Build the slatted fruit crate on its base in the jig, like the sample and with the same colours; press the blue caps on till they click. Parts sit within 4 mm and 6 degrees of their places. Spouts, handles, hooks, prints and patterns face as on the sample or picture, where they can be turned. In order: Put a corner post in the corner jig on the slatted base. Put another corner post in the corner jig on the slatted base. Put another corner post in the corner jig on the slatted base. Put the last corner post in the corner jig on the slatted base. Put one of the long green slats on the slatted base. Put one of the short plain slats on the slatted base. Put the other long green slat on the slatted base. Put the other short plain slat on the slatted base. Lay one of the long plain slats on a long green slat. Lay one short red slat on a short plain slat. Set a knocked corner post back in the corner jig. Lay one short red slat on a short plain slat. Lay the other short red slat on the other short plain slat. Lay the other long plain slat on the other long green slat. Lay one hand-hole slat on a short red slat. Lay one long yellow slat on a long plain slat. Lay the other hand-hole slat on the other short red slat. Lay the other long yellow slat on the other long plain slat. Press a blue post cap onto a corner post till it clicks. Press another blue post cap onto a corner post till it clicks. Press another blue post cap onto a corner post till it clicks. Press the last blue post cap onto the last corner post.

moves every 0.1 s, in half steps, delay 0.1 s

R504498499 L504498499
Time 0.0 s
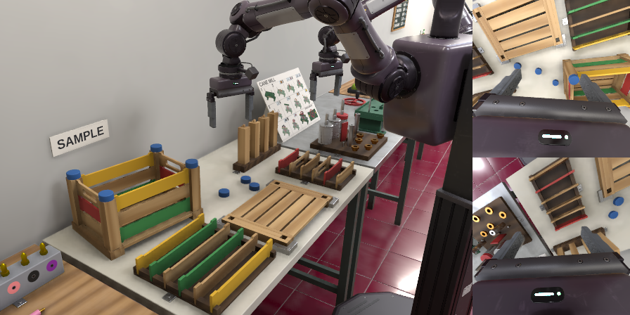C522 R581595623500600500417500445110e655492608 L495589534500600500417500445110e550504483

R504494499 L504494499
R502486499e496490500 L504484499e495488504
R502474499e494476502 L503472501e495474504
R504462499e494464502 L503460501e495462504
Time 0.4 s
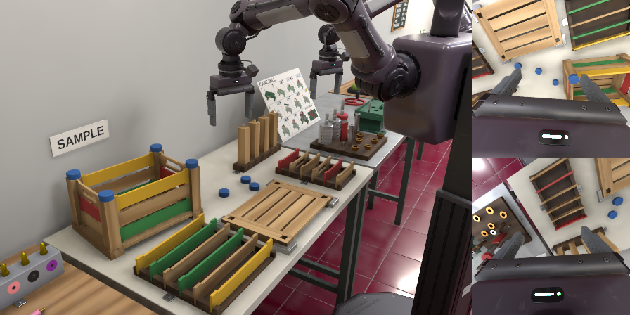C522 R581592623500600500417500445110e656489608 L495586534500600500417500445110e550501483

R504452499e497458499 L504452499e498456505
R504446500e499456496 L504446499e500454504
R504452500e497460499 L504452499e498458505
R502458499e494464500 L504458499e495460504
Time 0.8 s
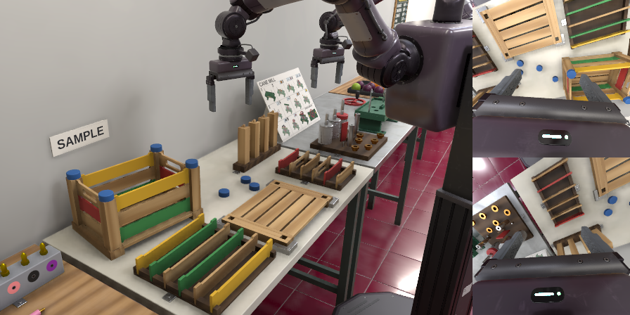C522 R582581623500600500417500445110e656479608 L495575534500600500417500445110e551491483

R502460499e494464500 L502458499e495460504
R502460499e496462500 L502458499e495460504
R504460499e496462501 L504458500e495460504
R504458499e496462501 L506458500e495460504
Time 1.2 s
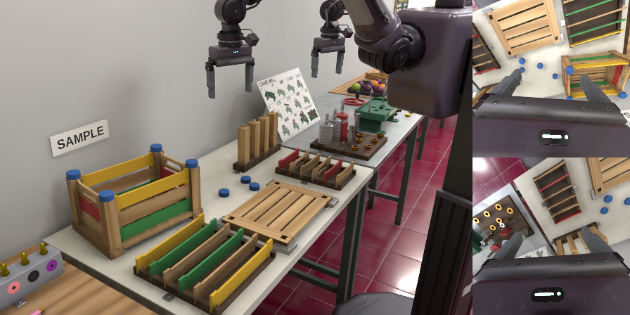C522 R581572623500600500417500445110e656470608 L495566534500600500417500445110e551482484

R504456499e496462500 L504458499e497460503
R504460500e496462500 L504460499e495462504
R504460500e494462500 L504458499e495462504
R504460499e494462502 L504458499e495460504
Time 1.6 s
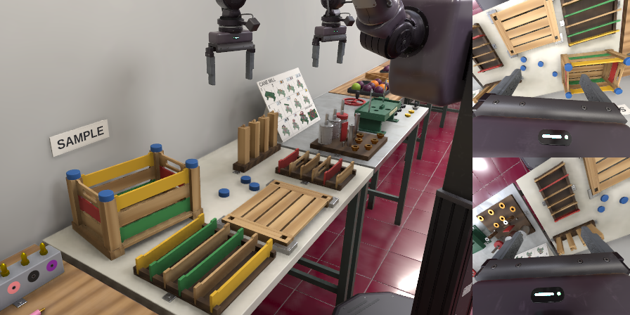C522 R581563623500600500417500445110e656461608 L495557534500600500417500445110e551473483

R504460499e494462502 L502460499e495460504
R504468499e491464504 L504468499e493464503
R504482499e491478504 L504482500e493476503
L504492500e495492504
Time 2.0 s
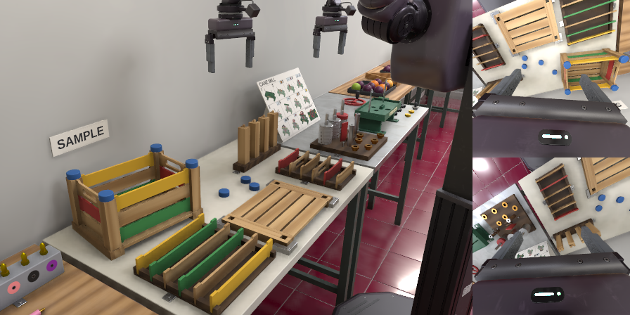C522 R581557623500600500417500445110e655454608 L495551534500600500417500445110e550465483

hold
hold
hold
hold
B500501502
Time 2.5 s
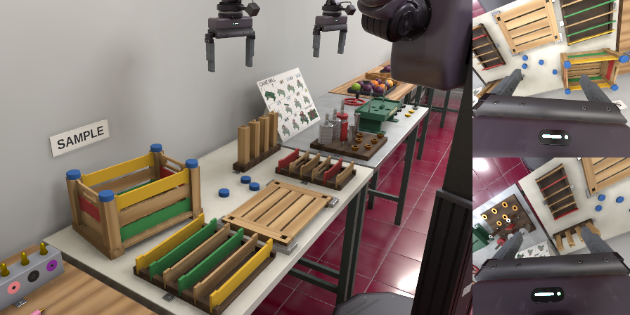C522 R581557623500600500417500445110e655454608 L495551534500600500417500445110e550465483

B500506510
R502498499 B501514523
B501523537
B501530549
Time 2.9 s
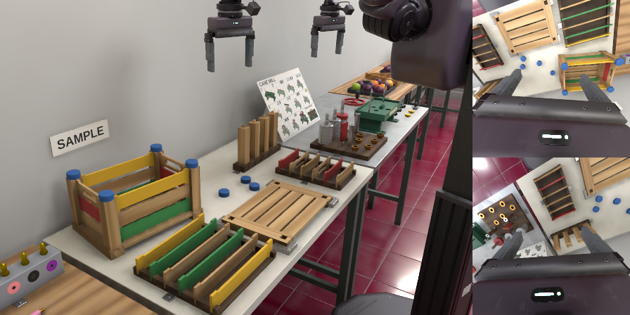C522 R575557618500600500419500441110e646454606 L493550526500600499419500441110e549465474

L493504490 B500536559
B500541566
B500544571
B500544573
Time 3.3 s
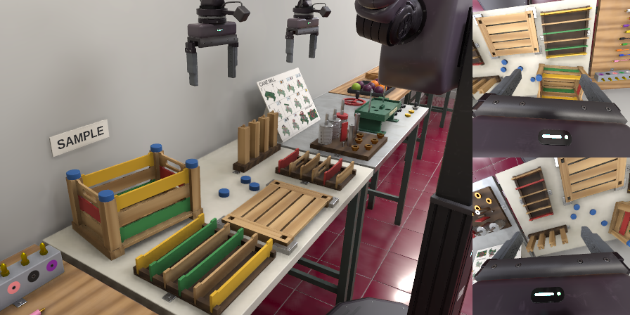C522 R546557592501600500432500427110e618454593 L483551486500600500432500427110e549465445

B500544573
B500542569
B500539564
B500534556
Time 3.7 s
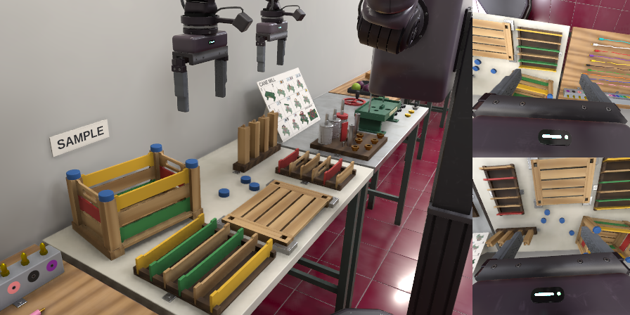C522 R520557557500600500449500414110e591454575 L482551440500600500449500414110e555465415

B501527545
B501520533
B500512521
B500505508
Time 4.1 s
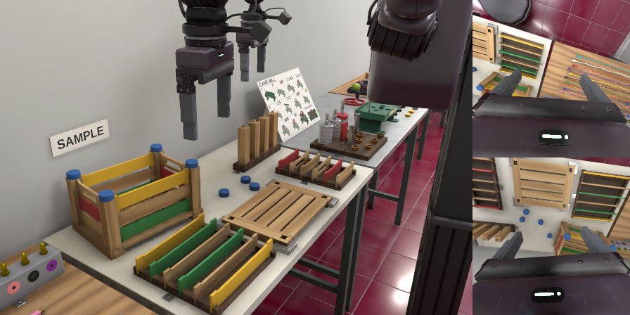C522 R509557534500600501461501408110e579453563 L486551413500600500461501408110e561465400

hold
hold
hold
hold
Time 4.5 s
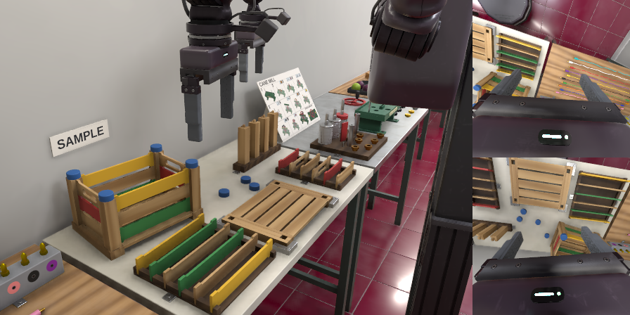C522 R509557535500600500461500408110e579454563 L487551413500600500461500408110e561465400

hold
hold
hold
hold
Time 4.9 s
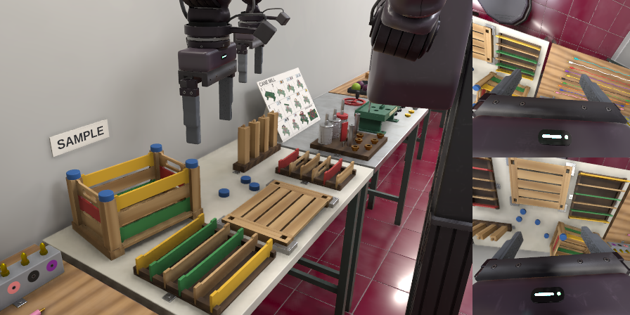C522 R509557533500600500461500408110e579454563 L486551412500600500461500408110e561465400

hold
E497500
E479497
E449494
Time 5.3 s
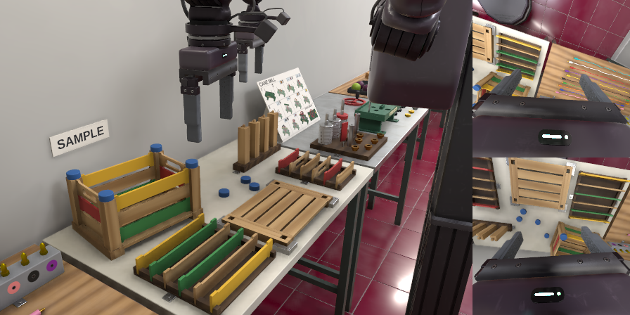C522 R509557534500600500461500408110e579454563 L487551412500600500461500408110e560465400

E416489
E392486
E384485
E394487
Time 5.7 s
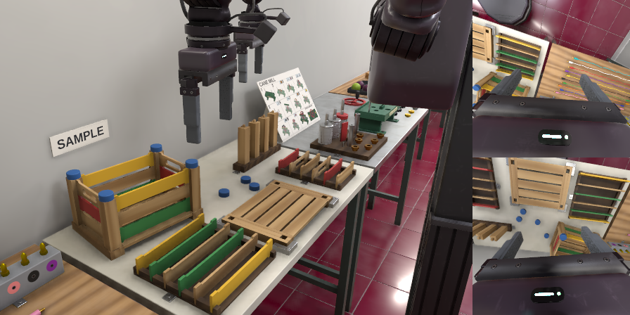C522 R509557533500600500461500408110e579454563 L486551412500600500461500408110e561465400

E422491
hold
hold
hold
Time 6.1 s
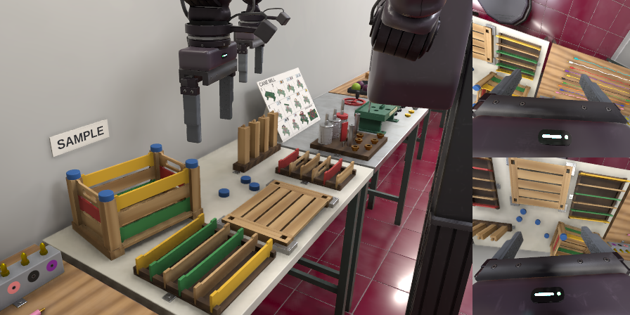C522 R509557534500600500461500408110e579454563 L487551412500600500461500408110e561465400

hold
hold
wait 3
L504502498
L506508494503500501500
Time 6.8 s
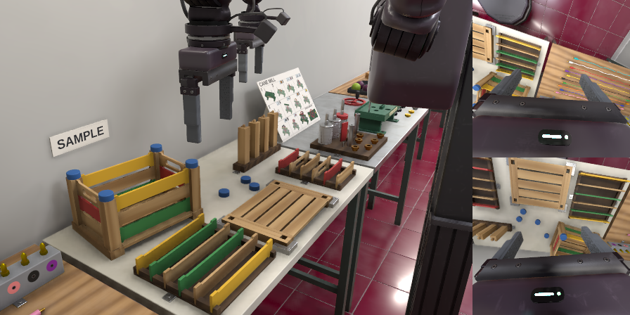C522 R509557534500600500461500408110e579454563 L487551412500600500461500408110e560465400

L509516491505502502500
L511524487507504501500e502528474
L513532486510506502500e501540468
L515542490512506501500e502544465
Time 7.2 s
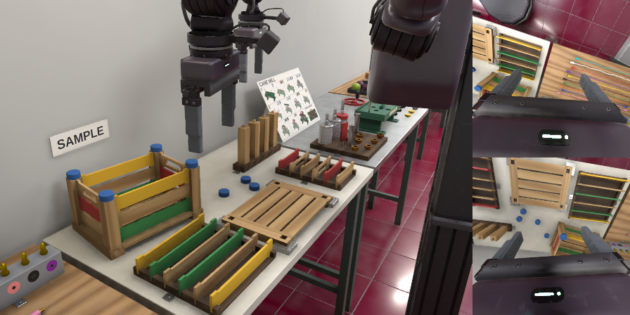C522 R509557534500600500461500408110e579454563 L488556410500600505459504409110e562471395

L515552494513508500500e501550463
L515562503516512500500e498560462
L515570515516516500500e495568464
L512574527516522500500e488572468
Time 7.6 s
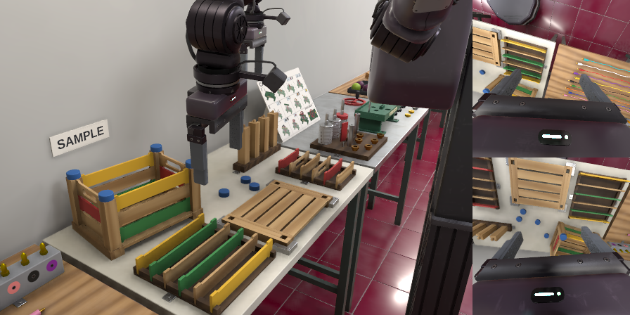C522 R509557533500600500461500408110e579454563 L490569409501599516452515413110e563484387

L511578542517526502500e480580472
L510582558517530502500e474582477
L509580572515536503500e465586485
L507576585514540504500e454584495
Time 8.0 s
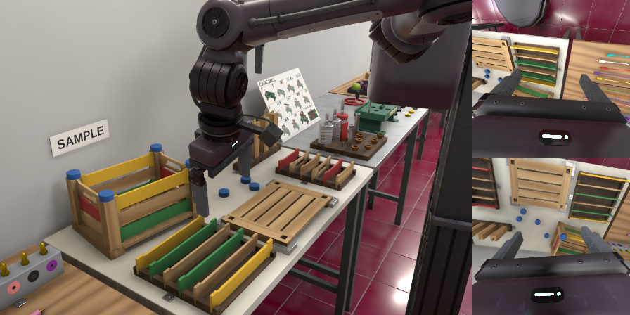C522 R509557533500600500461500408110e579454563 L492587419505596529435525428110e558501382

L505568595512544505500e446578504
L505560599508548507500e438568515
L503548603506552511500
L503540600504554512500
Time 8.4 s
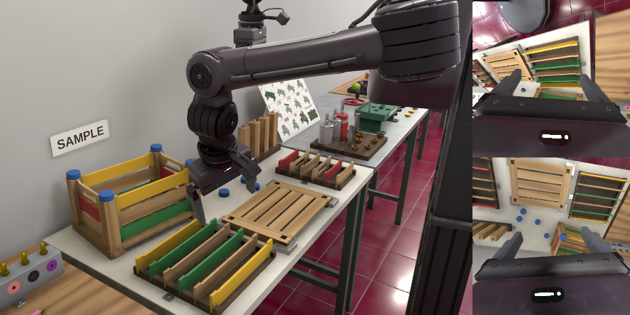C522 R509557534500600500461500408110e579454563 L492602440512594533413526457110e545516384

Re494502494 L501530592500556513500e428534539
L499524582497556515500e426522544
L494516578493560517500e425510551
L494510562491556516500e432498552
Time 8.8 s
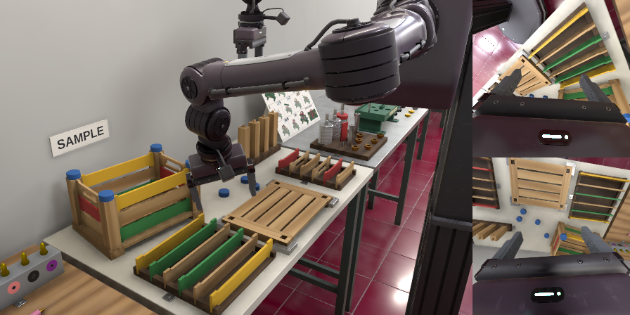C522 R509557533500600500461500408110e579454562 L492608460515595527401516498110e530521393

L491504548489550517500e442488549
Re494504497 L487500536487546518500e450480547
Re496508497 L485496526487540518500e457478543
L484494517488536516500e466476538
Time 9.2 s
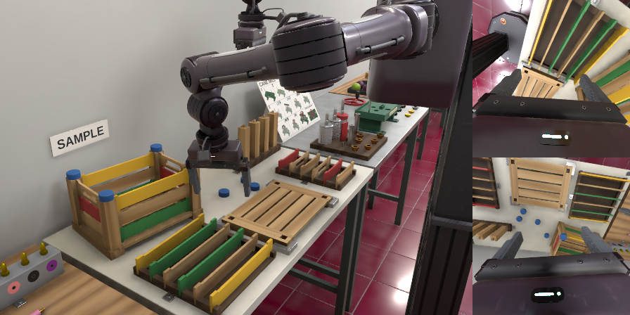C522 R509557534500600500461500408110e579453562 L489610469511599513406506534110e520517403

L484492513489532513500e471476538
L484490508489526513500e477480533
L488492504490520510500e482482526
L492492502492514506500e486486521
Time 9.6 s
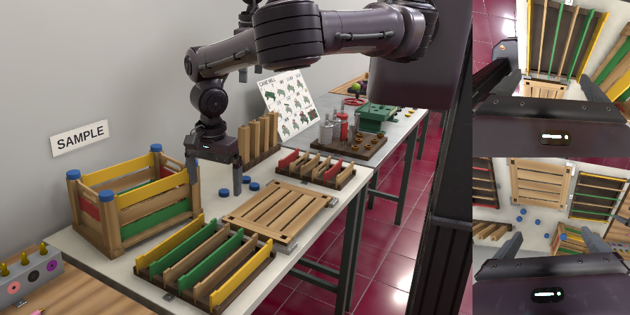C522 R509557534500600500461500408110e579454562 L485608471502600503416500554110e515512409

L496494500496506505500e492492511
L501498502
L503500501500500500500
hold
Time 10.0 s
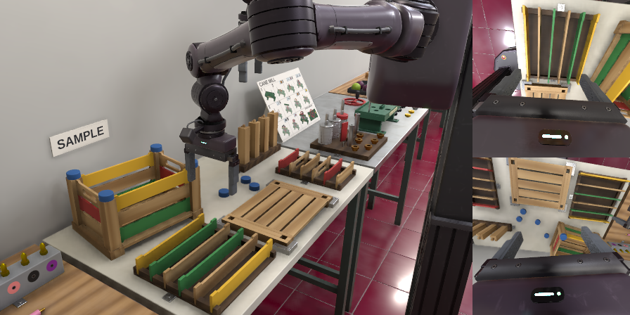C522 R509557534500600500461500408110e579454562 L483608472500600500418500558110e514511411

hold
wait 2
L505496502
L505494502
L505496502
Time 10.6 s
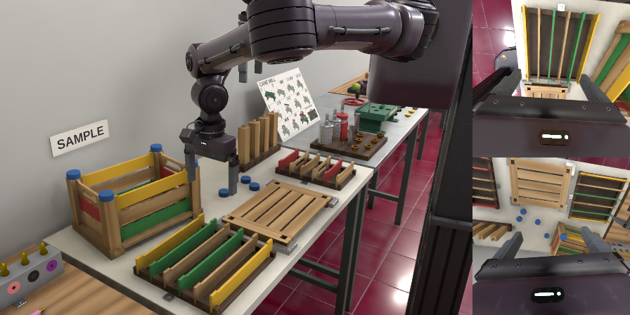C522 R509557534500600500461500408110e579454562 L484608472500600500418500558110e514511410

hold
hold
R503500501500522500500
R503500501500548500500
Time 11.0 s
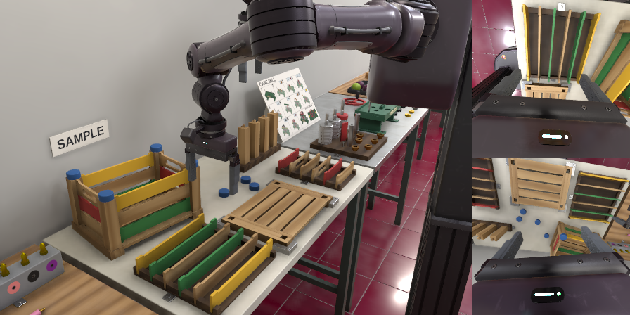C522 R509557533500600500455500411110e578454563 L484607472500600500418500558110e514511410

R504498503500572500500
R505498502500592500500
R505498502500602500500
R503500501501602502500
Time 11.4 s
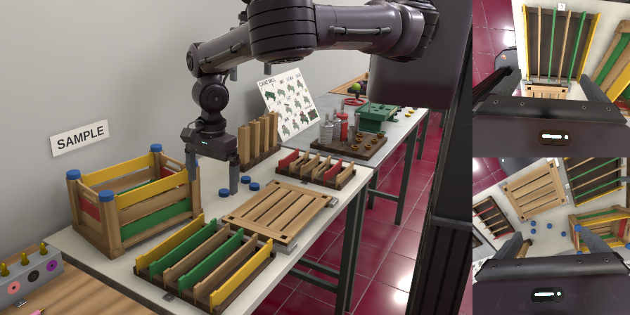C522 R509557534501600500410501456110e576457569 L484607472500600500418500558110e514511410

R503500501501602502500
R504498500500602500500
R503498501500602500500
R504500503500602500500
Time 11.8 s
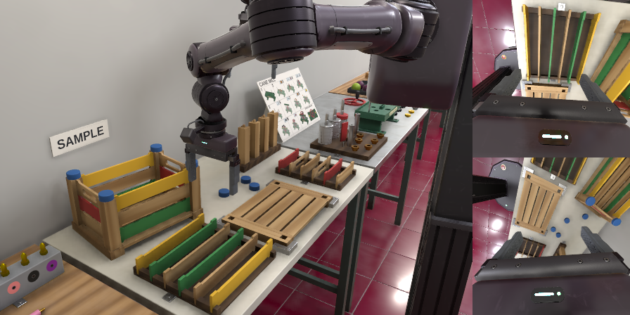C522 R509557533500600500405500532110e572461574 L484607472500600500418500558110e514511410

R504500503500602500500
R504498500500602500500
R504498500501602502500
R505500502501602502500
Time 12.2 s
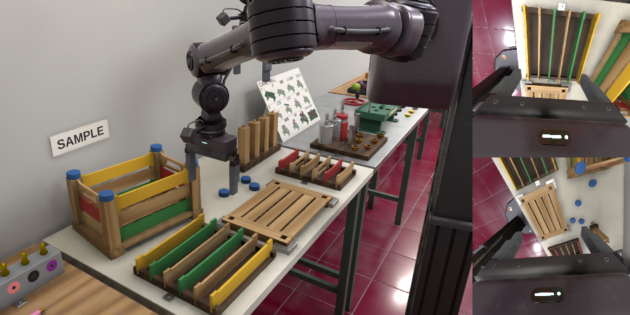C522 R509557534500600500456500590110e568466579 L484607472500600500418500558110e514511410

R504500500500602500500e484520508
R503498501500598500500
R503498501500580500500 L503498501
R504500503500558500460e493510499
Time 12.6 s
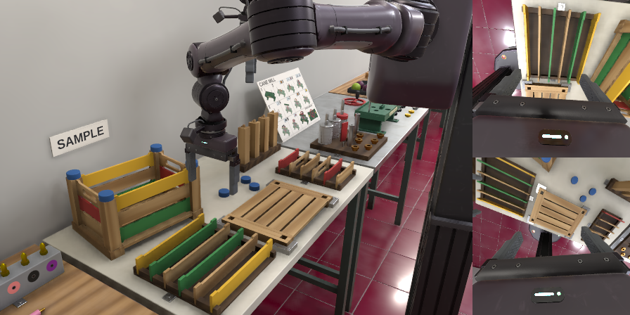C522 R509557533500600500525500597110e565471582 L484607472500600500418500558110e514511410

R504506512500536500460
R505512522500522500460
R504524541500524500500
R504536559500530500500
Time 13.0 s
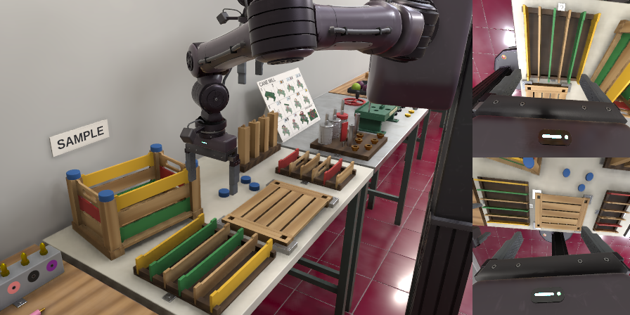C522 R509560538500600500547500588099e566473586 L484607471500600500418500558110e514511410

R503540566500534500460
R503542566500536500469
R503542566501536502500e505524536
R503540566501536502500e509522534
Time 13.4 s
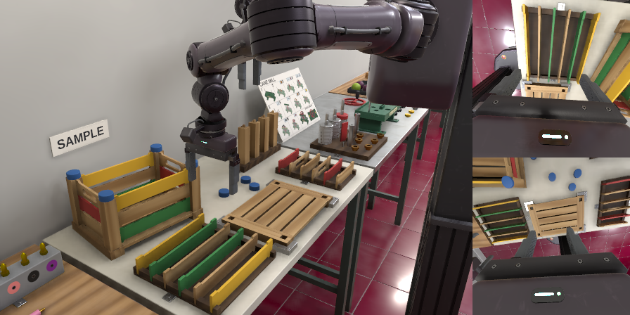C522 R509570553500600500569500572054e567478595 L484607472500600500418500558110e514511410

R503540566500536500500
R503542566500536500500
R502540567500536500500
R503540569500538500500
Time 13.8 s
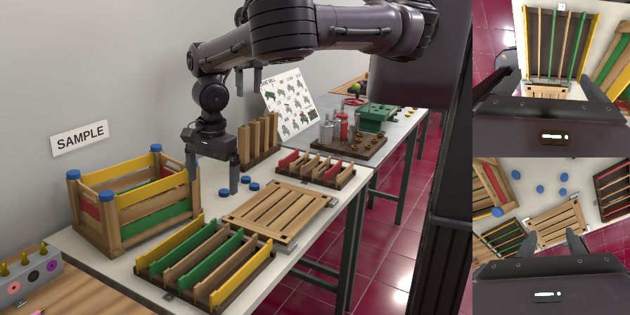C522 R509579567501600500586499550054e570485603 L484607472500600500418500558110e515511410

R504542568501538502500
R503542566501536502500
R503540566500536500500
R503540566500536500500e505526518
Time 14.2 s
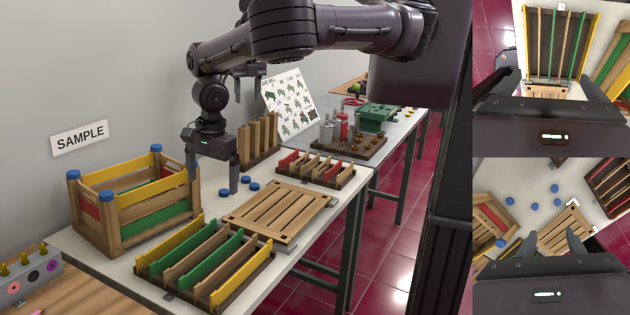C522 R509588582501600500597500524054e573491610 L484607472500600500418500558110e515511410

R503542566500536500500e506524515
R502542567501536502500
R502540567501536502500
R503540566500536500500
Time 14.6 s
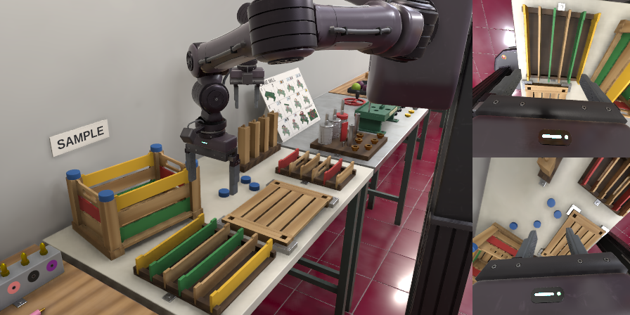C522 R509598597500600500600500496054e575497614 L484607472500600500418500558110e515511410

R503542564500538500500
R501540565501538502500e503548514
R503540566501536502500
R505542565500536500500
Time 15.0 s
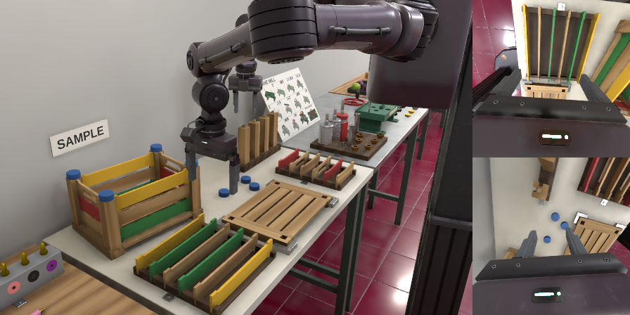C522 R509607611500600500595500468054e577506618 L484607472500600500418500558110e515511410

R503540564500536500500
R502540560500534500500
R502536546501526502500
R503532530501518502500
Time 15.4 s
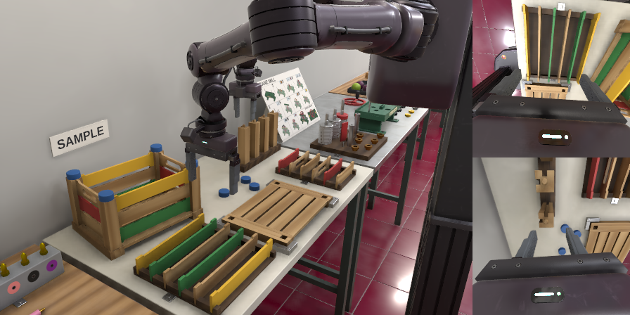C522 R509616624500600500584500445054e576513618 L484607472500600500418500558110e515511410

R501522515
R502510504500502500500
R504504498
R504500498
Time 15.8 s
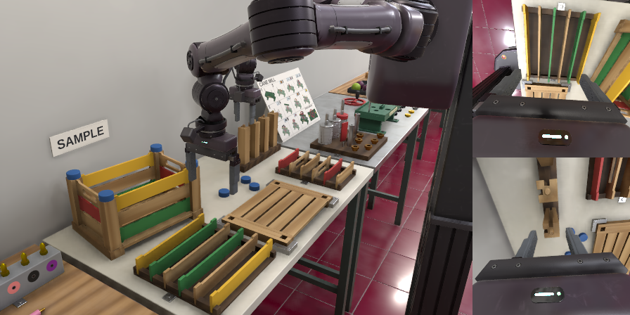C522 R509620627500600499581500442054e575516617 L484607472500600500418500558110e515511410

hold
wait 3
R504498498
R505496497
hold
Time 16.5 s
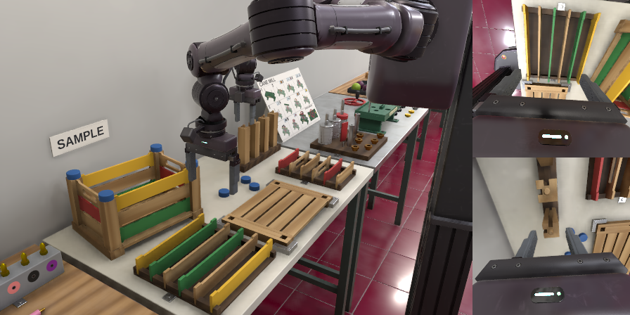C522 R509620626500600500582500442054e575516618 L484607472500600500418500558110e515511410

hold
hold
R501510497
R500526496
R500546496
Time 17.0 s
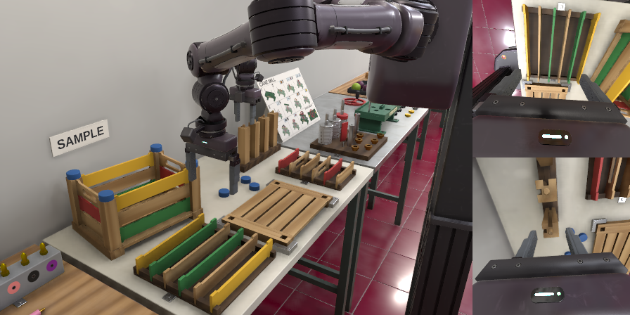C522 R509621626500600499582500442054e575517617 L484607472500600500418500558110e515511410

R501562497
R504566498
R504562498
R503548501
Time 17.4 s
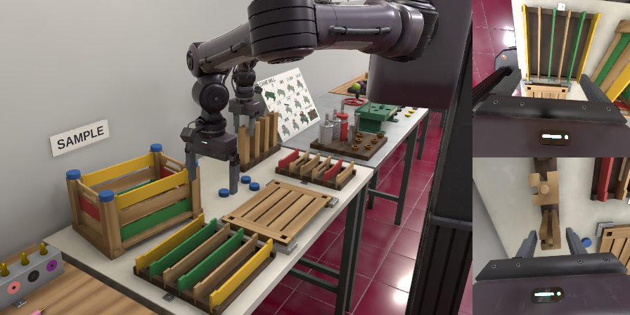C522 R508635626500600499582499442054e571526613 L484607472500600500418500558110e515511410

R503532501
R504516498
R504508500
hold
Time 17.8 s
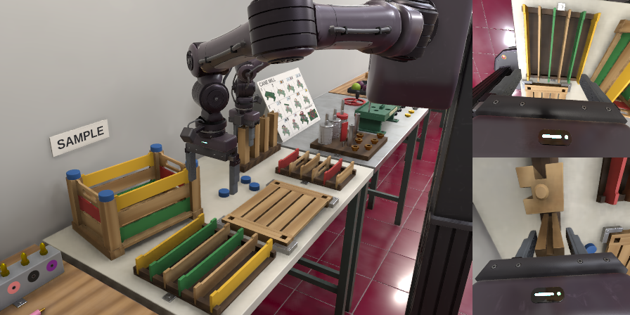C522 R508641626500600499582500442054e570530612 L484607472500600500418500558110e515511410

hold
R502498499500500500469
hold
hold
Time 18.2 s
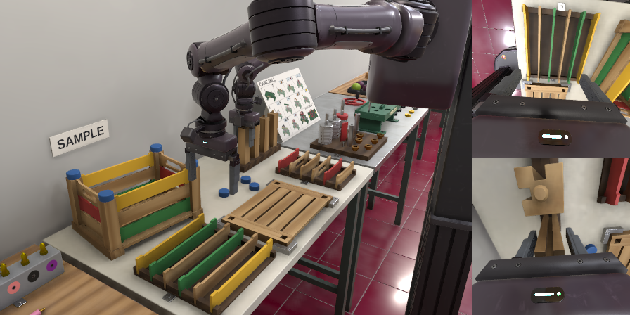C522 R508642626500600499582500442054e570530611 L484607472500600500418500558110e515511410

hold
hold
hold
R506496499
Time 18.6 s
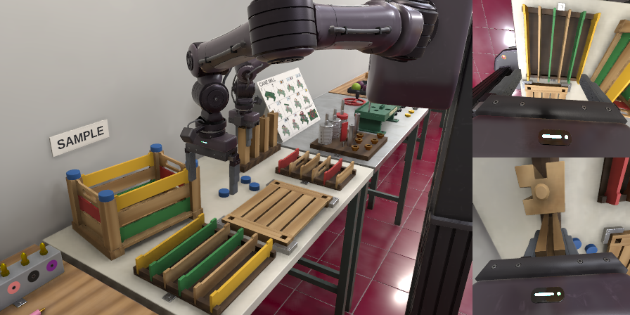C522 R508642626500600500582500442033e570530611 L484607472500600500418500558110e515511410

R506486499
R504472498e497480499
R504448498
R504428498
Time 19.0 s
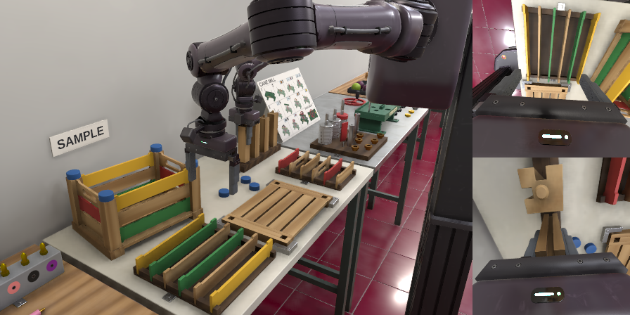C522 R508638626500600500582500442033e571525614 L484607472500600500418500558110e515511410

R506420499
R504426500
R503448501
R502470499
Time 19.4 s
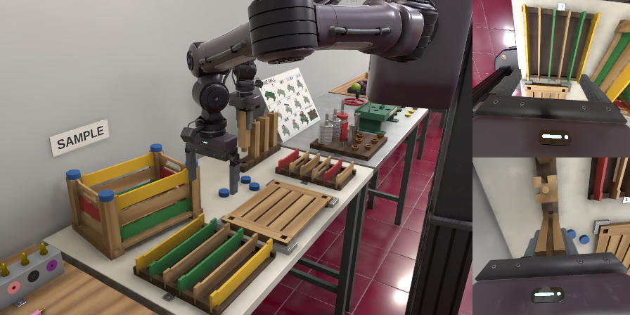C522 R508622626500600500582500442033e575516617 L484607472500600500418500558110e515511410

R502488499
hold
R504498498
hold
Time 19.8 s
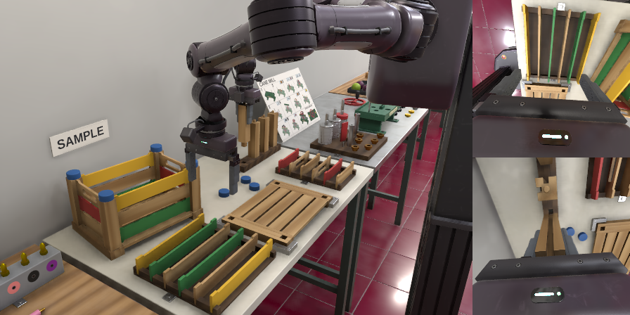C522 R508620626500600499582499442033e575516617 L484607472500600500418500558110e515511410

R504498495
R505498484
R509498466
R515500438
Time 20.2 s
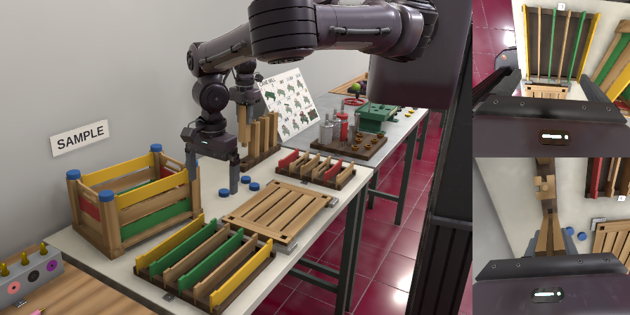C522 R509620623500600499582500442033e576515618 L484607472500600500418500558110e515511410

R519502413e498494501
R522502400
R522502396
R522504396
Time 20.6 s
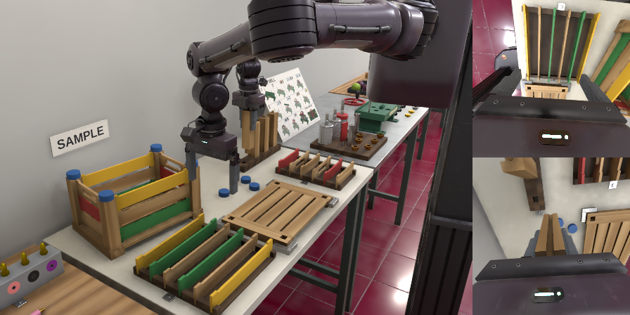C522 R512620604500600500582500442033e576515618 L484607472500600500418500558110e514511410

R520502397500500500500
R520502397e473506478
R522502396e468508474
R522502397e466508470
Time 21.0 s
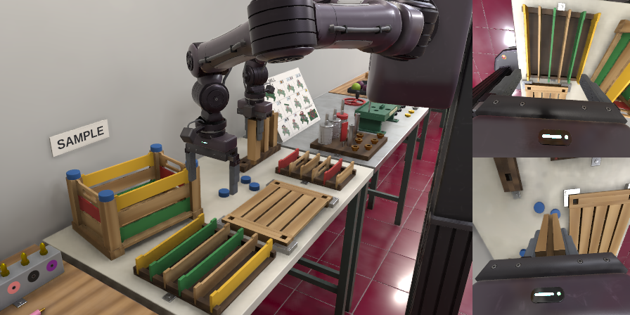C522 R516621581500600500582500442033e571516614 L484607472500600500418500558110e515511410

R522502397
R522502396
R522502397
R521502398
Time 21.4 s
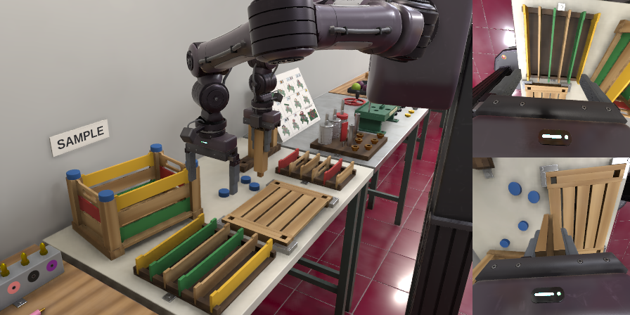C522 R521622558500600500581500442033e563520606 L484607472500600500418500558110e515511410

R521502398
R522502397e457514437
R522502397e459512431
R521502398
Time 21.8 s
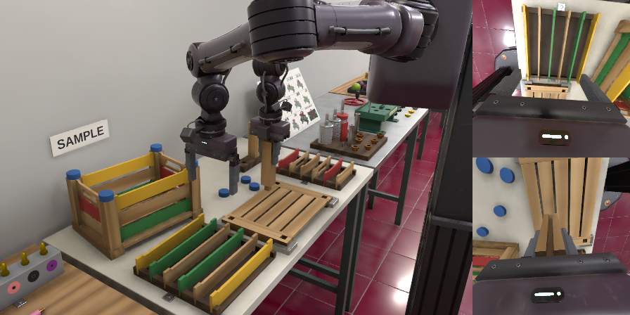C522 R525623535500600500582500442033e554523593 L484607472500600500418500558110e514511410

R521502398
R521502398
R522504400
R521518407
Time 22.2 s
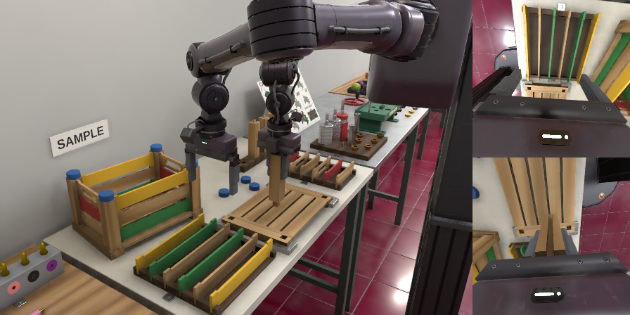C522 R529624512500600500581500442033e548528575 L484607472500600500418500558110e514511410

R519532420
R512538450498500501500e496522446
R507538478
R503526496
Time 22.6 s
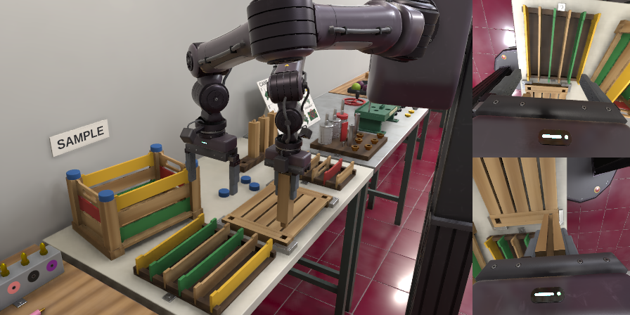C522 R532631497500600500582500442033e547533563 L484607471500600500418500558110e514511411

R502514504
hold
hold
hold
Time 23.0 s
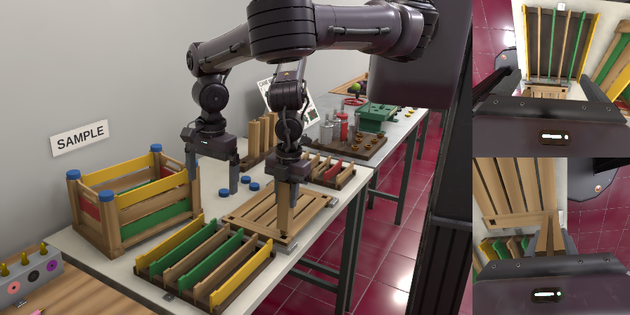C522 R532634498500600499581500442033e547534563 L484607472500600500418500558110e514511410

R502504499
R502510499
R502514499
R503514501
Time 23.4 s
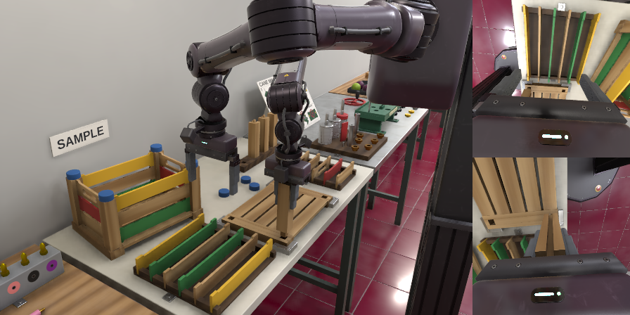C522 R531636497500600499582500442033e547536562 L484607472500600500418500558110e514511410

R503510501
R503504501
R503504501
hold
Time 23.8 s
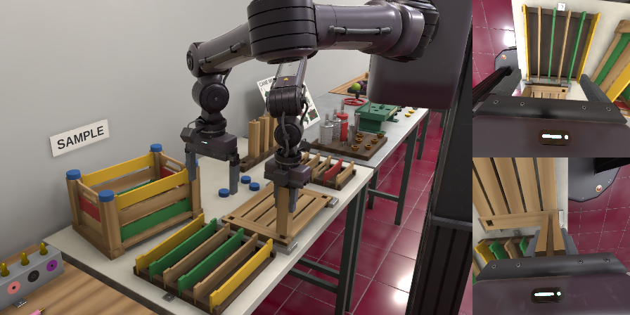C522 R531638497500600500582500442033e547536562 L484607472500600500418500558110e514511410

hold
hold
R503514501
R503524501
R503532501e508524498
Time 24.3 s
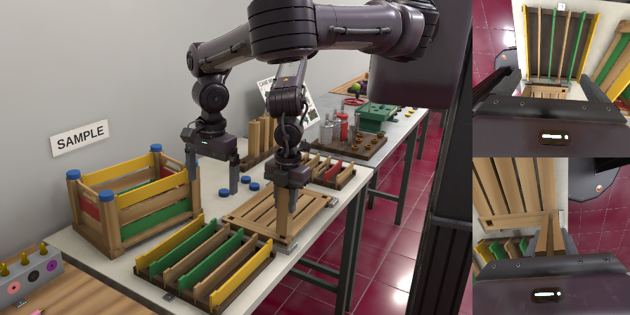C522 R531639497500600500582500442033e548537561 L484607472500600500418500558110e514511411

R504536503e512540498
R504530503
R504524503
R504524503
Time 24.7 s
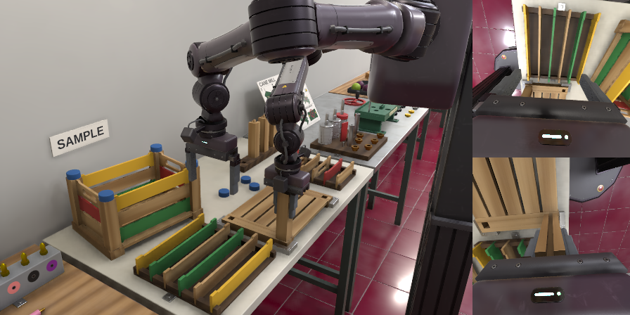C522 R531642497500600499582500442033e549541561 L484607472500600500418500558110e514511411

R504522503
hold
hold
R504514503
R504508503
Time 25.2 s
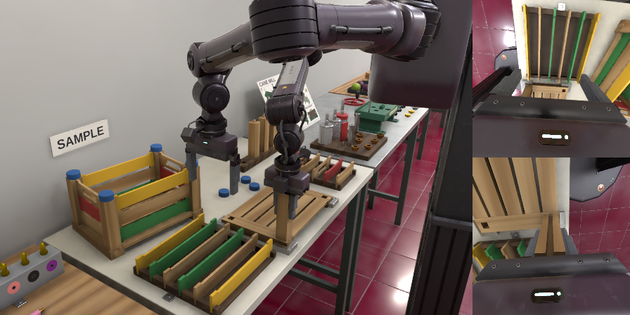C522 R531643497500600499582500442033e549542561 L484607472500600500418500558110e514511411

R504504503
R504502503500500500521
hold
hold
hold
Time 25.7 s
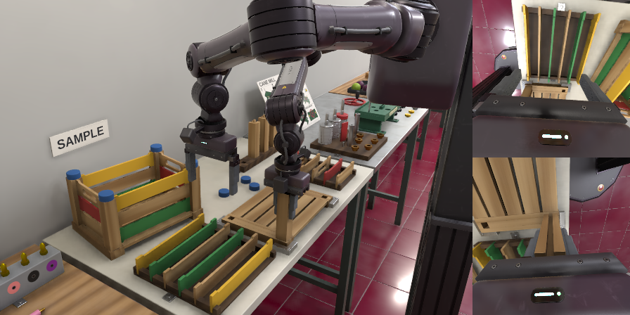C522 R531643497500600499582500442033e549542562 L484607472500600500418500558110e514511410

hold
hold
R504498503
R504484503
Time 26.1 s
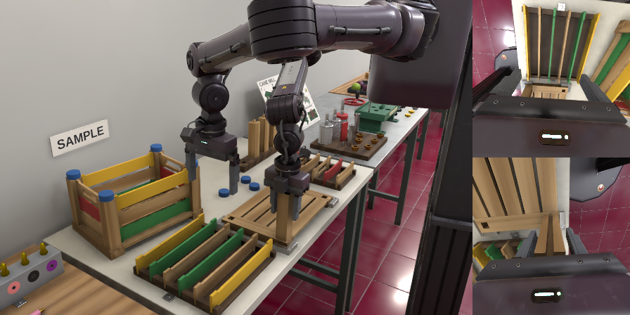C522 R531643497500600499582500442054e549542562 L484607472500600500418500558110e514511410

R503464501
R503432501
R503408505e487452514
R500404525500506500500e486424528
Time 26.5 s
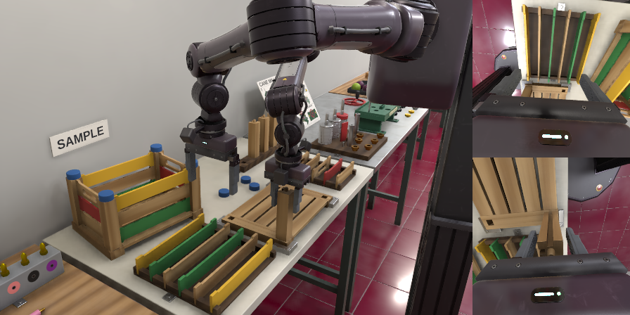C522 R531632497499600499582500442054e547535565 L484607472500600500418500558110e514511410

R499414548502516499500e491412543
R497444579502524499500e502422560
R496474599499530498500e514444577
R495494609499534498500e525472586
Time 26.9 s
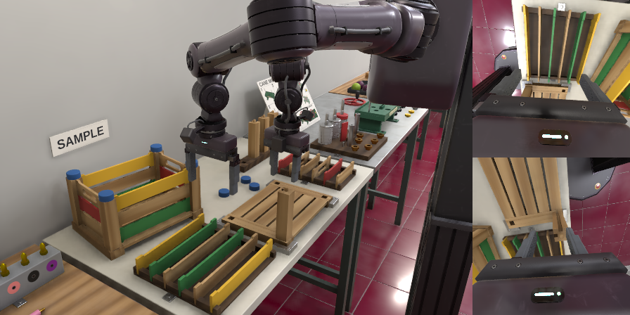C522 R530617510500600500573500432054e548518579 L484607471500600500418500558110e514511411

R494498612500534500500
R493500610500534500500
R495500609500534500500
R494500608500534500500
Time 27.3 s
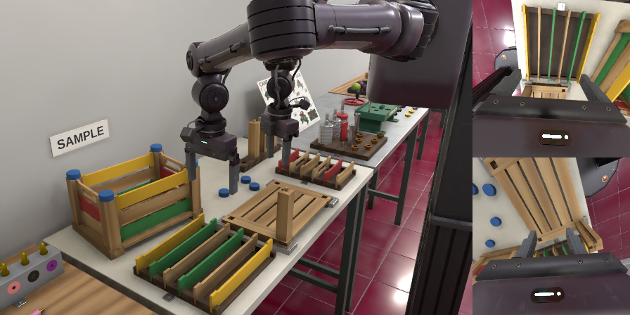C522 R528616534500600499552499415054e557517598 L484607472500600500418500558110e514511410

R494500608502534499500e548492565
R493500610502534499500e550490560
R493500610500534500500e555496557
R493500610500534500500e553496549
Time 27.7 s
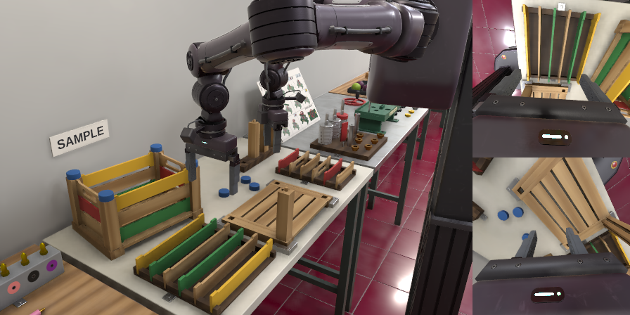C522 R526616558500600500528500404054e569515613 L484607472500600500418500558110e515511410

R495500609500534500500e549494542
R493498610501534502500
R495500609502534499500
R494502608502534499500
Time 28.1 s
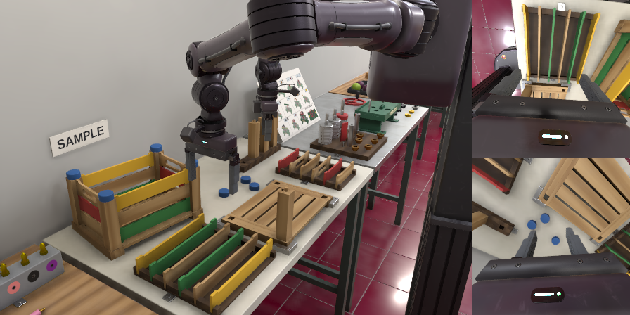C522 R524616583500600500502500400054e580515621 L484607472500600500418500558110e514510410

R494500608500534500500
R494498608500534500500
R494498608501534502500
R494500608501534502500e509500504 Le497498506
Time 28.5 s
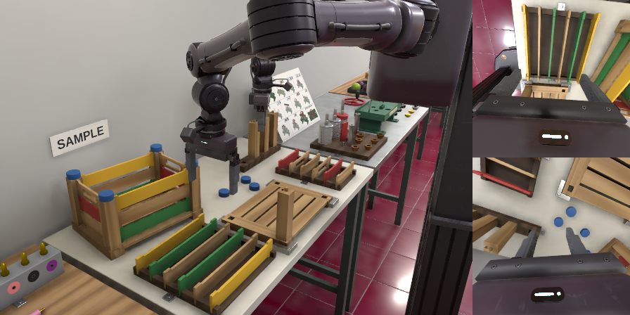C522 R522616607500600499476500403054e588516625 L484607472500600500418500558110e514510410

R494500608500534500500e498498501 Le497506506
R491498607502534499500
R492500600503532501500
R494506578501524502500
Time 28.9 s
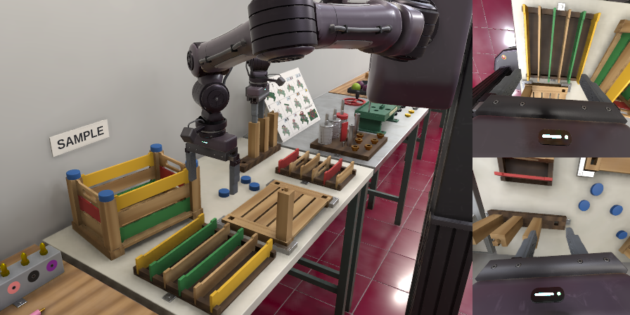C522 R520617630500600500452500412054e587516625 L484607472500600500418500558110e515511410

R499510553500516500500
R501510527500510500500
R500508509
R502504499
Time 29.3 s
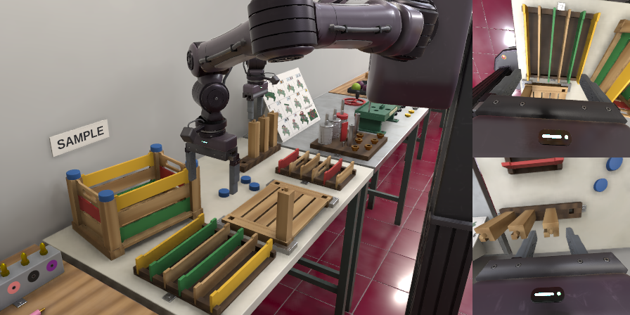C522 R519619641500600499442499418054e585519624 L484607472500600500418500558110e515511410

hold
hold
hold
R502510499
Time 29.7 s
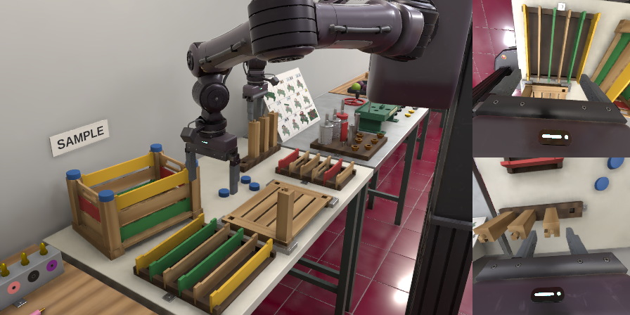C522 R519620641500600500442500418054e585519624 L484607472500600500418500558110e515511410

R499526498
R501546497
R502562499
R502566499
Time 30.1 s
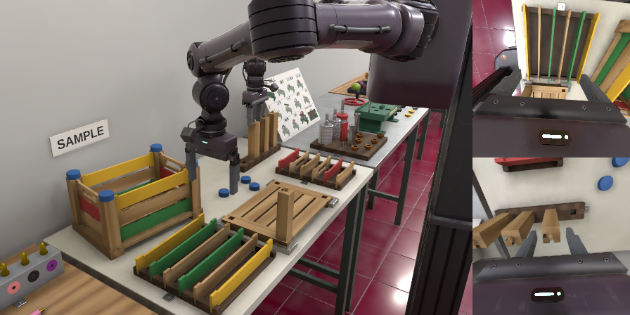C522 R519630641500600499442500418054e582524621 L484607472500600500418500558110e515511410

R502562499503500501500
R504548498
R504532498
R504516498
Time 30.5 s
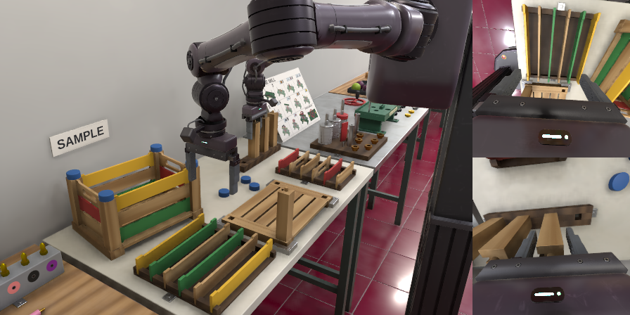C522 R519641641500600500442500418054e579531618 L484607472500600500418500558110e515511410

R504506498
hold
hold
R502498499500500500468
hold
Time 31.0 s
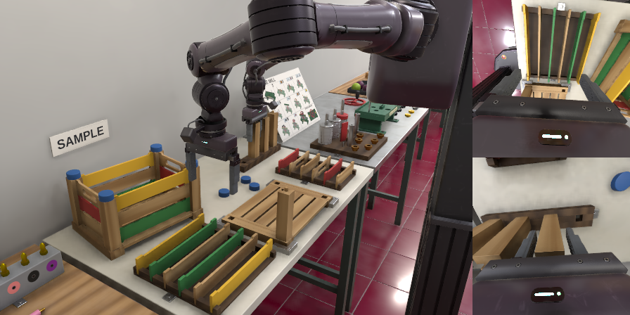C522 R519642641500600500442500418054e579532618 L484607472500600500418500558110e515511410

hold
hold
hold
hold
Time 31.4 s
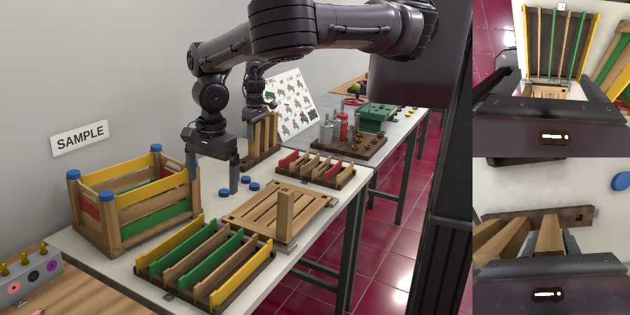C522 R519642641500600500442500418033e579532618 L484607472500600500418500558110e515511410

R504498498
hold
R504496498
R504486498
R504472498
R504448498
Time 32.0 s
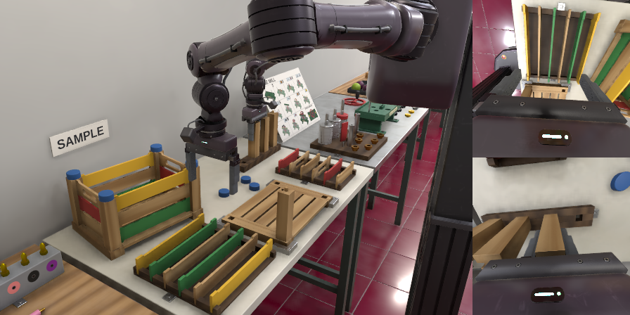C522 R519640641500600501442500418033e580530619 L484607472500600500418500558110e515511410

R504428500
R504422498
R503428496e502460508
R502448499
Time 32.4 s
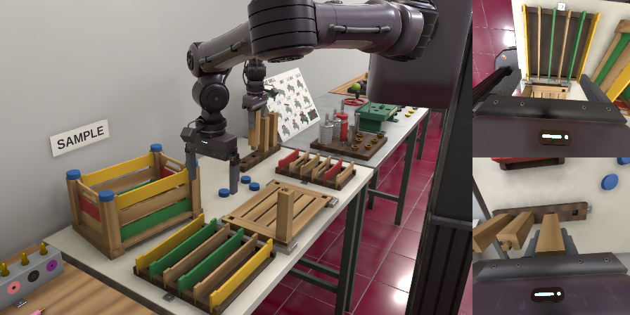C522 R519625641500600501442500418033e584521623 L484607472500600500418500558110e515511410

R502470499
R504486498
hold
hold
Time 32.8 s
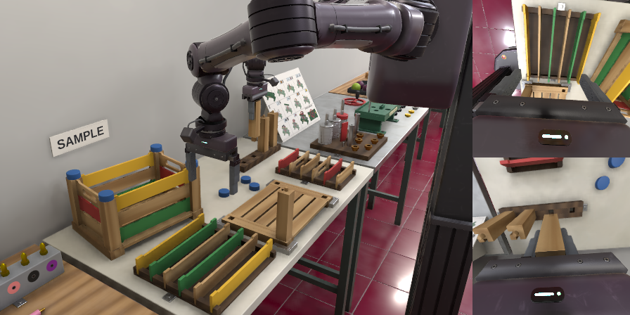C522 R519620641500600500442500418033e585519623 L484607472500600500418500558110e514511410

hold
R510500488500494500500
R516500475500488500500
R528500458500478500500
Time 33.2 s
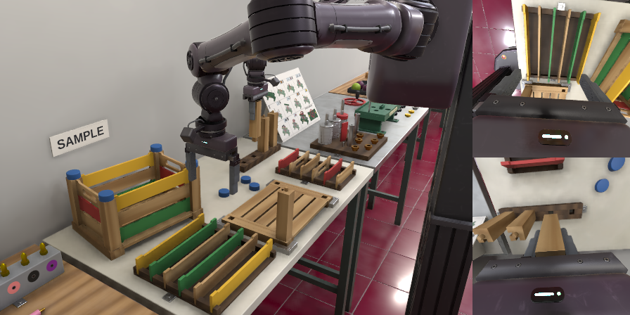C522 R520620638500600500446500416033e587519624 L484607472500600500418500558110e514511410

R539500441498470501500
R545500431498466501500
R547500430500464500500
R545502431500464500500
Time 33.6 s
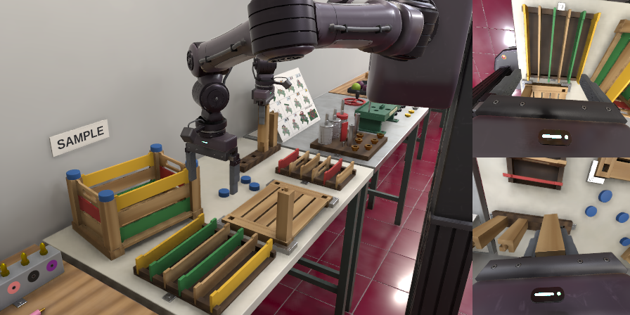C522 R529620624500600500469500405033e596517628 L484607472500600500418500558110e515511410

R545502431499464498500e516494505 Le497498506
R545502431499464498500e511492503
R544502429500464500500 Le496502505
R545502431498464501500
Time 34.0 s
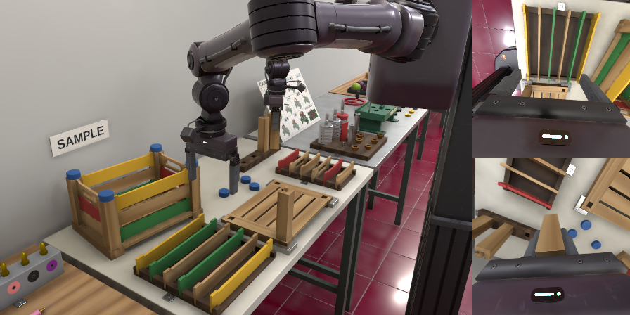C522 R538621609500600500496500400033e600516629 L484607472500600500418500558110e514510410

R547504430498464501500
R547502430500464500500
R545502431500464500500
R545502431499464498500
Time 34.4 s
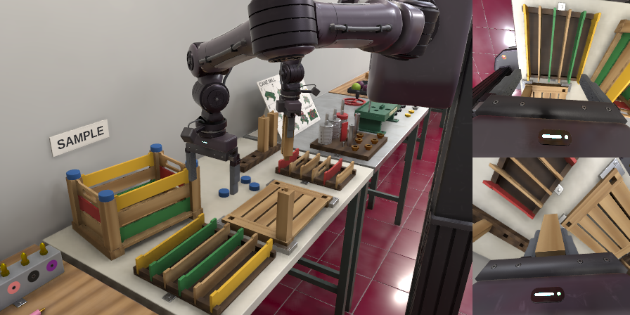C522 R548622594499600500524500403033e602517630 L484607472500600500418500558110e514511410

R545502431499464498500
R545502431500464500500
R545502431500464500500e473502496
R545502431498464501500e467500493
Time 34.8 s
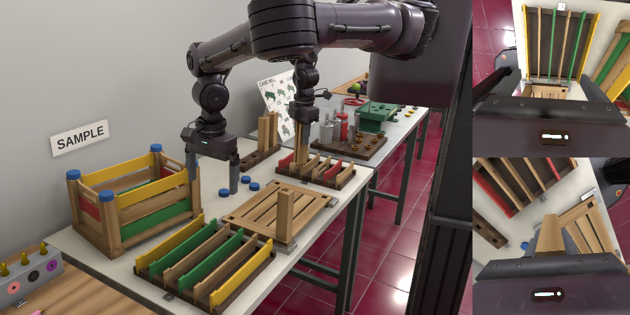C522 R558623579500600500550500413033e599518629 L484607472500600500418500558110e514511410

R545502431498466501500e462508488 Le495500503
R545502431500466500500
R545506431500464500500
R542520435500466500500
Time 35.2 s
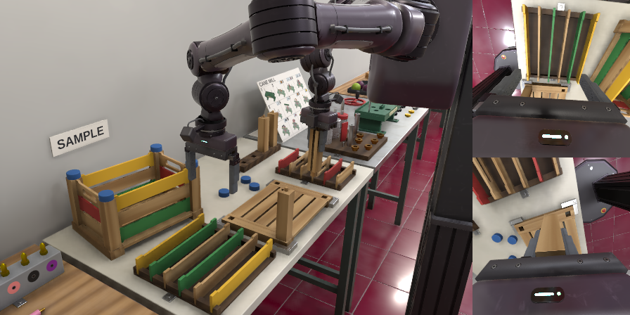C522 R567624563500600500571500430033e590521626 L484607472500600500418500558110e514511410

R537532442498470501500
R525540462498480501500
R512540484500492500500
R505528497500498500500
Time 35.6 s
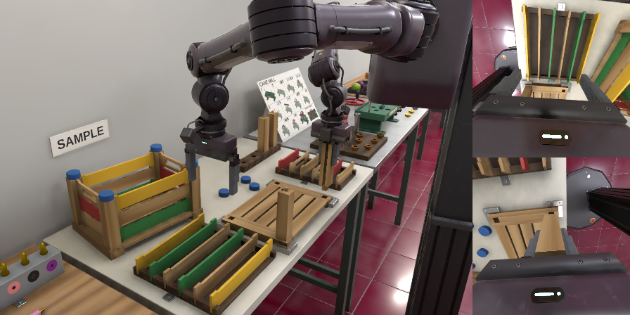C522 R572632554500600499581500442033e582528621 L484607472500600500418500558110e514511410

R503514501
hold
hold
R503498501
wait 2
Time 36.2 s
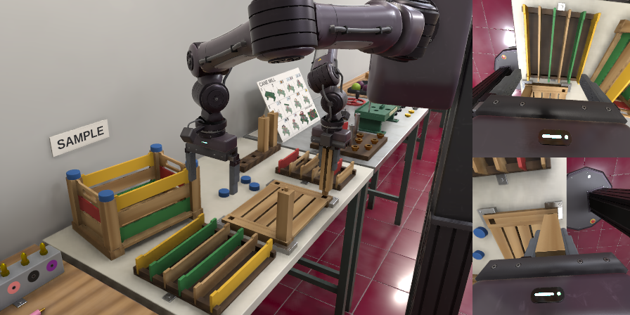C522 R572634555500600499581500442033e582530621 L484607472500600500418500558110e514511410

hold
hold
R501500502
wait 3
R503504501e493496495
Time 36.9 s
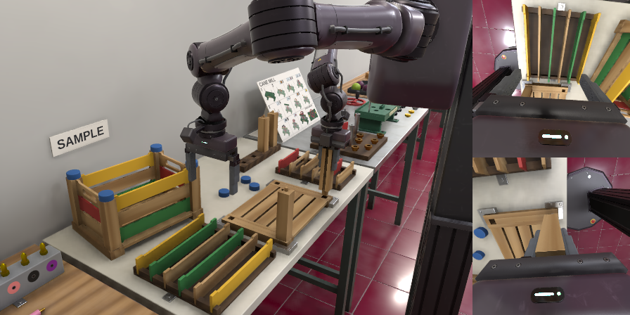C522 R572634555500600499581500442033e582530621 L484607472500600500418500558110e514511410

R503512501502500499500e488500495
R501514502
R503514501
R503510501
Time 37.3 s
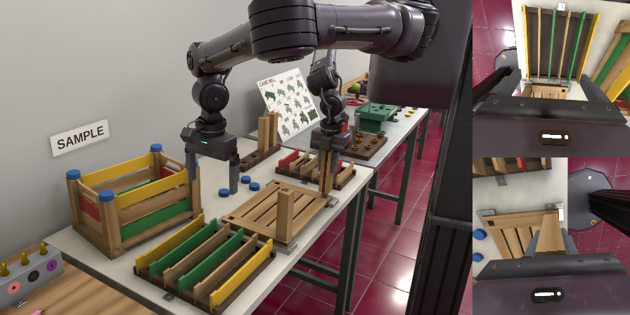C522 R572637555500600500581500442033e581531620 L484607472500600500418500558110e514511410

R503506501
hold
hold
hold
R503514501
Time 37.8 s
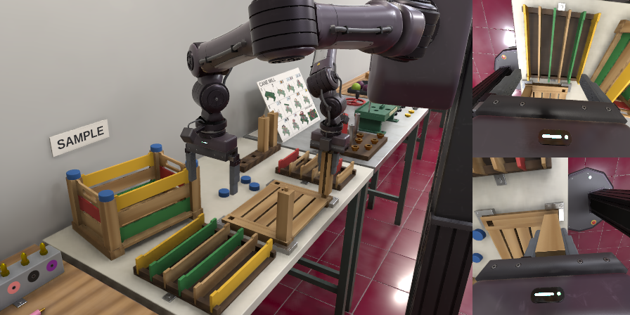C522 R572638555500600500581500442033e581531620 L484607472500600500418500558110e514511410

R503526501e513526502
R504532503e520534503
R504536503e513530500
R504532503
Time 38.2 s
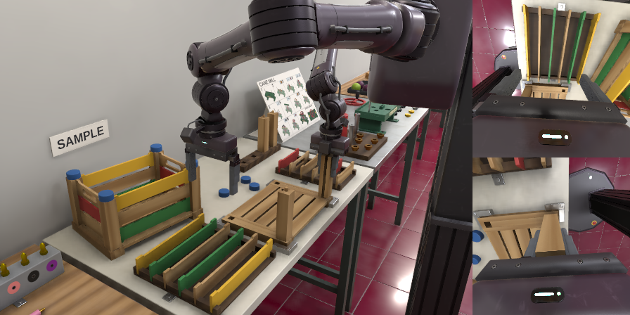C522 R572642555500600500582500442033e583536620 L484607472500600500418500558110e514511410

R504524503500500500500
R504522503
hold
hold
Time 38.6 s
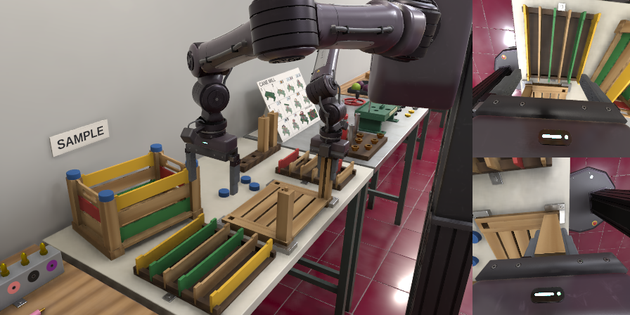C522 R572643555500600500582500442033e583536620 L484607472500600500418500558110e514511411

R504514503
R504508503
R504506503
R504504503500500500521
hold
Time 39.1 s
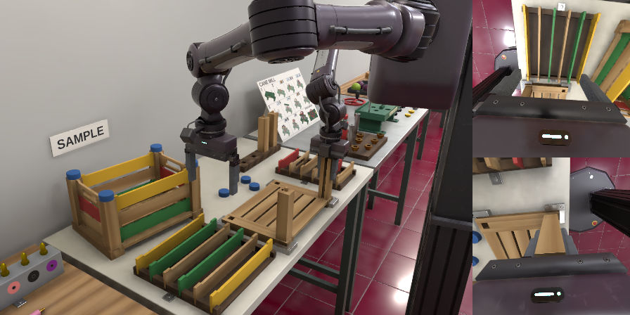C522 R572643555500600500582500442033e584536620 L484607472500600500418500558110e514511410

hold
hold
hold
hold
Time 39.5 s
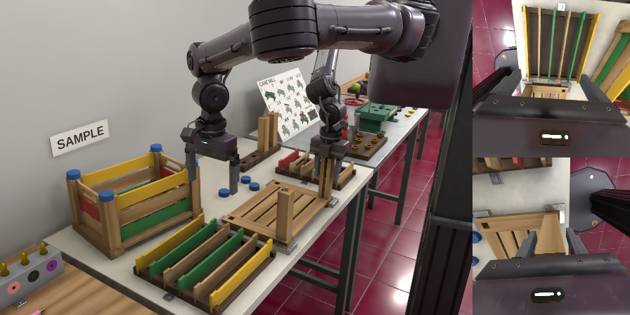C522 R572643555500600500582500442054e584536620 L484607472500600500418500558110e514511410

R504500503
R504486503
R503466501
R502434499
R501408502500502500500e499446512
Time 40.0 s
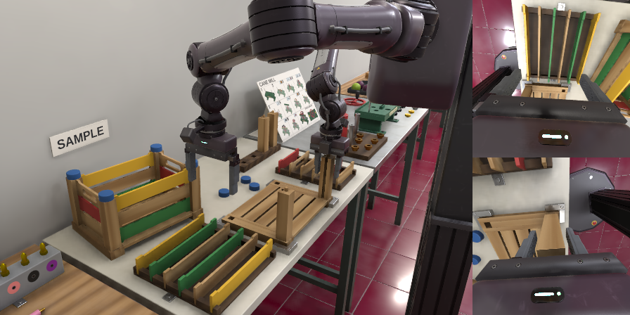C522 R572637555500600500582500442054e584532621 L484607472500600500418500558110e514511410

R497402515500508500500
R488410533500514500500
R479440559502524499500
R471472577502534499500
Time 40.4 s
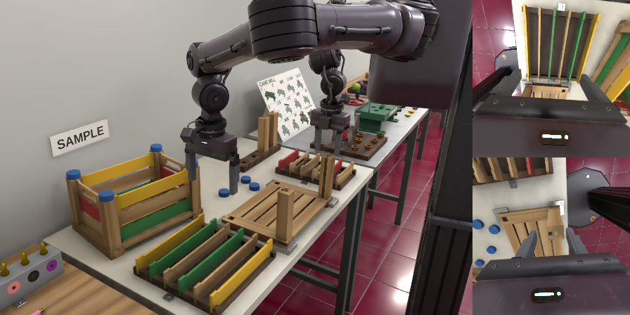C522 R570617560499600500577500436054e592520627 L484607471500600500418500558110e514511410

R466492586500538500500
R466498586500538500500
R467500583500538500500
R467500583500538500500e540492506
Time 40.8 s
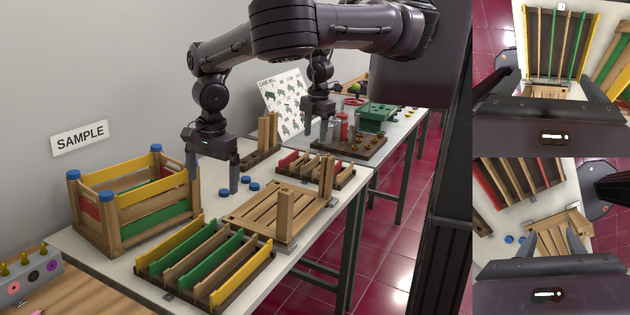C522 R562616579500600500556500417054e607518631 L484607472500600500418500558110e514511410

R465500584500538500500e528490506
R467502583500538500500e517492502
R467502583500536500500
R467500583503536501500
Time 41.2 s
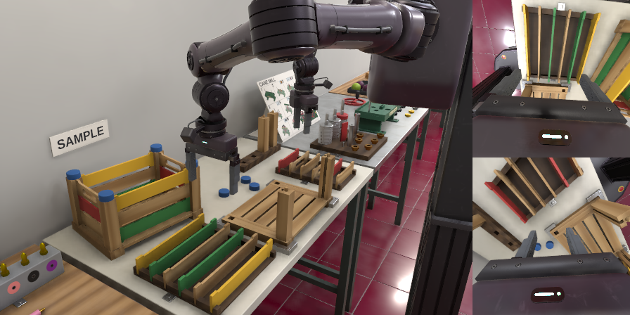C522 R555616597500600499530499404054e613516632 L484607472500600500418500558110e514511410

R467500583503538501500
R466500581500538500500
R466500581500538500500
R466500581501536502500
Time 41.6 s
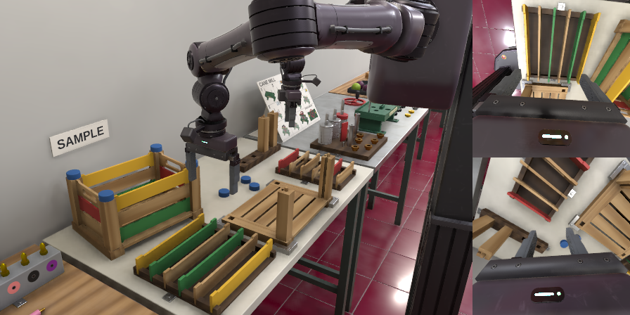C522 R547616616500600499501499400054e612517632 L484607472500600500418500558110e514511410

R466500581503536501500
R467500583502538499500
R466498581500538500500
R466500581501536502500e452500491
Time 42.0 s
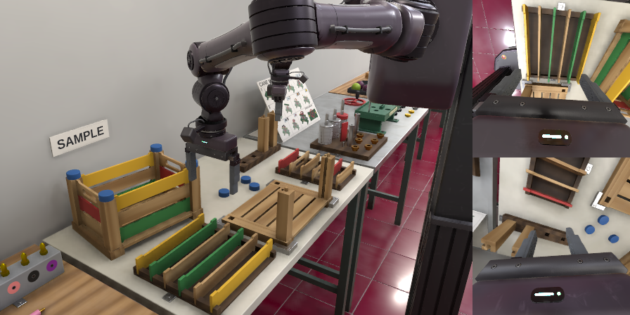C522 R539617634501600500472500404054e605518631 L484607472500600500418500558110e514511410

R468500580503536501500
R468500576503534501500
R477506560500528500500
R486510542500520500500
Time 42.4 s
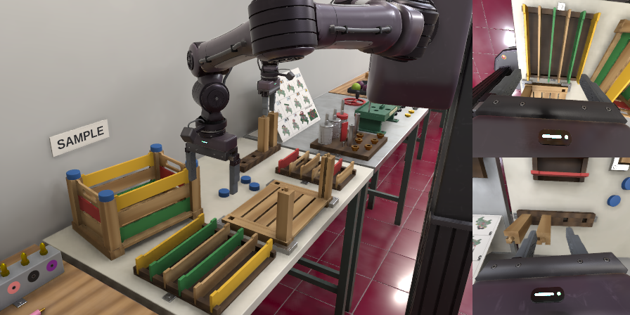C522 R531617652500600500448500414054e595519628 L484607472500600500418500558110e515511410

R493512522
R498508505501504502500
R502504499
hold
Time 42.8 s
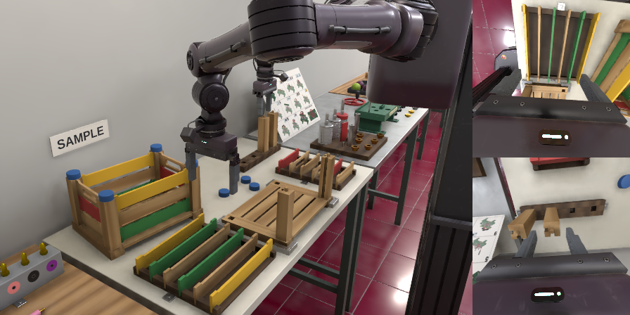C522 R530620656500600500442500419054e592521626 L484607472500600500418500558110e515511410

hold
hold
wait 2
R503496496
hold
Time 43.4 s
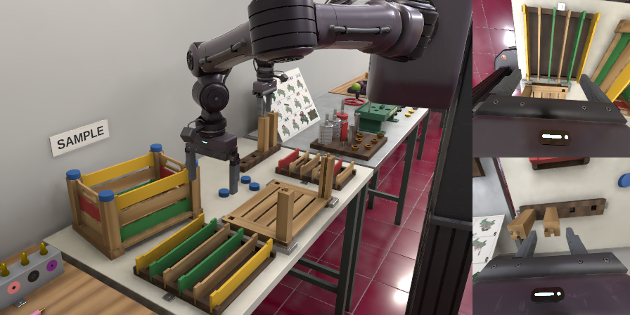C522 R529620656500600500442500418054e592521626 L484607472500600500418500558110e515511410

R503498496
hold
hold
R503510496
R503524496
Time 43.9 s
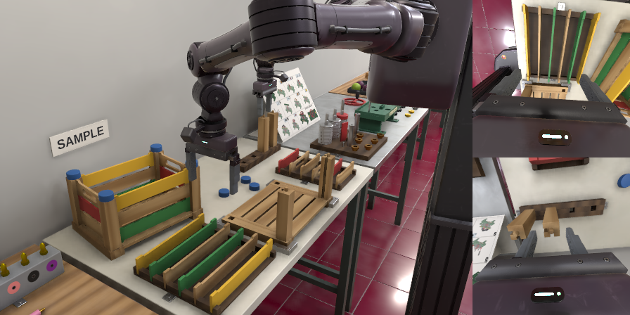C522 R529620656500600500442500418054e592521626 L484607472500600500418500558110e515511410

R503544496
R501562497
R502568499
R504562498
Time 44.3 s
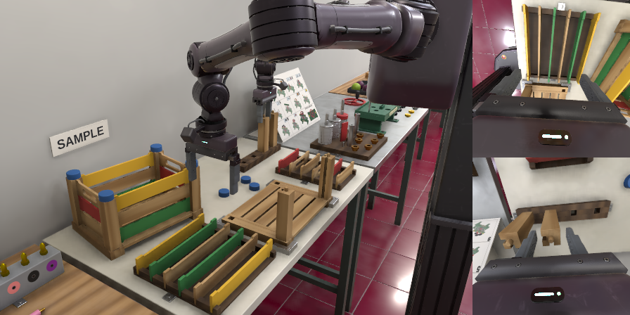C522 R529632656500600499442500418054e587528624 L484607472500600500418500558110e515511410

R503546496
R503530496
R504516498
R504506498
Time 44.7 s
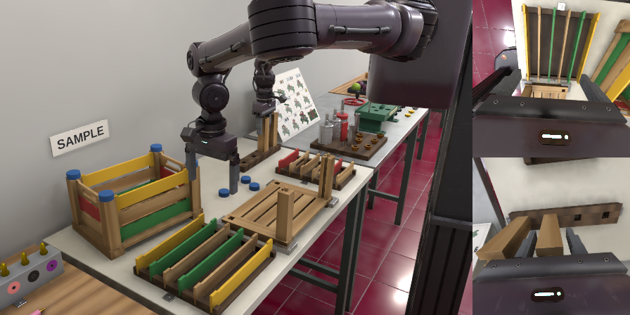C522 R529641656500600500442500419054e585534621 L484607472500600500418500558110e515511410

hold
R502498499
R502498499502500499468
hold
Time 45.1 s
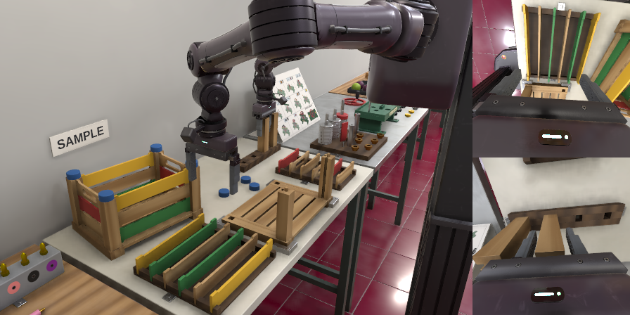C522 R529642656500600500442500418054e584534621 L484607472500600500418500558110e515511410

hold
hold
hold
hold
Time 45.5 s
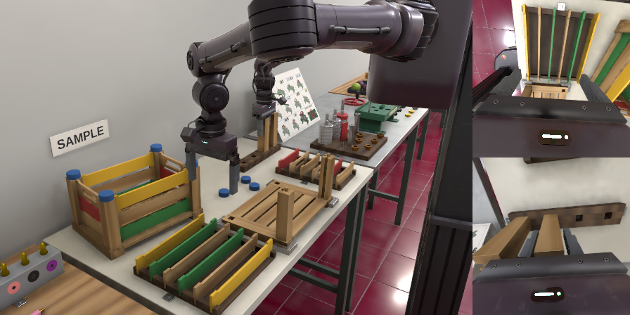C522 R529642656500600500442501418033e584534621 L484607472500600500418500558110e515511410

hold
hold
R503496496
R503486496
R504470498
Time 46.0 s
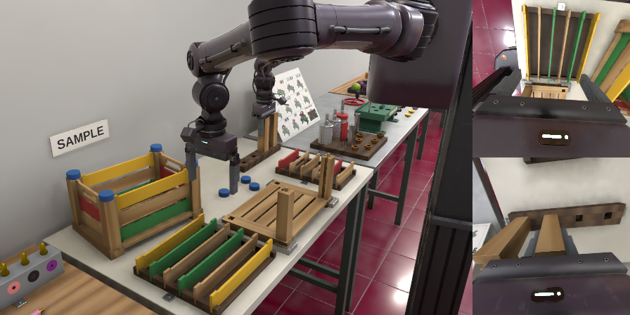C522 R529641656501600501442501418033e585533621 L484607472500600500418500558110e515511410

R504448498e506466511
R504428498
R504422495
R504428495
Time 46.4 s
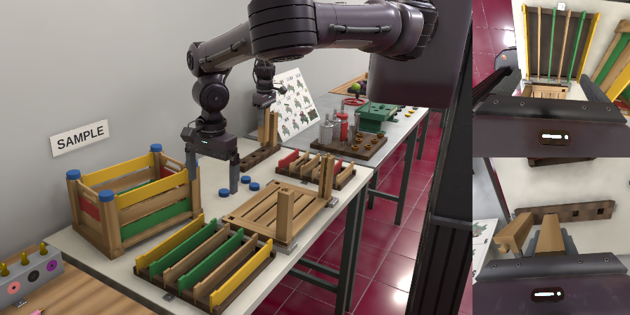C522 R529627656500600501442501418033e590524625 L484607472500600500418500558110e515511410

R504448498
R502470499
R501486497
hold
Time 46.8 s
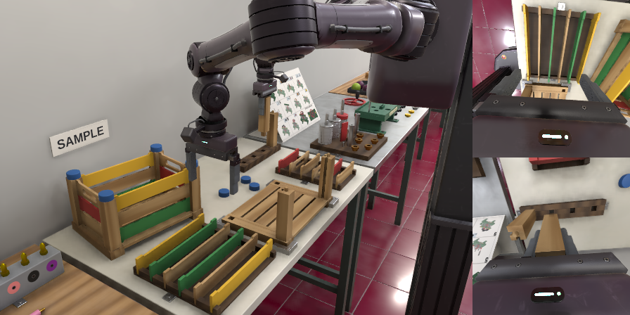C522 R529620656500600500442501418033e592521626 L484607472500600500418500558110e514511410

hold
hold
R503498494500494500500
R502498487500486500500
R504498478500476500500
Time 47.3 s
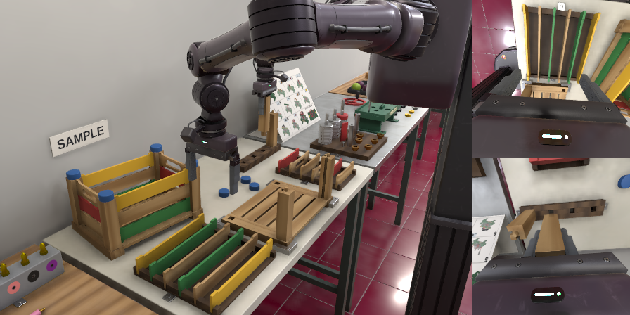C522 R530620655501600500445501417033e592520627 L484607472500600500418500558110e515511410

R505500470500468500500
R505500468500464500500
R507500467498462501500
R507500467498462501500
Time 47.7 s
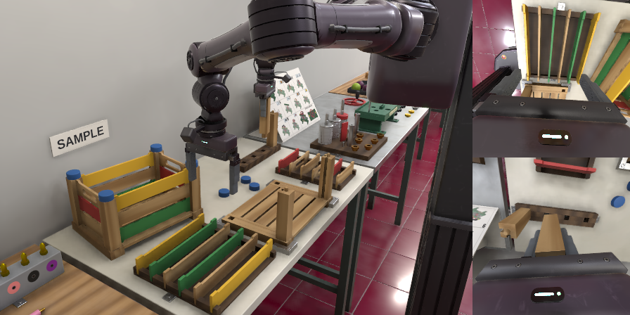C522 R530620649500600500467500406033e595519628 L484607472500600500418500558110e515511410

R505500466500462500500
R503498467500462500500e493490499
R505498466500462500500e496488497
R506500465500462500500e497494499
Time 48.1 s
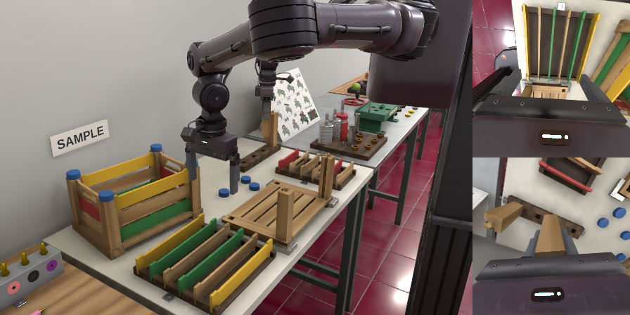C522 R531621642500600500496500400033e596517628 L484607472500600500418500558110e514511410

R505500466500462500500e496498497
R505500468500464500500e494496501
R505500468500464500500e493492499
R505500468500462500500
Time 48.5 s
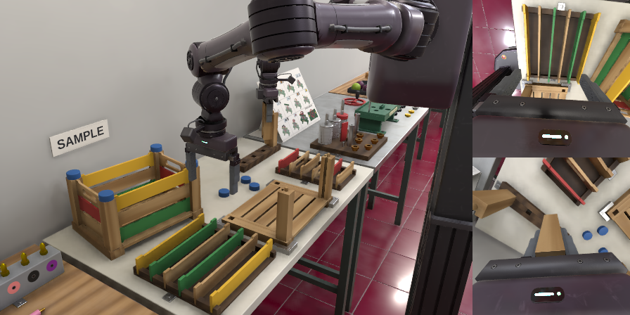C522 R531621635500600500524500403033e597516628 L484607472500600500418500558110e515511410

R505500466500462500500
R505500466500462500500
R505498466500462500500
R505498468498462501500
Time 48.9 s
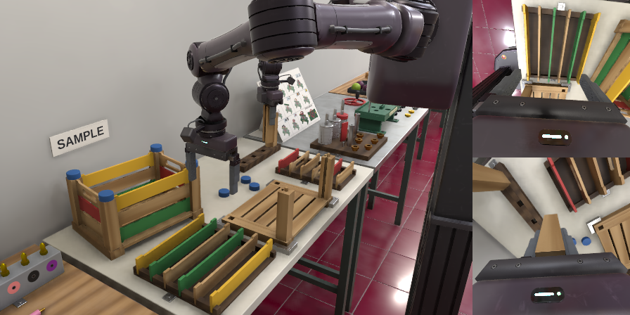C522 R532621628500600500552500414033e597515628 L484607472500600500418500558110e515511410

R505500468498462501500
R505500468500462500500
R505500468500462500500
R505500468500462500500
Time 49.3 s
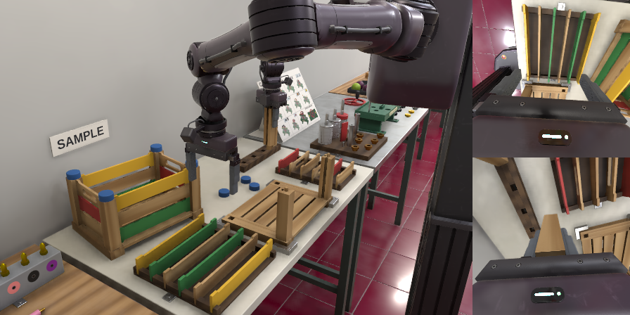C522 R533622621500600500574500433033e596514628 L484607472500600500418500558110e515511410

R505500466500462500500e483494493
R503500467500464500500e480490492
R504500469500464500500
R505500468500462500500
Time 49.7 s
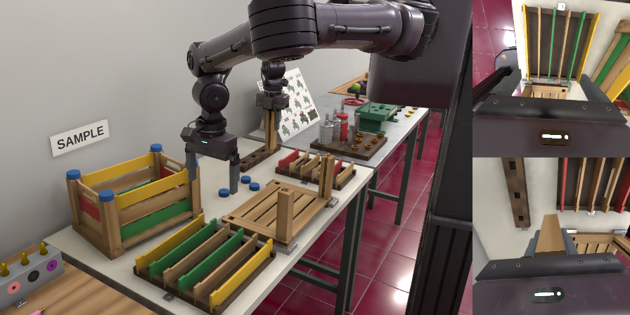C522 R533622614500600500590500457033e594512627 L484607472500600500418500558110e514511410

R505500468500462500500
R505500468500462500500e492514498
R505500468500462500500e496514500
R508500468500462500500e489500497
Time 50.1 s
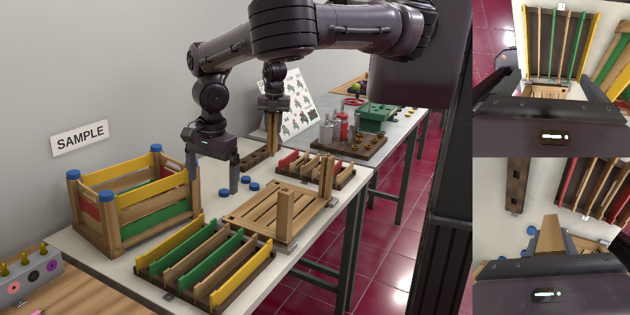C522 R534623606500600500599500486033e593514627 L484607472500600500418500558110e515511410

R504500469498462501500e483494493
R505500466500462500500e489510497
R505500468500464500500e492516498
R505500468500464500500
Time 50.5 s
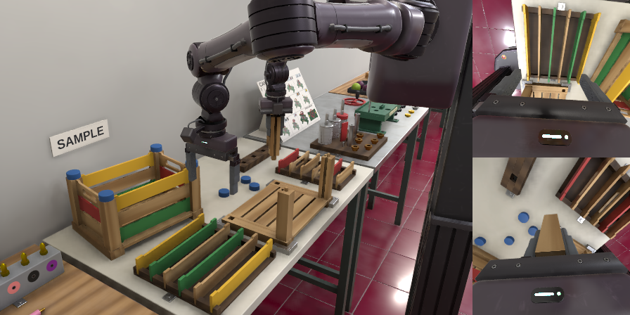C522 R534623599500600500599500515033e591515626 L484608472500600500418500558110e514511410

R504500469500462500500
R505500468500462500500
R505500468498462501500
R505500468498462501500
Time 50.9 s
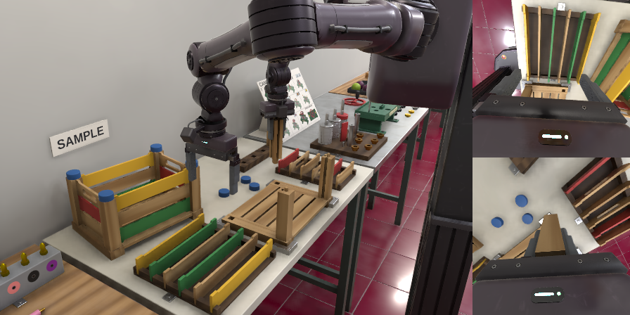C522 R535623592500600500591500542033e588514625 L484607472500600500418500558110e514511410

R505500468500462500500
R504500469500462500500
R504502469500462500500
R506512469500464500500e471498484
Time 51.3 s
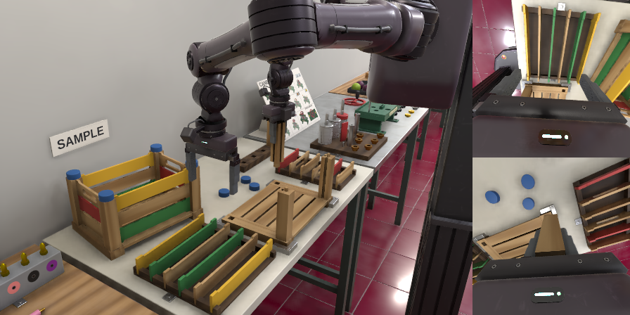C522 R536624585501600500574500567033e584514623 L484607472500600500418500558110e514511410

R507526471500466500500e471510484
R503538480501478502500e481526490
R502542492499490503500e492538493
R503530496498496501500e495530496
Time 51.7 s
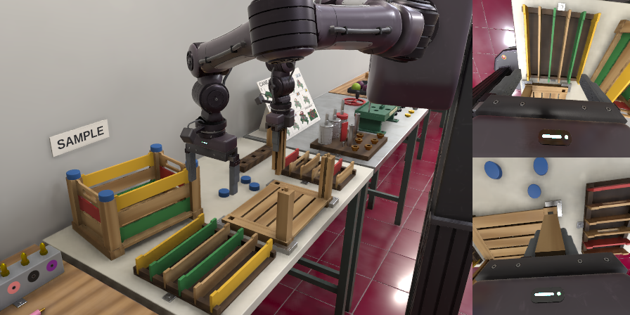C522 R536631580500600500559500581033e581519621 L484607472500600500418500558110e514511410

R503516501e495518496
R503506501
hold
hold
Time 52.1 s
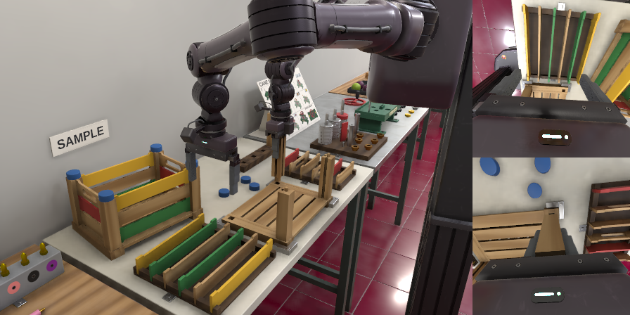C522 R536634580500600500558500582033e581521621 L484607472500600500418500558110e514511410

hold
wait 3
R502498504
hold
hold
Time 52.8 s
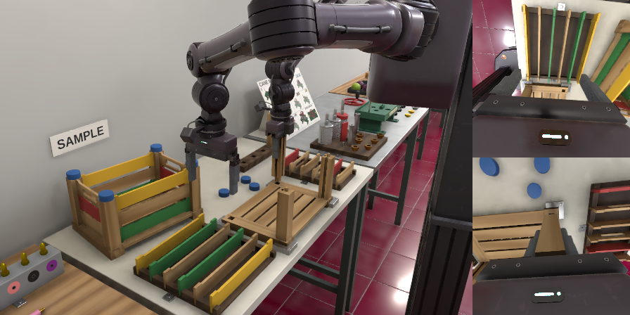C522 R536634580500600500558500582033e581521621 L484607472500600500418500558110e514511410

hold
R502508499
R502516499503500501500
R504516500
R502510499
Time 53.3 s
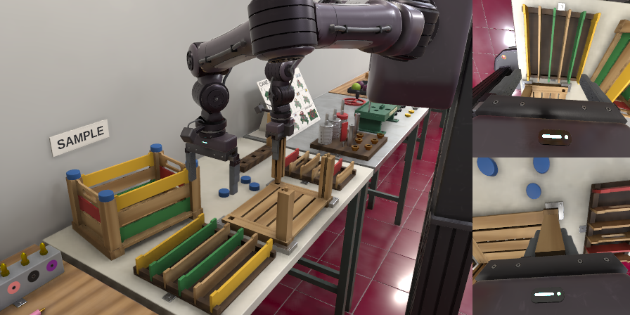C522 R536637580500600501558499582033e580522620 L484607472500600500418500558110e514511410

hold
hold
R504510500
R504522500
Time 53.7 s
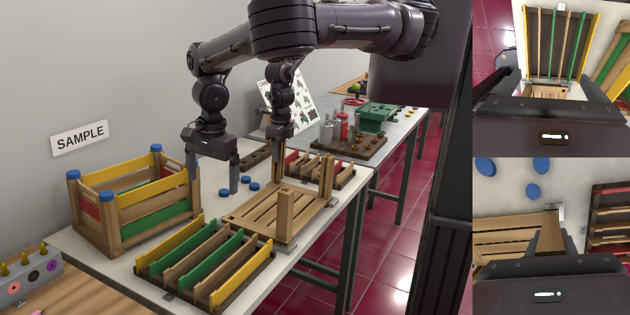C522 R536638580500600501558499581033e579523620 L484607472500600500418500558110e514511410

R504532500
R503536501
R503532501
R504524500
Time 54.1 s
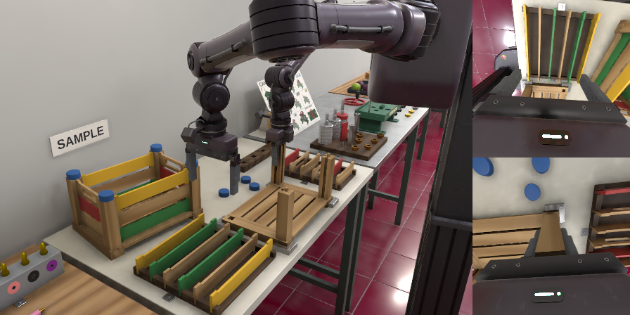C522 R536642580500600501558499582033e578525619 L484607472500600500418500558110e514511411

R504522500498500501500
hold
hold
hold
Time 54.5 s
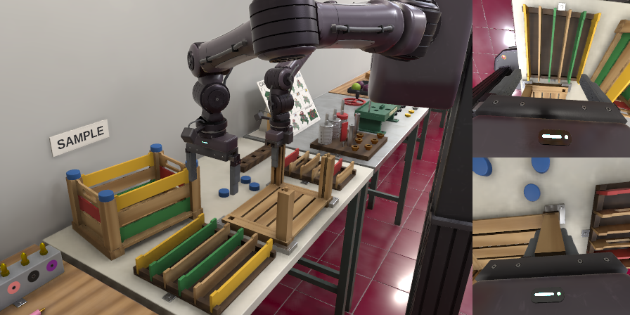C522 R536642580500600501558499582033e578526619 L484607472500600500418500558110e514511411

R506514499
R506508499
R506506499
R506504499500500500521
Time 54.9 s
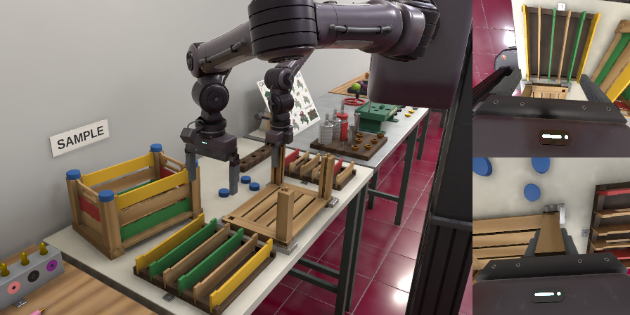C522 R536642580500600501558499582033e579526619 L484608472500600500418500558110e514511411

hold
hold
hold
hold
R503500501
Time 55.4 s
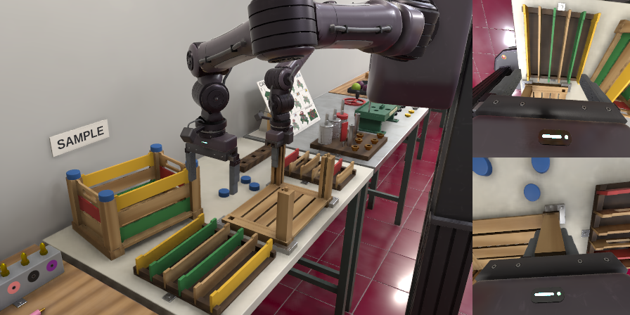C522 R536643580500600501558499582048e579526619 L484607472500600500418500558110e514511410

hold
hold
R503498501
R503484501
R503464501
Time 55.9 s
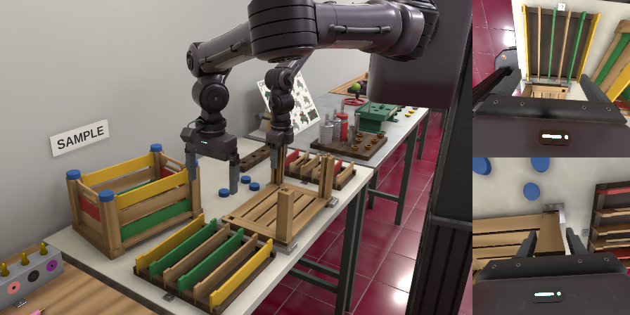C522 R536641580500600501558499582054e579525619 L484607472500600500418500558110e514511410

R502436499498500501500
R501412502e516450514
R503404519e524444515
R505410538
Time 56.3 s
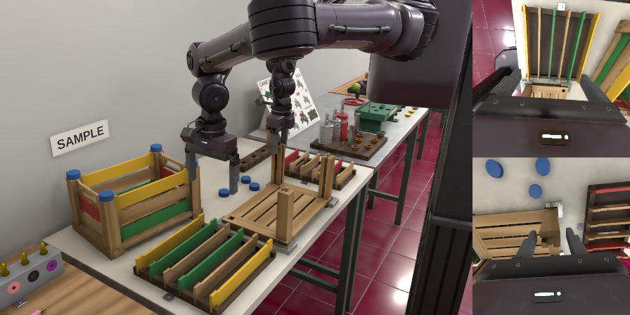C522 R536624582499600500558500582054e584515623 L484607472500600500418500558110e514511410

R506440567
R506472592
R508492604
R507500607
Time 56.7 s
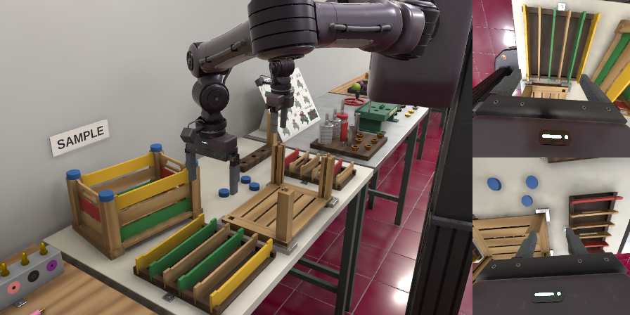C522 R537616600500600500558500582054e596511628 L484607472500600500418500558110e514511410

R506502605
R506500605
R508500604
R508500604
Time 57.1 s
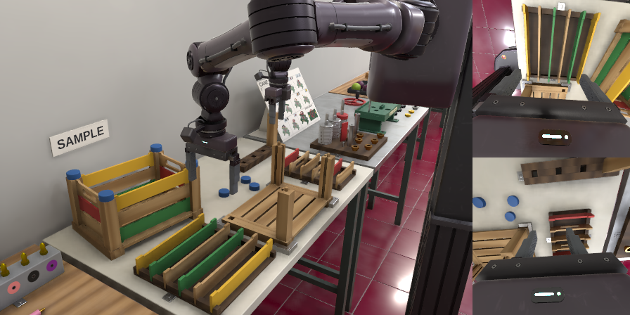C522 R538616624500600500558500582054e604511630 L484607472500600500418500558110e514511410

R506502605
R506502605
R508500604
R505500604e474518494
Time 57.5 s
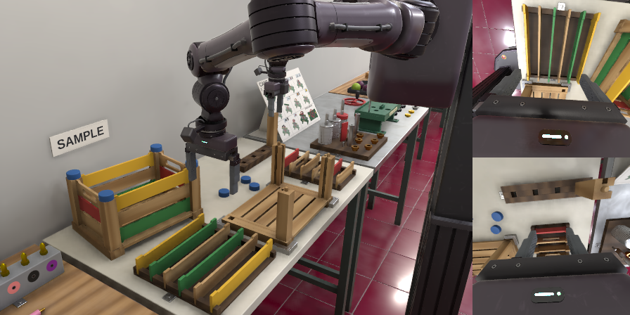C522 R539617647500600500558500582054e604512630 L484607472500600500418500558110e514511410

R506502601e467526493
R507504594
R505506574
R503510548502500499500
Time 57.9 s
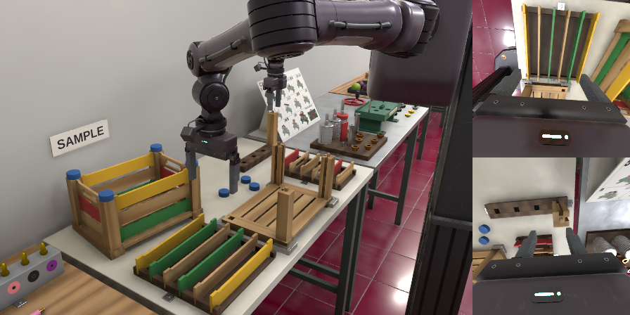C522 R540618668500600500558501582054e596517628 L484607472500600500418500558110e514510411

R502508524
R504508507
hold
hold
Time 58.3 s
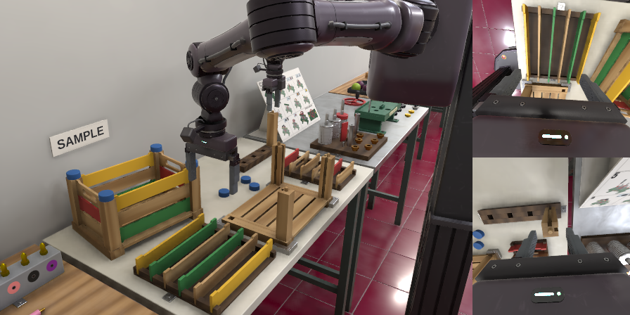C522 R540620671500600500558500582054e593519627 L484607472500600500418500558110e514510410

hold
hold
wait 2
R502498495
hold
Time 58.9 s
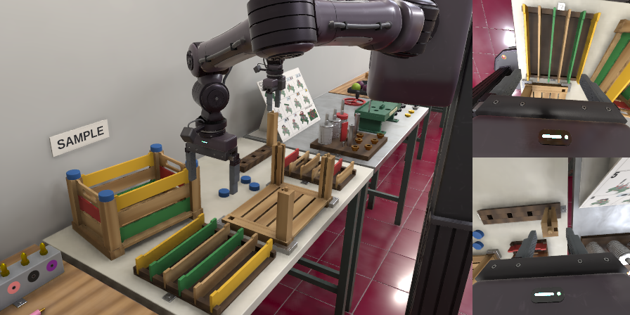C522 R540620671500600500558500582054e593519627 L484607472500600500418500558110e514510410

hold
R503496496
hold
R503498496
R503504496
R502516495
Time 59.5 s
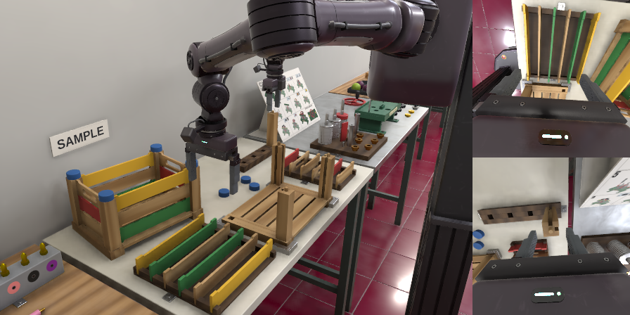C522 R540620671500600500558500582054e593519627 L484607472500600500418500558110e514510410

R501534493
R502554495
R503564496
R503564496
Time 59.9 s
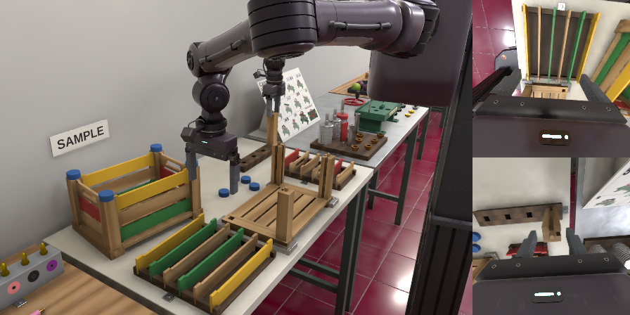C522 R540630670500600500558500582054e589526625 L484607472500600500418500558110e514510410

R503554496
R504538498
R503522496
R503510496
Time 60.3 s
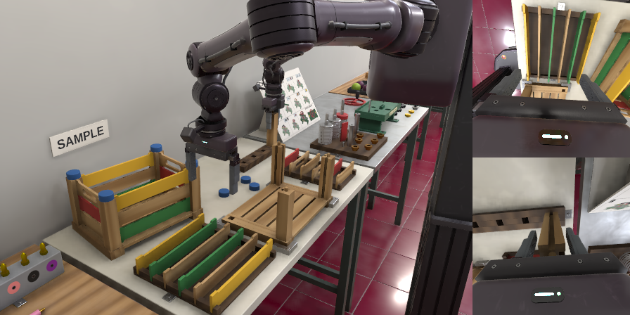C522 R540641670500600500558500582054e585533621 L484607472500600500418500558110e514510410

R503504496
hold
hold
R504496498500500500468
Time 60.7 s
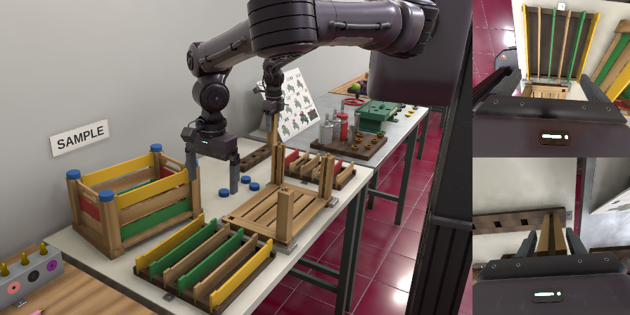C522 R540642670500600500558500582054e585534620 L484607472500600500418500558110e514510410

hold
hold
hold
hold
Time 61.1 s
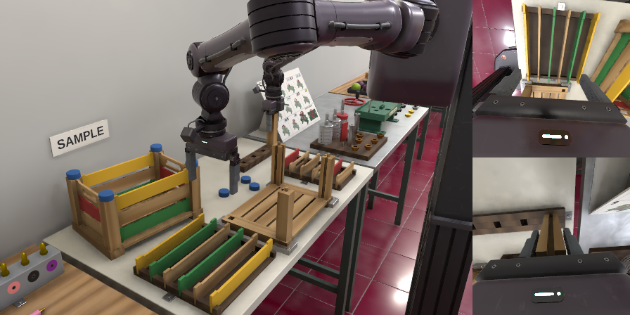C522 R540642671500600500558500582033e584534620 L484607472500600500418500558110e514510410

hold
R504496495
R504486495
R504470495
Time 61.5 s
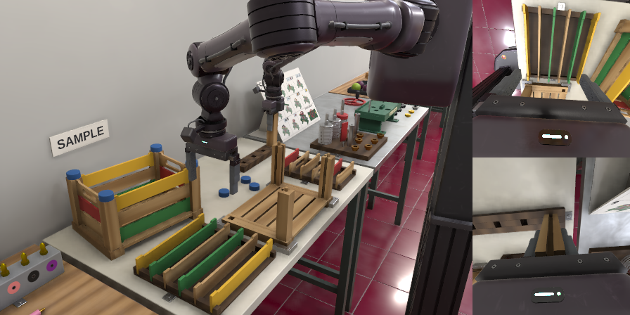C522 R540642670500600500558500582033e585533621 L484607472500600500418500558110e514510410

R504446495
R504426495
R503420496
R503428496
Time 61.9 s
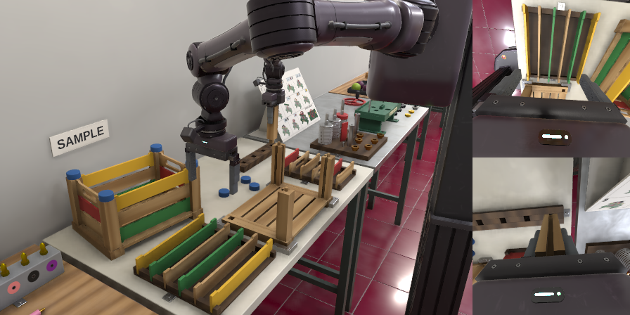C522 R540629670500600500558500582033e592523626 L484607472500600500418500558110e514510410

R503448496
R503468496
R503486496
hold
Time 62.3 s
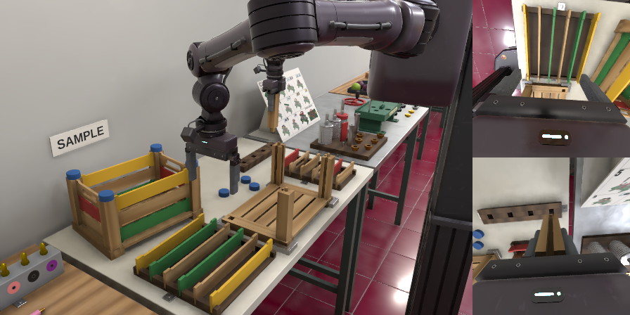C522 R540620670500600500558500582033e594519627 L484607472500600500418500558110e514510411

hold
R498498483500506500500
R492498464500512500500
R484498436500518500500
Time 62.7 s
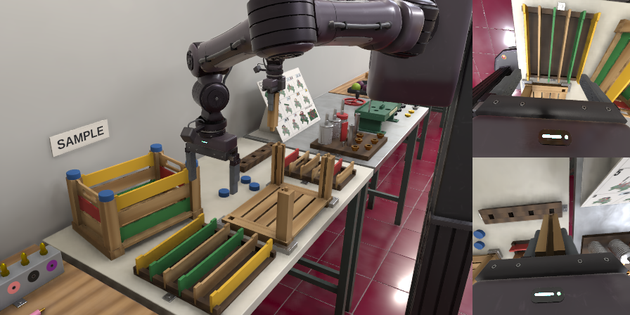C522 R539620668500600500560500580033e595519628 L484607472500600500418500558110e514510410

R478500412500524500500
R472500400500528500500
R472500397500532500500
R472500397498532501500e486502496
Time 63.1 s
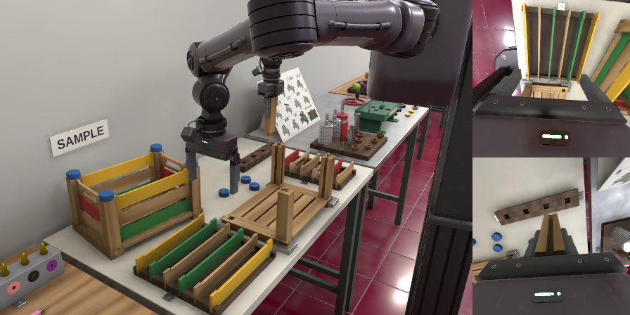C522 R534620649500600500574500567033e598519629 L484607472500600500418500558110e514510410

R471500398498530501500
R471500398500530500500
R472502397500532500500
R472502397500532500500
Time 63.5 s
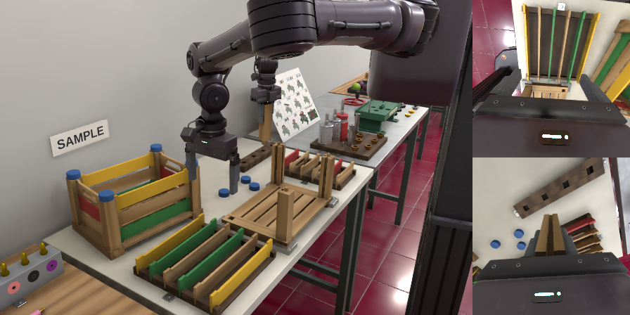C522 R527621627500600500588500548033e594521627 L484607472500600500418500558110e514510411

R471500398500532500500
R473500399500530500500
R473502399498530501500e450512474
R473502399498532501500e442512467
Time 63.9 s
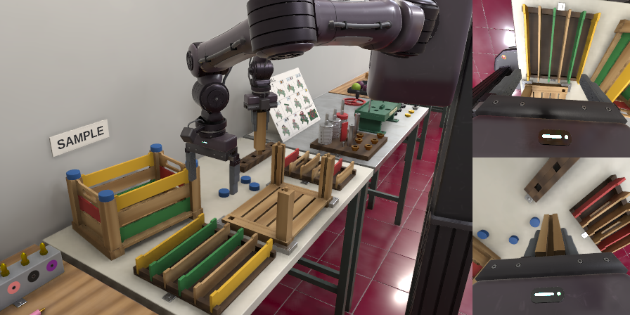C522 R520622604500600500597500526033e585524623 L484607472500600500418500558110e514510410

R471500398500532500500
R472500400500530500500
R474502400500530500500
R472502400500532500500
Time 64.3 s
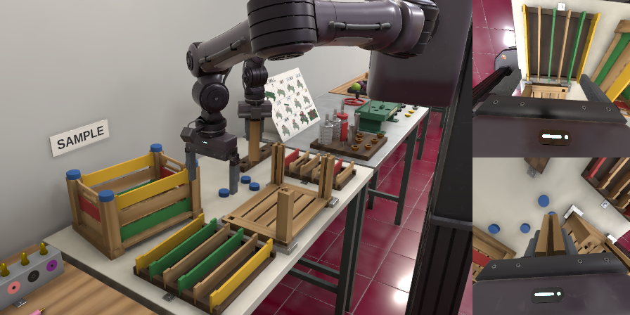C522 R514622582500600500600500502033e573528614 L484607472500600500418500558110e514510410

R472500400500532500500e439506440
R473500399500532500500e437496434
R472500401501530502500e445504432
R474502400501530502500e448510423
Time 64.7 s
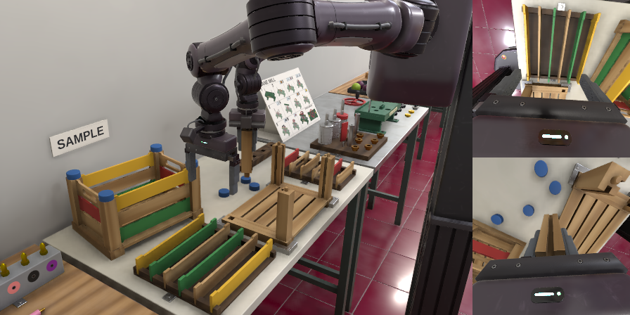C522 R507623559500600500598500478033e560529600 L484607472500600500418500558110e514510410

R474502400498532501500e450502418
R474500400498532501500e452502410
R472502404498530501500
R476516408500528500500
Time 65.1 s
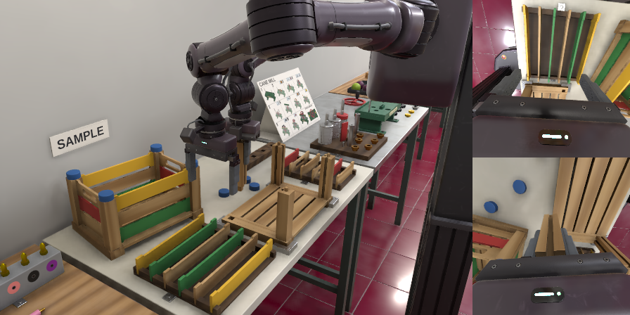C522 R500624537500600500590500456033e550530582 L484607472500600500418500558110e514510411

R481532422501524502500
R488538452499516503500
R496538480
R501526497
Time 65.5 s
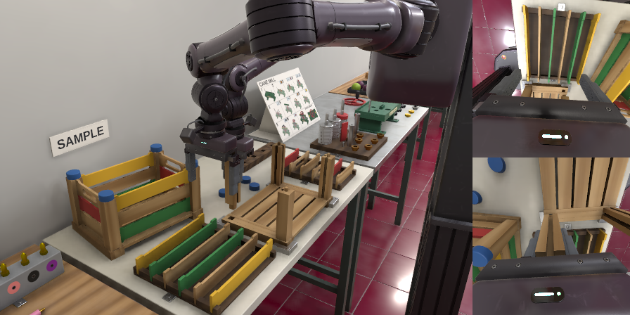C522 R496631523500600500582500442033e548536568 L484608471500600500418500558110e514510411

R504512503500500500500
R504504503
hold
hold
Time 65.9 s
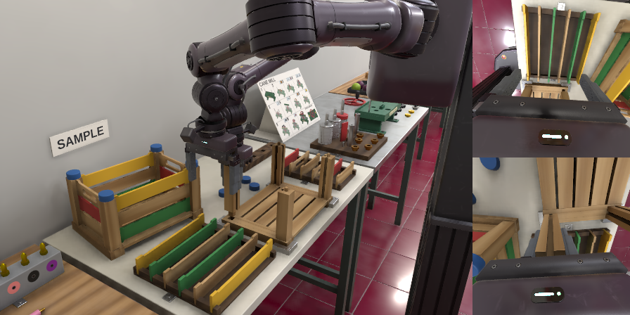C522 R496634523500600500582500442033e548537567 L484607472500600500418500558110e514510411

hold
hold
hold
R505496504
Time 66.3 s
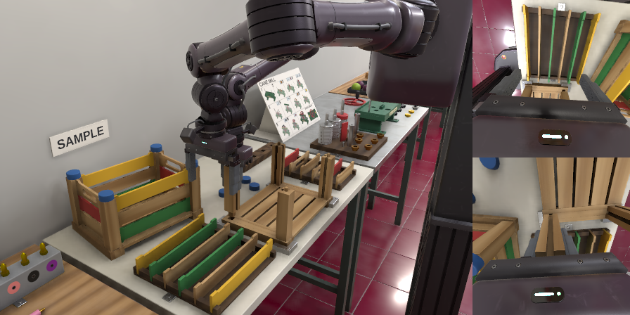C522 R496634522500600500582500442033e548537567 L484607472500600500418500558110e514510411

R506496506
hold
R504498503
hold
hold
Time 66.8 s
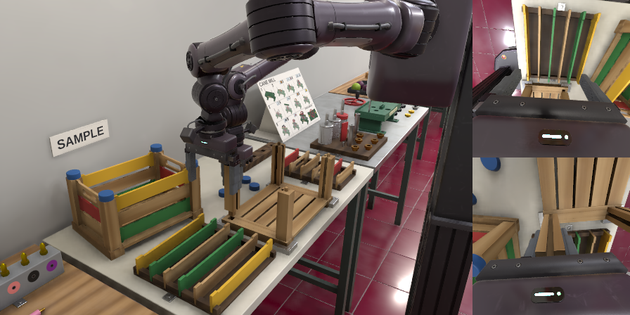C522 R496634523500600500582500442033e549537567 L484607472500600500418500558110e514510411

R504500503 L503514501500500500460
R503502501 L503534501500500500460
R503504501 L504564500500500500460
R500504500 L503586501500500500460
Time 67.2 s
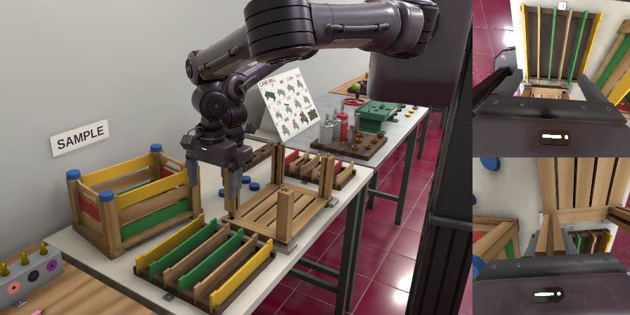C522 R496635523500600500582500442033e549537567 L484615472501600500418500558091e513513412

R500506500 L503600501501500502460
R502506499 L503602501501502502460e482540534
R504506500 L504602500498500501460e481544542
R504506503 L503600501e483548545
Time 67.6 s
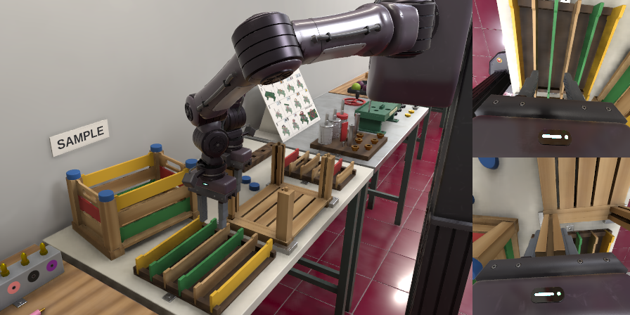C522 R495637523500600500582500442033e549538565 L484638471501600499419501558033e509522419

R504506503 L504598500501500502500
R504504503 L503590501
R504502500 L503570501
L503546501
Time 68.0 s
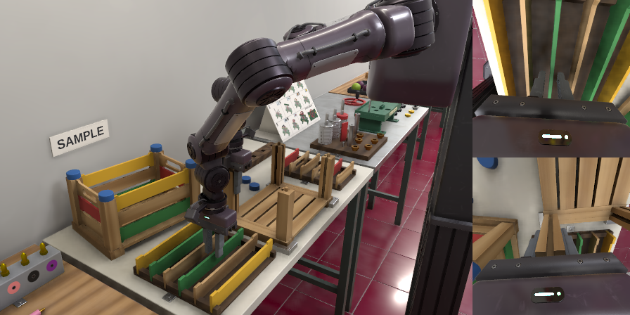C522 R495638523500600500582500442033e549539565 L484658471500600500419500558022e508533427

R505504502 L503526501
L503512501
hold
L501498502
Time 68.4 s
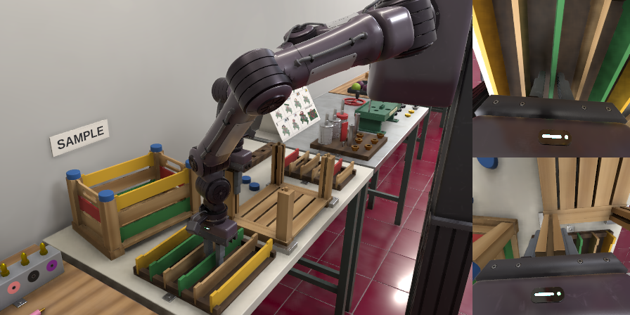C522 R495638523500600500582500442033e549539565 L484662471500600500419500558022e508536429

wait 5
L500498500
hold
hold
hold
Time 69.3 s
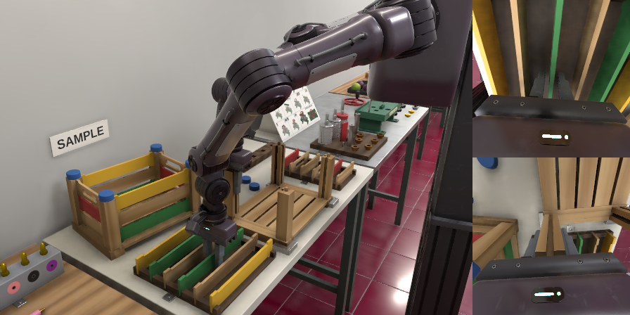C522 R495638523500600500582500442033e549539565 L484662471500600500419500558022e508536429

R504514503
R504526503
R505532502
R505538502
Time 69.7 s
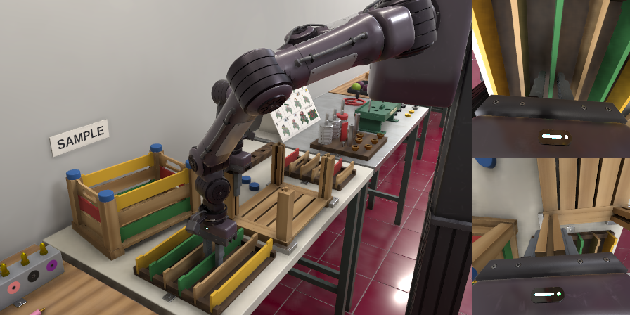C522 R495640523500600500582500442033e549540563 L484662471500600500419500558022e508536429

R505534502
R504526503
R505524502
R505522502500502500500
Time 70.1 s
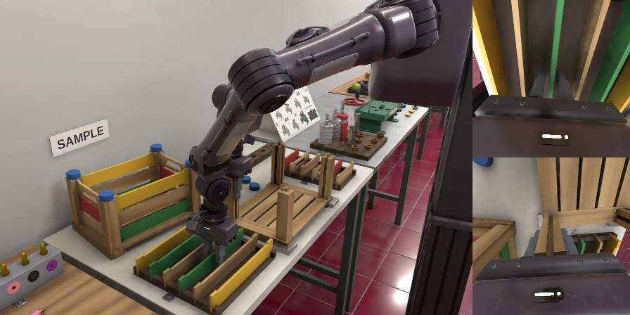C522 R495642523500600500582500443033e549541561 L484662471500600500419500558022e508536429

hold
hold
R506514503 L500498500500500500478
R506508503
R505504502
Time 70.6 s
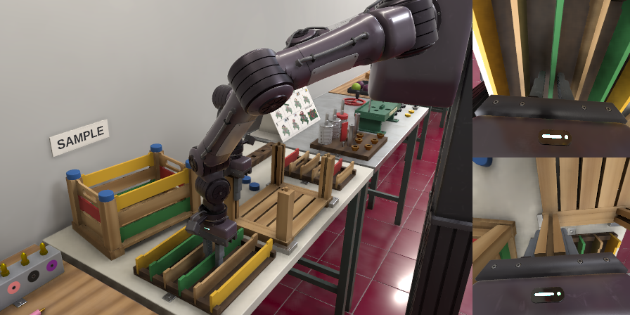C522 R495643523500600500582500442033e550542562 L484662471500600500419500558022e508536429

R505502502500500500521
hold
hold
hold
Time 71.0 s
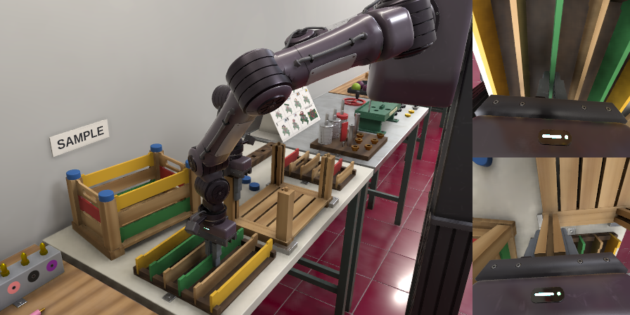C522 R495643523500600500582500442038e550542563 L484662471500600500419500558007e508536429

hold
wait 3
L503496501
L503484501
L503468501
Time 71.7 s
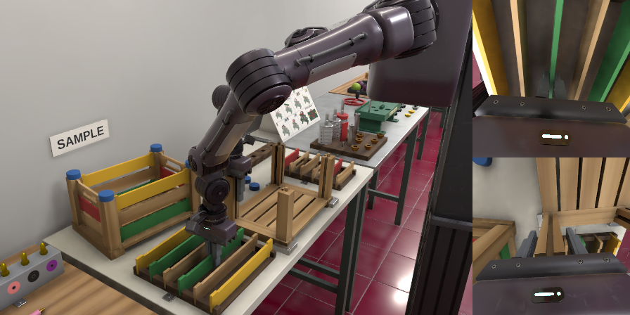C522 R495643523500600500582500442054e550542563 L484662471500600500419500558007e508535428

L503444501
L503422501e498454479
L502414499
L504420498
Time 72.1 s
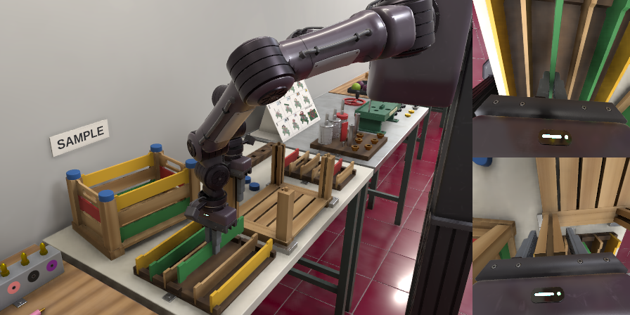C522 R495643523500600500582500442054e550542562 L484648471499600500419499558007e508526422

L503440501
L503466501
L503486501
L501494502
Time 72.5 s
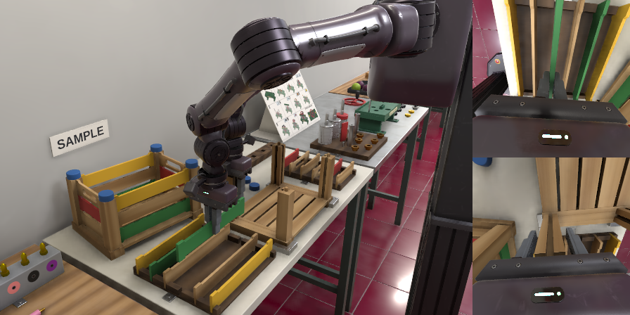C522 R495643523500600500582500442054e550542562 L484637471500600500419500558007e510522418

hold
hold
R505484504 L506498503
R505462504 L514496509
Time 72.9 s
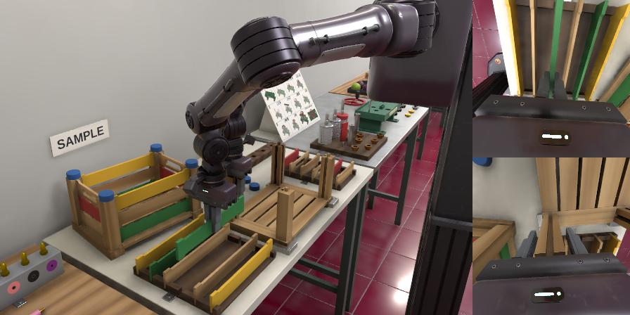C522 R495642523500600500582500442054e549541563 L484637471500600500419500558007e510522419

R503430501e491462521 L522490516
R508408502500502500468e487448527 L530484523
R523400513 L538480529
R541410526500500500500e502444563 L546480535
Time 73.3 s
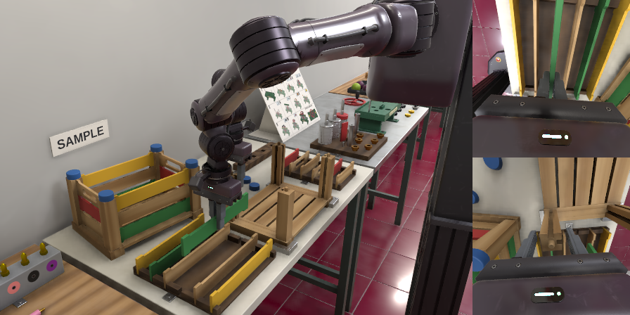C522 R496626523499600500581500442054e548531573 L488635475500600500419500558007e509521419

R564442543e510436574 L549478537
R586478559e520446580 L548478540
R596498565e534470586 L548478540
R595504563e544492583 L547478538
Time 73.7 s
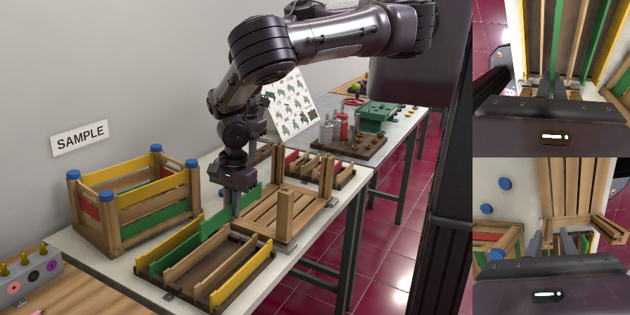C522 R511616533499600500581501442022e553520592 L499631483500600500419500558007e508521422

R594506561e547498575 L548478535
R594506561 L549480537
R594506561 L548480535
R592504562 L549476537
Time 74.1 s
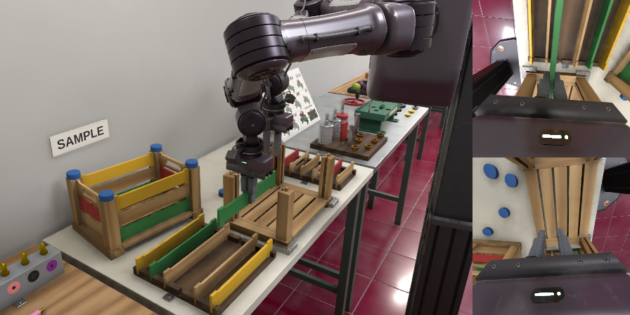C522 R531617547499600500581500442022e566520609 L509626491500600500419500558007e505521428

R594506561 L549478537e488498545
R594506561 L549478537e486492546
R592506562 L549478537e490498549
R591510560 L549478537e491504548
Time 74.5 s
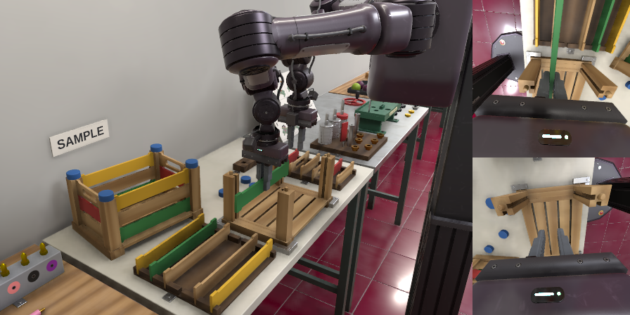C522 R551619561499600499581500442022e584519623 L519621500500600500419500558007e503520437

R590520559 L548480535e492502549
R590530559e613516533 L548480535e493498551
R585540557 L547478536e493490556
R583548553 L548478535e495478564
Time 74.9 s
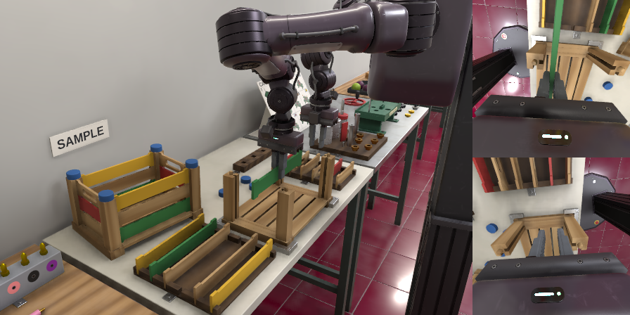C522 R570624574499600500581500442022e609522631 L530617508500600500419500558007e501519448

R579552551e612514502 L547478536e500478564
R576556550e608510495 L547480534e500486564
R575556548e597504487 L547480534e504476568
R572554546 L547480534e510474570
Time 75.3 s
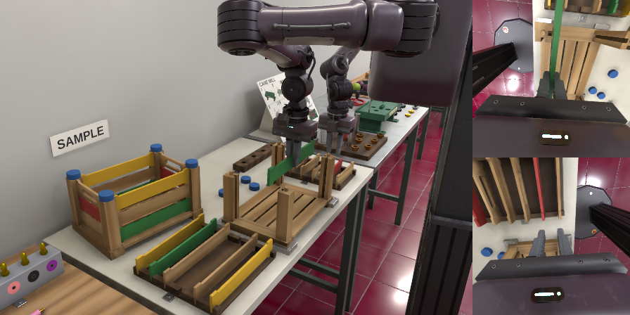C522 R588636586500600499581500442022e633523630 L540612516500600500419500558007e502514463

R555548536e543496491 L547490534e511492564
R535538522e522504495 L545504533
R516524509 L531518524
R505510502 L519528515
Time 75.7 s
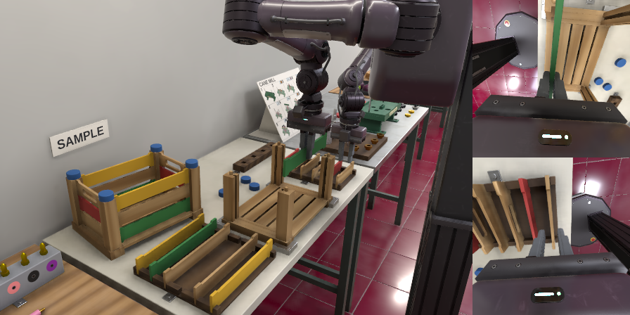C522 R598646593500600500581500442022e640523629 L550612524500600500419500558007e504515476

L511532503
R500500496502500499500 L505526497
L504518498
L502512499
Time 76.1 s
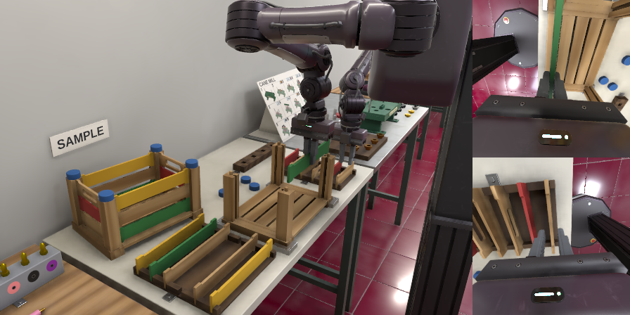C522 R598647593500600500581500442022e639523629 L552618526500600500418500558007e505519478

R502498499 L501506497
L501502497
hold
hold
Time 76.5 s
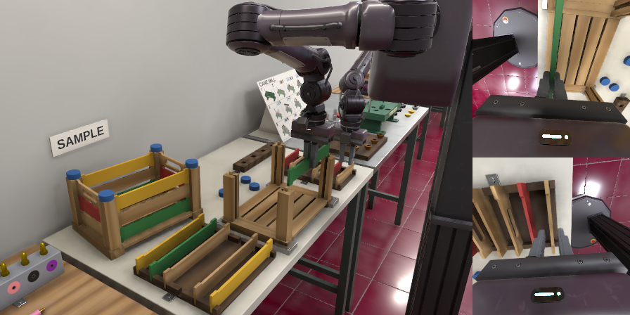C522 R598647593500600500581500442022e639523629 L552619526500600500419500558007e505520478

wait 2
R500500496 L500500496
R499500494
L502500495
R500498496
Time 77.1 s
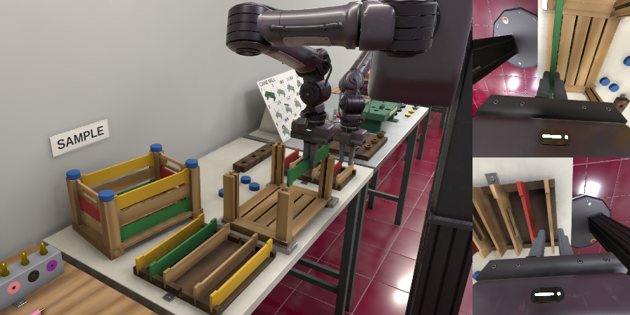C522 R598647593500600500581500442022e638524629 L551620526500600500419500558007e505520478

hold
hold
R502510499 L502502499
R502522499 L500506500
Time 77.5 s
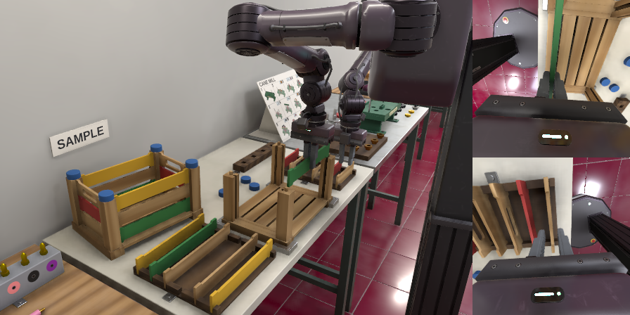C522 R598648593500600500581500442022e637524629 L552620525500600500419500558007e505520478

R501534497 L500508500
R501544497e476528502 L502508499
R502538499 L501508497
R504526498 L501508497
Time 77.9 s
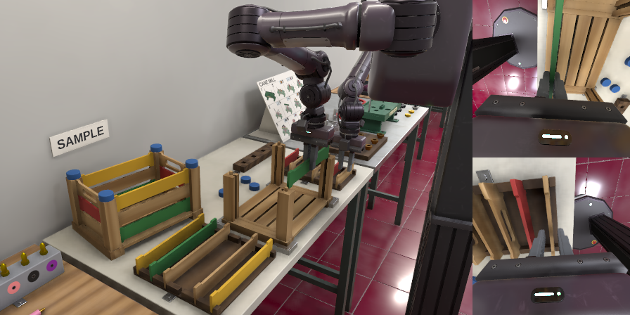C522 R598656593500600500581500442022e633529629 L551622526500600500419500558007e505521478

R501514497 L503506496
R501506497 L503504496502500499500
L501500497
hold
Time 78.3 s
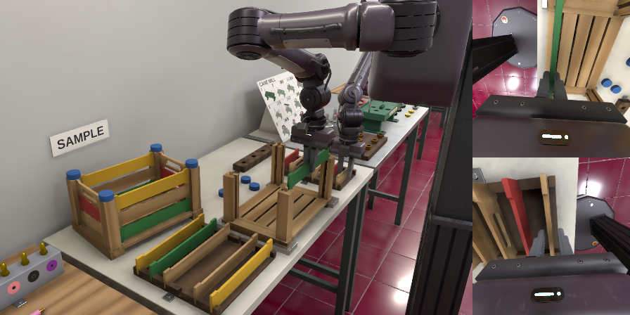C522 R598659593500600500581500442022e631531629 L552623526500600500418500558007e505522478

hold
R501500497500500500478 L501512497
L501530497
L501552497
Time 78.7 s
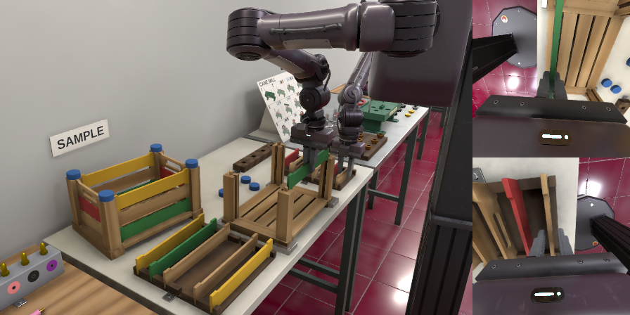C522 R598659592500600500581500442022e631531629 L552625526500600500419500558007e506524478

L501570497e511536512
L501578497
R502498499 L502580499
L501578497
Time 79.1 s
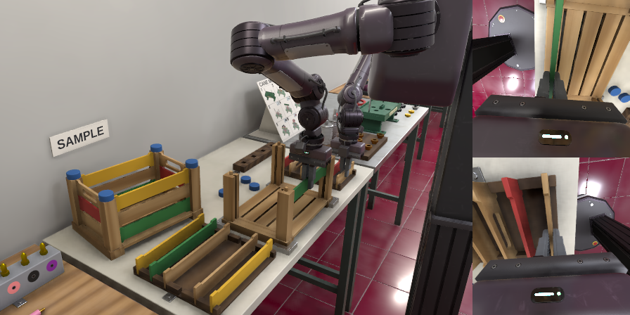C522 R598659593500600500581500442006e631531629 L551641526500600500418500558007e508533480

R501496497 L501572497
R501484497 L501556497
R501468497 L501540497501500502500
R501444497 L501522497
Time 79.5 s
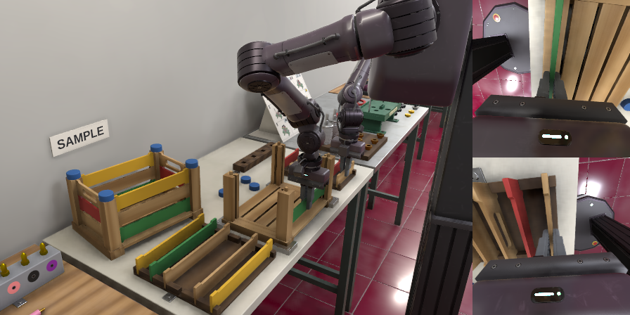C522 R598657593500600500581500442006e633529629 L551655526500600500418500558007e512542481

R501422497 L501510497500500500516
R502414499
R502420499
R501442497
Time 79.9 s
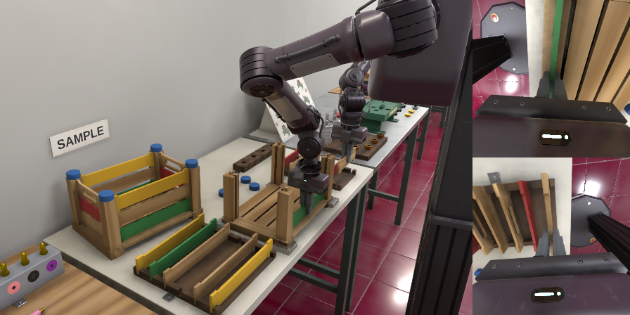C522 R598641593500600500581500442006e645520627 L551658526500600500418500558007e512543481

R501466497
R501484497 L502500499
hold
hold
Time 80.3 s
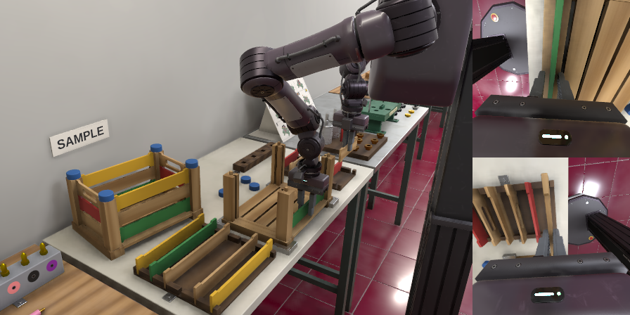C522 R598634593500600500581500442006e647518627 L551658526500600500418500558023e512543481

hold
hold
hold
R497494495500494500500 L501484497
R491490491500486500500 L498464496
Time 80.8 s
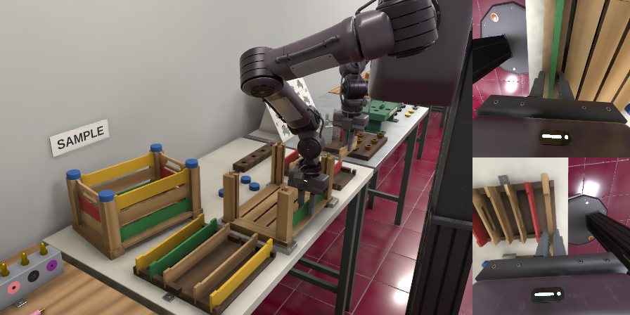C522 R598634592500600500582500443006e647518627 L552657526500600500418500558023e512542481

R481484485500478500500 L492438493
R474478480500470500500 L480420488
R467474477500466500500 L453428475
R466472475500464500500 L428450463
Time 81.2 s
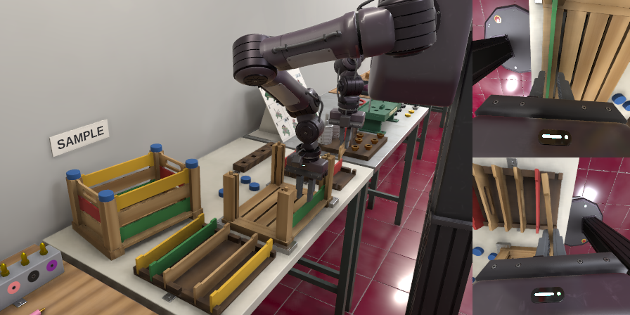C522 R592630589500600500592500462006e642520628 L546642523500600500418500558023e506532475

R466472475500464500500 L416470457
R469472476500464500500 L409484453
R469472476500464500500 L408494454e487468437
R467474477501464502500e448506509 L408500454e494470442
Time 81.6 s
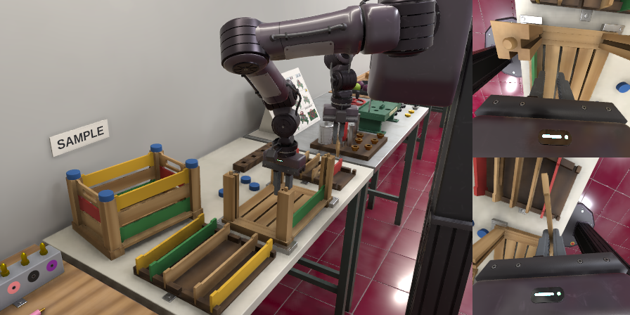C522 R585624584500600499599500489006e634523630 L526638514500600500418500558023e502524459

R468474478503464501500 L408506454e497490438
R470474478502464499500 L408510454e501504438
R468474474500464500500 L409514453e505514445
R466472475500464500500 L408516454e507518453
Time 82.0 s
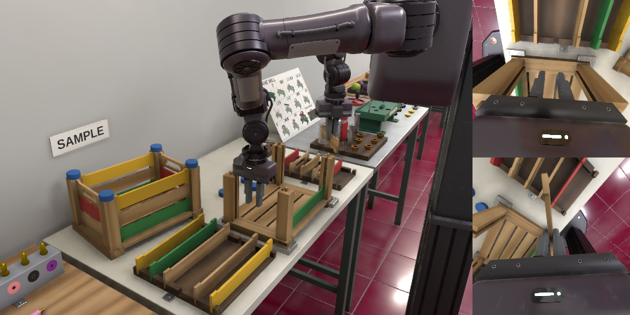C522 R577618579500600500599500517006e622523631 L505640504500600500418500558023e502524446

R469472476500466500500 L409518453
R470474478500466500500 L410516455
R470476478500464500500e444490496 L410516455
R467476477500464500500e438478494 L411516457e503518494
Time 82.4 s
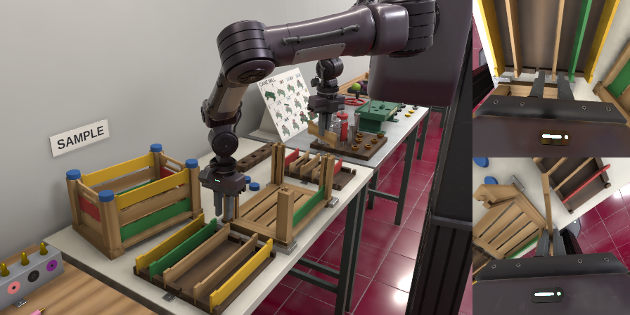C522 R570612574500600500590500543006e611522631 L485644494500600500419500558023e503525440

R467478477500464500500e439474492 L413516456e503524501
R469482476500464500500e442472490 L419518459
R469486476500464500500e442468488 L438518469
R468490478500464500500e446472483 L460518480
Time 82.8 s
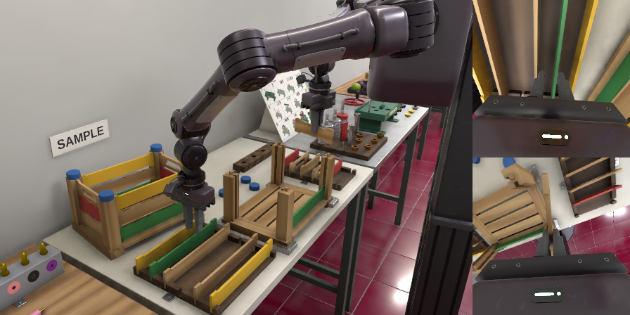C522 R562608569500600500575500566006e598516629 L467648486501600500418500558023e503529441

R471502479500466500500e450488483 L481514490
R474514482500468500500e456502485 L496508497
R484528486499478503500e472510490 L502502499
R494536494499490503500
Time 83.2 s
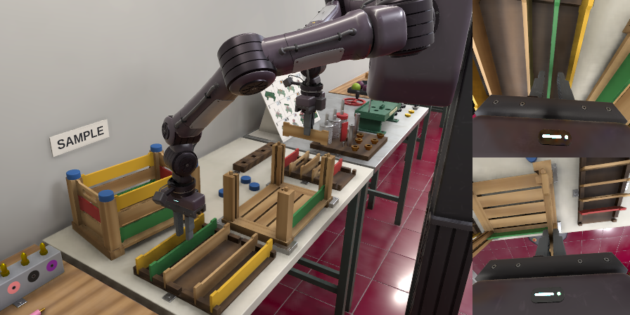C522 R556612565500600500558500582006e589515625 L465651484500600500419500558023e503531443

R499528498
R502514499500500500500 L503498501
hold
hold
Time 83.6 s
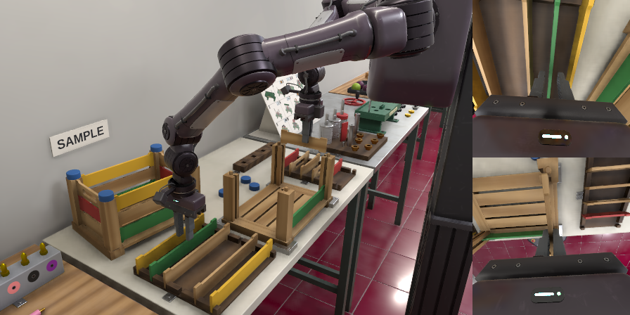C522 R556616565500600500557500582006e588517625 L465651485500600500418500558023e503531443

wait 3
R503500501 L504498500
R504500503
L503498501
hold
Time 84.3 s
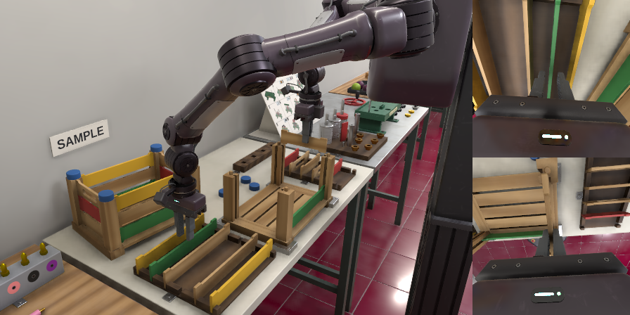C522 R556616566500600500557500582006e588517625 L465651485500600500418500558023e503531443

R502498499
hold
R504502498 L504508498
R504508500 L504520498
R505510502 L504534498498502501500
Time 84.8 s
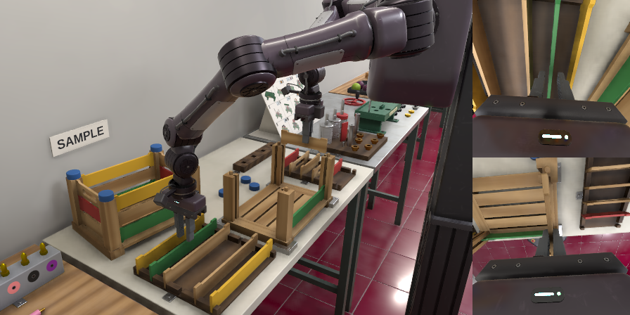C522 R556617565500600500557500582006e588518625 L465653485500600500418500558023e504533444

R503510501 L503542501
R503510501 L503538501
R502508499 L502526499
R502506499 L502512499
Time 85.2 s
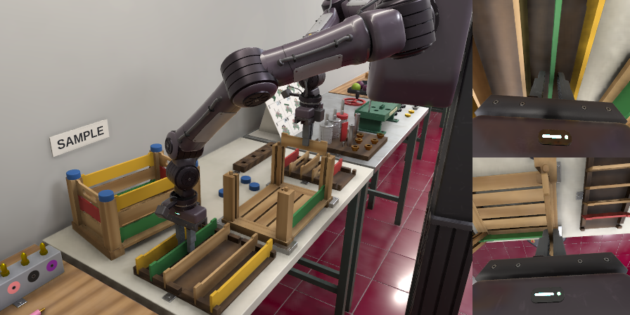C522 R556619566500600500557500582006e588519625 L465661485500600499419500559023e505539448

L504506498
hold
hold
R502500499
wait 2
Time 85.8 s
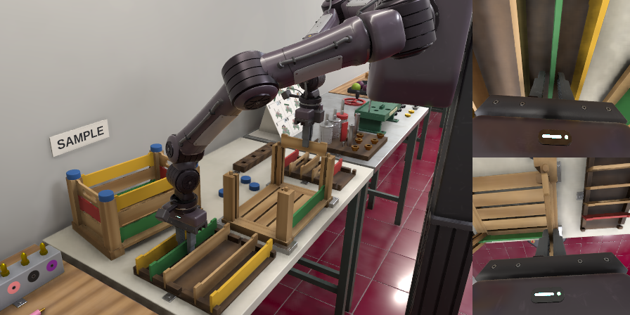C522 R556620566500600500557500582006e588520625 L465663485500600499419500559023e505540449

hold
R502512499 L502498499500500500478
R502530499
R504552498
R502570499
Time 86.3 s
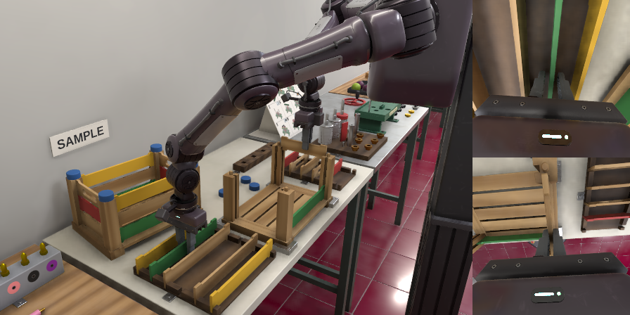C522 R556624566500600500557500582006e587523624 L465662485500600499419500559009e505540449

R503580501500502500500
R503580501e484538483
R504578498
R502572499 L502496499
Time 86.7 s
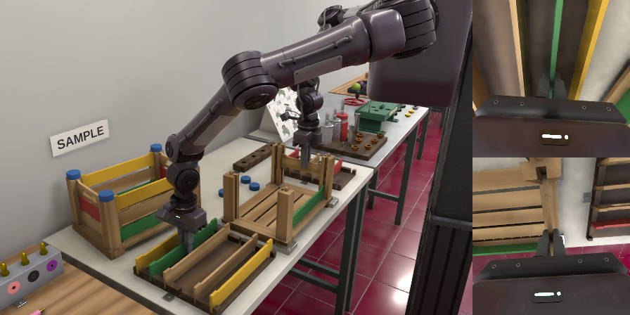C522 R556642566500600500558500582006e584532621 L465662485500600499419500559007e505539449

R503556501 L504484498
R503540501 L504468498
R502522499 L502442499
R502510499500500500516 L503422501
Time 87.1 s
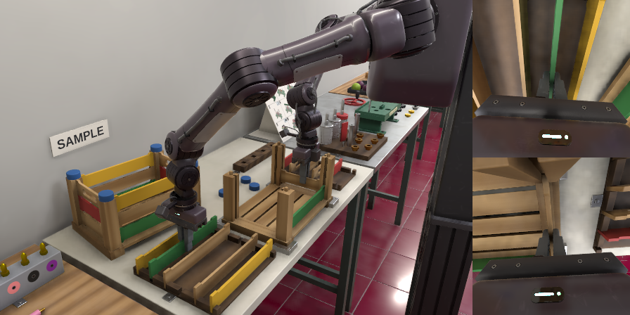C522 R556654566500600500558500582006e583538618 L465658485500600499419500558007e504535445

R502502499 L504412500
L504418498e495450478
L502442499e497462490
L503466501
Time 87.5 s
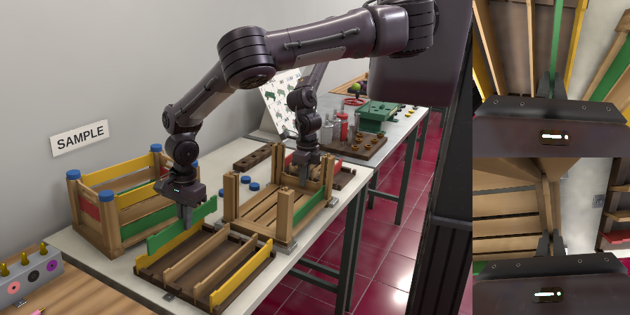C522 R556655566500600500558500582010e583538618 L465640485499600500419500558007e503524438

L502484499
L502494499
hold
hold
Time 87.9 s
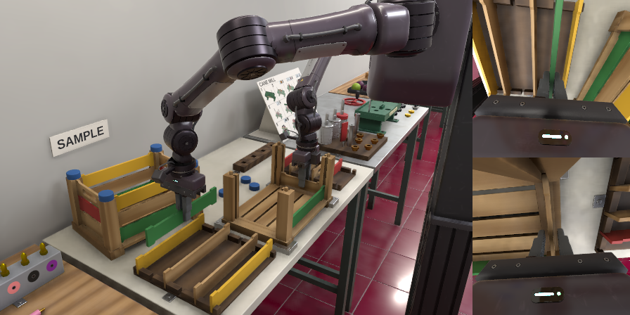C522 R556655566500600500558500582022e583538618 L465637485500600499419500559007e503523438

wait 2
R503482501 L505482504
R503464501500502500500 L509462509
R505440509500510500500 L516432517
R510428519500518500500 L522410524
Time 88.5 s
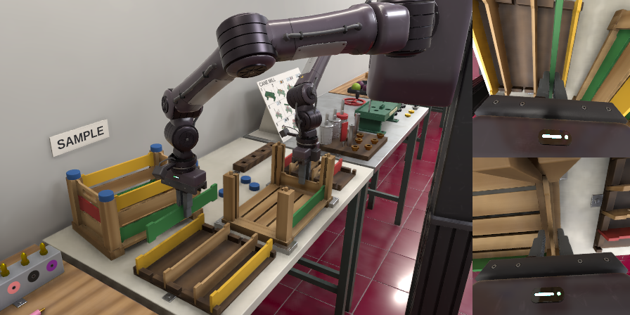C522 R556649566500600500559500581022e585534621 L466632486500600499419500559007e503519436

R511448528500526500500 L531404538
R513482536500534500500 L542414550
R512498539500538500500e531490515 L553436565e494472531
R514502540500538500500 L560460579e490484546
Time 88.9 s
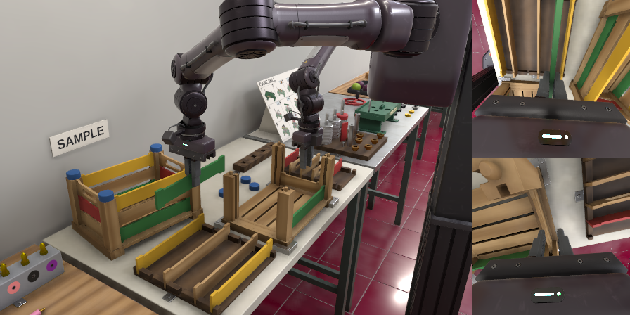C522 R559640573500600500575500566022e593529626 L473613495499600500419500558007e503511436

R512504539500536500500 L567480587e489496560
R513504538500536500500 L569492588e490504566
R513502538500538500500 L569496588e493508572
R514504535500538500500 L568496586e497508576
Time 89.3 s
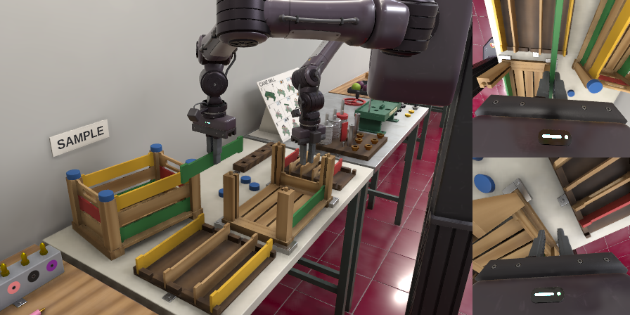C522 R561641582500600500591500542022e602528629 L488609514500600499419500559007e501511450

R513502536500536500500 L568496586e502502580
R513502536500536500500 L568494586e509488588
R513502536501536502500 L567494584e515490592
R514504535502536499500 L567500582e520502589
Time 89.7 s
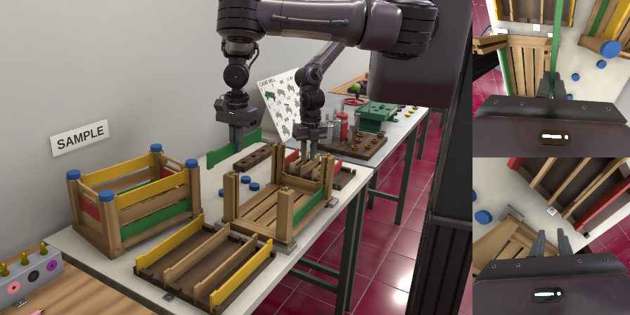C522 R563642590500600499599500515022e610527630 L502608534500600499419500559007e503509469

R513504536502536499500 L563518575
R510500536500538500500 L553534565
R512500535500538500500 L533544541
R512502535500536500500 L515544515
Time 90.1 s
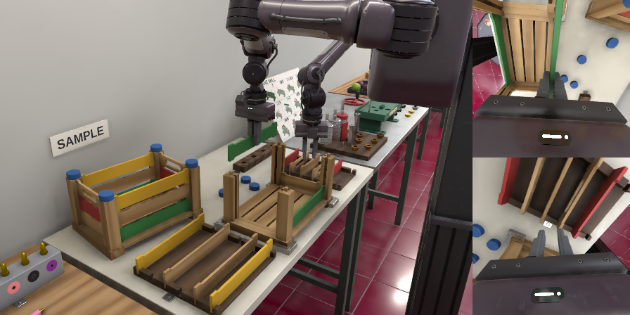C522 R566643599500600500599500486022e616527631 L515613550500600499419501559007e508515484

R512502535500536500500 L504530500
R512502535500536500500 L500514496
R512502535500536500500 L500504496
R513504534500534500500e509494500 L501500497
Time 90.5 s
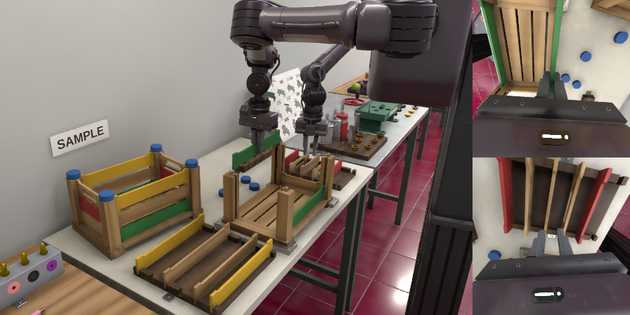C522 R568644607500600499591500459022e622526631 L516619551500600499419500559007e508518485

R511510526502528499500
R506512520503520501500
R504512507500510500500
R503508501 L500498496500498500500
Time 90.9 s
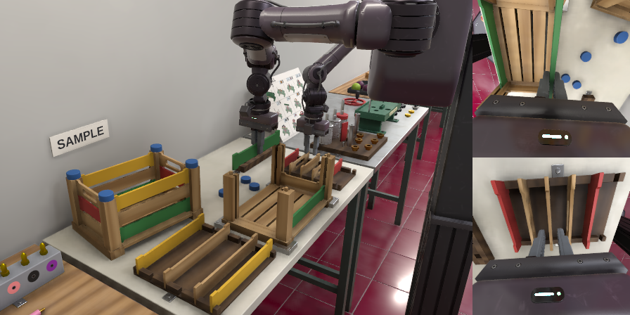C522 R570646613500600500582500442022e622526631 L516619552500600499419500559007e508518486

R501504497
hold
hold
hold
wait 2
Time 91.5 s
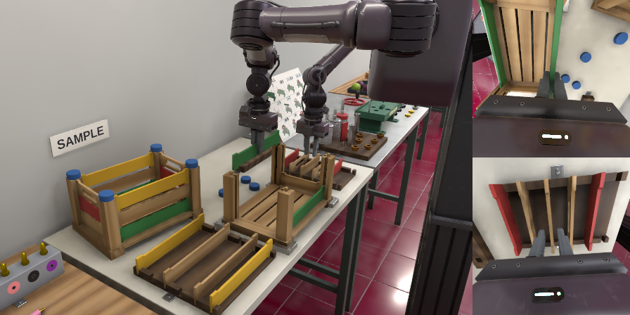C522 R570647613500600500582499442022e622526631 L516619551500600499418500558007e508518485

R500498496 L500498496
hold
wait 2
R502508499 L501502497
R502520499 L501506497
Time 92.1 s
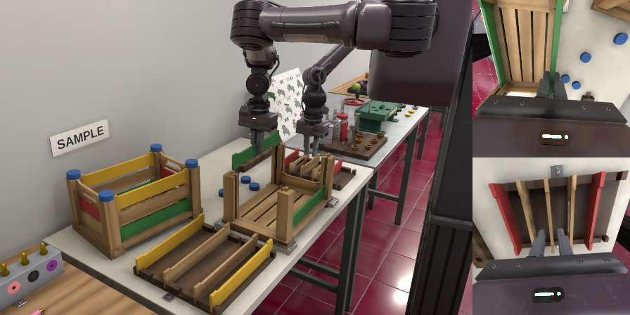C522 R570648613500600500582500442022e621527631 L515619551500600499418500558007e508518485

R501534497 L503508496
R500542496501502502500 L501510497
R501538497 L501510497502502499500
R504526498 L503508496
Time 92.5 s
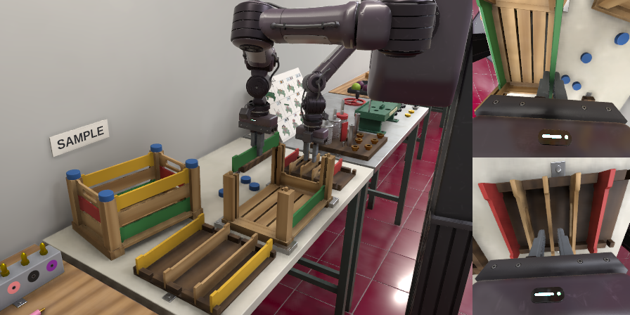C522 R570656612500600500581500442022e617531630 L515622551500600499419500558007e508520486

R503514496 L503504496
R501506497
L503500496
hold
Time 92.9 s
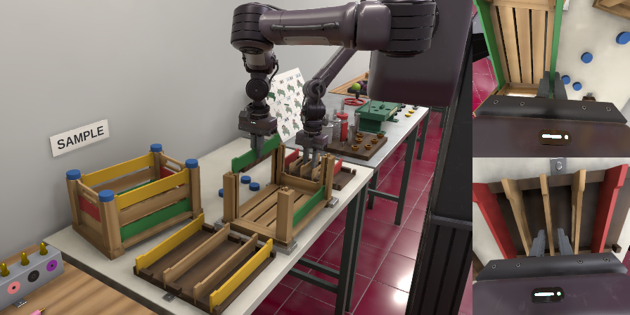C522 R570659612500600500581500442022e616532630 L515623551500600500419500558007e508520485

hold
hold
R502498499500500500478 L501512497
L501530497
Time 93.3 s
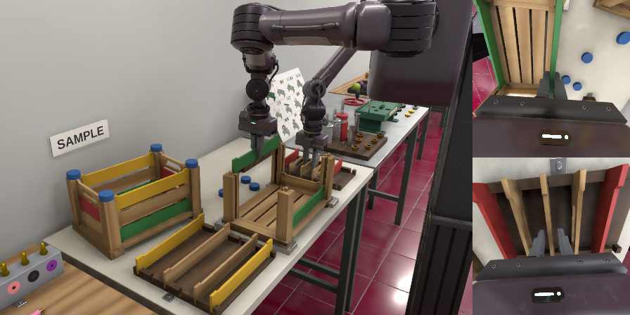C522 R570659612500600500581500442022e616532630 L515624551500600500419500558007e508521486

L501552497
L501568497
L501578497
L503580496e524546524
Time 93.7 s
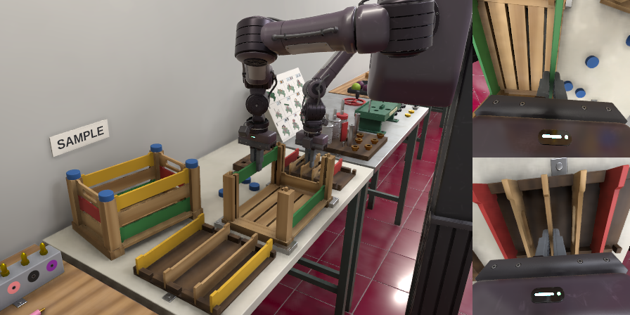C522 R570659613500600500581500442006e616532630 L515639551501600499419501558007e511530488

L503578496
R501496497 L501570497
R501484497 L503556496
R501468497 L503538496
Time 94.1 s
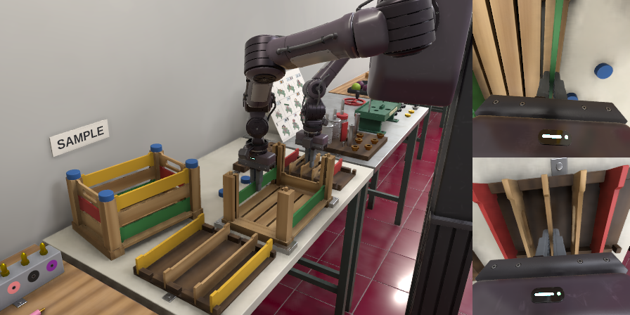C522 R570658613500600500581500442006e617531630 L516654551500600500419501558007e516539492

R501442497 L503522496
R501420497 L501510497500500500516
R501414497 L501502497
R503420496
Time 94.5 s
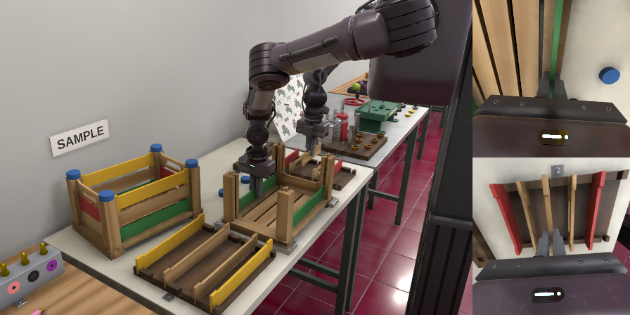C522 R570643613499600500581500442006e625525631 L516658551500600500419500558007e518542493

R501442497
R499466498
R502484499
hold
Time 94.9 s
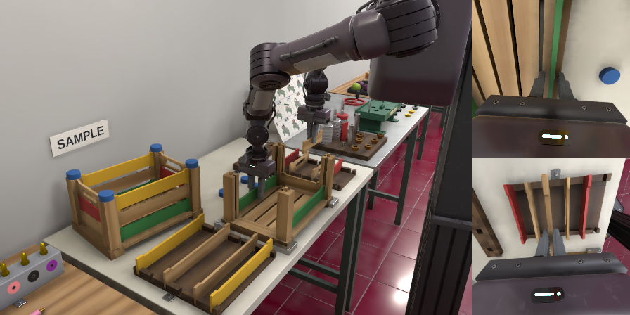C522 R570634613500600500581500442006e629522631 L515658551500600500419501558023e518542493

R501498497
hold
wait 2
R494492485500494500500 L503482496
R486484469500486500500 L503460496
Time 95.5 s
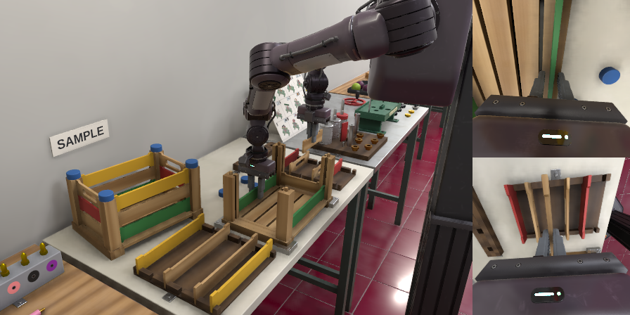C522 R570634612500600500581500442006e629522631 L516657551500600500419501558023e517541492

R474474446503478501500e459498504 L498432488
R464466428503470501500 L495412473e461440469
R459460418500466500500 L489408454e458434455
R458458413500464500500 L484414436
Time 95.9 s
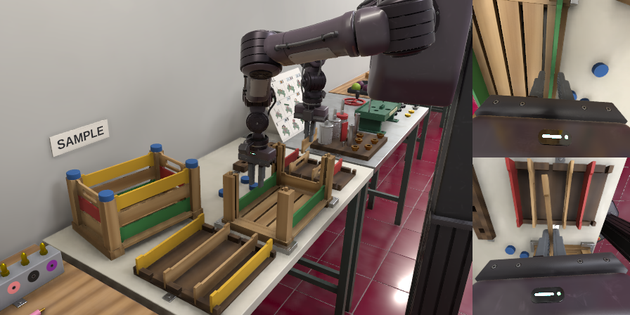C522 R563628600499600500591501459006e618522632 L515642548500600500419500558023e509528484

R457458414500464500500 L481424422
R457460414500464500500 L481434413
R457458414501464502500 L479442409
R458458416503466501500e402486473 L477454406e483460412
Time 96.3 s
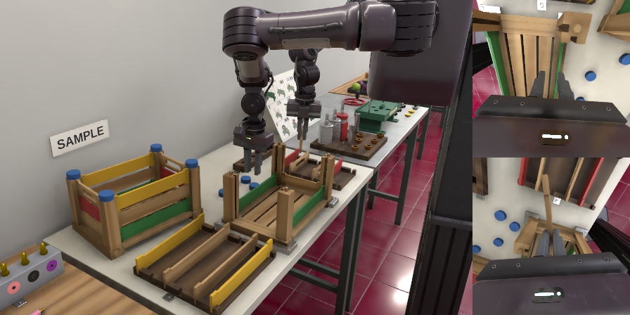C522 R553619581499600500599501485006e600522629 L510626531500600500419500558023e502518464

R459460415502464499500e394468463 L477484401e490474413
R458460413500464500500e396454453 L475514398e499496417
R457464414500464500500e406454446 L476536400500498500500e502506422
R458470416500464500500e413466438 L476544404e509518423
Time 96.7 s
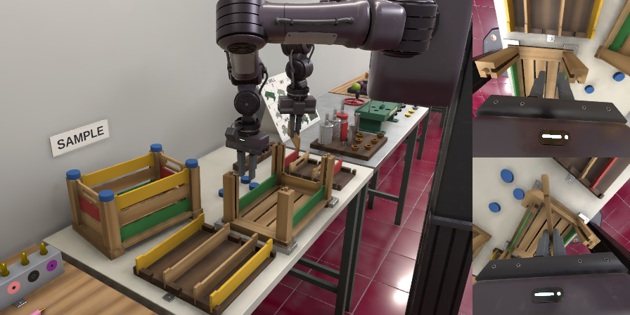C522 R544610563499600501599501513006e577513619 L504624509500600500419500558023e501515445

R458478416501464502500e418464431 L477548406e514534420
R459486415501464502500e424470425 L479550405e519536422
R460492417500466500500e435488424 L479548405e526536425
R459496418500466500500e442498425 L477548406e527528431
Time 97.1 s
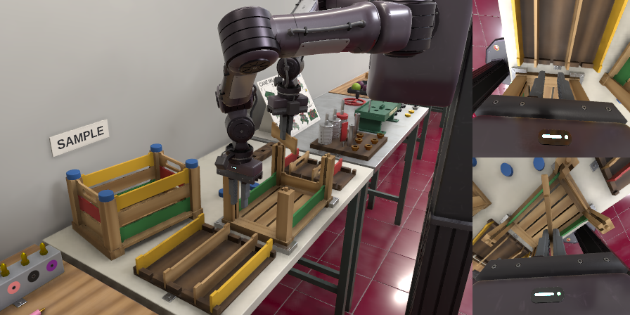C522 R534606544498600502592501540006e561508603 L499635488500600500418500558023e506522427

R458498416501464502500 L476548408e527524445
R459498418501464502500 L479548418e527522452
R459498420500464500500 L487542437e520522469
R459500420500464500500 L491532457
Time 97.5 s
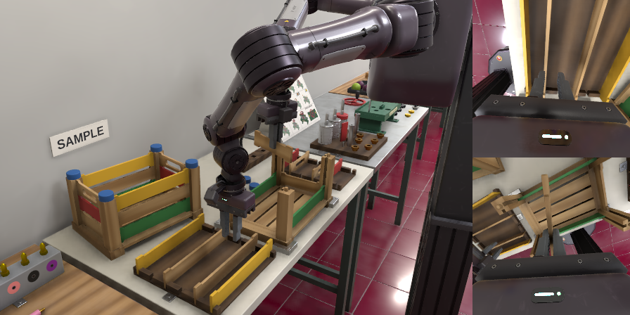C522 R524606526498600502578500563006e550507584 L494646469500600500418500558023e512527416

R462512425501466502500 L496520480
R466524432501470502500 L502512495
R478532455499480503500
R491534480499490503500
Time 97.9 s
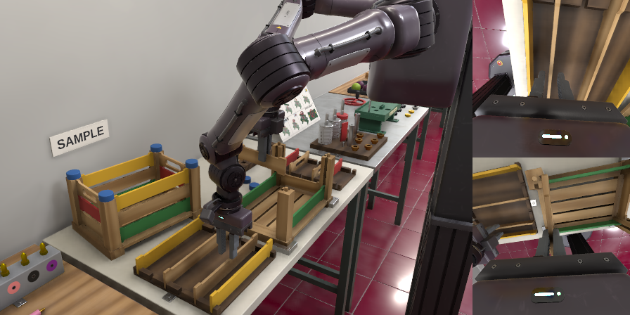C522 R515610509498600502560500580006e545510568 L493651464500600500418500558023e512528415

R501526497e496526493
R501512502
R504504503
hold
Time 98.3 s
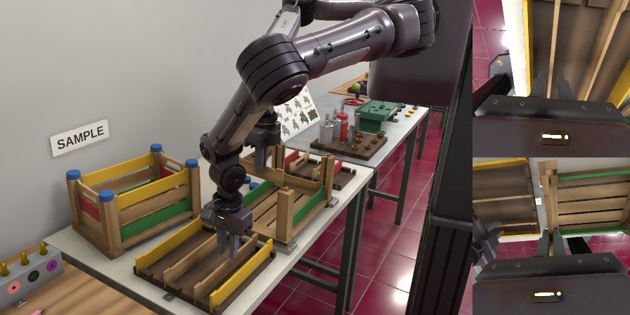C522 R515615508497600502558500581006e545514567 L493651465500600500418500558023e512528416

hold
R503498501
hold
hold
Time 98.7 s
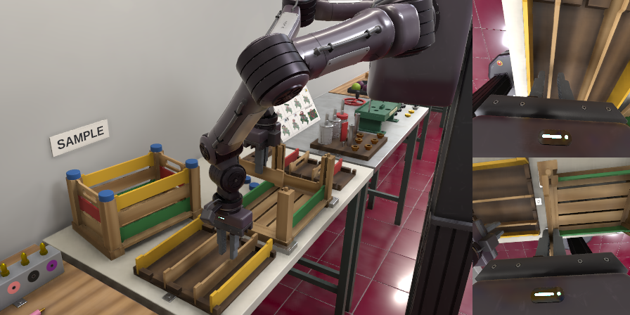C522 R515615508497600502558500581006e545514567 L493651464500600500418500558023e512528416

R503498505 L502498504
R504500507 L503498505
R505500504
hold
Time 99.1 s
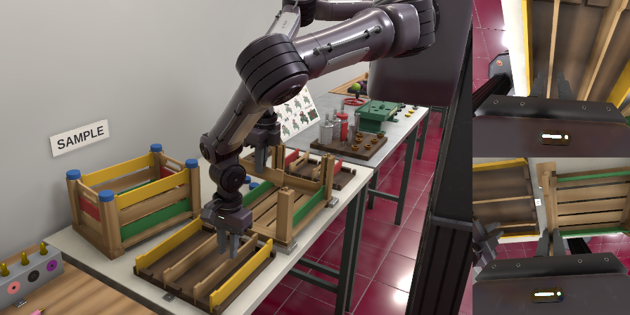C522 R515615509497600502558500581006e545514568 L493651465500600500418500558023e512528416

hold
R504502500499498498500 L504508498
R506506499 L504520498
R504508500 L504534500
R503510501500500500500 L504542500
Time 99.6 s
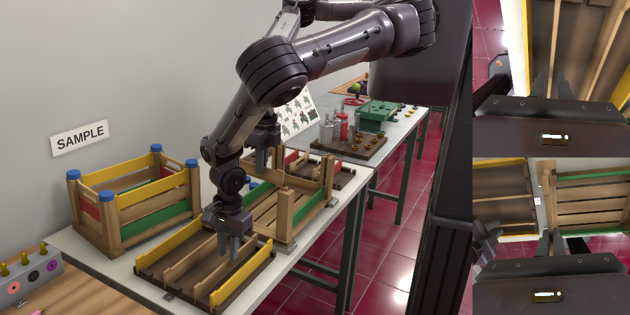C522 R515616508498600502557500582006e545515568 L493654465500600500418500558023e512530418

R504510503 L503538501
R504508503 L503526501
R503504501 L503514501
R504502500 L503506501
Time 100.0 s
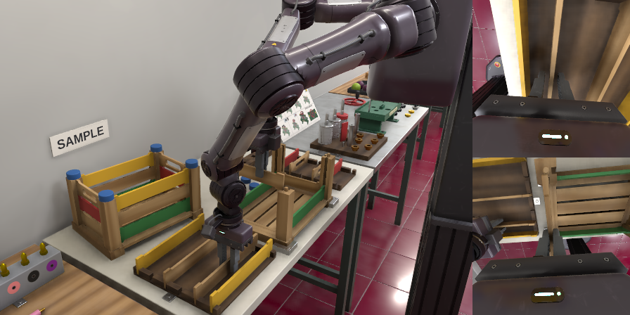C522 R515619509498600502557500582006e545516567 L493662465500600500418500558023e511534420

hold
hold
hold
R503492501499500498500
R503484501498500496500
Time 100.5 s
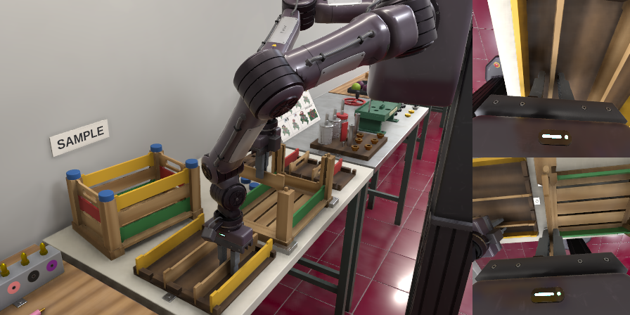C522 R515619508498600502557500582006e545516567 L493663465500600500418500558023e511534421

R504484503498500496500
R504490503
R503494501499500498500
hold
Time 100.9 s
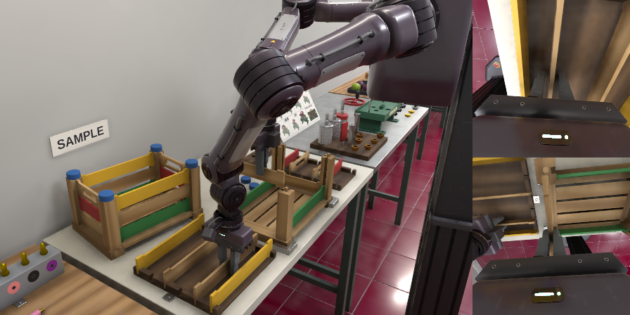C522 R516616508500600500557500582006e545515568 L493662465500600500418500558023e511534421

hold
hold
R504504503
R502508504
R501510502
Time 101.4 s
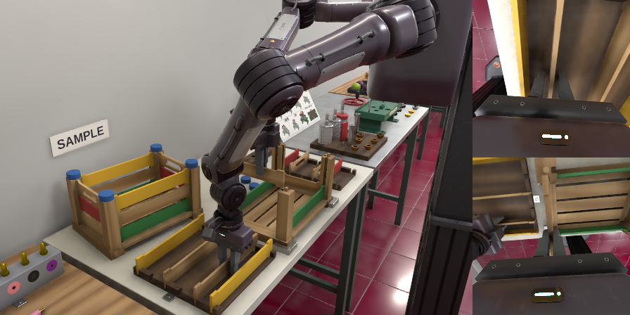C522 R515617509501600500557499582006e545516568 L493662465500600500418500558023e511534421

R503510501
R503508501
R503506501
hold
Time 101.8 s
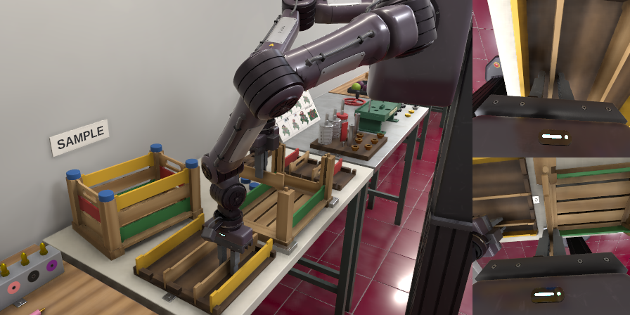C522 R515619509501600500557499582006e545517567 L493662465500600500418500558023e511534421

hold
hold
R504512503 L503498501498500501478
R504530503
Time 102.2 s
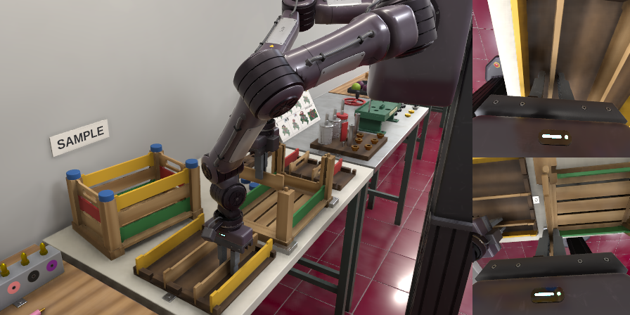C522 R515621509501600500557499582006e545518567 L493662465500600500418500558023e511534421

R503552501
R503570501
R503578501499500503500
R503578501e509568484
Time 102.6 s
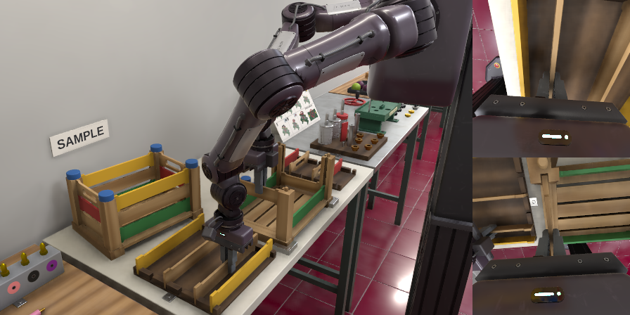C522 R515635509501600500557500582006e546527564 L493662465500600500418500558007e511534421

R503576501e516576487
R503572501e519574485 L503496501
R503558501e519562485 L503484501
R504540500e517546489 L501468502
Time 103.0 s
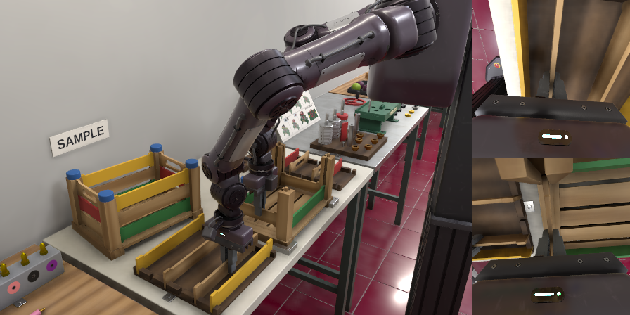C522 R515651509500600500557500582006e550542561 L493661465500600500418500558007e511534420

R504520500e511528492 L503442501
R504510503500500500516e506516494 L502422499
Re504508495 L503414501
L504420500500500500500
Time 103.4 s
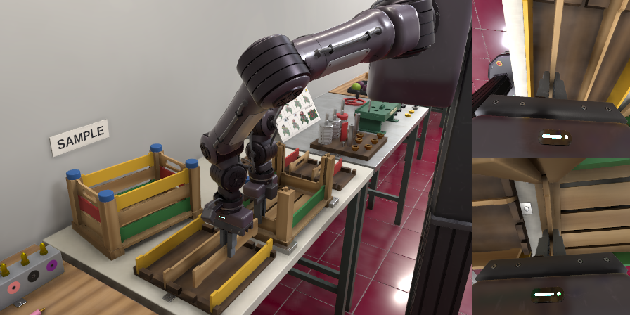C522 R515654509500600500557500582006e551546561 L493646465500600500418500558007e513526413

L503442501
L503466501
L501484502
L501494502
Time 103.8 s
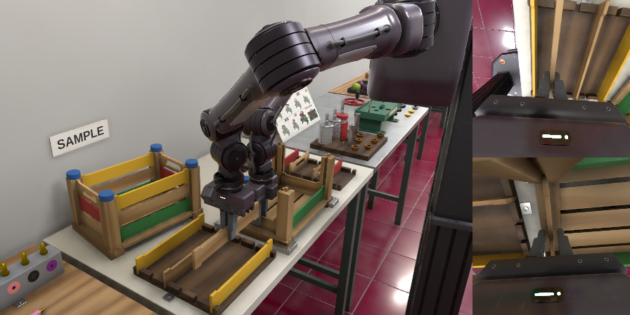C522 R515655509500600500557500582022e552546561 L493637465500600500418500558007e515522410

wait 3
R503498501
hold
hold
R503482501 L504496503
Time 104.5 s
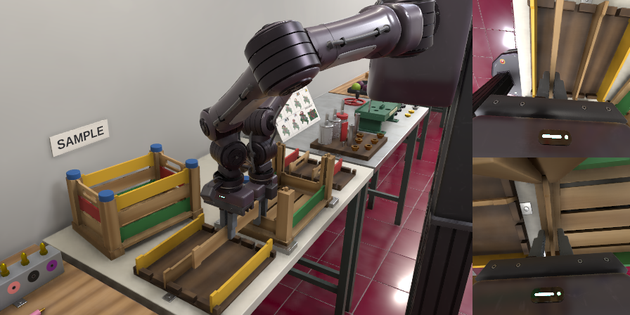C522 R515655509500600500557500582022e551546561 L493637465500600500418500558007e515522410

R506462503 L507494505
R518440520500508500500 L509490509
R531428538500518500500 L514486513
R546444557500528500500 L519482519
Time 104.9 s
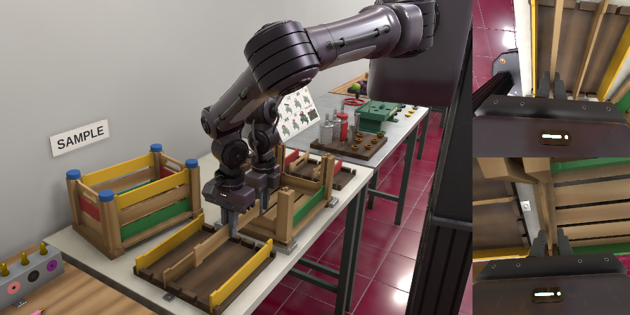C522 R518643512500600500563500578022e551541571 L495636466500600500418500558007e515522410

R558472571500534500500 L523480522
R565490579500538500500 L524478524
R566496578500538500500 L525474525e490490512
R565496576499536498500e545498580 L528472526
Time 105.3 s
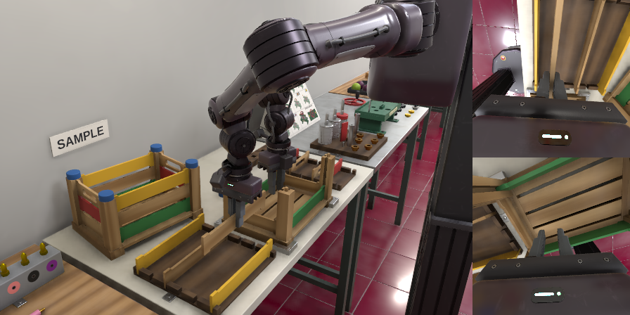C522 R531639529499600500582500558022e558541592 L499631471499600500418500558007e514521411

R565496576499536498500e549494576 L529474525
R564496577500538500500 L528474528
R565496576500538500500 L528474528
R565496576500536500500 L528472528
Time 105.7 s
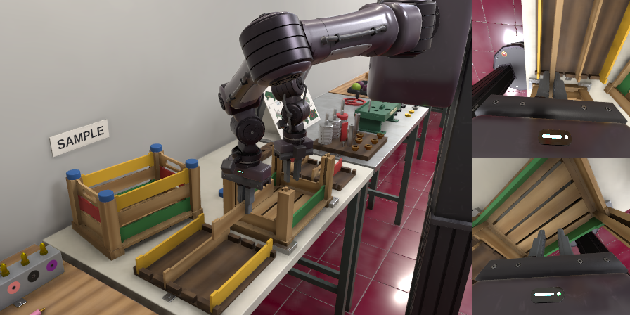C522 R545638546499600500595501532022e572540609 L505626477499600500418500558007e512519414

R564498577502536499500 L528472528
R564498577502538499500 L528474528
R564500577500538500500 L528478528
R564506577500538500500e592476549 L531478529
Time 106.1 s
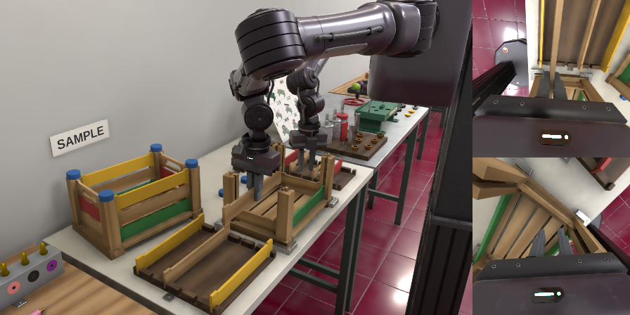C522 R559638563500600500600500504022e591537622 L511620483499600500418500558007e510518417

R565512576500536500500 L531478529
R563516575500536500500 L531480529
R563520575499536498500 L532482531
R563520575500538500500 L532484530
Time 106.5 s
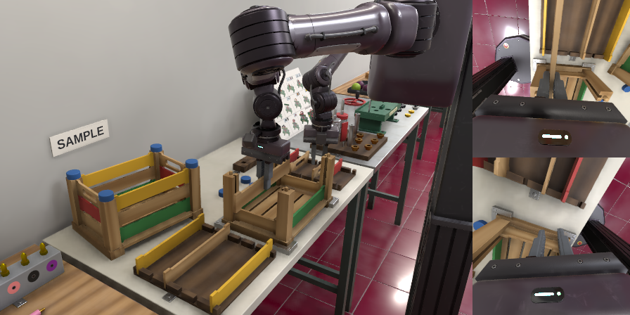C522 R573641580500600500597500476022e613532630 L517616490499600500418500558007e507518424

R563522575500538500500 L531486529e485494540
R562522574500536500500 L531488529
R560522570500534500500 L530490531
R547524554500526500500 L532490531
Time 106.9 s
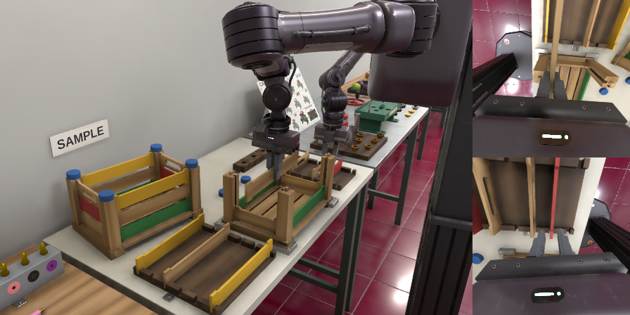C522 R586646596500600500587500450022e632527630 L524613497499600500418500557007e504517433

R530522536501518502500 L532492530e485488549
R516516517503510501500 L531492529e486478555
R506510506502504499500 L531492529e490486553
L532492530e492498549
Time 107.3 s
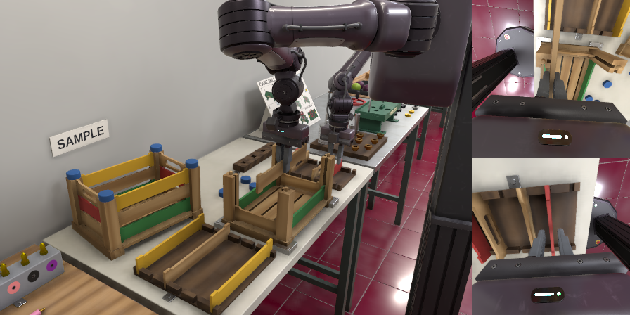C522 R590651602500600500582500442022e635526630 L531612505499600500418500558007e501515444

R503500496 L531494529e494500548
L533492528e499488553
Re496500500 L532490530e503478557
L534492530e502484555
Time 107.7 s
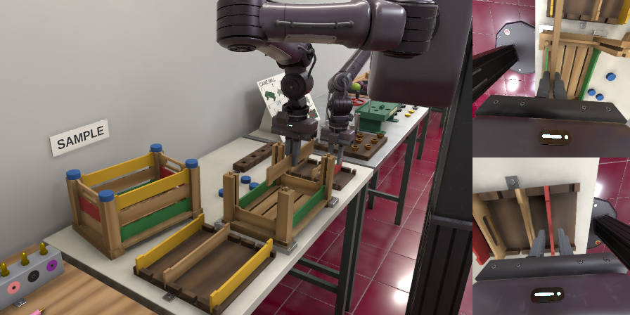C522 R591651602500600500582500442022e635526630 L538610512499600500418500558007e501512456

L531492529
L531494529
L531494529e508492550
L531498529e512478557
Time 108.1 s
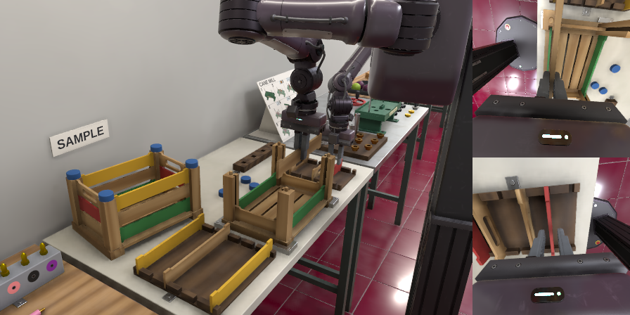C522 R590651602500600500582500442022e634526630 L545609519500600500418500557007e502511467

L531502529e515490553
Re496500502 L528512526e512506544
L524522519
L516524512
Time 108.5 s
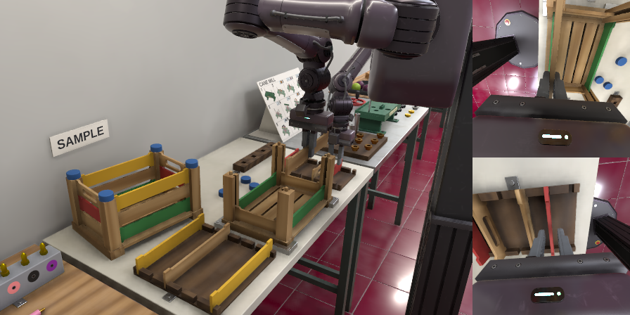C522 R590651602500600500582500442022e634526630 L551612525499600499418500558007e505511477

L509526504
L505522502
L504518500
L502514499
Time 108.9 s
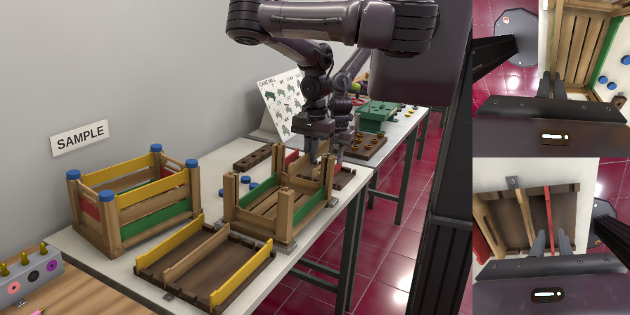C522 R590651602500600500582500442022e634526630 L552617526500600500418500558007e506515480

L501510497
L501506497
L501504497
hold
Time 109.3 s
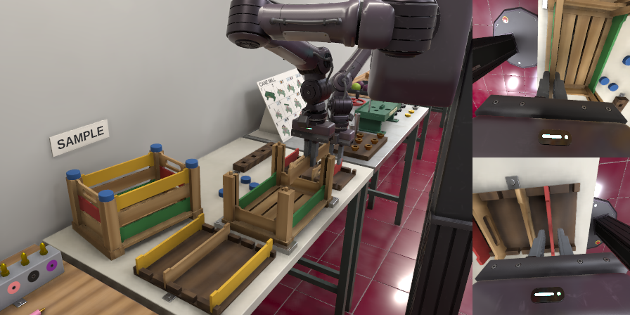C522 R590651602500600500582500442022e634526630 L552619526499600500418500558007e506516480

L503502496
hold
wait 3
L501498497
R499500494 L499498494
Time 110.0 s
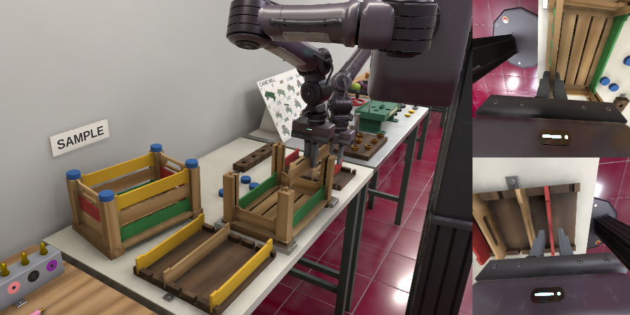C522 R590651602500600500582500442022e634526630 L552619526500600500418500558007e506517480

hold
R500498496 L500500496
hold
hold
R500508500 L502502499
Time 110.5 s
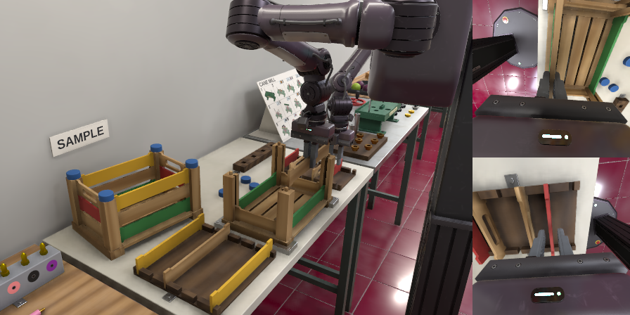C522 R590651601500600500582500442022e634526630 L552619526500600500418500558007e506517480

R500522500 L502508499502502499500
R502536499 L502510499
R501542497 L501510497
R501536497 L501508497
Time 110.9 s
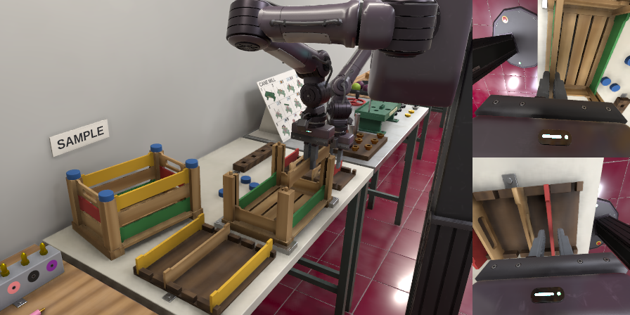C522 R590657601500600500582500442022e629530630 L552621526500600500419500558007e506518480

R501526497 L501508497
R502516499 L501506497
R502506499
R501500497 L501500497
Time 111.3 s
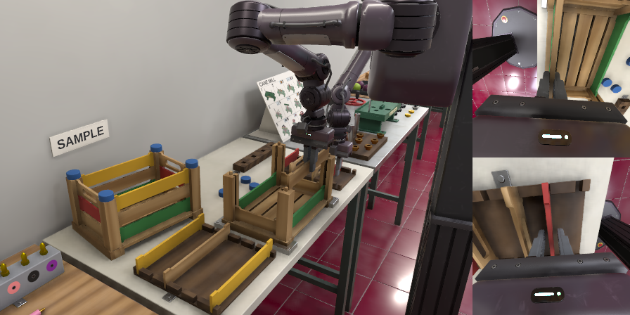C522 R590662601500600500582500442022e627532630 L552623526500600500419500558007e506519480

hold
hold
hold
R501498497500500500478 L503512496
L503526496
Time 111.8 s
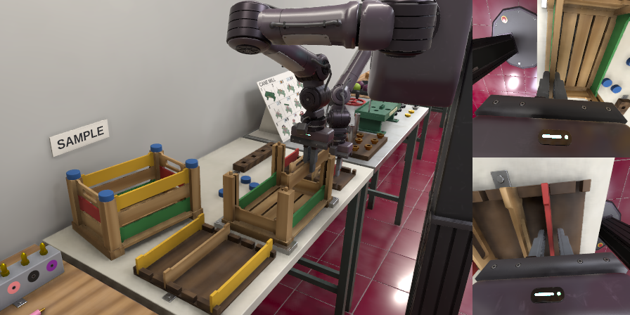C522 R590662601500600500582500442022e627532630 L552623526500600500419500558007e506520480

L502546499
L501564497e510532515
L501568497e512536514
R502500499 L501564497
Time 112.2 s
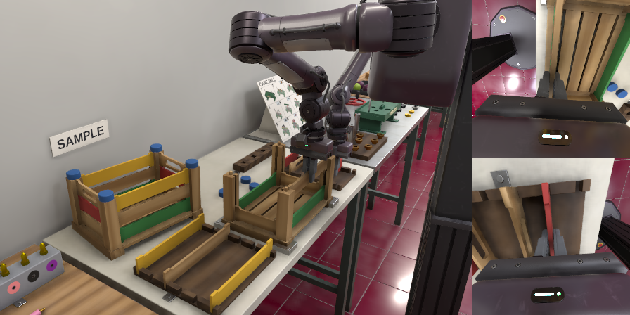C522 R590662601500600500582500442007e626532630 L552635526500600500419500558007e508527482

L501550497
R502496499 L501534497500500500500
R501486497 L501518497
R501470497 L502508499500500500516
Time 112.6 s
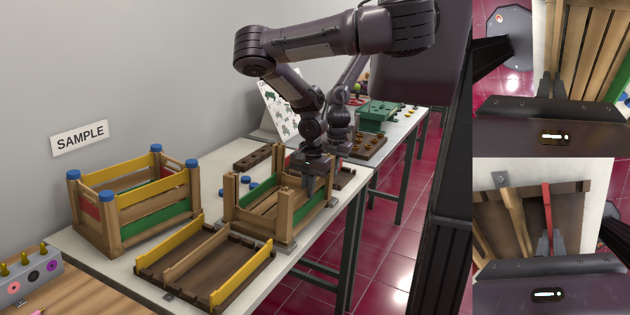C522 R590662601500600500582500442006e627532630 L552645526500600500419500558007e509533483

R502444499
R501420497
R501414497
R503420496
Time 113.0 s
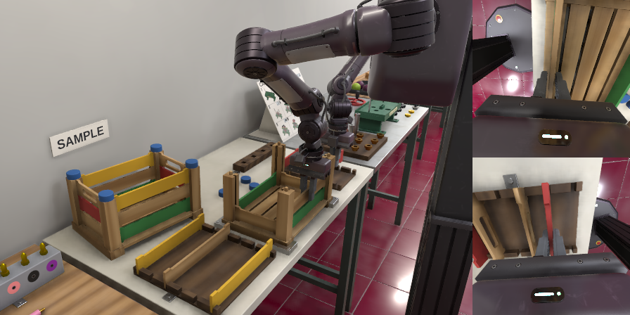C522 R590648601500600500582500442006e637524629 L552646526500600500419500558023e509533483

R501442497
R499466498
R499484498
hold
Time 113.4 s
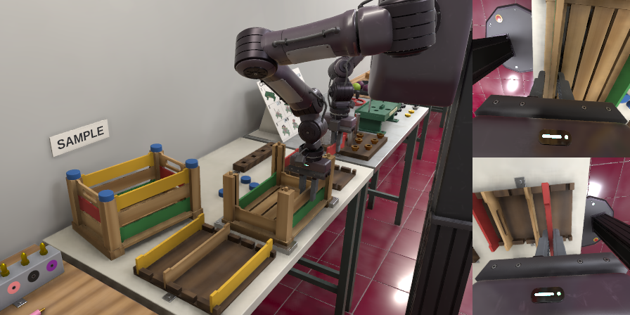C522 R590638601500600500582500442006e642521628 L552646526500600500419500558023e509533483

hold
L501500497
R503498496 L501498497
R499494494500494500500 L501484497
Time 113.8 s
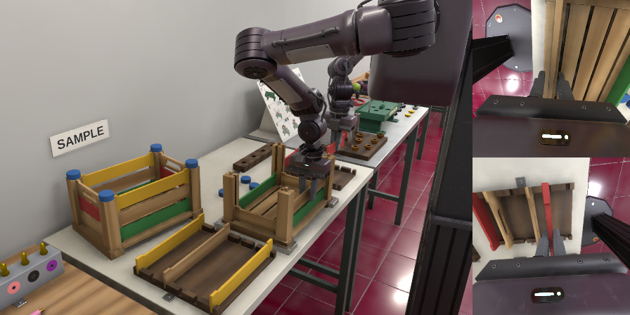C522 R590637601500600500582500442006e642520628 L552646526500600500419500558023e509533483

R492490489500488500500 L500464496
R483482482500478500500 L494436492
R478476476500470500500 L483418484e482440478
R473474471500466500500 L460422471
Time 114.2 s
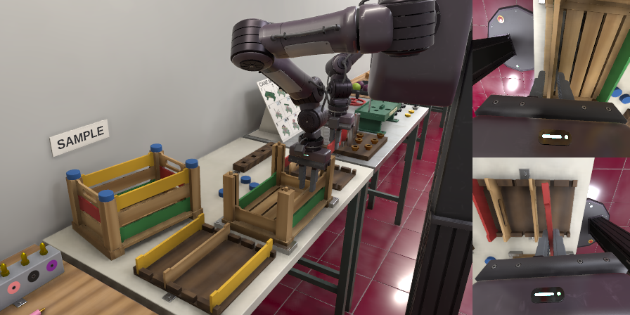C522 R587634598500600500590500456006e639521629 L550633525500600500419500558023e506524480

R472474469500464500500 L437438459
R472472469501464502500 L422454447
R471470470501464502500 L415468443
R472472469500464500500 L414484444
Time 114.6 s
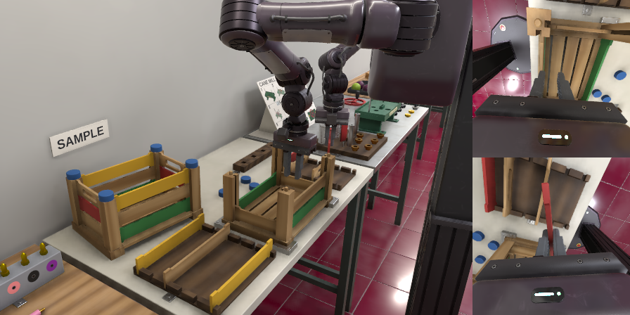C522 R580628592499600500598501482006e633523630 L533622515500600500419500558023e501513461

R473474471500466500500 L414498444e498476424
R473472471500464500500e453500505 L415512446e502498427
R473472471500464500500 L415524446e504524427
R473472471502464499500 L416538445e507540428
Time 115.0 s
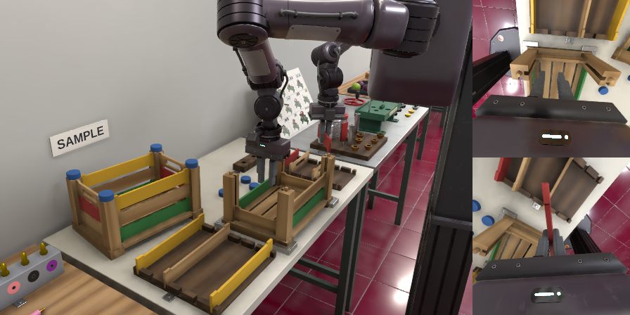C522 R574622586499600500600501510006e624523631 L514625503500600500419500558023e501512444

R472472469502464499500 L419544446e510540442
R472472469500464500500 L422546447e511538453
R473474471500464500500 L423548448e510532468
R473476471500464500500 L423546448
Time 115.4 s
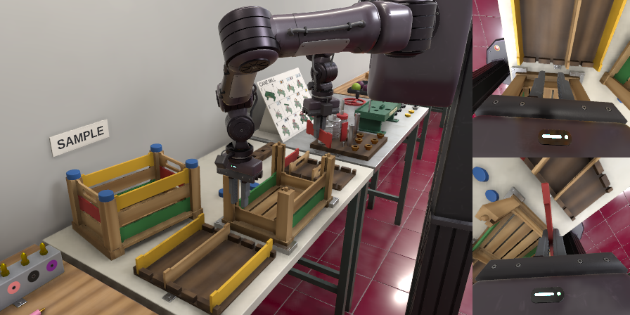C522 R568617580500600500593500537006e614523631 L496635491501600500419501558023e504521433

R473476471500464500500 L422544451
R473480471500464500500e448490491 L423546453e505534493
R473484471500466500500e443480492 L428544454
R473488471500466500500e442474488 L447538465
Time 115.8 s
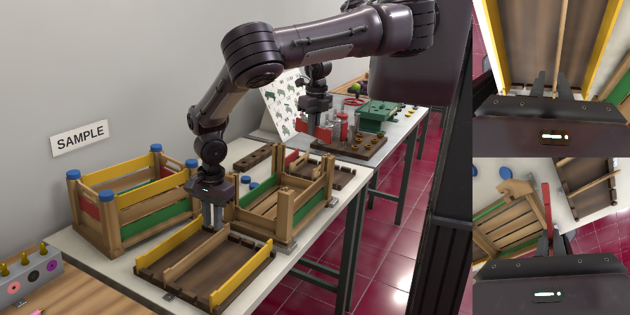C522 R561612574500600500580500561006e602521630 L479646481501600500419501558023e505527431

R474492473500464500500e445476486 L468530478
R477502474500464500500e448488483 L487520489
R478514476498468501500e457500482 L498510496
R486528482498480501500 L501504502
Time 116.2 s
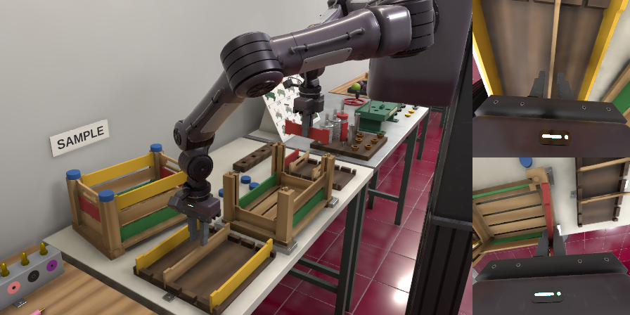C522 R555613568500600500561500580006e591518626 L474651478500600500419500558023e505529433

R494536494501490502500
R501528497
R502514499
hold
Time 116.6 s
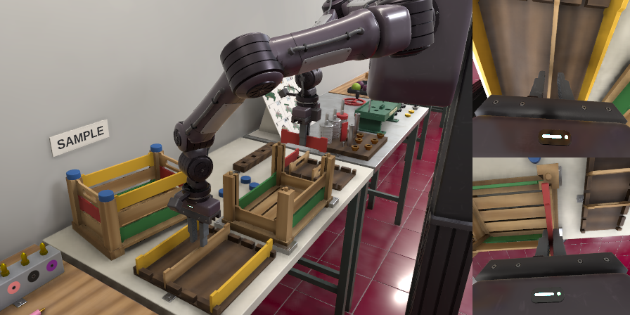C522 R554619567499600500557500582006e588521625 L474651478500600500419500558023e505530433

hold
hold
L502498499
hold
R504500503 L503498501
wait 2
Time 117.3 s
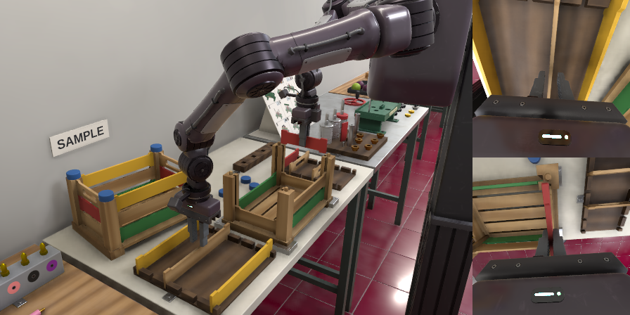C522 R554619567499600500557500582006e589521625 L474651478500600500419500558023e505530433

hold
R504502498500498500500 L504508500
R504506498 L506520499
R504508500 L505534497
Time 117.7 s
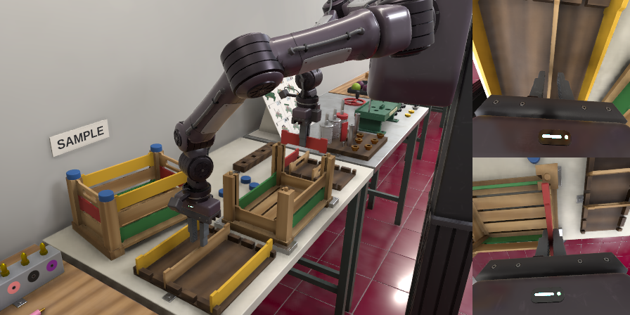C522 R554620567499600500556500583006e589521625 L474652478500600500419500558023e505531434

R504508500 L502542499
R502508499 L503538501
R502508499 L503526501
R503506501 L503514501
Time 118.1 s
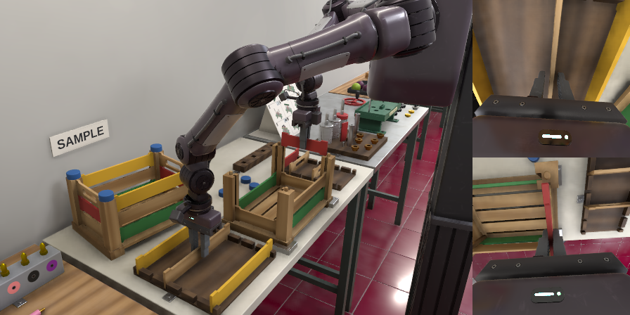C522 R554622567499600500556500583006e588522625 L475661478500600500419500558023e506536438

R504506500 L502506499
hold
hold
hold
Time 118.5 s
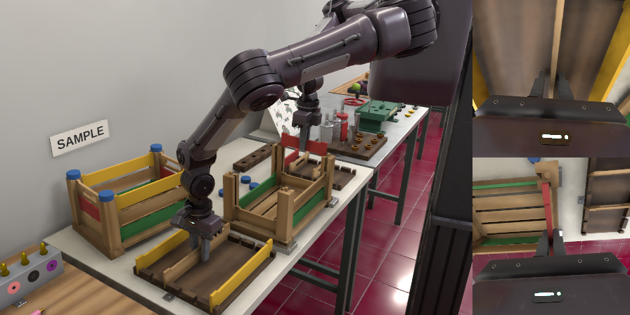C522 R554622567498600501556500583006e589522625 L475663478500600500419500558023e506537438

R504516500 L502498499500498500478
R504532500
R503552501
R502568499
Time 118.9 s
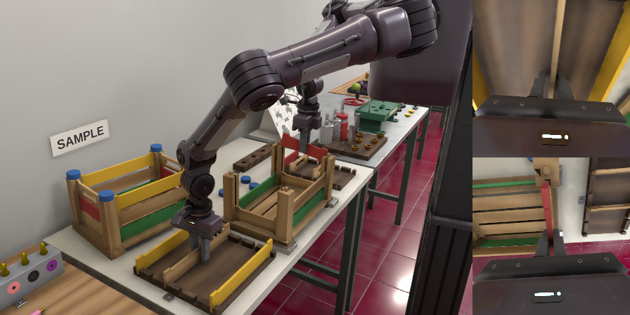C522 R555628567498600501557500582007e588526624 L475662478500600500418500558014e506537438

R504576498499498498500
R504572500
R503556501
R504544500e491518491 L503496501
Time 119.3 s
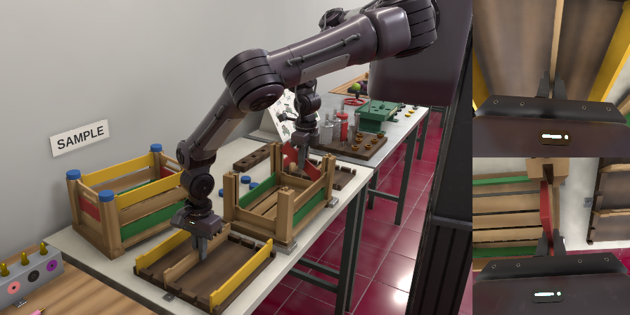C522 R554640566500600500556500583007e586532622 L475662478500600500418500558007e506537438

R505536502 L503486501
R507530501498502501515 L503470501
R507524501 L502442499
R507520501500500500500 L502420499
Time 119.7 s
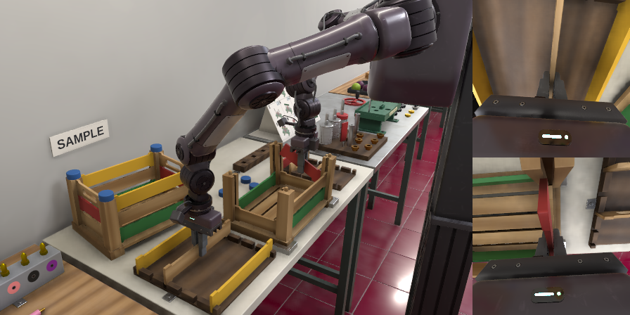C522 R554643567499600500556500583007e586533621 L475656478500600500418500558007e505533435

L501412502e497448472
L501418502e498450479
R502502499 L501440502
L504464500
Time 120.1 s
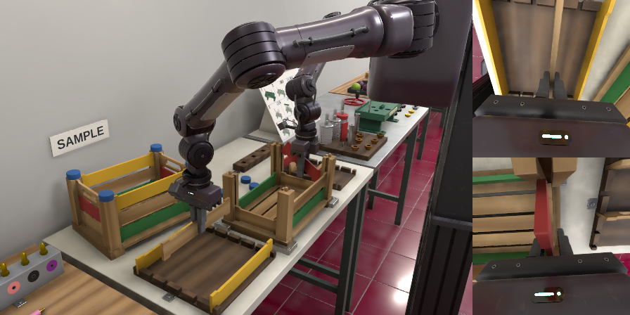C522 R555646567499600501556500583022e585534621 L474639478500600500418500557007e506523428

L504484500
hold
hold
hold
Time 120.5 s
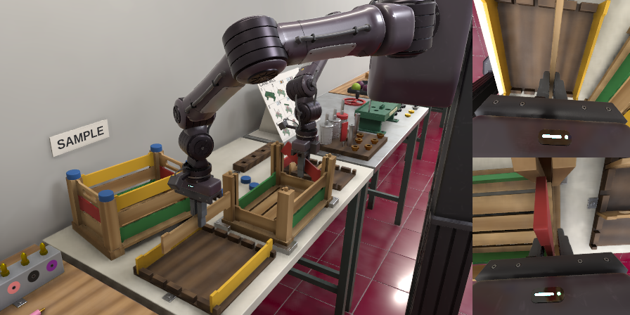C522 R555646566499600501556500583022e585534621 L475637478500600500418500558007e506522428

L502498499
R500496500 L503496501
R502482499 L506482506
R503462501500502500500 L509464513
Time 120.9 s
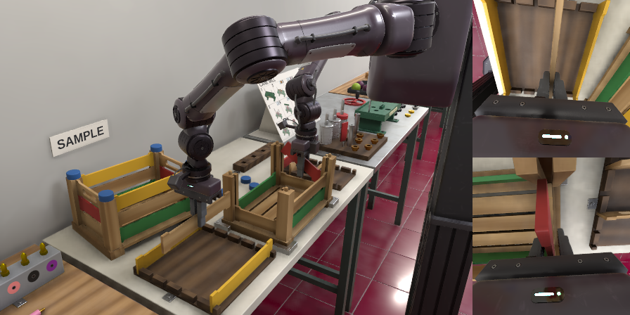C522 R555644566499600501556500583022e586534621 L475636479500600500418500558007e506522427

R502434508500506500500 L514436522
R503418519500514500500 L521416532
R502444533500524500500 L529410546
R502482546500534500500 L535416558
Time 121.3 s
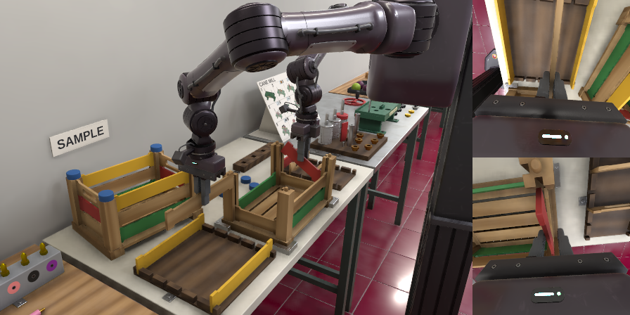C522 R554630570499600501564500577022e591527625 L479620485500600500418500557007e506515426

R501506554500538500500e534492513 L542436575e488474545
R501516558500538500500e532494513 L549458587e478482561
R503524569502540499500 L553476596e481494576
R504526572503542496500 L556488602
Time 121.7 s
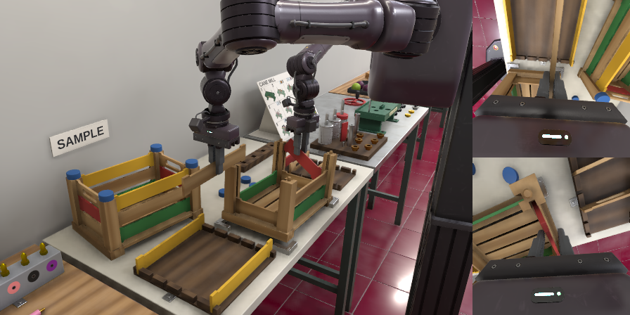C522 R553631579498600499583502556024e599525628 L489610503500600500418500557007e503511437

R506526571503542496500 L558494601
R506524567504540498500 L556494597e493502585
R502524567504542500500 L555494595e500486593
R498524569506544499500 L553494596e507488598
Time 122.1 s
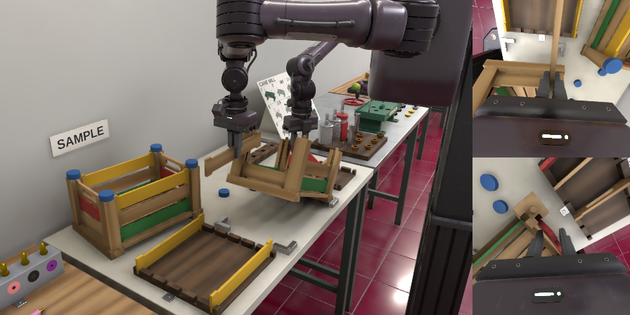C522 R554635591499600497595502531032e606526630 L501608524500600500418500558007e501511457

R496526573506544499500 L553496599e513500597
R495526575505546497500 L552500597
R497532583507550496500 L550524594502502499500
R496536595510556497500 L560562602
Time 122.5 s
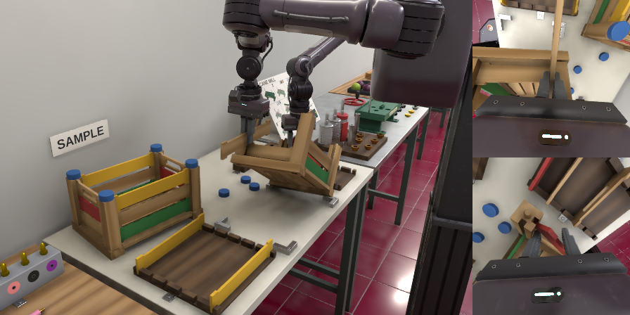C522 R552637598498600496600503507038e608526630 L508604537498600498417499555007e504509474

R510502502496488497500 L493506517496500502500 B500500500
L498508510494500501500
hold
hold
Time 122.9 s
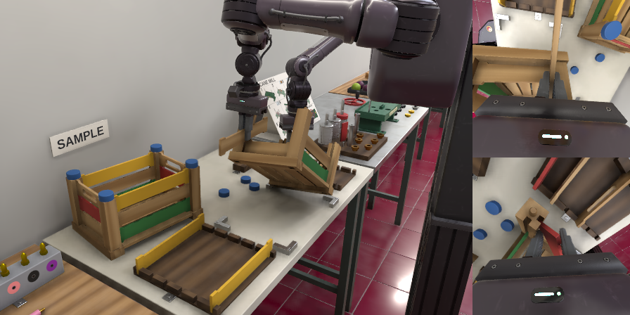C522 R552637597497600491599505516030e610526630 L506603539496600496416499554007e504508474

L513512502
R514504513506508494492
hold
hold
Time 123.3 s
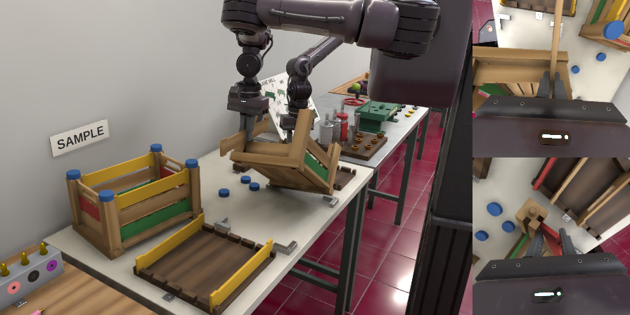C522 R552637596496600493599505514030e610526630 L506603538497600497416499555007e504508473

hold
L508506507
R512506514504506495500 L506506503e501496502
R512506514504508495500 L505504502e501486497
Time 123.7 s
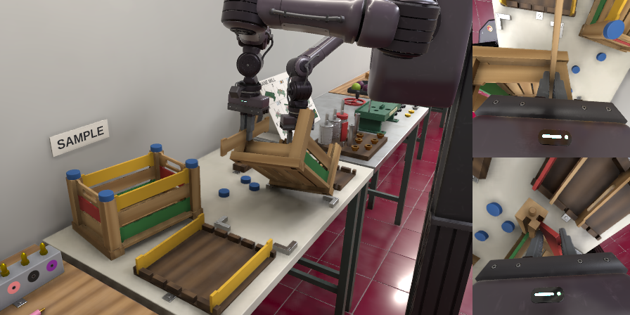C522 R552637596496600493599505514030e610526630 L507603538497600497416499555007e504507473

R513506511 L504502500e501484497
R513504511506508495500 L504500498e500492496
R513504511 L500498496e499500498
R513504511504508495500 L499496494
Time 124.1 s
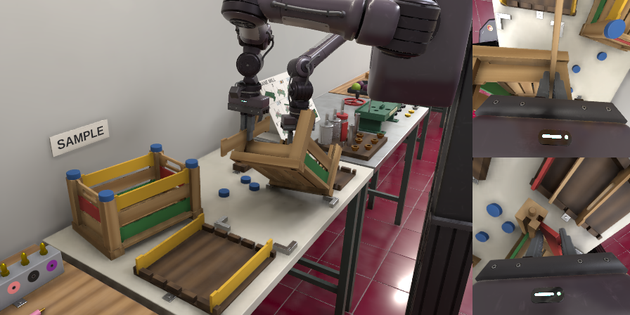C522 R553637595496600494599505512030e610526630 L507603538498600497417500555007e504505473

L498494492
R513504511506508495500 L500494491
R512504510506510495500 L499494494e503486501
R512504510 L500496496e505482504
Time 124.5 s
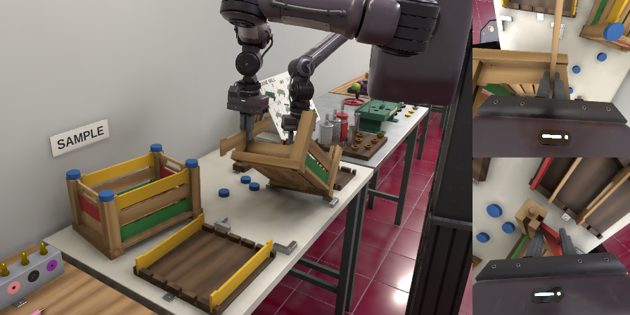C522 R553637595495600495599506509030e610526630 L506602536498600497417499555007e504503471

L501496497e504486503
R511504512503506494500
hold
hold
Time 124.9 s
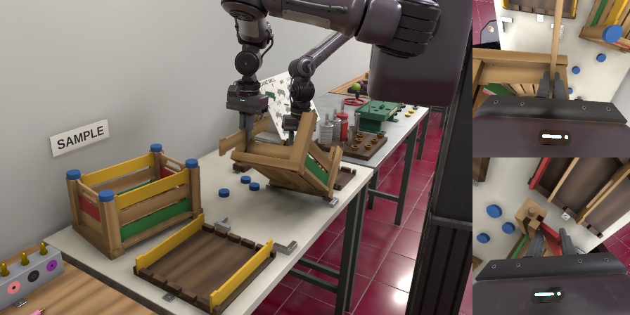C522 R553637595495600495599505509030e611526630 L506602536498600497417500555007e505501471

hold
hold
L504500503
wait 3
R508504511504506495500 L503496496
R510504511505506497500 L504492491
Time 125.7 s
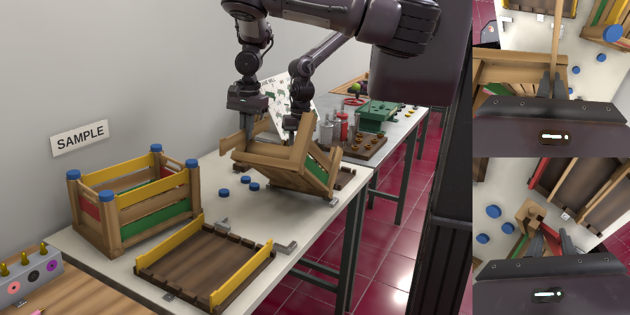C522 R553637595496600495600505508030e610526630 L506602536498600497417500555007e505501471

R512504510506506499500 L504488486
R514504509 L505488484
R514504509505506497500 L508488485
R512504510506506499500 L506490486
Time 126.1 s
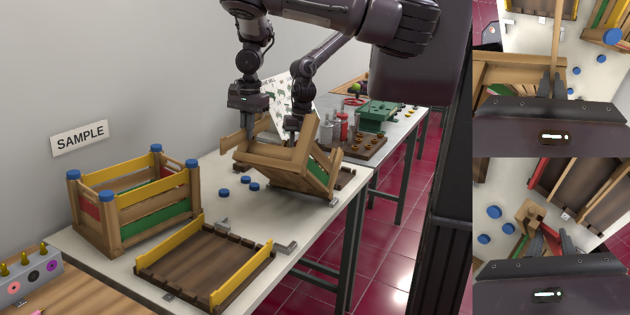C522 R554637594494600496600507507030e611527630 L507600533498600497417499555007e504500467

R512504510 L506490486
R512504510506504499500 L506490486
R511504508 L502490483
R513504507504506500500 L497490477
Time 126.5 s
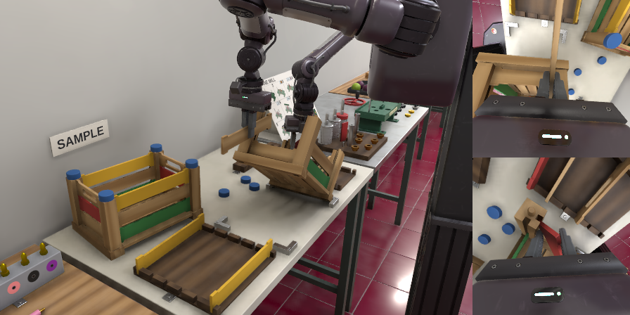C522 R555638594492600498599508507029e612527630 L507598530497600497417499555007e504498464

R511504508 L482494457
L465496437499502498500
R507504510505504497500 L451498420e499490426
L444498410500502500500e505490418
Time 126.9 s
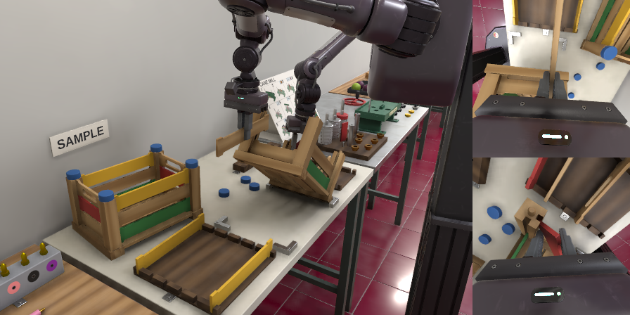C522 R555638593491600498599509506029e613527630 L502597519498600497417500556007e503497451

L444504410500502500500e507500419
L443514413500502500500e509508427
L445530416500502500500e509516439
L450546422500502500500e507522453
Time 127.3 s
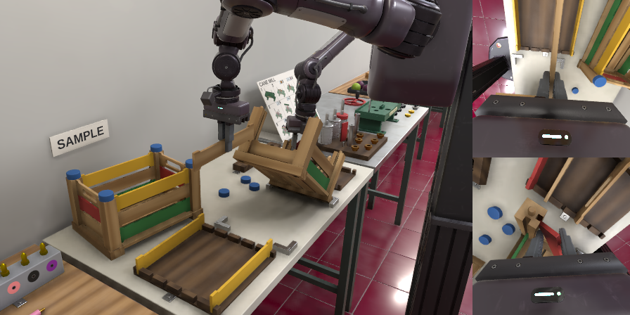C522 R555638593490600500599510506029e613527630 L488599499499600498418500557007e505498434

L457564430
L461576439e499552473
L468586451
L475592461e495560496
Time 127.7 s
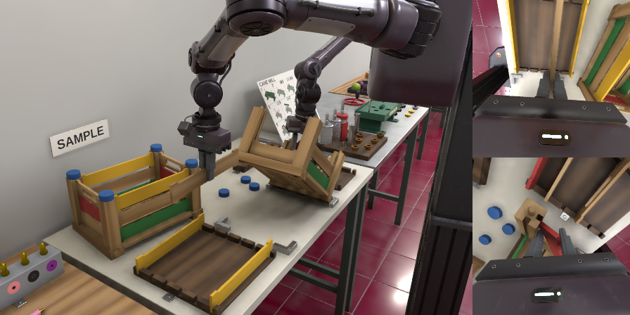C522 R555638593491600500599509506029e613527630 L478615484499600498418501558007e506508428

L483598473e496566509
R508504511 L492602484e498574513
R508504511501504497504 L497602495e496576527
L502596499
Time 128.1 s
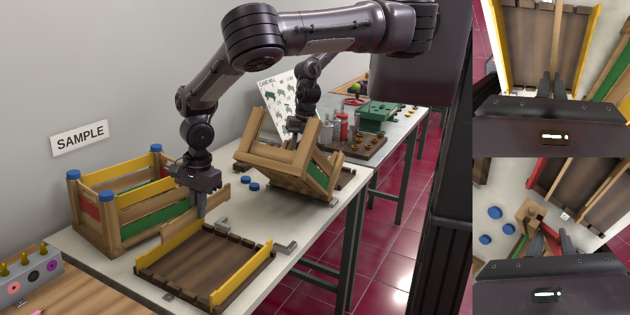C522 R555638593491600499599509506029e613527630 L474637478499600498418501558007e505523430

L504574503
L505550504
L502526504
L504512503
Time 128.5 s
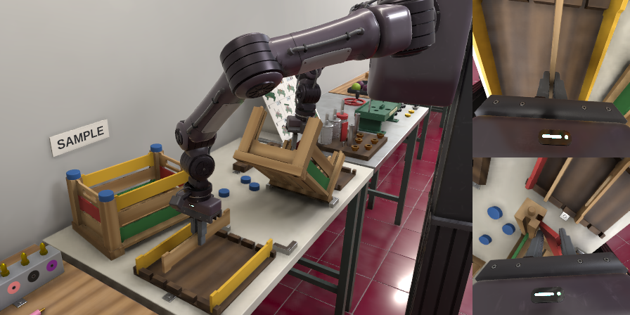C522 R555638593491600499599509505028e613527630 L474653478499600498418500558007e505531435

hold
hold
L503498501
L503498501
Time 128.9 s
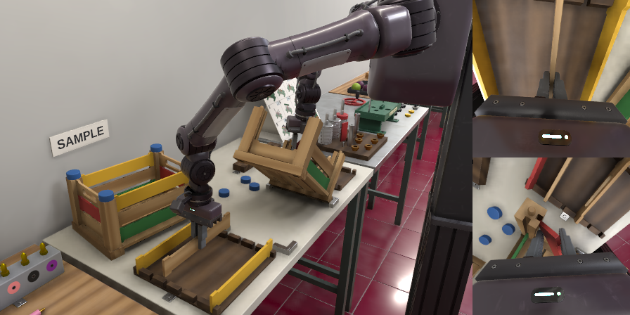C522 R555638593491600499599509505028e613527630 L474654478499600498418500558007e505532435

hold
L503506501
L503518501
L503524501
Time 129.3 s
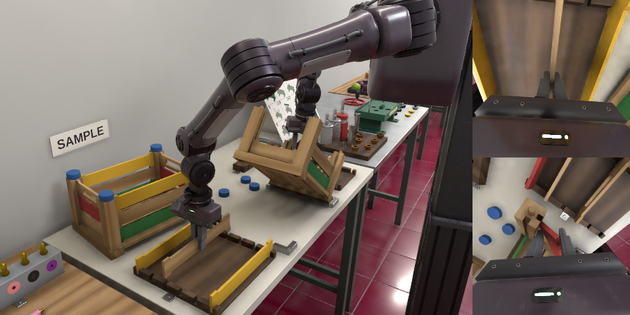C522 R555638593491600499599509505028e613527630 L474656478499600498418500558007e505533436

L503522501
R507504510504502498504 L503520501500500500500
L503520501
L503514501
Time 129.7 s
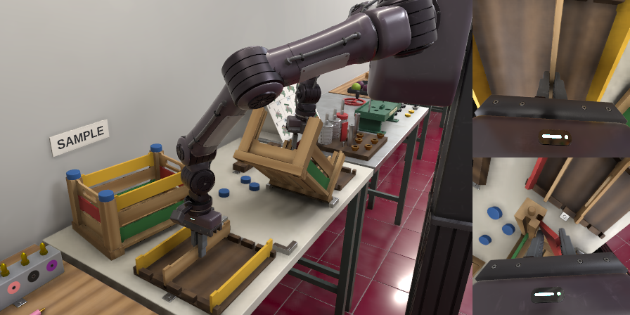C522 R555638593490600500599510505027e613527630 L474661478499600498418500558007e506537439

L504506503
L501500502
hold
hold
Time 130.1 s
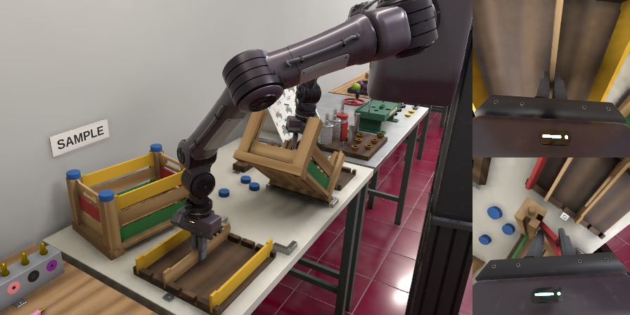C522 R555638593490600500599510506027e613527630 L474663478499600498418500558007e506537439

L503498501500500500516
hold
hold
hold
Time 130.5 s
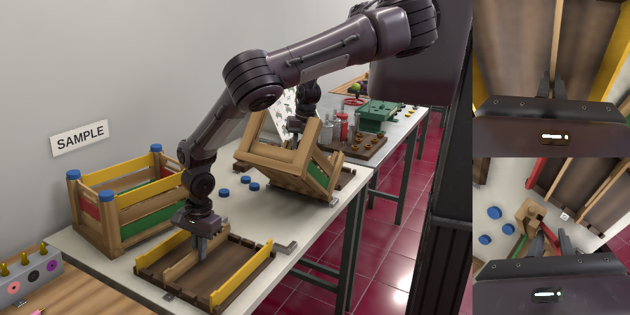C522 R555638593491600499599509505026e613527630 L474663478499600498418500558015e506537439

hold
hold
L503488501
L503472501
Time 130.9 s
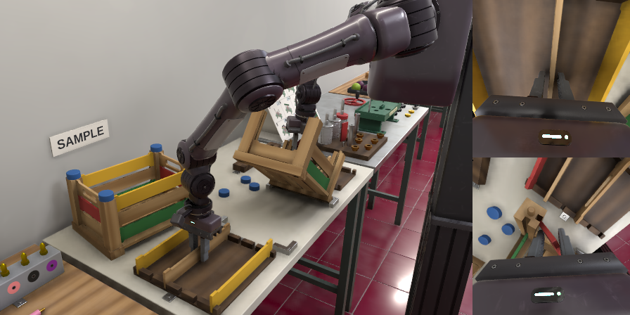C522 R555638593491600499599509505025e613527630 L474662478499600498418501558023e506537439

L503446501
L504416500502500499500
L504396503e494438467
L505390506
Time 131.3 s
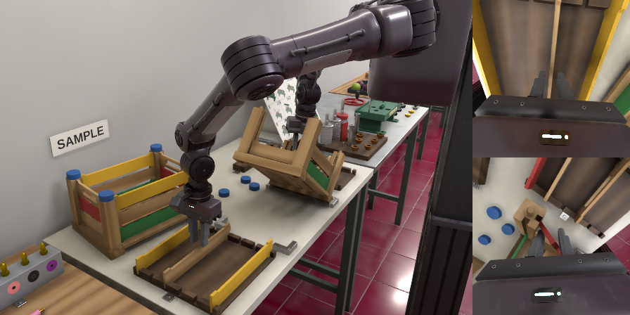C522 R555638593491600499599509505025e613527630 L474645478499600499418500558023e505526431

L507390514
L511390521
L517394532501500497534
L521400543
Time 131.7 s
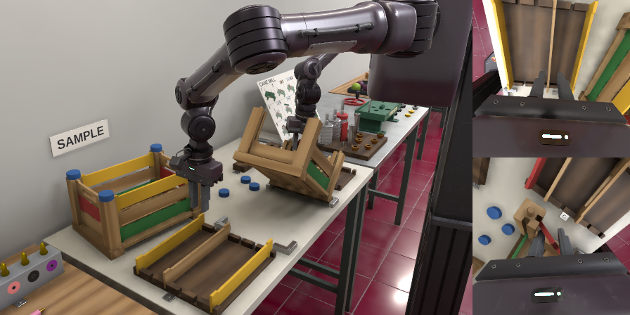C522 R555638593491600499599509505024e613527630 L476622482500600500418500558023e506515425

L526408554e493460522
L533416566
L536426578500500500500
L538436586e486460564
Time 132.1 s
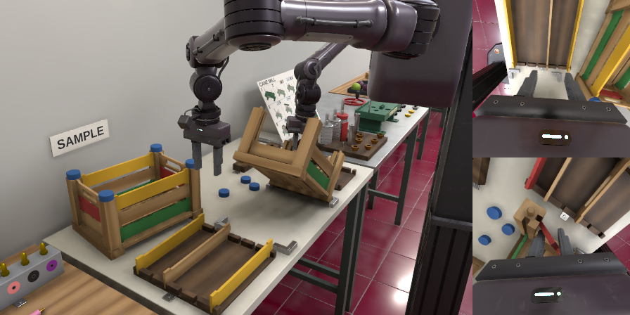C522 R555638593491600499599509505024e613527630 L482603496500600500418500558057e505508431

L540446590e489444578
L541448591e495448584
L547454593e498468582
L551464593e503472587
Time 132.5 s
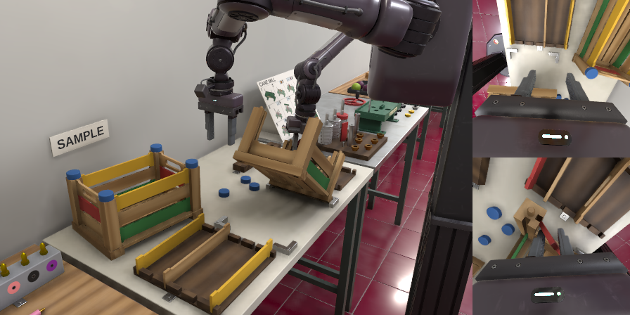C522 R555638593491600499599509505024e613527630 L491592516500600500418500558057e503497448

L554476594e507476591
L556488590e510486587
L551498575
L540502556
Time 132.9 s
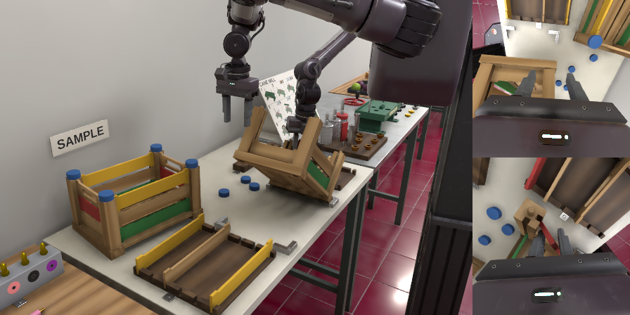C522 R555638593491600499599509505023e613527630 L502589535500600500418500558057e505494466

L527504533
L514502518
L507500505
hold
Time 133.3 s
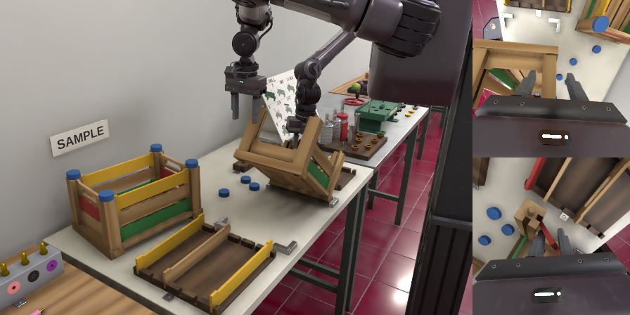C522 R556638593491600499599509505023e613527630 L506590540500600500418500558057e506495471

hold
hold
hold
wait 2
L511506508
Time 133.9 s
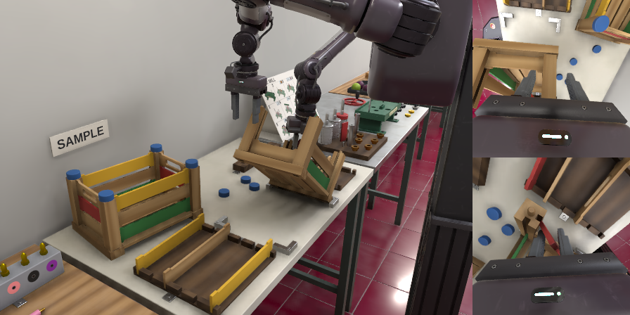C522 R555638593491600499599509505023e613527630 L506590540500600500418500558057e506495471

L520516521
L528524537
L535528545
L533526541
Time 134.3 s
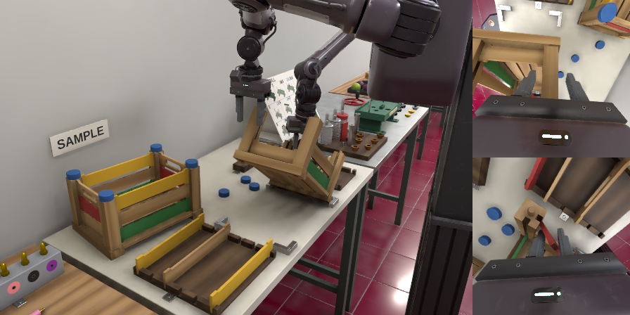C522 R555638593491600500599509505023e613527630 L511595547500600500418500558057e507499479

L526520532
L516512518
L508506507
hold
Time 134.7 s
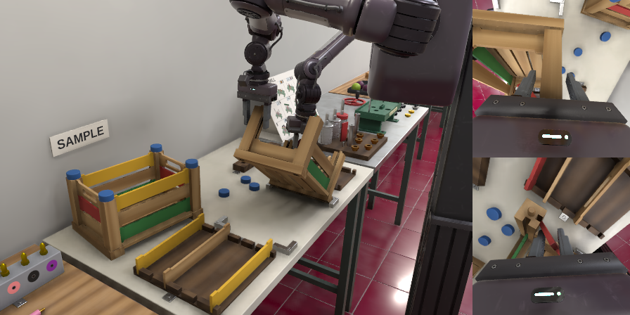C522 R556638594491600499599509505023e613527630 L515598552500600500418500558057e509501484

L502500499
L502498499500500500466
hold
hold
hold
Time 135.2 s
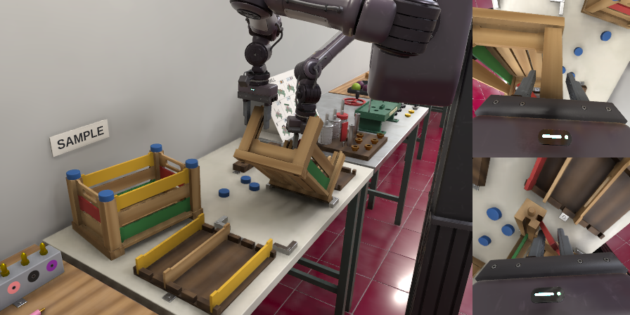C522 R556638594491600499599509505023e613527630 L515598553500600500418500558056e509501484

hold
hold
hold
hold
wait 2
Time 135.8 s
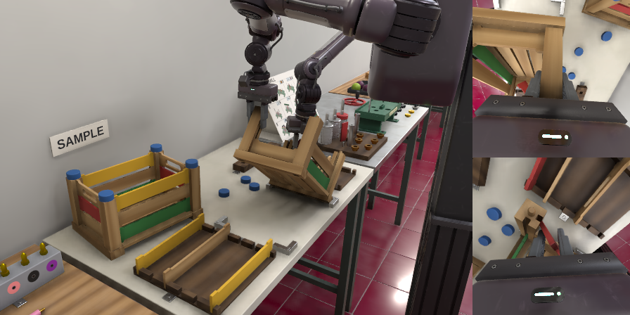C522 R556638594491600499599509504023e613527630 L515598552501600499418501557033e509502484

R504502507502502499490
hold
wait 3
R502500499502500499487
hold
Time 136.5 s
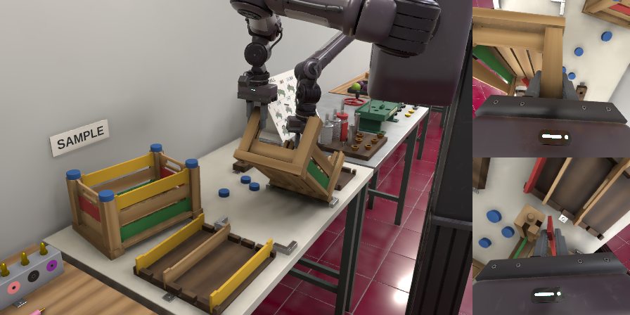C522 R556639595491600500600509504006e613527630 L515598552501600499418501558033e509502484

hold
hold
hold
L501498497500500500500
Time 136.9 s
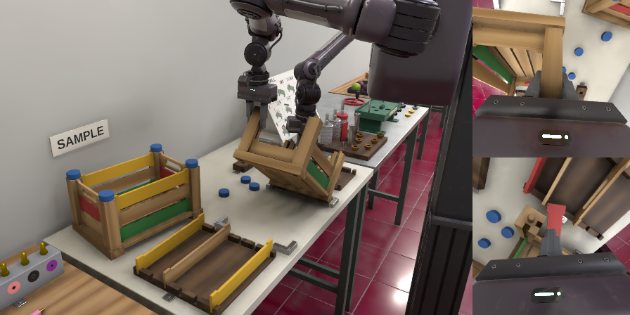C522 R556639595492600501600508504000e612527630 L515598552501600499418501558033e509502484

hold
hold
hold
hold
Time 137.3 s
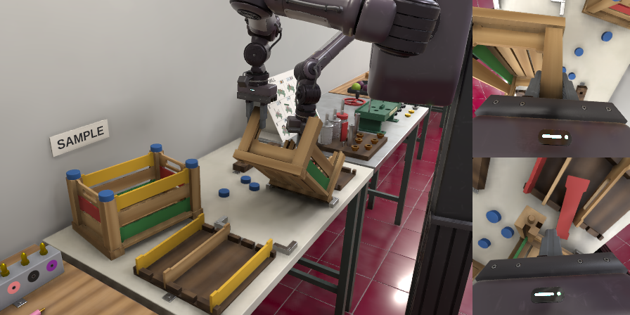C522 R556639595492600501600508504000e612527630 L515599552501600499418501558033e509502484

hold
hold
hold
hold
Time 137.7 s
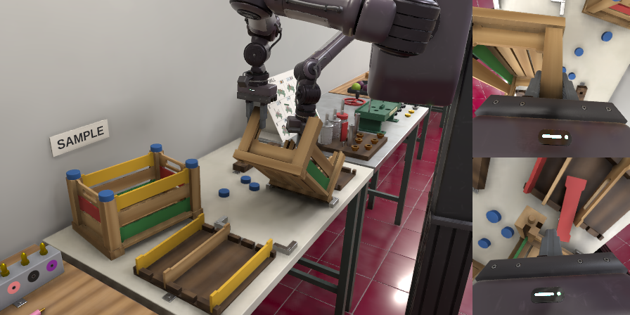C522 R556639595492600501600508504000e612527630 L515598552501600499418501558033e509502484

hold
hold
hold
hold
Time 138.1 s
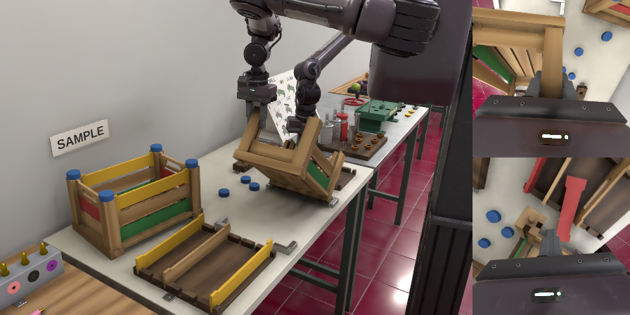C522 R556639595492600501600508504000e612527630 L515598552501600499418501558033e509502484

hold
hold
hold
hold
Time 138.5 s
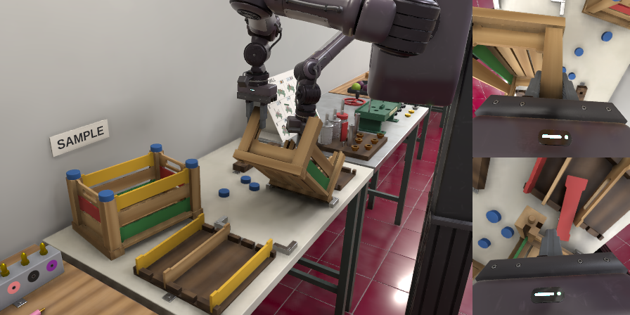C522 R556639595492600501600508504000e612527630 L515598552501600499418501558033e509502484

hold
hold
hold
hold
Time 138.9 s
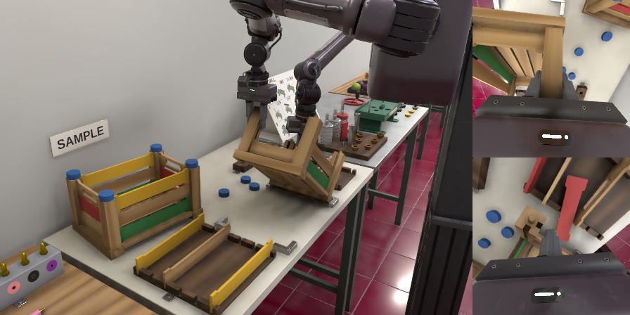C522 R556639595492600501600508504000e612527630 L515598552501600499418501558033e509502484

hold
hold
R506484499 L502500495
R512466501500500500540 L500504491502500499500
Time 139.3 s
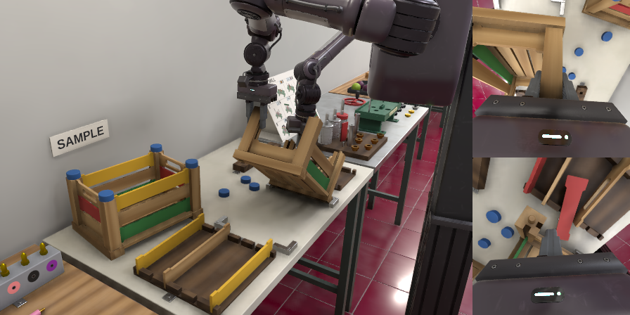C522 R556638595492600501600508504000e613527631 L515599552501600499418501558033e509502484

R521444509500506500540 L498508483505500497500
R534434521499512498540 L495512478507498496500
R539450536499522494540 L493516474509498495500
R542476550498530492540 L489520474511500494500
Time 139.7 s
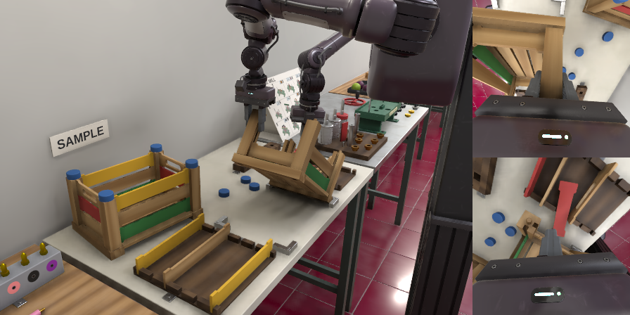C522 R561626599493600501600507497006e624521631 L513601549504600504418501557033e506504476

R540490554498532492540 L486522473511500492500
R535492549498530492528 L486524473511500492500
R527494538499522494500 L487524475510498493500
R519496524501514497500 L487524475510498493500
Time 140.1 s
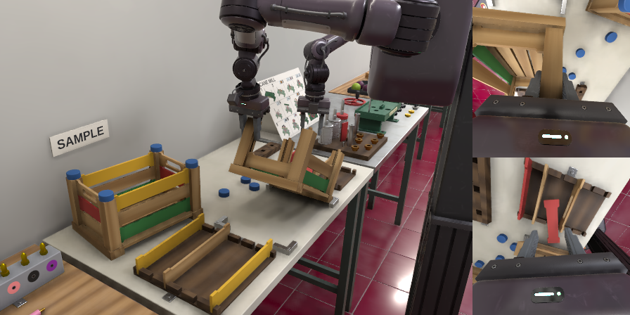C522 R569624610499600500597501475055e633519630 L509606544510599513418500558033e502508465

R512496514501508497500 L488524477511500492500
R507498505499504498500 L488524477511500492500
R503498501500502500500 L491526478510498493500
L491526478511498492500
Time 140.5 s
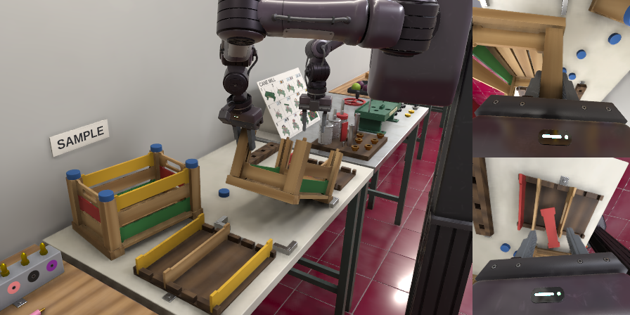C522 R571624613500600500595500469055e634519630 L506612539516596522418500558033e501513455

L489526479511500492500
L490528481511500492500
L490528481510500493500
L492528481510500493500e502518483
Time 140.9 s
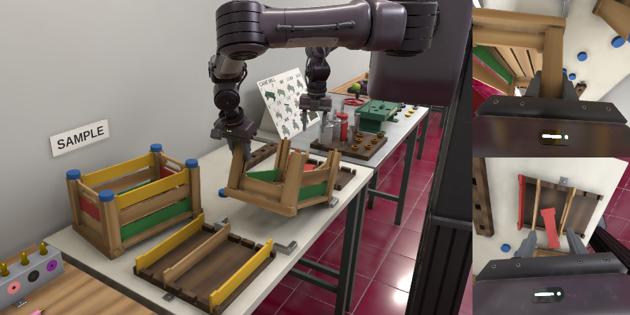C522 R571624613500600500595500469055e634519630 L503618535522592531418500558033e501519447

L492528481511498492500e502516483
L492530481511500492500e503522485
L492530484510500493500
L493528486510500493500
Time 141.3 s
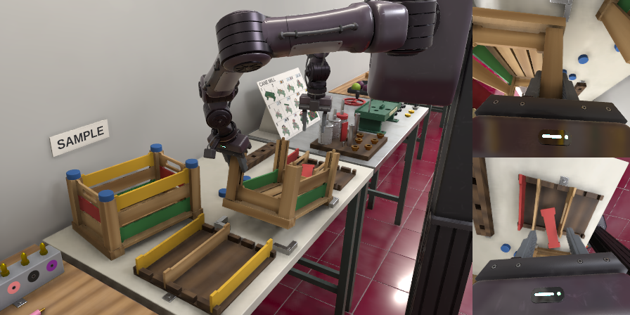C522 R571624613500600500595500469055e634519630 L500625531528588539418500558033e502523443

L495524487508500494500
L497520490506498495500
L499512494504498495500
L500506496
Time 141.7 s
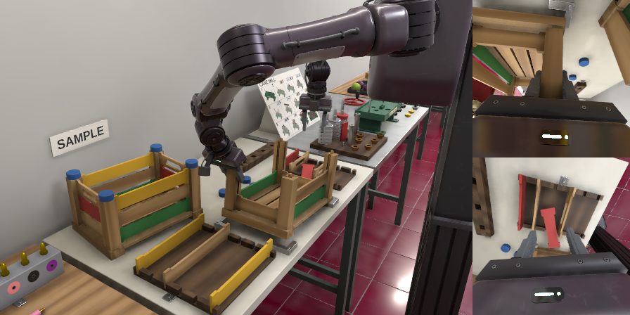C522 R571624613500600500595500469055e634519630 L499631528532583545418501558033e503528441

L501500497500500500500
hold
hold
L501502497502500499500
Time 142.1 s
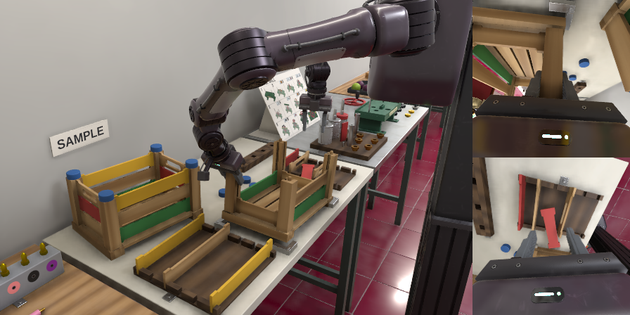C522 R571624613500600500595500469055e634519630 L498632528533583546418501558033e503528441

L499510494504500498500
L498514492505500497500
L500514491505500497500
L500512491504500498500
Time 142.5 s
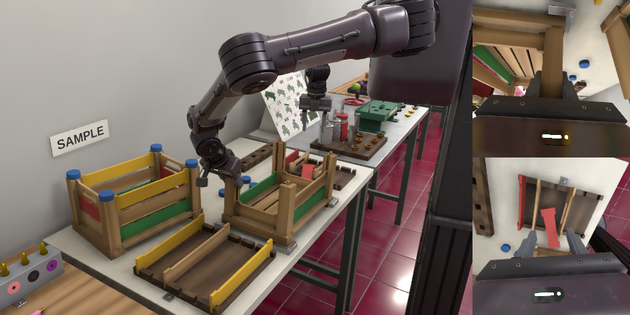C522 R571624613500600500595500469055e634519630 L498635527535580549418501558033e504531440

L500512491504498498500
L499510494504498498500
L500506496
hold
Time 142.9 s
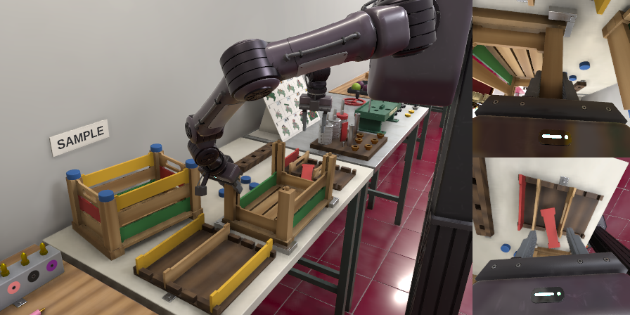C522 R571624613500600500595500469055e634519630 L497638526536578551418500557033e504533440

L501500497
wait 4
L498500496
hold
L498500496498500501500
hold
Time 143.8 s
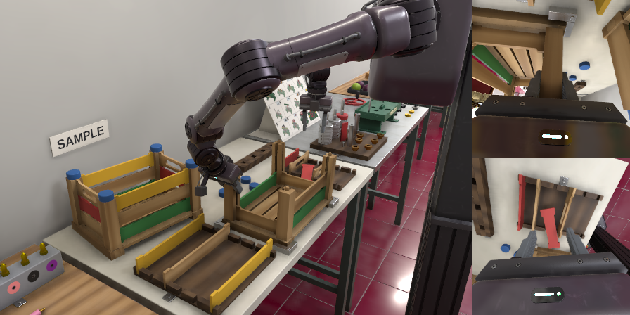C522 R571624613500600500595500469055e634519630 L497638526537578551418501557033e504533440

hold
R501496481500502500500 L500502496500500500500
R501494459500506500500 L499502494
R504492430498510501500 L499504494500500500500
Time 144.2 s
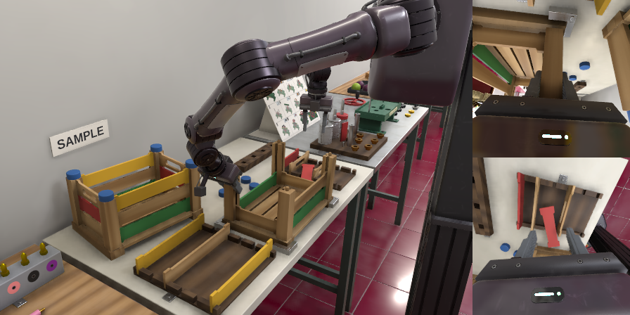C522 R571623609500600500594500467055e633519630 L497638526537577551418501557033e504533440

R505492407498514501500 L499504494502500499500
R505490393498516501500e456508507 L501506493
R504488392498516501500e443508507 L501506493502500499500
R504488392498516501500 L501508493
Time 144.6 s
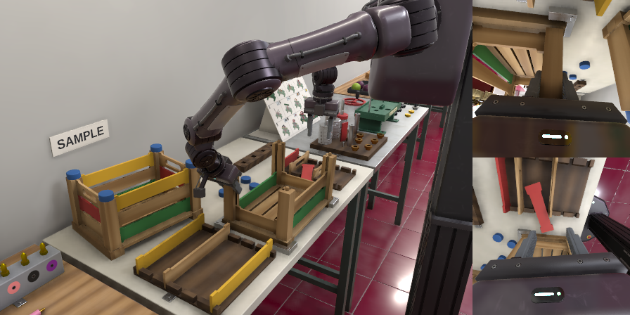C522 R572621588499600499590500456055e625521631 L497638525538576553418501558033e505534440

R506490391498516501500 L501508493500500500500
R506490391496516502500 L502508495
R505490398496516502500
R505492418498514501500e410522479
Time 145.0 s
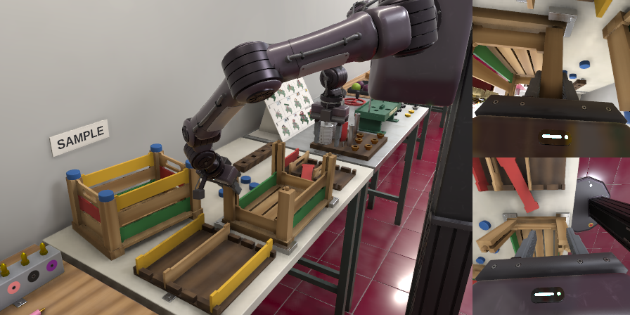C522 R574619564497600497584501446055e606527629 L497638525539575553418501558033e505534440

R503496442499510498500
R500498466
R500500482498502501500
hold
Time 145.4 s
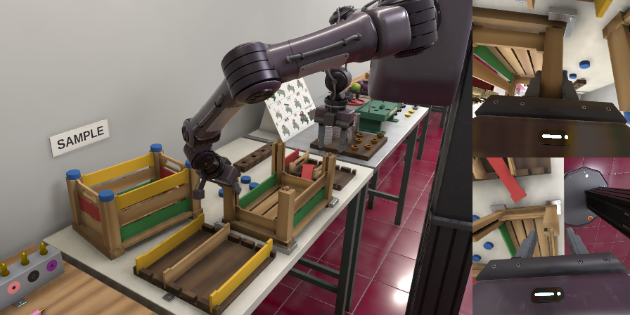C522 R574619556497600497582500442055e595530626 L497638525539575553418501558033e505534440

hold
R502498499
hold
R502500499
R502512499
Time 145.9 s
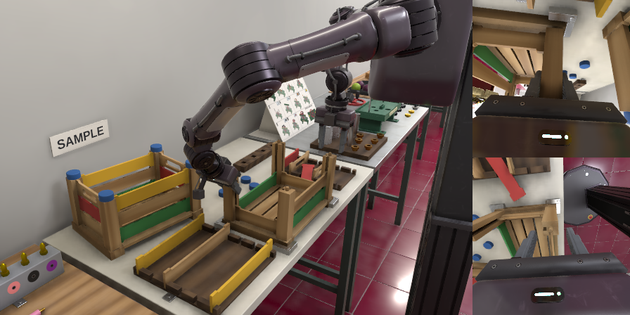C522 R574619556497600496582500442055e595530626 L497638525539575553418501558033e505534440

R502526499502500499500 L503508496499500503500
R499546498 L503506496
R498562496
R499568498 L503506496499500503500
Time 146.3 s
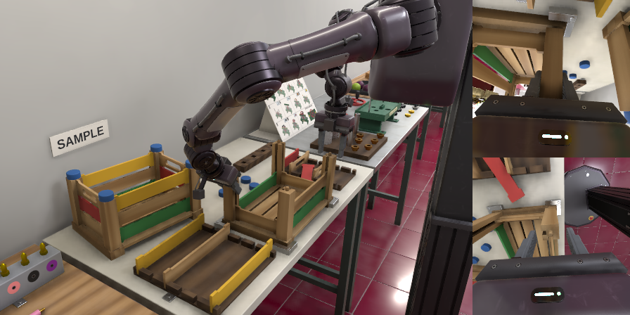C522 R574627555498600497582500442055e595535625 L497638525539575553418501558033e505534440

R499564498 L503504496
R501548497
R501532497e495508496 L503504496499500503500
R501518497
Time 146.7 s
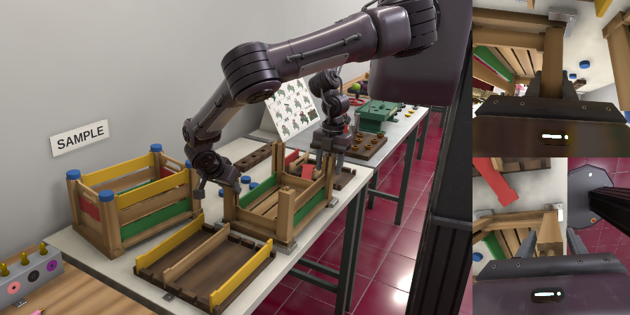C522 R573639555498600497582500442055e595540623 L497638525538575554418501558033e505534439

R499508498
R502502499
hold
hold
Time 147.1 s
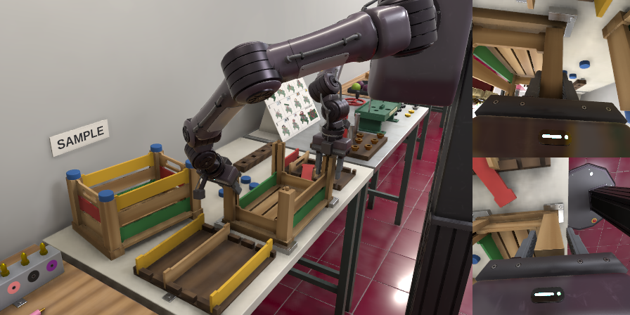C522 R573641555498600497582500442055e595540623 L497638525538575554418501558033e505534439

R502500499500500500467
hold
hold
hold
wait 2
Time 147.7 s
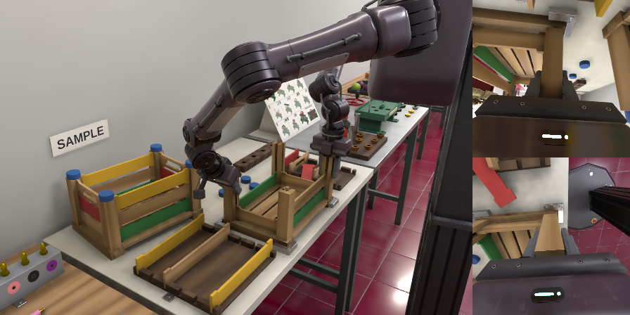C522 R573641555497600497582500442033e595540623 L497638525538575554418501558033e505534439

hold
R501500497502500499500
R500500496
R500500496504500498500
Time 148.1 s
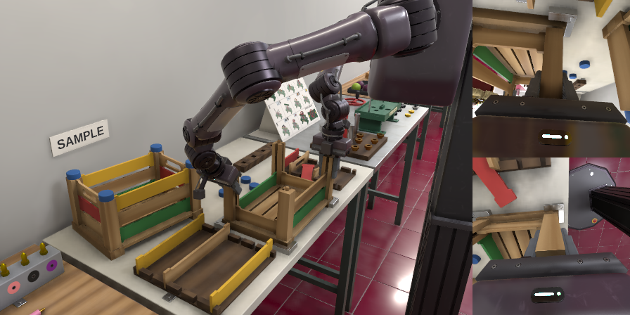C522 R573641555498600498582501442033e594541622 L497638525538575554418500558033e505534439

R500502496503500496500
R500508496503500496500
R501514497
R501518497
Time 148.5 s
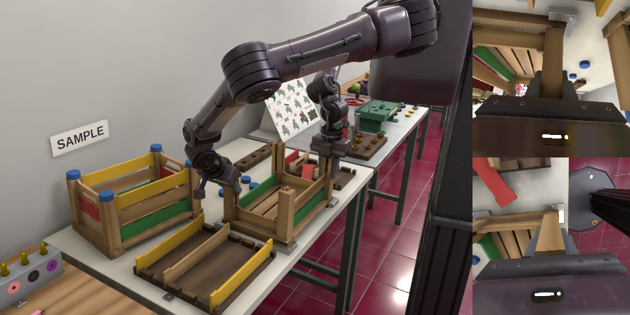C522 R573642554499600501582501442033e591542621 L497638525538575554418500558033e505534439

R502518499
hold
hold
R504512498
R504506498
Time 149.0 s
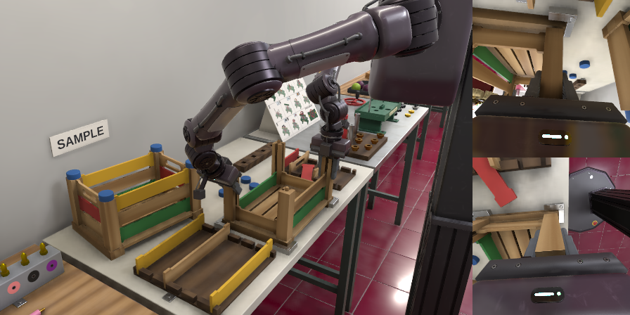C522 R573642554499600500582501442033e591542621 L497638525538575554418500558033e505534439

R504502498
hold
R504500498
hold
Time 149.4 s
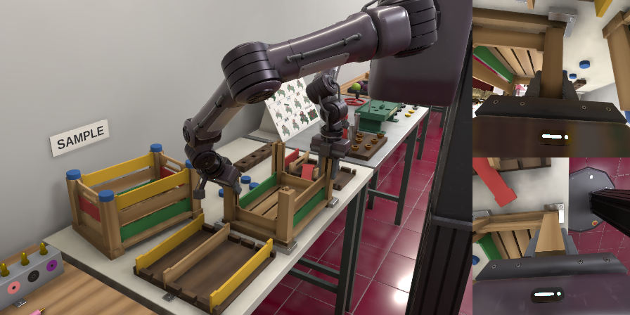C522 R573642554499600500582501442033e591542621 L497638525538575554418500558033e505534439

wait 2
R502500499498500501522 L504502495
hold
R502500499
hold
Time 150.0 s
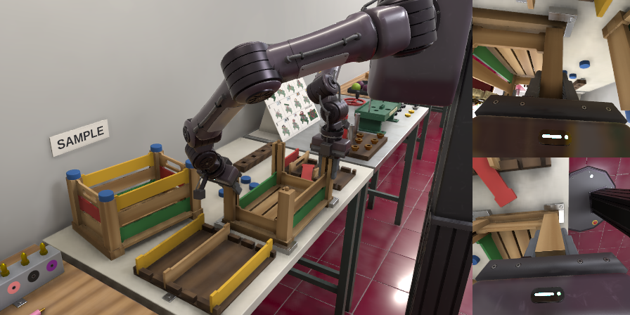C522 R573642555499600499582501442033e592542621 L497638525538575554418500558033e505534439

L503502496
R502500499
hold
hold
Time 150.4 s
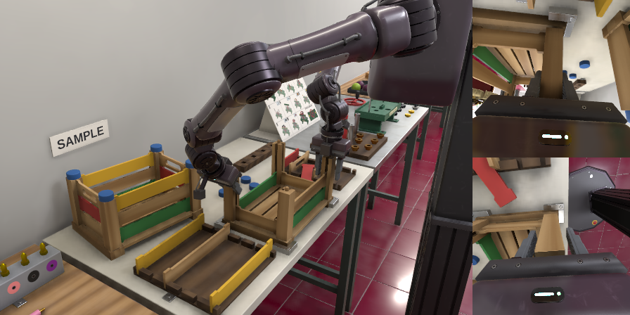C522 R573642555499600499582500442055e592542621 L497638525538575554418500558033e505534439

R502496499
R502484499
R500466500
R500438500
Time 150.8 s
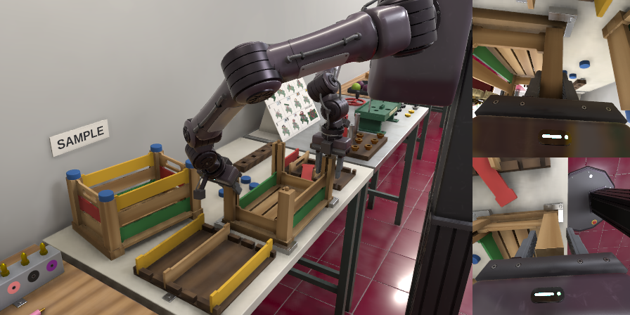C522 R573638555499600499582500442055e593540622 L497638525538575554418500558033e505534439

R502414499
R498400501e475438509
R491402505e463410508
R467422524499500498500e490412512
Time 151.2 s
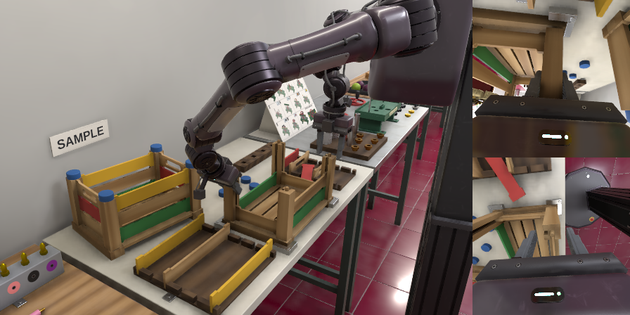C522 R572618555498600499582501442055e589527624 L497638525538575554418500558033e505534439

R444450543e521440518
R428476556496500497500e531466515
R422494562496500497500e524484512
R420502562497500499500e513490507
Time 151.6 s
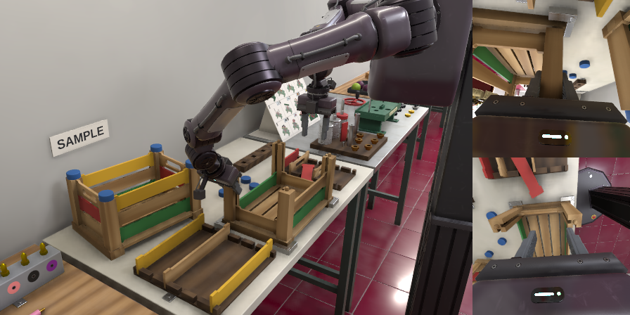C522 R557611567500600497582498442055e594518627 L497638525538575554418500558033e505534439

R420504562497500499500e501492502
R422508559497500499500e489496497
R430514552497500499500e480502492
R452524539e480504492
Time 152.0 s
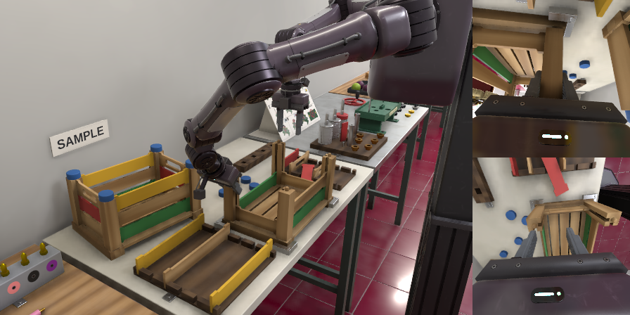C522 R540613580501600494582495442055e592517627 L497638525538575554418500558033e505534439

R474528520e486510494
R490522507
R499512498
R501504497
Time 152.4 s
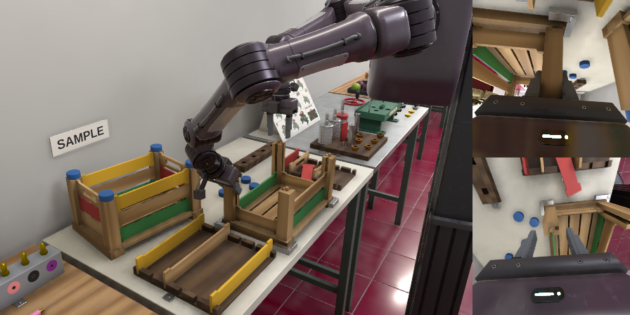C522 R536618583501600494582495442055e590519626 L497638525538575554418500558033e505534439

hold
hold
R504512498
R503528496
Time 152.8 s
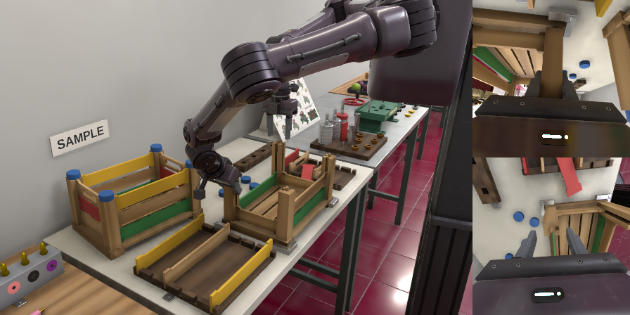C522 R536620583501600494582496442055e590520626 L497638525538575554418500558033e505534439

R503548494
R503562494
R503568494
R502564495
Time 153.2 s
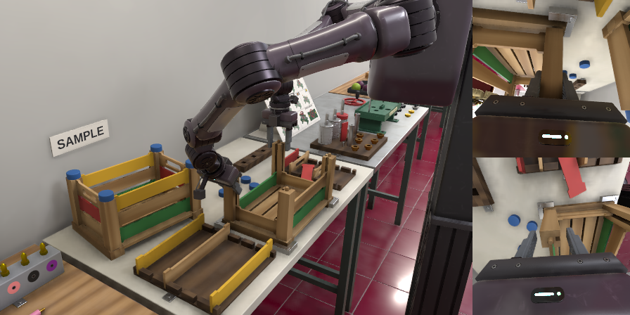C522 R536632582501600494582495442055e587526624 L497638525538575554418500558033e505534439

R503550496e482520487
R503532496
R501516497
R502508499
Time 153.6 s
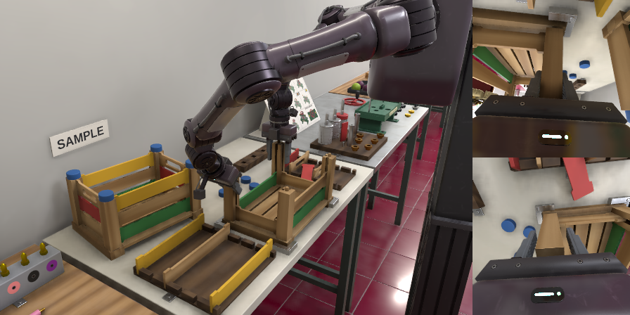C522 R536641581501600494582495442055e585529622 L497638525538575554418500558033e505534439

R502502499
hold
R502498499501500502467
R500498500
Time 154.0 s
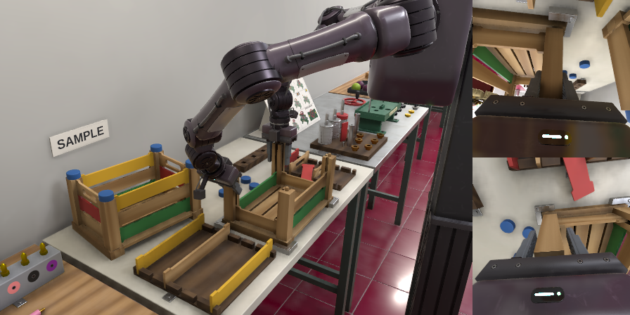C522 R536641582501600494582496442055e585530622 L497638525538575554418500558033e505534439

R502498499500500500500
R501498497
hold
hold
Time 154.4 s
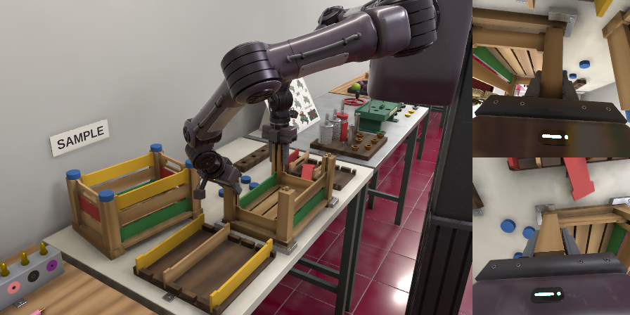C522 R536641582501600494582496442033e585530622 L497638525538575554418500558033e505534439

hold
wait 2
R503500496
R502500495503500501500
R503500494505500502500
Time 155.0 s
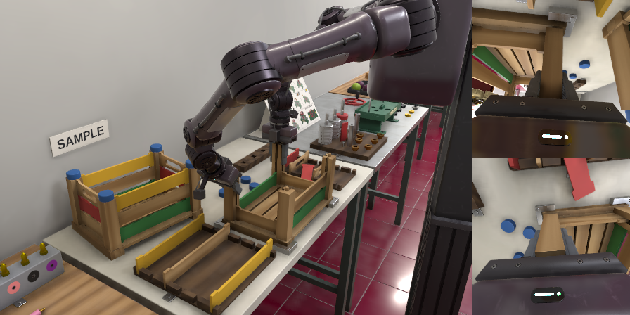C522 R536641581500600495582497442033e585530622 L497638525538575554418500558033e505534439

R503502494505500502500
R502504495504500500500
R502508495504500500500
R503516496
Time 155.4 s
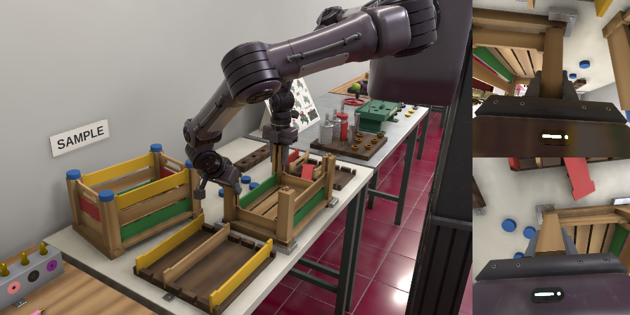C522 R536641580500600500582500442033e583530621 L497638525538575554418500558033e505534439

R503524496
R504524498
R504524498
R504526498
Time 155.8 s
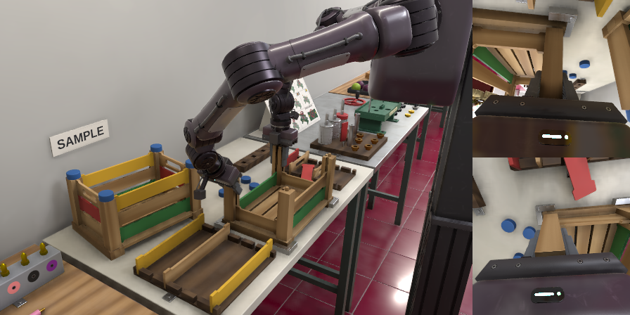C522 R536642580500600500582500442033e583531620 L497638525537575554418499558033e505534439

hold
hold
R504514500
R504508500
R504504500
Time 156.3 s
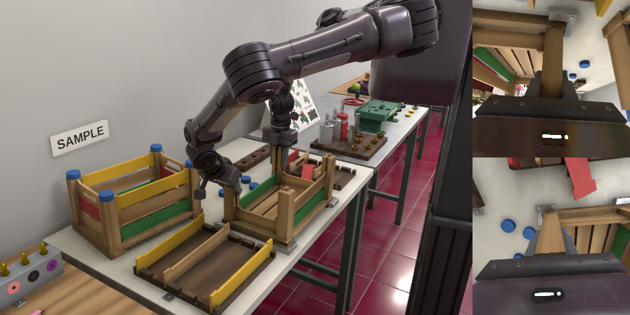C522 R536643580500600500581500442033e583531620 L497638525537575554418499558033e505534439

R504502500500500500520 L501502497498500501520
hold
hold
hold
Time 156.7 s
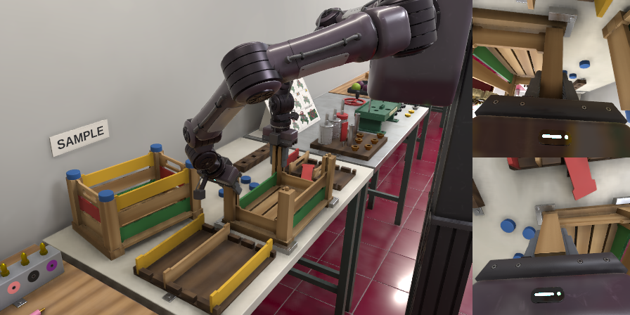C522 R536643580500600500581500442041e583531620 L497638525538575554418500558033e505534439

hold
hold
R504498498 L502494499
R504484498 L498484492
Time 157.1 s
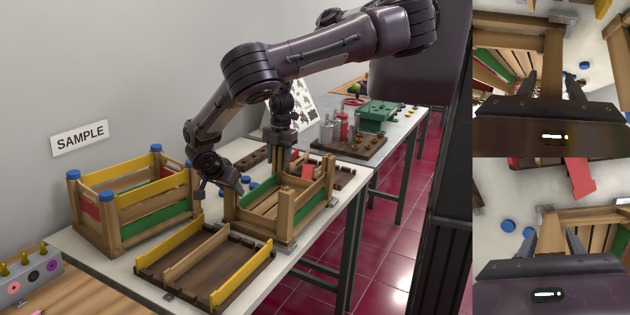C522 R536643580500600500581500442053e583531620 L497638525537576553418500558053e505534439

R502464499 L492468484
R502432499 L482442471
R504408500500498500500e512456514 L477422460499498498500
R521404505500492500500e524448519 L478418458492492497500e502444465
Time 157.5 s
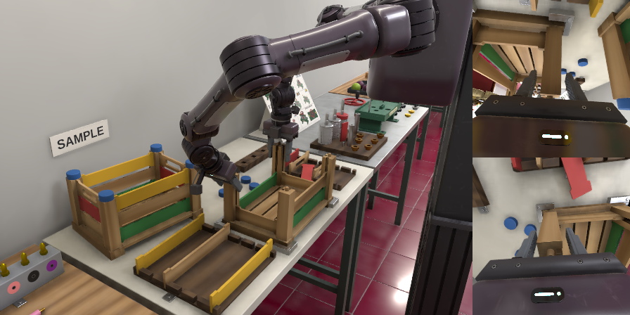C522 R537632580500600499582500442053e586524623 L493629520537576553418500557053e505527431

R544418511501484497500 L487424462486486496500
R564468518501474497500 L498438474481480494500
R577524523499468498500 L506456486477476492500
R572566521500472500500 L509464491476474492500
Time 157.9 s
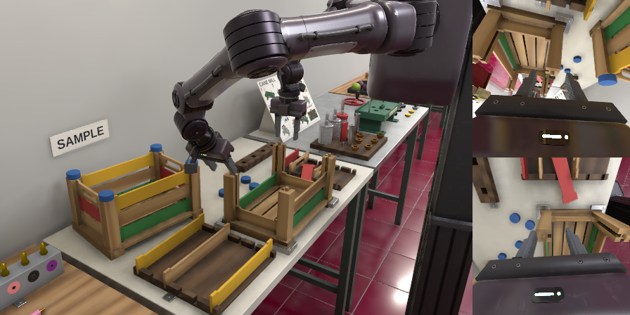C522 R547620583501600500589499455053e598519628 L491614513534580549412509546053e507518424

R558588517500476500500 L509464491477474494500
R545596512500480500500 L508464489477472494500
R539592509500484500500e500532496 L507466487477472494500
R531574507500488500500 L508466489478472496500
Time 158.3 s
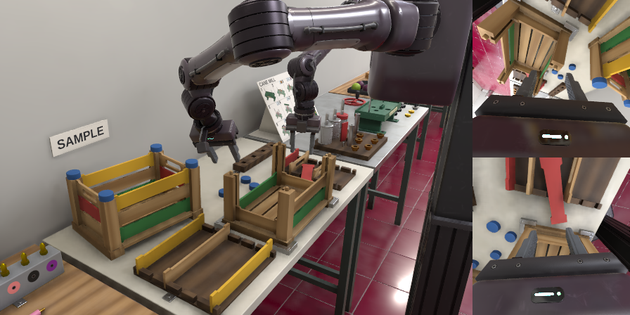C522 R559639587501600500596499471053e602527629 L492606511528587540405520523053e507513422

R521552505500492500500 L511468490478470498469
R513530502 L513472491480470497500
R507516501 L514476493480470497500
L515480494481468499500e497484515
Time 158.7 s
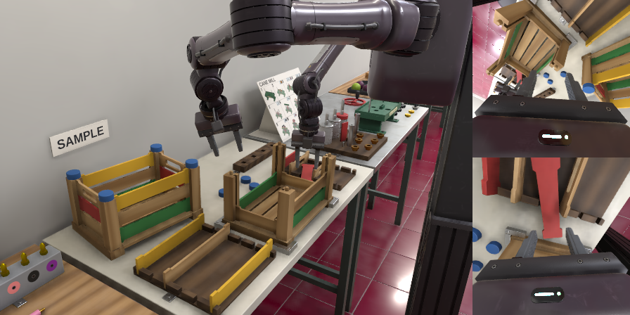C522 R562650588501600500597499476053e601530628 L494600509522592532403524498053e508510422

L516486496481468499500
L517488498481468499500
L518488500482468500500
L518490500483468502500
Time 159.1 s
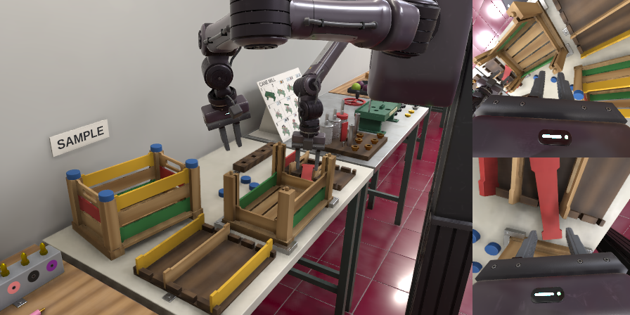C522 R563650588501600500597499476053e602531628 L498596508516596523407522471022e507508425

L518490500485468501500
L520490499485466501500
L519490497484466504500
L518490500485466506500e492482531
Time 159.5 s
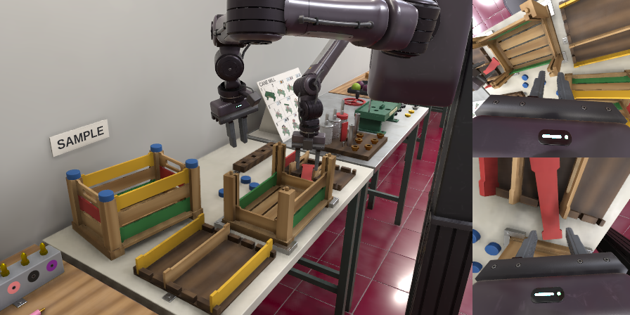C522 R563650588501600500597499476053e602531628 L501594508510599514418516446022e505507429

L518490500487466505500e494466537
L517490498487468505500e494472532
L517490498488470507500e495476534
L512492498491476505500e498476526
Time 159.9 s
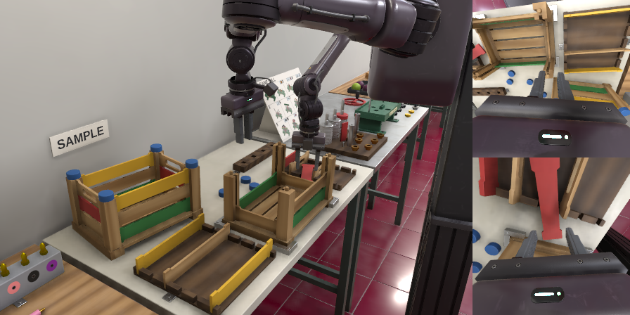C522 R563650588501600500597499476053e601530628 L505592509503600505433506426022e504500436

L508494498495484503500e500482521
L507496496496492502500e499490512
L505498497498496501500
hold
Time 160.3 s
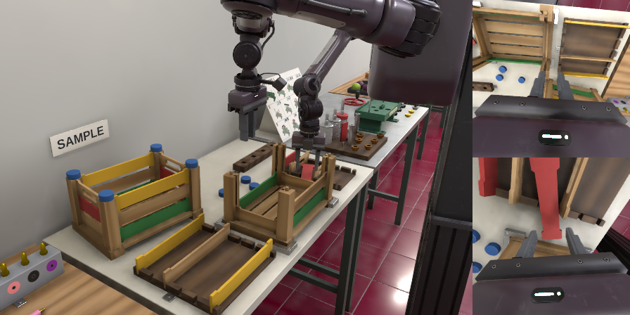C522 R563650588501600500597499476053e601530628 L506591509501600501442501419022e504498439

hold
L501500497500500500500
hold
R501500497
R502512499
R502524499 L504498498
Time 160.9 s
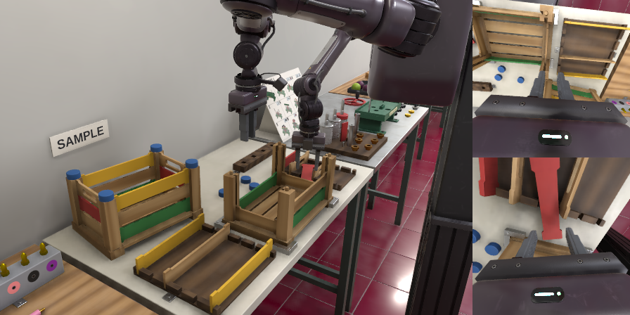C522 R562651588501600500597499476053e601531628 L506592509501600501442501418022e504498439

R504534498
R503540496
R501538497
R501530497
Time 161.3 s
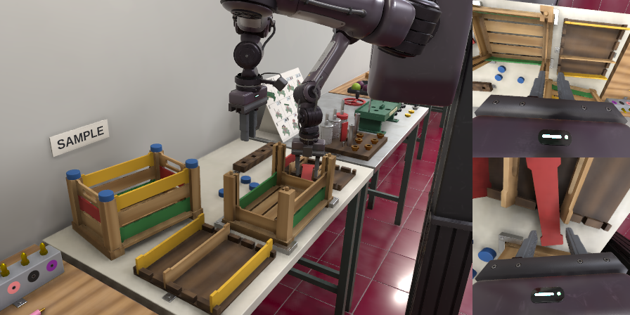C522 R563659588501600500597499476053e598536626 L506591509501600501442501418022e504498439

R502520499
R502510499
Re490496498
hold
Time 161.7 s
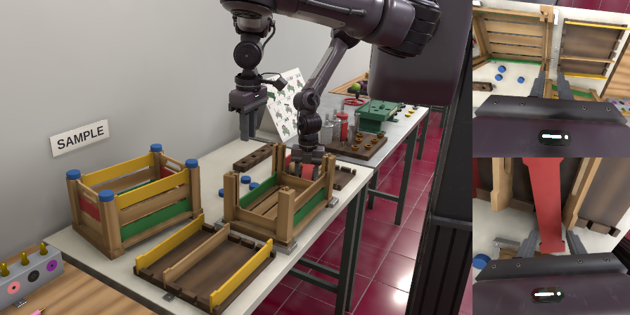C522 R563663588501600499597499476053e597537625 L506591509501600501442501418022e504498439

hold
R499498498500500500474
hold
hold
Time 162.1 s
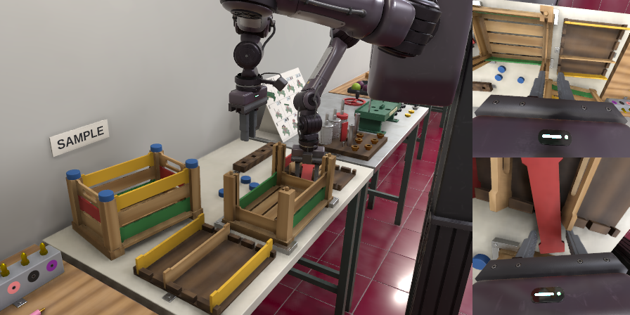C522 R563663587501600499597499476053e597537625 L506591509501600501442501418022e504498439

hold
hold
hold
R502496499
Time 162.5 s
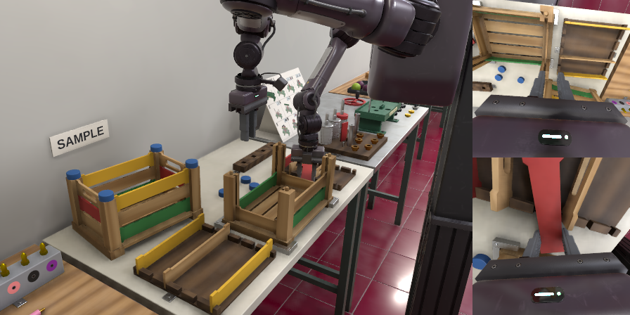C522 R563663588501600499597499476037e597537625 L506591509501600501442501418022e504498439

R502484499
R502466499
R502444499
R502426499
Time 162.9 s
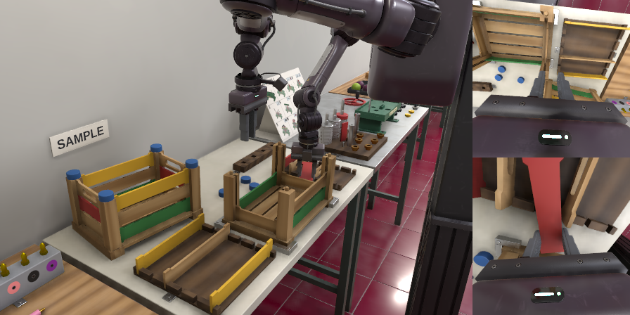C522 R563658588501600499597499476036e600533627 L506591509501600501442501418022e504498439

R504418498
R503422496
R501442497
R501464497
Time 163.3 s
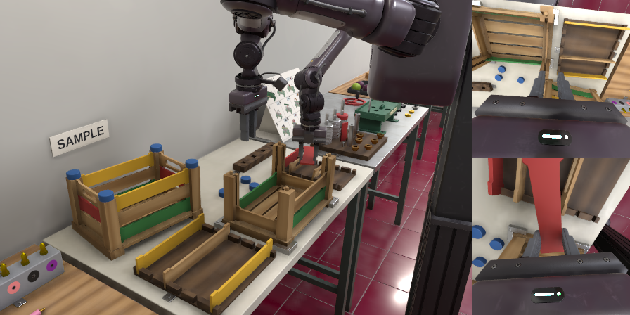C522 R563641588501600499597499476036e606526630 L506591509501600501442501418022e504498439

R502484499
hold
hold
R501498497
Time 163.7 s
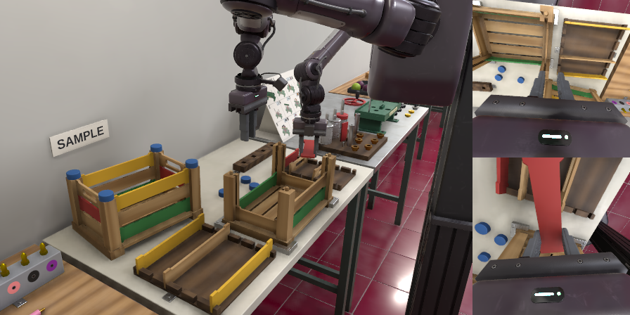C522 R563638588501600499597499476036e606525630 L506591509501600501442501418022e504498439

R501496497501498502500
R501484497497496504500
R500470496492492506500e526480507
R499450494486486512500
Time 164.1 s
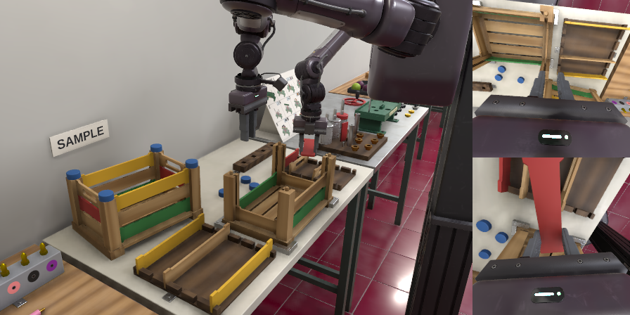C522 R562634587499600497598501480036e610523631 L506591509501600501442501418022e504498439

R499432494482482516500
R498424492480482517500
R497426490480480517500
R493432488481480519500
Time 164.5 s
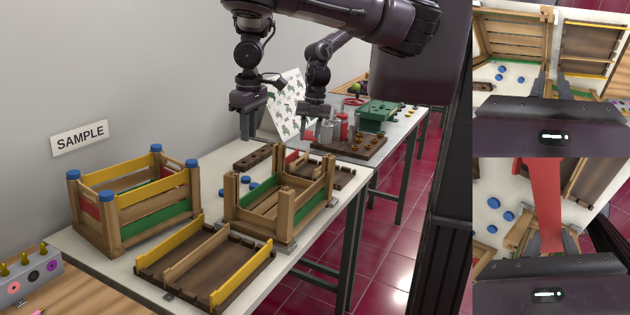C522 R562619586487597481599511493036e629518631 L506591509501600501442501418022e504498439

R491440482480480522500
R488452477481480524500
R486460473483482523500
R484470465483482523500
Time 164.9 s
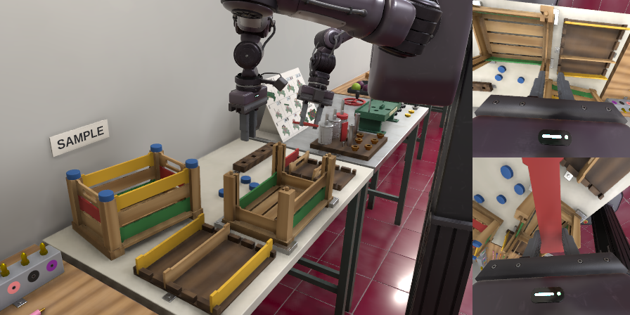C522 R559608582475590465596528505036e642517628 L506591509501600501442501418022e504498439

R482480462484482524500
R480490458484484524500
R480494454484484526500
R478496453485484528500
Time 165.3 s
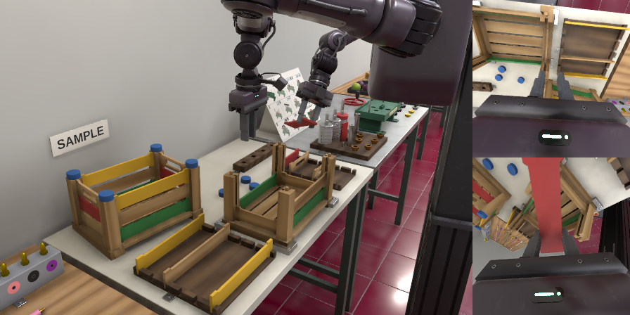C522 R555605573465579450588547512036e644517627 L506591509501600501442501418022e504498439

R478496453487484527500
R479494455487486527500
R480494454485486528500
R480494454486488530500 L505500504
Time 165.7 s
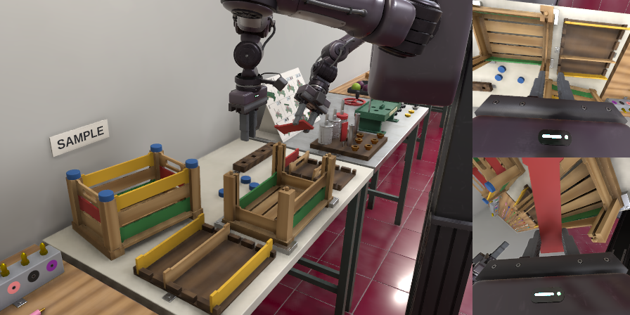C522 R549604563456565438574565516036e641518629 L506591509501600501442501418022e504498439

R481494456488488529500 L511498512
R481494456488488529500 L520498526
R479494457487490532500 L527498538
R479494457487492532500 L533498550
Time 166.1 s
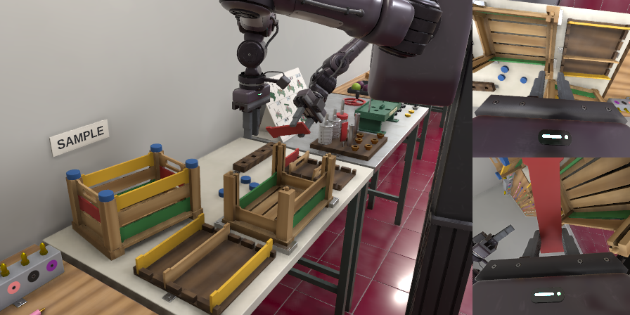C522 R545603554449548428556582515036e634521630 L510591514501600501442501418022e503498445

R481494456489492531500 L538498559
R481494456490492532500 L541498560e501496572
R479494457490494532500 L540496558
R481494456490496532500 L538496555
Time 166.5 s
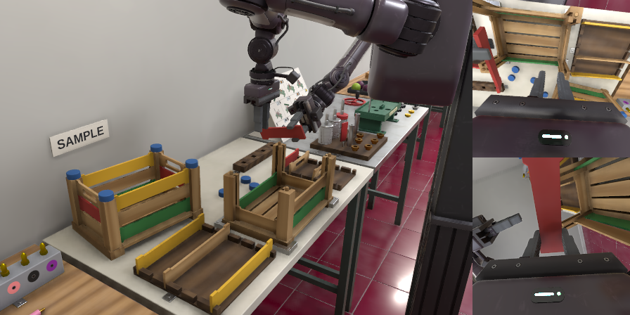C522 R540602545444528422533594510036e624528630 L518591528501600500442501418022e503498460

R481492456490496532500e446540492 L536498551500500500500
R480492458490496532500 L530498543
R481494460491498530500 L523498531
R487494466492500524500 L516498521501502502500
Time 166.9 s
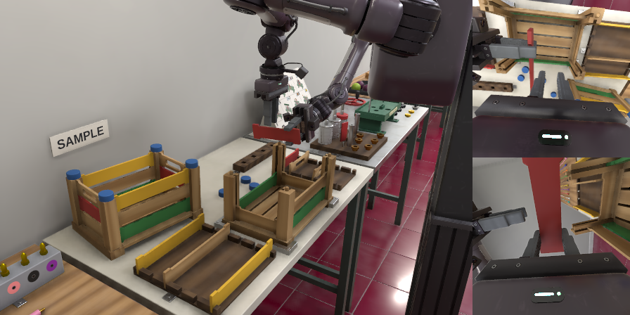C522 R535601536442508419510599503036e614538628 L525591538501600500442500418022e505498471

R493496474494500519500 L511498512
R496496484497500511500 L507498505500500500500
R498498492498500505500 L505498502
R500498496
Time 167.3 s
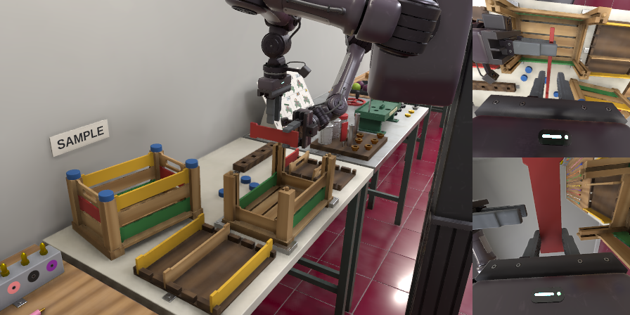C522 R534601533442500419500600500036e611542626 L526591541500600500442500419022e506499474

hold
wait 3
R502500495
hold
L500498496
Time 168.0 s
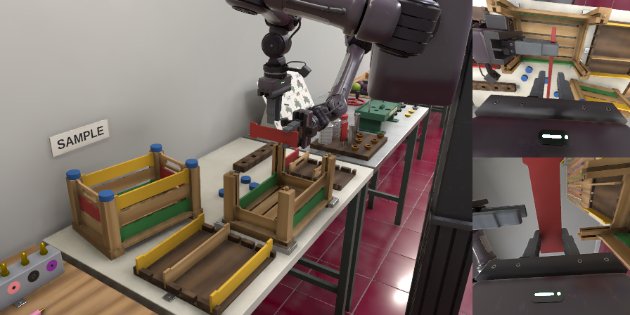C522 R534601532442500419500600500036e610543626 L526591541500600500442500419022e506499474

hold
hold
L504512498
L505528497
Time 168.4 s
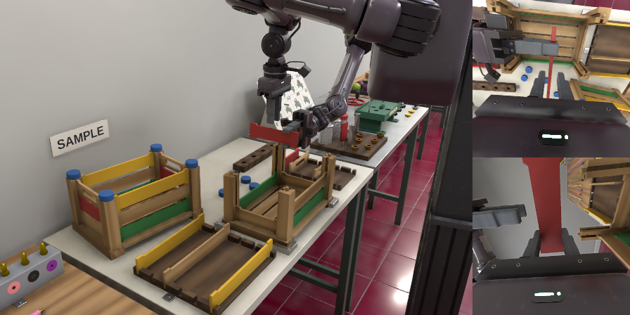C522 R534601532442500419500600500036e610543626 L526591541500600500442500419022e506499474

L504538498
L501542497
L502542495e501518511
L501534497
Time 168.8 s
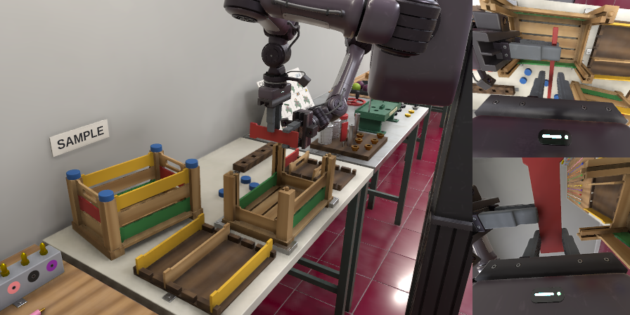C522 R534601532442500419500600500036e610543626 L526600541500600500442500419022e505504476

L501522497
L503510496
L501502497
L501500497
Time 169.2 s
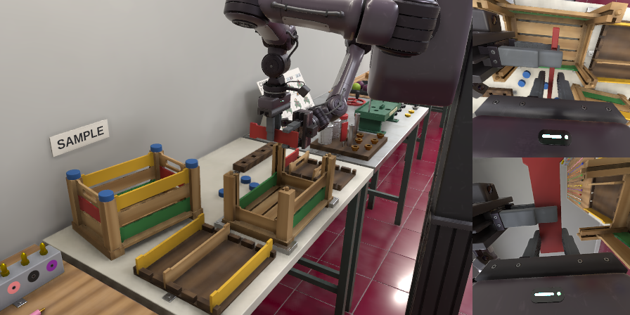C522 R534601532442500419500600500036e610543626 L526604541500600500442500419022e505505476

hold
L501498497501500502478
hold
L503498496500500500500
hold
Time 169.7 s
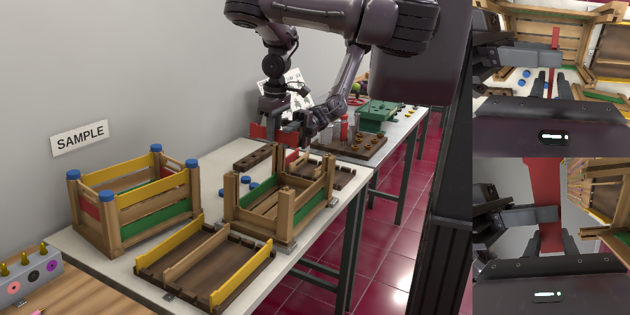C522 R534601532442500419500600500036e610543626 L526604541499600500442500419022e505505476

hold
hold
hold
hold
R502498499500500500517
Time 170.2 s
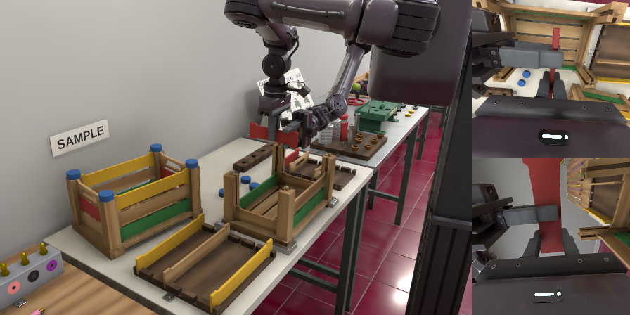C522 R534601532442500418500600500036e610543626 L526604541500600500442499419007e506505477

hold
hold
hold
hold
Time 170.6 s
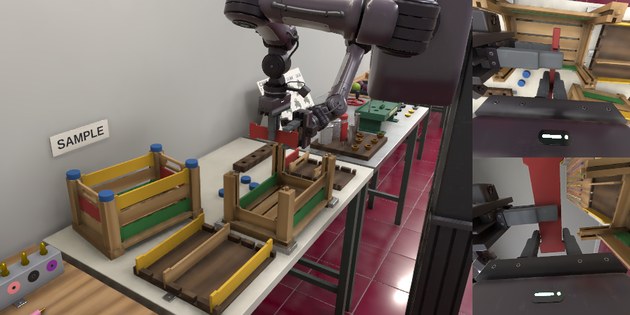C522 R534601532442500418500600500054e610542626 L526604541500600500442500419007e505505476

hold
R506498503
R516498517
R532498540
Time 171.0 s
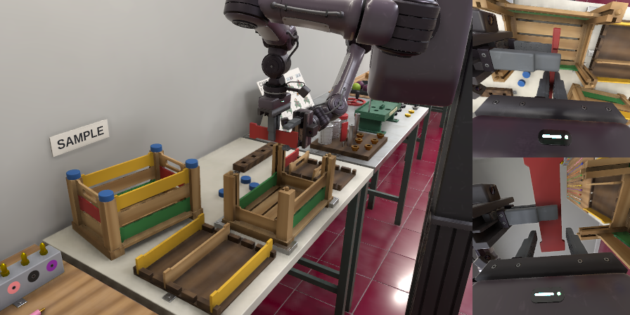C522 R535601534442500418500600500053e612541626 L526604541500600500442500419007e505505476

R548500565
R551502575502500490500 L501498497
R540504572504502478500 L501500493
R524506562506502468500 L497502486
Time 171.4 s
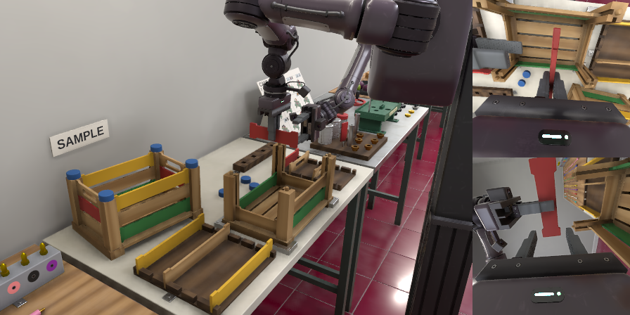C522 R545601550442506419509600501053e625532629 L526604540500600500442500419007e505506476

R512508548506502463500 L493504479
R504508538507504462500 L489504470
R503508537508506464500 L488506464
R505506540508506464500 L486506460500498500500
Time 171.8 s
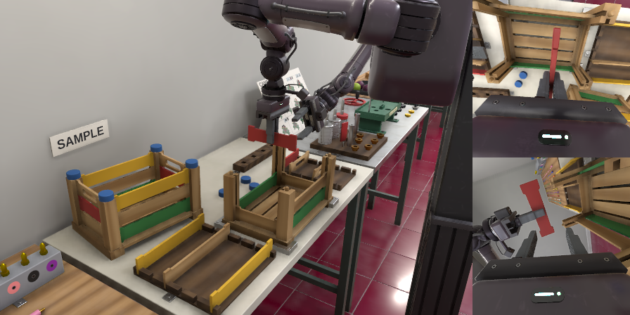C522 R546603560444526422536593505053e635524630 L524605535500600500442500419007e504506471

R508506541506508465500 L486508456
R506508542506510465500 L484510452
R505508540508510464500 L484510452e493496456
R505506540509512466500 L482508453502500499500e496496459
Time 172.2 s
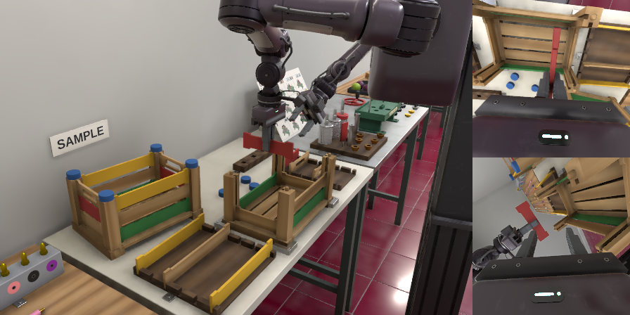C522 R548605570448545427560579506053e641520628 L520608525500600500443500418007e502506461

R505506540509514466500 L482508453e496502454
R506506542509514466500 L483510455500498500500e497504461
R508506541510514468500 L483516455500498500500e499504464
R506508542510516468500 L486520460
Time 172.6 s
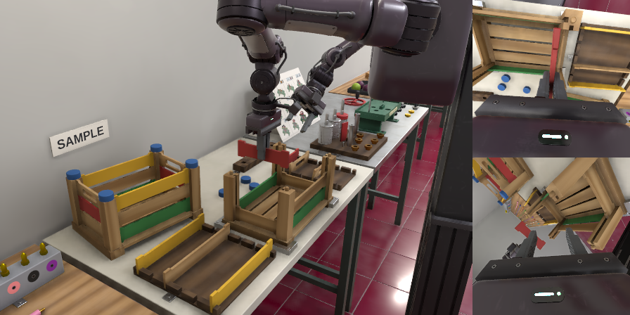C522 R549607580454563437579561503053e643518628 L516610516500600500443501418007e501506452

R506506542510518468500 L489522465
R508506541511518469500 L491522475
R507506544514520470500 L495522482
R507506544514520470500 L499520489
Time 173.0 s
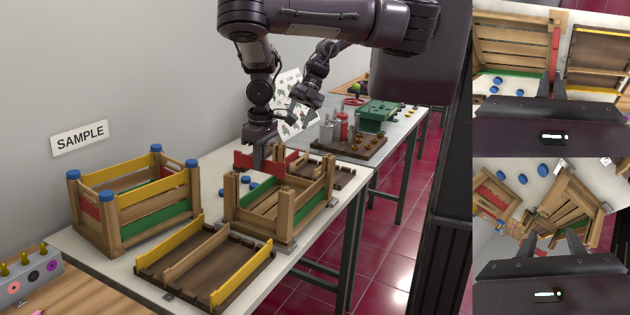C522 R550609590463577449591540495053e643517628 L514616510500600500443501418007e501509447

R508504541512522471500 L499516494
R508504541513522473500 L500512496e499518494
R509504543516522474500 L503508496e500526491
R507504544516524476500 L501504497
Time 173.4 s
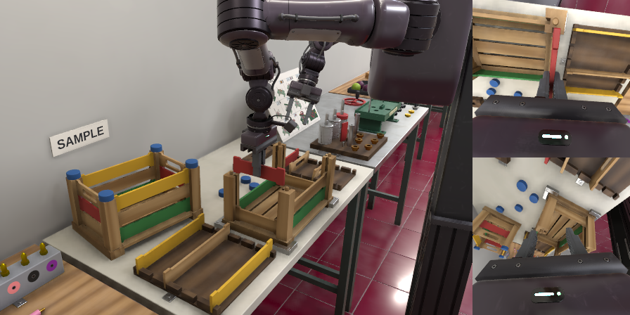C522 R552610600473589463596522482053e639516629 L514619510500600501443501418007e501513446

R506504542516524476500 L501502497
R507510544516524476500
R506518546517524477500
R505536547518526479469
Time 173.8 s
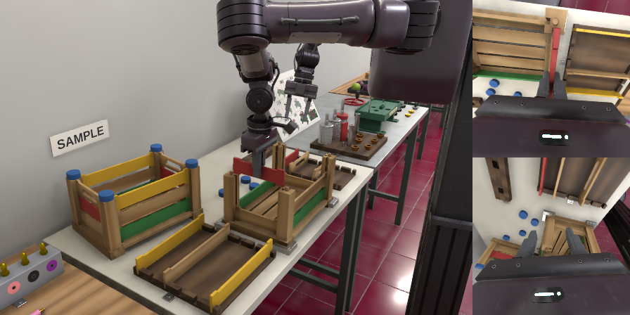C522 R553613610484596478594507466053e633517630 L514619510500600500443501418007e501514446

R505558549519526481500
R503578548518524482500
R498592544515520485500
R498598539514518488500
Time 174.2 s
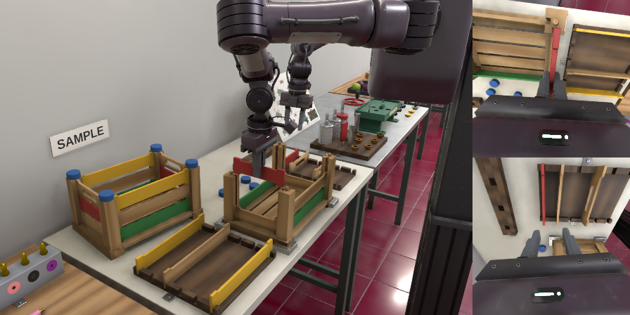C522 R553629621495600492586500450027e620521631 L514619510500600500443500418007e501514446

R498598535513516491500
R500584525511510494500e441534490
R501562511506504499500
R501538502503502501500
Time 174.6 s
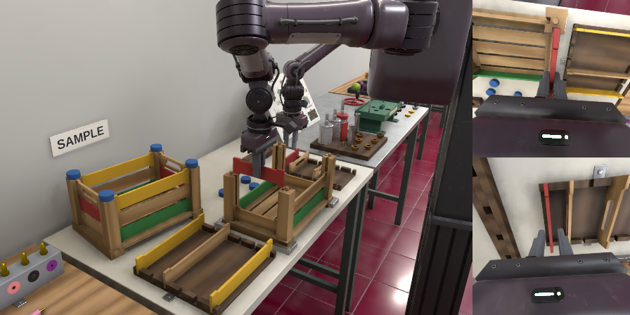C522 R552648628500600499582500443022e609529630 L514619510500600500443500418007e501514446

R503520496
R501506497
hold
R501498497 L501500497
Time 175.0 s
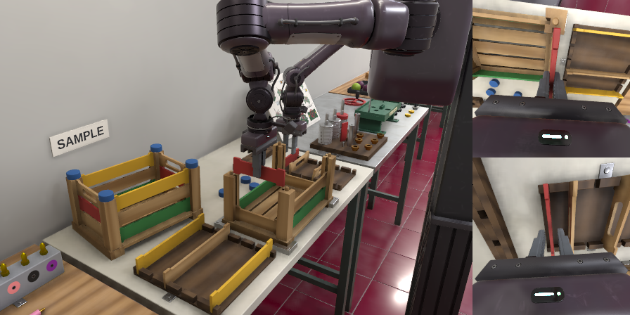C522 R553651628500600500582500442022e608530629 L514619510500600500443501418007e501514446

hold
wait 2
R502508499 L501504497
R500520500502500499500 L502508499
R499534498 L502510499
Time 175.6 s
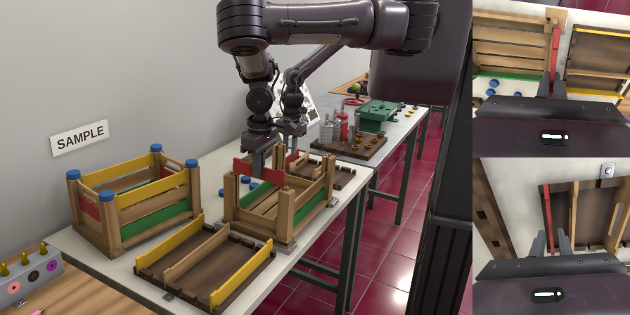C522 R553654628500600500582500442022e606532629 L514620510500600500443501418007e501515446

R499542498 L501510497
R504538498 L501510497
R504524498 L504510498
R501512497 L503508496
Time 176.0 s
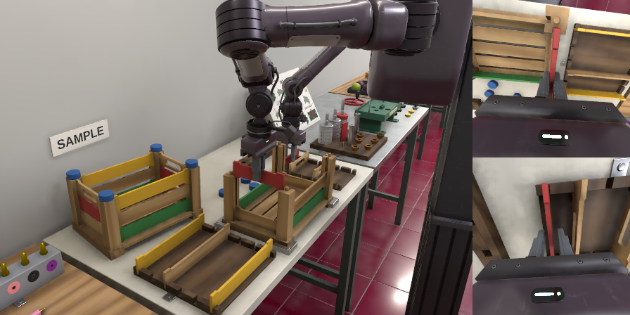C522 R553662628500600500582500442022e603536627 L514623510500600500443500418007e501516447

R501506497 L501504497
hold
hold
hold
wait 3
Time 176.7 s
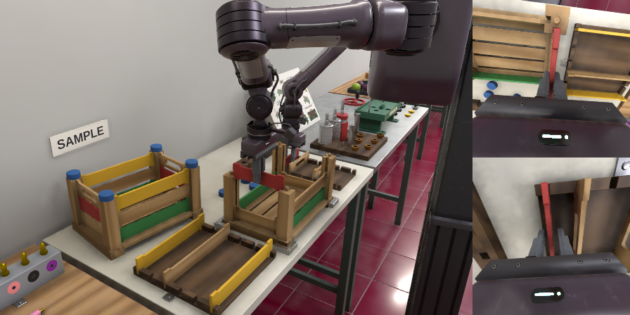C522 R552663628500600500582500442022e602537626 L514623510500600500443501418007e501517447

hold
R502496499500500500478 L503512496
L503526496
R501498497 L501546497e500522518
L501562497499500503500e501536520
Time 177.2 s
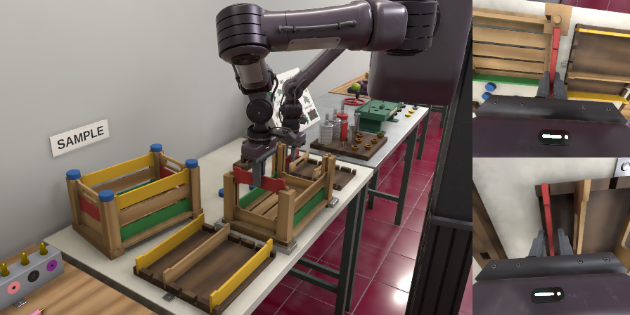C522 R553663628500600500582500442022e603537626 L514629510500600500443500418007e501520448

L501566497e506554511
L501562497e508556507
L501548497
R503494496 L503532496
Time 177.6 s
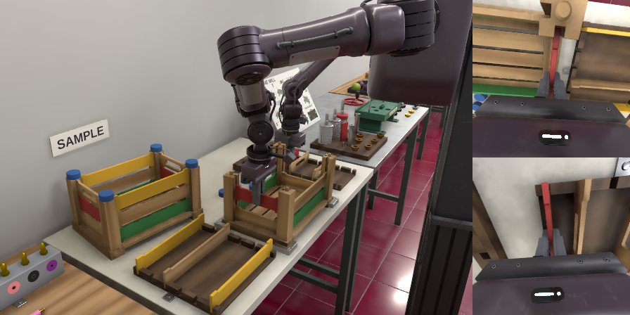C522 R552663628500600500582500442006e603537626 L514643510499600500443500418007e503530450

R502484499 L503518496
R502468499 L501510497500500500516
R501442497
R501422497e524458515
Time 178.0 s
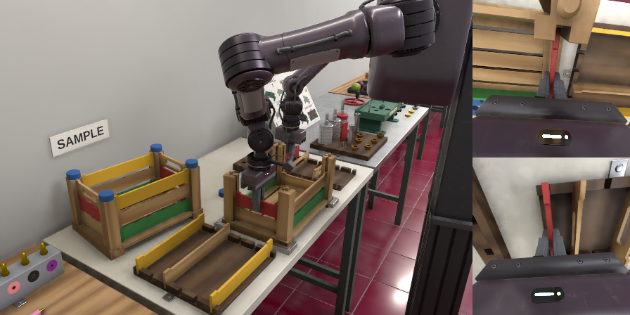C522 R552656628500600500582500442006e606533628 L514646510500600500443500418007e503532451

R501414497e527458513
R501418497e525464509
R501440497e514474506
R501466497500500500500
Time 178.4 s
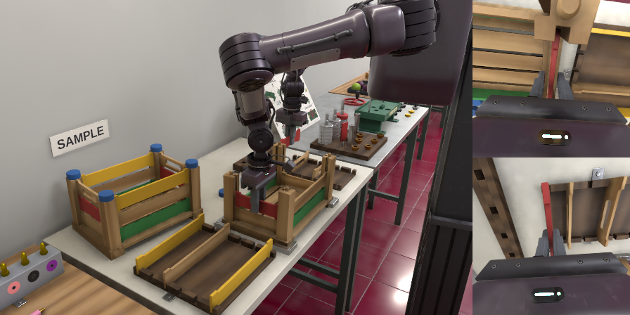C522 R552639628500600500582500442006e612525631 L514646510499600500443500418023e503532451

R501486497
hold
R504498498
hold
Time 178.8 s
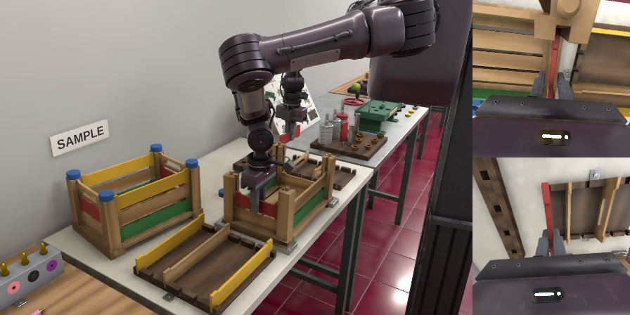C522 R552638628500600500582500442006e613524631 L514646510499600500443500418023e503532451

R503498496 L501496497
R502496490500494500500 L501482497
R501490481500488500500 L501464497
R502484470500480500500 L495438494500508500500
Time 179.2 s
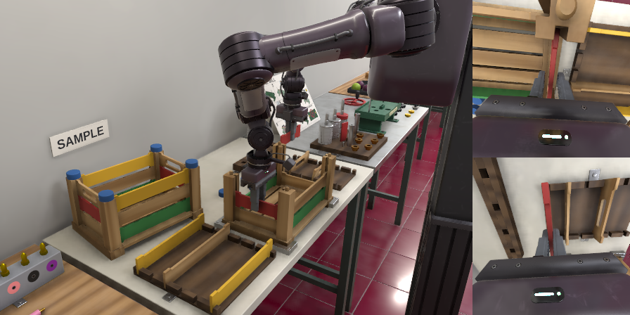C522 R553637626500600500584500446006e613524631 L514642510499600500443500418023e503530450

R503480458500470500500 L486424487500516500500e492446477
R503476451500466500500 L479450477500526500500
R503476449500464500500 L472486472500534500500
R503478449500464500500 L469508471499538498500
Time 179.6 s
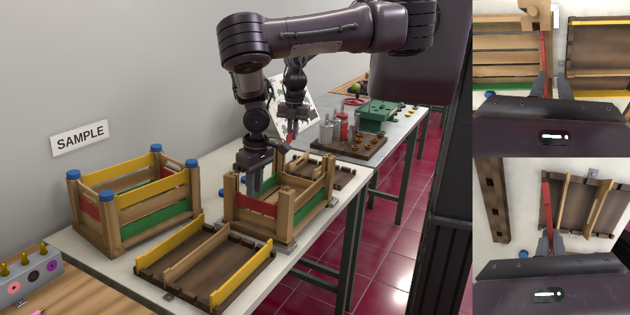C522 R553632616500600500595500469006e614522631 L509632506499600500429500430023e502521444

R501476450500464500500 L467512472500538500500
R501476450500464500500 L469516471500538500500
R503476449500464500500 L469514471500536500500
R505476450500464500500 L469514471500536500500e503508485
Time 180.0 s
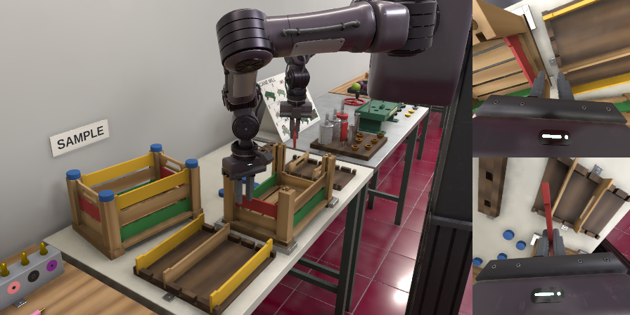C522 R553627606500600500600500496006e613521631 L502635500500600500412500453023e502520441

R505476450500464500500 L469514471500538500500e503508485
R503478451500464500500 L468514469500538500500e503510489
R503478449500464500500 L467514472500538500500e504512486
R503476449500466500500 L469516471500538500500e504510486
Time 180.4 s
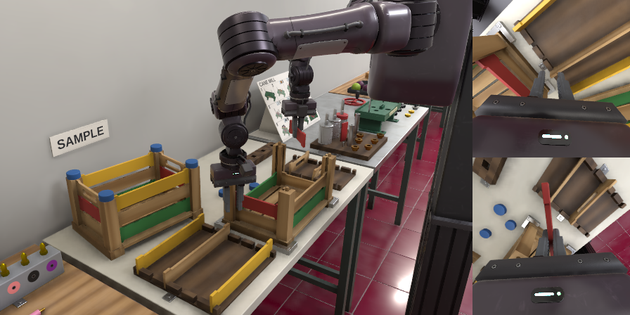C522 R554623595500600500597500524006e609520631 L494638494500600500402500480023e503522437

R503476449500466500500 L470514473500538500500e504510486
R503478451500464500500 L470514473500538500500e505516488
R505478450500464500500 L469514471500538500500e502508495
R503476451500464500500e464490492 L469514471501536502500e501504497
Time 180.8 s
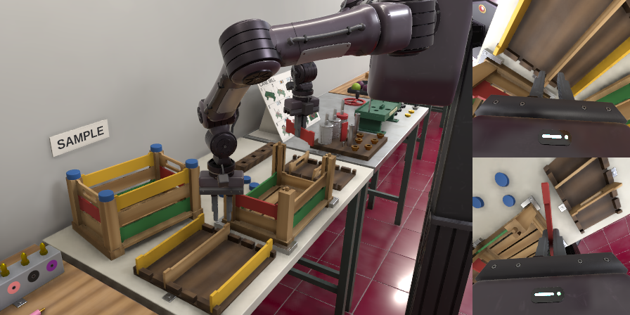C522 R554618584499600500587500549006e604519630 L487642488501600500400501509023e504524434

R503476451499464498500 L470512473501536502500e503512494
R503478451499464498500 L468514474500538500500e502510499
R503480451500464500500 L469516471500538500500e501508502
R503490453500466500500 L468512474500538500500e500508504
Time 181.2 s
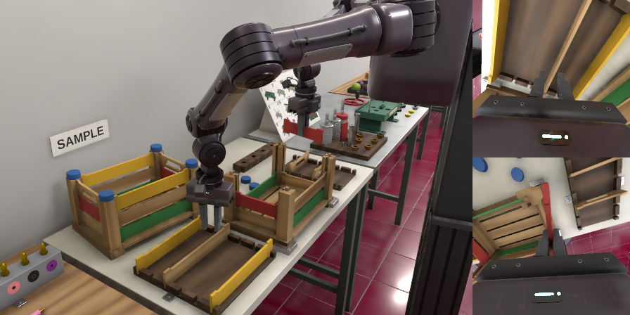C522 R555613574500600500570500571006e596517628 L480645482501600500407501537023e505526432

R503504458500470500500 L471514475500534500500e502514504
R505524470500480500500 L481518481500528500500
R503534485498490501500 L486518487501520502500
R503528496498496501500 L495514494501512502500
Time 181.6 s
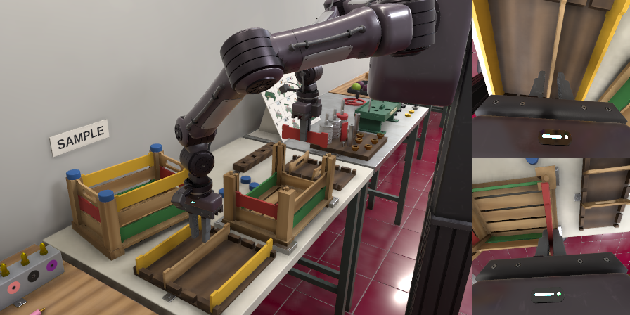C522 R555617567500600500558500582006e589520625 L475649478501600500417500556023e505528433

R503514501 L501510497
L502504499
hold
hold
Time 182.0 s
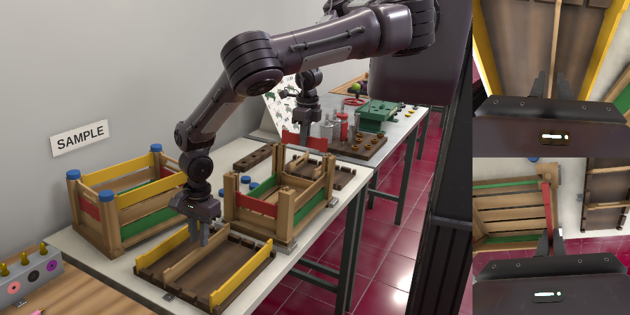C522 R555619567500600500557500582006e589521625 L474651477500600500418500558023e505529433

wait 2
R503500501 L503498501
L502498504
R503500501
L503498501
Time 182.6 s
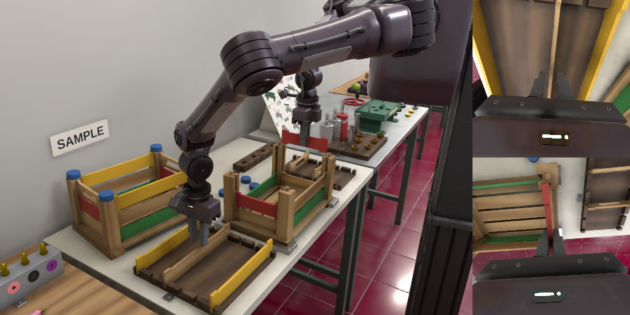C522 R555619567500600500557500582006e589521625 L474651478500600500418500558023e505529434

hold
hold
R504502500501500502500 L504508498
R504506500504498503500 L504520500
R504508498 L504536500
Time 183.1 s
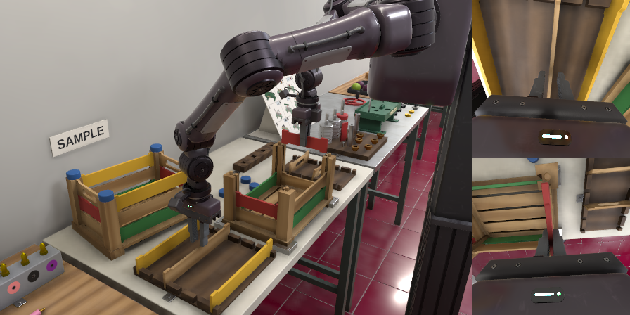C522 R555620567499600500557500582006e589521625 L474652478500600500418500558023e505530434

R502510499 L502544499
R502512499 L502538499
R502510499 L503526501
R504508500 L503514501
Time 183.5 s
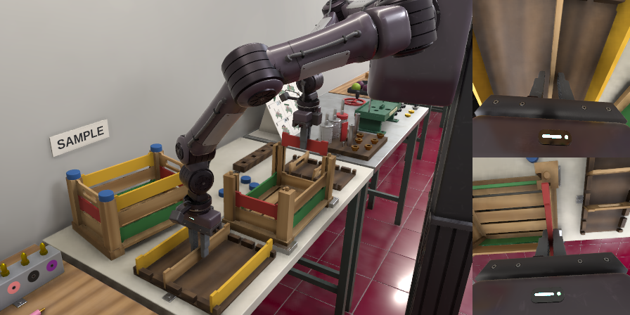C522 R555622567499600502557499582006e588522625 L475661478501600500418500558023e506536438

L502506499
R502502499
hold
hold
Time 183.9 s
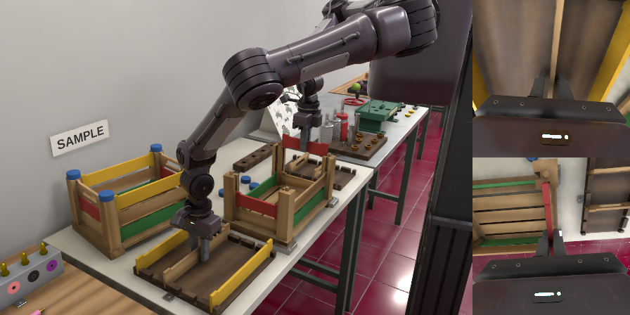C522 R555624567499600501557499582006e588523625 L474663478500600500418500558023e506537438

R502498499
R502500499 L502498499498500501478
R502510499
R502526499 L503498501500500500500
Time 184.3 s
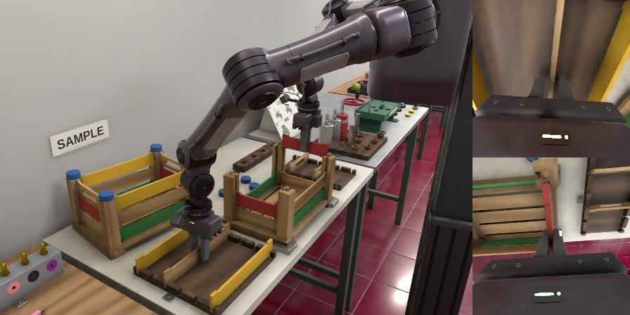C522 R555624567499600501557499582006e588524624 L475662478500600499418500558019e506537439

R502546499
R502562499
R502568499 L502500499
R502564499499500498500e486530487
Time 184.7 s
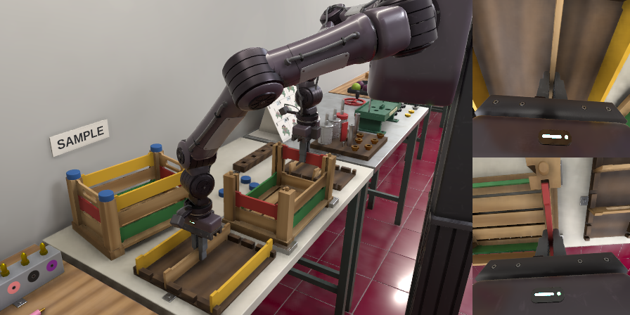C522 R555637567499600501557499582006e587530622 L475662478500600500418500558007e506537439

R502548499e488520490
R502532499e492514493 L502496499
R502518499 L502486499
R502508499500500500516 L502470499
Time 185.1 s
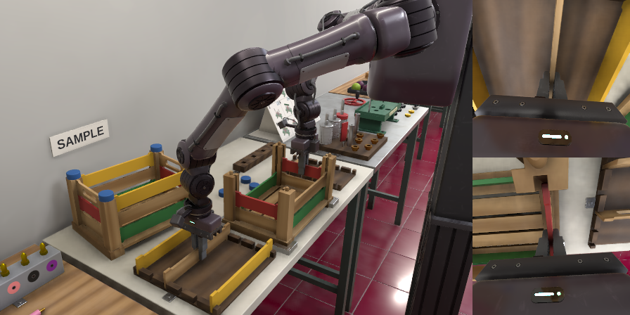C522 R555646567500600501557499582006e585534621 L474661478500600500418500558007e506536438

L502442499
L502420499e495450473
L502414499e495446478
L504420500
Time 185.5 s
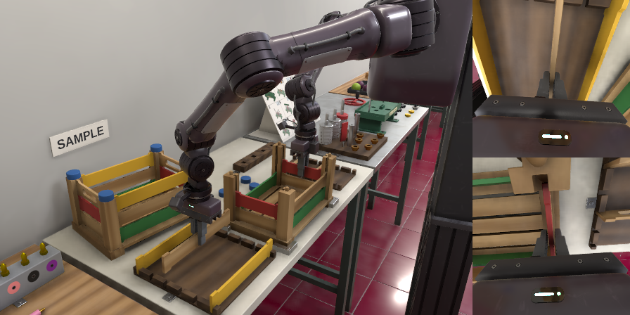C522 R555646567500600501557499582022e585534621 L474646478500600500418500558007e505526431

L504440500
L502466499
L500484500
hold
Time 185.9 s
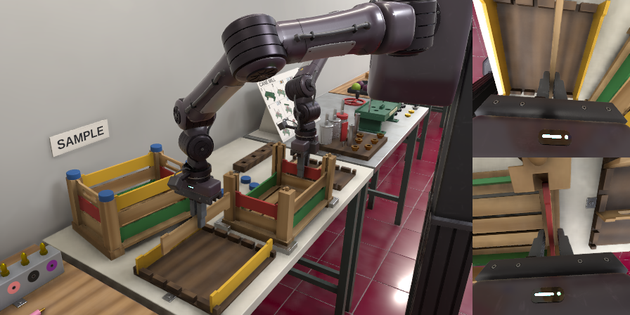C522 R555646567500600501557499582022e585534620 L474637478500600500418500558007e505521428

hold
hold
R503482501 L507482505
R503462501 L511462512
R506434503498506501500 L515436524
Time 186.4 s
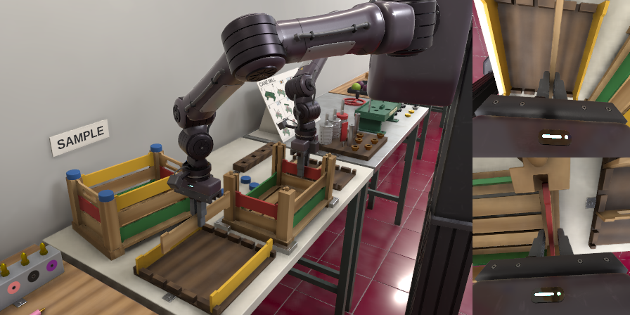C522 R555643567500600501557499582022e586532621 L475635479500600500418500558007e506520427

R511418512500514500500 L522416534
R517442523500524500500 L529408546
R522480529500532500500 L535416558e492462527
R525504534500538500500 L544436574
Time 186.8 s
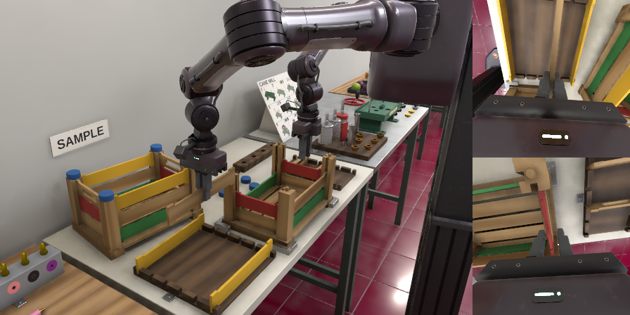C522 R557630570500600500567500574022e594526626 L480617487500600500418500558007e505512428

R526514536500538500500 L549458585
R523518535500538500500 L553478592
R522516534500538500500 L555488595
R524516533500538500500 L557494595e489506587
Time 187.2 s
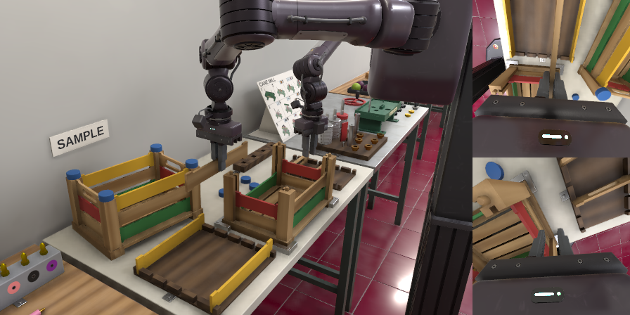C522 R562633578500600500586500551022e603527629 L490609506500600499418500558007e502511442

R524516533500538500500e533498507 L556494593e496502590
R526516532500538500500 L556494593e500508590
R524514533501538502500 L556494593e507496596
R524516533500536500500 L555496591e516484604
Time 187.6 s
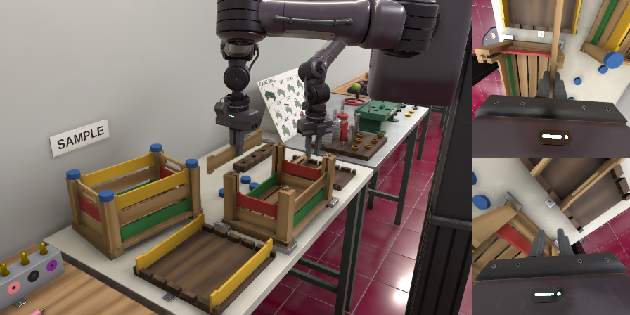C522 R567637586500600500597500524022e612527631 L502609528500600499418501558007e502511463

R522514534500536500500 L553496592
R523516531502538499500 L549516585
R523516531502538499500 L542536571
R520514530501538502500 L526544541
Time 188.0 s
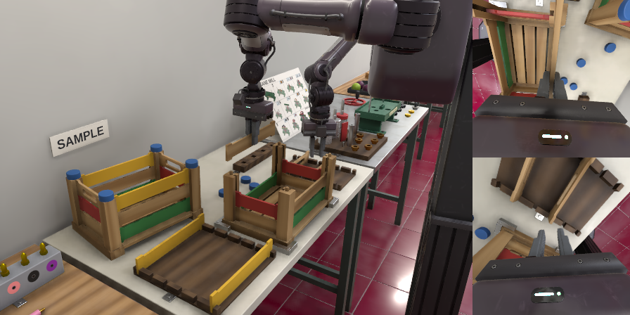C522 R572641593500600500600500495022e619525631 L514611548500600499418501558007e507513482

R522514529501538502500 L512542514
R522514529500538500500 L504530500
R523516531500538500500 L500516496
R523516531500536500500
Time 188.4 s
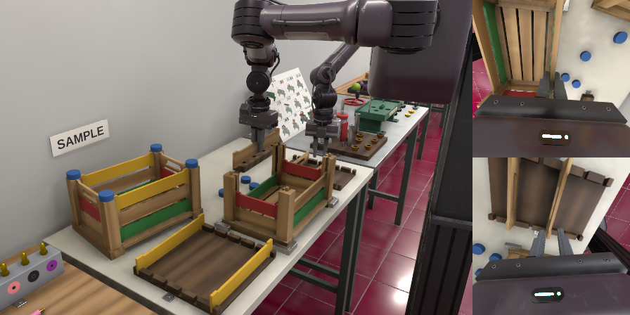C522 R577645601500600500594500467022e626525631 L516619552500600499418501558007e509518485

R522516529500534500500
R517518525500528500500
R513520516500520500500
R508516507501510502500
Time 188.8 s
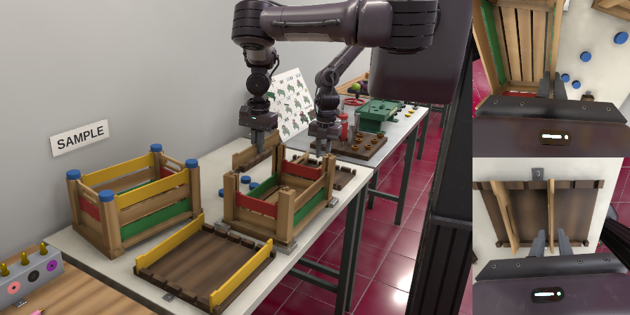C522 R581649607500600500584500445022e628525630 L516619552500600500418500558007e509518485

R504510500
R501504497500500500500
R501500497
hold
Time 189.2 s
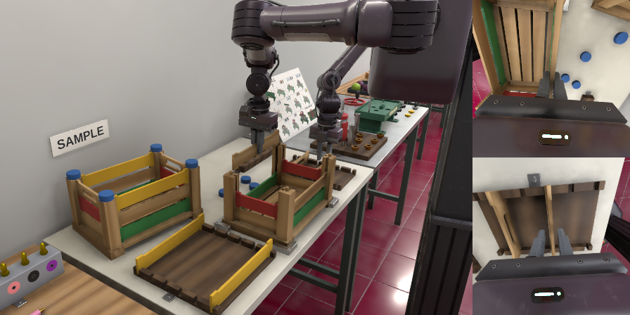C522 R581651608500600500582500443022e628526630 L516619552500600500418500558007e509518485

hold
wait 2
R500496496
L502500495
R500498496
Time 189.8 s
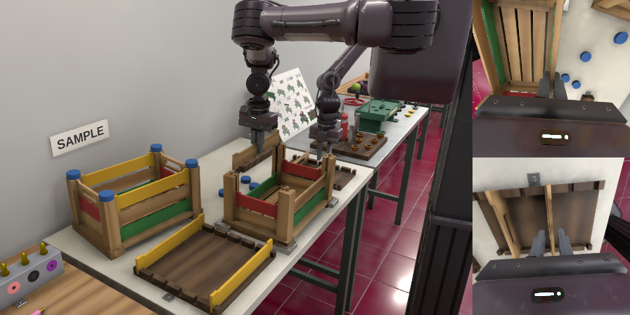C522 R581651608500600500582500443022e628526630 L516619552500600500418500558007e509518485

hold
hold
hold
R502508499 L501502497
R502522499502502499500 L501506497
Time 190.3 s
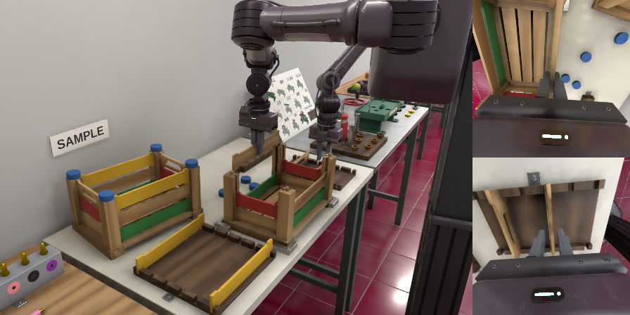C522 R581651608500600500582500443022e627526630 L516619551500600500418500558007e509518485

R501536497 L501510497
R499544498 L501510497
R502538499 L501510497
R502526499 L501508497
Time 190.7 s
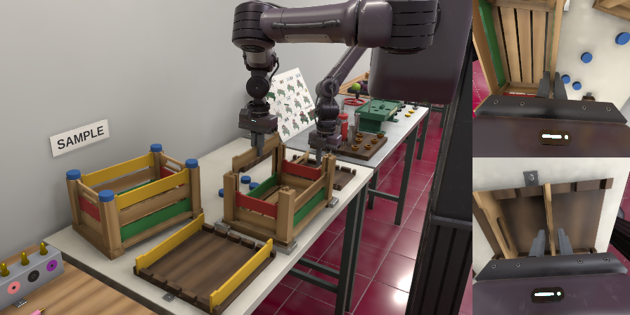C522 R581660608500600500582500442022e622531630 L516622551500600499418501558007e509520486

R501514497 L503506496500500500500
R503506496
hold
L501500497
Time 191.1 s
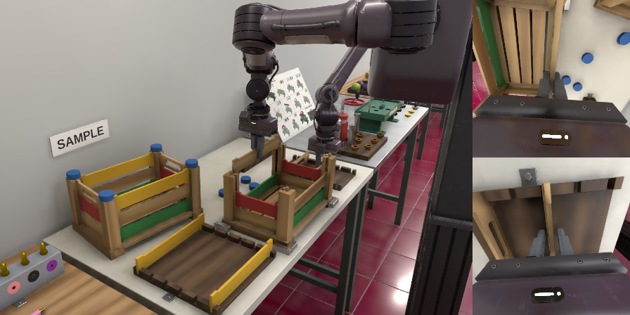C522 R581663608500600500582500442022e621532629 L516623551500600499418501558007e509520486

hold
hold
R499498498500500500478 L501510497
L503524496
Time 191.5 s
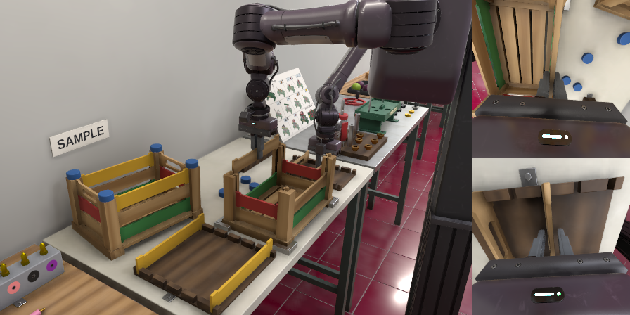C522 R581663608500600500582500442022e621532629 L516624551500600499418501558007e509521486

L503544496
L501562497e514534518
Re495498503 L501568497e517536520
L501562497
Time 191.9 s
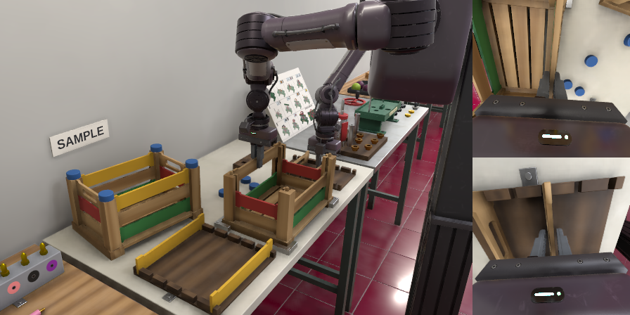C522 R581663608500600500582500442007e621533630 L516635551501600499418501558007e512528489

L501546497
R504496495 L503532496
R504484495 L501518497500500500500
R504468495 L503508496500500500516
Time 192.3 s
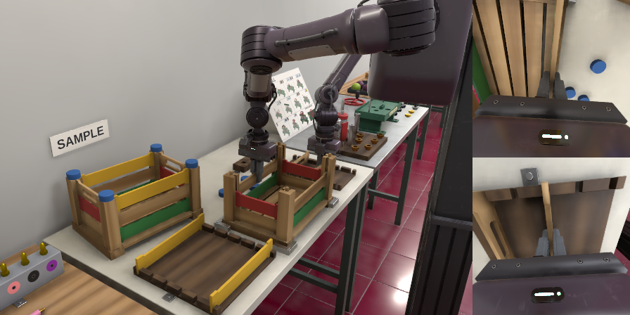C522 R581662608500600501582500442006e621532630 L516645551501600499418501558007e514533491

R504442495
R504420495
R499414498
R500418500
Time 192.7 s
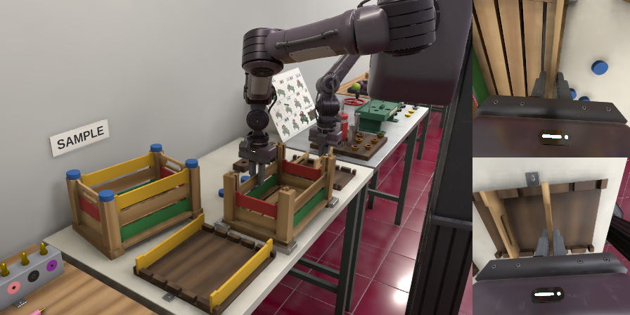C522 R581649607500600500582500442006e631524630 L516646551501600499418501558023e514533491

R500440500
R499466498
R499484498
hold
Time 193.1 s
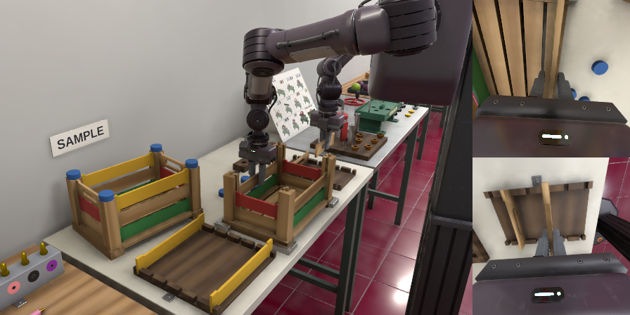C522 R581638608500600500582500442006e635521630 L516646551501600499418501558023e514533491

hold
hold
R498494492501494502500 L501482497
R495490487501488502500 L500464496
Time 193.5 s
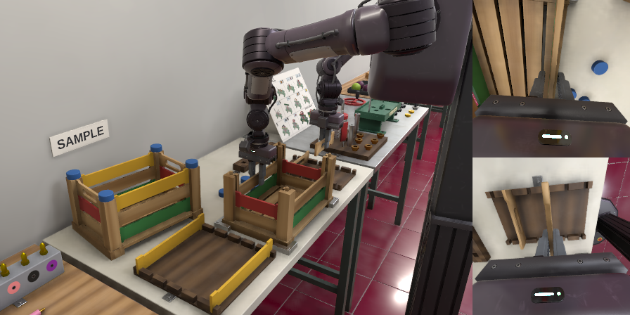C522 R581637607500600500583500444006e635521630 L516644552501600499418501558023e514532490

R489484479500478500500 L500438487
R481478469500470500500 L497420472
R479474464500464500500 L493428443e465450446
R479474464500464500500e471500504 L489450415e464456426
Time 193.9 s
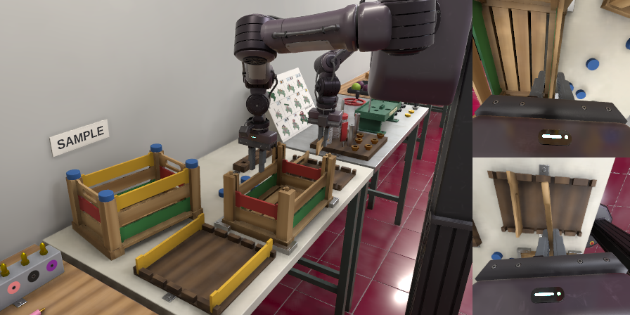C522 R577633602500600500593500463006e632522630 L515630545500600499418500558023e507523482

R479472464500464500500e467496506 L488474400e470472412
R480472466500464500500 L485490395e476482411
R481474465500464500500 L487502394e483486412
R480474466500464500500 L488510396
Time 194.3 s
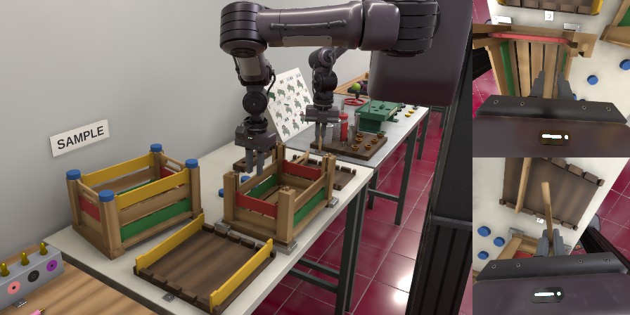C522 R572628594500600500599500489006e626522631 L512627523500600500418500558023e502518461

R480474466500464500500 L487520398
R481476465500464500500 L487526398
R481476465502462499500 L488532400
R480474466503462501500 L488534400e516524410
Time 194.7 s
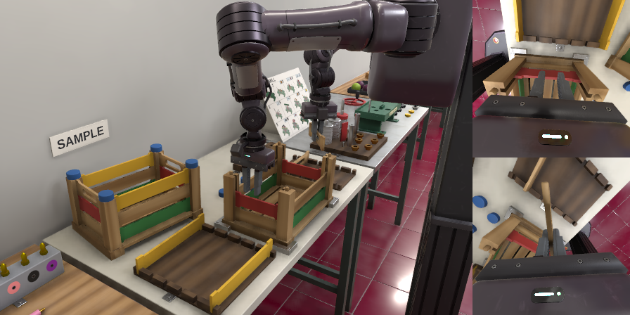C522 R568622587500600500598500518006e618522631 L509632501500600500418501558023e502518442

R479474464500464500500 L487534398
R479474464500464500500 L487534398e529522410
R480474466500464500500 L486536401e533520417
R481474465500464500500 L487534403e540520418
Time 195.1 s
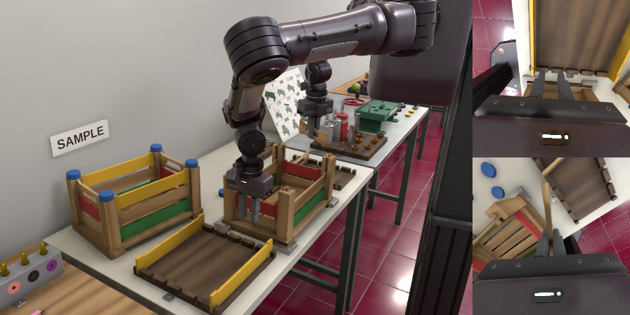C522 R563617580499600501590500545006e609521631 L505640479501600500418501558023e508523422

R482474466500464500500 L488534405
R481474467500464500500 L489534411e536512445
R481474467500464500500e446476488 L492532434e530516459
R481480467500464500500e445472486 L496526457
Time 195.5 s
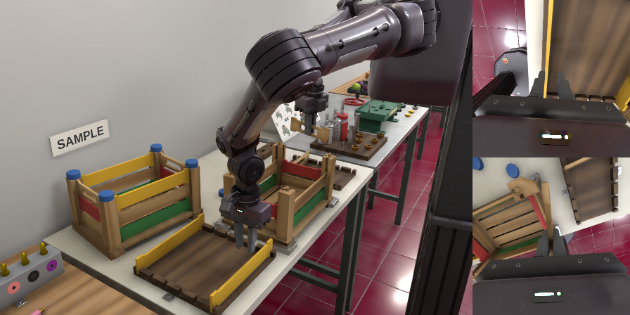C522 R558611572499600501574500568006e598518629 L503648460501600500418501558023e517527408

R481502469500466500500e448488482 L498518479
R484526474500470500500 L499510494
R491538487501482502500
R500540496
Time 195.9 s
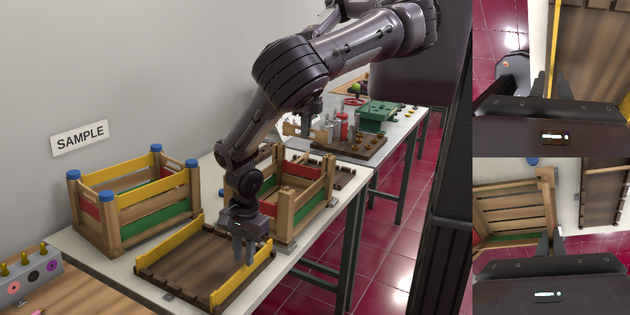C522 R554615567499600501558499582006e589518625 L502651458501600500418501558023e518528407

R504528498498498501500 L505498502
R504514500
hold
hold
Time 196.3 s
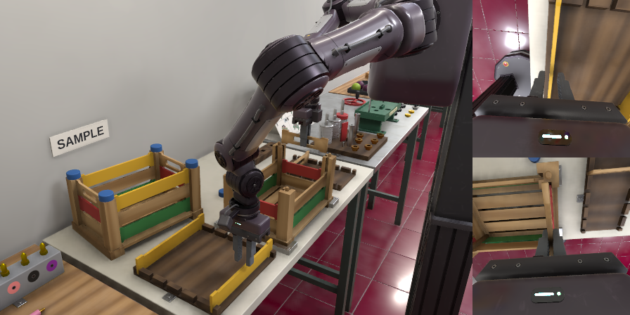C522 R555619567499600500557500582006e589520625 L502651458500600499418501558023e518528407

hold
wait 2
R502500504 L504498503
hold
hold
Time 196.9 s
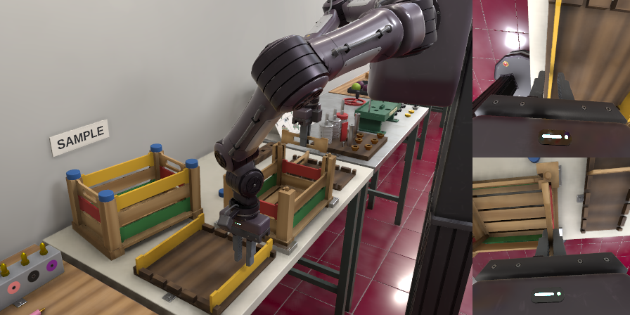C522 R555619567499600500557500582006e589520625 L503651458501600499418501558023e517528408

hold
R504504500 L500510500
R505510502 L501522502
R505512502 L503534501
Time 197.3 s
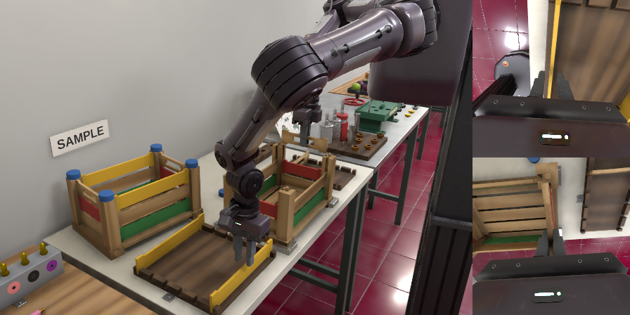C522 R555620567499600500557500582006e589521625 L502653458501600499418501558023e517529409

R503510501499500498500 L502542499501500502500
R503510501 L503538501
R502510499 L503526501
R503508501 L503514501
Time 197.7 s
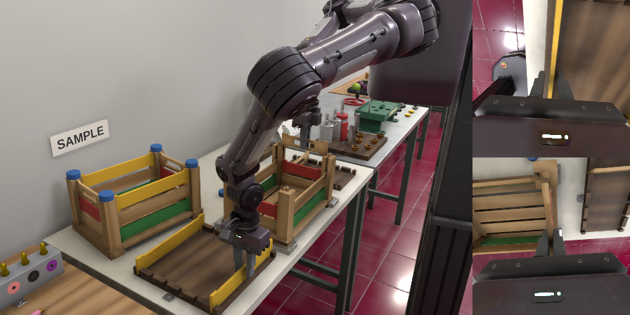C522 R555623567500600500557500582006e589522625 L502661458500600500418500558023e516534412

R503504501 L502506499
L502502499
hold
hold
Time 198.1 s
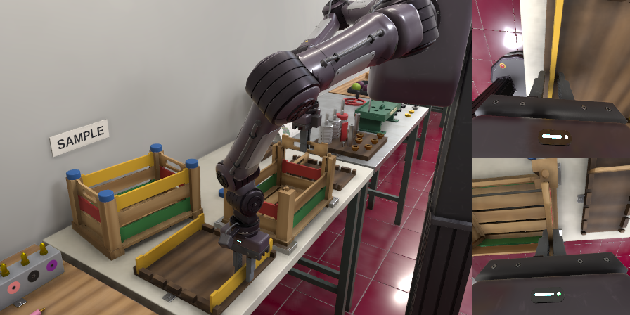C522 R555624567500600500557500582006e589523625 L503663458500600500418500558023e516534413

hold
R503516501 L501498502500500500478
R503534501
R504542500
R503540501 L502498499
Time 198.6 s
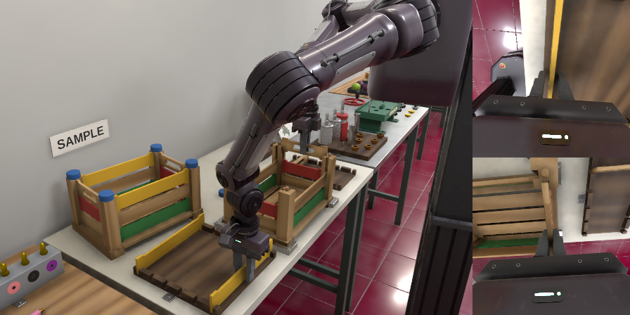C522 R555629567500600500557500582006e588526624 L502663458500600500418500558023e516534413

R503528501
R502514499501500502516
R502506499
hold
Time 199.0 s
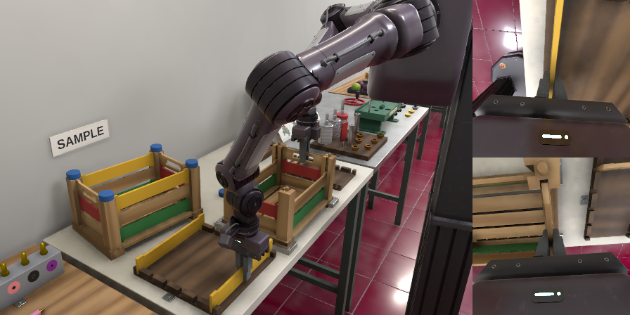C522 R555634567500600500557500582006e587528623 L502663458500600500418500558007e516534413

hold
hold
R503498501
L503496501
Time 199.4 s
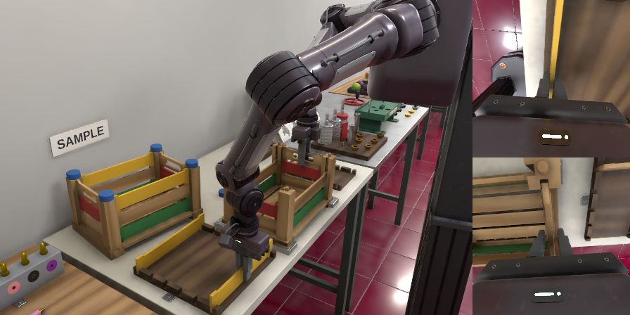C522 R555635567500600500557500582022e587528623 L502663458500600500418500558007e516534413

L503484501
L502468499
L500444500
L503422501
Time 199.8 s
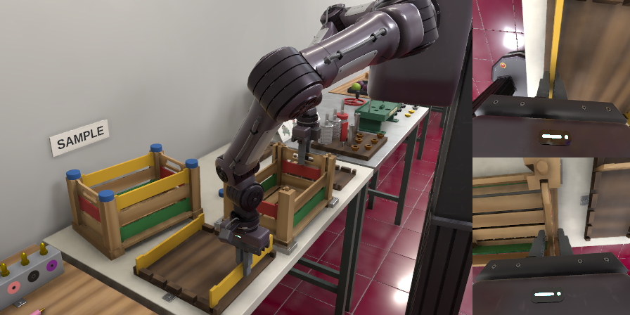C522 R555634567500600500557500582022e587528623 L502656458500600500418500558007e517531409

L503414501e514458470
L504420500e511462478
L502442499
L502466499
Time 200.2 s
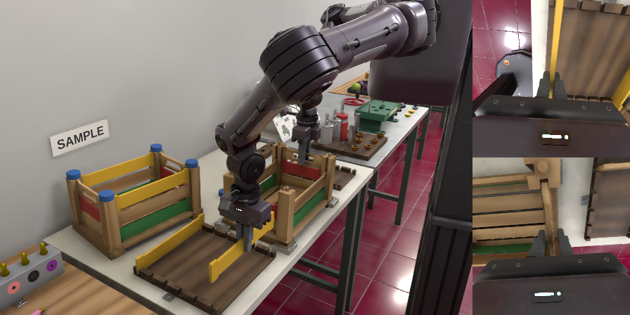C522 R555634567500600500557500582022e587528623 L502639458500600500418500558007e521523403

L501484502
hold
hold
hold
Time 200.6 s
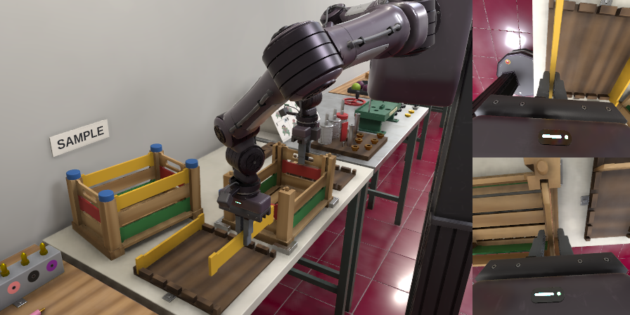C522 R555634567500600500557500582022e587528623 L502638458500600500418500558007e521522402

R503482501 L506484503
R503460501500502500500 L509466509
R504432507500506500500e509462509 L514442513
R505418513500512500500e519454515 L518420522
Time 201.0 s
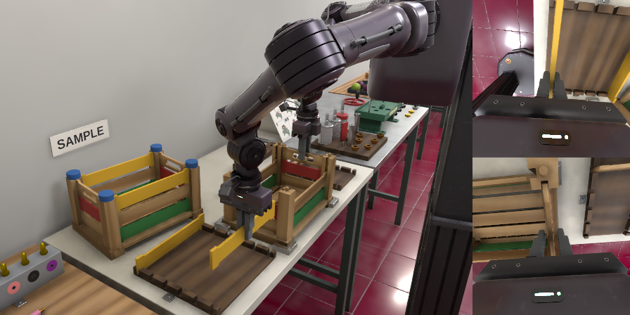C522 R555626568500600500559500581022e589524625 L504631460500600500418500558007e522520400

R506444529500524500500 L526412532
R508482541500534500500 L533414541
R509508547500538500500 L543432556
R509522547500538500500 L551452571
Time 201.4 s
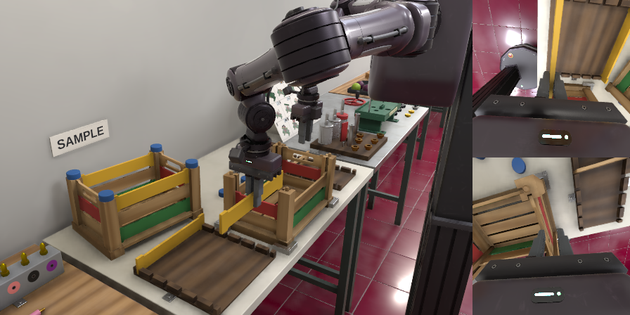C522 R556619575500600500576500566022e598520628 L511613469500600500418500558007e521516402

R507526548500538500500 L557472578e442490571
R506526546500538500500 L562488580
R507526544500538500500 L563494582e442494600
R510526545500538500500 L562496580e448488611
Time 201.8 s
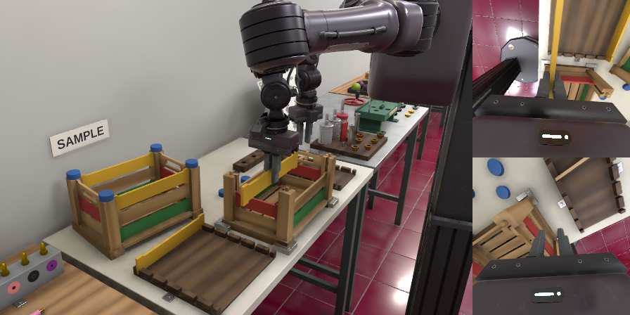C522 R557626586500600500591500541022e605522630 L523609487500600499418500558007e508515420

R509526543500536500500 L562496580e458480622
R509526543500536500500e522506502 L564496579e471480626
R507526544501538502500e517500502 L562496580e479492624
R507528544501538502500 L562496583e492490622
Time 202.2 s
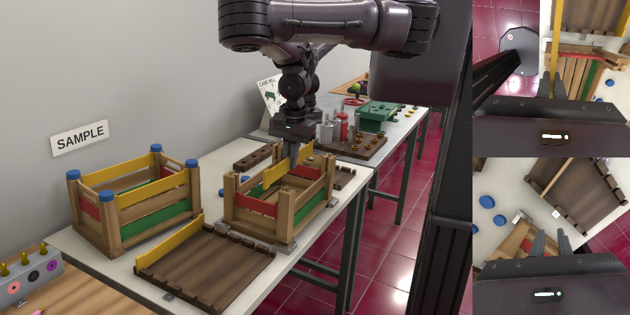C522 R559632596500600500599500513022e611523631 L536608505500600499418500558007e501511448

R507528544500538500500 L562498580e504486624
R507524544500538500500e512508501 L559500578502502499500e512496613
R506526542500538500500 L552522565e520524594
R506526542500536500500 L542544550e518538572
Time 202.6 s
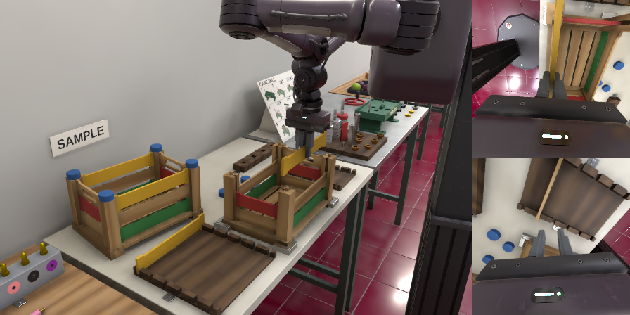C522 R560638606500600500599500484022e615524631 L549611522500600499419501558007e504512473

R505524540501536502500 L524546528
R507526539500538500500 L509538509
R507526539500538500500 L502524499
R505526540503536501500 L503512496500500500500
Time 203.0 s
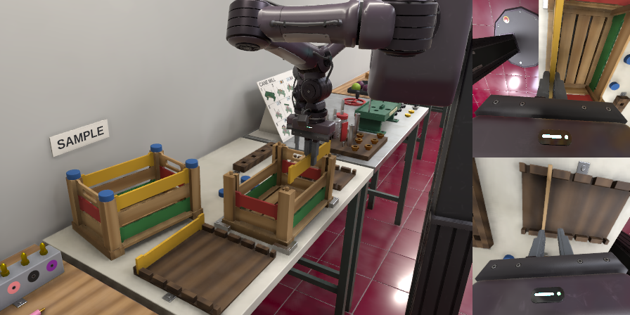C522 R561645616500600500590500456022e616526631 L552619526501600500419501558007e506518479

R506526533502528499500 L501504497
R505526522500518500500
R503520510500510500500
R501510502
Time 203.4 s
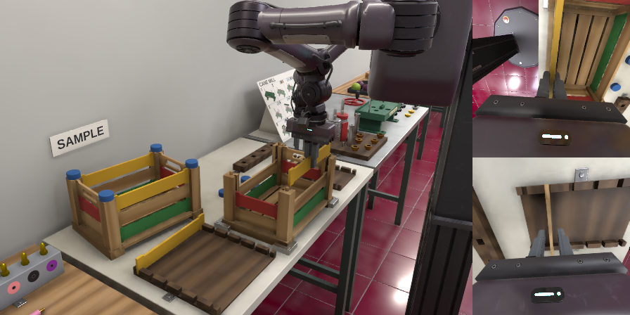C522 R562650621500600500582500442022e615529630 L552620526500600499419501558007e506518479

R501502497
R501500497
hold
hold
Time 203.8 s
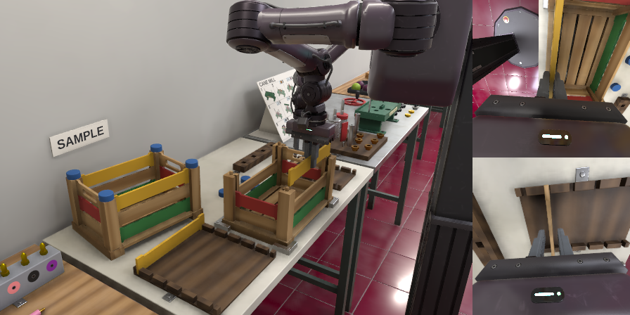C522 R562651621500600500582500442022e615529630 L552620526500600499419501558007e506518479

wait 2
R503496496
R502496495 L502500495
hold
L500498496
hold
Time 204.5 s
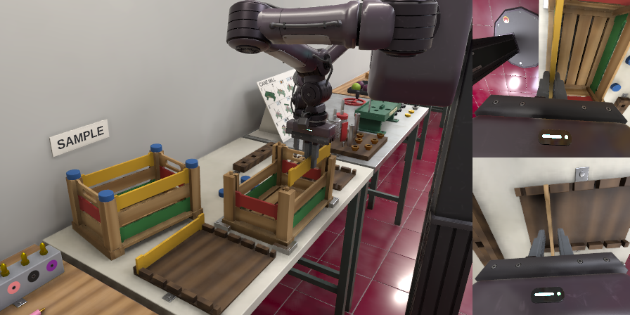C522 R562651621500600500582500442022e615529630 L552620526500600500419501558007e506518479

hold
R500508500 L501504497
R500520500 L501508497
R501536497e477514494 L502510499
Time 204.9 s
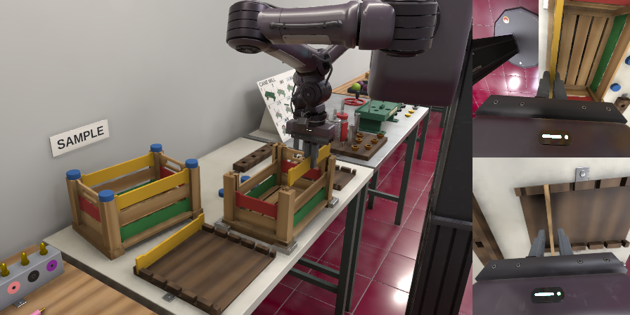C522 R562652621500600500582500442022e614530630 L552620526500600500419501558007e506519479

R501544497501502502500e471518493 L502510499
R499538498e480520492 L503510496
R501526497e487520493 L503510496
R501512497e491510496 L501506497
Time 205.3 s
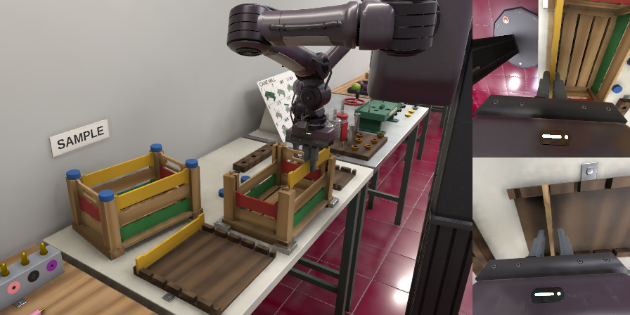C522 R562661621500600500581500442022e610534628 L552623526501600499419501558007e506520479

R502506499e492504497 L501502497
hold
L501500497
hold
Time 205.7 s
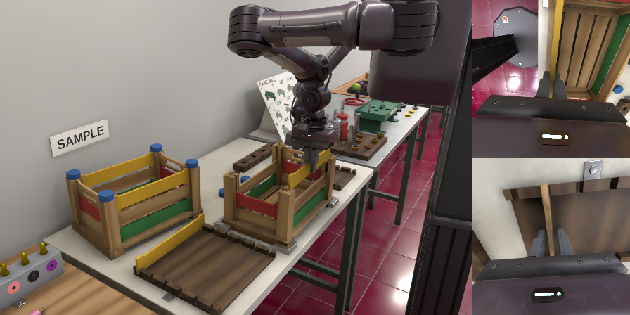C522 R562663622500600500581500442022e609535628 L552624526500600500419501558007e506521479

hold
R501498497500500500478 L501516497
L501532497501500502500
L501540497
L502540499
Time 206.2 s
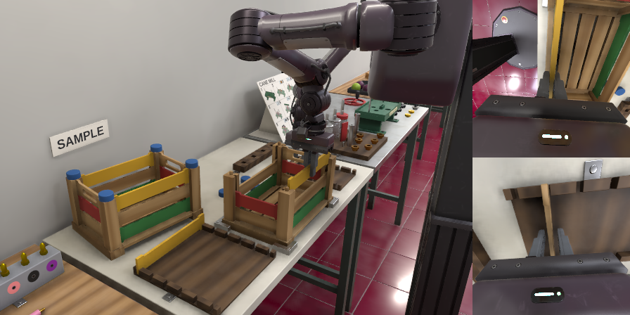C522 R562663622500600500581500442011e609535628 L552628526500600500419500558007e507525480

L503530496
L503514496500500500516
L501504497
hold
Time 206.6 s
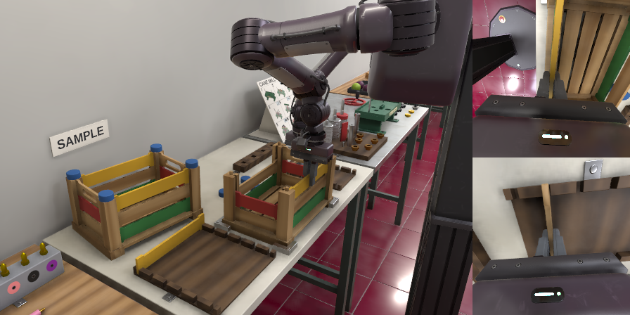C522 R562663622500600500581500442007e609535628 L552634526500600500419500558007e508527480

hold
hold
R501498497
R501496497
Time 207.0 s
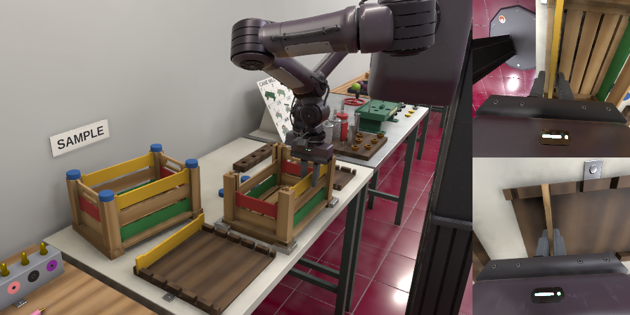C522 R562663621500600500581500442007e609535628 L552634526500600500419500558023e508528481

R501484497
R501468497
R501442497
R501420497
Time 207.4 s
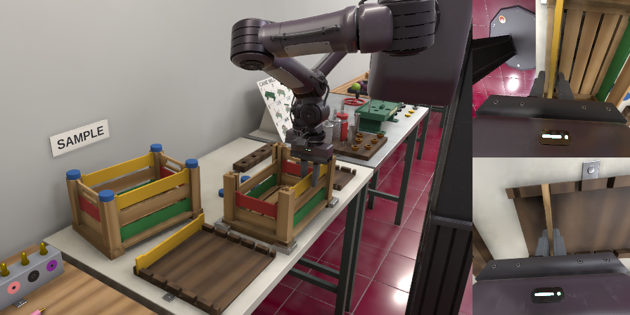C522 R562658621500600500581500442007e613531630 L552634526500600499419500558023e508527481

R502414499
R504420498
R503442496
R501466497
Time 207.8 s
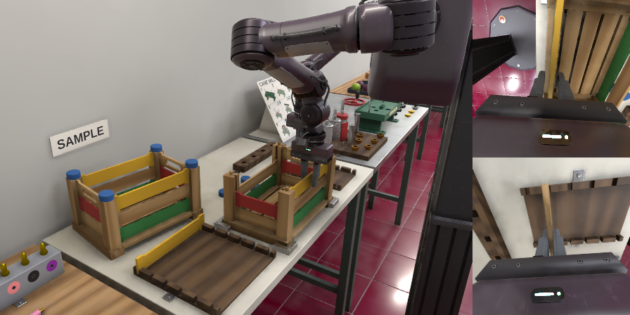C522 R562640621499600500581501442007e621524631 L552634526500600499419500558023e508527481

R499484498
hold
R501498497
hold
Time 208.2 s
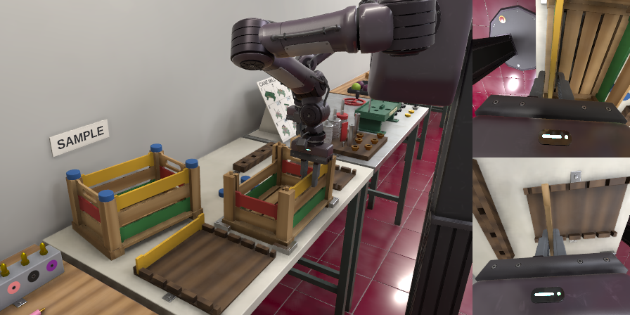C522 R562638622500600500581500442007e621524631 L552634526500600499419500558023e508527481

R502496495500498500500 L501496497
R497486486500494500500 L501484497
R488474473500490500500 L501466497
R481456451500482500500e480488501 L493440495e490458489
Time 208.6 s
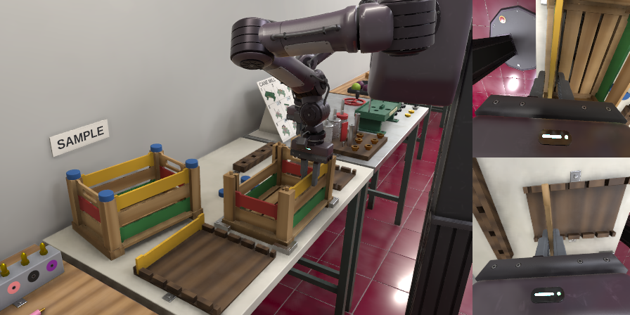C522 R561636620500600500583500444007e621523631 L552632526500600499419500558023e507525480

R474440433500474500500 L480424488e485444476
R469432424500470500500 L449442477
R466434418500468500500 L422472468
R463442413500466500500 L407496465
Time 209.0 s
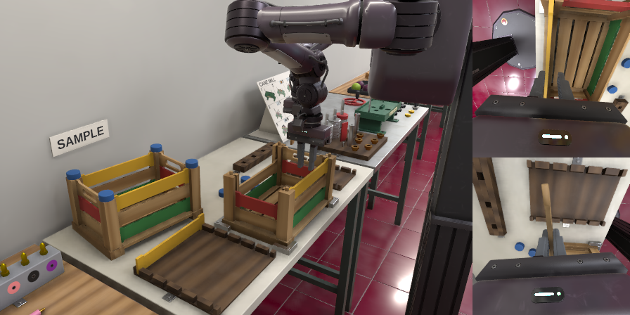C522 R555623606499600500592501462007e614520631 L544619523500600500419500558023e503515470

R461454410500464500500 L404512464
R463470409500464500500 L404520464
R463482409500462500500e406500475 L406520463e494492445
R464490406500462500500e403498470 L408518463e495492453
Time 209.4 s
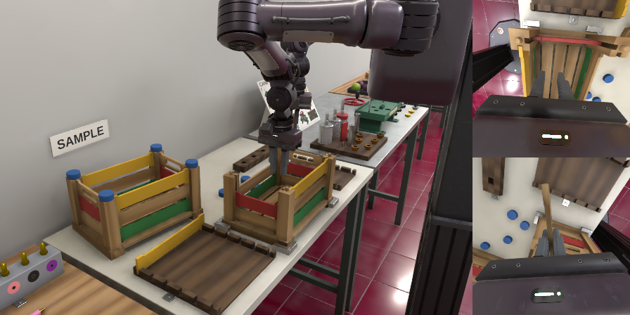C522 R546615586499600500599501489007e597519628 L523622515500600499419500558023e501513455

R464492406500464500500e403498461 L406518463e498496462
R463494404500464500500e401486453 L406522463e498502467
R462494407500462500500e405484444 L409528464e501518472
R461494408500462500500e414492439 L409532464e501532477
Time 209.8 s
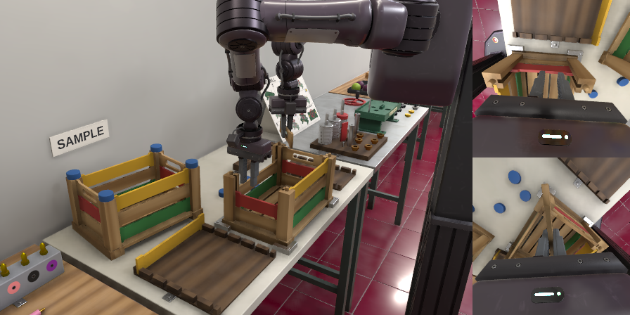C522 R538613565500600500598500517007e576517618 L502627508500600500419500558023e501514447

R462494407498464501500e423500434 L413536467
R462492407498464501500e422488426 L414538466
R463494409500462500500 L415540468
R464494410500462500500e437482418 L414540470
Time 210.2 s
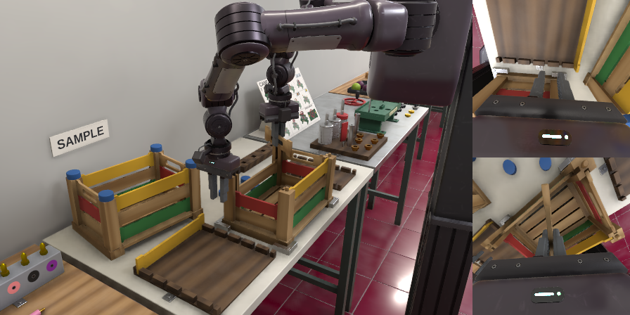C522 R529612545500600500590500545007e560515602 L482635500500600500419501558023e501520446

R463492409498464501500 L414540470
R461492410499464503500 L417540471e506550529
R464496410498462501500 L425540474
R466504414500464500500 L446534479500498500500
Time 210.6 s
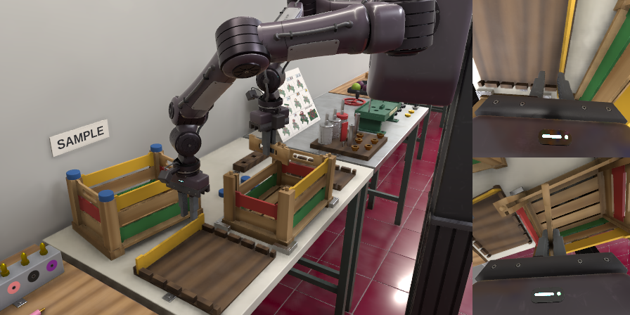C522 R520611525500600500573500568007e549513583 L463645494501600500419501558023e502529452

R470516421501468502500 L465526489
R481530447499478503500 L486518494
R491536475498488501500 L497508499e510524511
R499526494 L503502501
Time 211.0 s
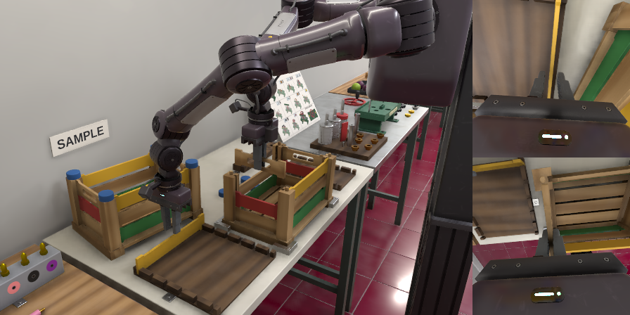C522 R514616510500600500557500582007e545517569 L455651491501600500419501558023e504535456

R503514501
R502506504
hold
hold
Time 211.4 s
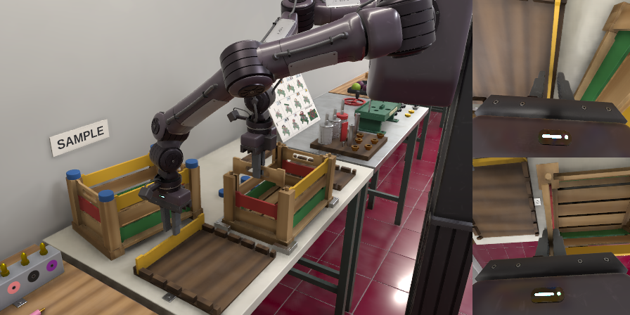C522 R513619509500600500557500582007e545518568 L455651491501600500418501558023e504535456

hold
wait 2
R505498504 L505496502
R505498504 L506494503
hold
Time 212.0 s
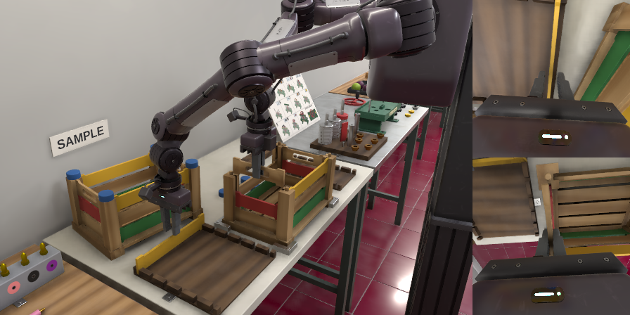C522 R513619510500600500557500582007e545518569 L455651491501600500418501558023e504535456

hold
hold
R505500502499500498500 L504498500
R506502503497500495500
R504504503
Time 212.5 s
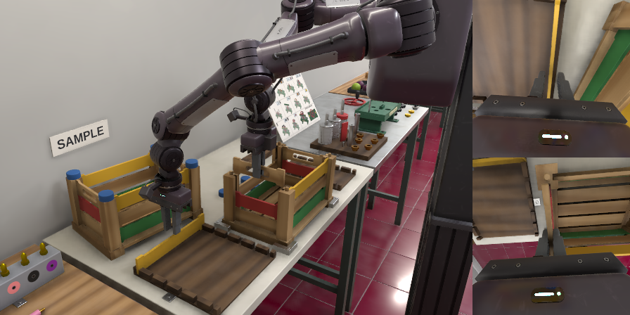C522 R514619510501600499557500582007e545519569 L456651491501600500418501558023e504535456

R504502503498500496500
hold
R503498501
hold
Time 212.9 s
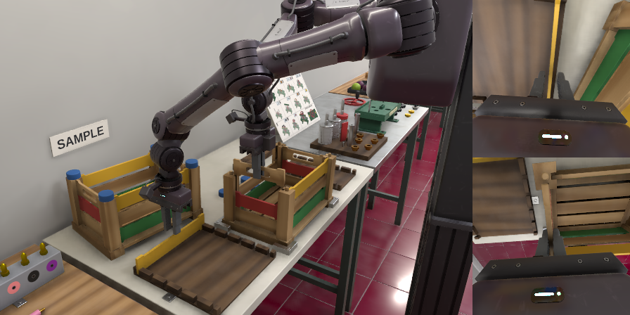C522 R514620510504600498557499582007e545519569 L456651491501600500418501558023e504535456

hold
R503504501501500502500 L504508498
R503508501 L504520498
R503510501 L506534499
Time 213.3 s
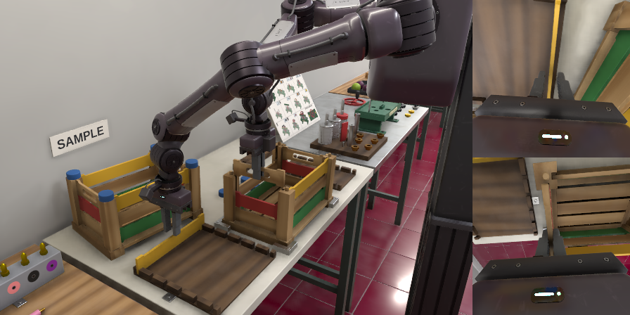C522 R514621510503600499557499582007e545520569 L456653491501600500418501558023e505537457

R503510501 L505542502
R503510501 L505536502
R503508501 L504524500
R503506501 L504512498
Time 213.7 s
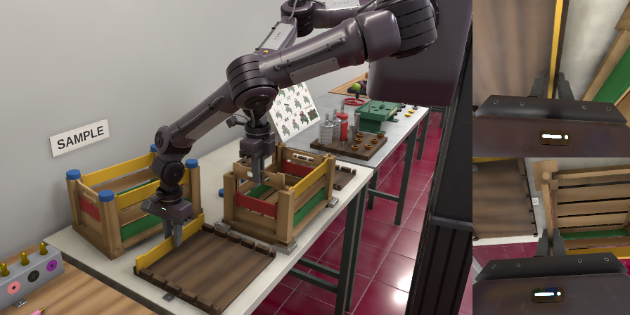C522 R514624510503600499557499582007e545521568 L456662491501600500418501558023e508544463

R504504500 L504506500
hold
hold
hold
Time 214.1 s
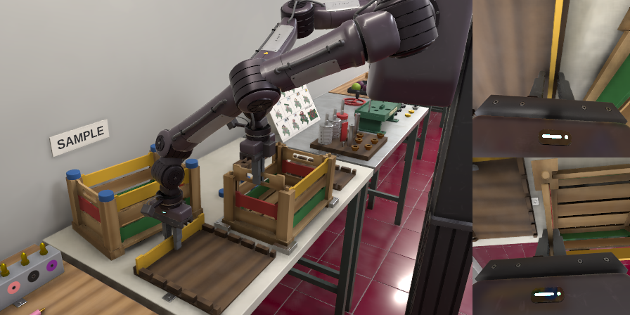C522 R514624510503600499557499582007e545522568 L455663491501600500418501558023e509545464

hold
hold
L508494498
hold
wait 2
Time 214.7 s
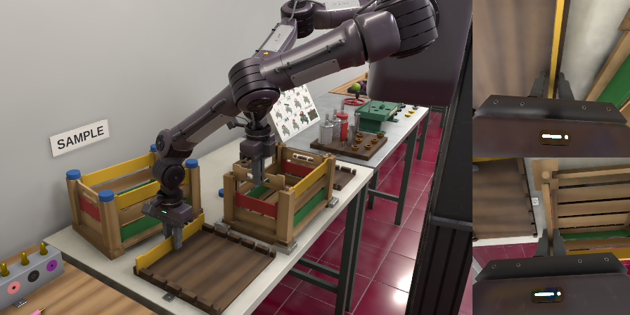C522 R514624510503600499557499582007e545522568 L456663491501600500418500558023e508545463

R504514503 L504496500501500502478
R504532503501500502500
R503540501
R503540501e501518484
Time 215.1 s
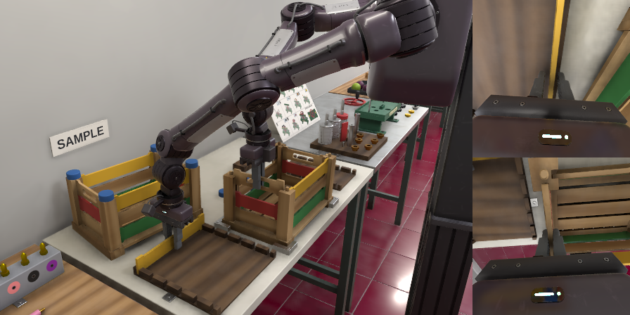C522 R514630510503600499557499582007e545525566 L456663491500600500418500558023e508545462

R503528501499500503500
R504514500501500502515
R505504502
hold
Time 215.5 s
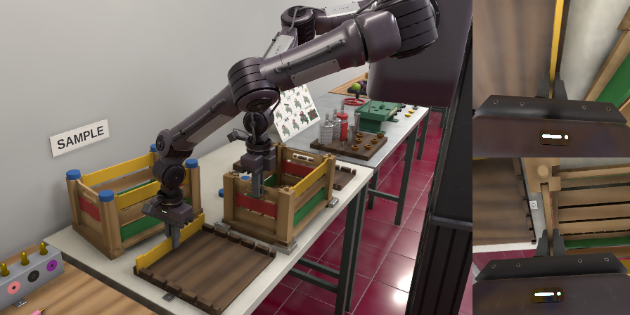C522 R514634510501600500557499582007e545526565 L456662491500600500418500558007e508545462

hold
hold
hold
L506494499
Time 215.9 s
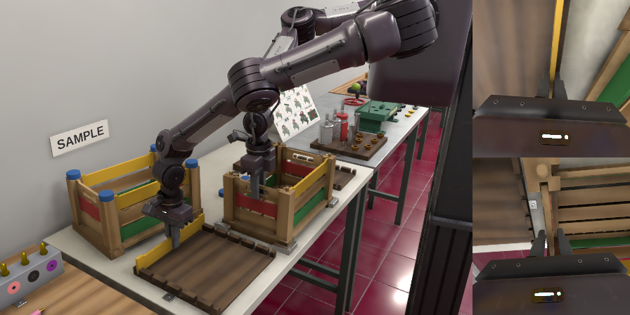C522 R514635510502600500557499582022e545527565 L456663491500600500418500558007e508545462

L506482499
L504466498
L504442498
L504420500
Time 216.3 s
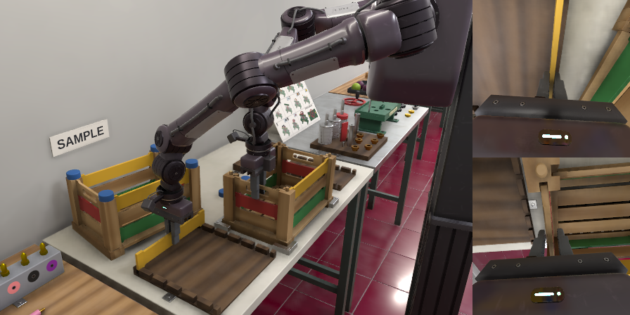C522 R514635510502600500557499582022e545527565 L456656491500600500418499558007e505539457

L504412500
L506418499e486446478
L504440500
L503464501
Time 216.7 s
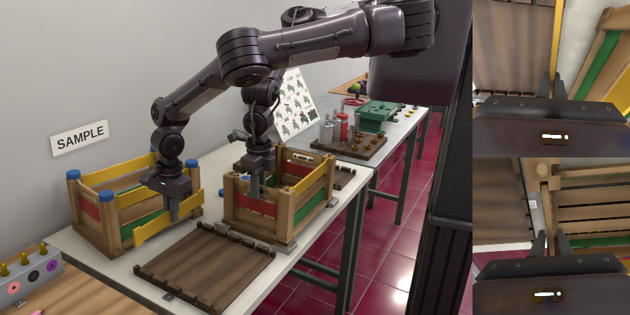C522 R514634510502600500557499582022e546526565 L456639491500600501418499558007e502526449

L504484500
L503494501
hold
hold
hold
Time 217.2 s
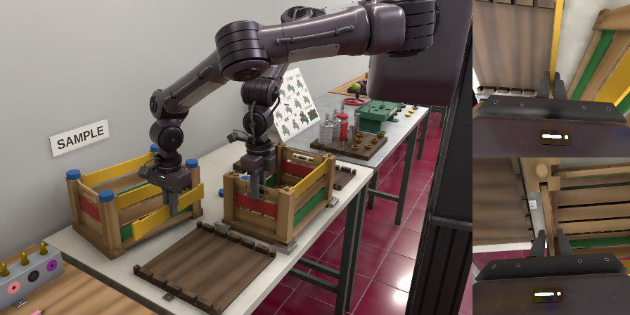C522 R514634510502600500557499582022e546526565 L456637491500600500418500558007e502525448

hold
L504498503
L502500504
hold
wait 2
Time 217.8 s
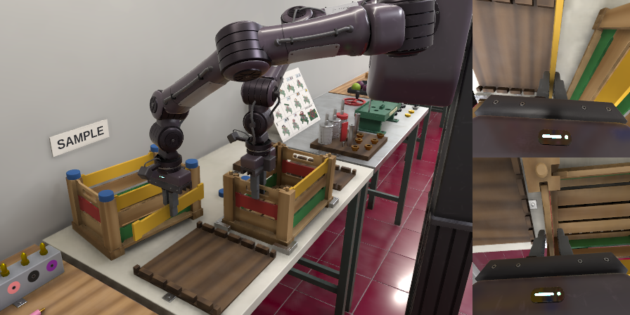C522 R514634510502600500557499582022e546526565 L456638491500600500418500558007e502526449

R503482501 L510492506
R505462504498502501534 L519484515
R509440522498506501500 L531474529
R513430545500510500500 L544466540
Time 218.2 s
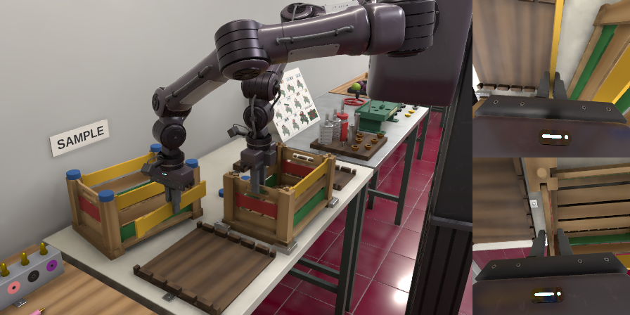C522 R514627512501600499558500581022e546522569 L459635494500600500418500558007e502524448

R518446574500514500500 L554460551
R525472595500520500500 L557458553
R528490605502524499500 L556458554499500498500
R525498604502524499500 L556456554
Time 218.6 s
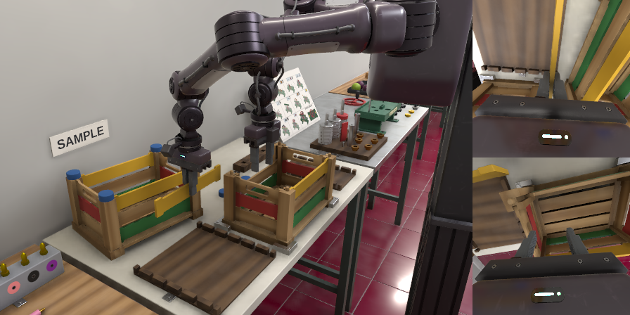C522 R519619531501600499570500572056e551517588 L470626506500600500418500558007e501520449

R525500604500522500500e545490580 L557458553
R527498603500522500500e550486578 L557462553e500484530
R528498605501524502500e556490572 L558466555e501484536
R528498605501524502500 L560468559
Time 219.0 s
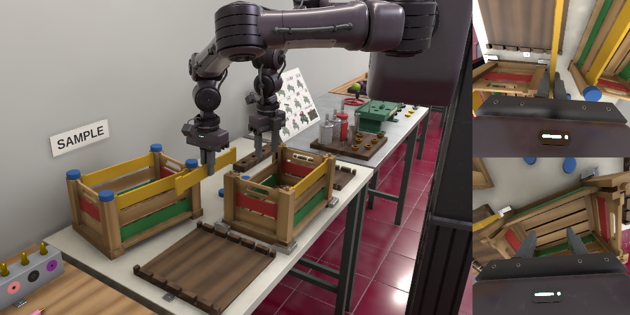C522 R524619554500600499581500558056e563514606 L483618518500600500418500558007e501517454

R528498605502522499500 L560472559
R526498606502522499500 L562476558
R525498604500524500500 L562480558
R524498602500524500500e565492543 L562482558e508488559
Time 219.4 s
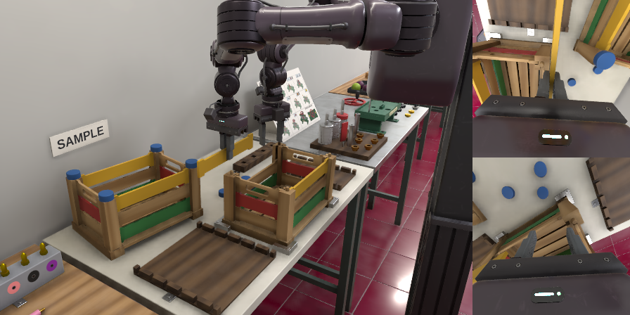C522 R529619577500600499590500543056e578513620 L496613531500600500418500558007e502516463

R526498601500522500500e561490534 L562482558e510478562
R526498601503522501500 L562484558e512486561
R525498600503524501500 L561492556e516500561
R522500594500522500500 L559502552
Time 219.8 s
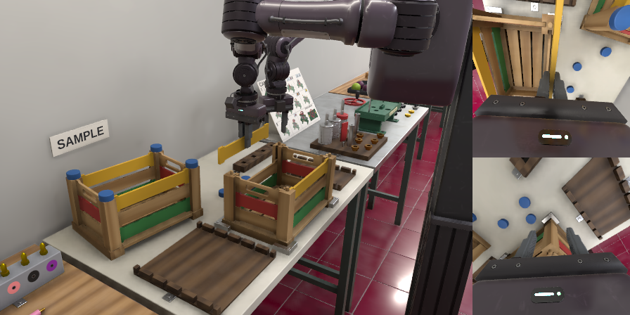C522 R535619600500600500596500526056e593511627 L509610545500600500418500558007e505513476

R519502574500516500500 L544520540
R513506550502512499500 L526538525
R506508524 L511538508
R501508506 L504528498
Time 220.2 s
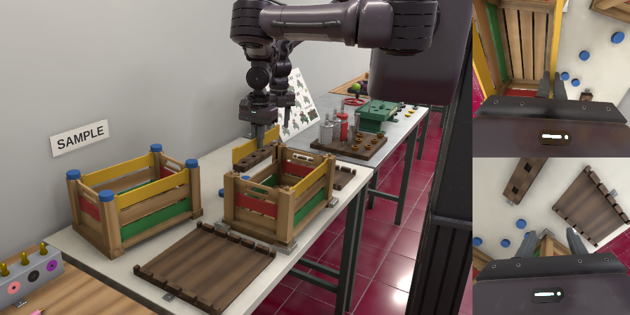C522 R538621613500600500599500517056e599512629 L516617552500600500418501558007e508518484

L503516496
R503500496501502502500 L503506496
R503498496
R504498498500500500500
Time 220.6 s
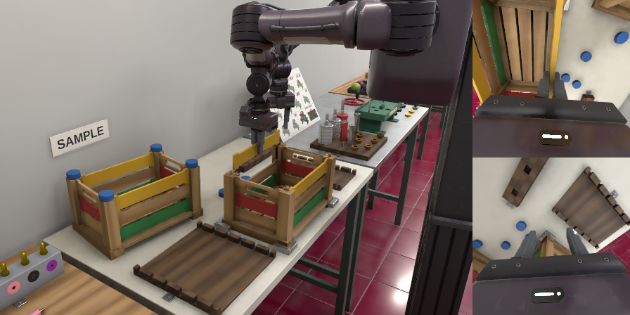C522 R538621613500600500599500516056e599513629 L516619551500600500418500558007e508520484

R501498497
hold
hold
hold
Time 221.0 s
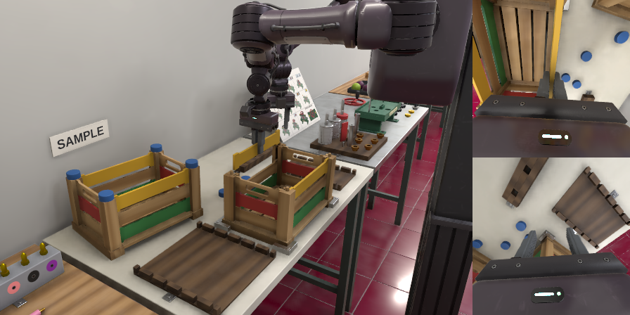C522 R538621613500600500599500517056e599513629 L516619552500600500418500558007e508520484

L500498496
R501498493 L499498494
L499500494
hold
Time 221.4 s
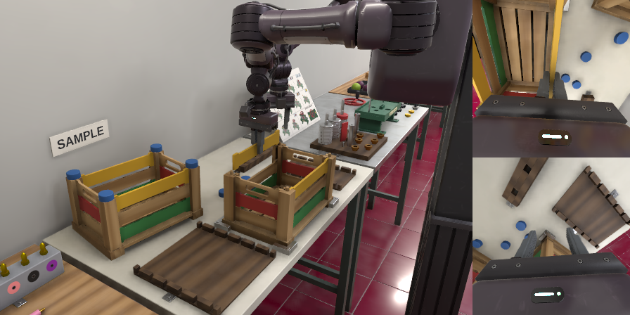C522 R537621612500600500599500517056e599513629 L516619551500600500418500558007e508520484

hold
hold
L504504498
L503510501502500499500
L503512501
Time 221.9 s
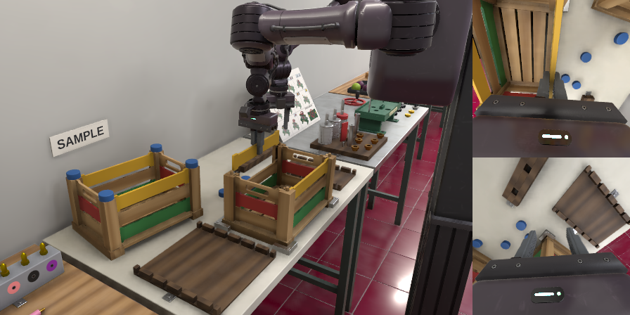C522 R537622612500600500599500517056e599513629 L516620551500600500418500558007e508520484

L502512499
L503510496
L503508496
hold
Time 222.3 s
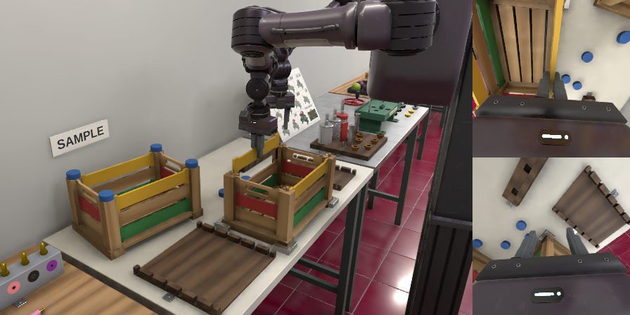C522 R537622613500600500599500517056e599513629 L516623552501600501418500558007e509522485

hold
hold
L501514497
L501532497
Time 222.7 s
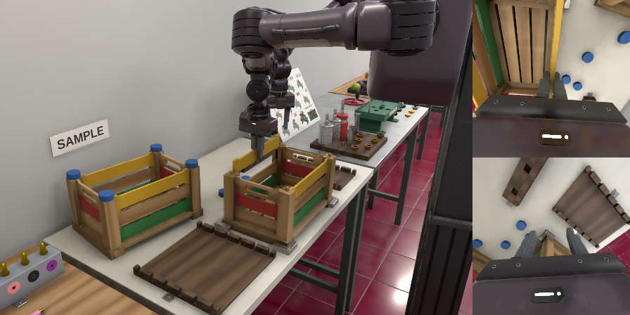C522 R537621612500600500599500517056e599513629 L516625552501600501418500558007e509523485

L503540496
L503538496500500500500
L503528496
L501514497500500500516
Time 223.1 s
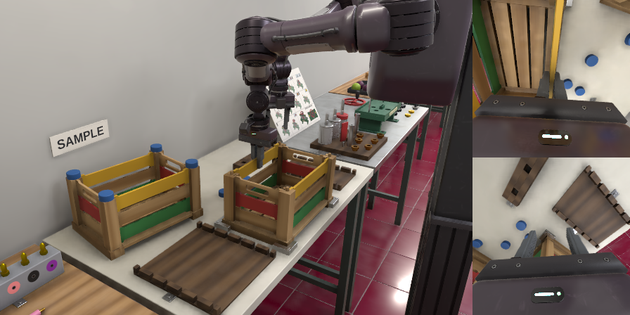C522 R537622613500600500599500517056e599513629 L516633552501600500418501558007e510528486

L501504497
L503500496
hold
hold
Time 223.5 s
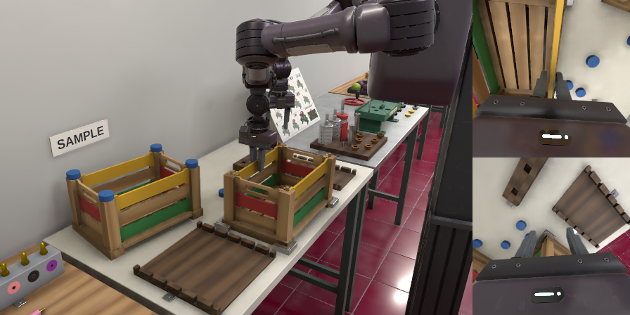C522 R537621612500600500599500517056e599513629 L516634551501600500418501558023e511528487

hold
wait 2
R494506492 L500482496
R484518486 L498466492500500500534e494476497
R467534477 L487448475
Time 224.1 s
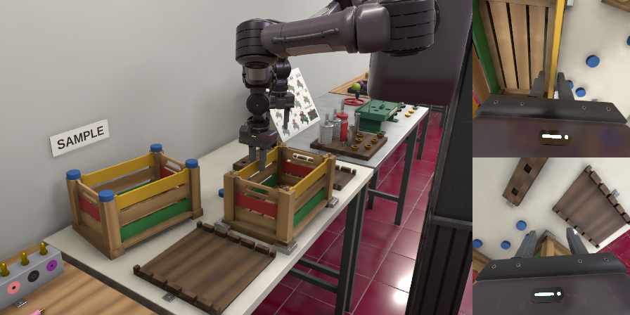C522 R536623612500600500599500517056e596514628 L516631551501600500418501558023e510526486

R452550469 L475440452
R444560462 L462454427
R443562460 L453476411
R443562460 L452486408
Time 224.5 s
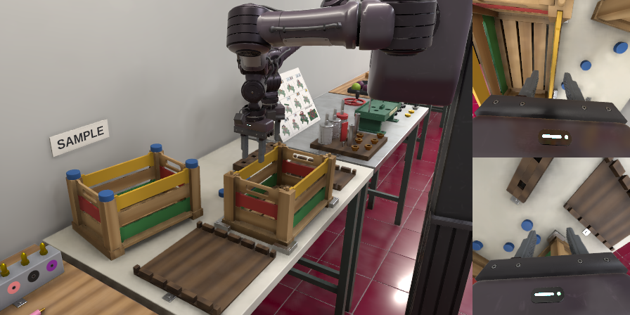C522 R525635605500600500599500517056e581522621 L509621540501600500418501558057e503519470

R445562464e430548444 L453488410e489478422
R449560468e436546439 L454488409e491476423
R456556471 L454488409
R468544478 L452488408
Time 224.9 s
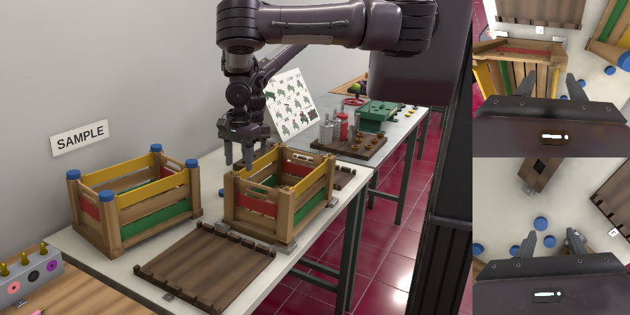C522 R513649598501600500599499517056e568532609 L498619520501600500419501558057e501514452

R482532487 L452488408
R492518493 L452488408
R501510497 L453488410e513484434
L453488410499500503500e516484440
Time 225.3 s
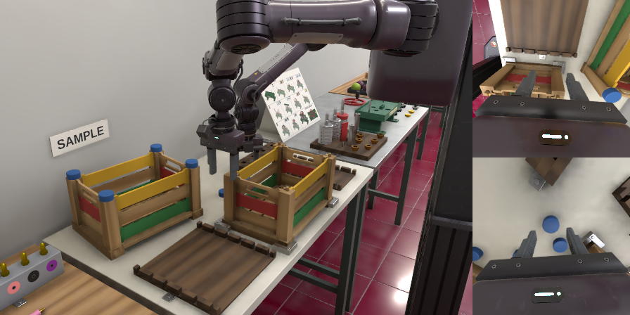C522 R509656595500600500599500517056e565536604 L487616499501600500418501558057e503511434

L452488412e518488443
R503498501 L454488413
L458490420
L468492440
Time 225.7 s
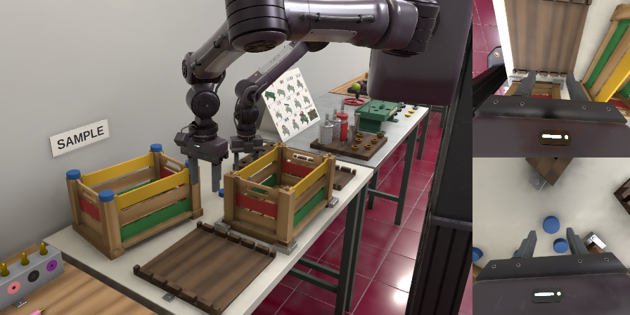C522 R509656595500600500599500517056e565536604 L476614480500600500419500558057e508509421

L479494459
L491496478
L497496490
hold
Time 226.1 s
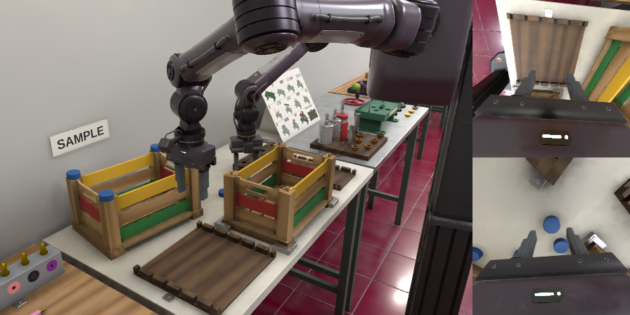C522 R509656595500600500599500517056e565536604 L472613472500600500419500558057e510509418

hold
L503498501
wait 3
R504498503 L504498503
R505498504 L505498504
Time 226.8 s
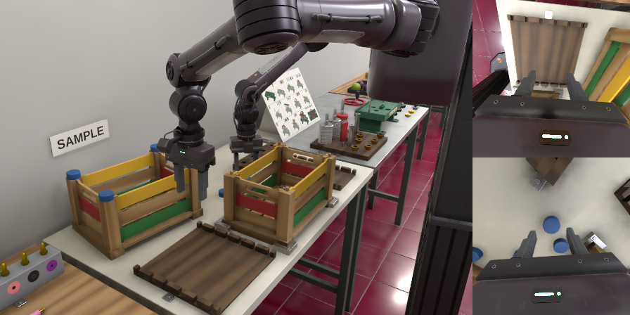C522 R509656595500600500599500517056e565536604 L472613472500600500418500558057e510509418

L505498504
hold
hold
R504516498
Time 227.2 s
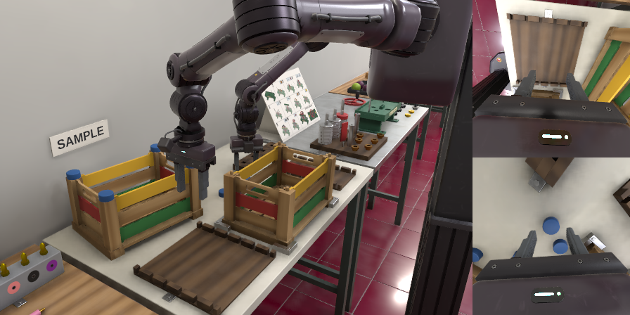C522 R509656596500600500599500517056e565536604 L472613473500600500418500558057e509509418

R504532498
R504540500
R500538500
R503528501
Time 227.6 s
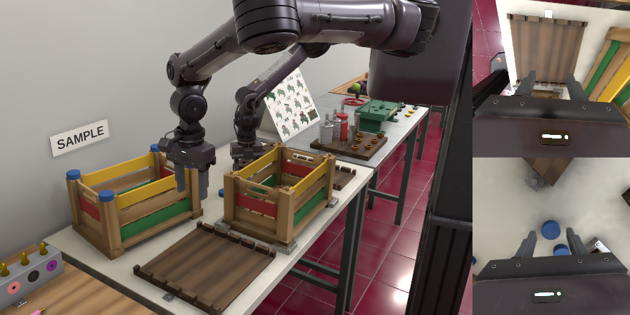C522 R509664596500600500599500517056e564543599 L472613473500600500418500558057e509509418

R503514501
hold
hold
R504498498501500502471
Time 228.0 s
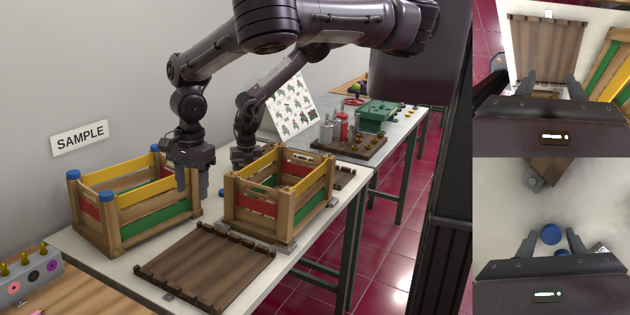C522 R509666596500600500599500517056e564544598 L472613473500600500418500558057e509509418

hold
hold
hold
hold
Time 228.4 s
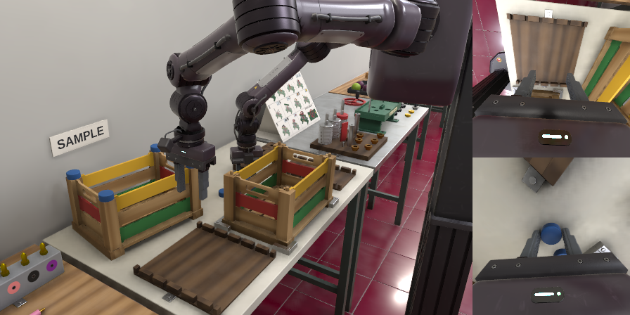C522 R509666595500600500599500517037e564544598 L472613473500600500418500558057e509509418

hold
R503494501
R503482501
R506466499
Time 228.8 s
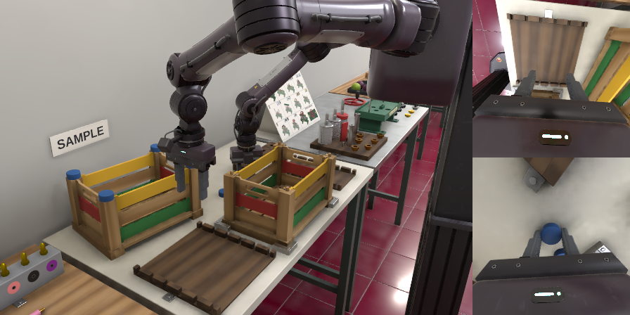C522 R509665596499600501599500517036e564543599 L472613473500600500418500558057e509509418

R513440495
R520416492
R529404487e522434550
R538404482e526434545
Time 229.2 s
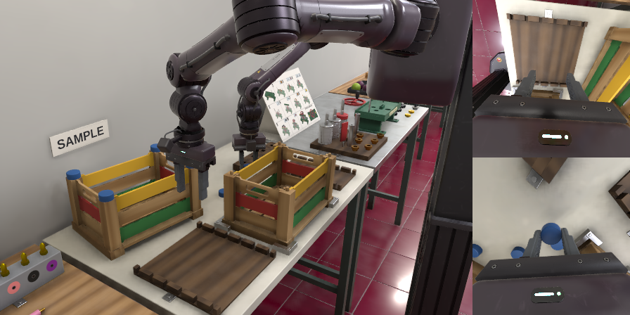C522 R513648594499600501599501517036e569531610 L472613473500600500418500558057e509509418

R541406479499500498500e526442536
R540406477
R542408478
R550414474
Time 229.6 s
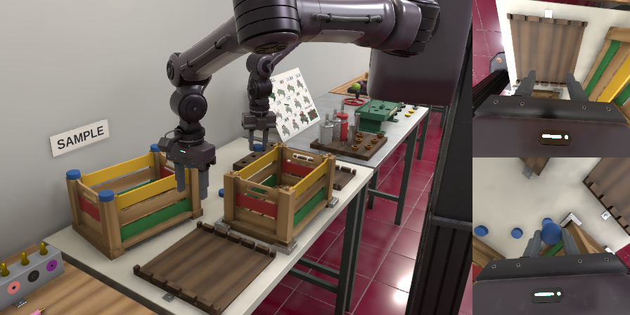C522 R521628589499600500599501517036e577518619 L472613473500600500418500558057e509509418

R559430467
R566450463
R558478469
R542500478e506500503
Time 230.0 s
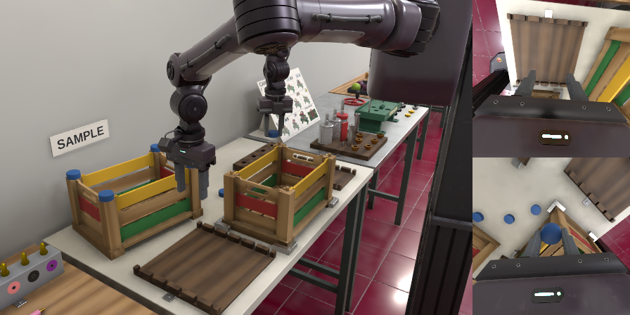C522 R534616582499600501599501517036e585514624 L472613473500600500418500558057e509509419

R523510488e499502498
R507510496e495506498
Re496504497
hold
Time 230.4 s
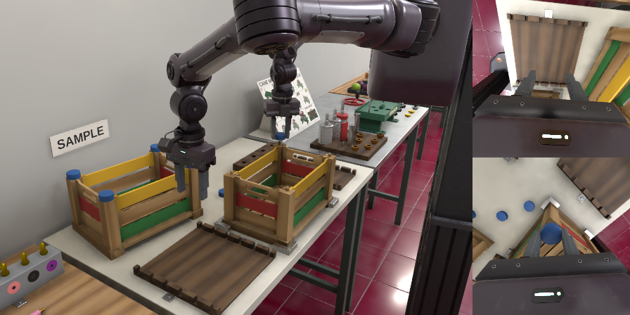C522 R536618580500600500599500517036e585514624 L472613473500600500418500558057e509509419

hold
R504506498
R503514496
R503520496
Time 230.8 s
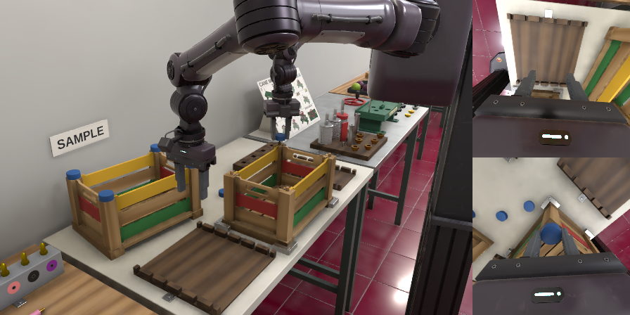C522 R537620580500600500599500517036e585515623 L472613473500600500418500558057e509509418

R504520498
R503520501
R503518501
R504514500
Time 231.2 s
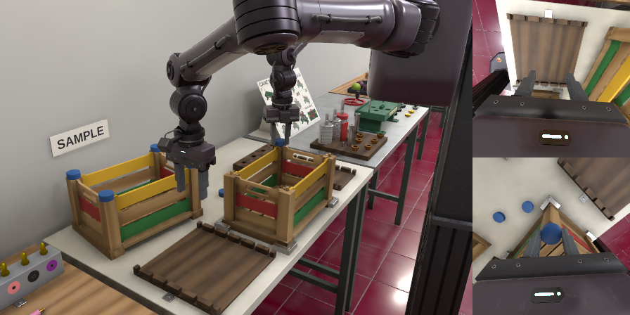C522 R536623580500600501599500517036e584517623 L472613473500600500418500558057e509509419

R504518500
hold
hold
hold
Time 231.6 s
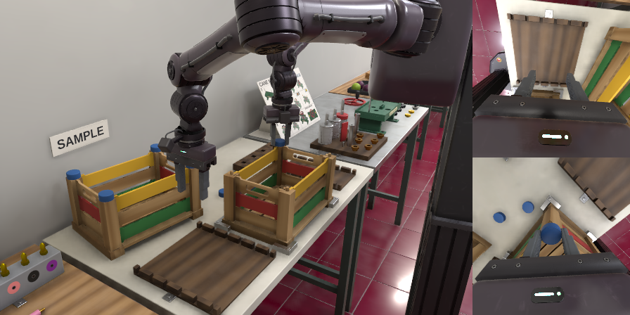C522 R536624580499600501599500517036e584517623 L472613472500600500418500558057e509509419

hold
R504510500
R504506500
R504502500
R504500500500500500520
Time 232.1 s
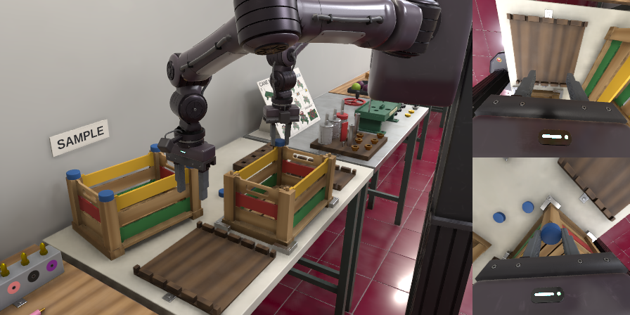C522 R536624580500600501599500517036e584517623 L472613473500600500418500558057e509509419

hold
hold
hold
hold
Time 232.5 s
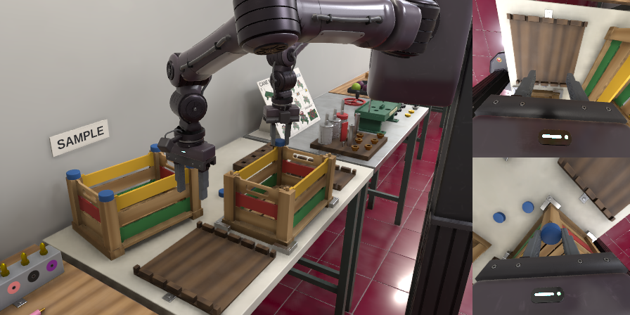C522 R537624580500600501599500517047e584517623 L472613473500600500418500558057e509509418

hold
R502496499
R502482499
R500466500500498500500
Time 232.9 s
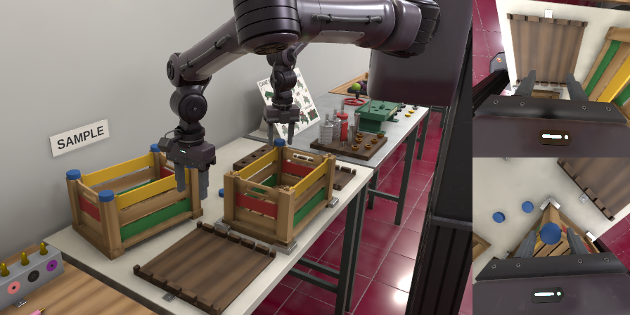C522 R537622580500600501599500517056e584517623 L472613473500600500418500558057e509509418

R490458503497486499500
R480456504496474497500e486470491
R474472502497468495500
R470490502497464495500
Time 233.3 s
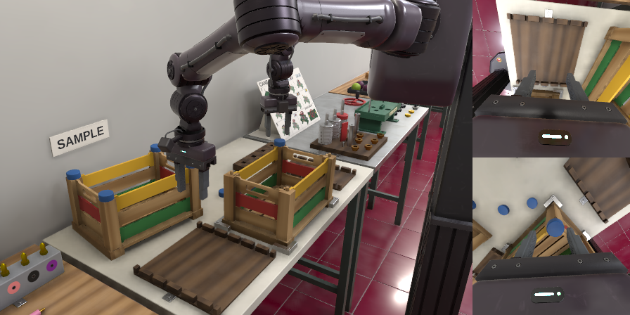C522 R532614580502600499594499533056e583511622 L472613473500600500418500558057e509509418

R470500502495464496500
R470502502495464498500
R471510504495464498500
R471524504495464498500
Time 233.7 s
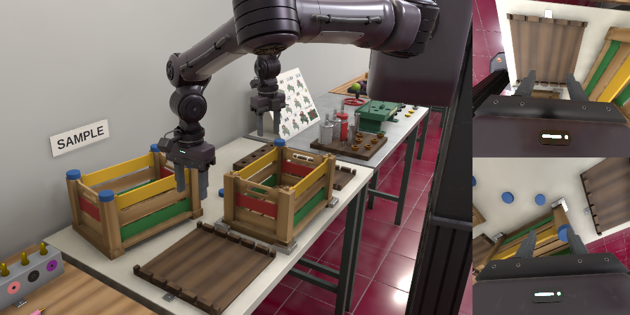C522 R525615581505600496581498558056e577511619 L472613473500600500418500558057e509509418

R472552503495464498500
R472578503495466498500
R477594503496472497500
R483600502497478499500e459556456
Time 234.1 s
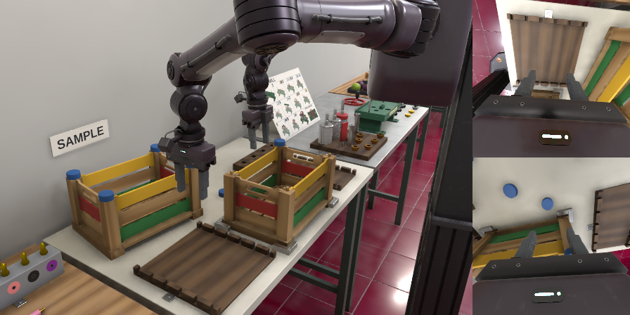C522 R519631581509599494564499577056e568519611 L472613473500600500418500558057e509509418

R489600501498486501500e465556455
R496594500498492501500
R501572502498496501500
R504550503
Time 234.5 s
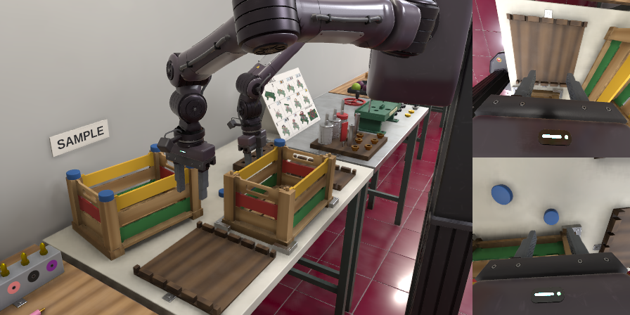C522 R517651582510599493558500581056e563531603 L472613473500600500418500558057e510509418

R501528502501500502500
R502514499
hold
hold
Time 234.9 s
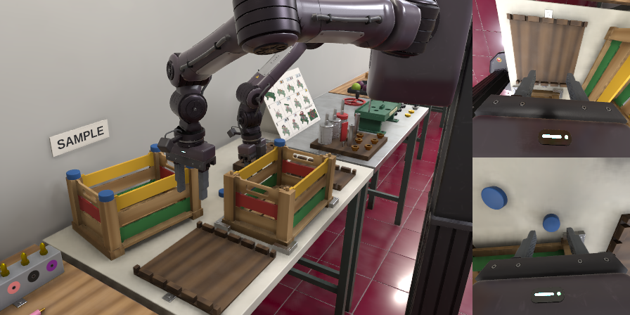C522 R517656582510599493558500582056e562534601 L472613473500600500418500558057e509509418

hold
R501514502
R502530504e500538482
R503540501
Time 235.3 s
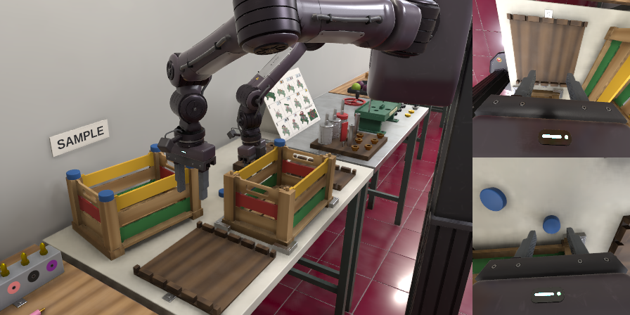C522 R516659582510599493558500582056e562537600 L472613473500600500418500558057e509509418

R504540500
R503526501
R503512501
R503504501
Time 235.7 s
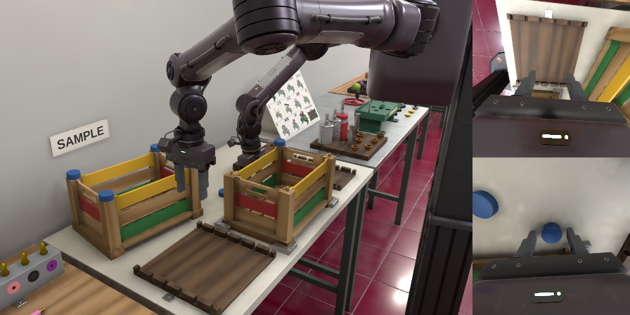C522 R516665582510599493558500581056e562542597 L472613473500600500418500558057e509509418

hold
hold
R503498501500500500470
hold
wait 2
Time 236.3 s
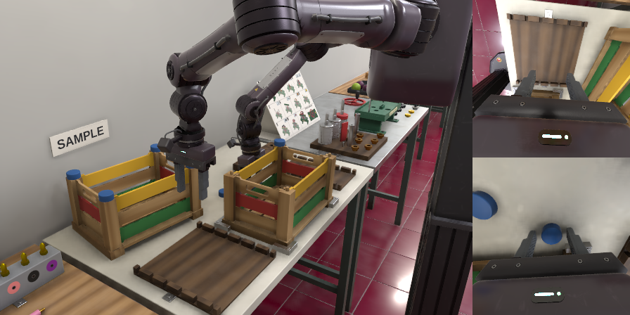C522 R516666582510599493558500581045e562543596 L472613473500600500418500558057e509509418

hold
hold
R503496501
R503482501
R503464501
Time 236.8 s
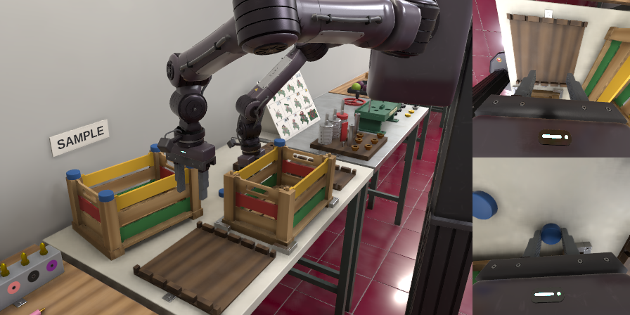C522 R516665582510599493558500581036e562542597 L472613473500600500418500558057e509509418

R504438500
R504414500
R504400503
R504396500
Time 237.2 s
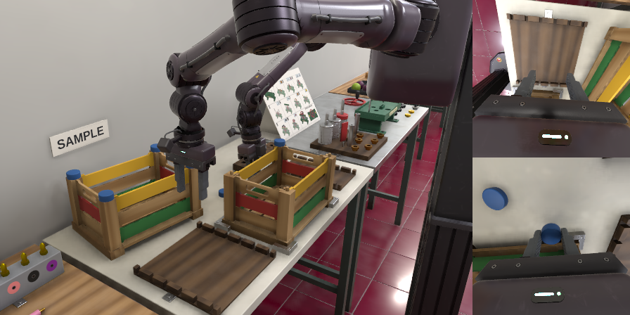C522 R516650582509599493558500581036e565530606 L472613473500600500418500558057e509509418

R504396500
R506398499
R519402492500506500500e520446526
R539412484500514500500e534452530
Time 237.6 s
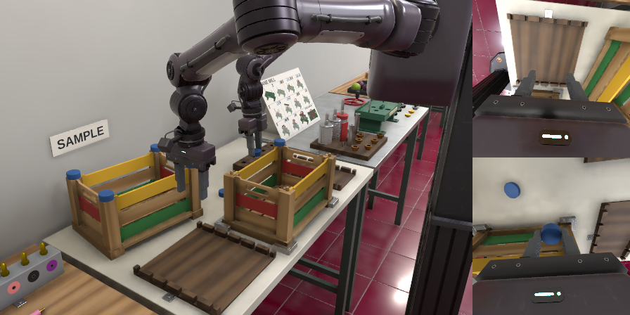C522 R517627581509599493559500581036e570517613 L472613473500600500418500558057e509509418

R564442471500524500500e540472533
R583470461500532500500
R591488459500536500500
R591496459500536500500
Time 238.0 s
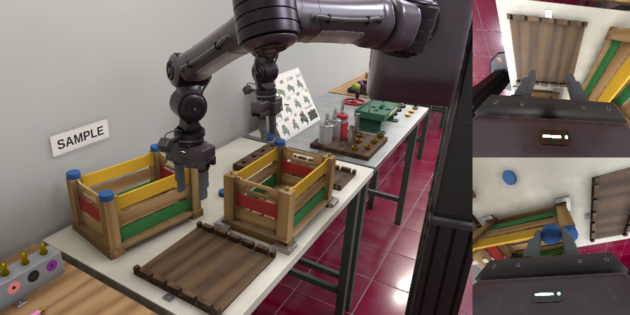C522 R531616575507599492574500568036e581514621 L472613473500600500418500558057e509509418

R590498457499536498500
R590496457497536499500
R590496457498534501500e534508514
R592496456500534500500
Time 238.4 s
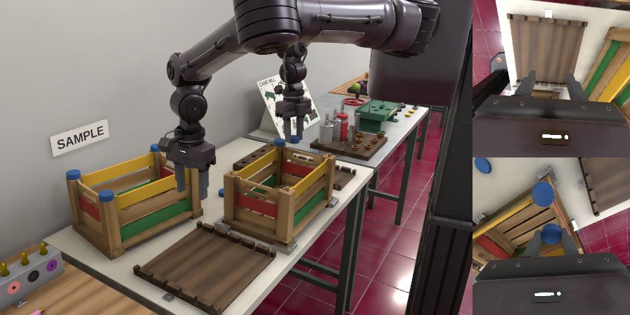C522 R551615565504599490589501545036e590517626 L472613473500600500418500558057e509509419

R589498458499534498500
R582502462499532498500
R564508471499526498500
R543512479499516498500
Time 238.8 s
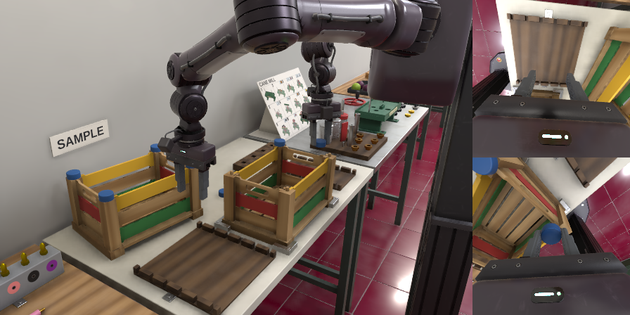C522 R569616556502599489598500522036e595521627 L472613473500600500418500558057e509509419

R524512490500508500500
R509510495
hold
hold
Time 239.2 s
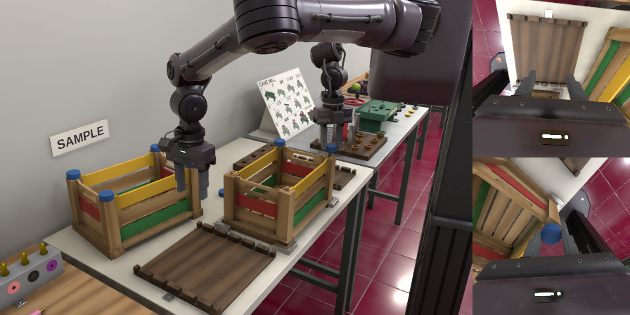C522 R573618554502599489599500516036e595523627 L472613473500600500418500558057e509509419

R503500501
hold
hold
R500506500498500501500
R500514500
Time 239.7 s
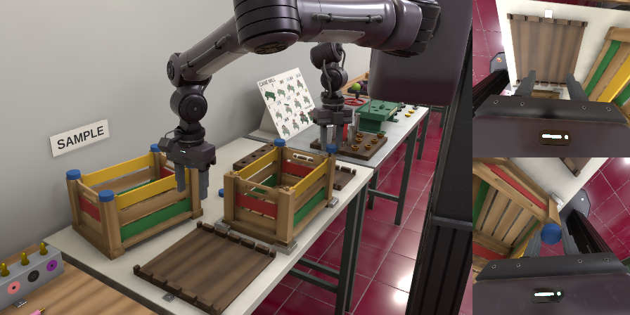C522 R573619554502599488599500516036e596523627 L472613473500600500418500558057e509509419

R500518500
R502518499
R502520499
R502518499e492504497
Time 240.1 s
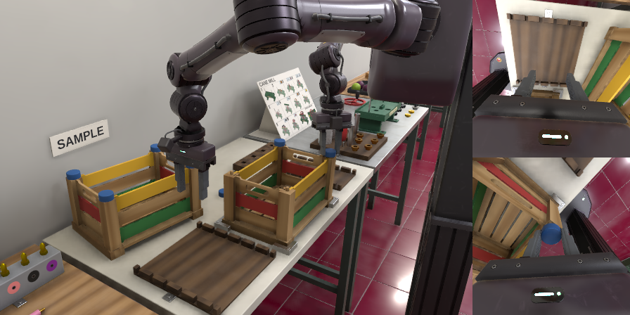C522 R573623554502599488599500517036e595525627 L472613473500600500418500558057e509509419

R501516502
R503518501
hold
hold
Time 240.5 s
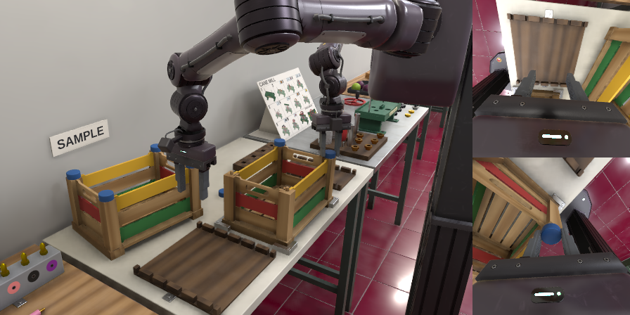C522 R573623554502599488599500517036e595525627 L472613472500600500418500558057e509509419

R503512501
R503506501500502500500
R503502501
R503500501500500500520
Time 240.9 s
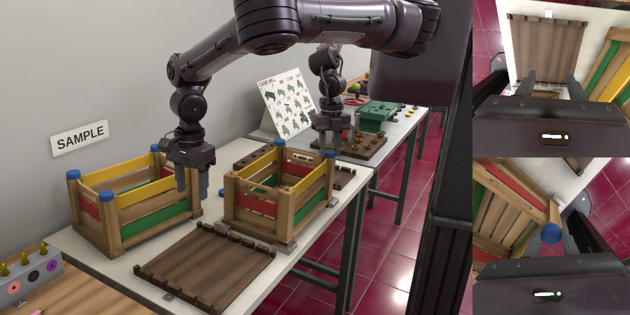C522 R573623554502599488599500516036e595525627 L472613473500600500418500558057e509509419

hold
hold
hold
hold
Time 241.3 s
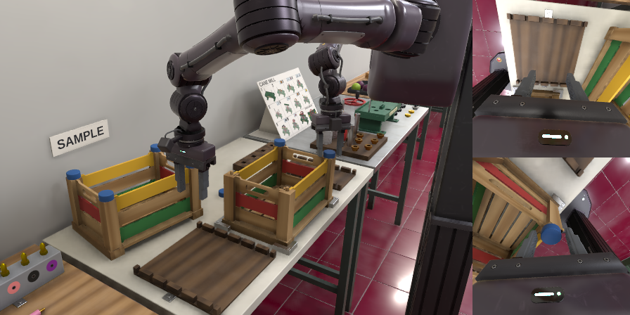C522 R573623554502599488599500517056e595525627 L472613473500600500418500558057e509509419

hold
R502496499
R502484499
R502472499
R503466501
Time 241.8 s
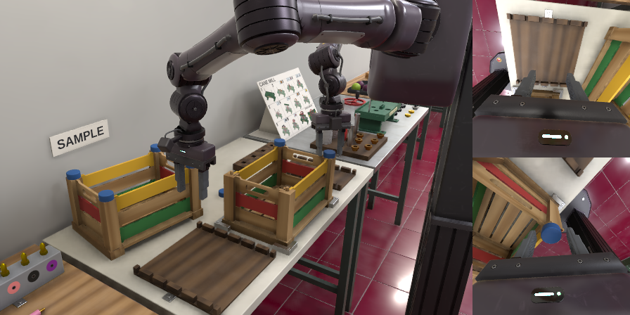C522 R573621554502599488599500516056e595523627 L472613473500600500418500558057e509509419

R503466501
R504474500
R502486499
hold
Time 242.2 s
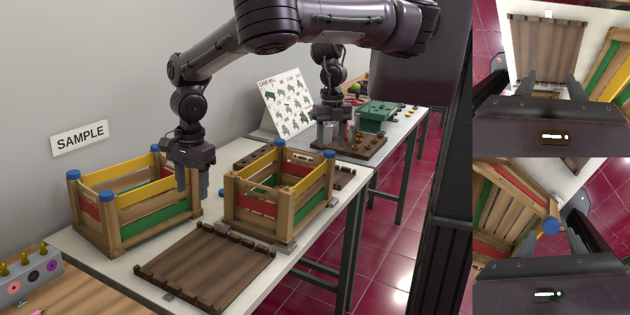C522 R573615554502599488599500517056e596521628 L472613473500600500418500558057e509509419

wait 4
R502500499
hold
hold
B500500501
B503503509
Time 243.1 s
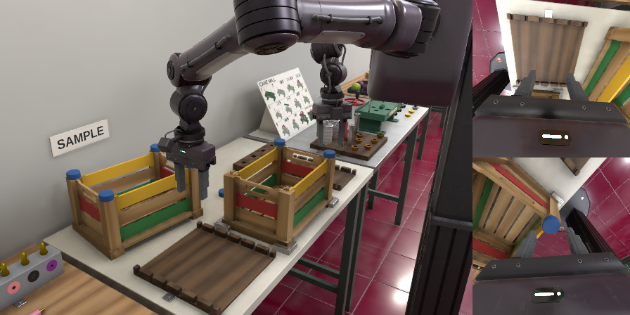C522 R573615554502599488599500517056e595521628 L472613473500600500418500558057e509509419

B508509525
B513515542
B516520555
B519523562
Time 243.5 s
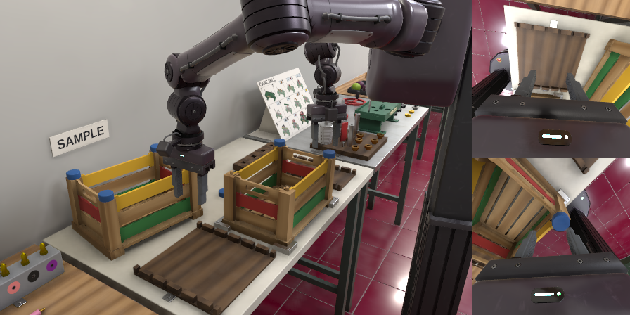C522 R563615549503599488597500525056e574521621 L470613458500600500414500550057e512509404

B520523564
B518522560
B515519552
B511513538
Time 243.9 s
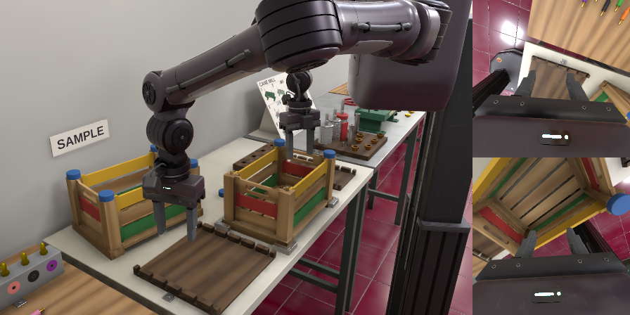C522 R542615530506599489590500543056e541521605 L468614423500600500406500533057e521509380

B506507522
hold
hold
hold
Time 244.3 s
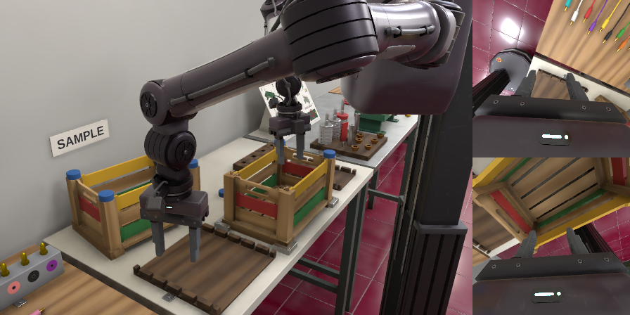C522 R538615524506599489587500548056e536521602 L470613414500600500404500528057e523509376

hold
hold
hold
hold
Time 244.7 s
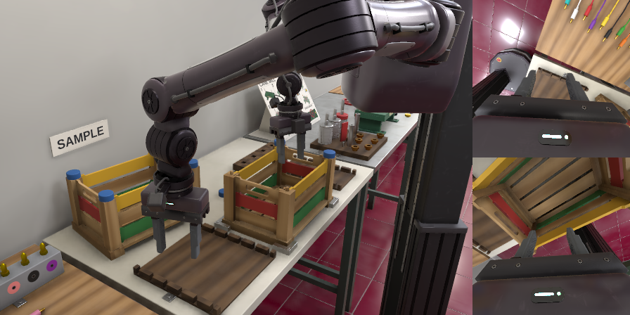C522 R538615525506599489588500548056e535521602 L470613414500600500404500528057e523509376

hold
hold
R492500513500502500500
R477502526502504500500
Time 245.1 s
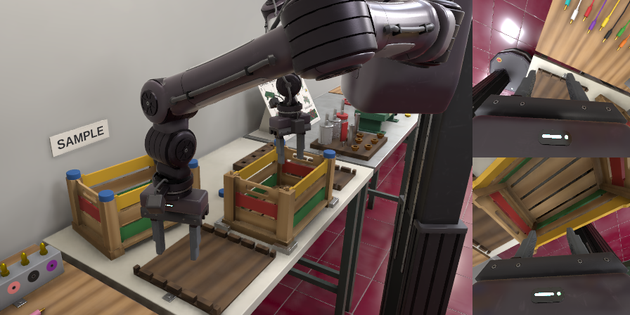C522 R538615525506599489588500548056e536520602 L470613414500600500404500528057e523509376

R460504542504508501500
R444508559504512501500
R436508570504514501500
R432508575504516501500
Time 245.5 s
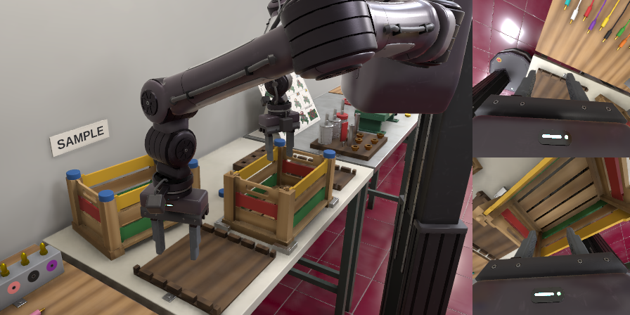C522 R527616535505600492591499542056e544519608 L470613414500600500404500528057e523509376

R430510575507516503500
R432516573507514503500
R435528566505514503500e498496498
R439542564505514503500e489504494
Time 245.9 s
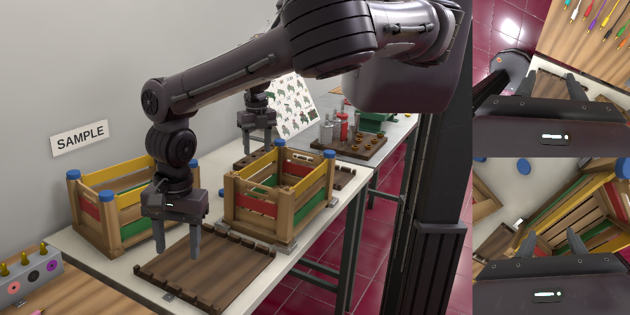C522 R512619552503600495595499531056e548518610 L470613414500600500404500528057e523509376

R446558557504512501500e480518489
R455570549504510501500e473526484
R460578544505508503500e466530477
R465582539503508504500e466534475
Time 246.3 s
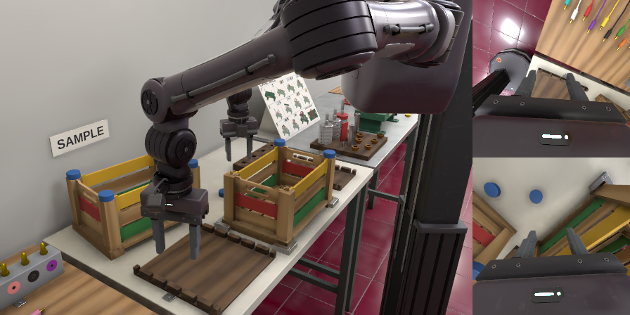C522 R499633564501600498597499522056e543522607 L470613414500600500404500528057e523509376

R469582535502508502500e466534473
R470576531502506502500
R479560521502504502500
R490542514
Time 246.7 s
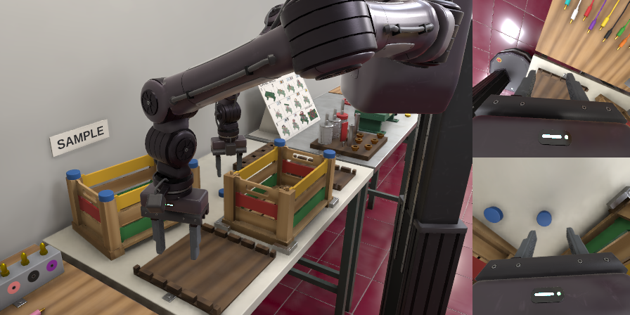C522 R492651571501600500598499517056e536530601 L470613414500600500404500528057e523509376

R497522507500502502500
R500510502
hold
hold
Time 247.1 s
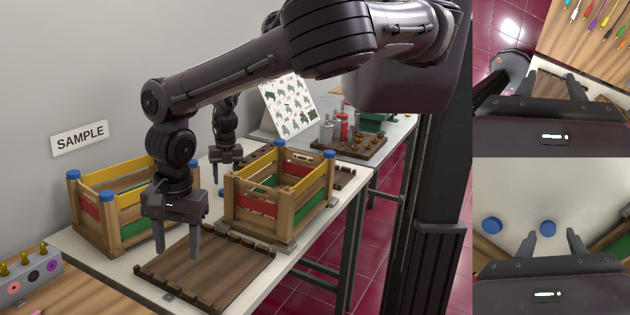C522 R491656573500600500599500516056e536532600 L470613414500600500404500528057e523509376

hold
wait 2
R500498498
hold
hold
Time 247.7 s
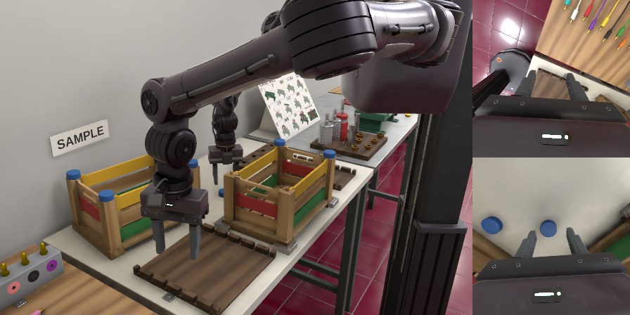C522 R491656572500600500599500516056e535532600 L470613414500600500404500528057e523509376

hold
R499514494
R495530491
R495538491
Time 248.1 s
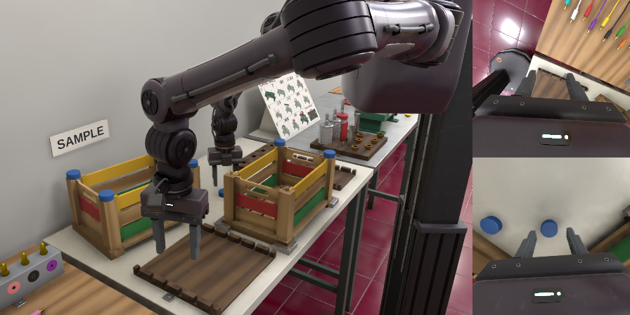C522 R490659571500600500599500516056e534534598 L470613414500600500404500528057e523509376

R497540494
R502528498
R502514500
hold
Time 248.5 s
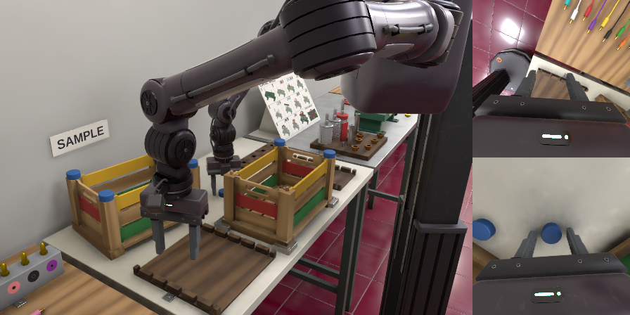C522 R489666571500600500599500516056e532539594 L470613414500600500404500528057e523509376

hold
R502498502500500502471
hold
hold
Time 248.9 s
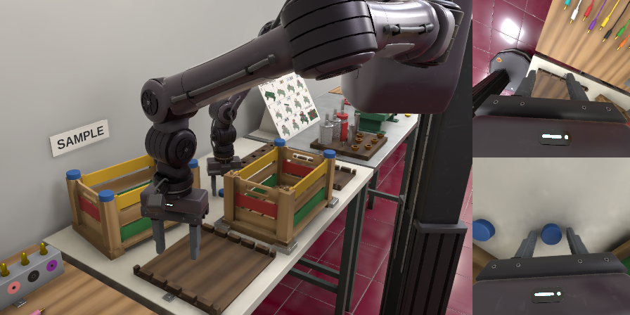C522 R489666571499600500599501516056e533539595 L470613414500600500404500528057e523509376

hold
hold
hold
R502496500
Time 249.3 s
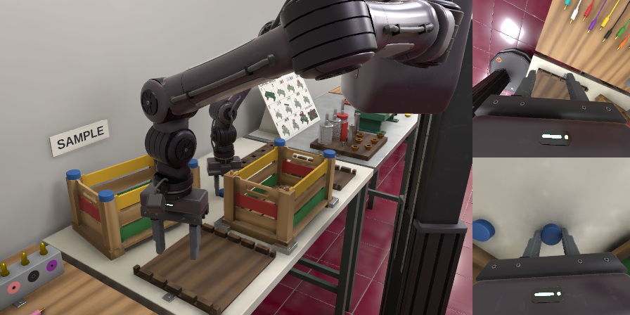C522 R489666571499600500599501516036e533539595 L470613414500600500404500528057e523509376

R502484498
R501468496
R504444483
R508424469e500460514
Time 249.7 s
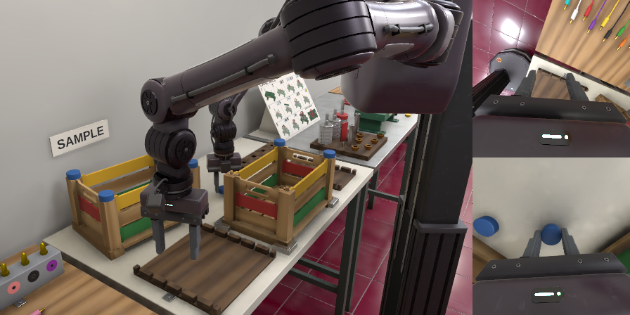C522 R490659569499600500599501516036e534535597 L470613414500600500404500528057e523509376

R509418452
R513422439
R512426433
R512424432
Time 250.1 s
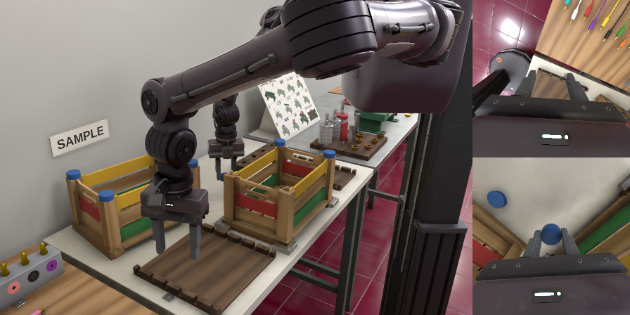C522 R492642557499600500599501516036e534527600 L470613414500600500404500528057e523509376

R512426432
R512426433500500498500e475474483
R512426433e470470478
R514428431
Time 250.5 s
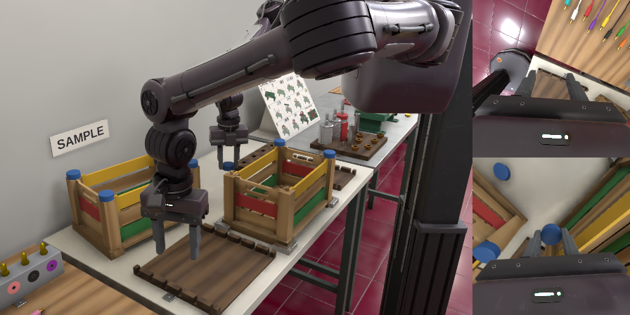C522 R494625542499600500599501516036e530521597 L470613414500600500404500528057e523509376

R516440427
R514456427
R512482444
R509504462
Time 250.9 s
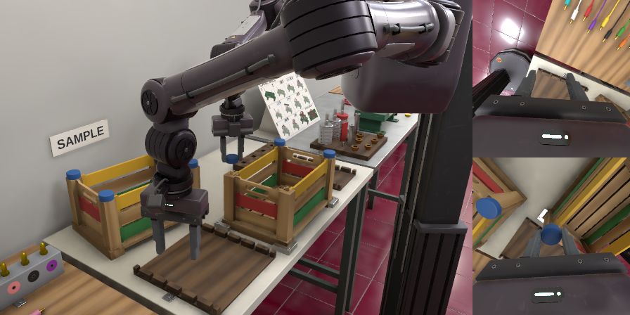C522 R496616527500600500599500516036e523519590 L470613414500600500404500528057e523509376

R506514483
R501512496
hold
hold
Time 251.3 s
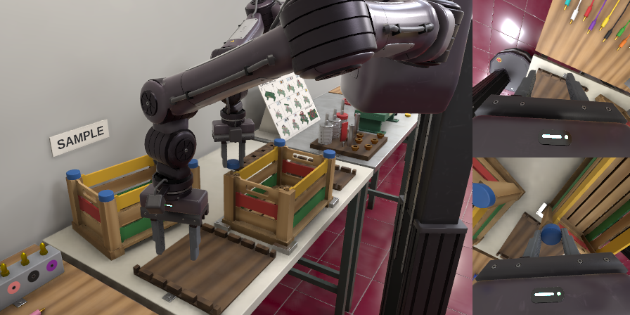C522 R497618524500600500599500516036e521521588 L470613414500600500404500528057e523509376

hold
hold
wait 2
R503500504
hold
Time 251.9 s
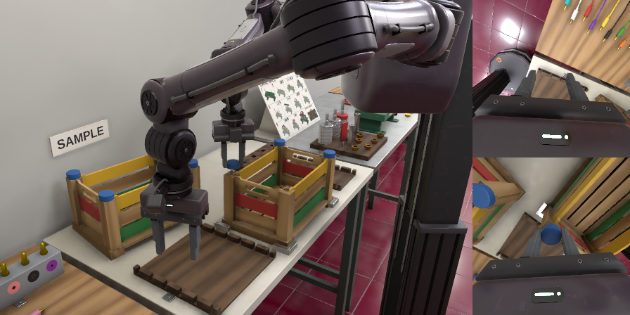C522 R497618524500600500599500516036e522521588 L470613414500600500404500528057e523509376

hold
hold
R504506501
R504512501
R504518499
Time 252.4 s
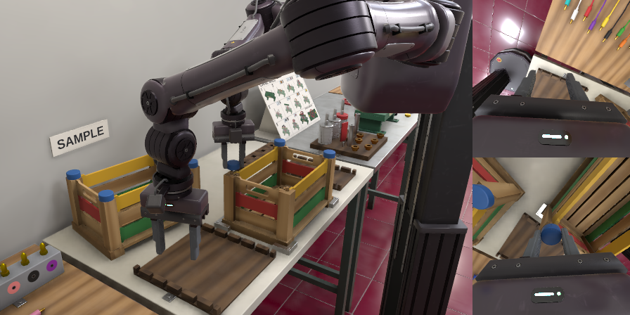C522 R497620525500600500599500516036e522522588 L470613414500600500404500528057e523509376

R502520500
R502520502
R505528503
R505532503
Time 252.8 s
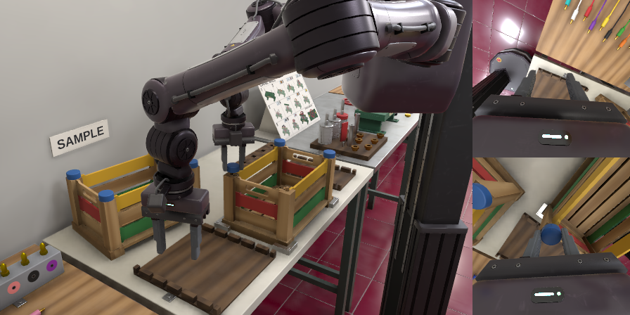C522 R497621524499600500599501516037e522523588 L470613414500600500404500528057e523509376

R504532501
hold
hold
R507516503
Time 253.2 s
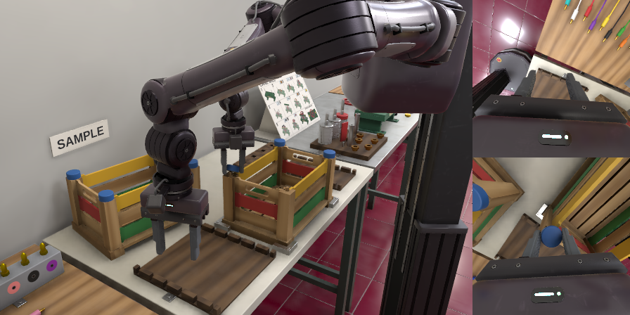C522 R496623524499600500599501516037e521524587 L470613414500600500404500528057e523509376

hold
hold
R507520503
R507522503
R507524503
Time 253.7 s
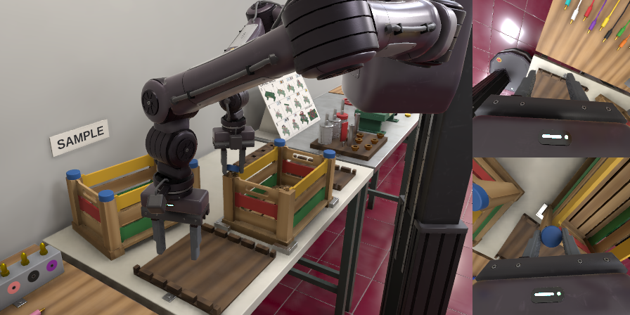C522 R496623524499600500599502516037e521524587 L470613414500600500404500528057e523509376

hold
R507526503
hold
R507524503
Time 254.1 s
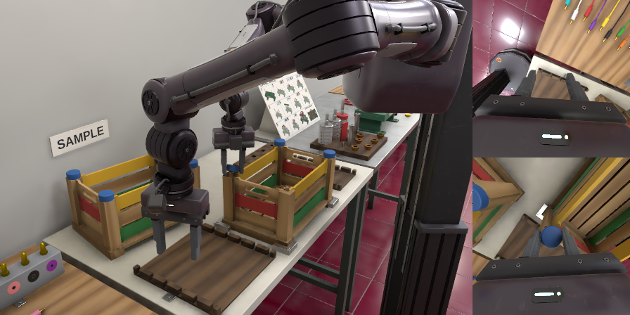C522 R496624524499600500599501516038e521524587 L470613414500600500404500528057e523509376

hold
R507522503
R507514503
R507508503
R507504503
R507500503500500498510e498492500
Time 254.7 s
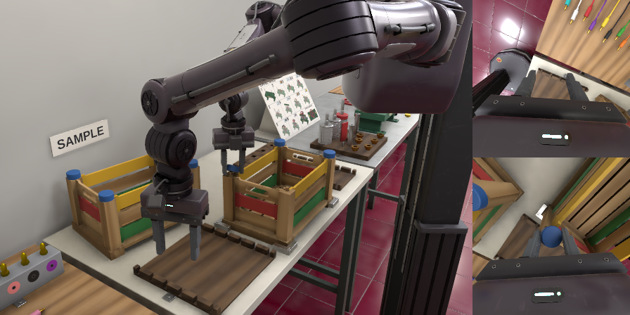C522 R496624524500600500599500516037e521524587 L470613414500600500404500528057e523509376

R507500503500500500507
hold
hold
R502500502
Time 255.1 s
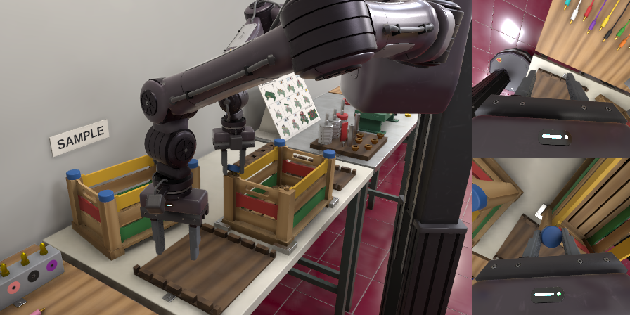C522 R497624524500600500599500517046e521523587 L470613414500600500404500528057e523509376

hold
hold
R502490502
R502480502
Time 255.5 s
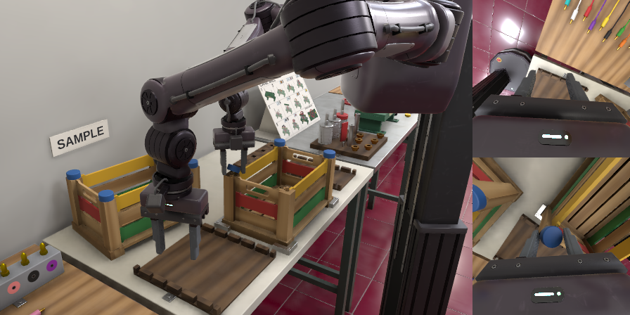C522 R497624524500600500599500516044e521523587 L470613414500600500404500528057e523509376

R502474502
R502476502
R502484500
R502492500
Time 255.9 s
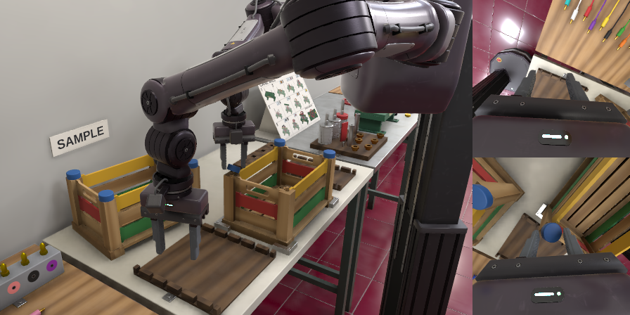C522 R497619525500600500599500516044e521521588 L470613414500600500404500528057e523509376

R502496500
hold
hold
R502500502500500500463
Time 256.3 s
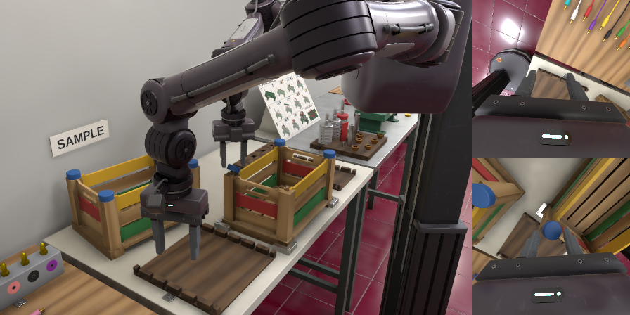C522 R497618524500600500599500516044e521520588 L470613414500600500404500528057e523509376

hold
hold
hold
hold
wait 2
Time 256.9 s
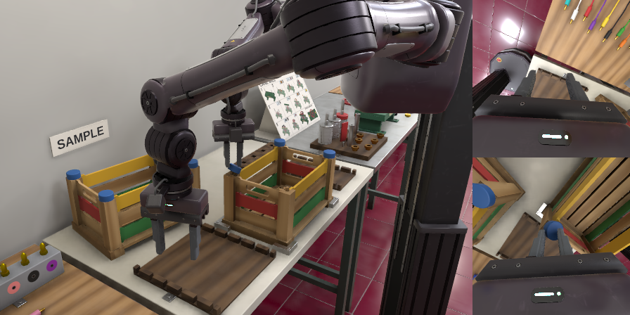C522 R497618524500600500599500516012e521520588 L470613414500600500404500528057e523509376

hold
hold
R503512504
R503520504
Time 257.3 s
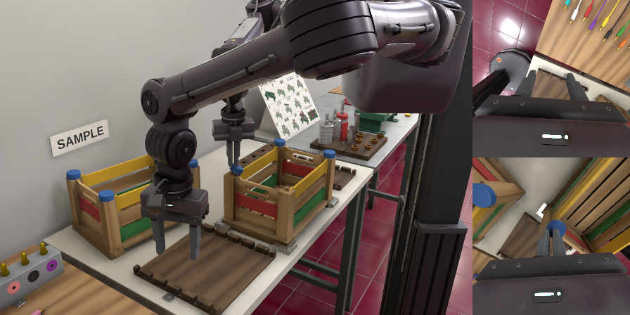C522 R497617524500600500599500516006e521520588 L470613414500600500404500528057e523509376

R505530503
R505538503
R505544503
R505548503
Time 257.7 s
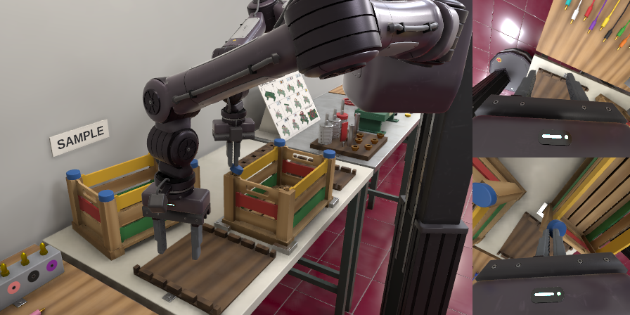C522 R496617524499600500599501517006e521521587 L470613414500600500404500528057e523509376

hold
R496502503500500500500 L496502503
hold
hold
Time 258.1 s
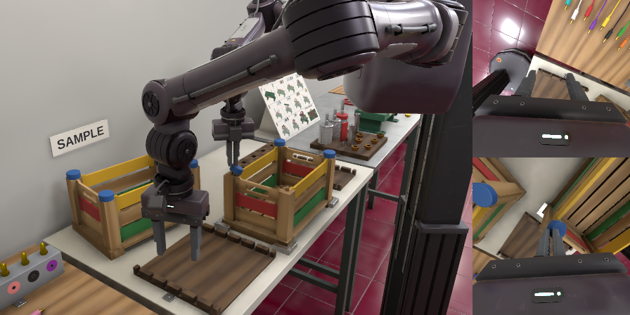C522 R495617524499600500599501517004e521521587 L469614414500600500404500528057e523509376

hold
hold
hold
hold
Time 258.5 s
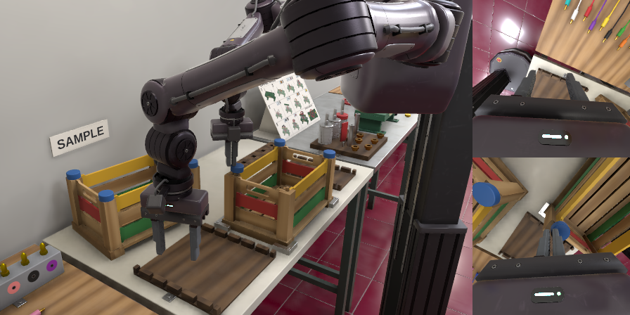C522 R496617524498600500599501517005e521521588 L470613414500600500404500528057e523509376

hold
hold
hold
hold
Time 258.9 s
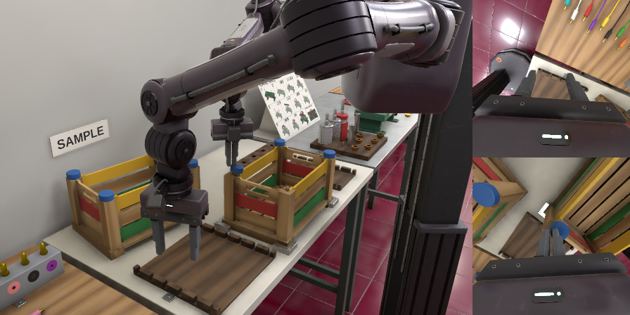C522 R495617524499600500599501517005e521521588 L470613414500600500404500528057e523509376

hold
hold
hold
hold
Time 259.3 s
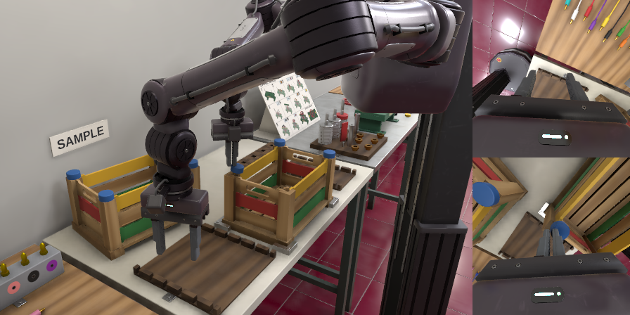C522 R495617524499600500599501517005e521521588 L470613414500600500404500528057e523509376

hold
L502498502
hold
hold
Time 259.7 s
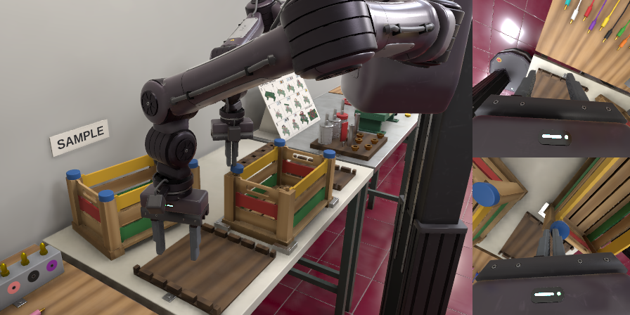C522 R495617524499600500599501517005e521521588 L470613414500600500404500528057e523509376

hold
hold
hold
hold
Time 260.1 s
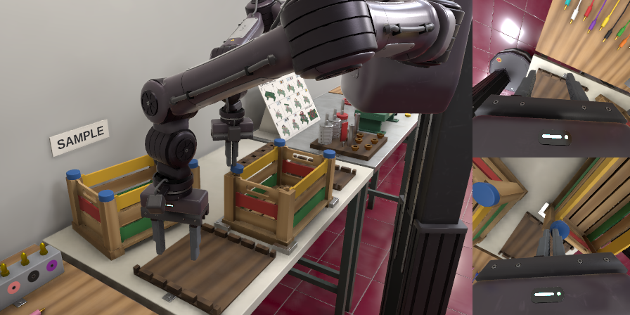C522 R495617524499600500599501517005e521521588 L470613414500600500404500528057e523509376

hold
hold
hold
hold
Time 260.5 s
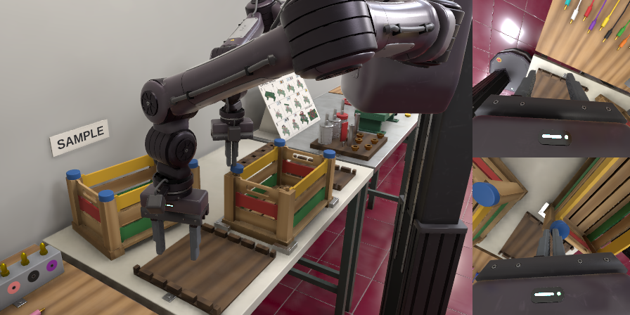C522 R495617524499600500599501517004e521521588 L470613414500600500404500528057e523509376

hold
L503498504500500500496
L504500514506500497500
L508502527511502494500
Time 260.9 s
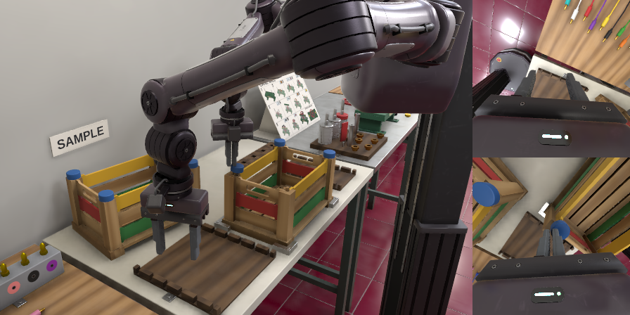C522 R495617524498600500599502517004e521521588 L470613415501600502404500528057e523509376

L513504547521502491500
L517504562529502490500
L516504570534502487500
L519506574536504485500
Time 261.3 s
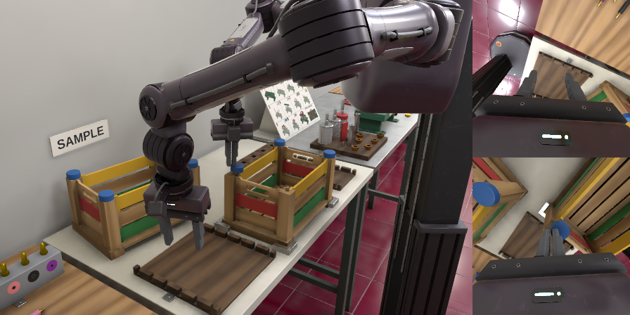C522 R495617524498600500599502517004e521521588 L473615427509597522404503529053e522513376

L519506576536504487500e486518512
L517504574534502487500e488520516
L519502574534502487500
L519502574536502487500
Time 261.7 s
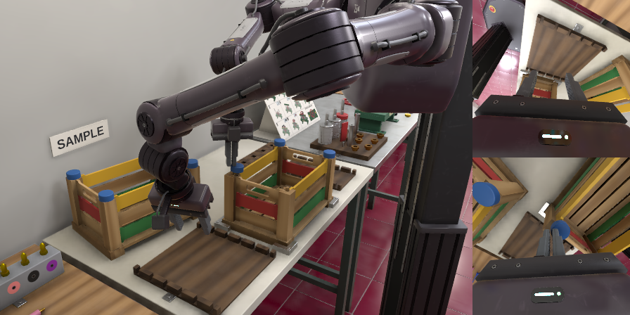C522 R495617524498600500599502517004e521521588 L476616444520586546406504533053e520518378

L519502572536502487500
L519502572534502487500
L517500572535502489500
L517500572537502489500
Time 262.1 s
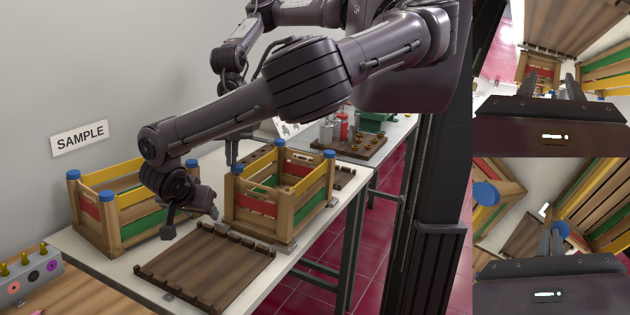C522 R495617524498600500599502517004e521521588 L480617460529569567407505536053e518526382

L519500572537502489500
L518500570534502487500
L516500570534502487500
L516500570537500489500
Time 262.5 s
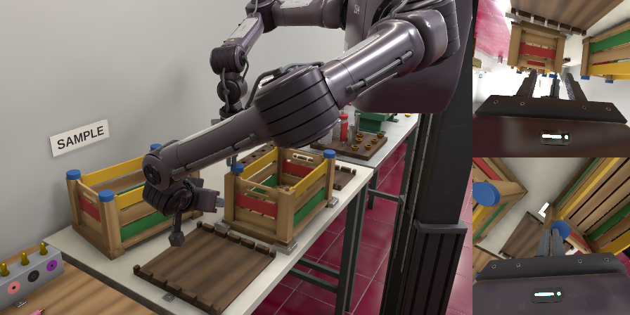C522 R495617524498600500599502517004e521521588 L483617475536545582408504539053e516537388

L516498568537500489500
L516498568535500489500
L519500574535500489500
L524502579531500489500
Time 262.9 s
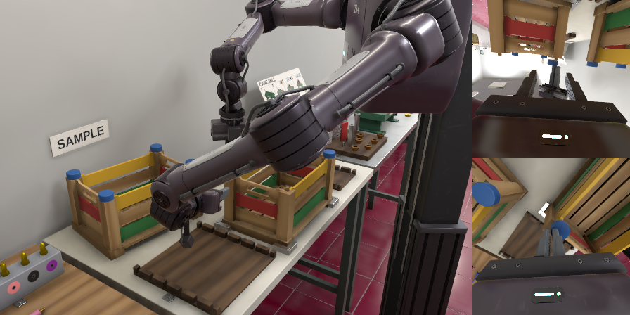C522 R495617524498600500599502517004e521521588 L486617491539517590408501540053e517550398

L527504577523500493500
L526506569514498496500
L525508563508498497500
L527506559
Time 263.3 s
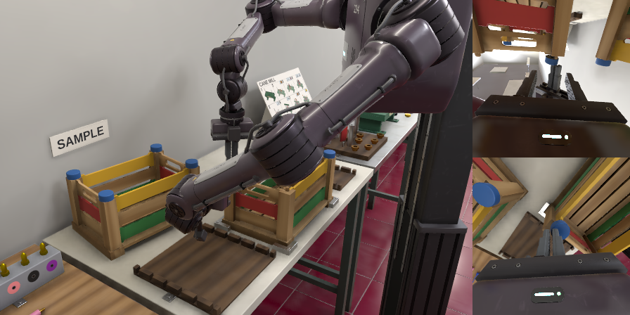C522 R495617524498600500599502517004e521521588 L492619507540504592408500540053e518559408

L524506551
L518506542
L514504526
L508502513
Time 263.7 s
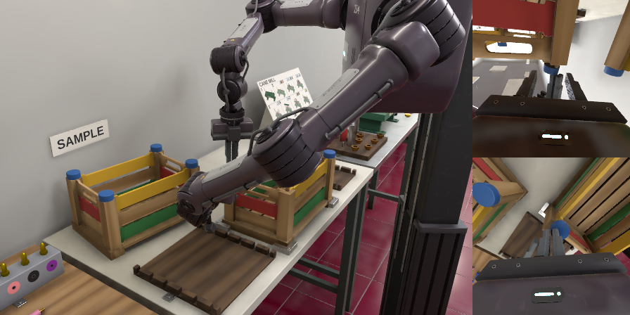C522 R495617524498600500599502517004e521521588 L496620516539504592408500539053e519561412

L505500505
hold
hold
hold
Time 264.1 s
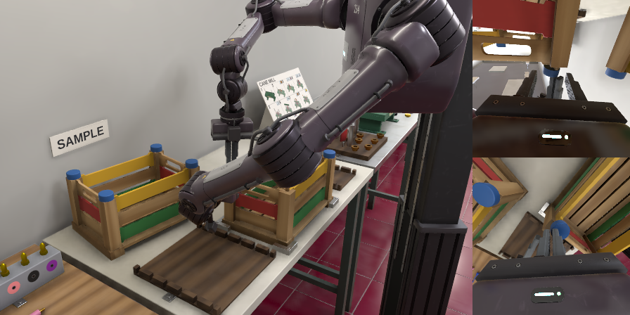C522 R495617524498600500599502517004e521521588 L496620517539504592408500539053e519562413

L502498498
L501498496
hold
hold
hold
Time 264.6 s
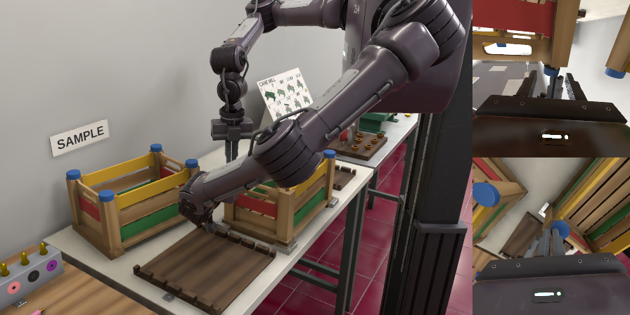C522 R495617524498600500599502517004e521521588 L496620516539504592408500539053e519562412

L506500511
L511502523
L515502530
L515500532
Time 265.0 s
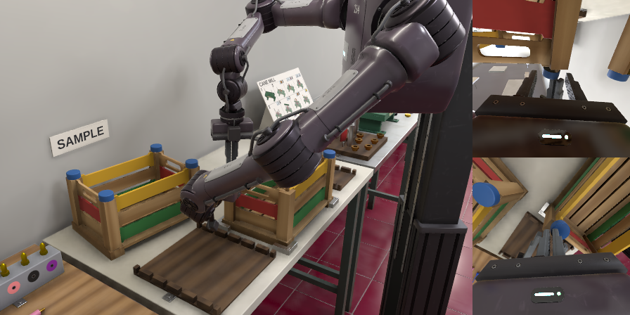C522 R495617524498600500599502517004e521521588 L497621520539504592408500539053e519563415

L517498532
L514500528500500502500
L511500521
L508500511
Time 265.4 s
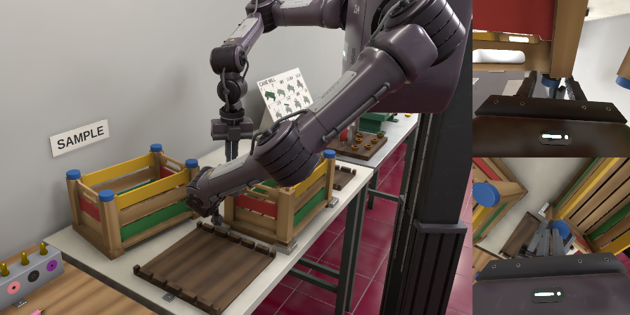C522 R495617524498600500599502517004e521521588 L500621527540504592408500540053e519564418

hold
hold
L502498500500500500460
L502498500500500500460
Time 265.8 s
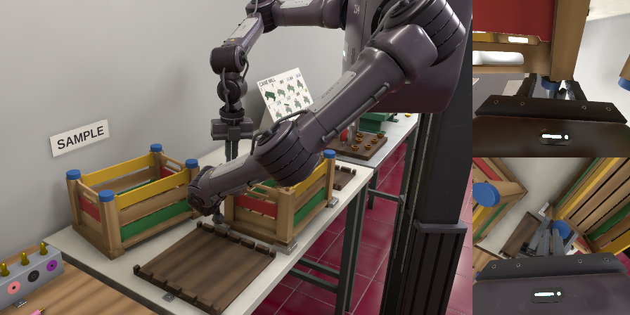C522 R495617524498600500599502517004e521521588 L500621527539504592408500540053e520564419

L502498500500500500460
hold
L502498498500500500461
hold
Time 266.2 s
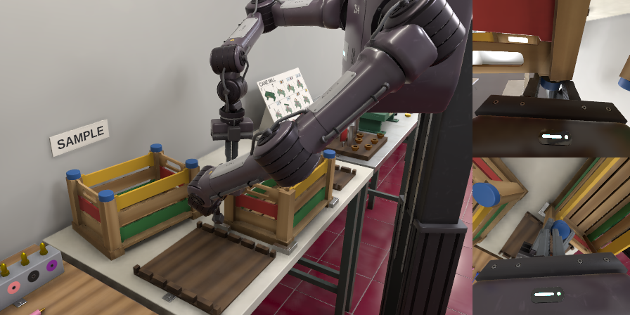C522 R495617524498600500599502517004e521521588 L500621527540504592408500540037e520564419

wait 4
R504498501
R506490501
R508484497500500498500 L497496496
R509484493 L495492497
R509490493 L491494493
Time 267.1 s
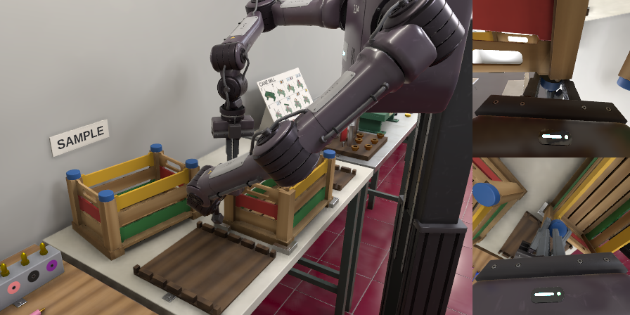C522 R496615524499600500599501517005e521520588 L499620527539504592408500540037e519564418

R507494493 L489496492
L491498493
L495498497
hold
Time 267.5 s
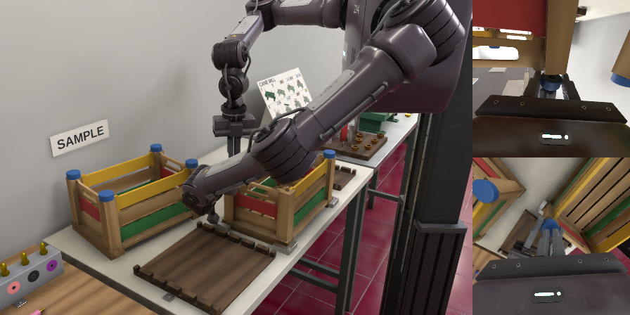C522 R497614523500600500599501517005e521519588 L497620526540504592408500540037e518563419

hold
L504498497
hold
hold
hold
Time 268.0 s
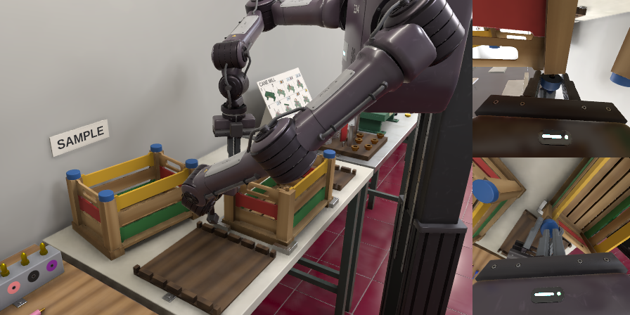C522 R497614523500600500599500517005e521519588 L497620526540504592408500540037e518563419

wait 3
R502504498 L502502500
R499510496 L502504498
R497514496502500498500 L504506497
R498512498 L504506497
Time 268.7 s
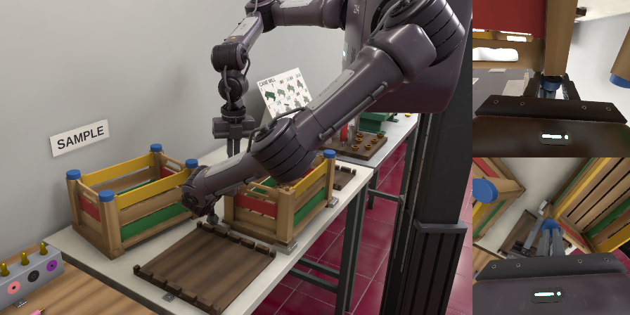C522 R496616523500600500599500517005e520521586 L497621525539504592408500540037e518563420

R498508498 L502504498
R500504498
hold
hold
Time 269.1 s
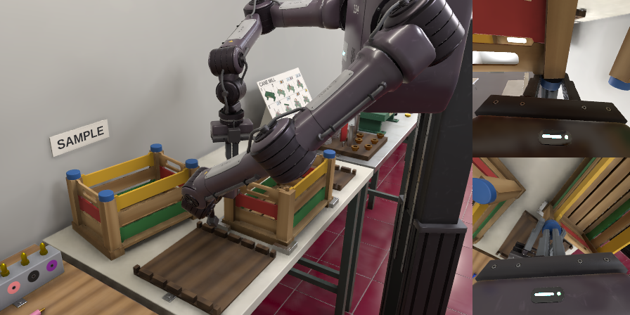C522 R496618523501600500599499517005e520521586 L497622525540504592408500540037e519564420

hold
L502498498500500500511
hold
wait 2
L504498499
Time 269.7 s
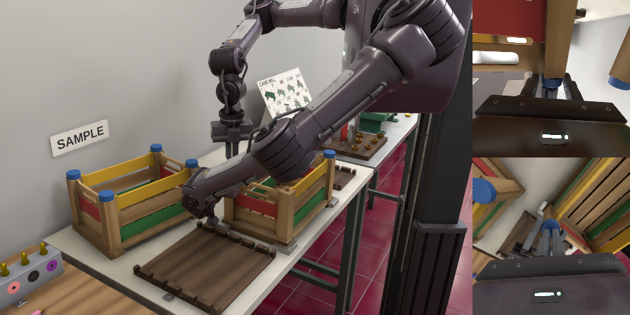C522 R496618523501600500599499517005e520521586 L497622525540504592408500540048e518563420

hold
R502500500 L501498492
R502504500 L495498479
R502506498 L487496466
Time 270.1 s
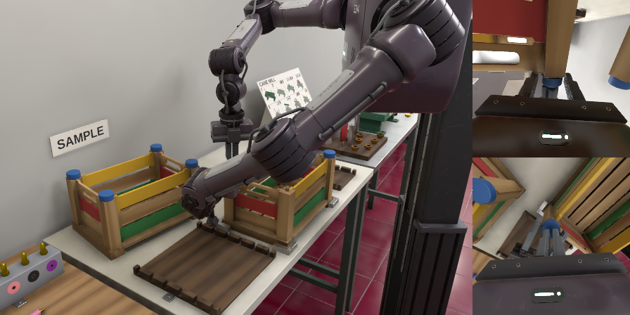C522 R496618523501600500599499517005e520521586 L496622523539504592408500540048e518563419

R502508498 L481494452
R502508498 L477488441502500500508
R504508499 L474482431
R504510499 L473478427
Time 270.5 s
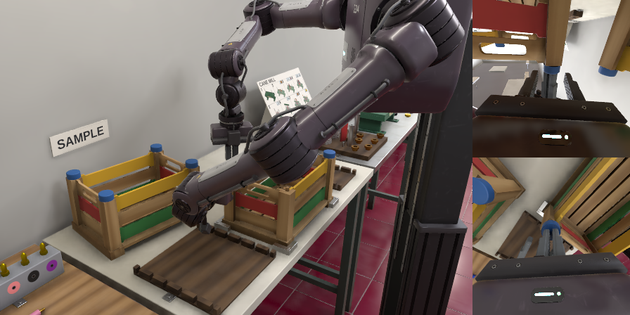C522 R496620522500600500599500517005e520522586 L491619511539503592408500539048e517560413

R504514499 L471476425
R504516499 L472478435
R504518501 L479484455
R504520501 L490490473
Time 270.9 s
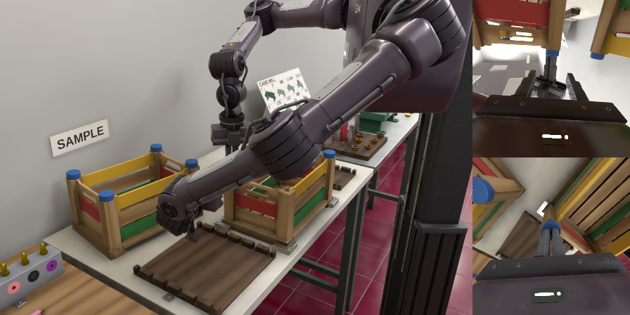C522 R496620522500600501599500517005e520522585 L485615497539503592408499539056e516555406

R504522501 L494494487
L497496494
hold
hold
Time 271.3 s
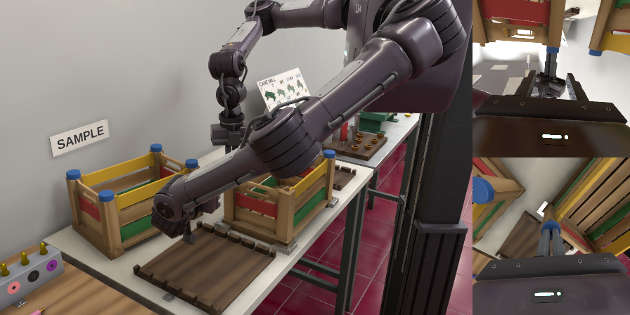C522 R496620522500600501599500517005e520523585 L484614495539503592408500539056e516554405

hold
hold
L500498502
hold
L498498502
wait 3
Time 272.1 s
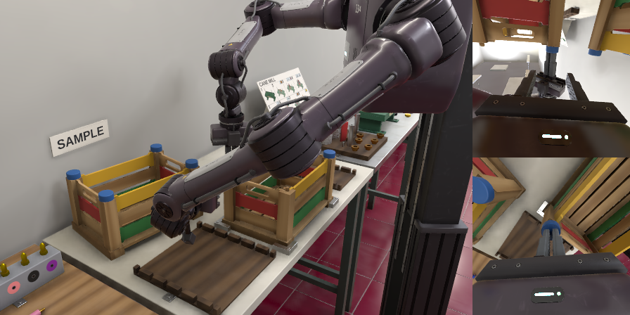C522 R496620522500600501599500517005e520523585 L484614496539503592408500540056e516554406

R504506501
R503488506500500500540
R494462517498504500540e511476519
R485444533496512503540e516452526
R473464561496520503540e525458535
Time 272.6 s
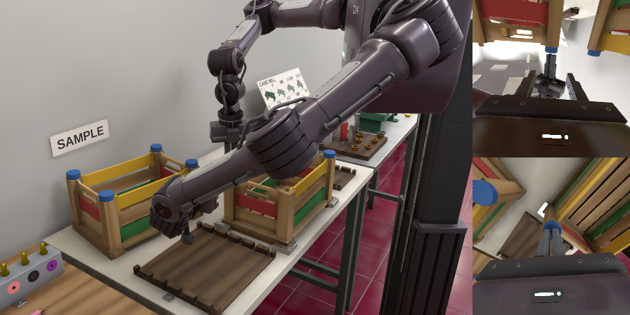C522 R494615525500600500599500514011e522517589 L483614496540503592408500540056e516554405

R458496583494526503538e537484543
R449514594494530501500e534502537
R445522593494530501500e528516528
R443536583494528501500e523526519
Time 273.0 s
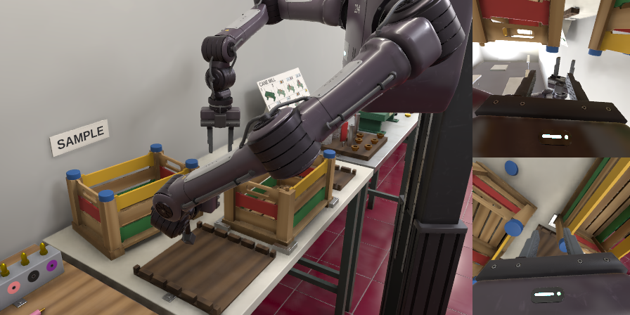C522 R484614543499600496600501494051e530516598 L484614496539503592408500539056e516554405

R448552574494526501500e507530505 Le498498500
R450566562496524503500e490532489
R453576551496522503500e478538477
R455582539496520501500
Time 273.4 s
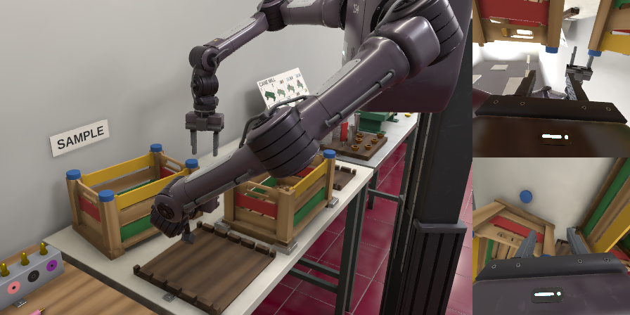C522 R472627559497600492597501475056e530523597 L484614496540503592408500540056e516554404

R457590535498516500500
R458590530498514502500 L504500499
R462582528496514503500
R471564520498512502500
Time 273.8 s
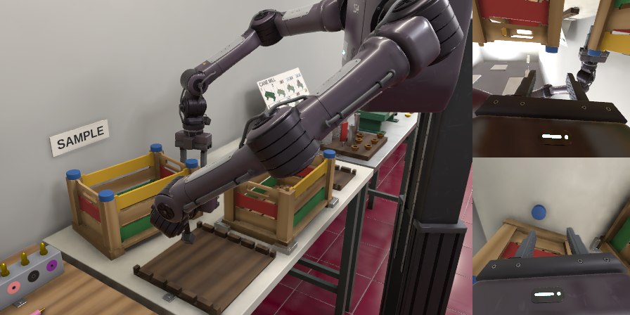C522 R462647567496599490593500462056e524535587 L484614496539503592408500540056e516554404

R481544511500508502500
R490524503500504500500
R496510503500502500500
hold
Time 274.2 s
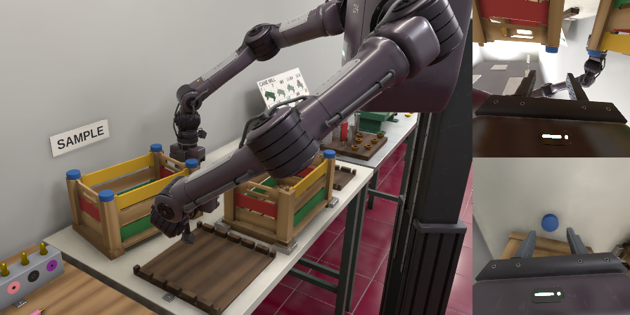C522 R458655570496599489591499458056e521541580 L484614496539503592408500540056e516554404

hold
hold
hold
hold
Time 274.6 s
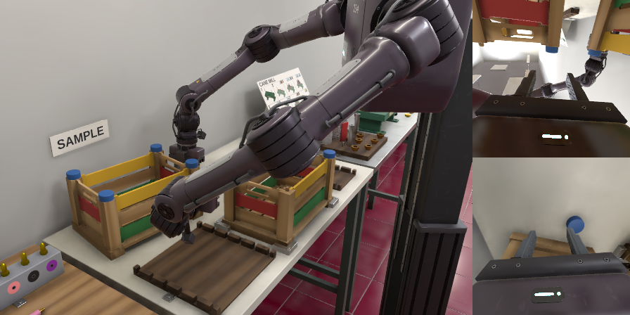C522 R458656570495599489590500457056e522541580 L484614496539503592408500540056e516554404

hold
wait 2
R509498495502496500500
R517500491502490500500
R524504486506480499500
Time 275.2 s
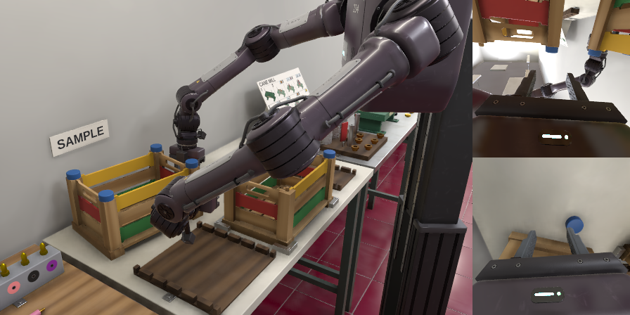C522 R459656569496599490592500461056e522540581 L484614496539503592408500540056e516554404

R532506483508470501500
R535506479510466499500
R535506479510466499500
R531510477510466499500
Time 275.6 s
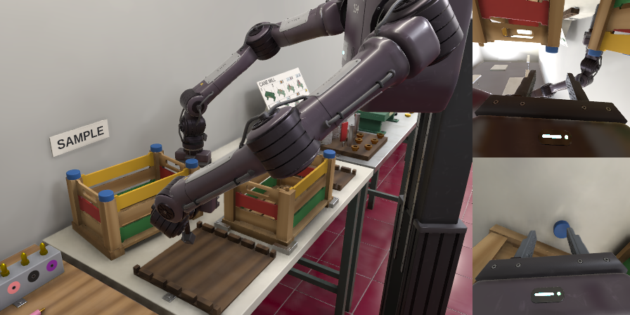C522 R466658565498600496599501484056e522539582 L484614496539503592408500540056e516554404

R530518481508470497500
R520528487504482497500e486512472
R509534495e489522467
R502524498
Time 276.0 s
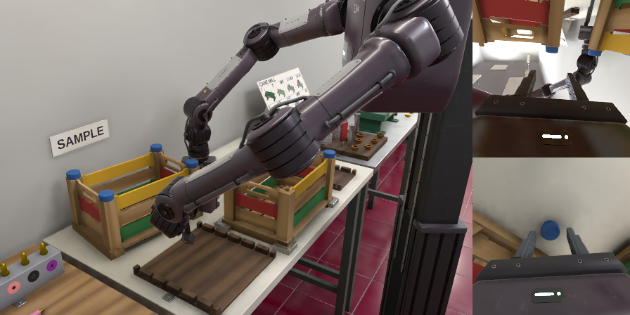C522 R469664562500600500600500499056e520541578 L484614496539503592408500540056e516554404

R504512499500500500500
R504504499
hold
hold
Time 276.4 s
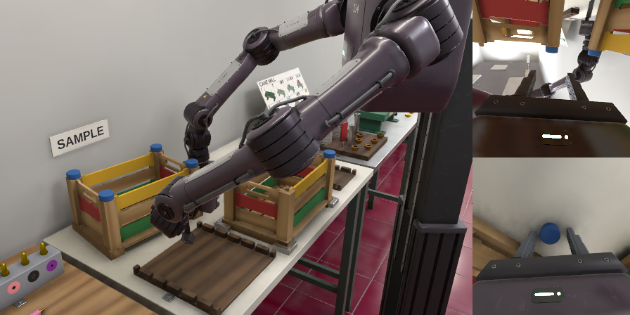C522 R470666562500600500600500499056e521542577 L484614496540503592408500540056e516554404

R502498500500500500470
hold
hold
hold
hold
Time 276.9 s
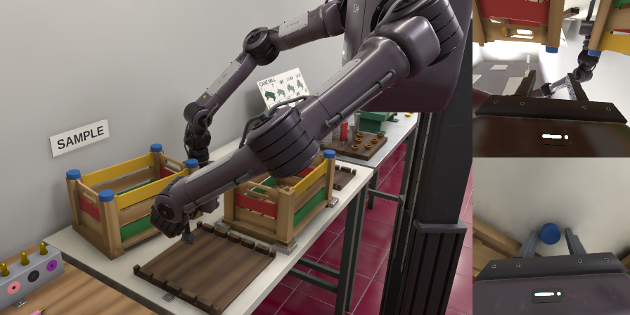C522 R469666562500600500600500499037e520542577 L484614496539503592408500540056e516554404

hold
hold
hold
R502482500
R502462500
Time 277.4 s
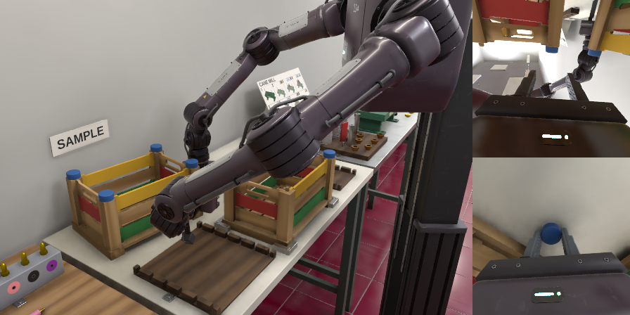C522 R470666562501600500600499499036e521541578 L484614496539503592408500540056e516554404

R502434500
R506412497
R511400492
R520402483
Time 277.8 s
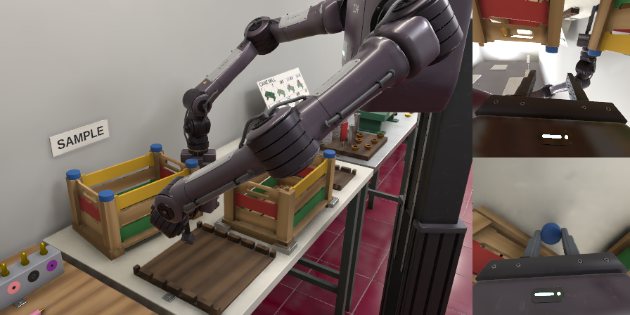C522 R470650562500600500600500499036e523530587 L484614496540503592408500540056e516554404

R533410465500498500500e510448527
R547422451502496500500
R558434443502494498500
R562442438500494498500
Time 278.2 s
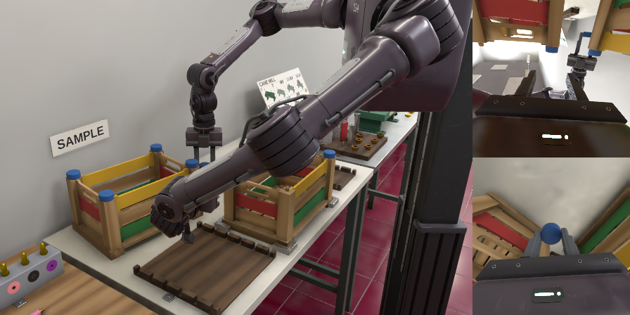C522 R478631554500600501600500501036e527520594 L484614496540503592408500540056e516553405

R563444434
R565448434500496500500
R565454432500494500500
R568462429500494498500e481488481
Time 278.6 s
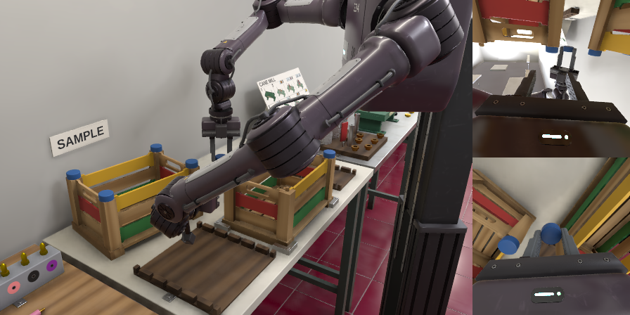C522 R491620540499600500600501505036e527517595 L484614496540503592408500540056e516553405

R570474427500494498500e474492472
R572484427500494498500
R574492424500494500500
R574498424500494500500
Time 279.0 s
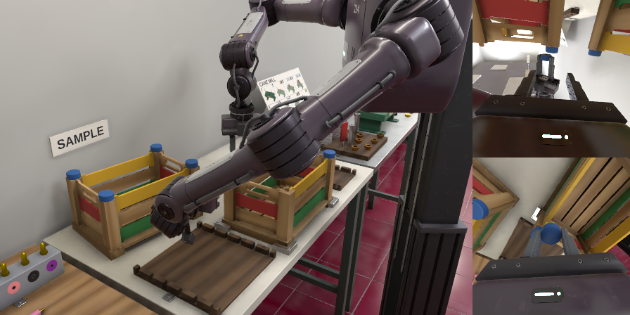C522 R506614524500600500600500509036e521517588 L484614496539503592408500540056e516554404

R576498424500494498500e456502434
R574498422500494498500e452490420
R572502427500494500500e459502413
R567504432500494500500e465504414
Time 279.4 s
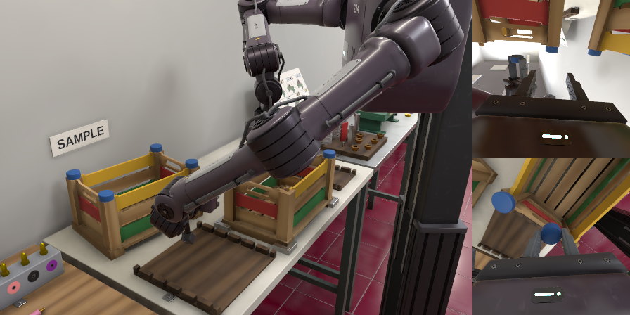C522 R522615507500600501599499514036e511518571 L484614496540503592408500540056e516554404

R551508448e475498427
R536514468e485500452
R518514485498498500500
R507510495
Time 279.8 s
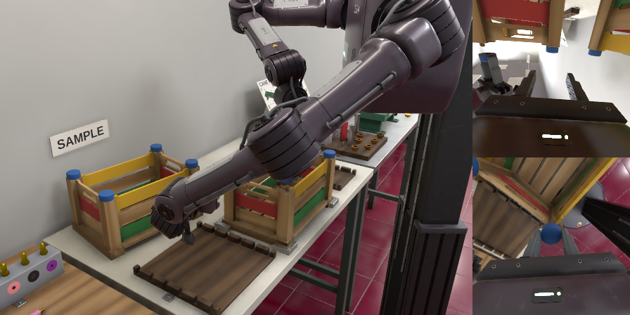C522 R532617497500600501599499516036e508518559 L484614495539503592408500540056e516554404

hold
hold
R502500502
hold
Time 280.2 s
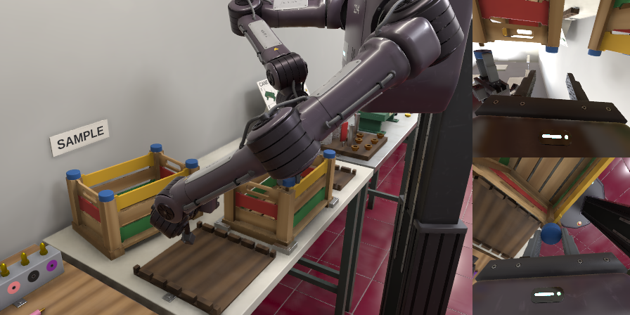C522 R532618497500600500599500517036e508519558 L484614496540503592408500540056e516554404

hold
hold
hold
R501500504
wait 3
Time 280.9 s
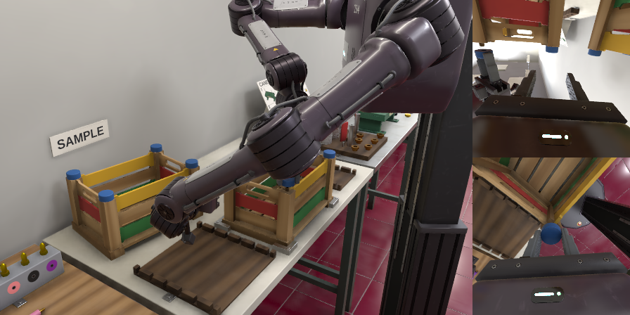C522 R532618497500600500599500517036e508519559 L484614496539503592408500540056e516554404

R502506500
R502514498
R502520500
R502520500
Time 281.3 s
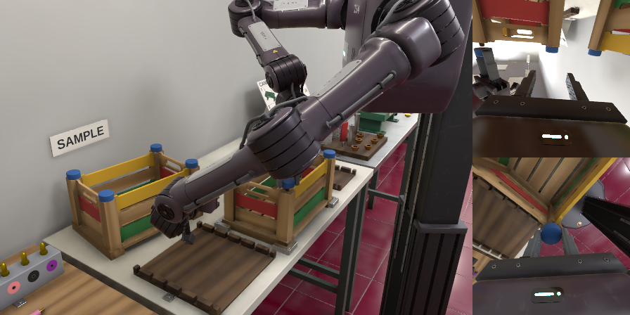C522 R532621497500600500599500517036e508521558 L484614496539503592408500540056e516554404

R502520502
R502520502
R502518502
R502520502
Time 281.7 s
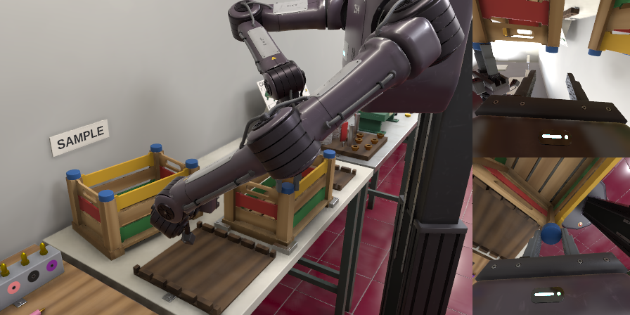C522 R532623497500600500599500517036e508522558 L484614496539503592408500540056e516554404

R502520502500502500500
hold
hold
hold
R502514502
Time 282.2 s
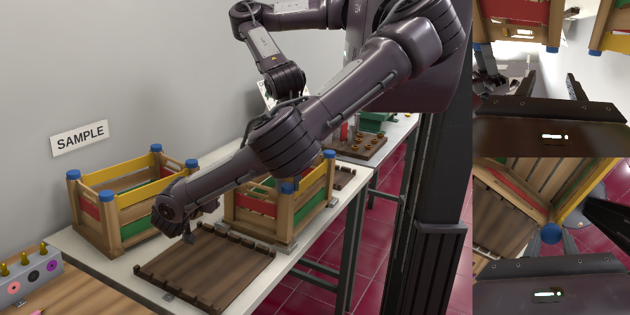C522 R532623497500600500599500517036e508522558 L484614496540503592408500540056e516554405

R502506502
R502502502
R504500501500500500520
hold
hold
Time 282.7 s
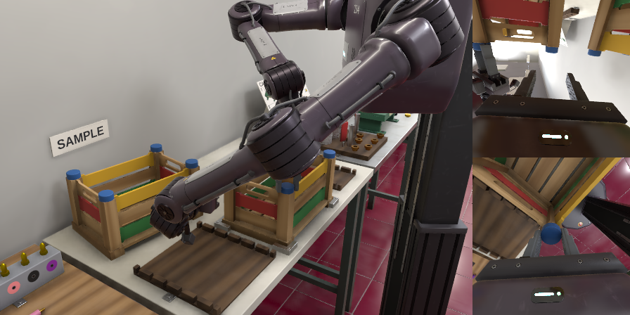C522 R532623497500600500599500516036e508522558 L484614496539503592408500539056e516554404

hold
hold
hold
R500496500
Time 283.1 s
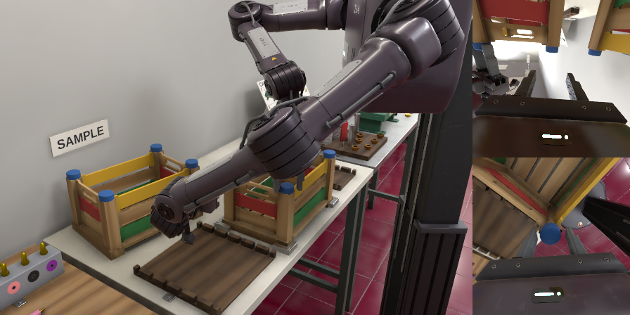C522 R532623497500600500599500516056e508522558 L484614496539503592408500539056e516554404

R500484500
R502468502
R501442510e501458518
R495426523e507442533
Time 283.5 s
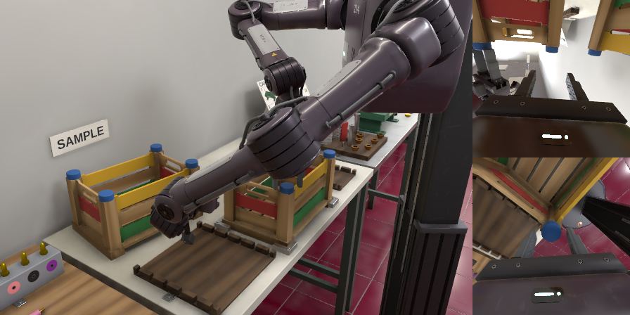C522 R532618497500600500599500516056e508517560 L484614496539503592408500540056e516554404

R486440553
R477466580
R472482597
R472490599
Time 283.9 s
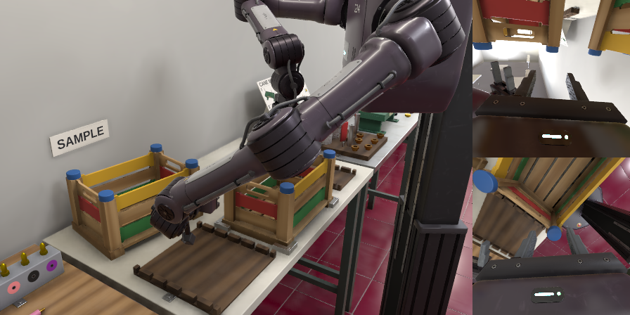C522 R528607510500600500599500516056e516509579 L484614495539503592408500540056e516554404

R472492597
R472490597
R472490595e585488581
R472492595e585490568
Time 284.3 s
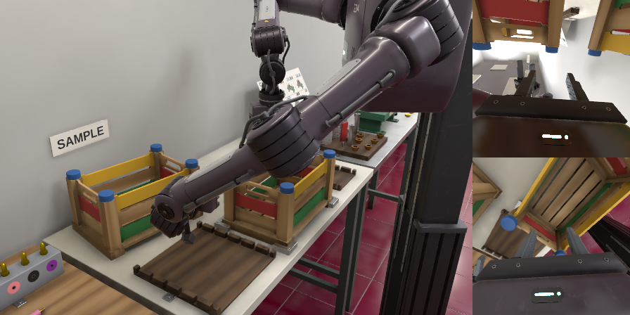C522 R521605532500600500599500517056e534506600 L484614496539503592408500540056e516554404

R472490595
R472490597
R472492597
R470492595
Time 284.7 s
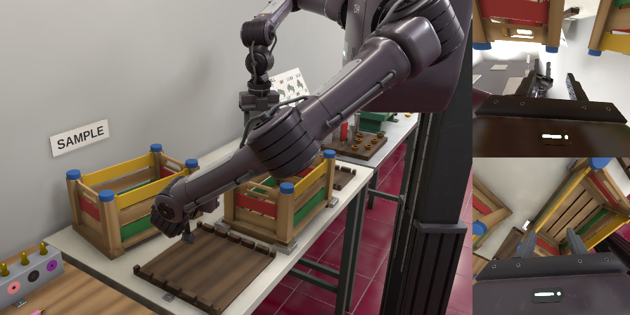C522 R514603553500600500599500516056e553508612 L484614496539503592408500539056e516554404

R473490589
R475490580
R483492561
R488494540
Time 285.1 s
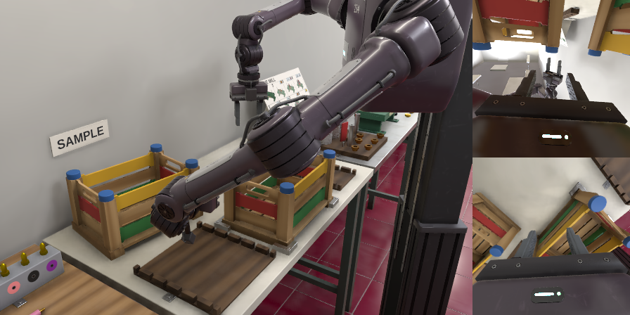C522 R508602572500600500599500516056e564510615 L484614496539503592408500539056e516554404

R493496521
R497498510
hold
hold
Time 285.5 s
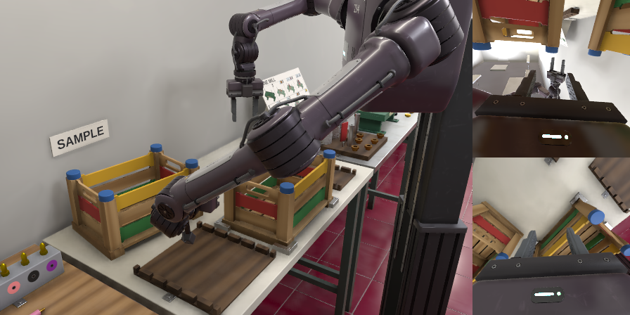C522 R506601577500600500599500516056e565510616 L484614496539503592408500540056e516554404

R502498498
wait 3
R503498495
R503496493
hold
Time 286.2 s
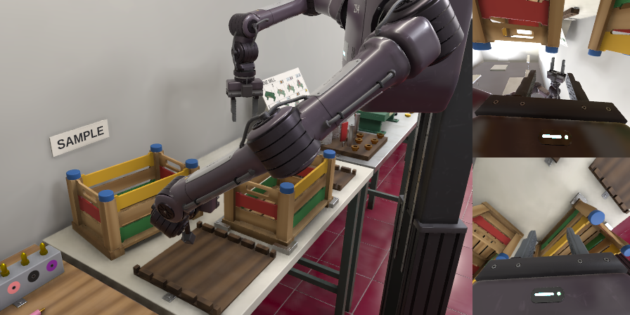C522 R506601577500600500599500516056e565510616 L484614496539503592408500540056e516554404

R502498498
hold
hold
hold
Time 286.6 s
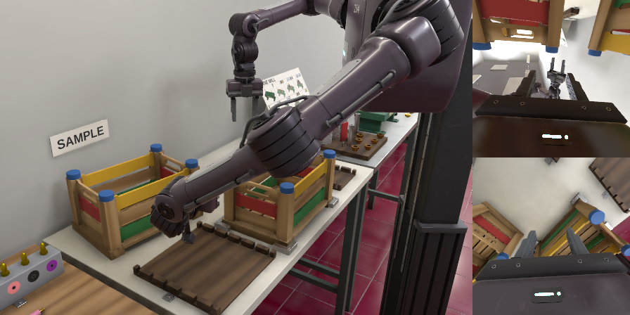C522 R506601577500600500599500516056e565510616 L484614496539503592408500540056e516554404

hold
hold
hold
hold
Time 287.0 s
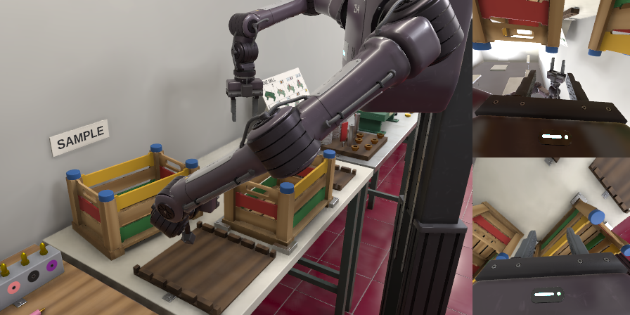C522 R506601577500600500599500516056e565510616 L484614496539503592408500540056e516554404

done
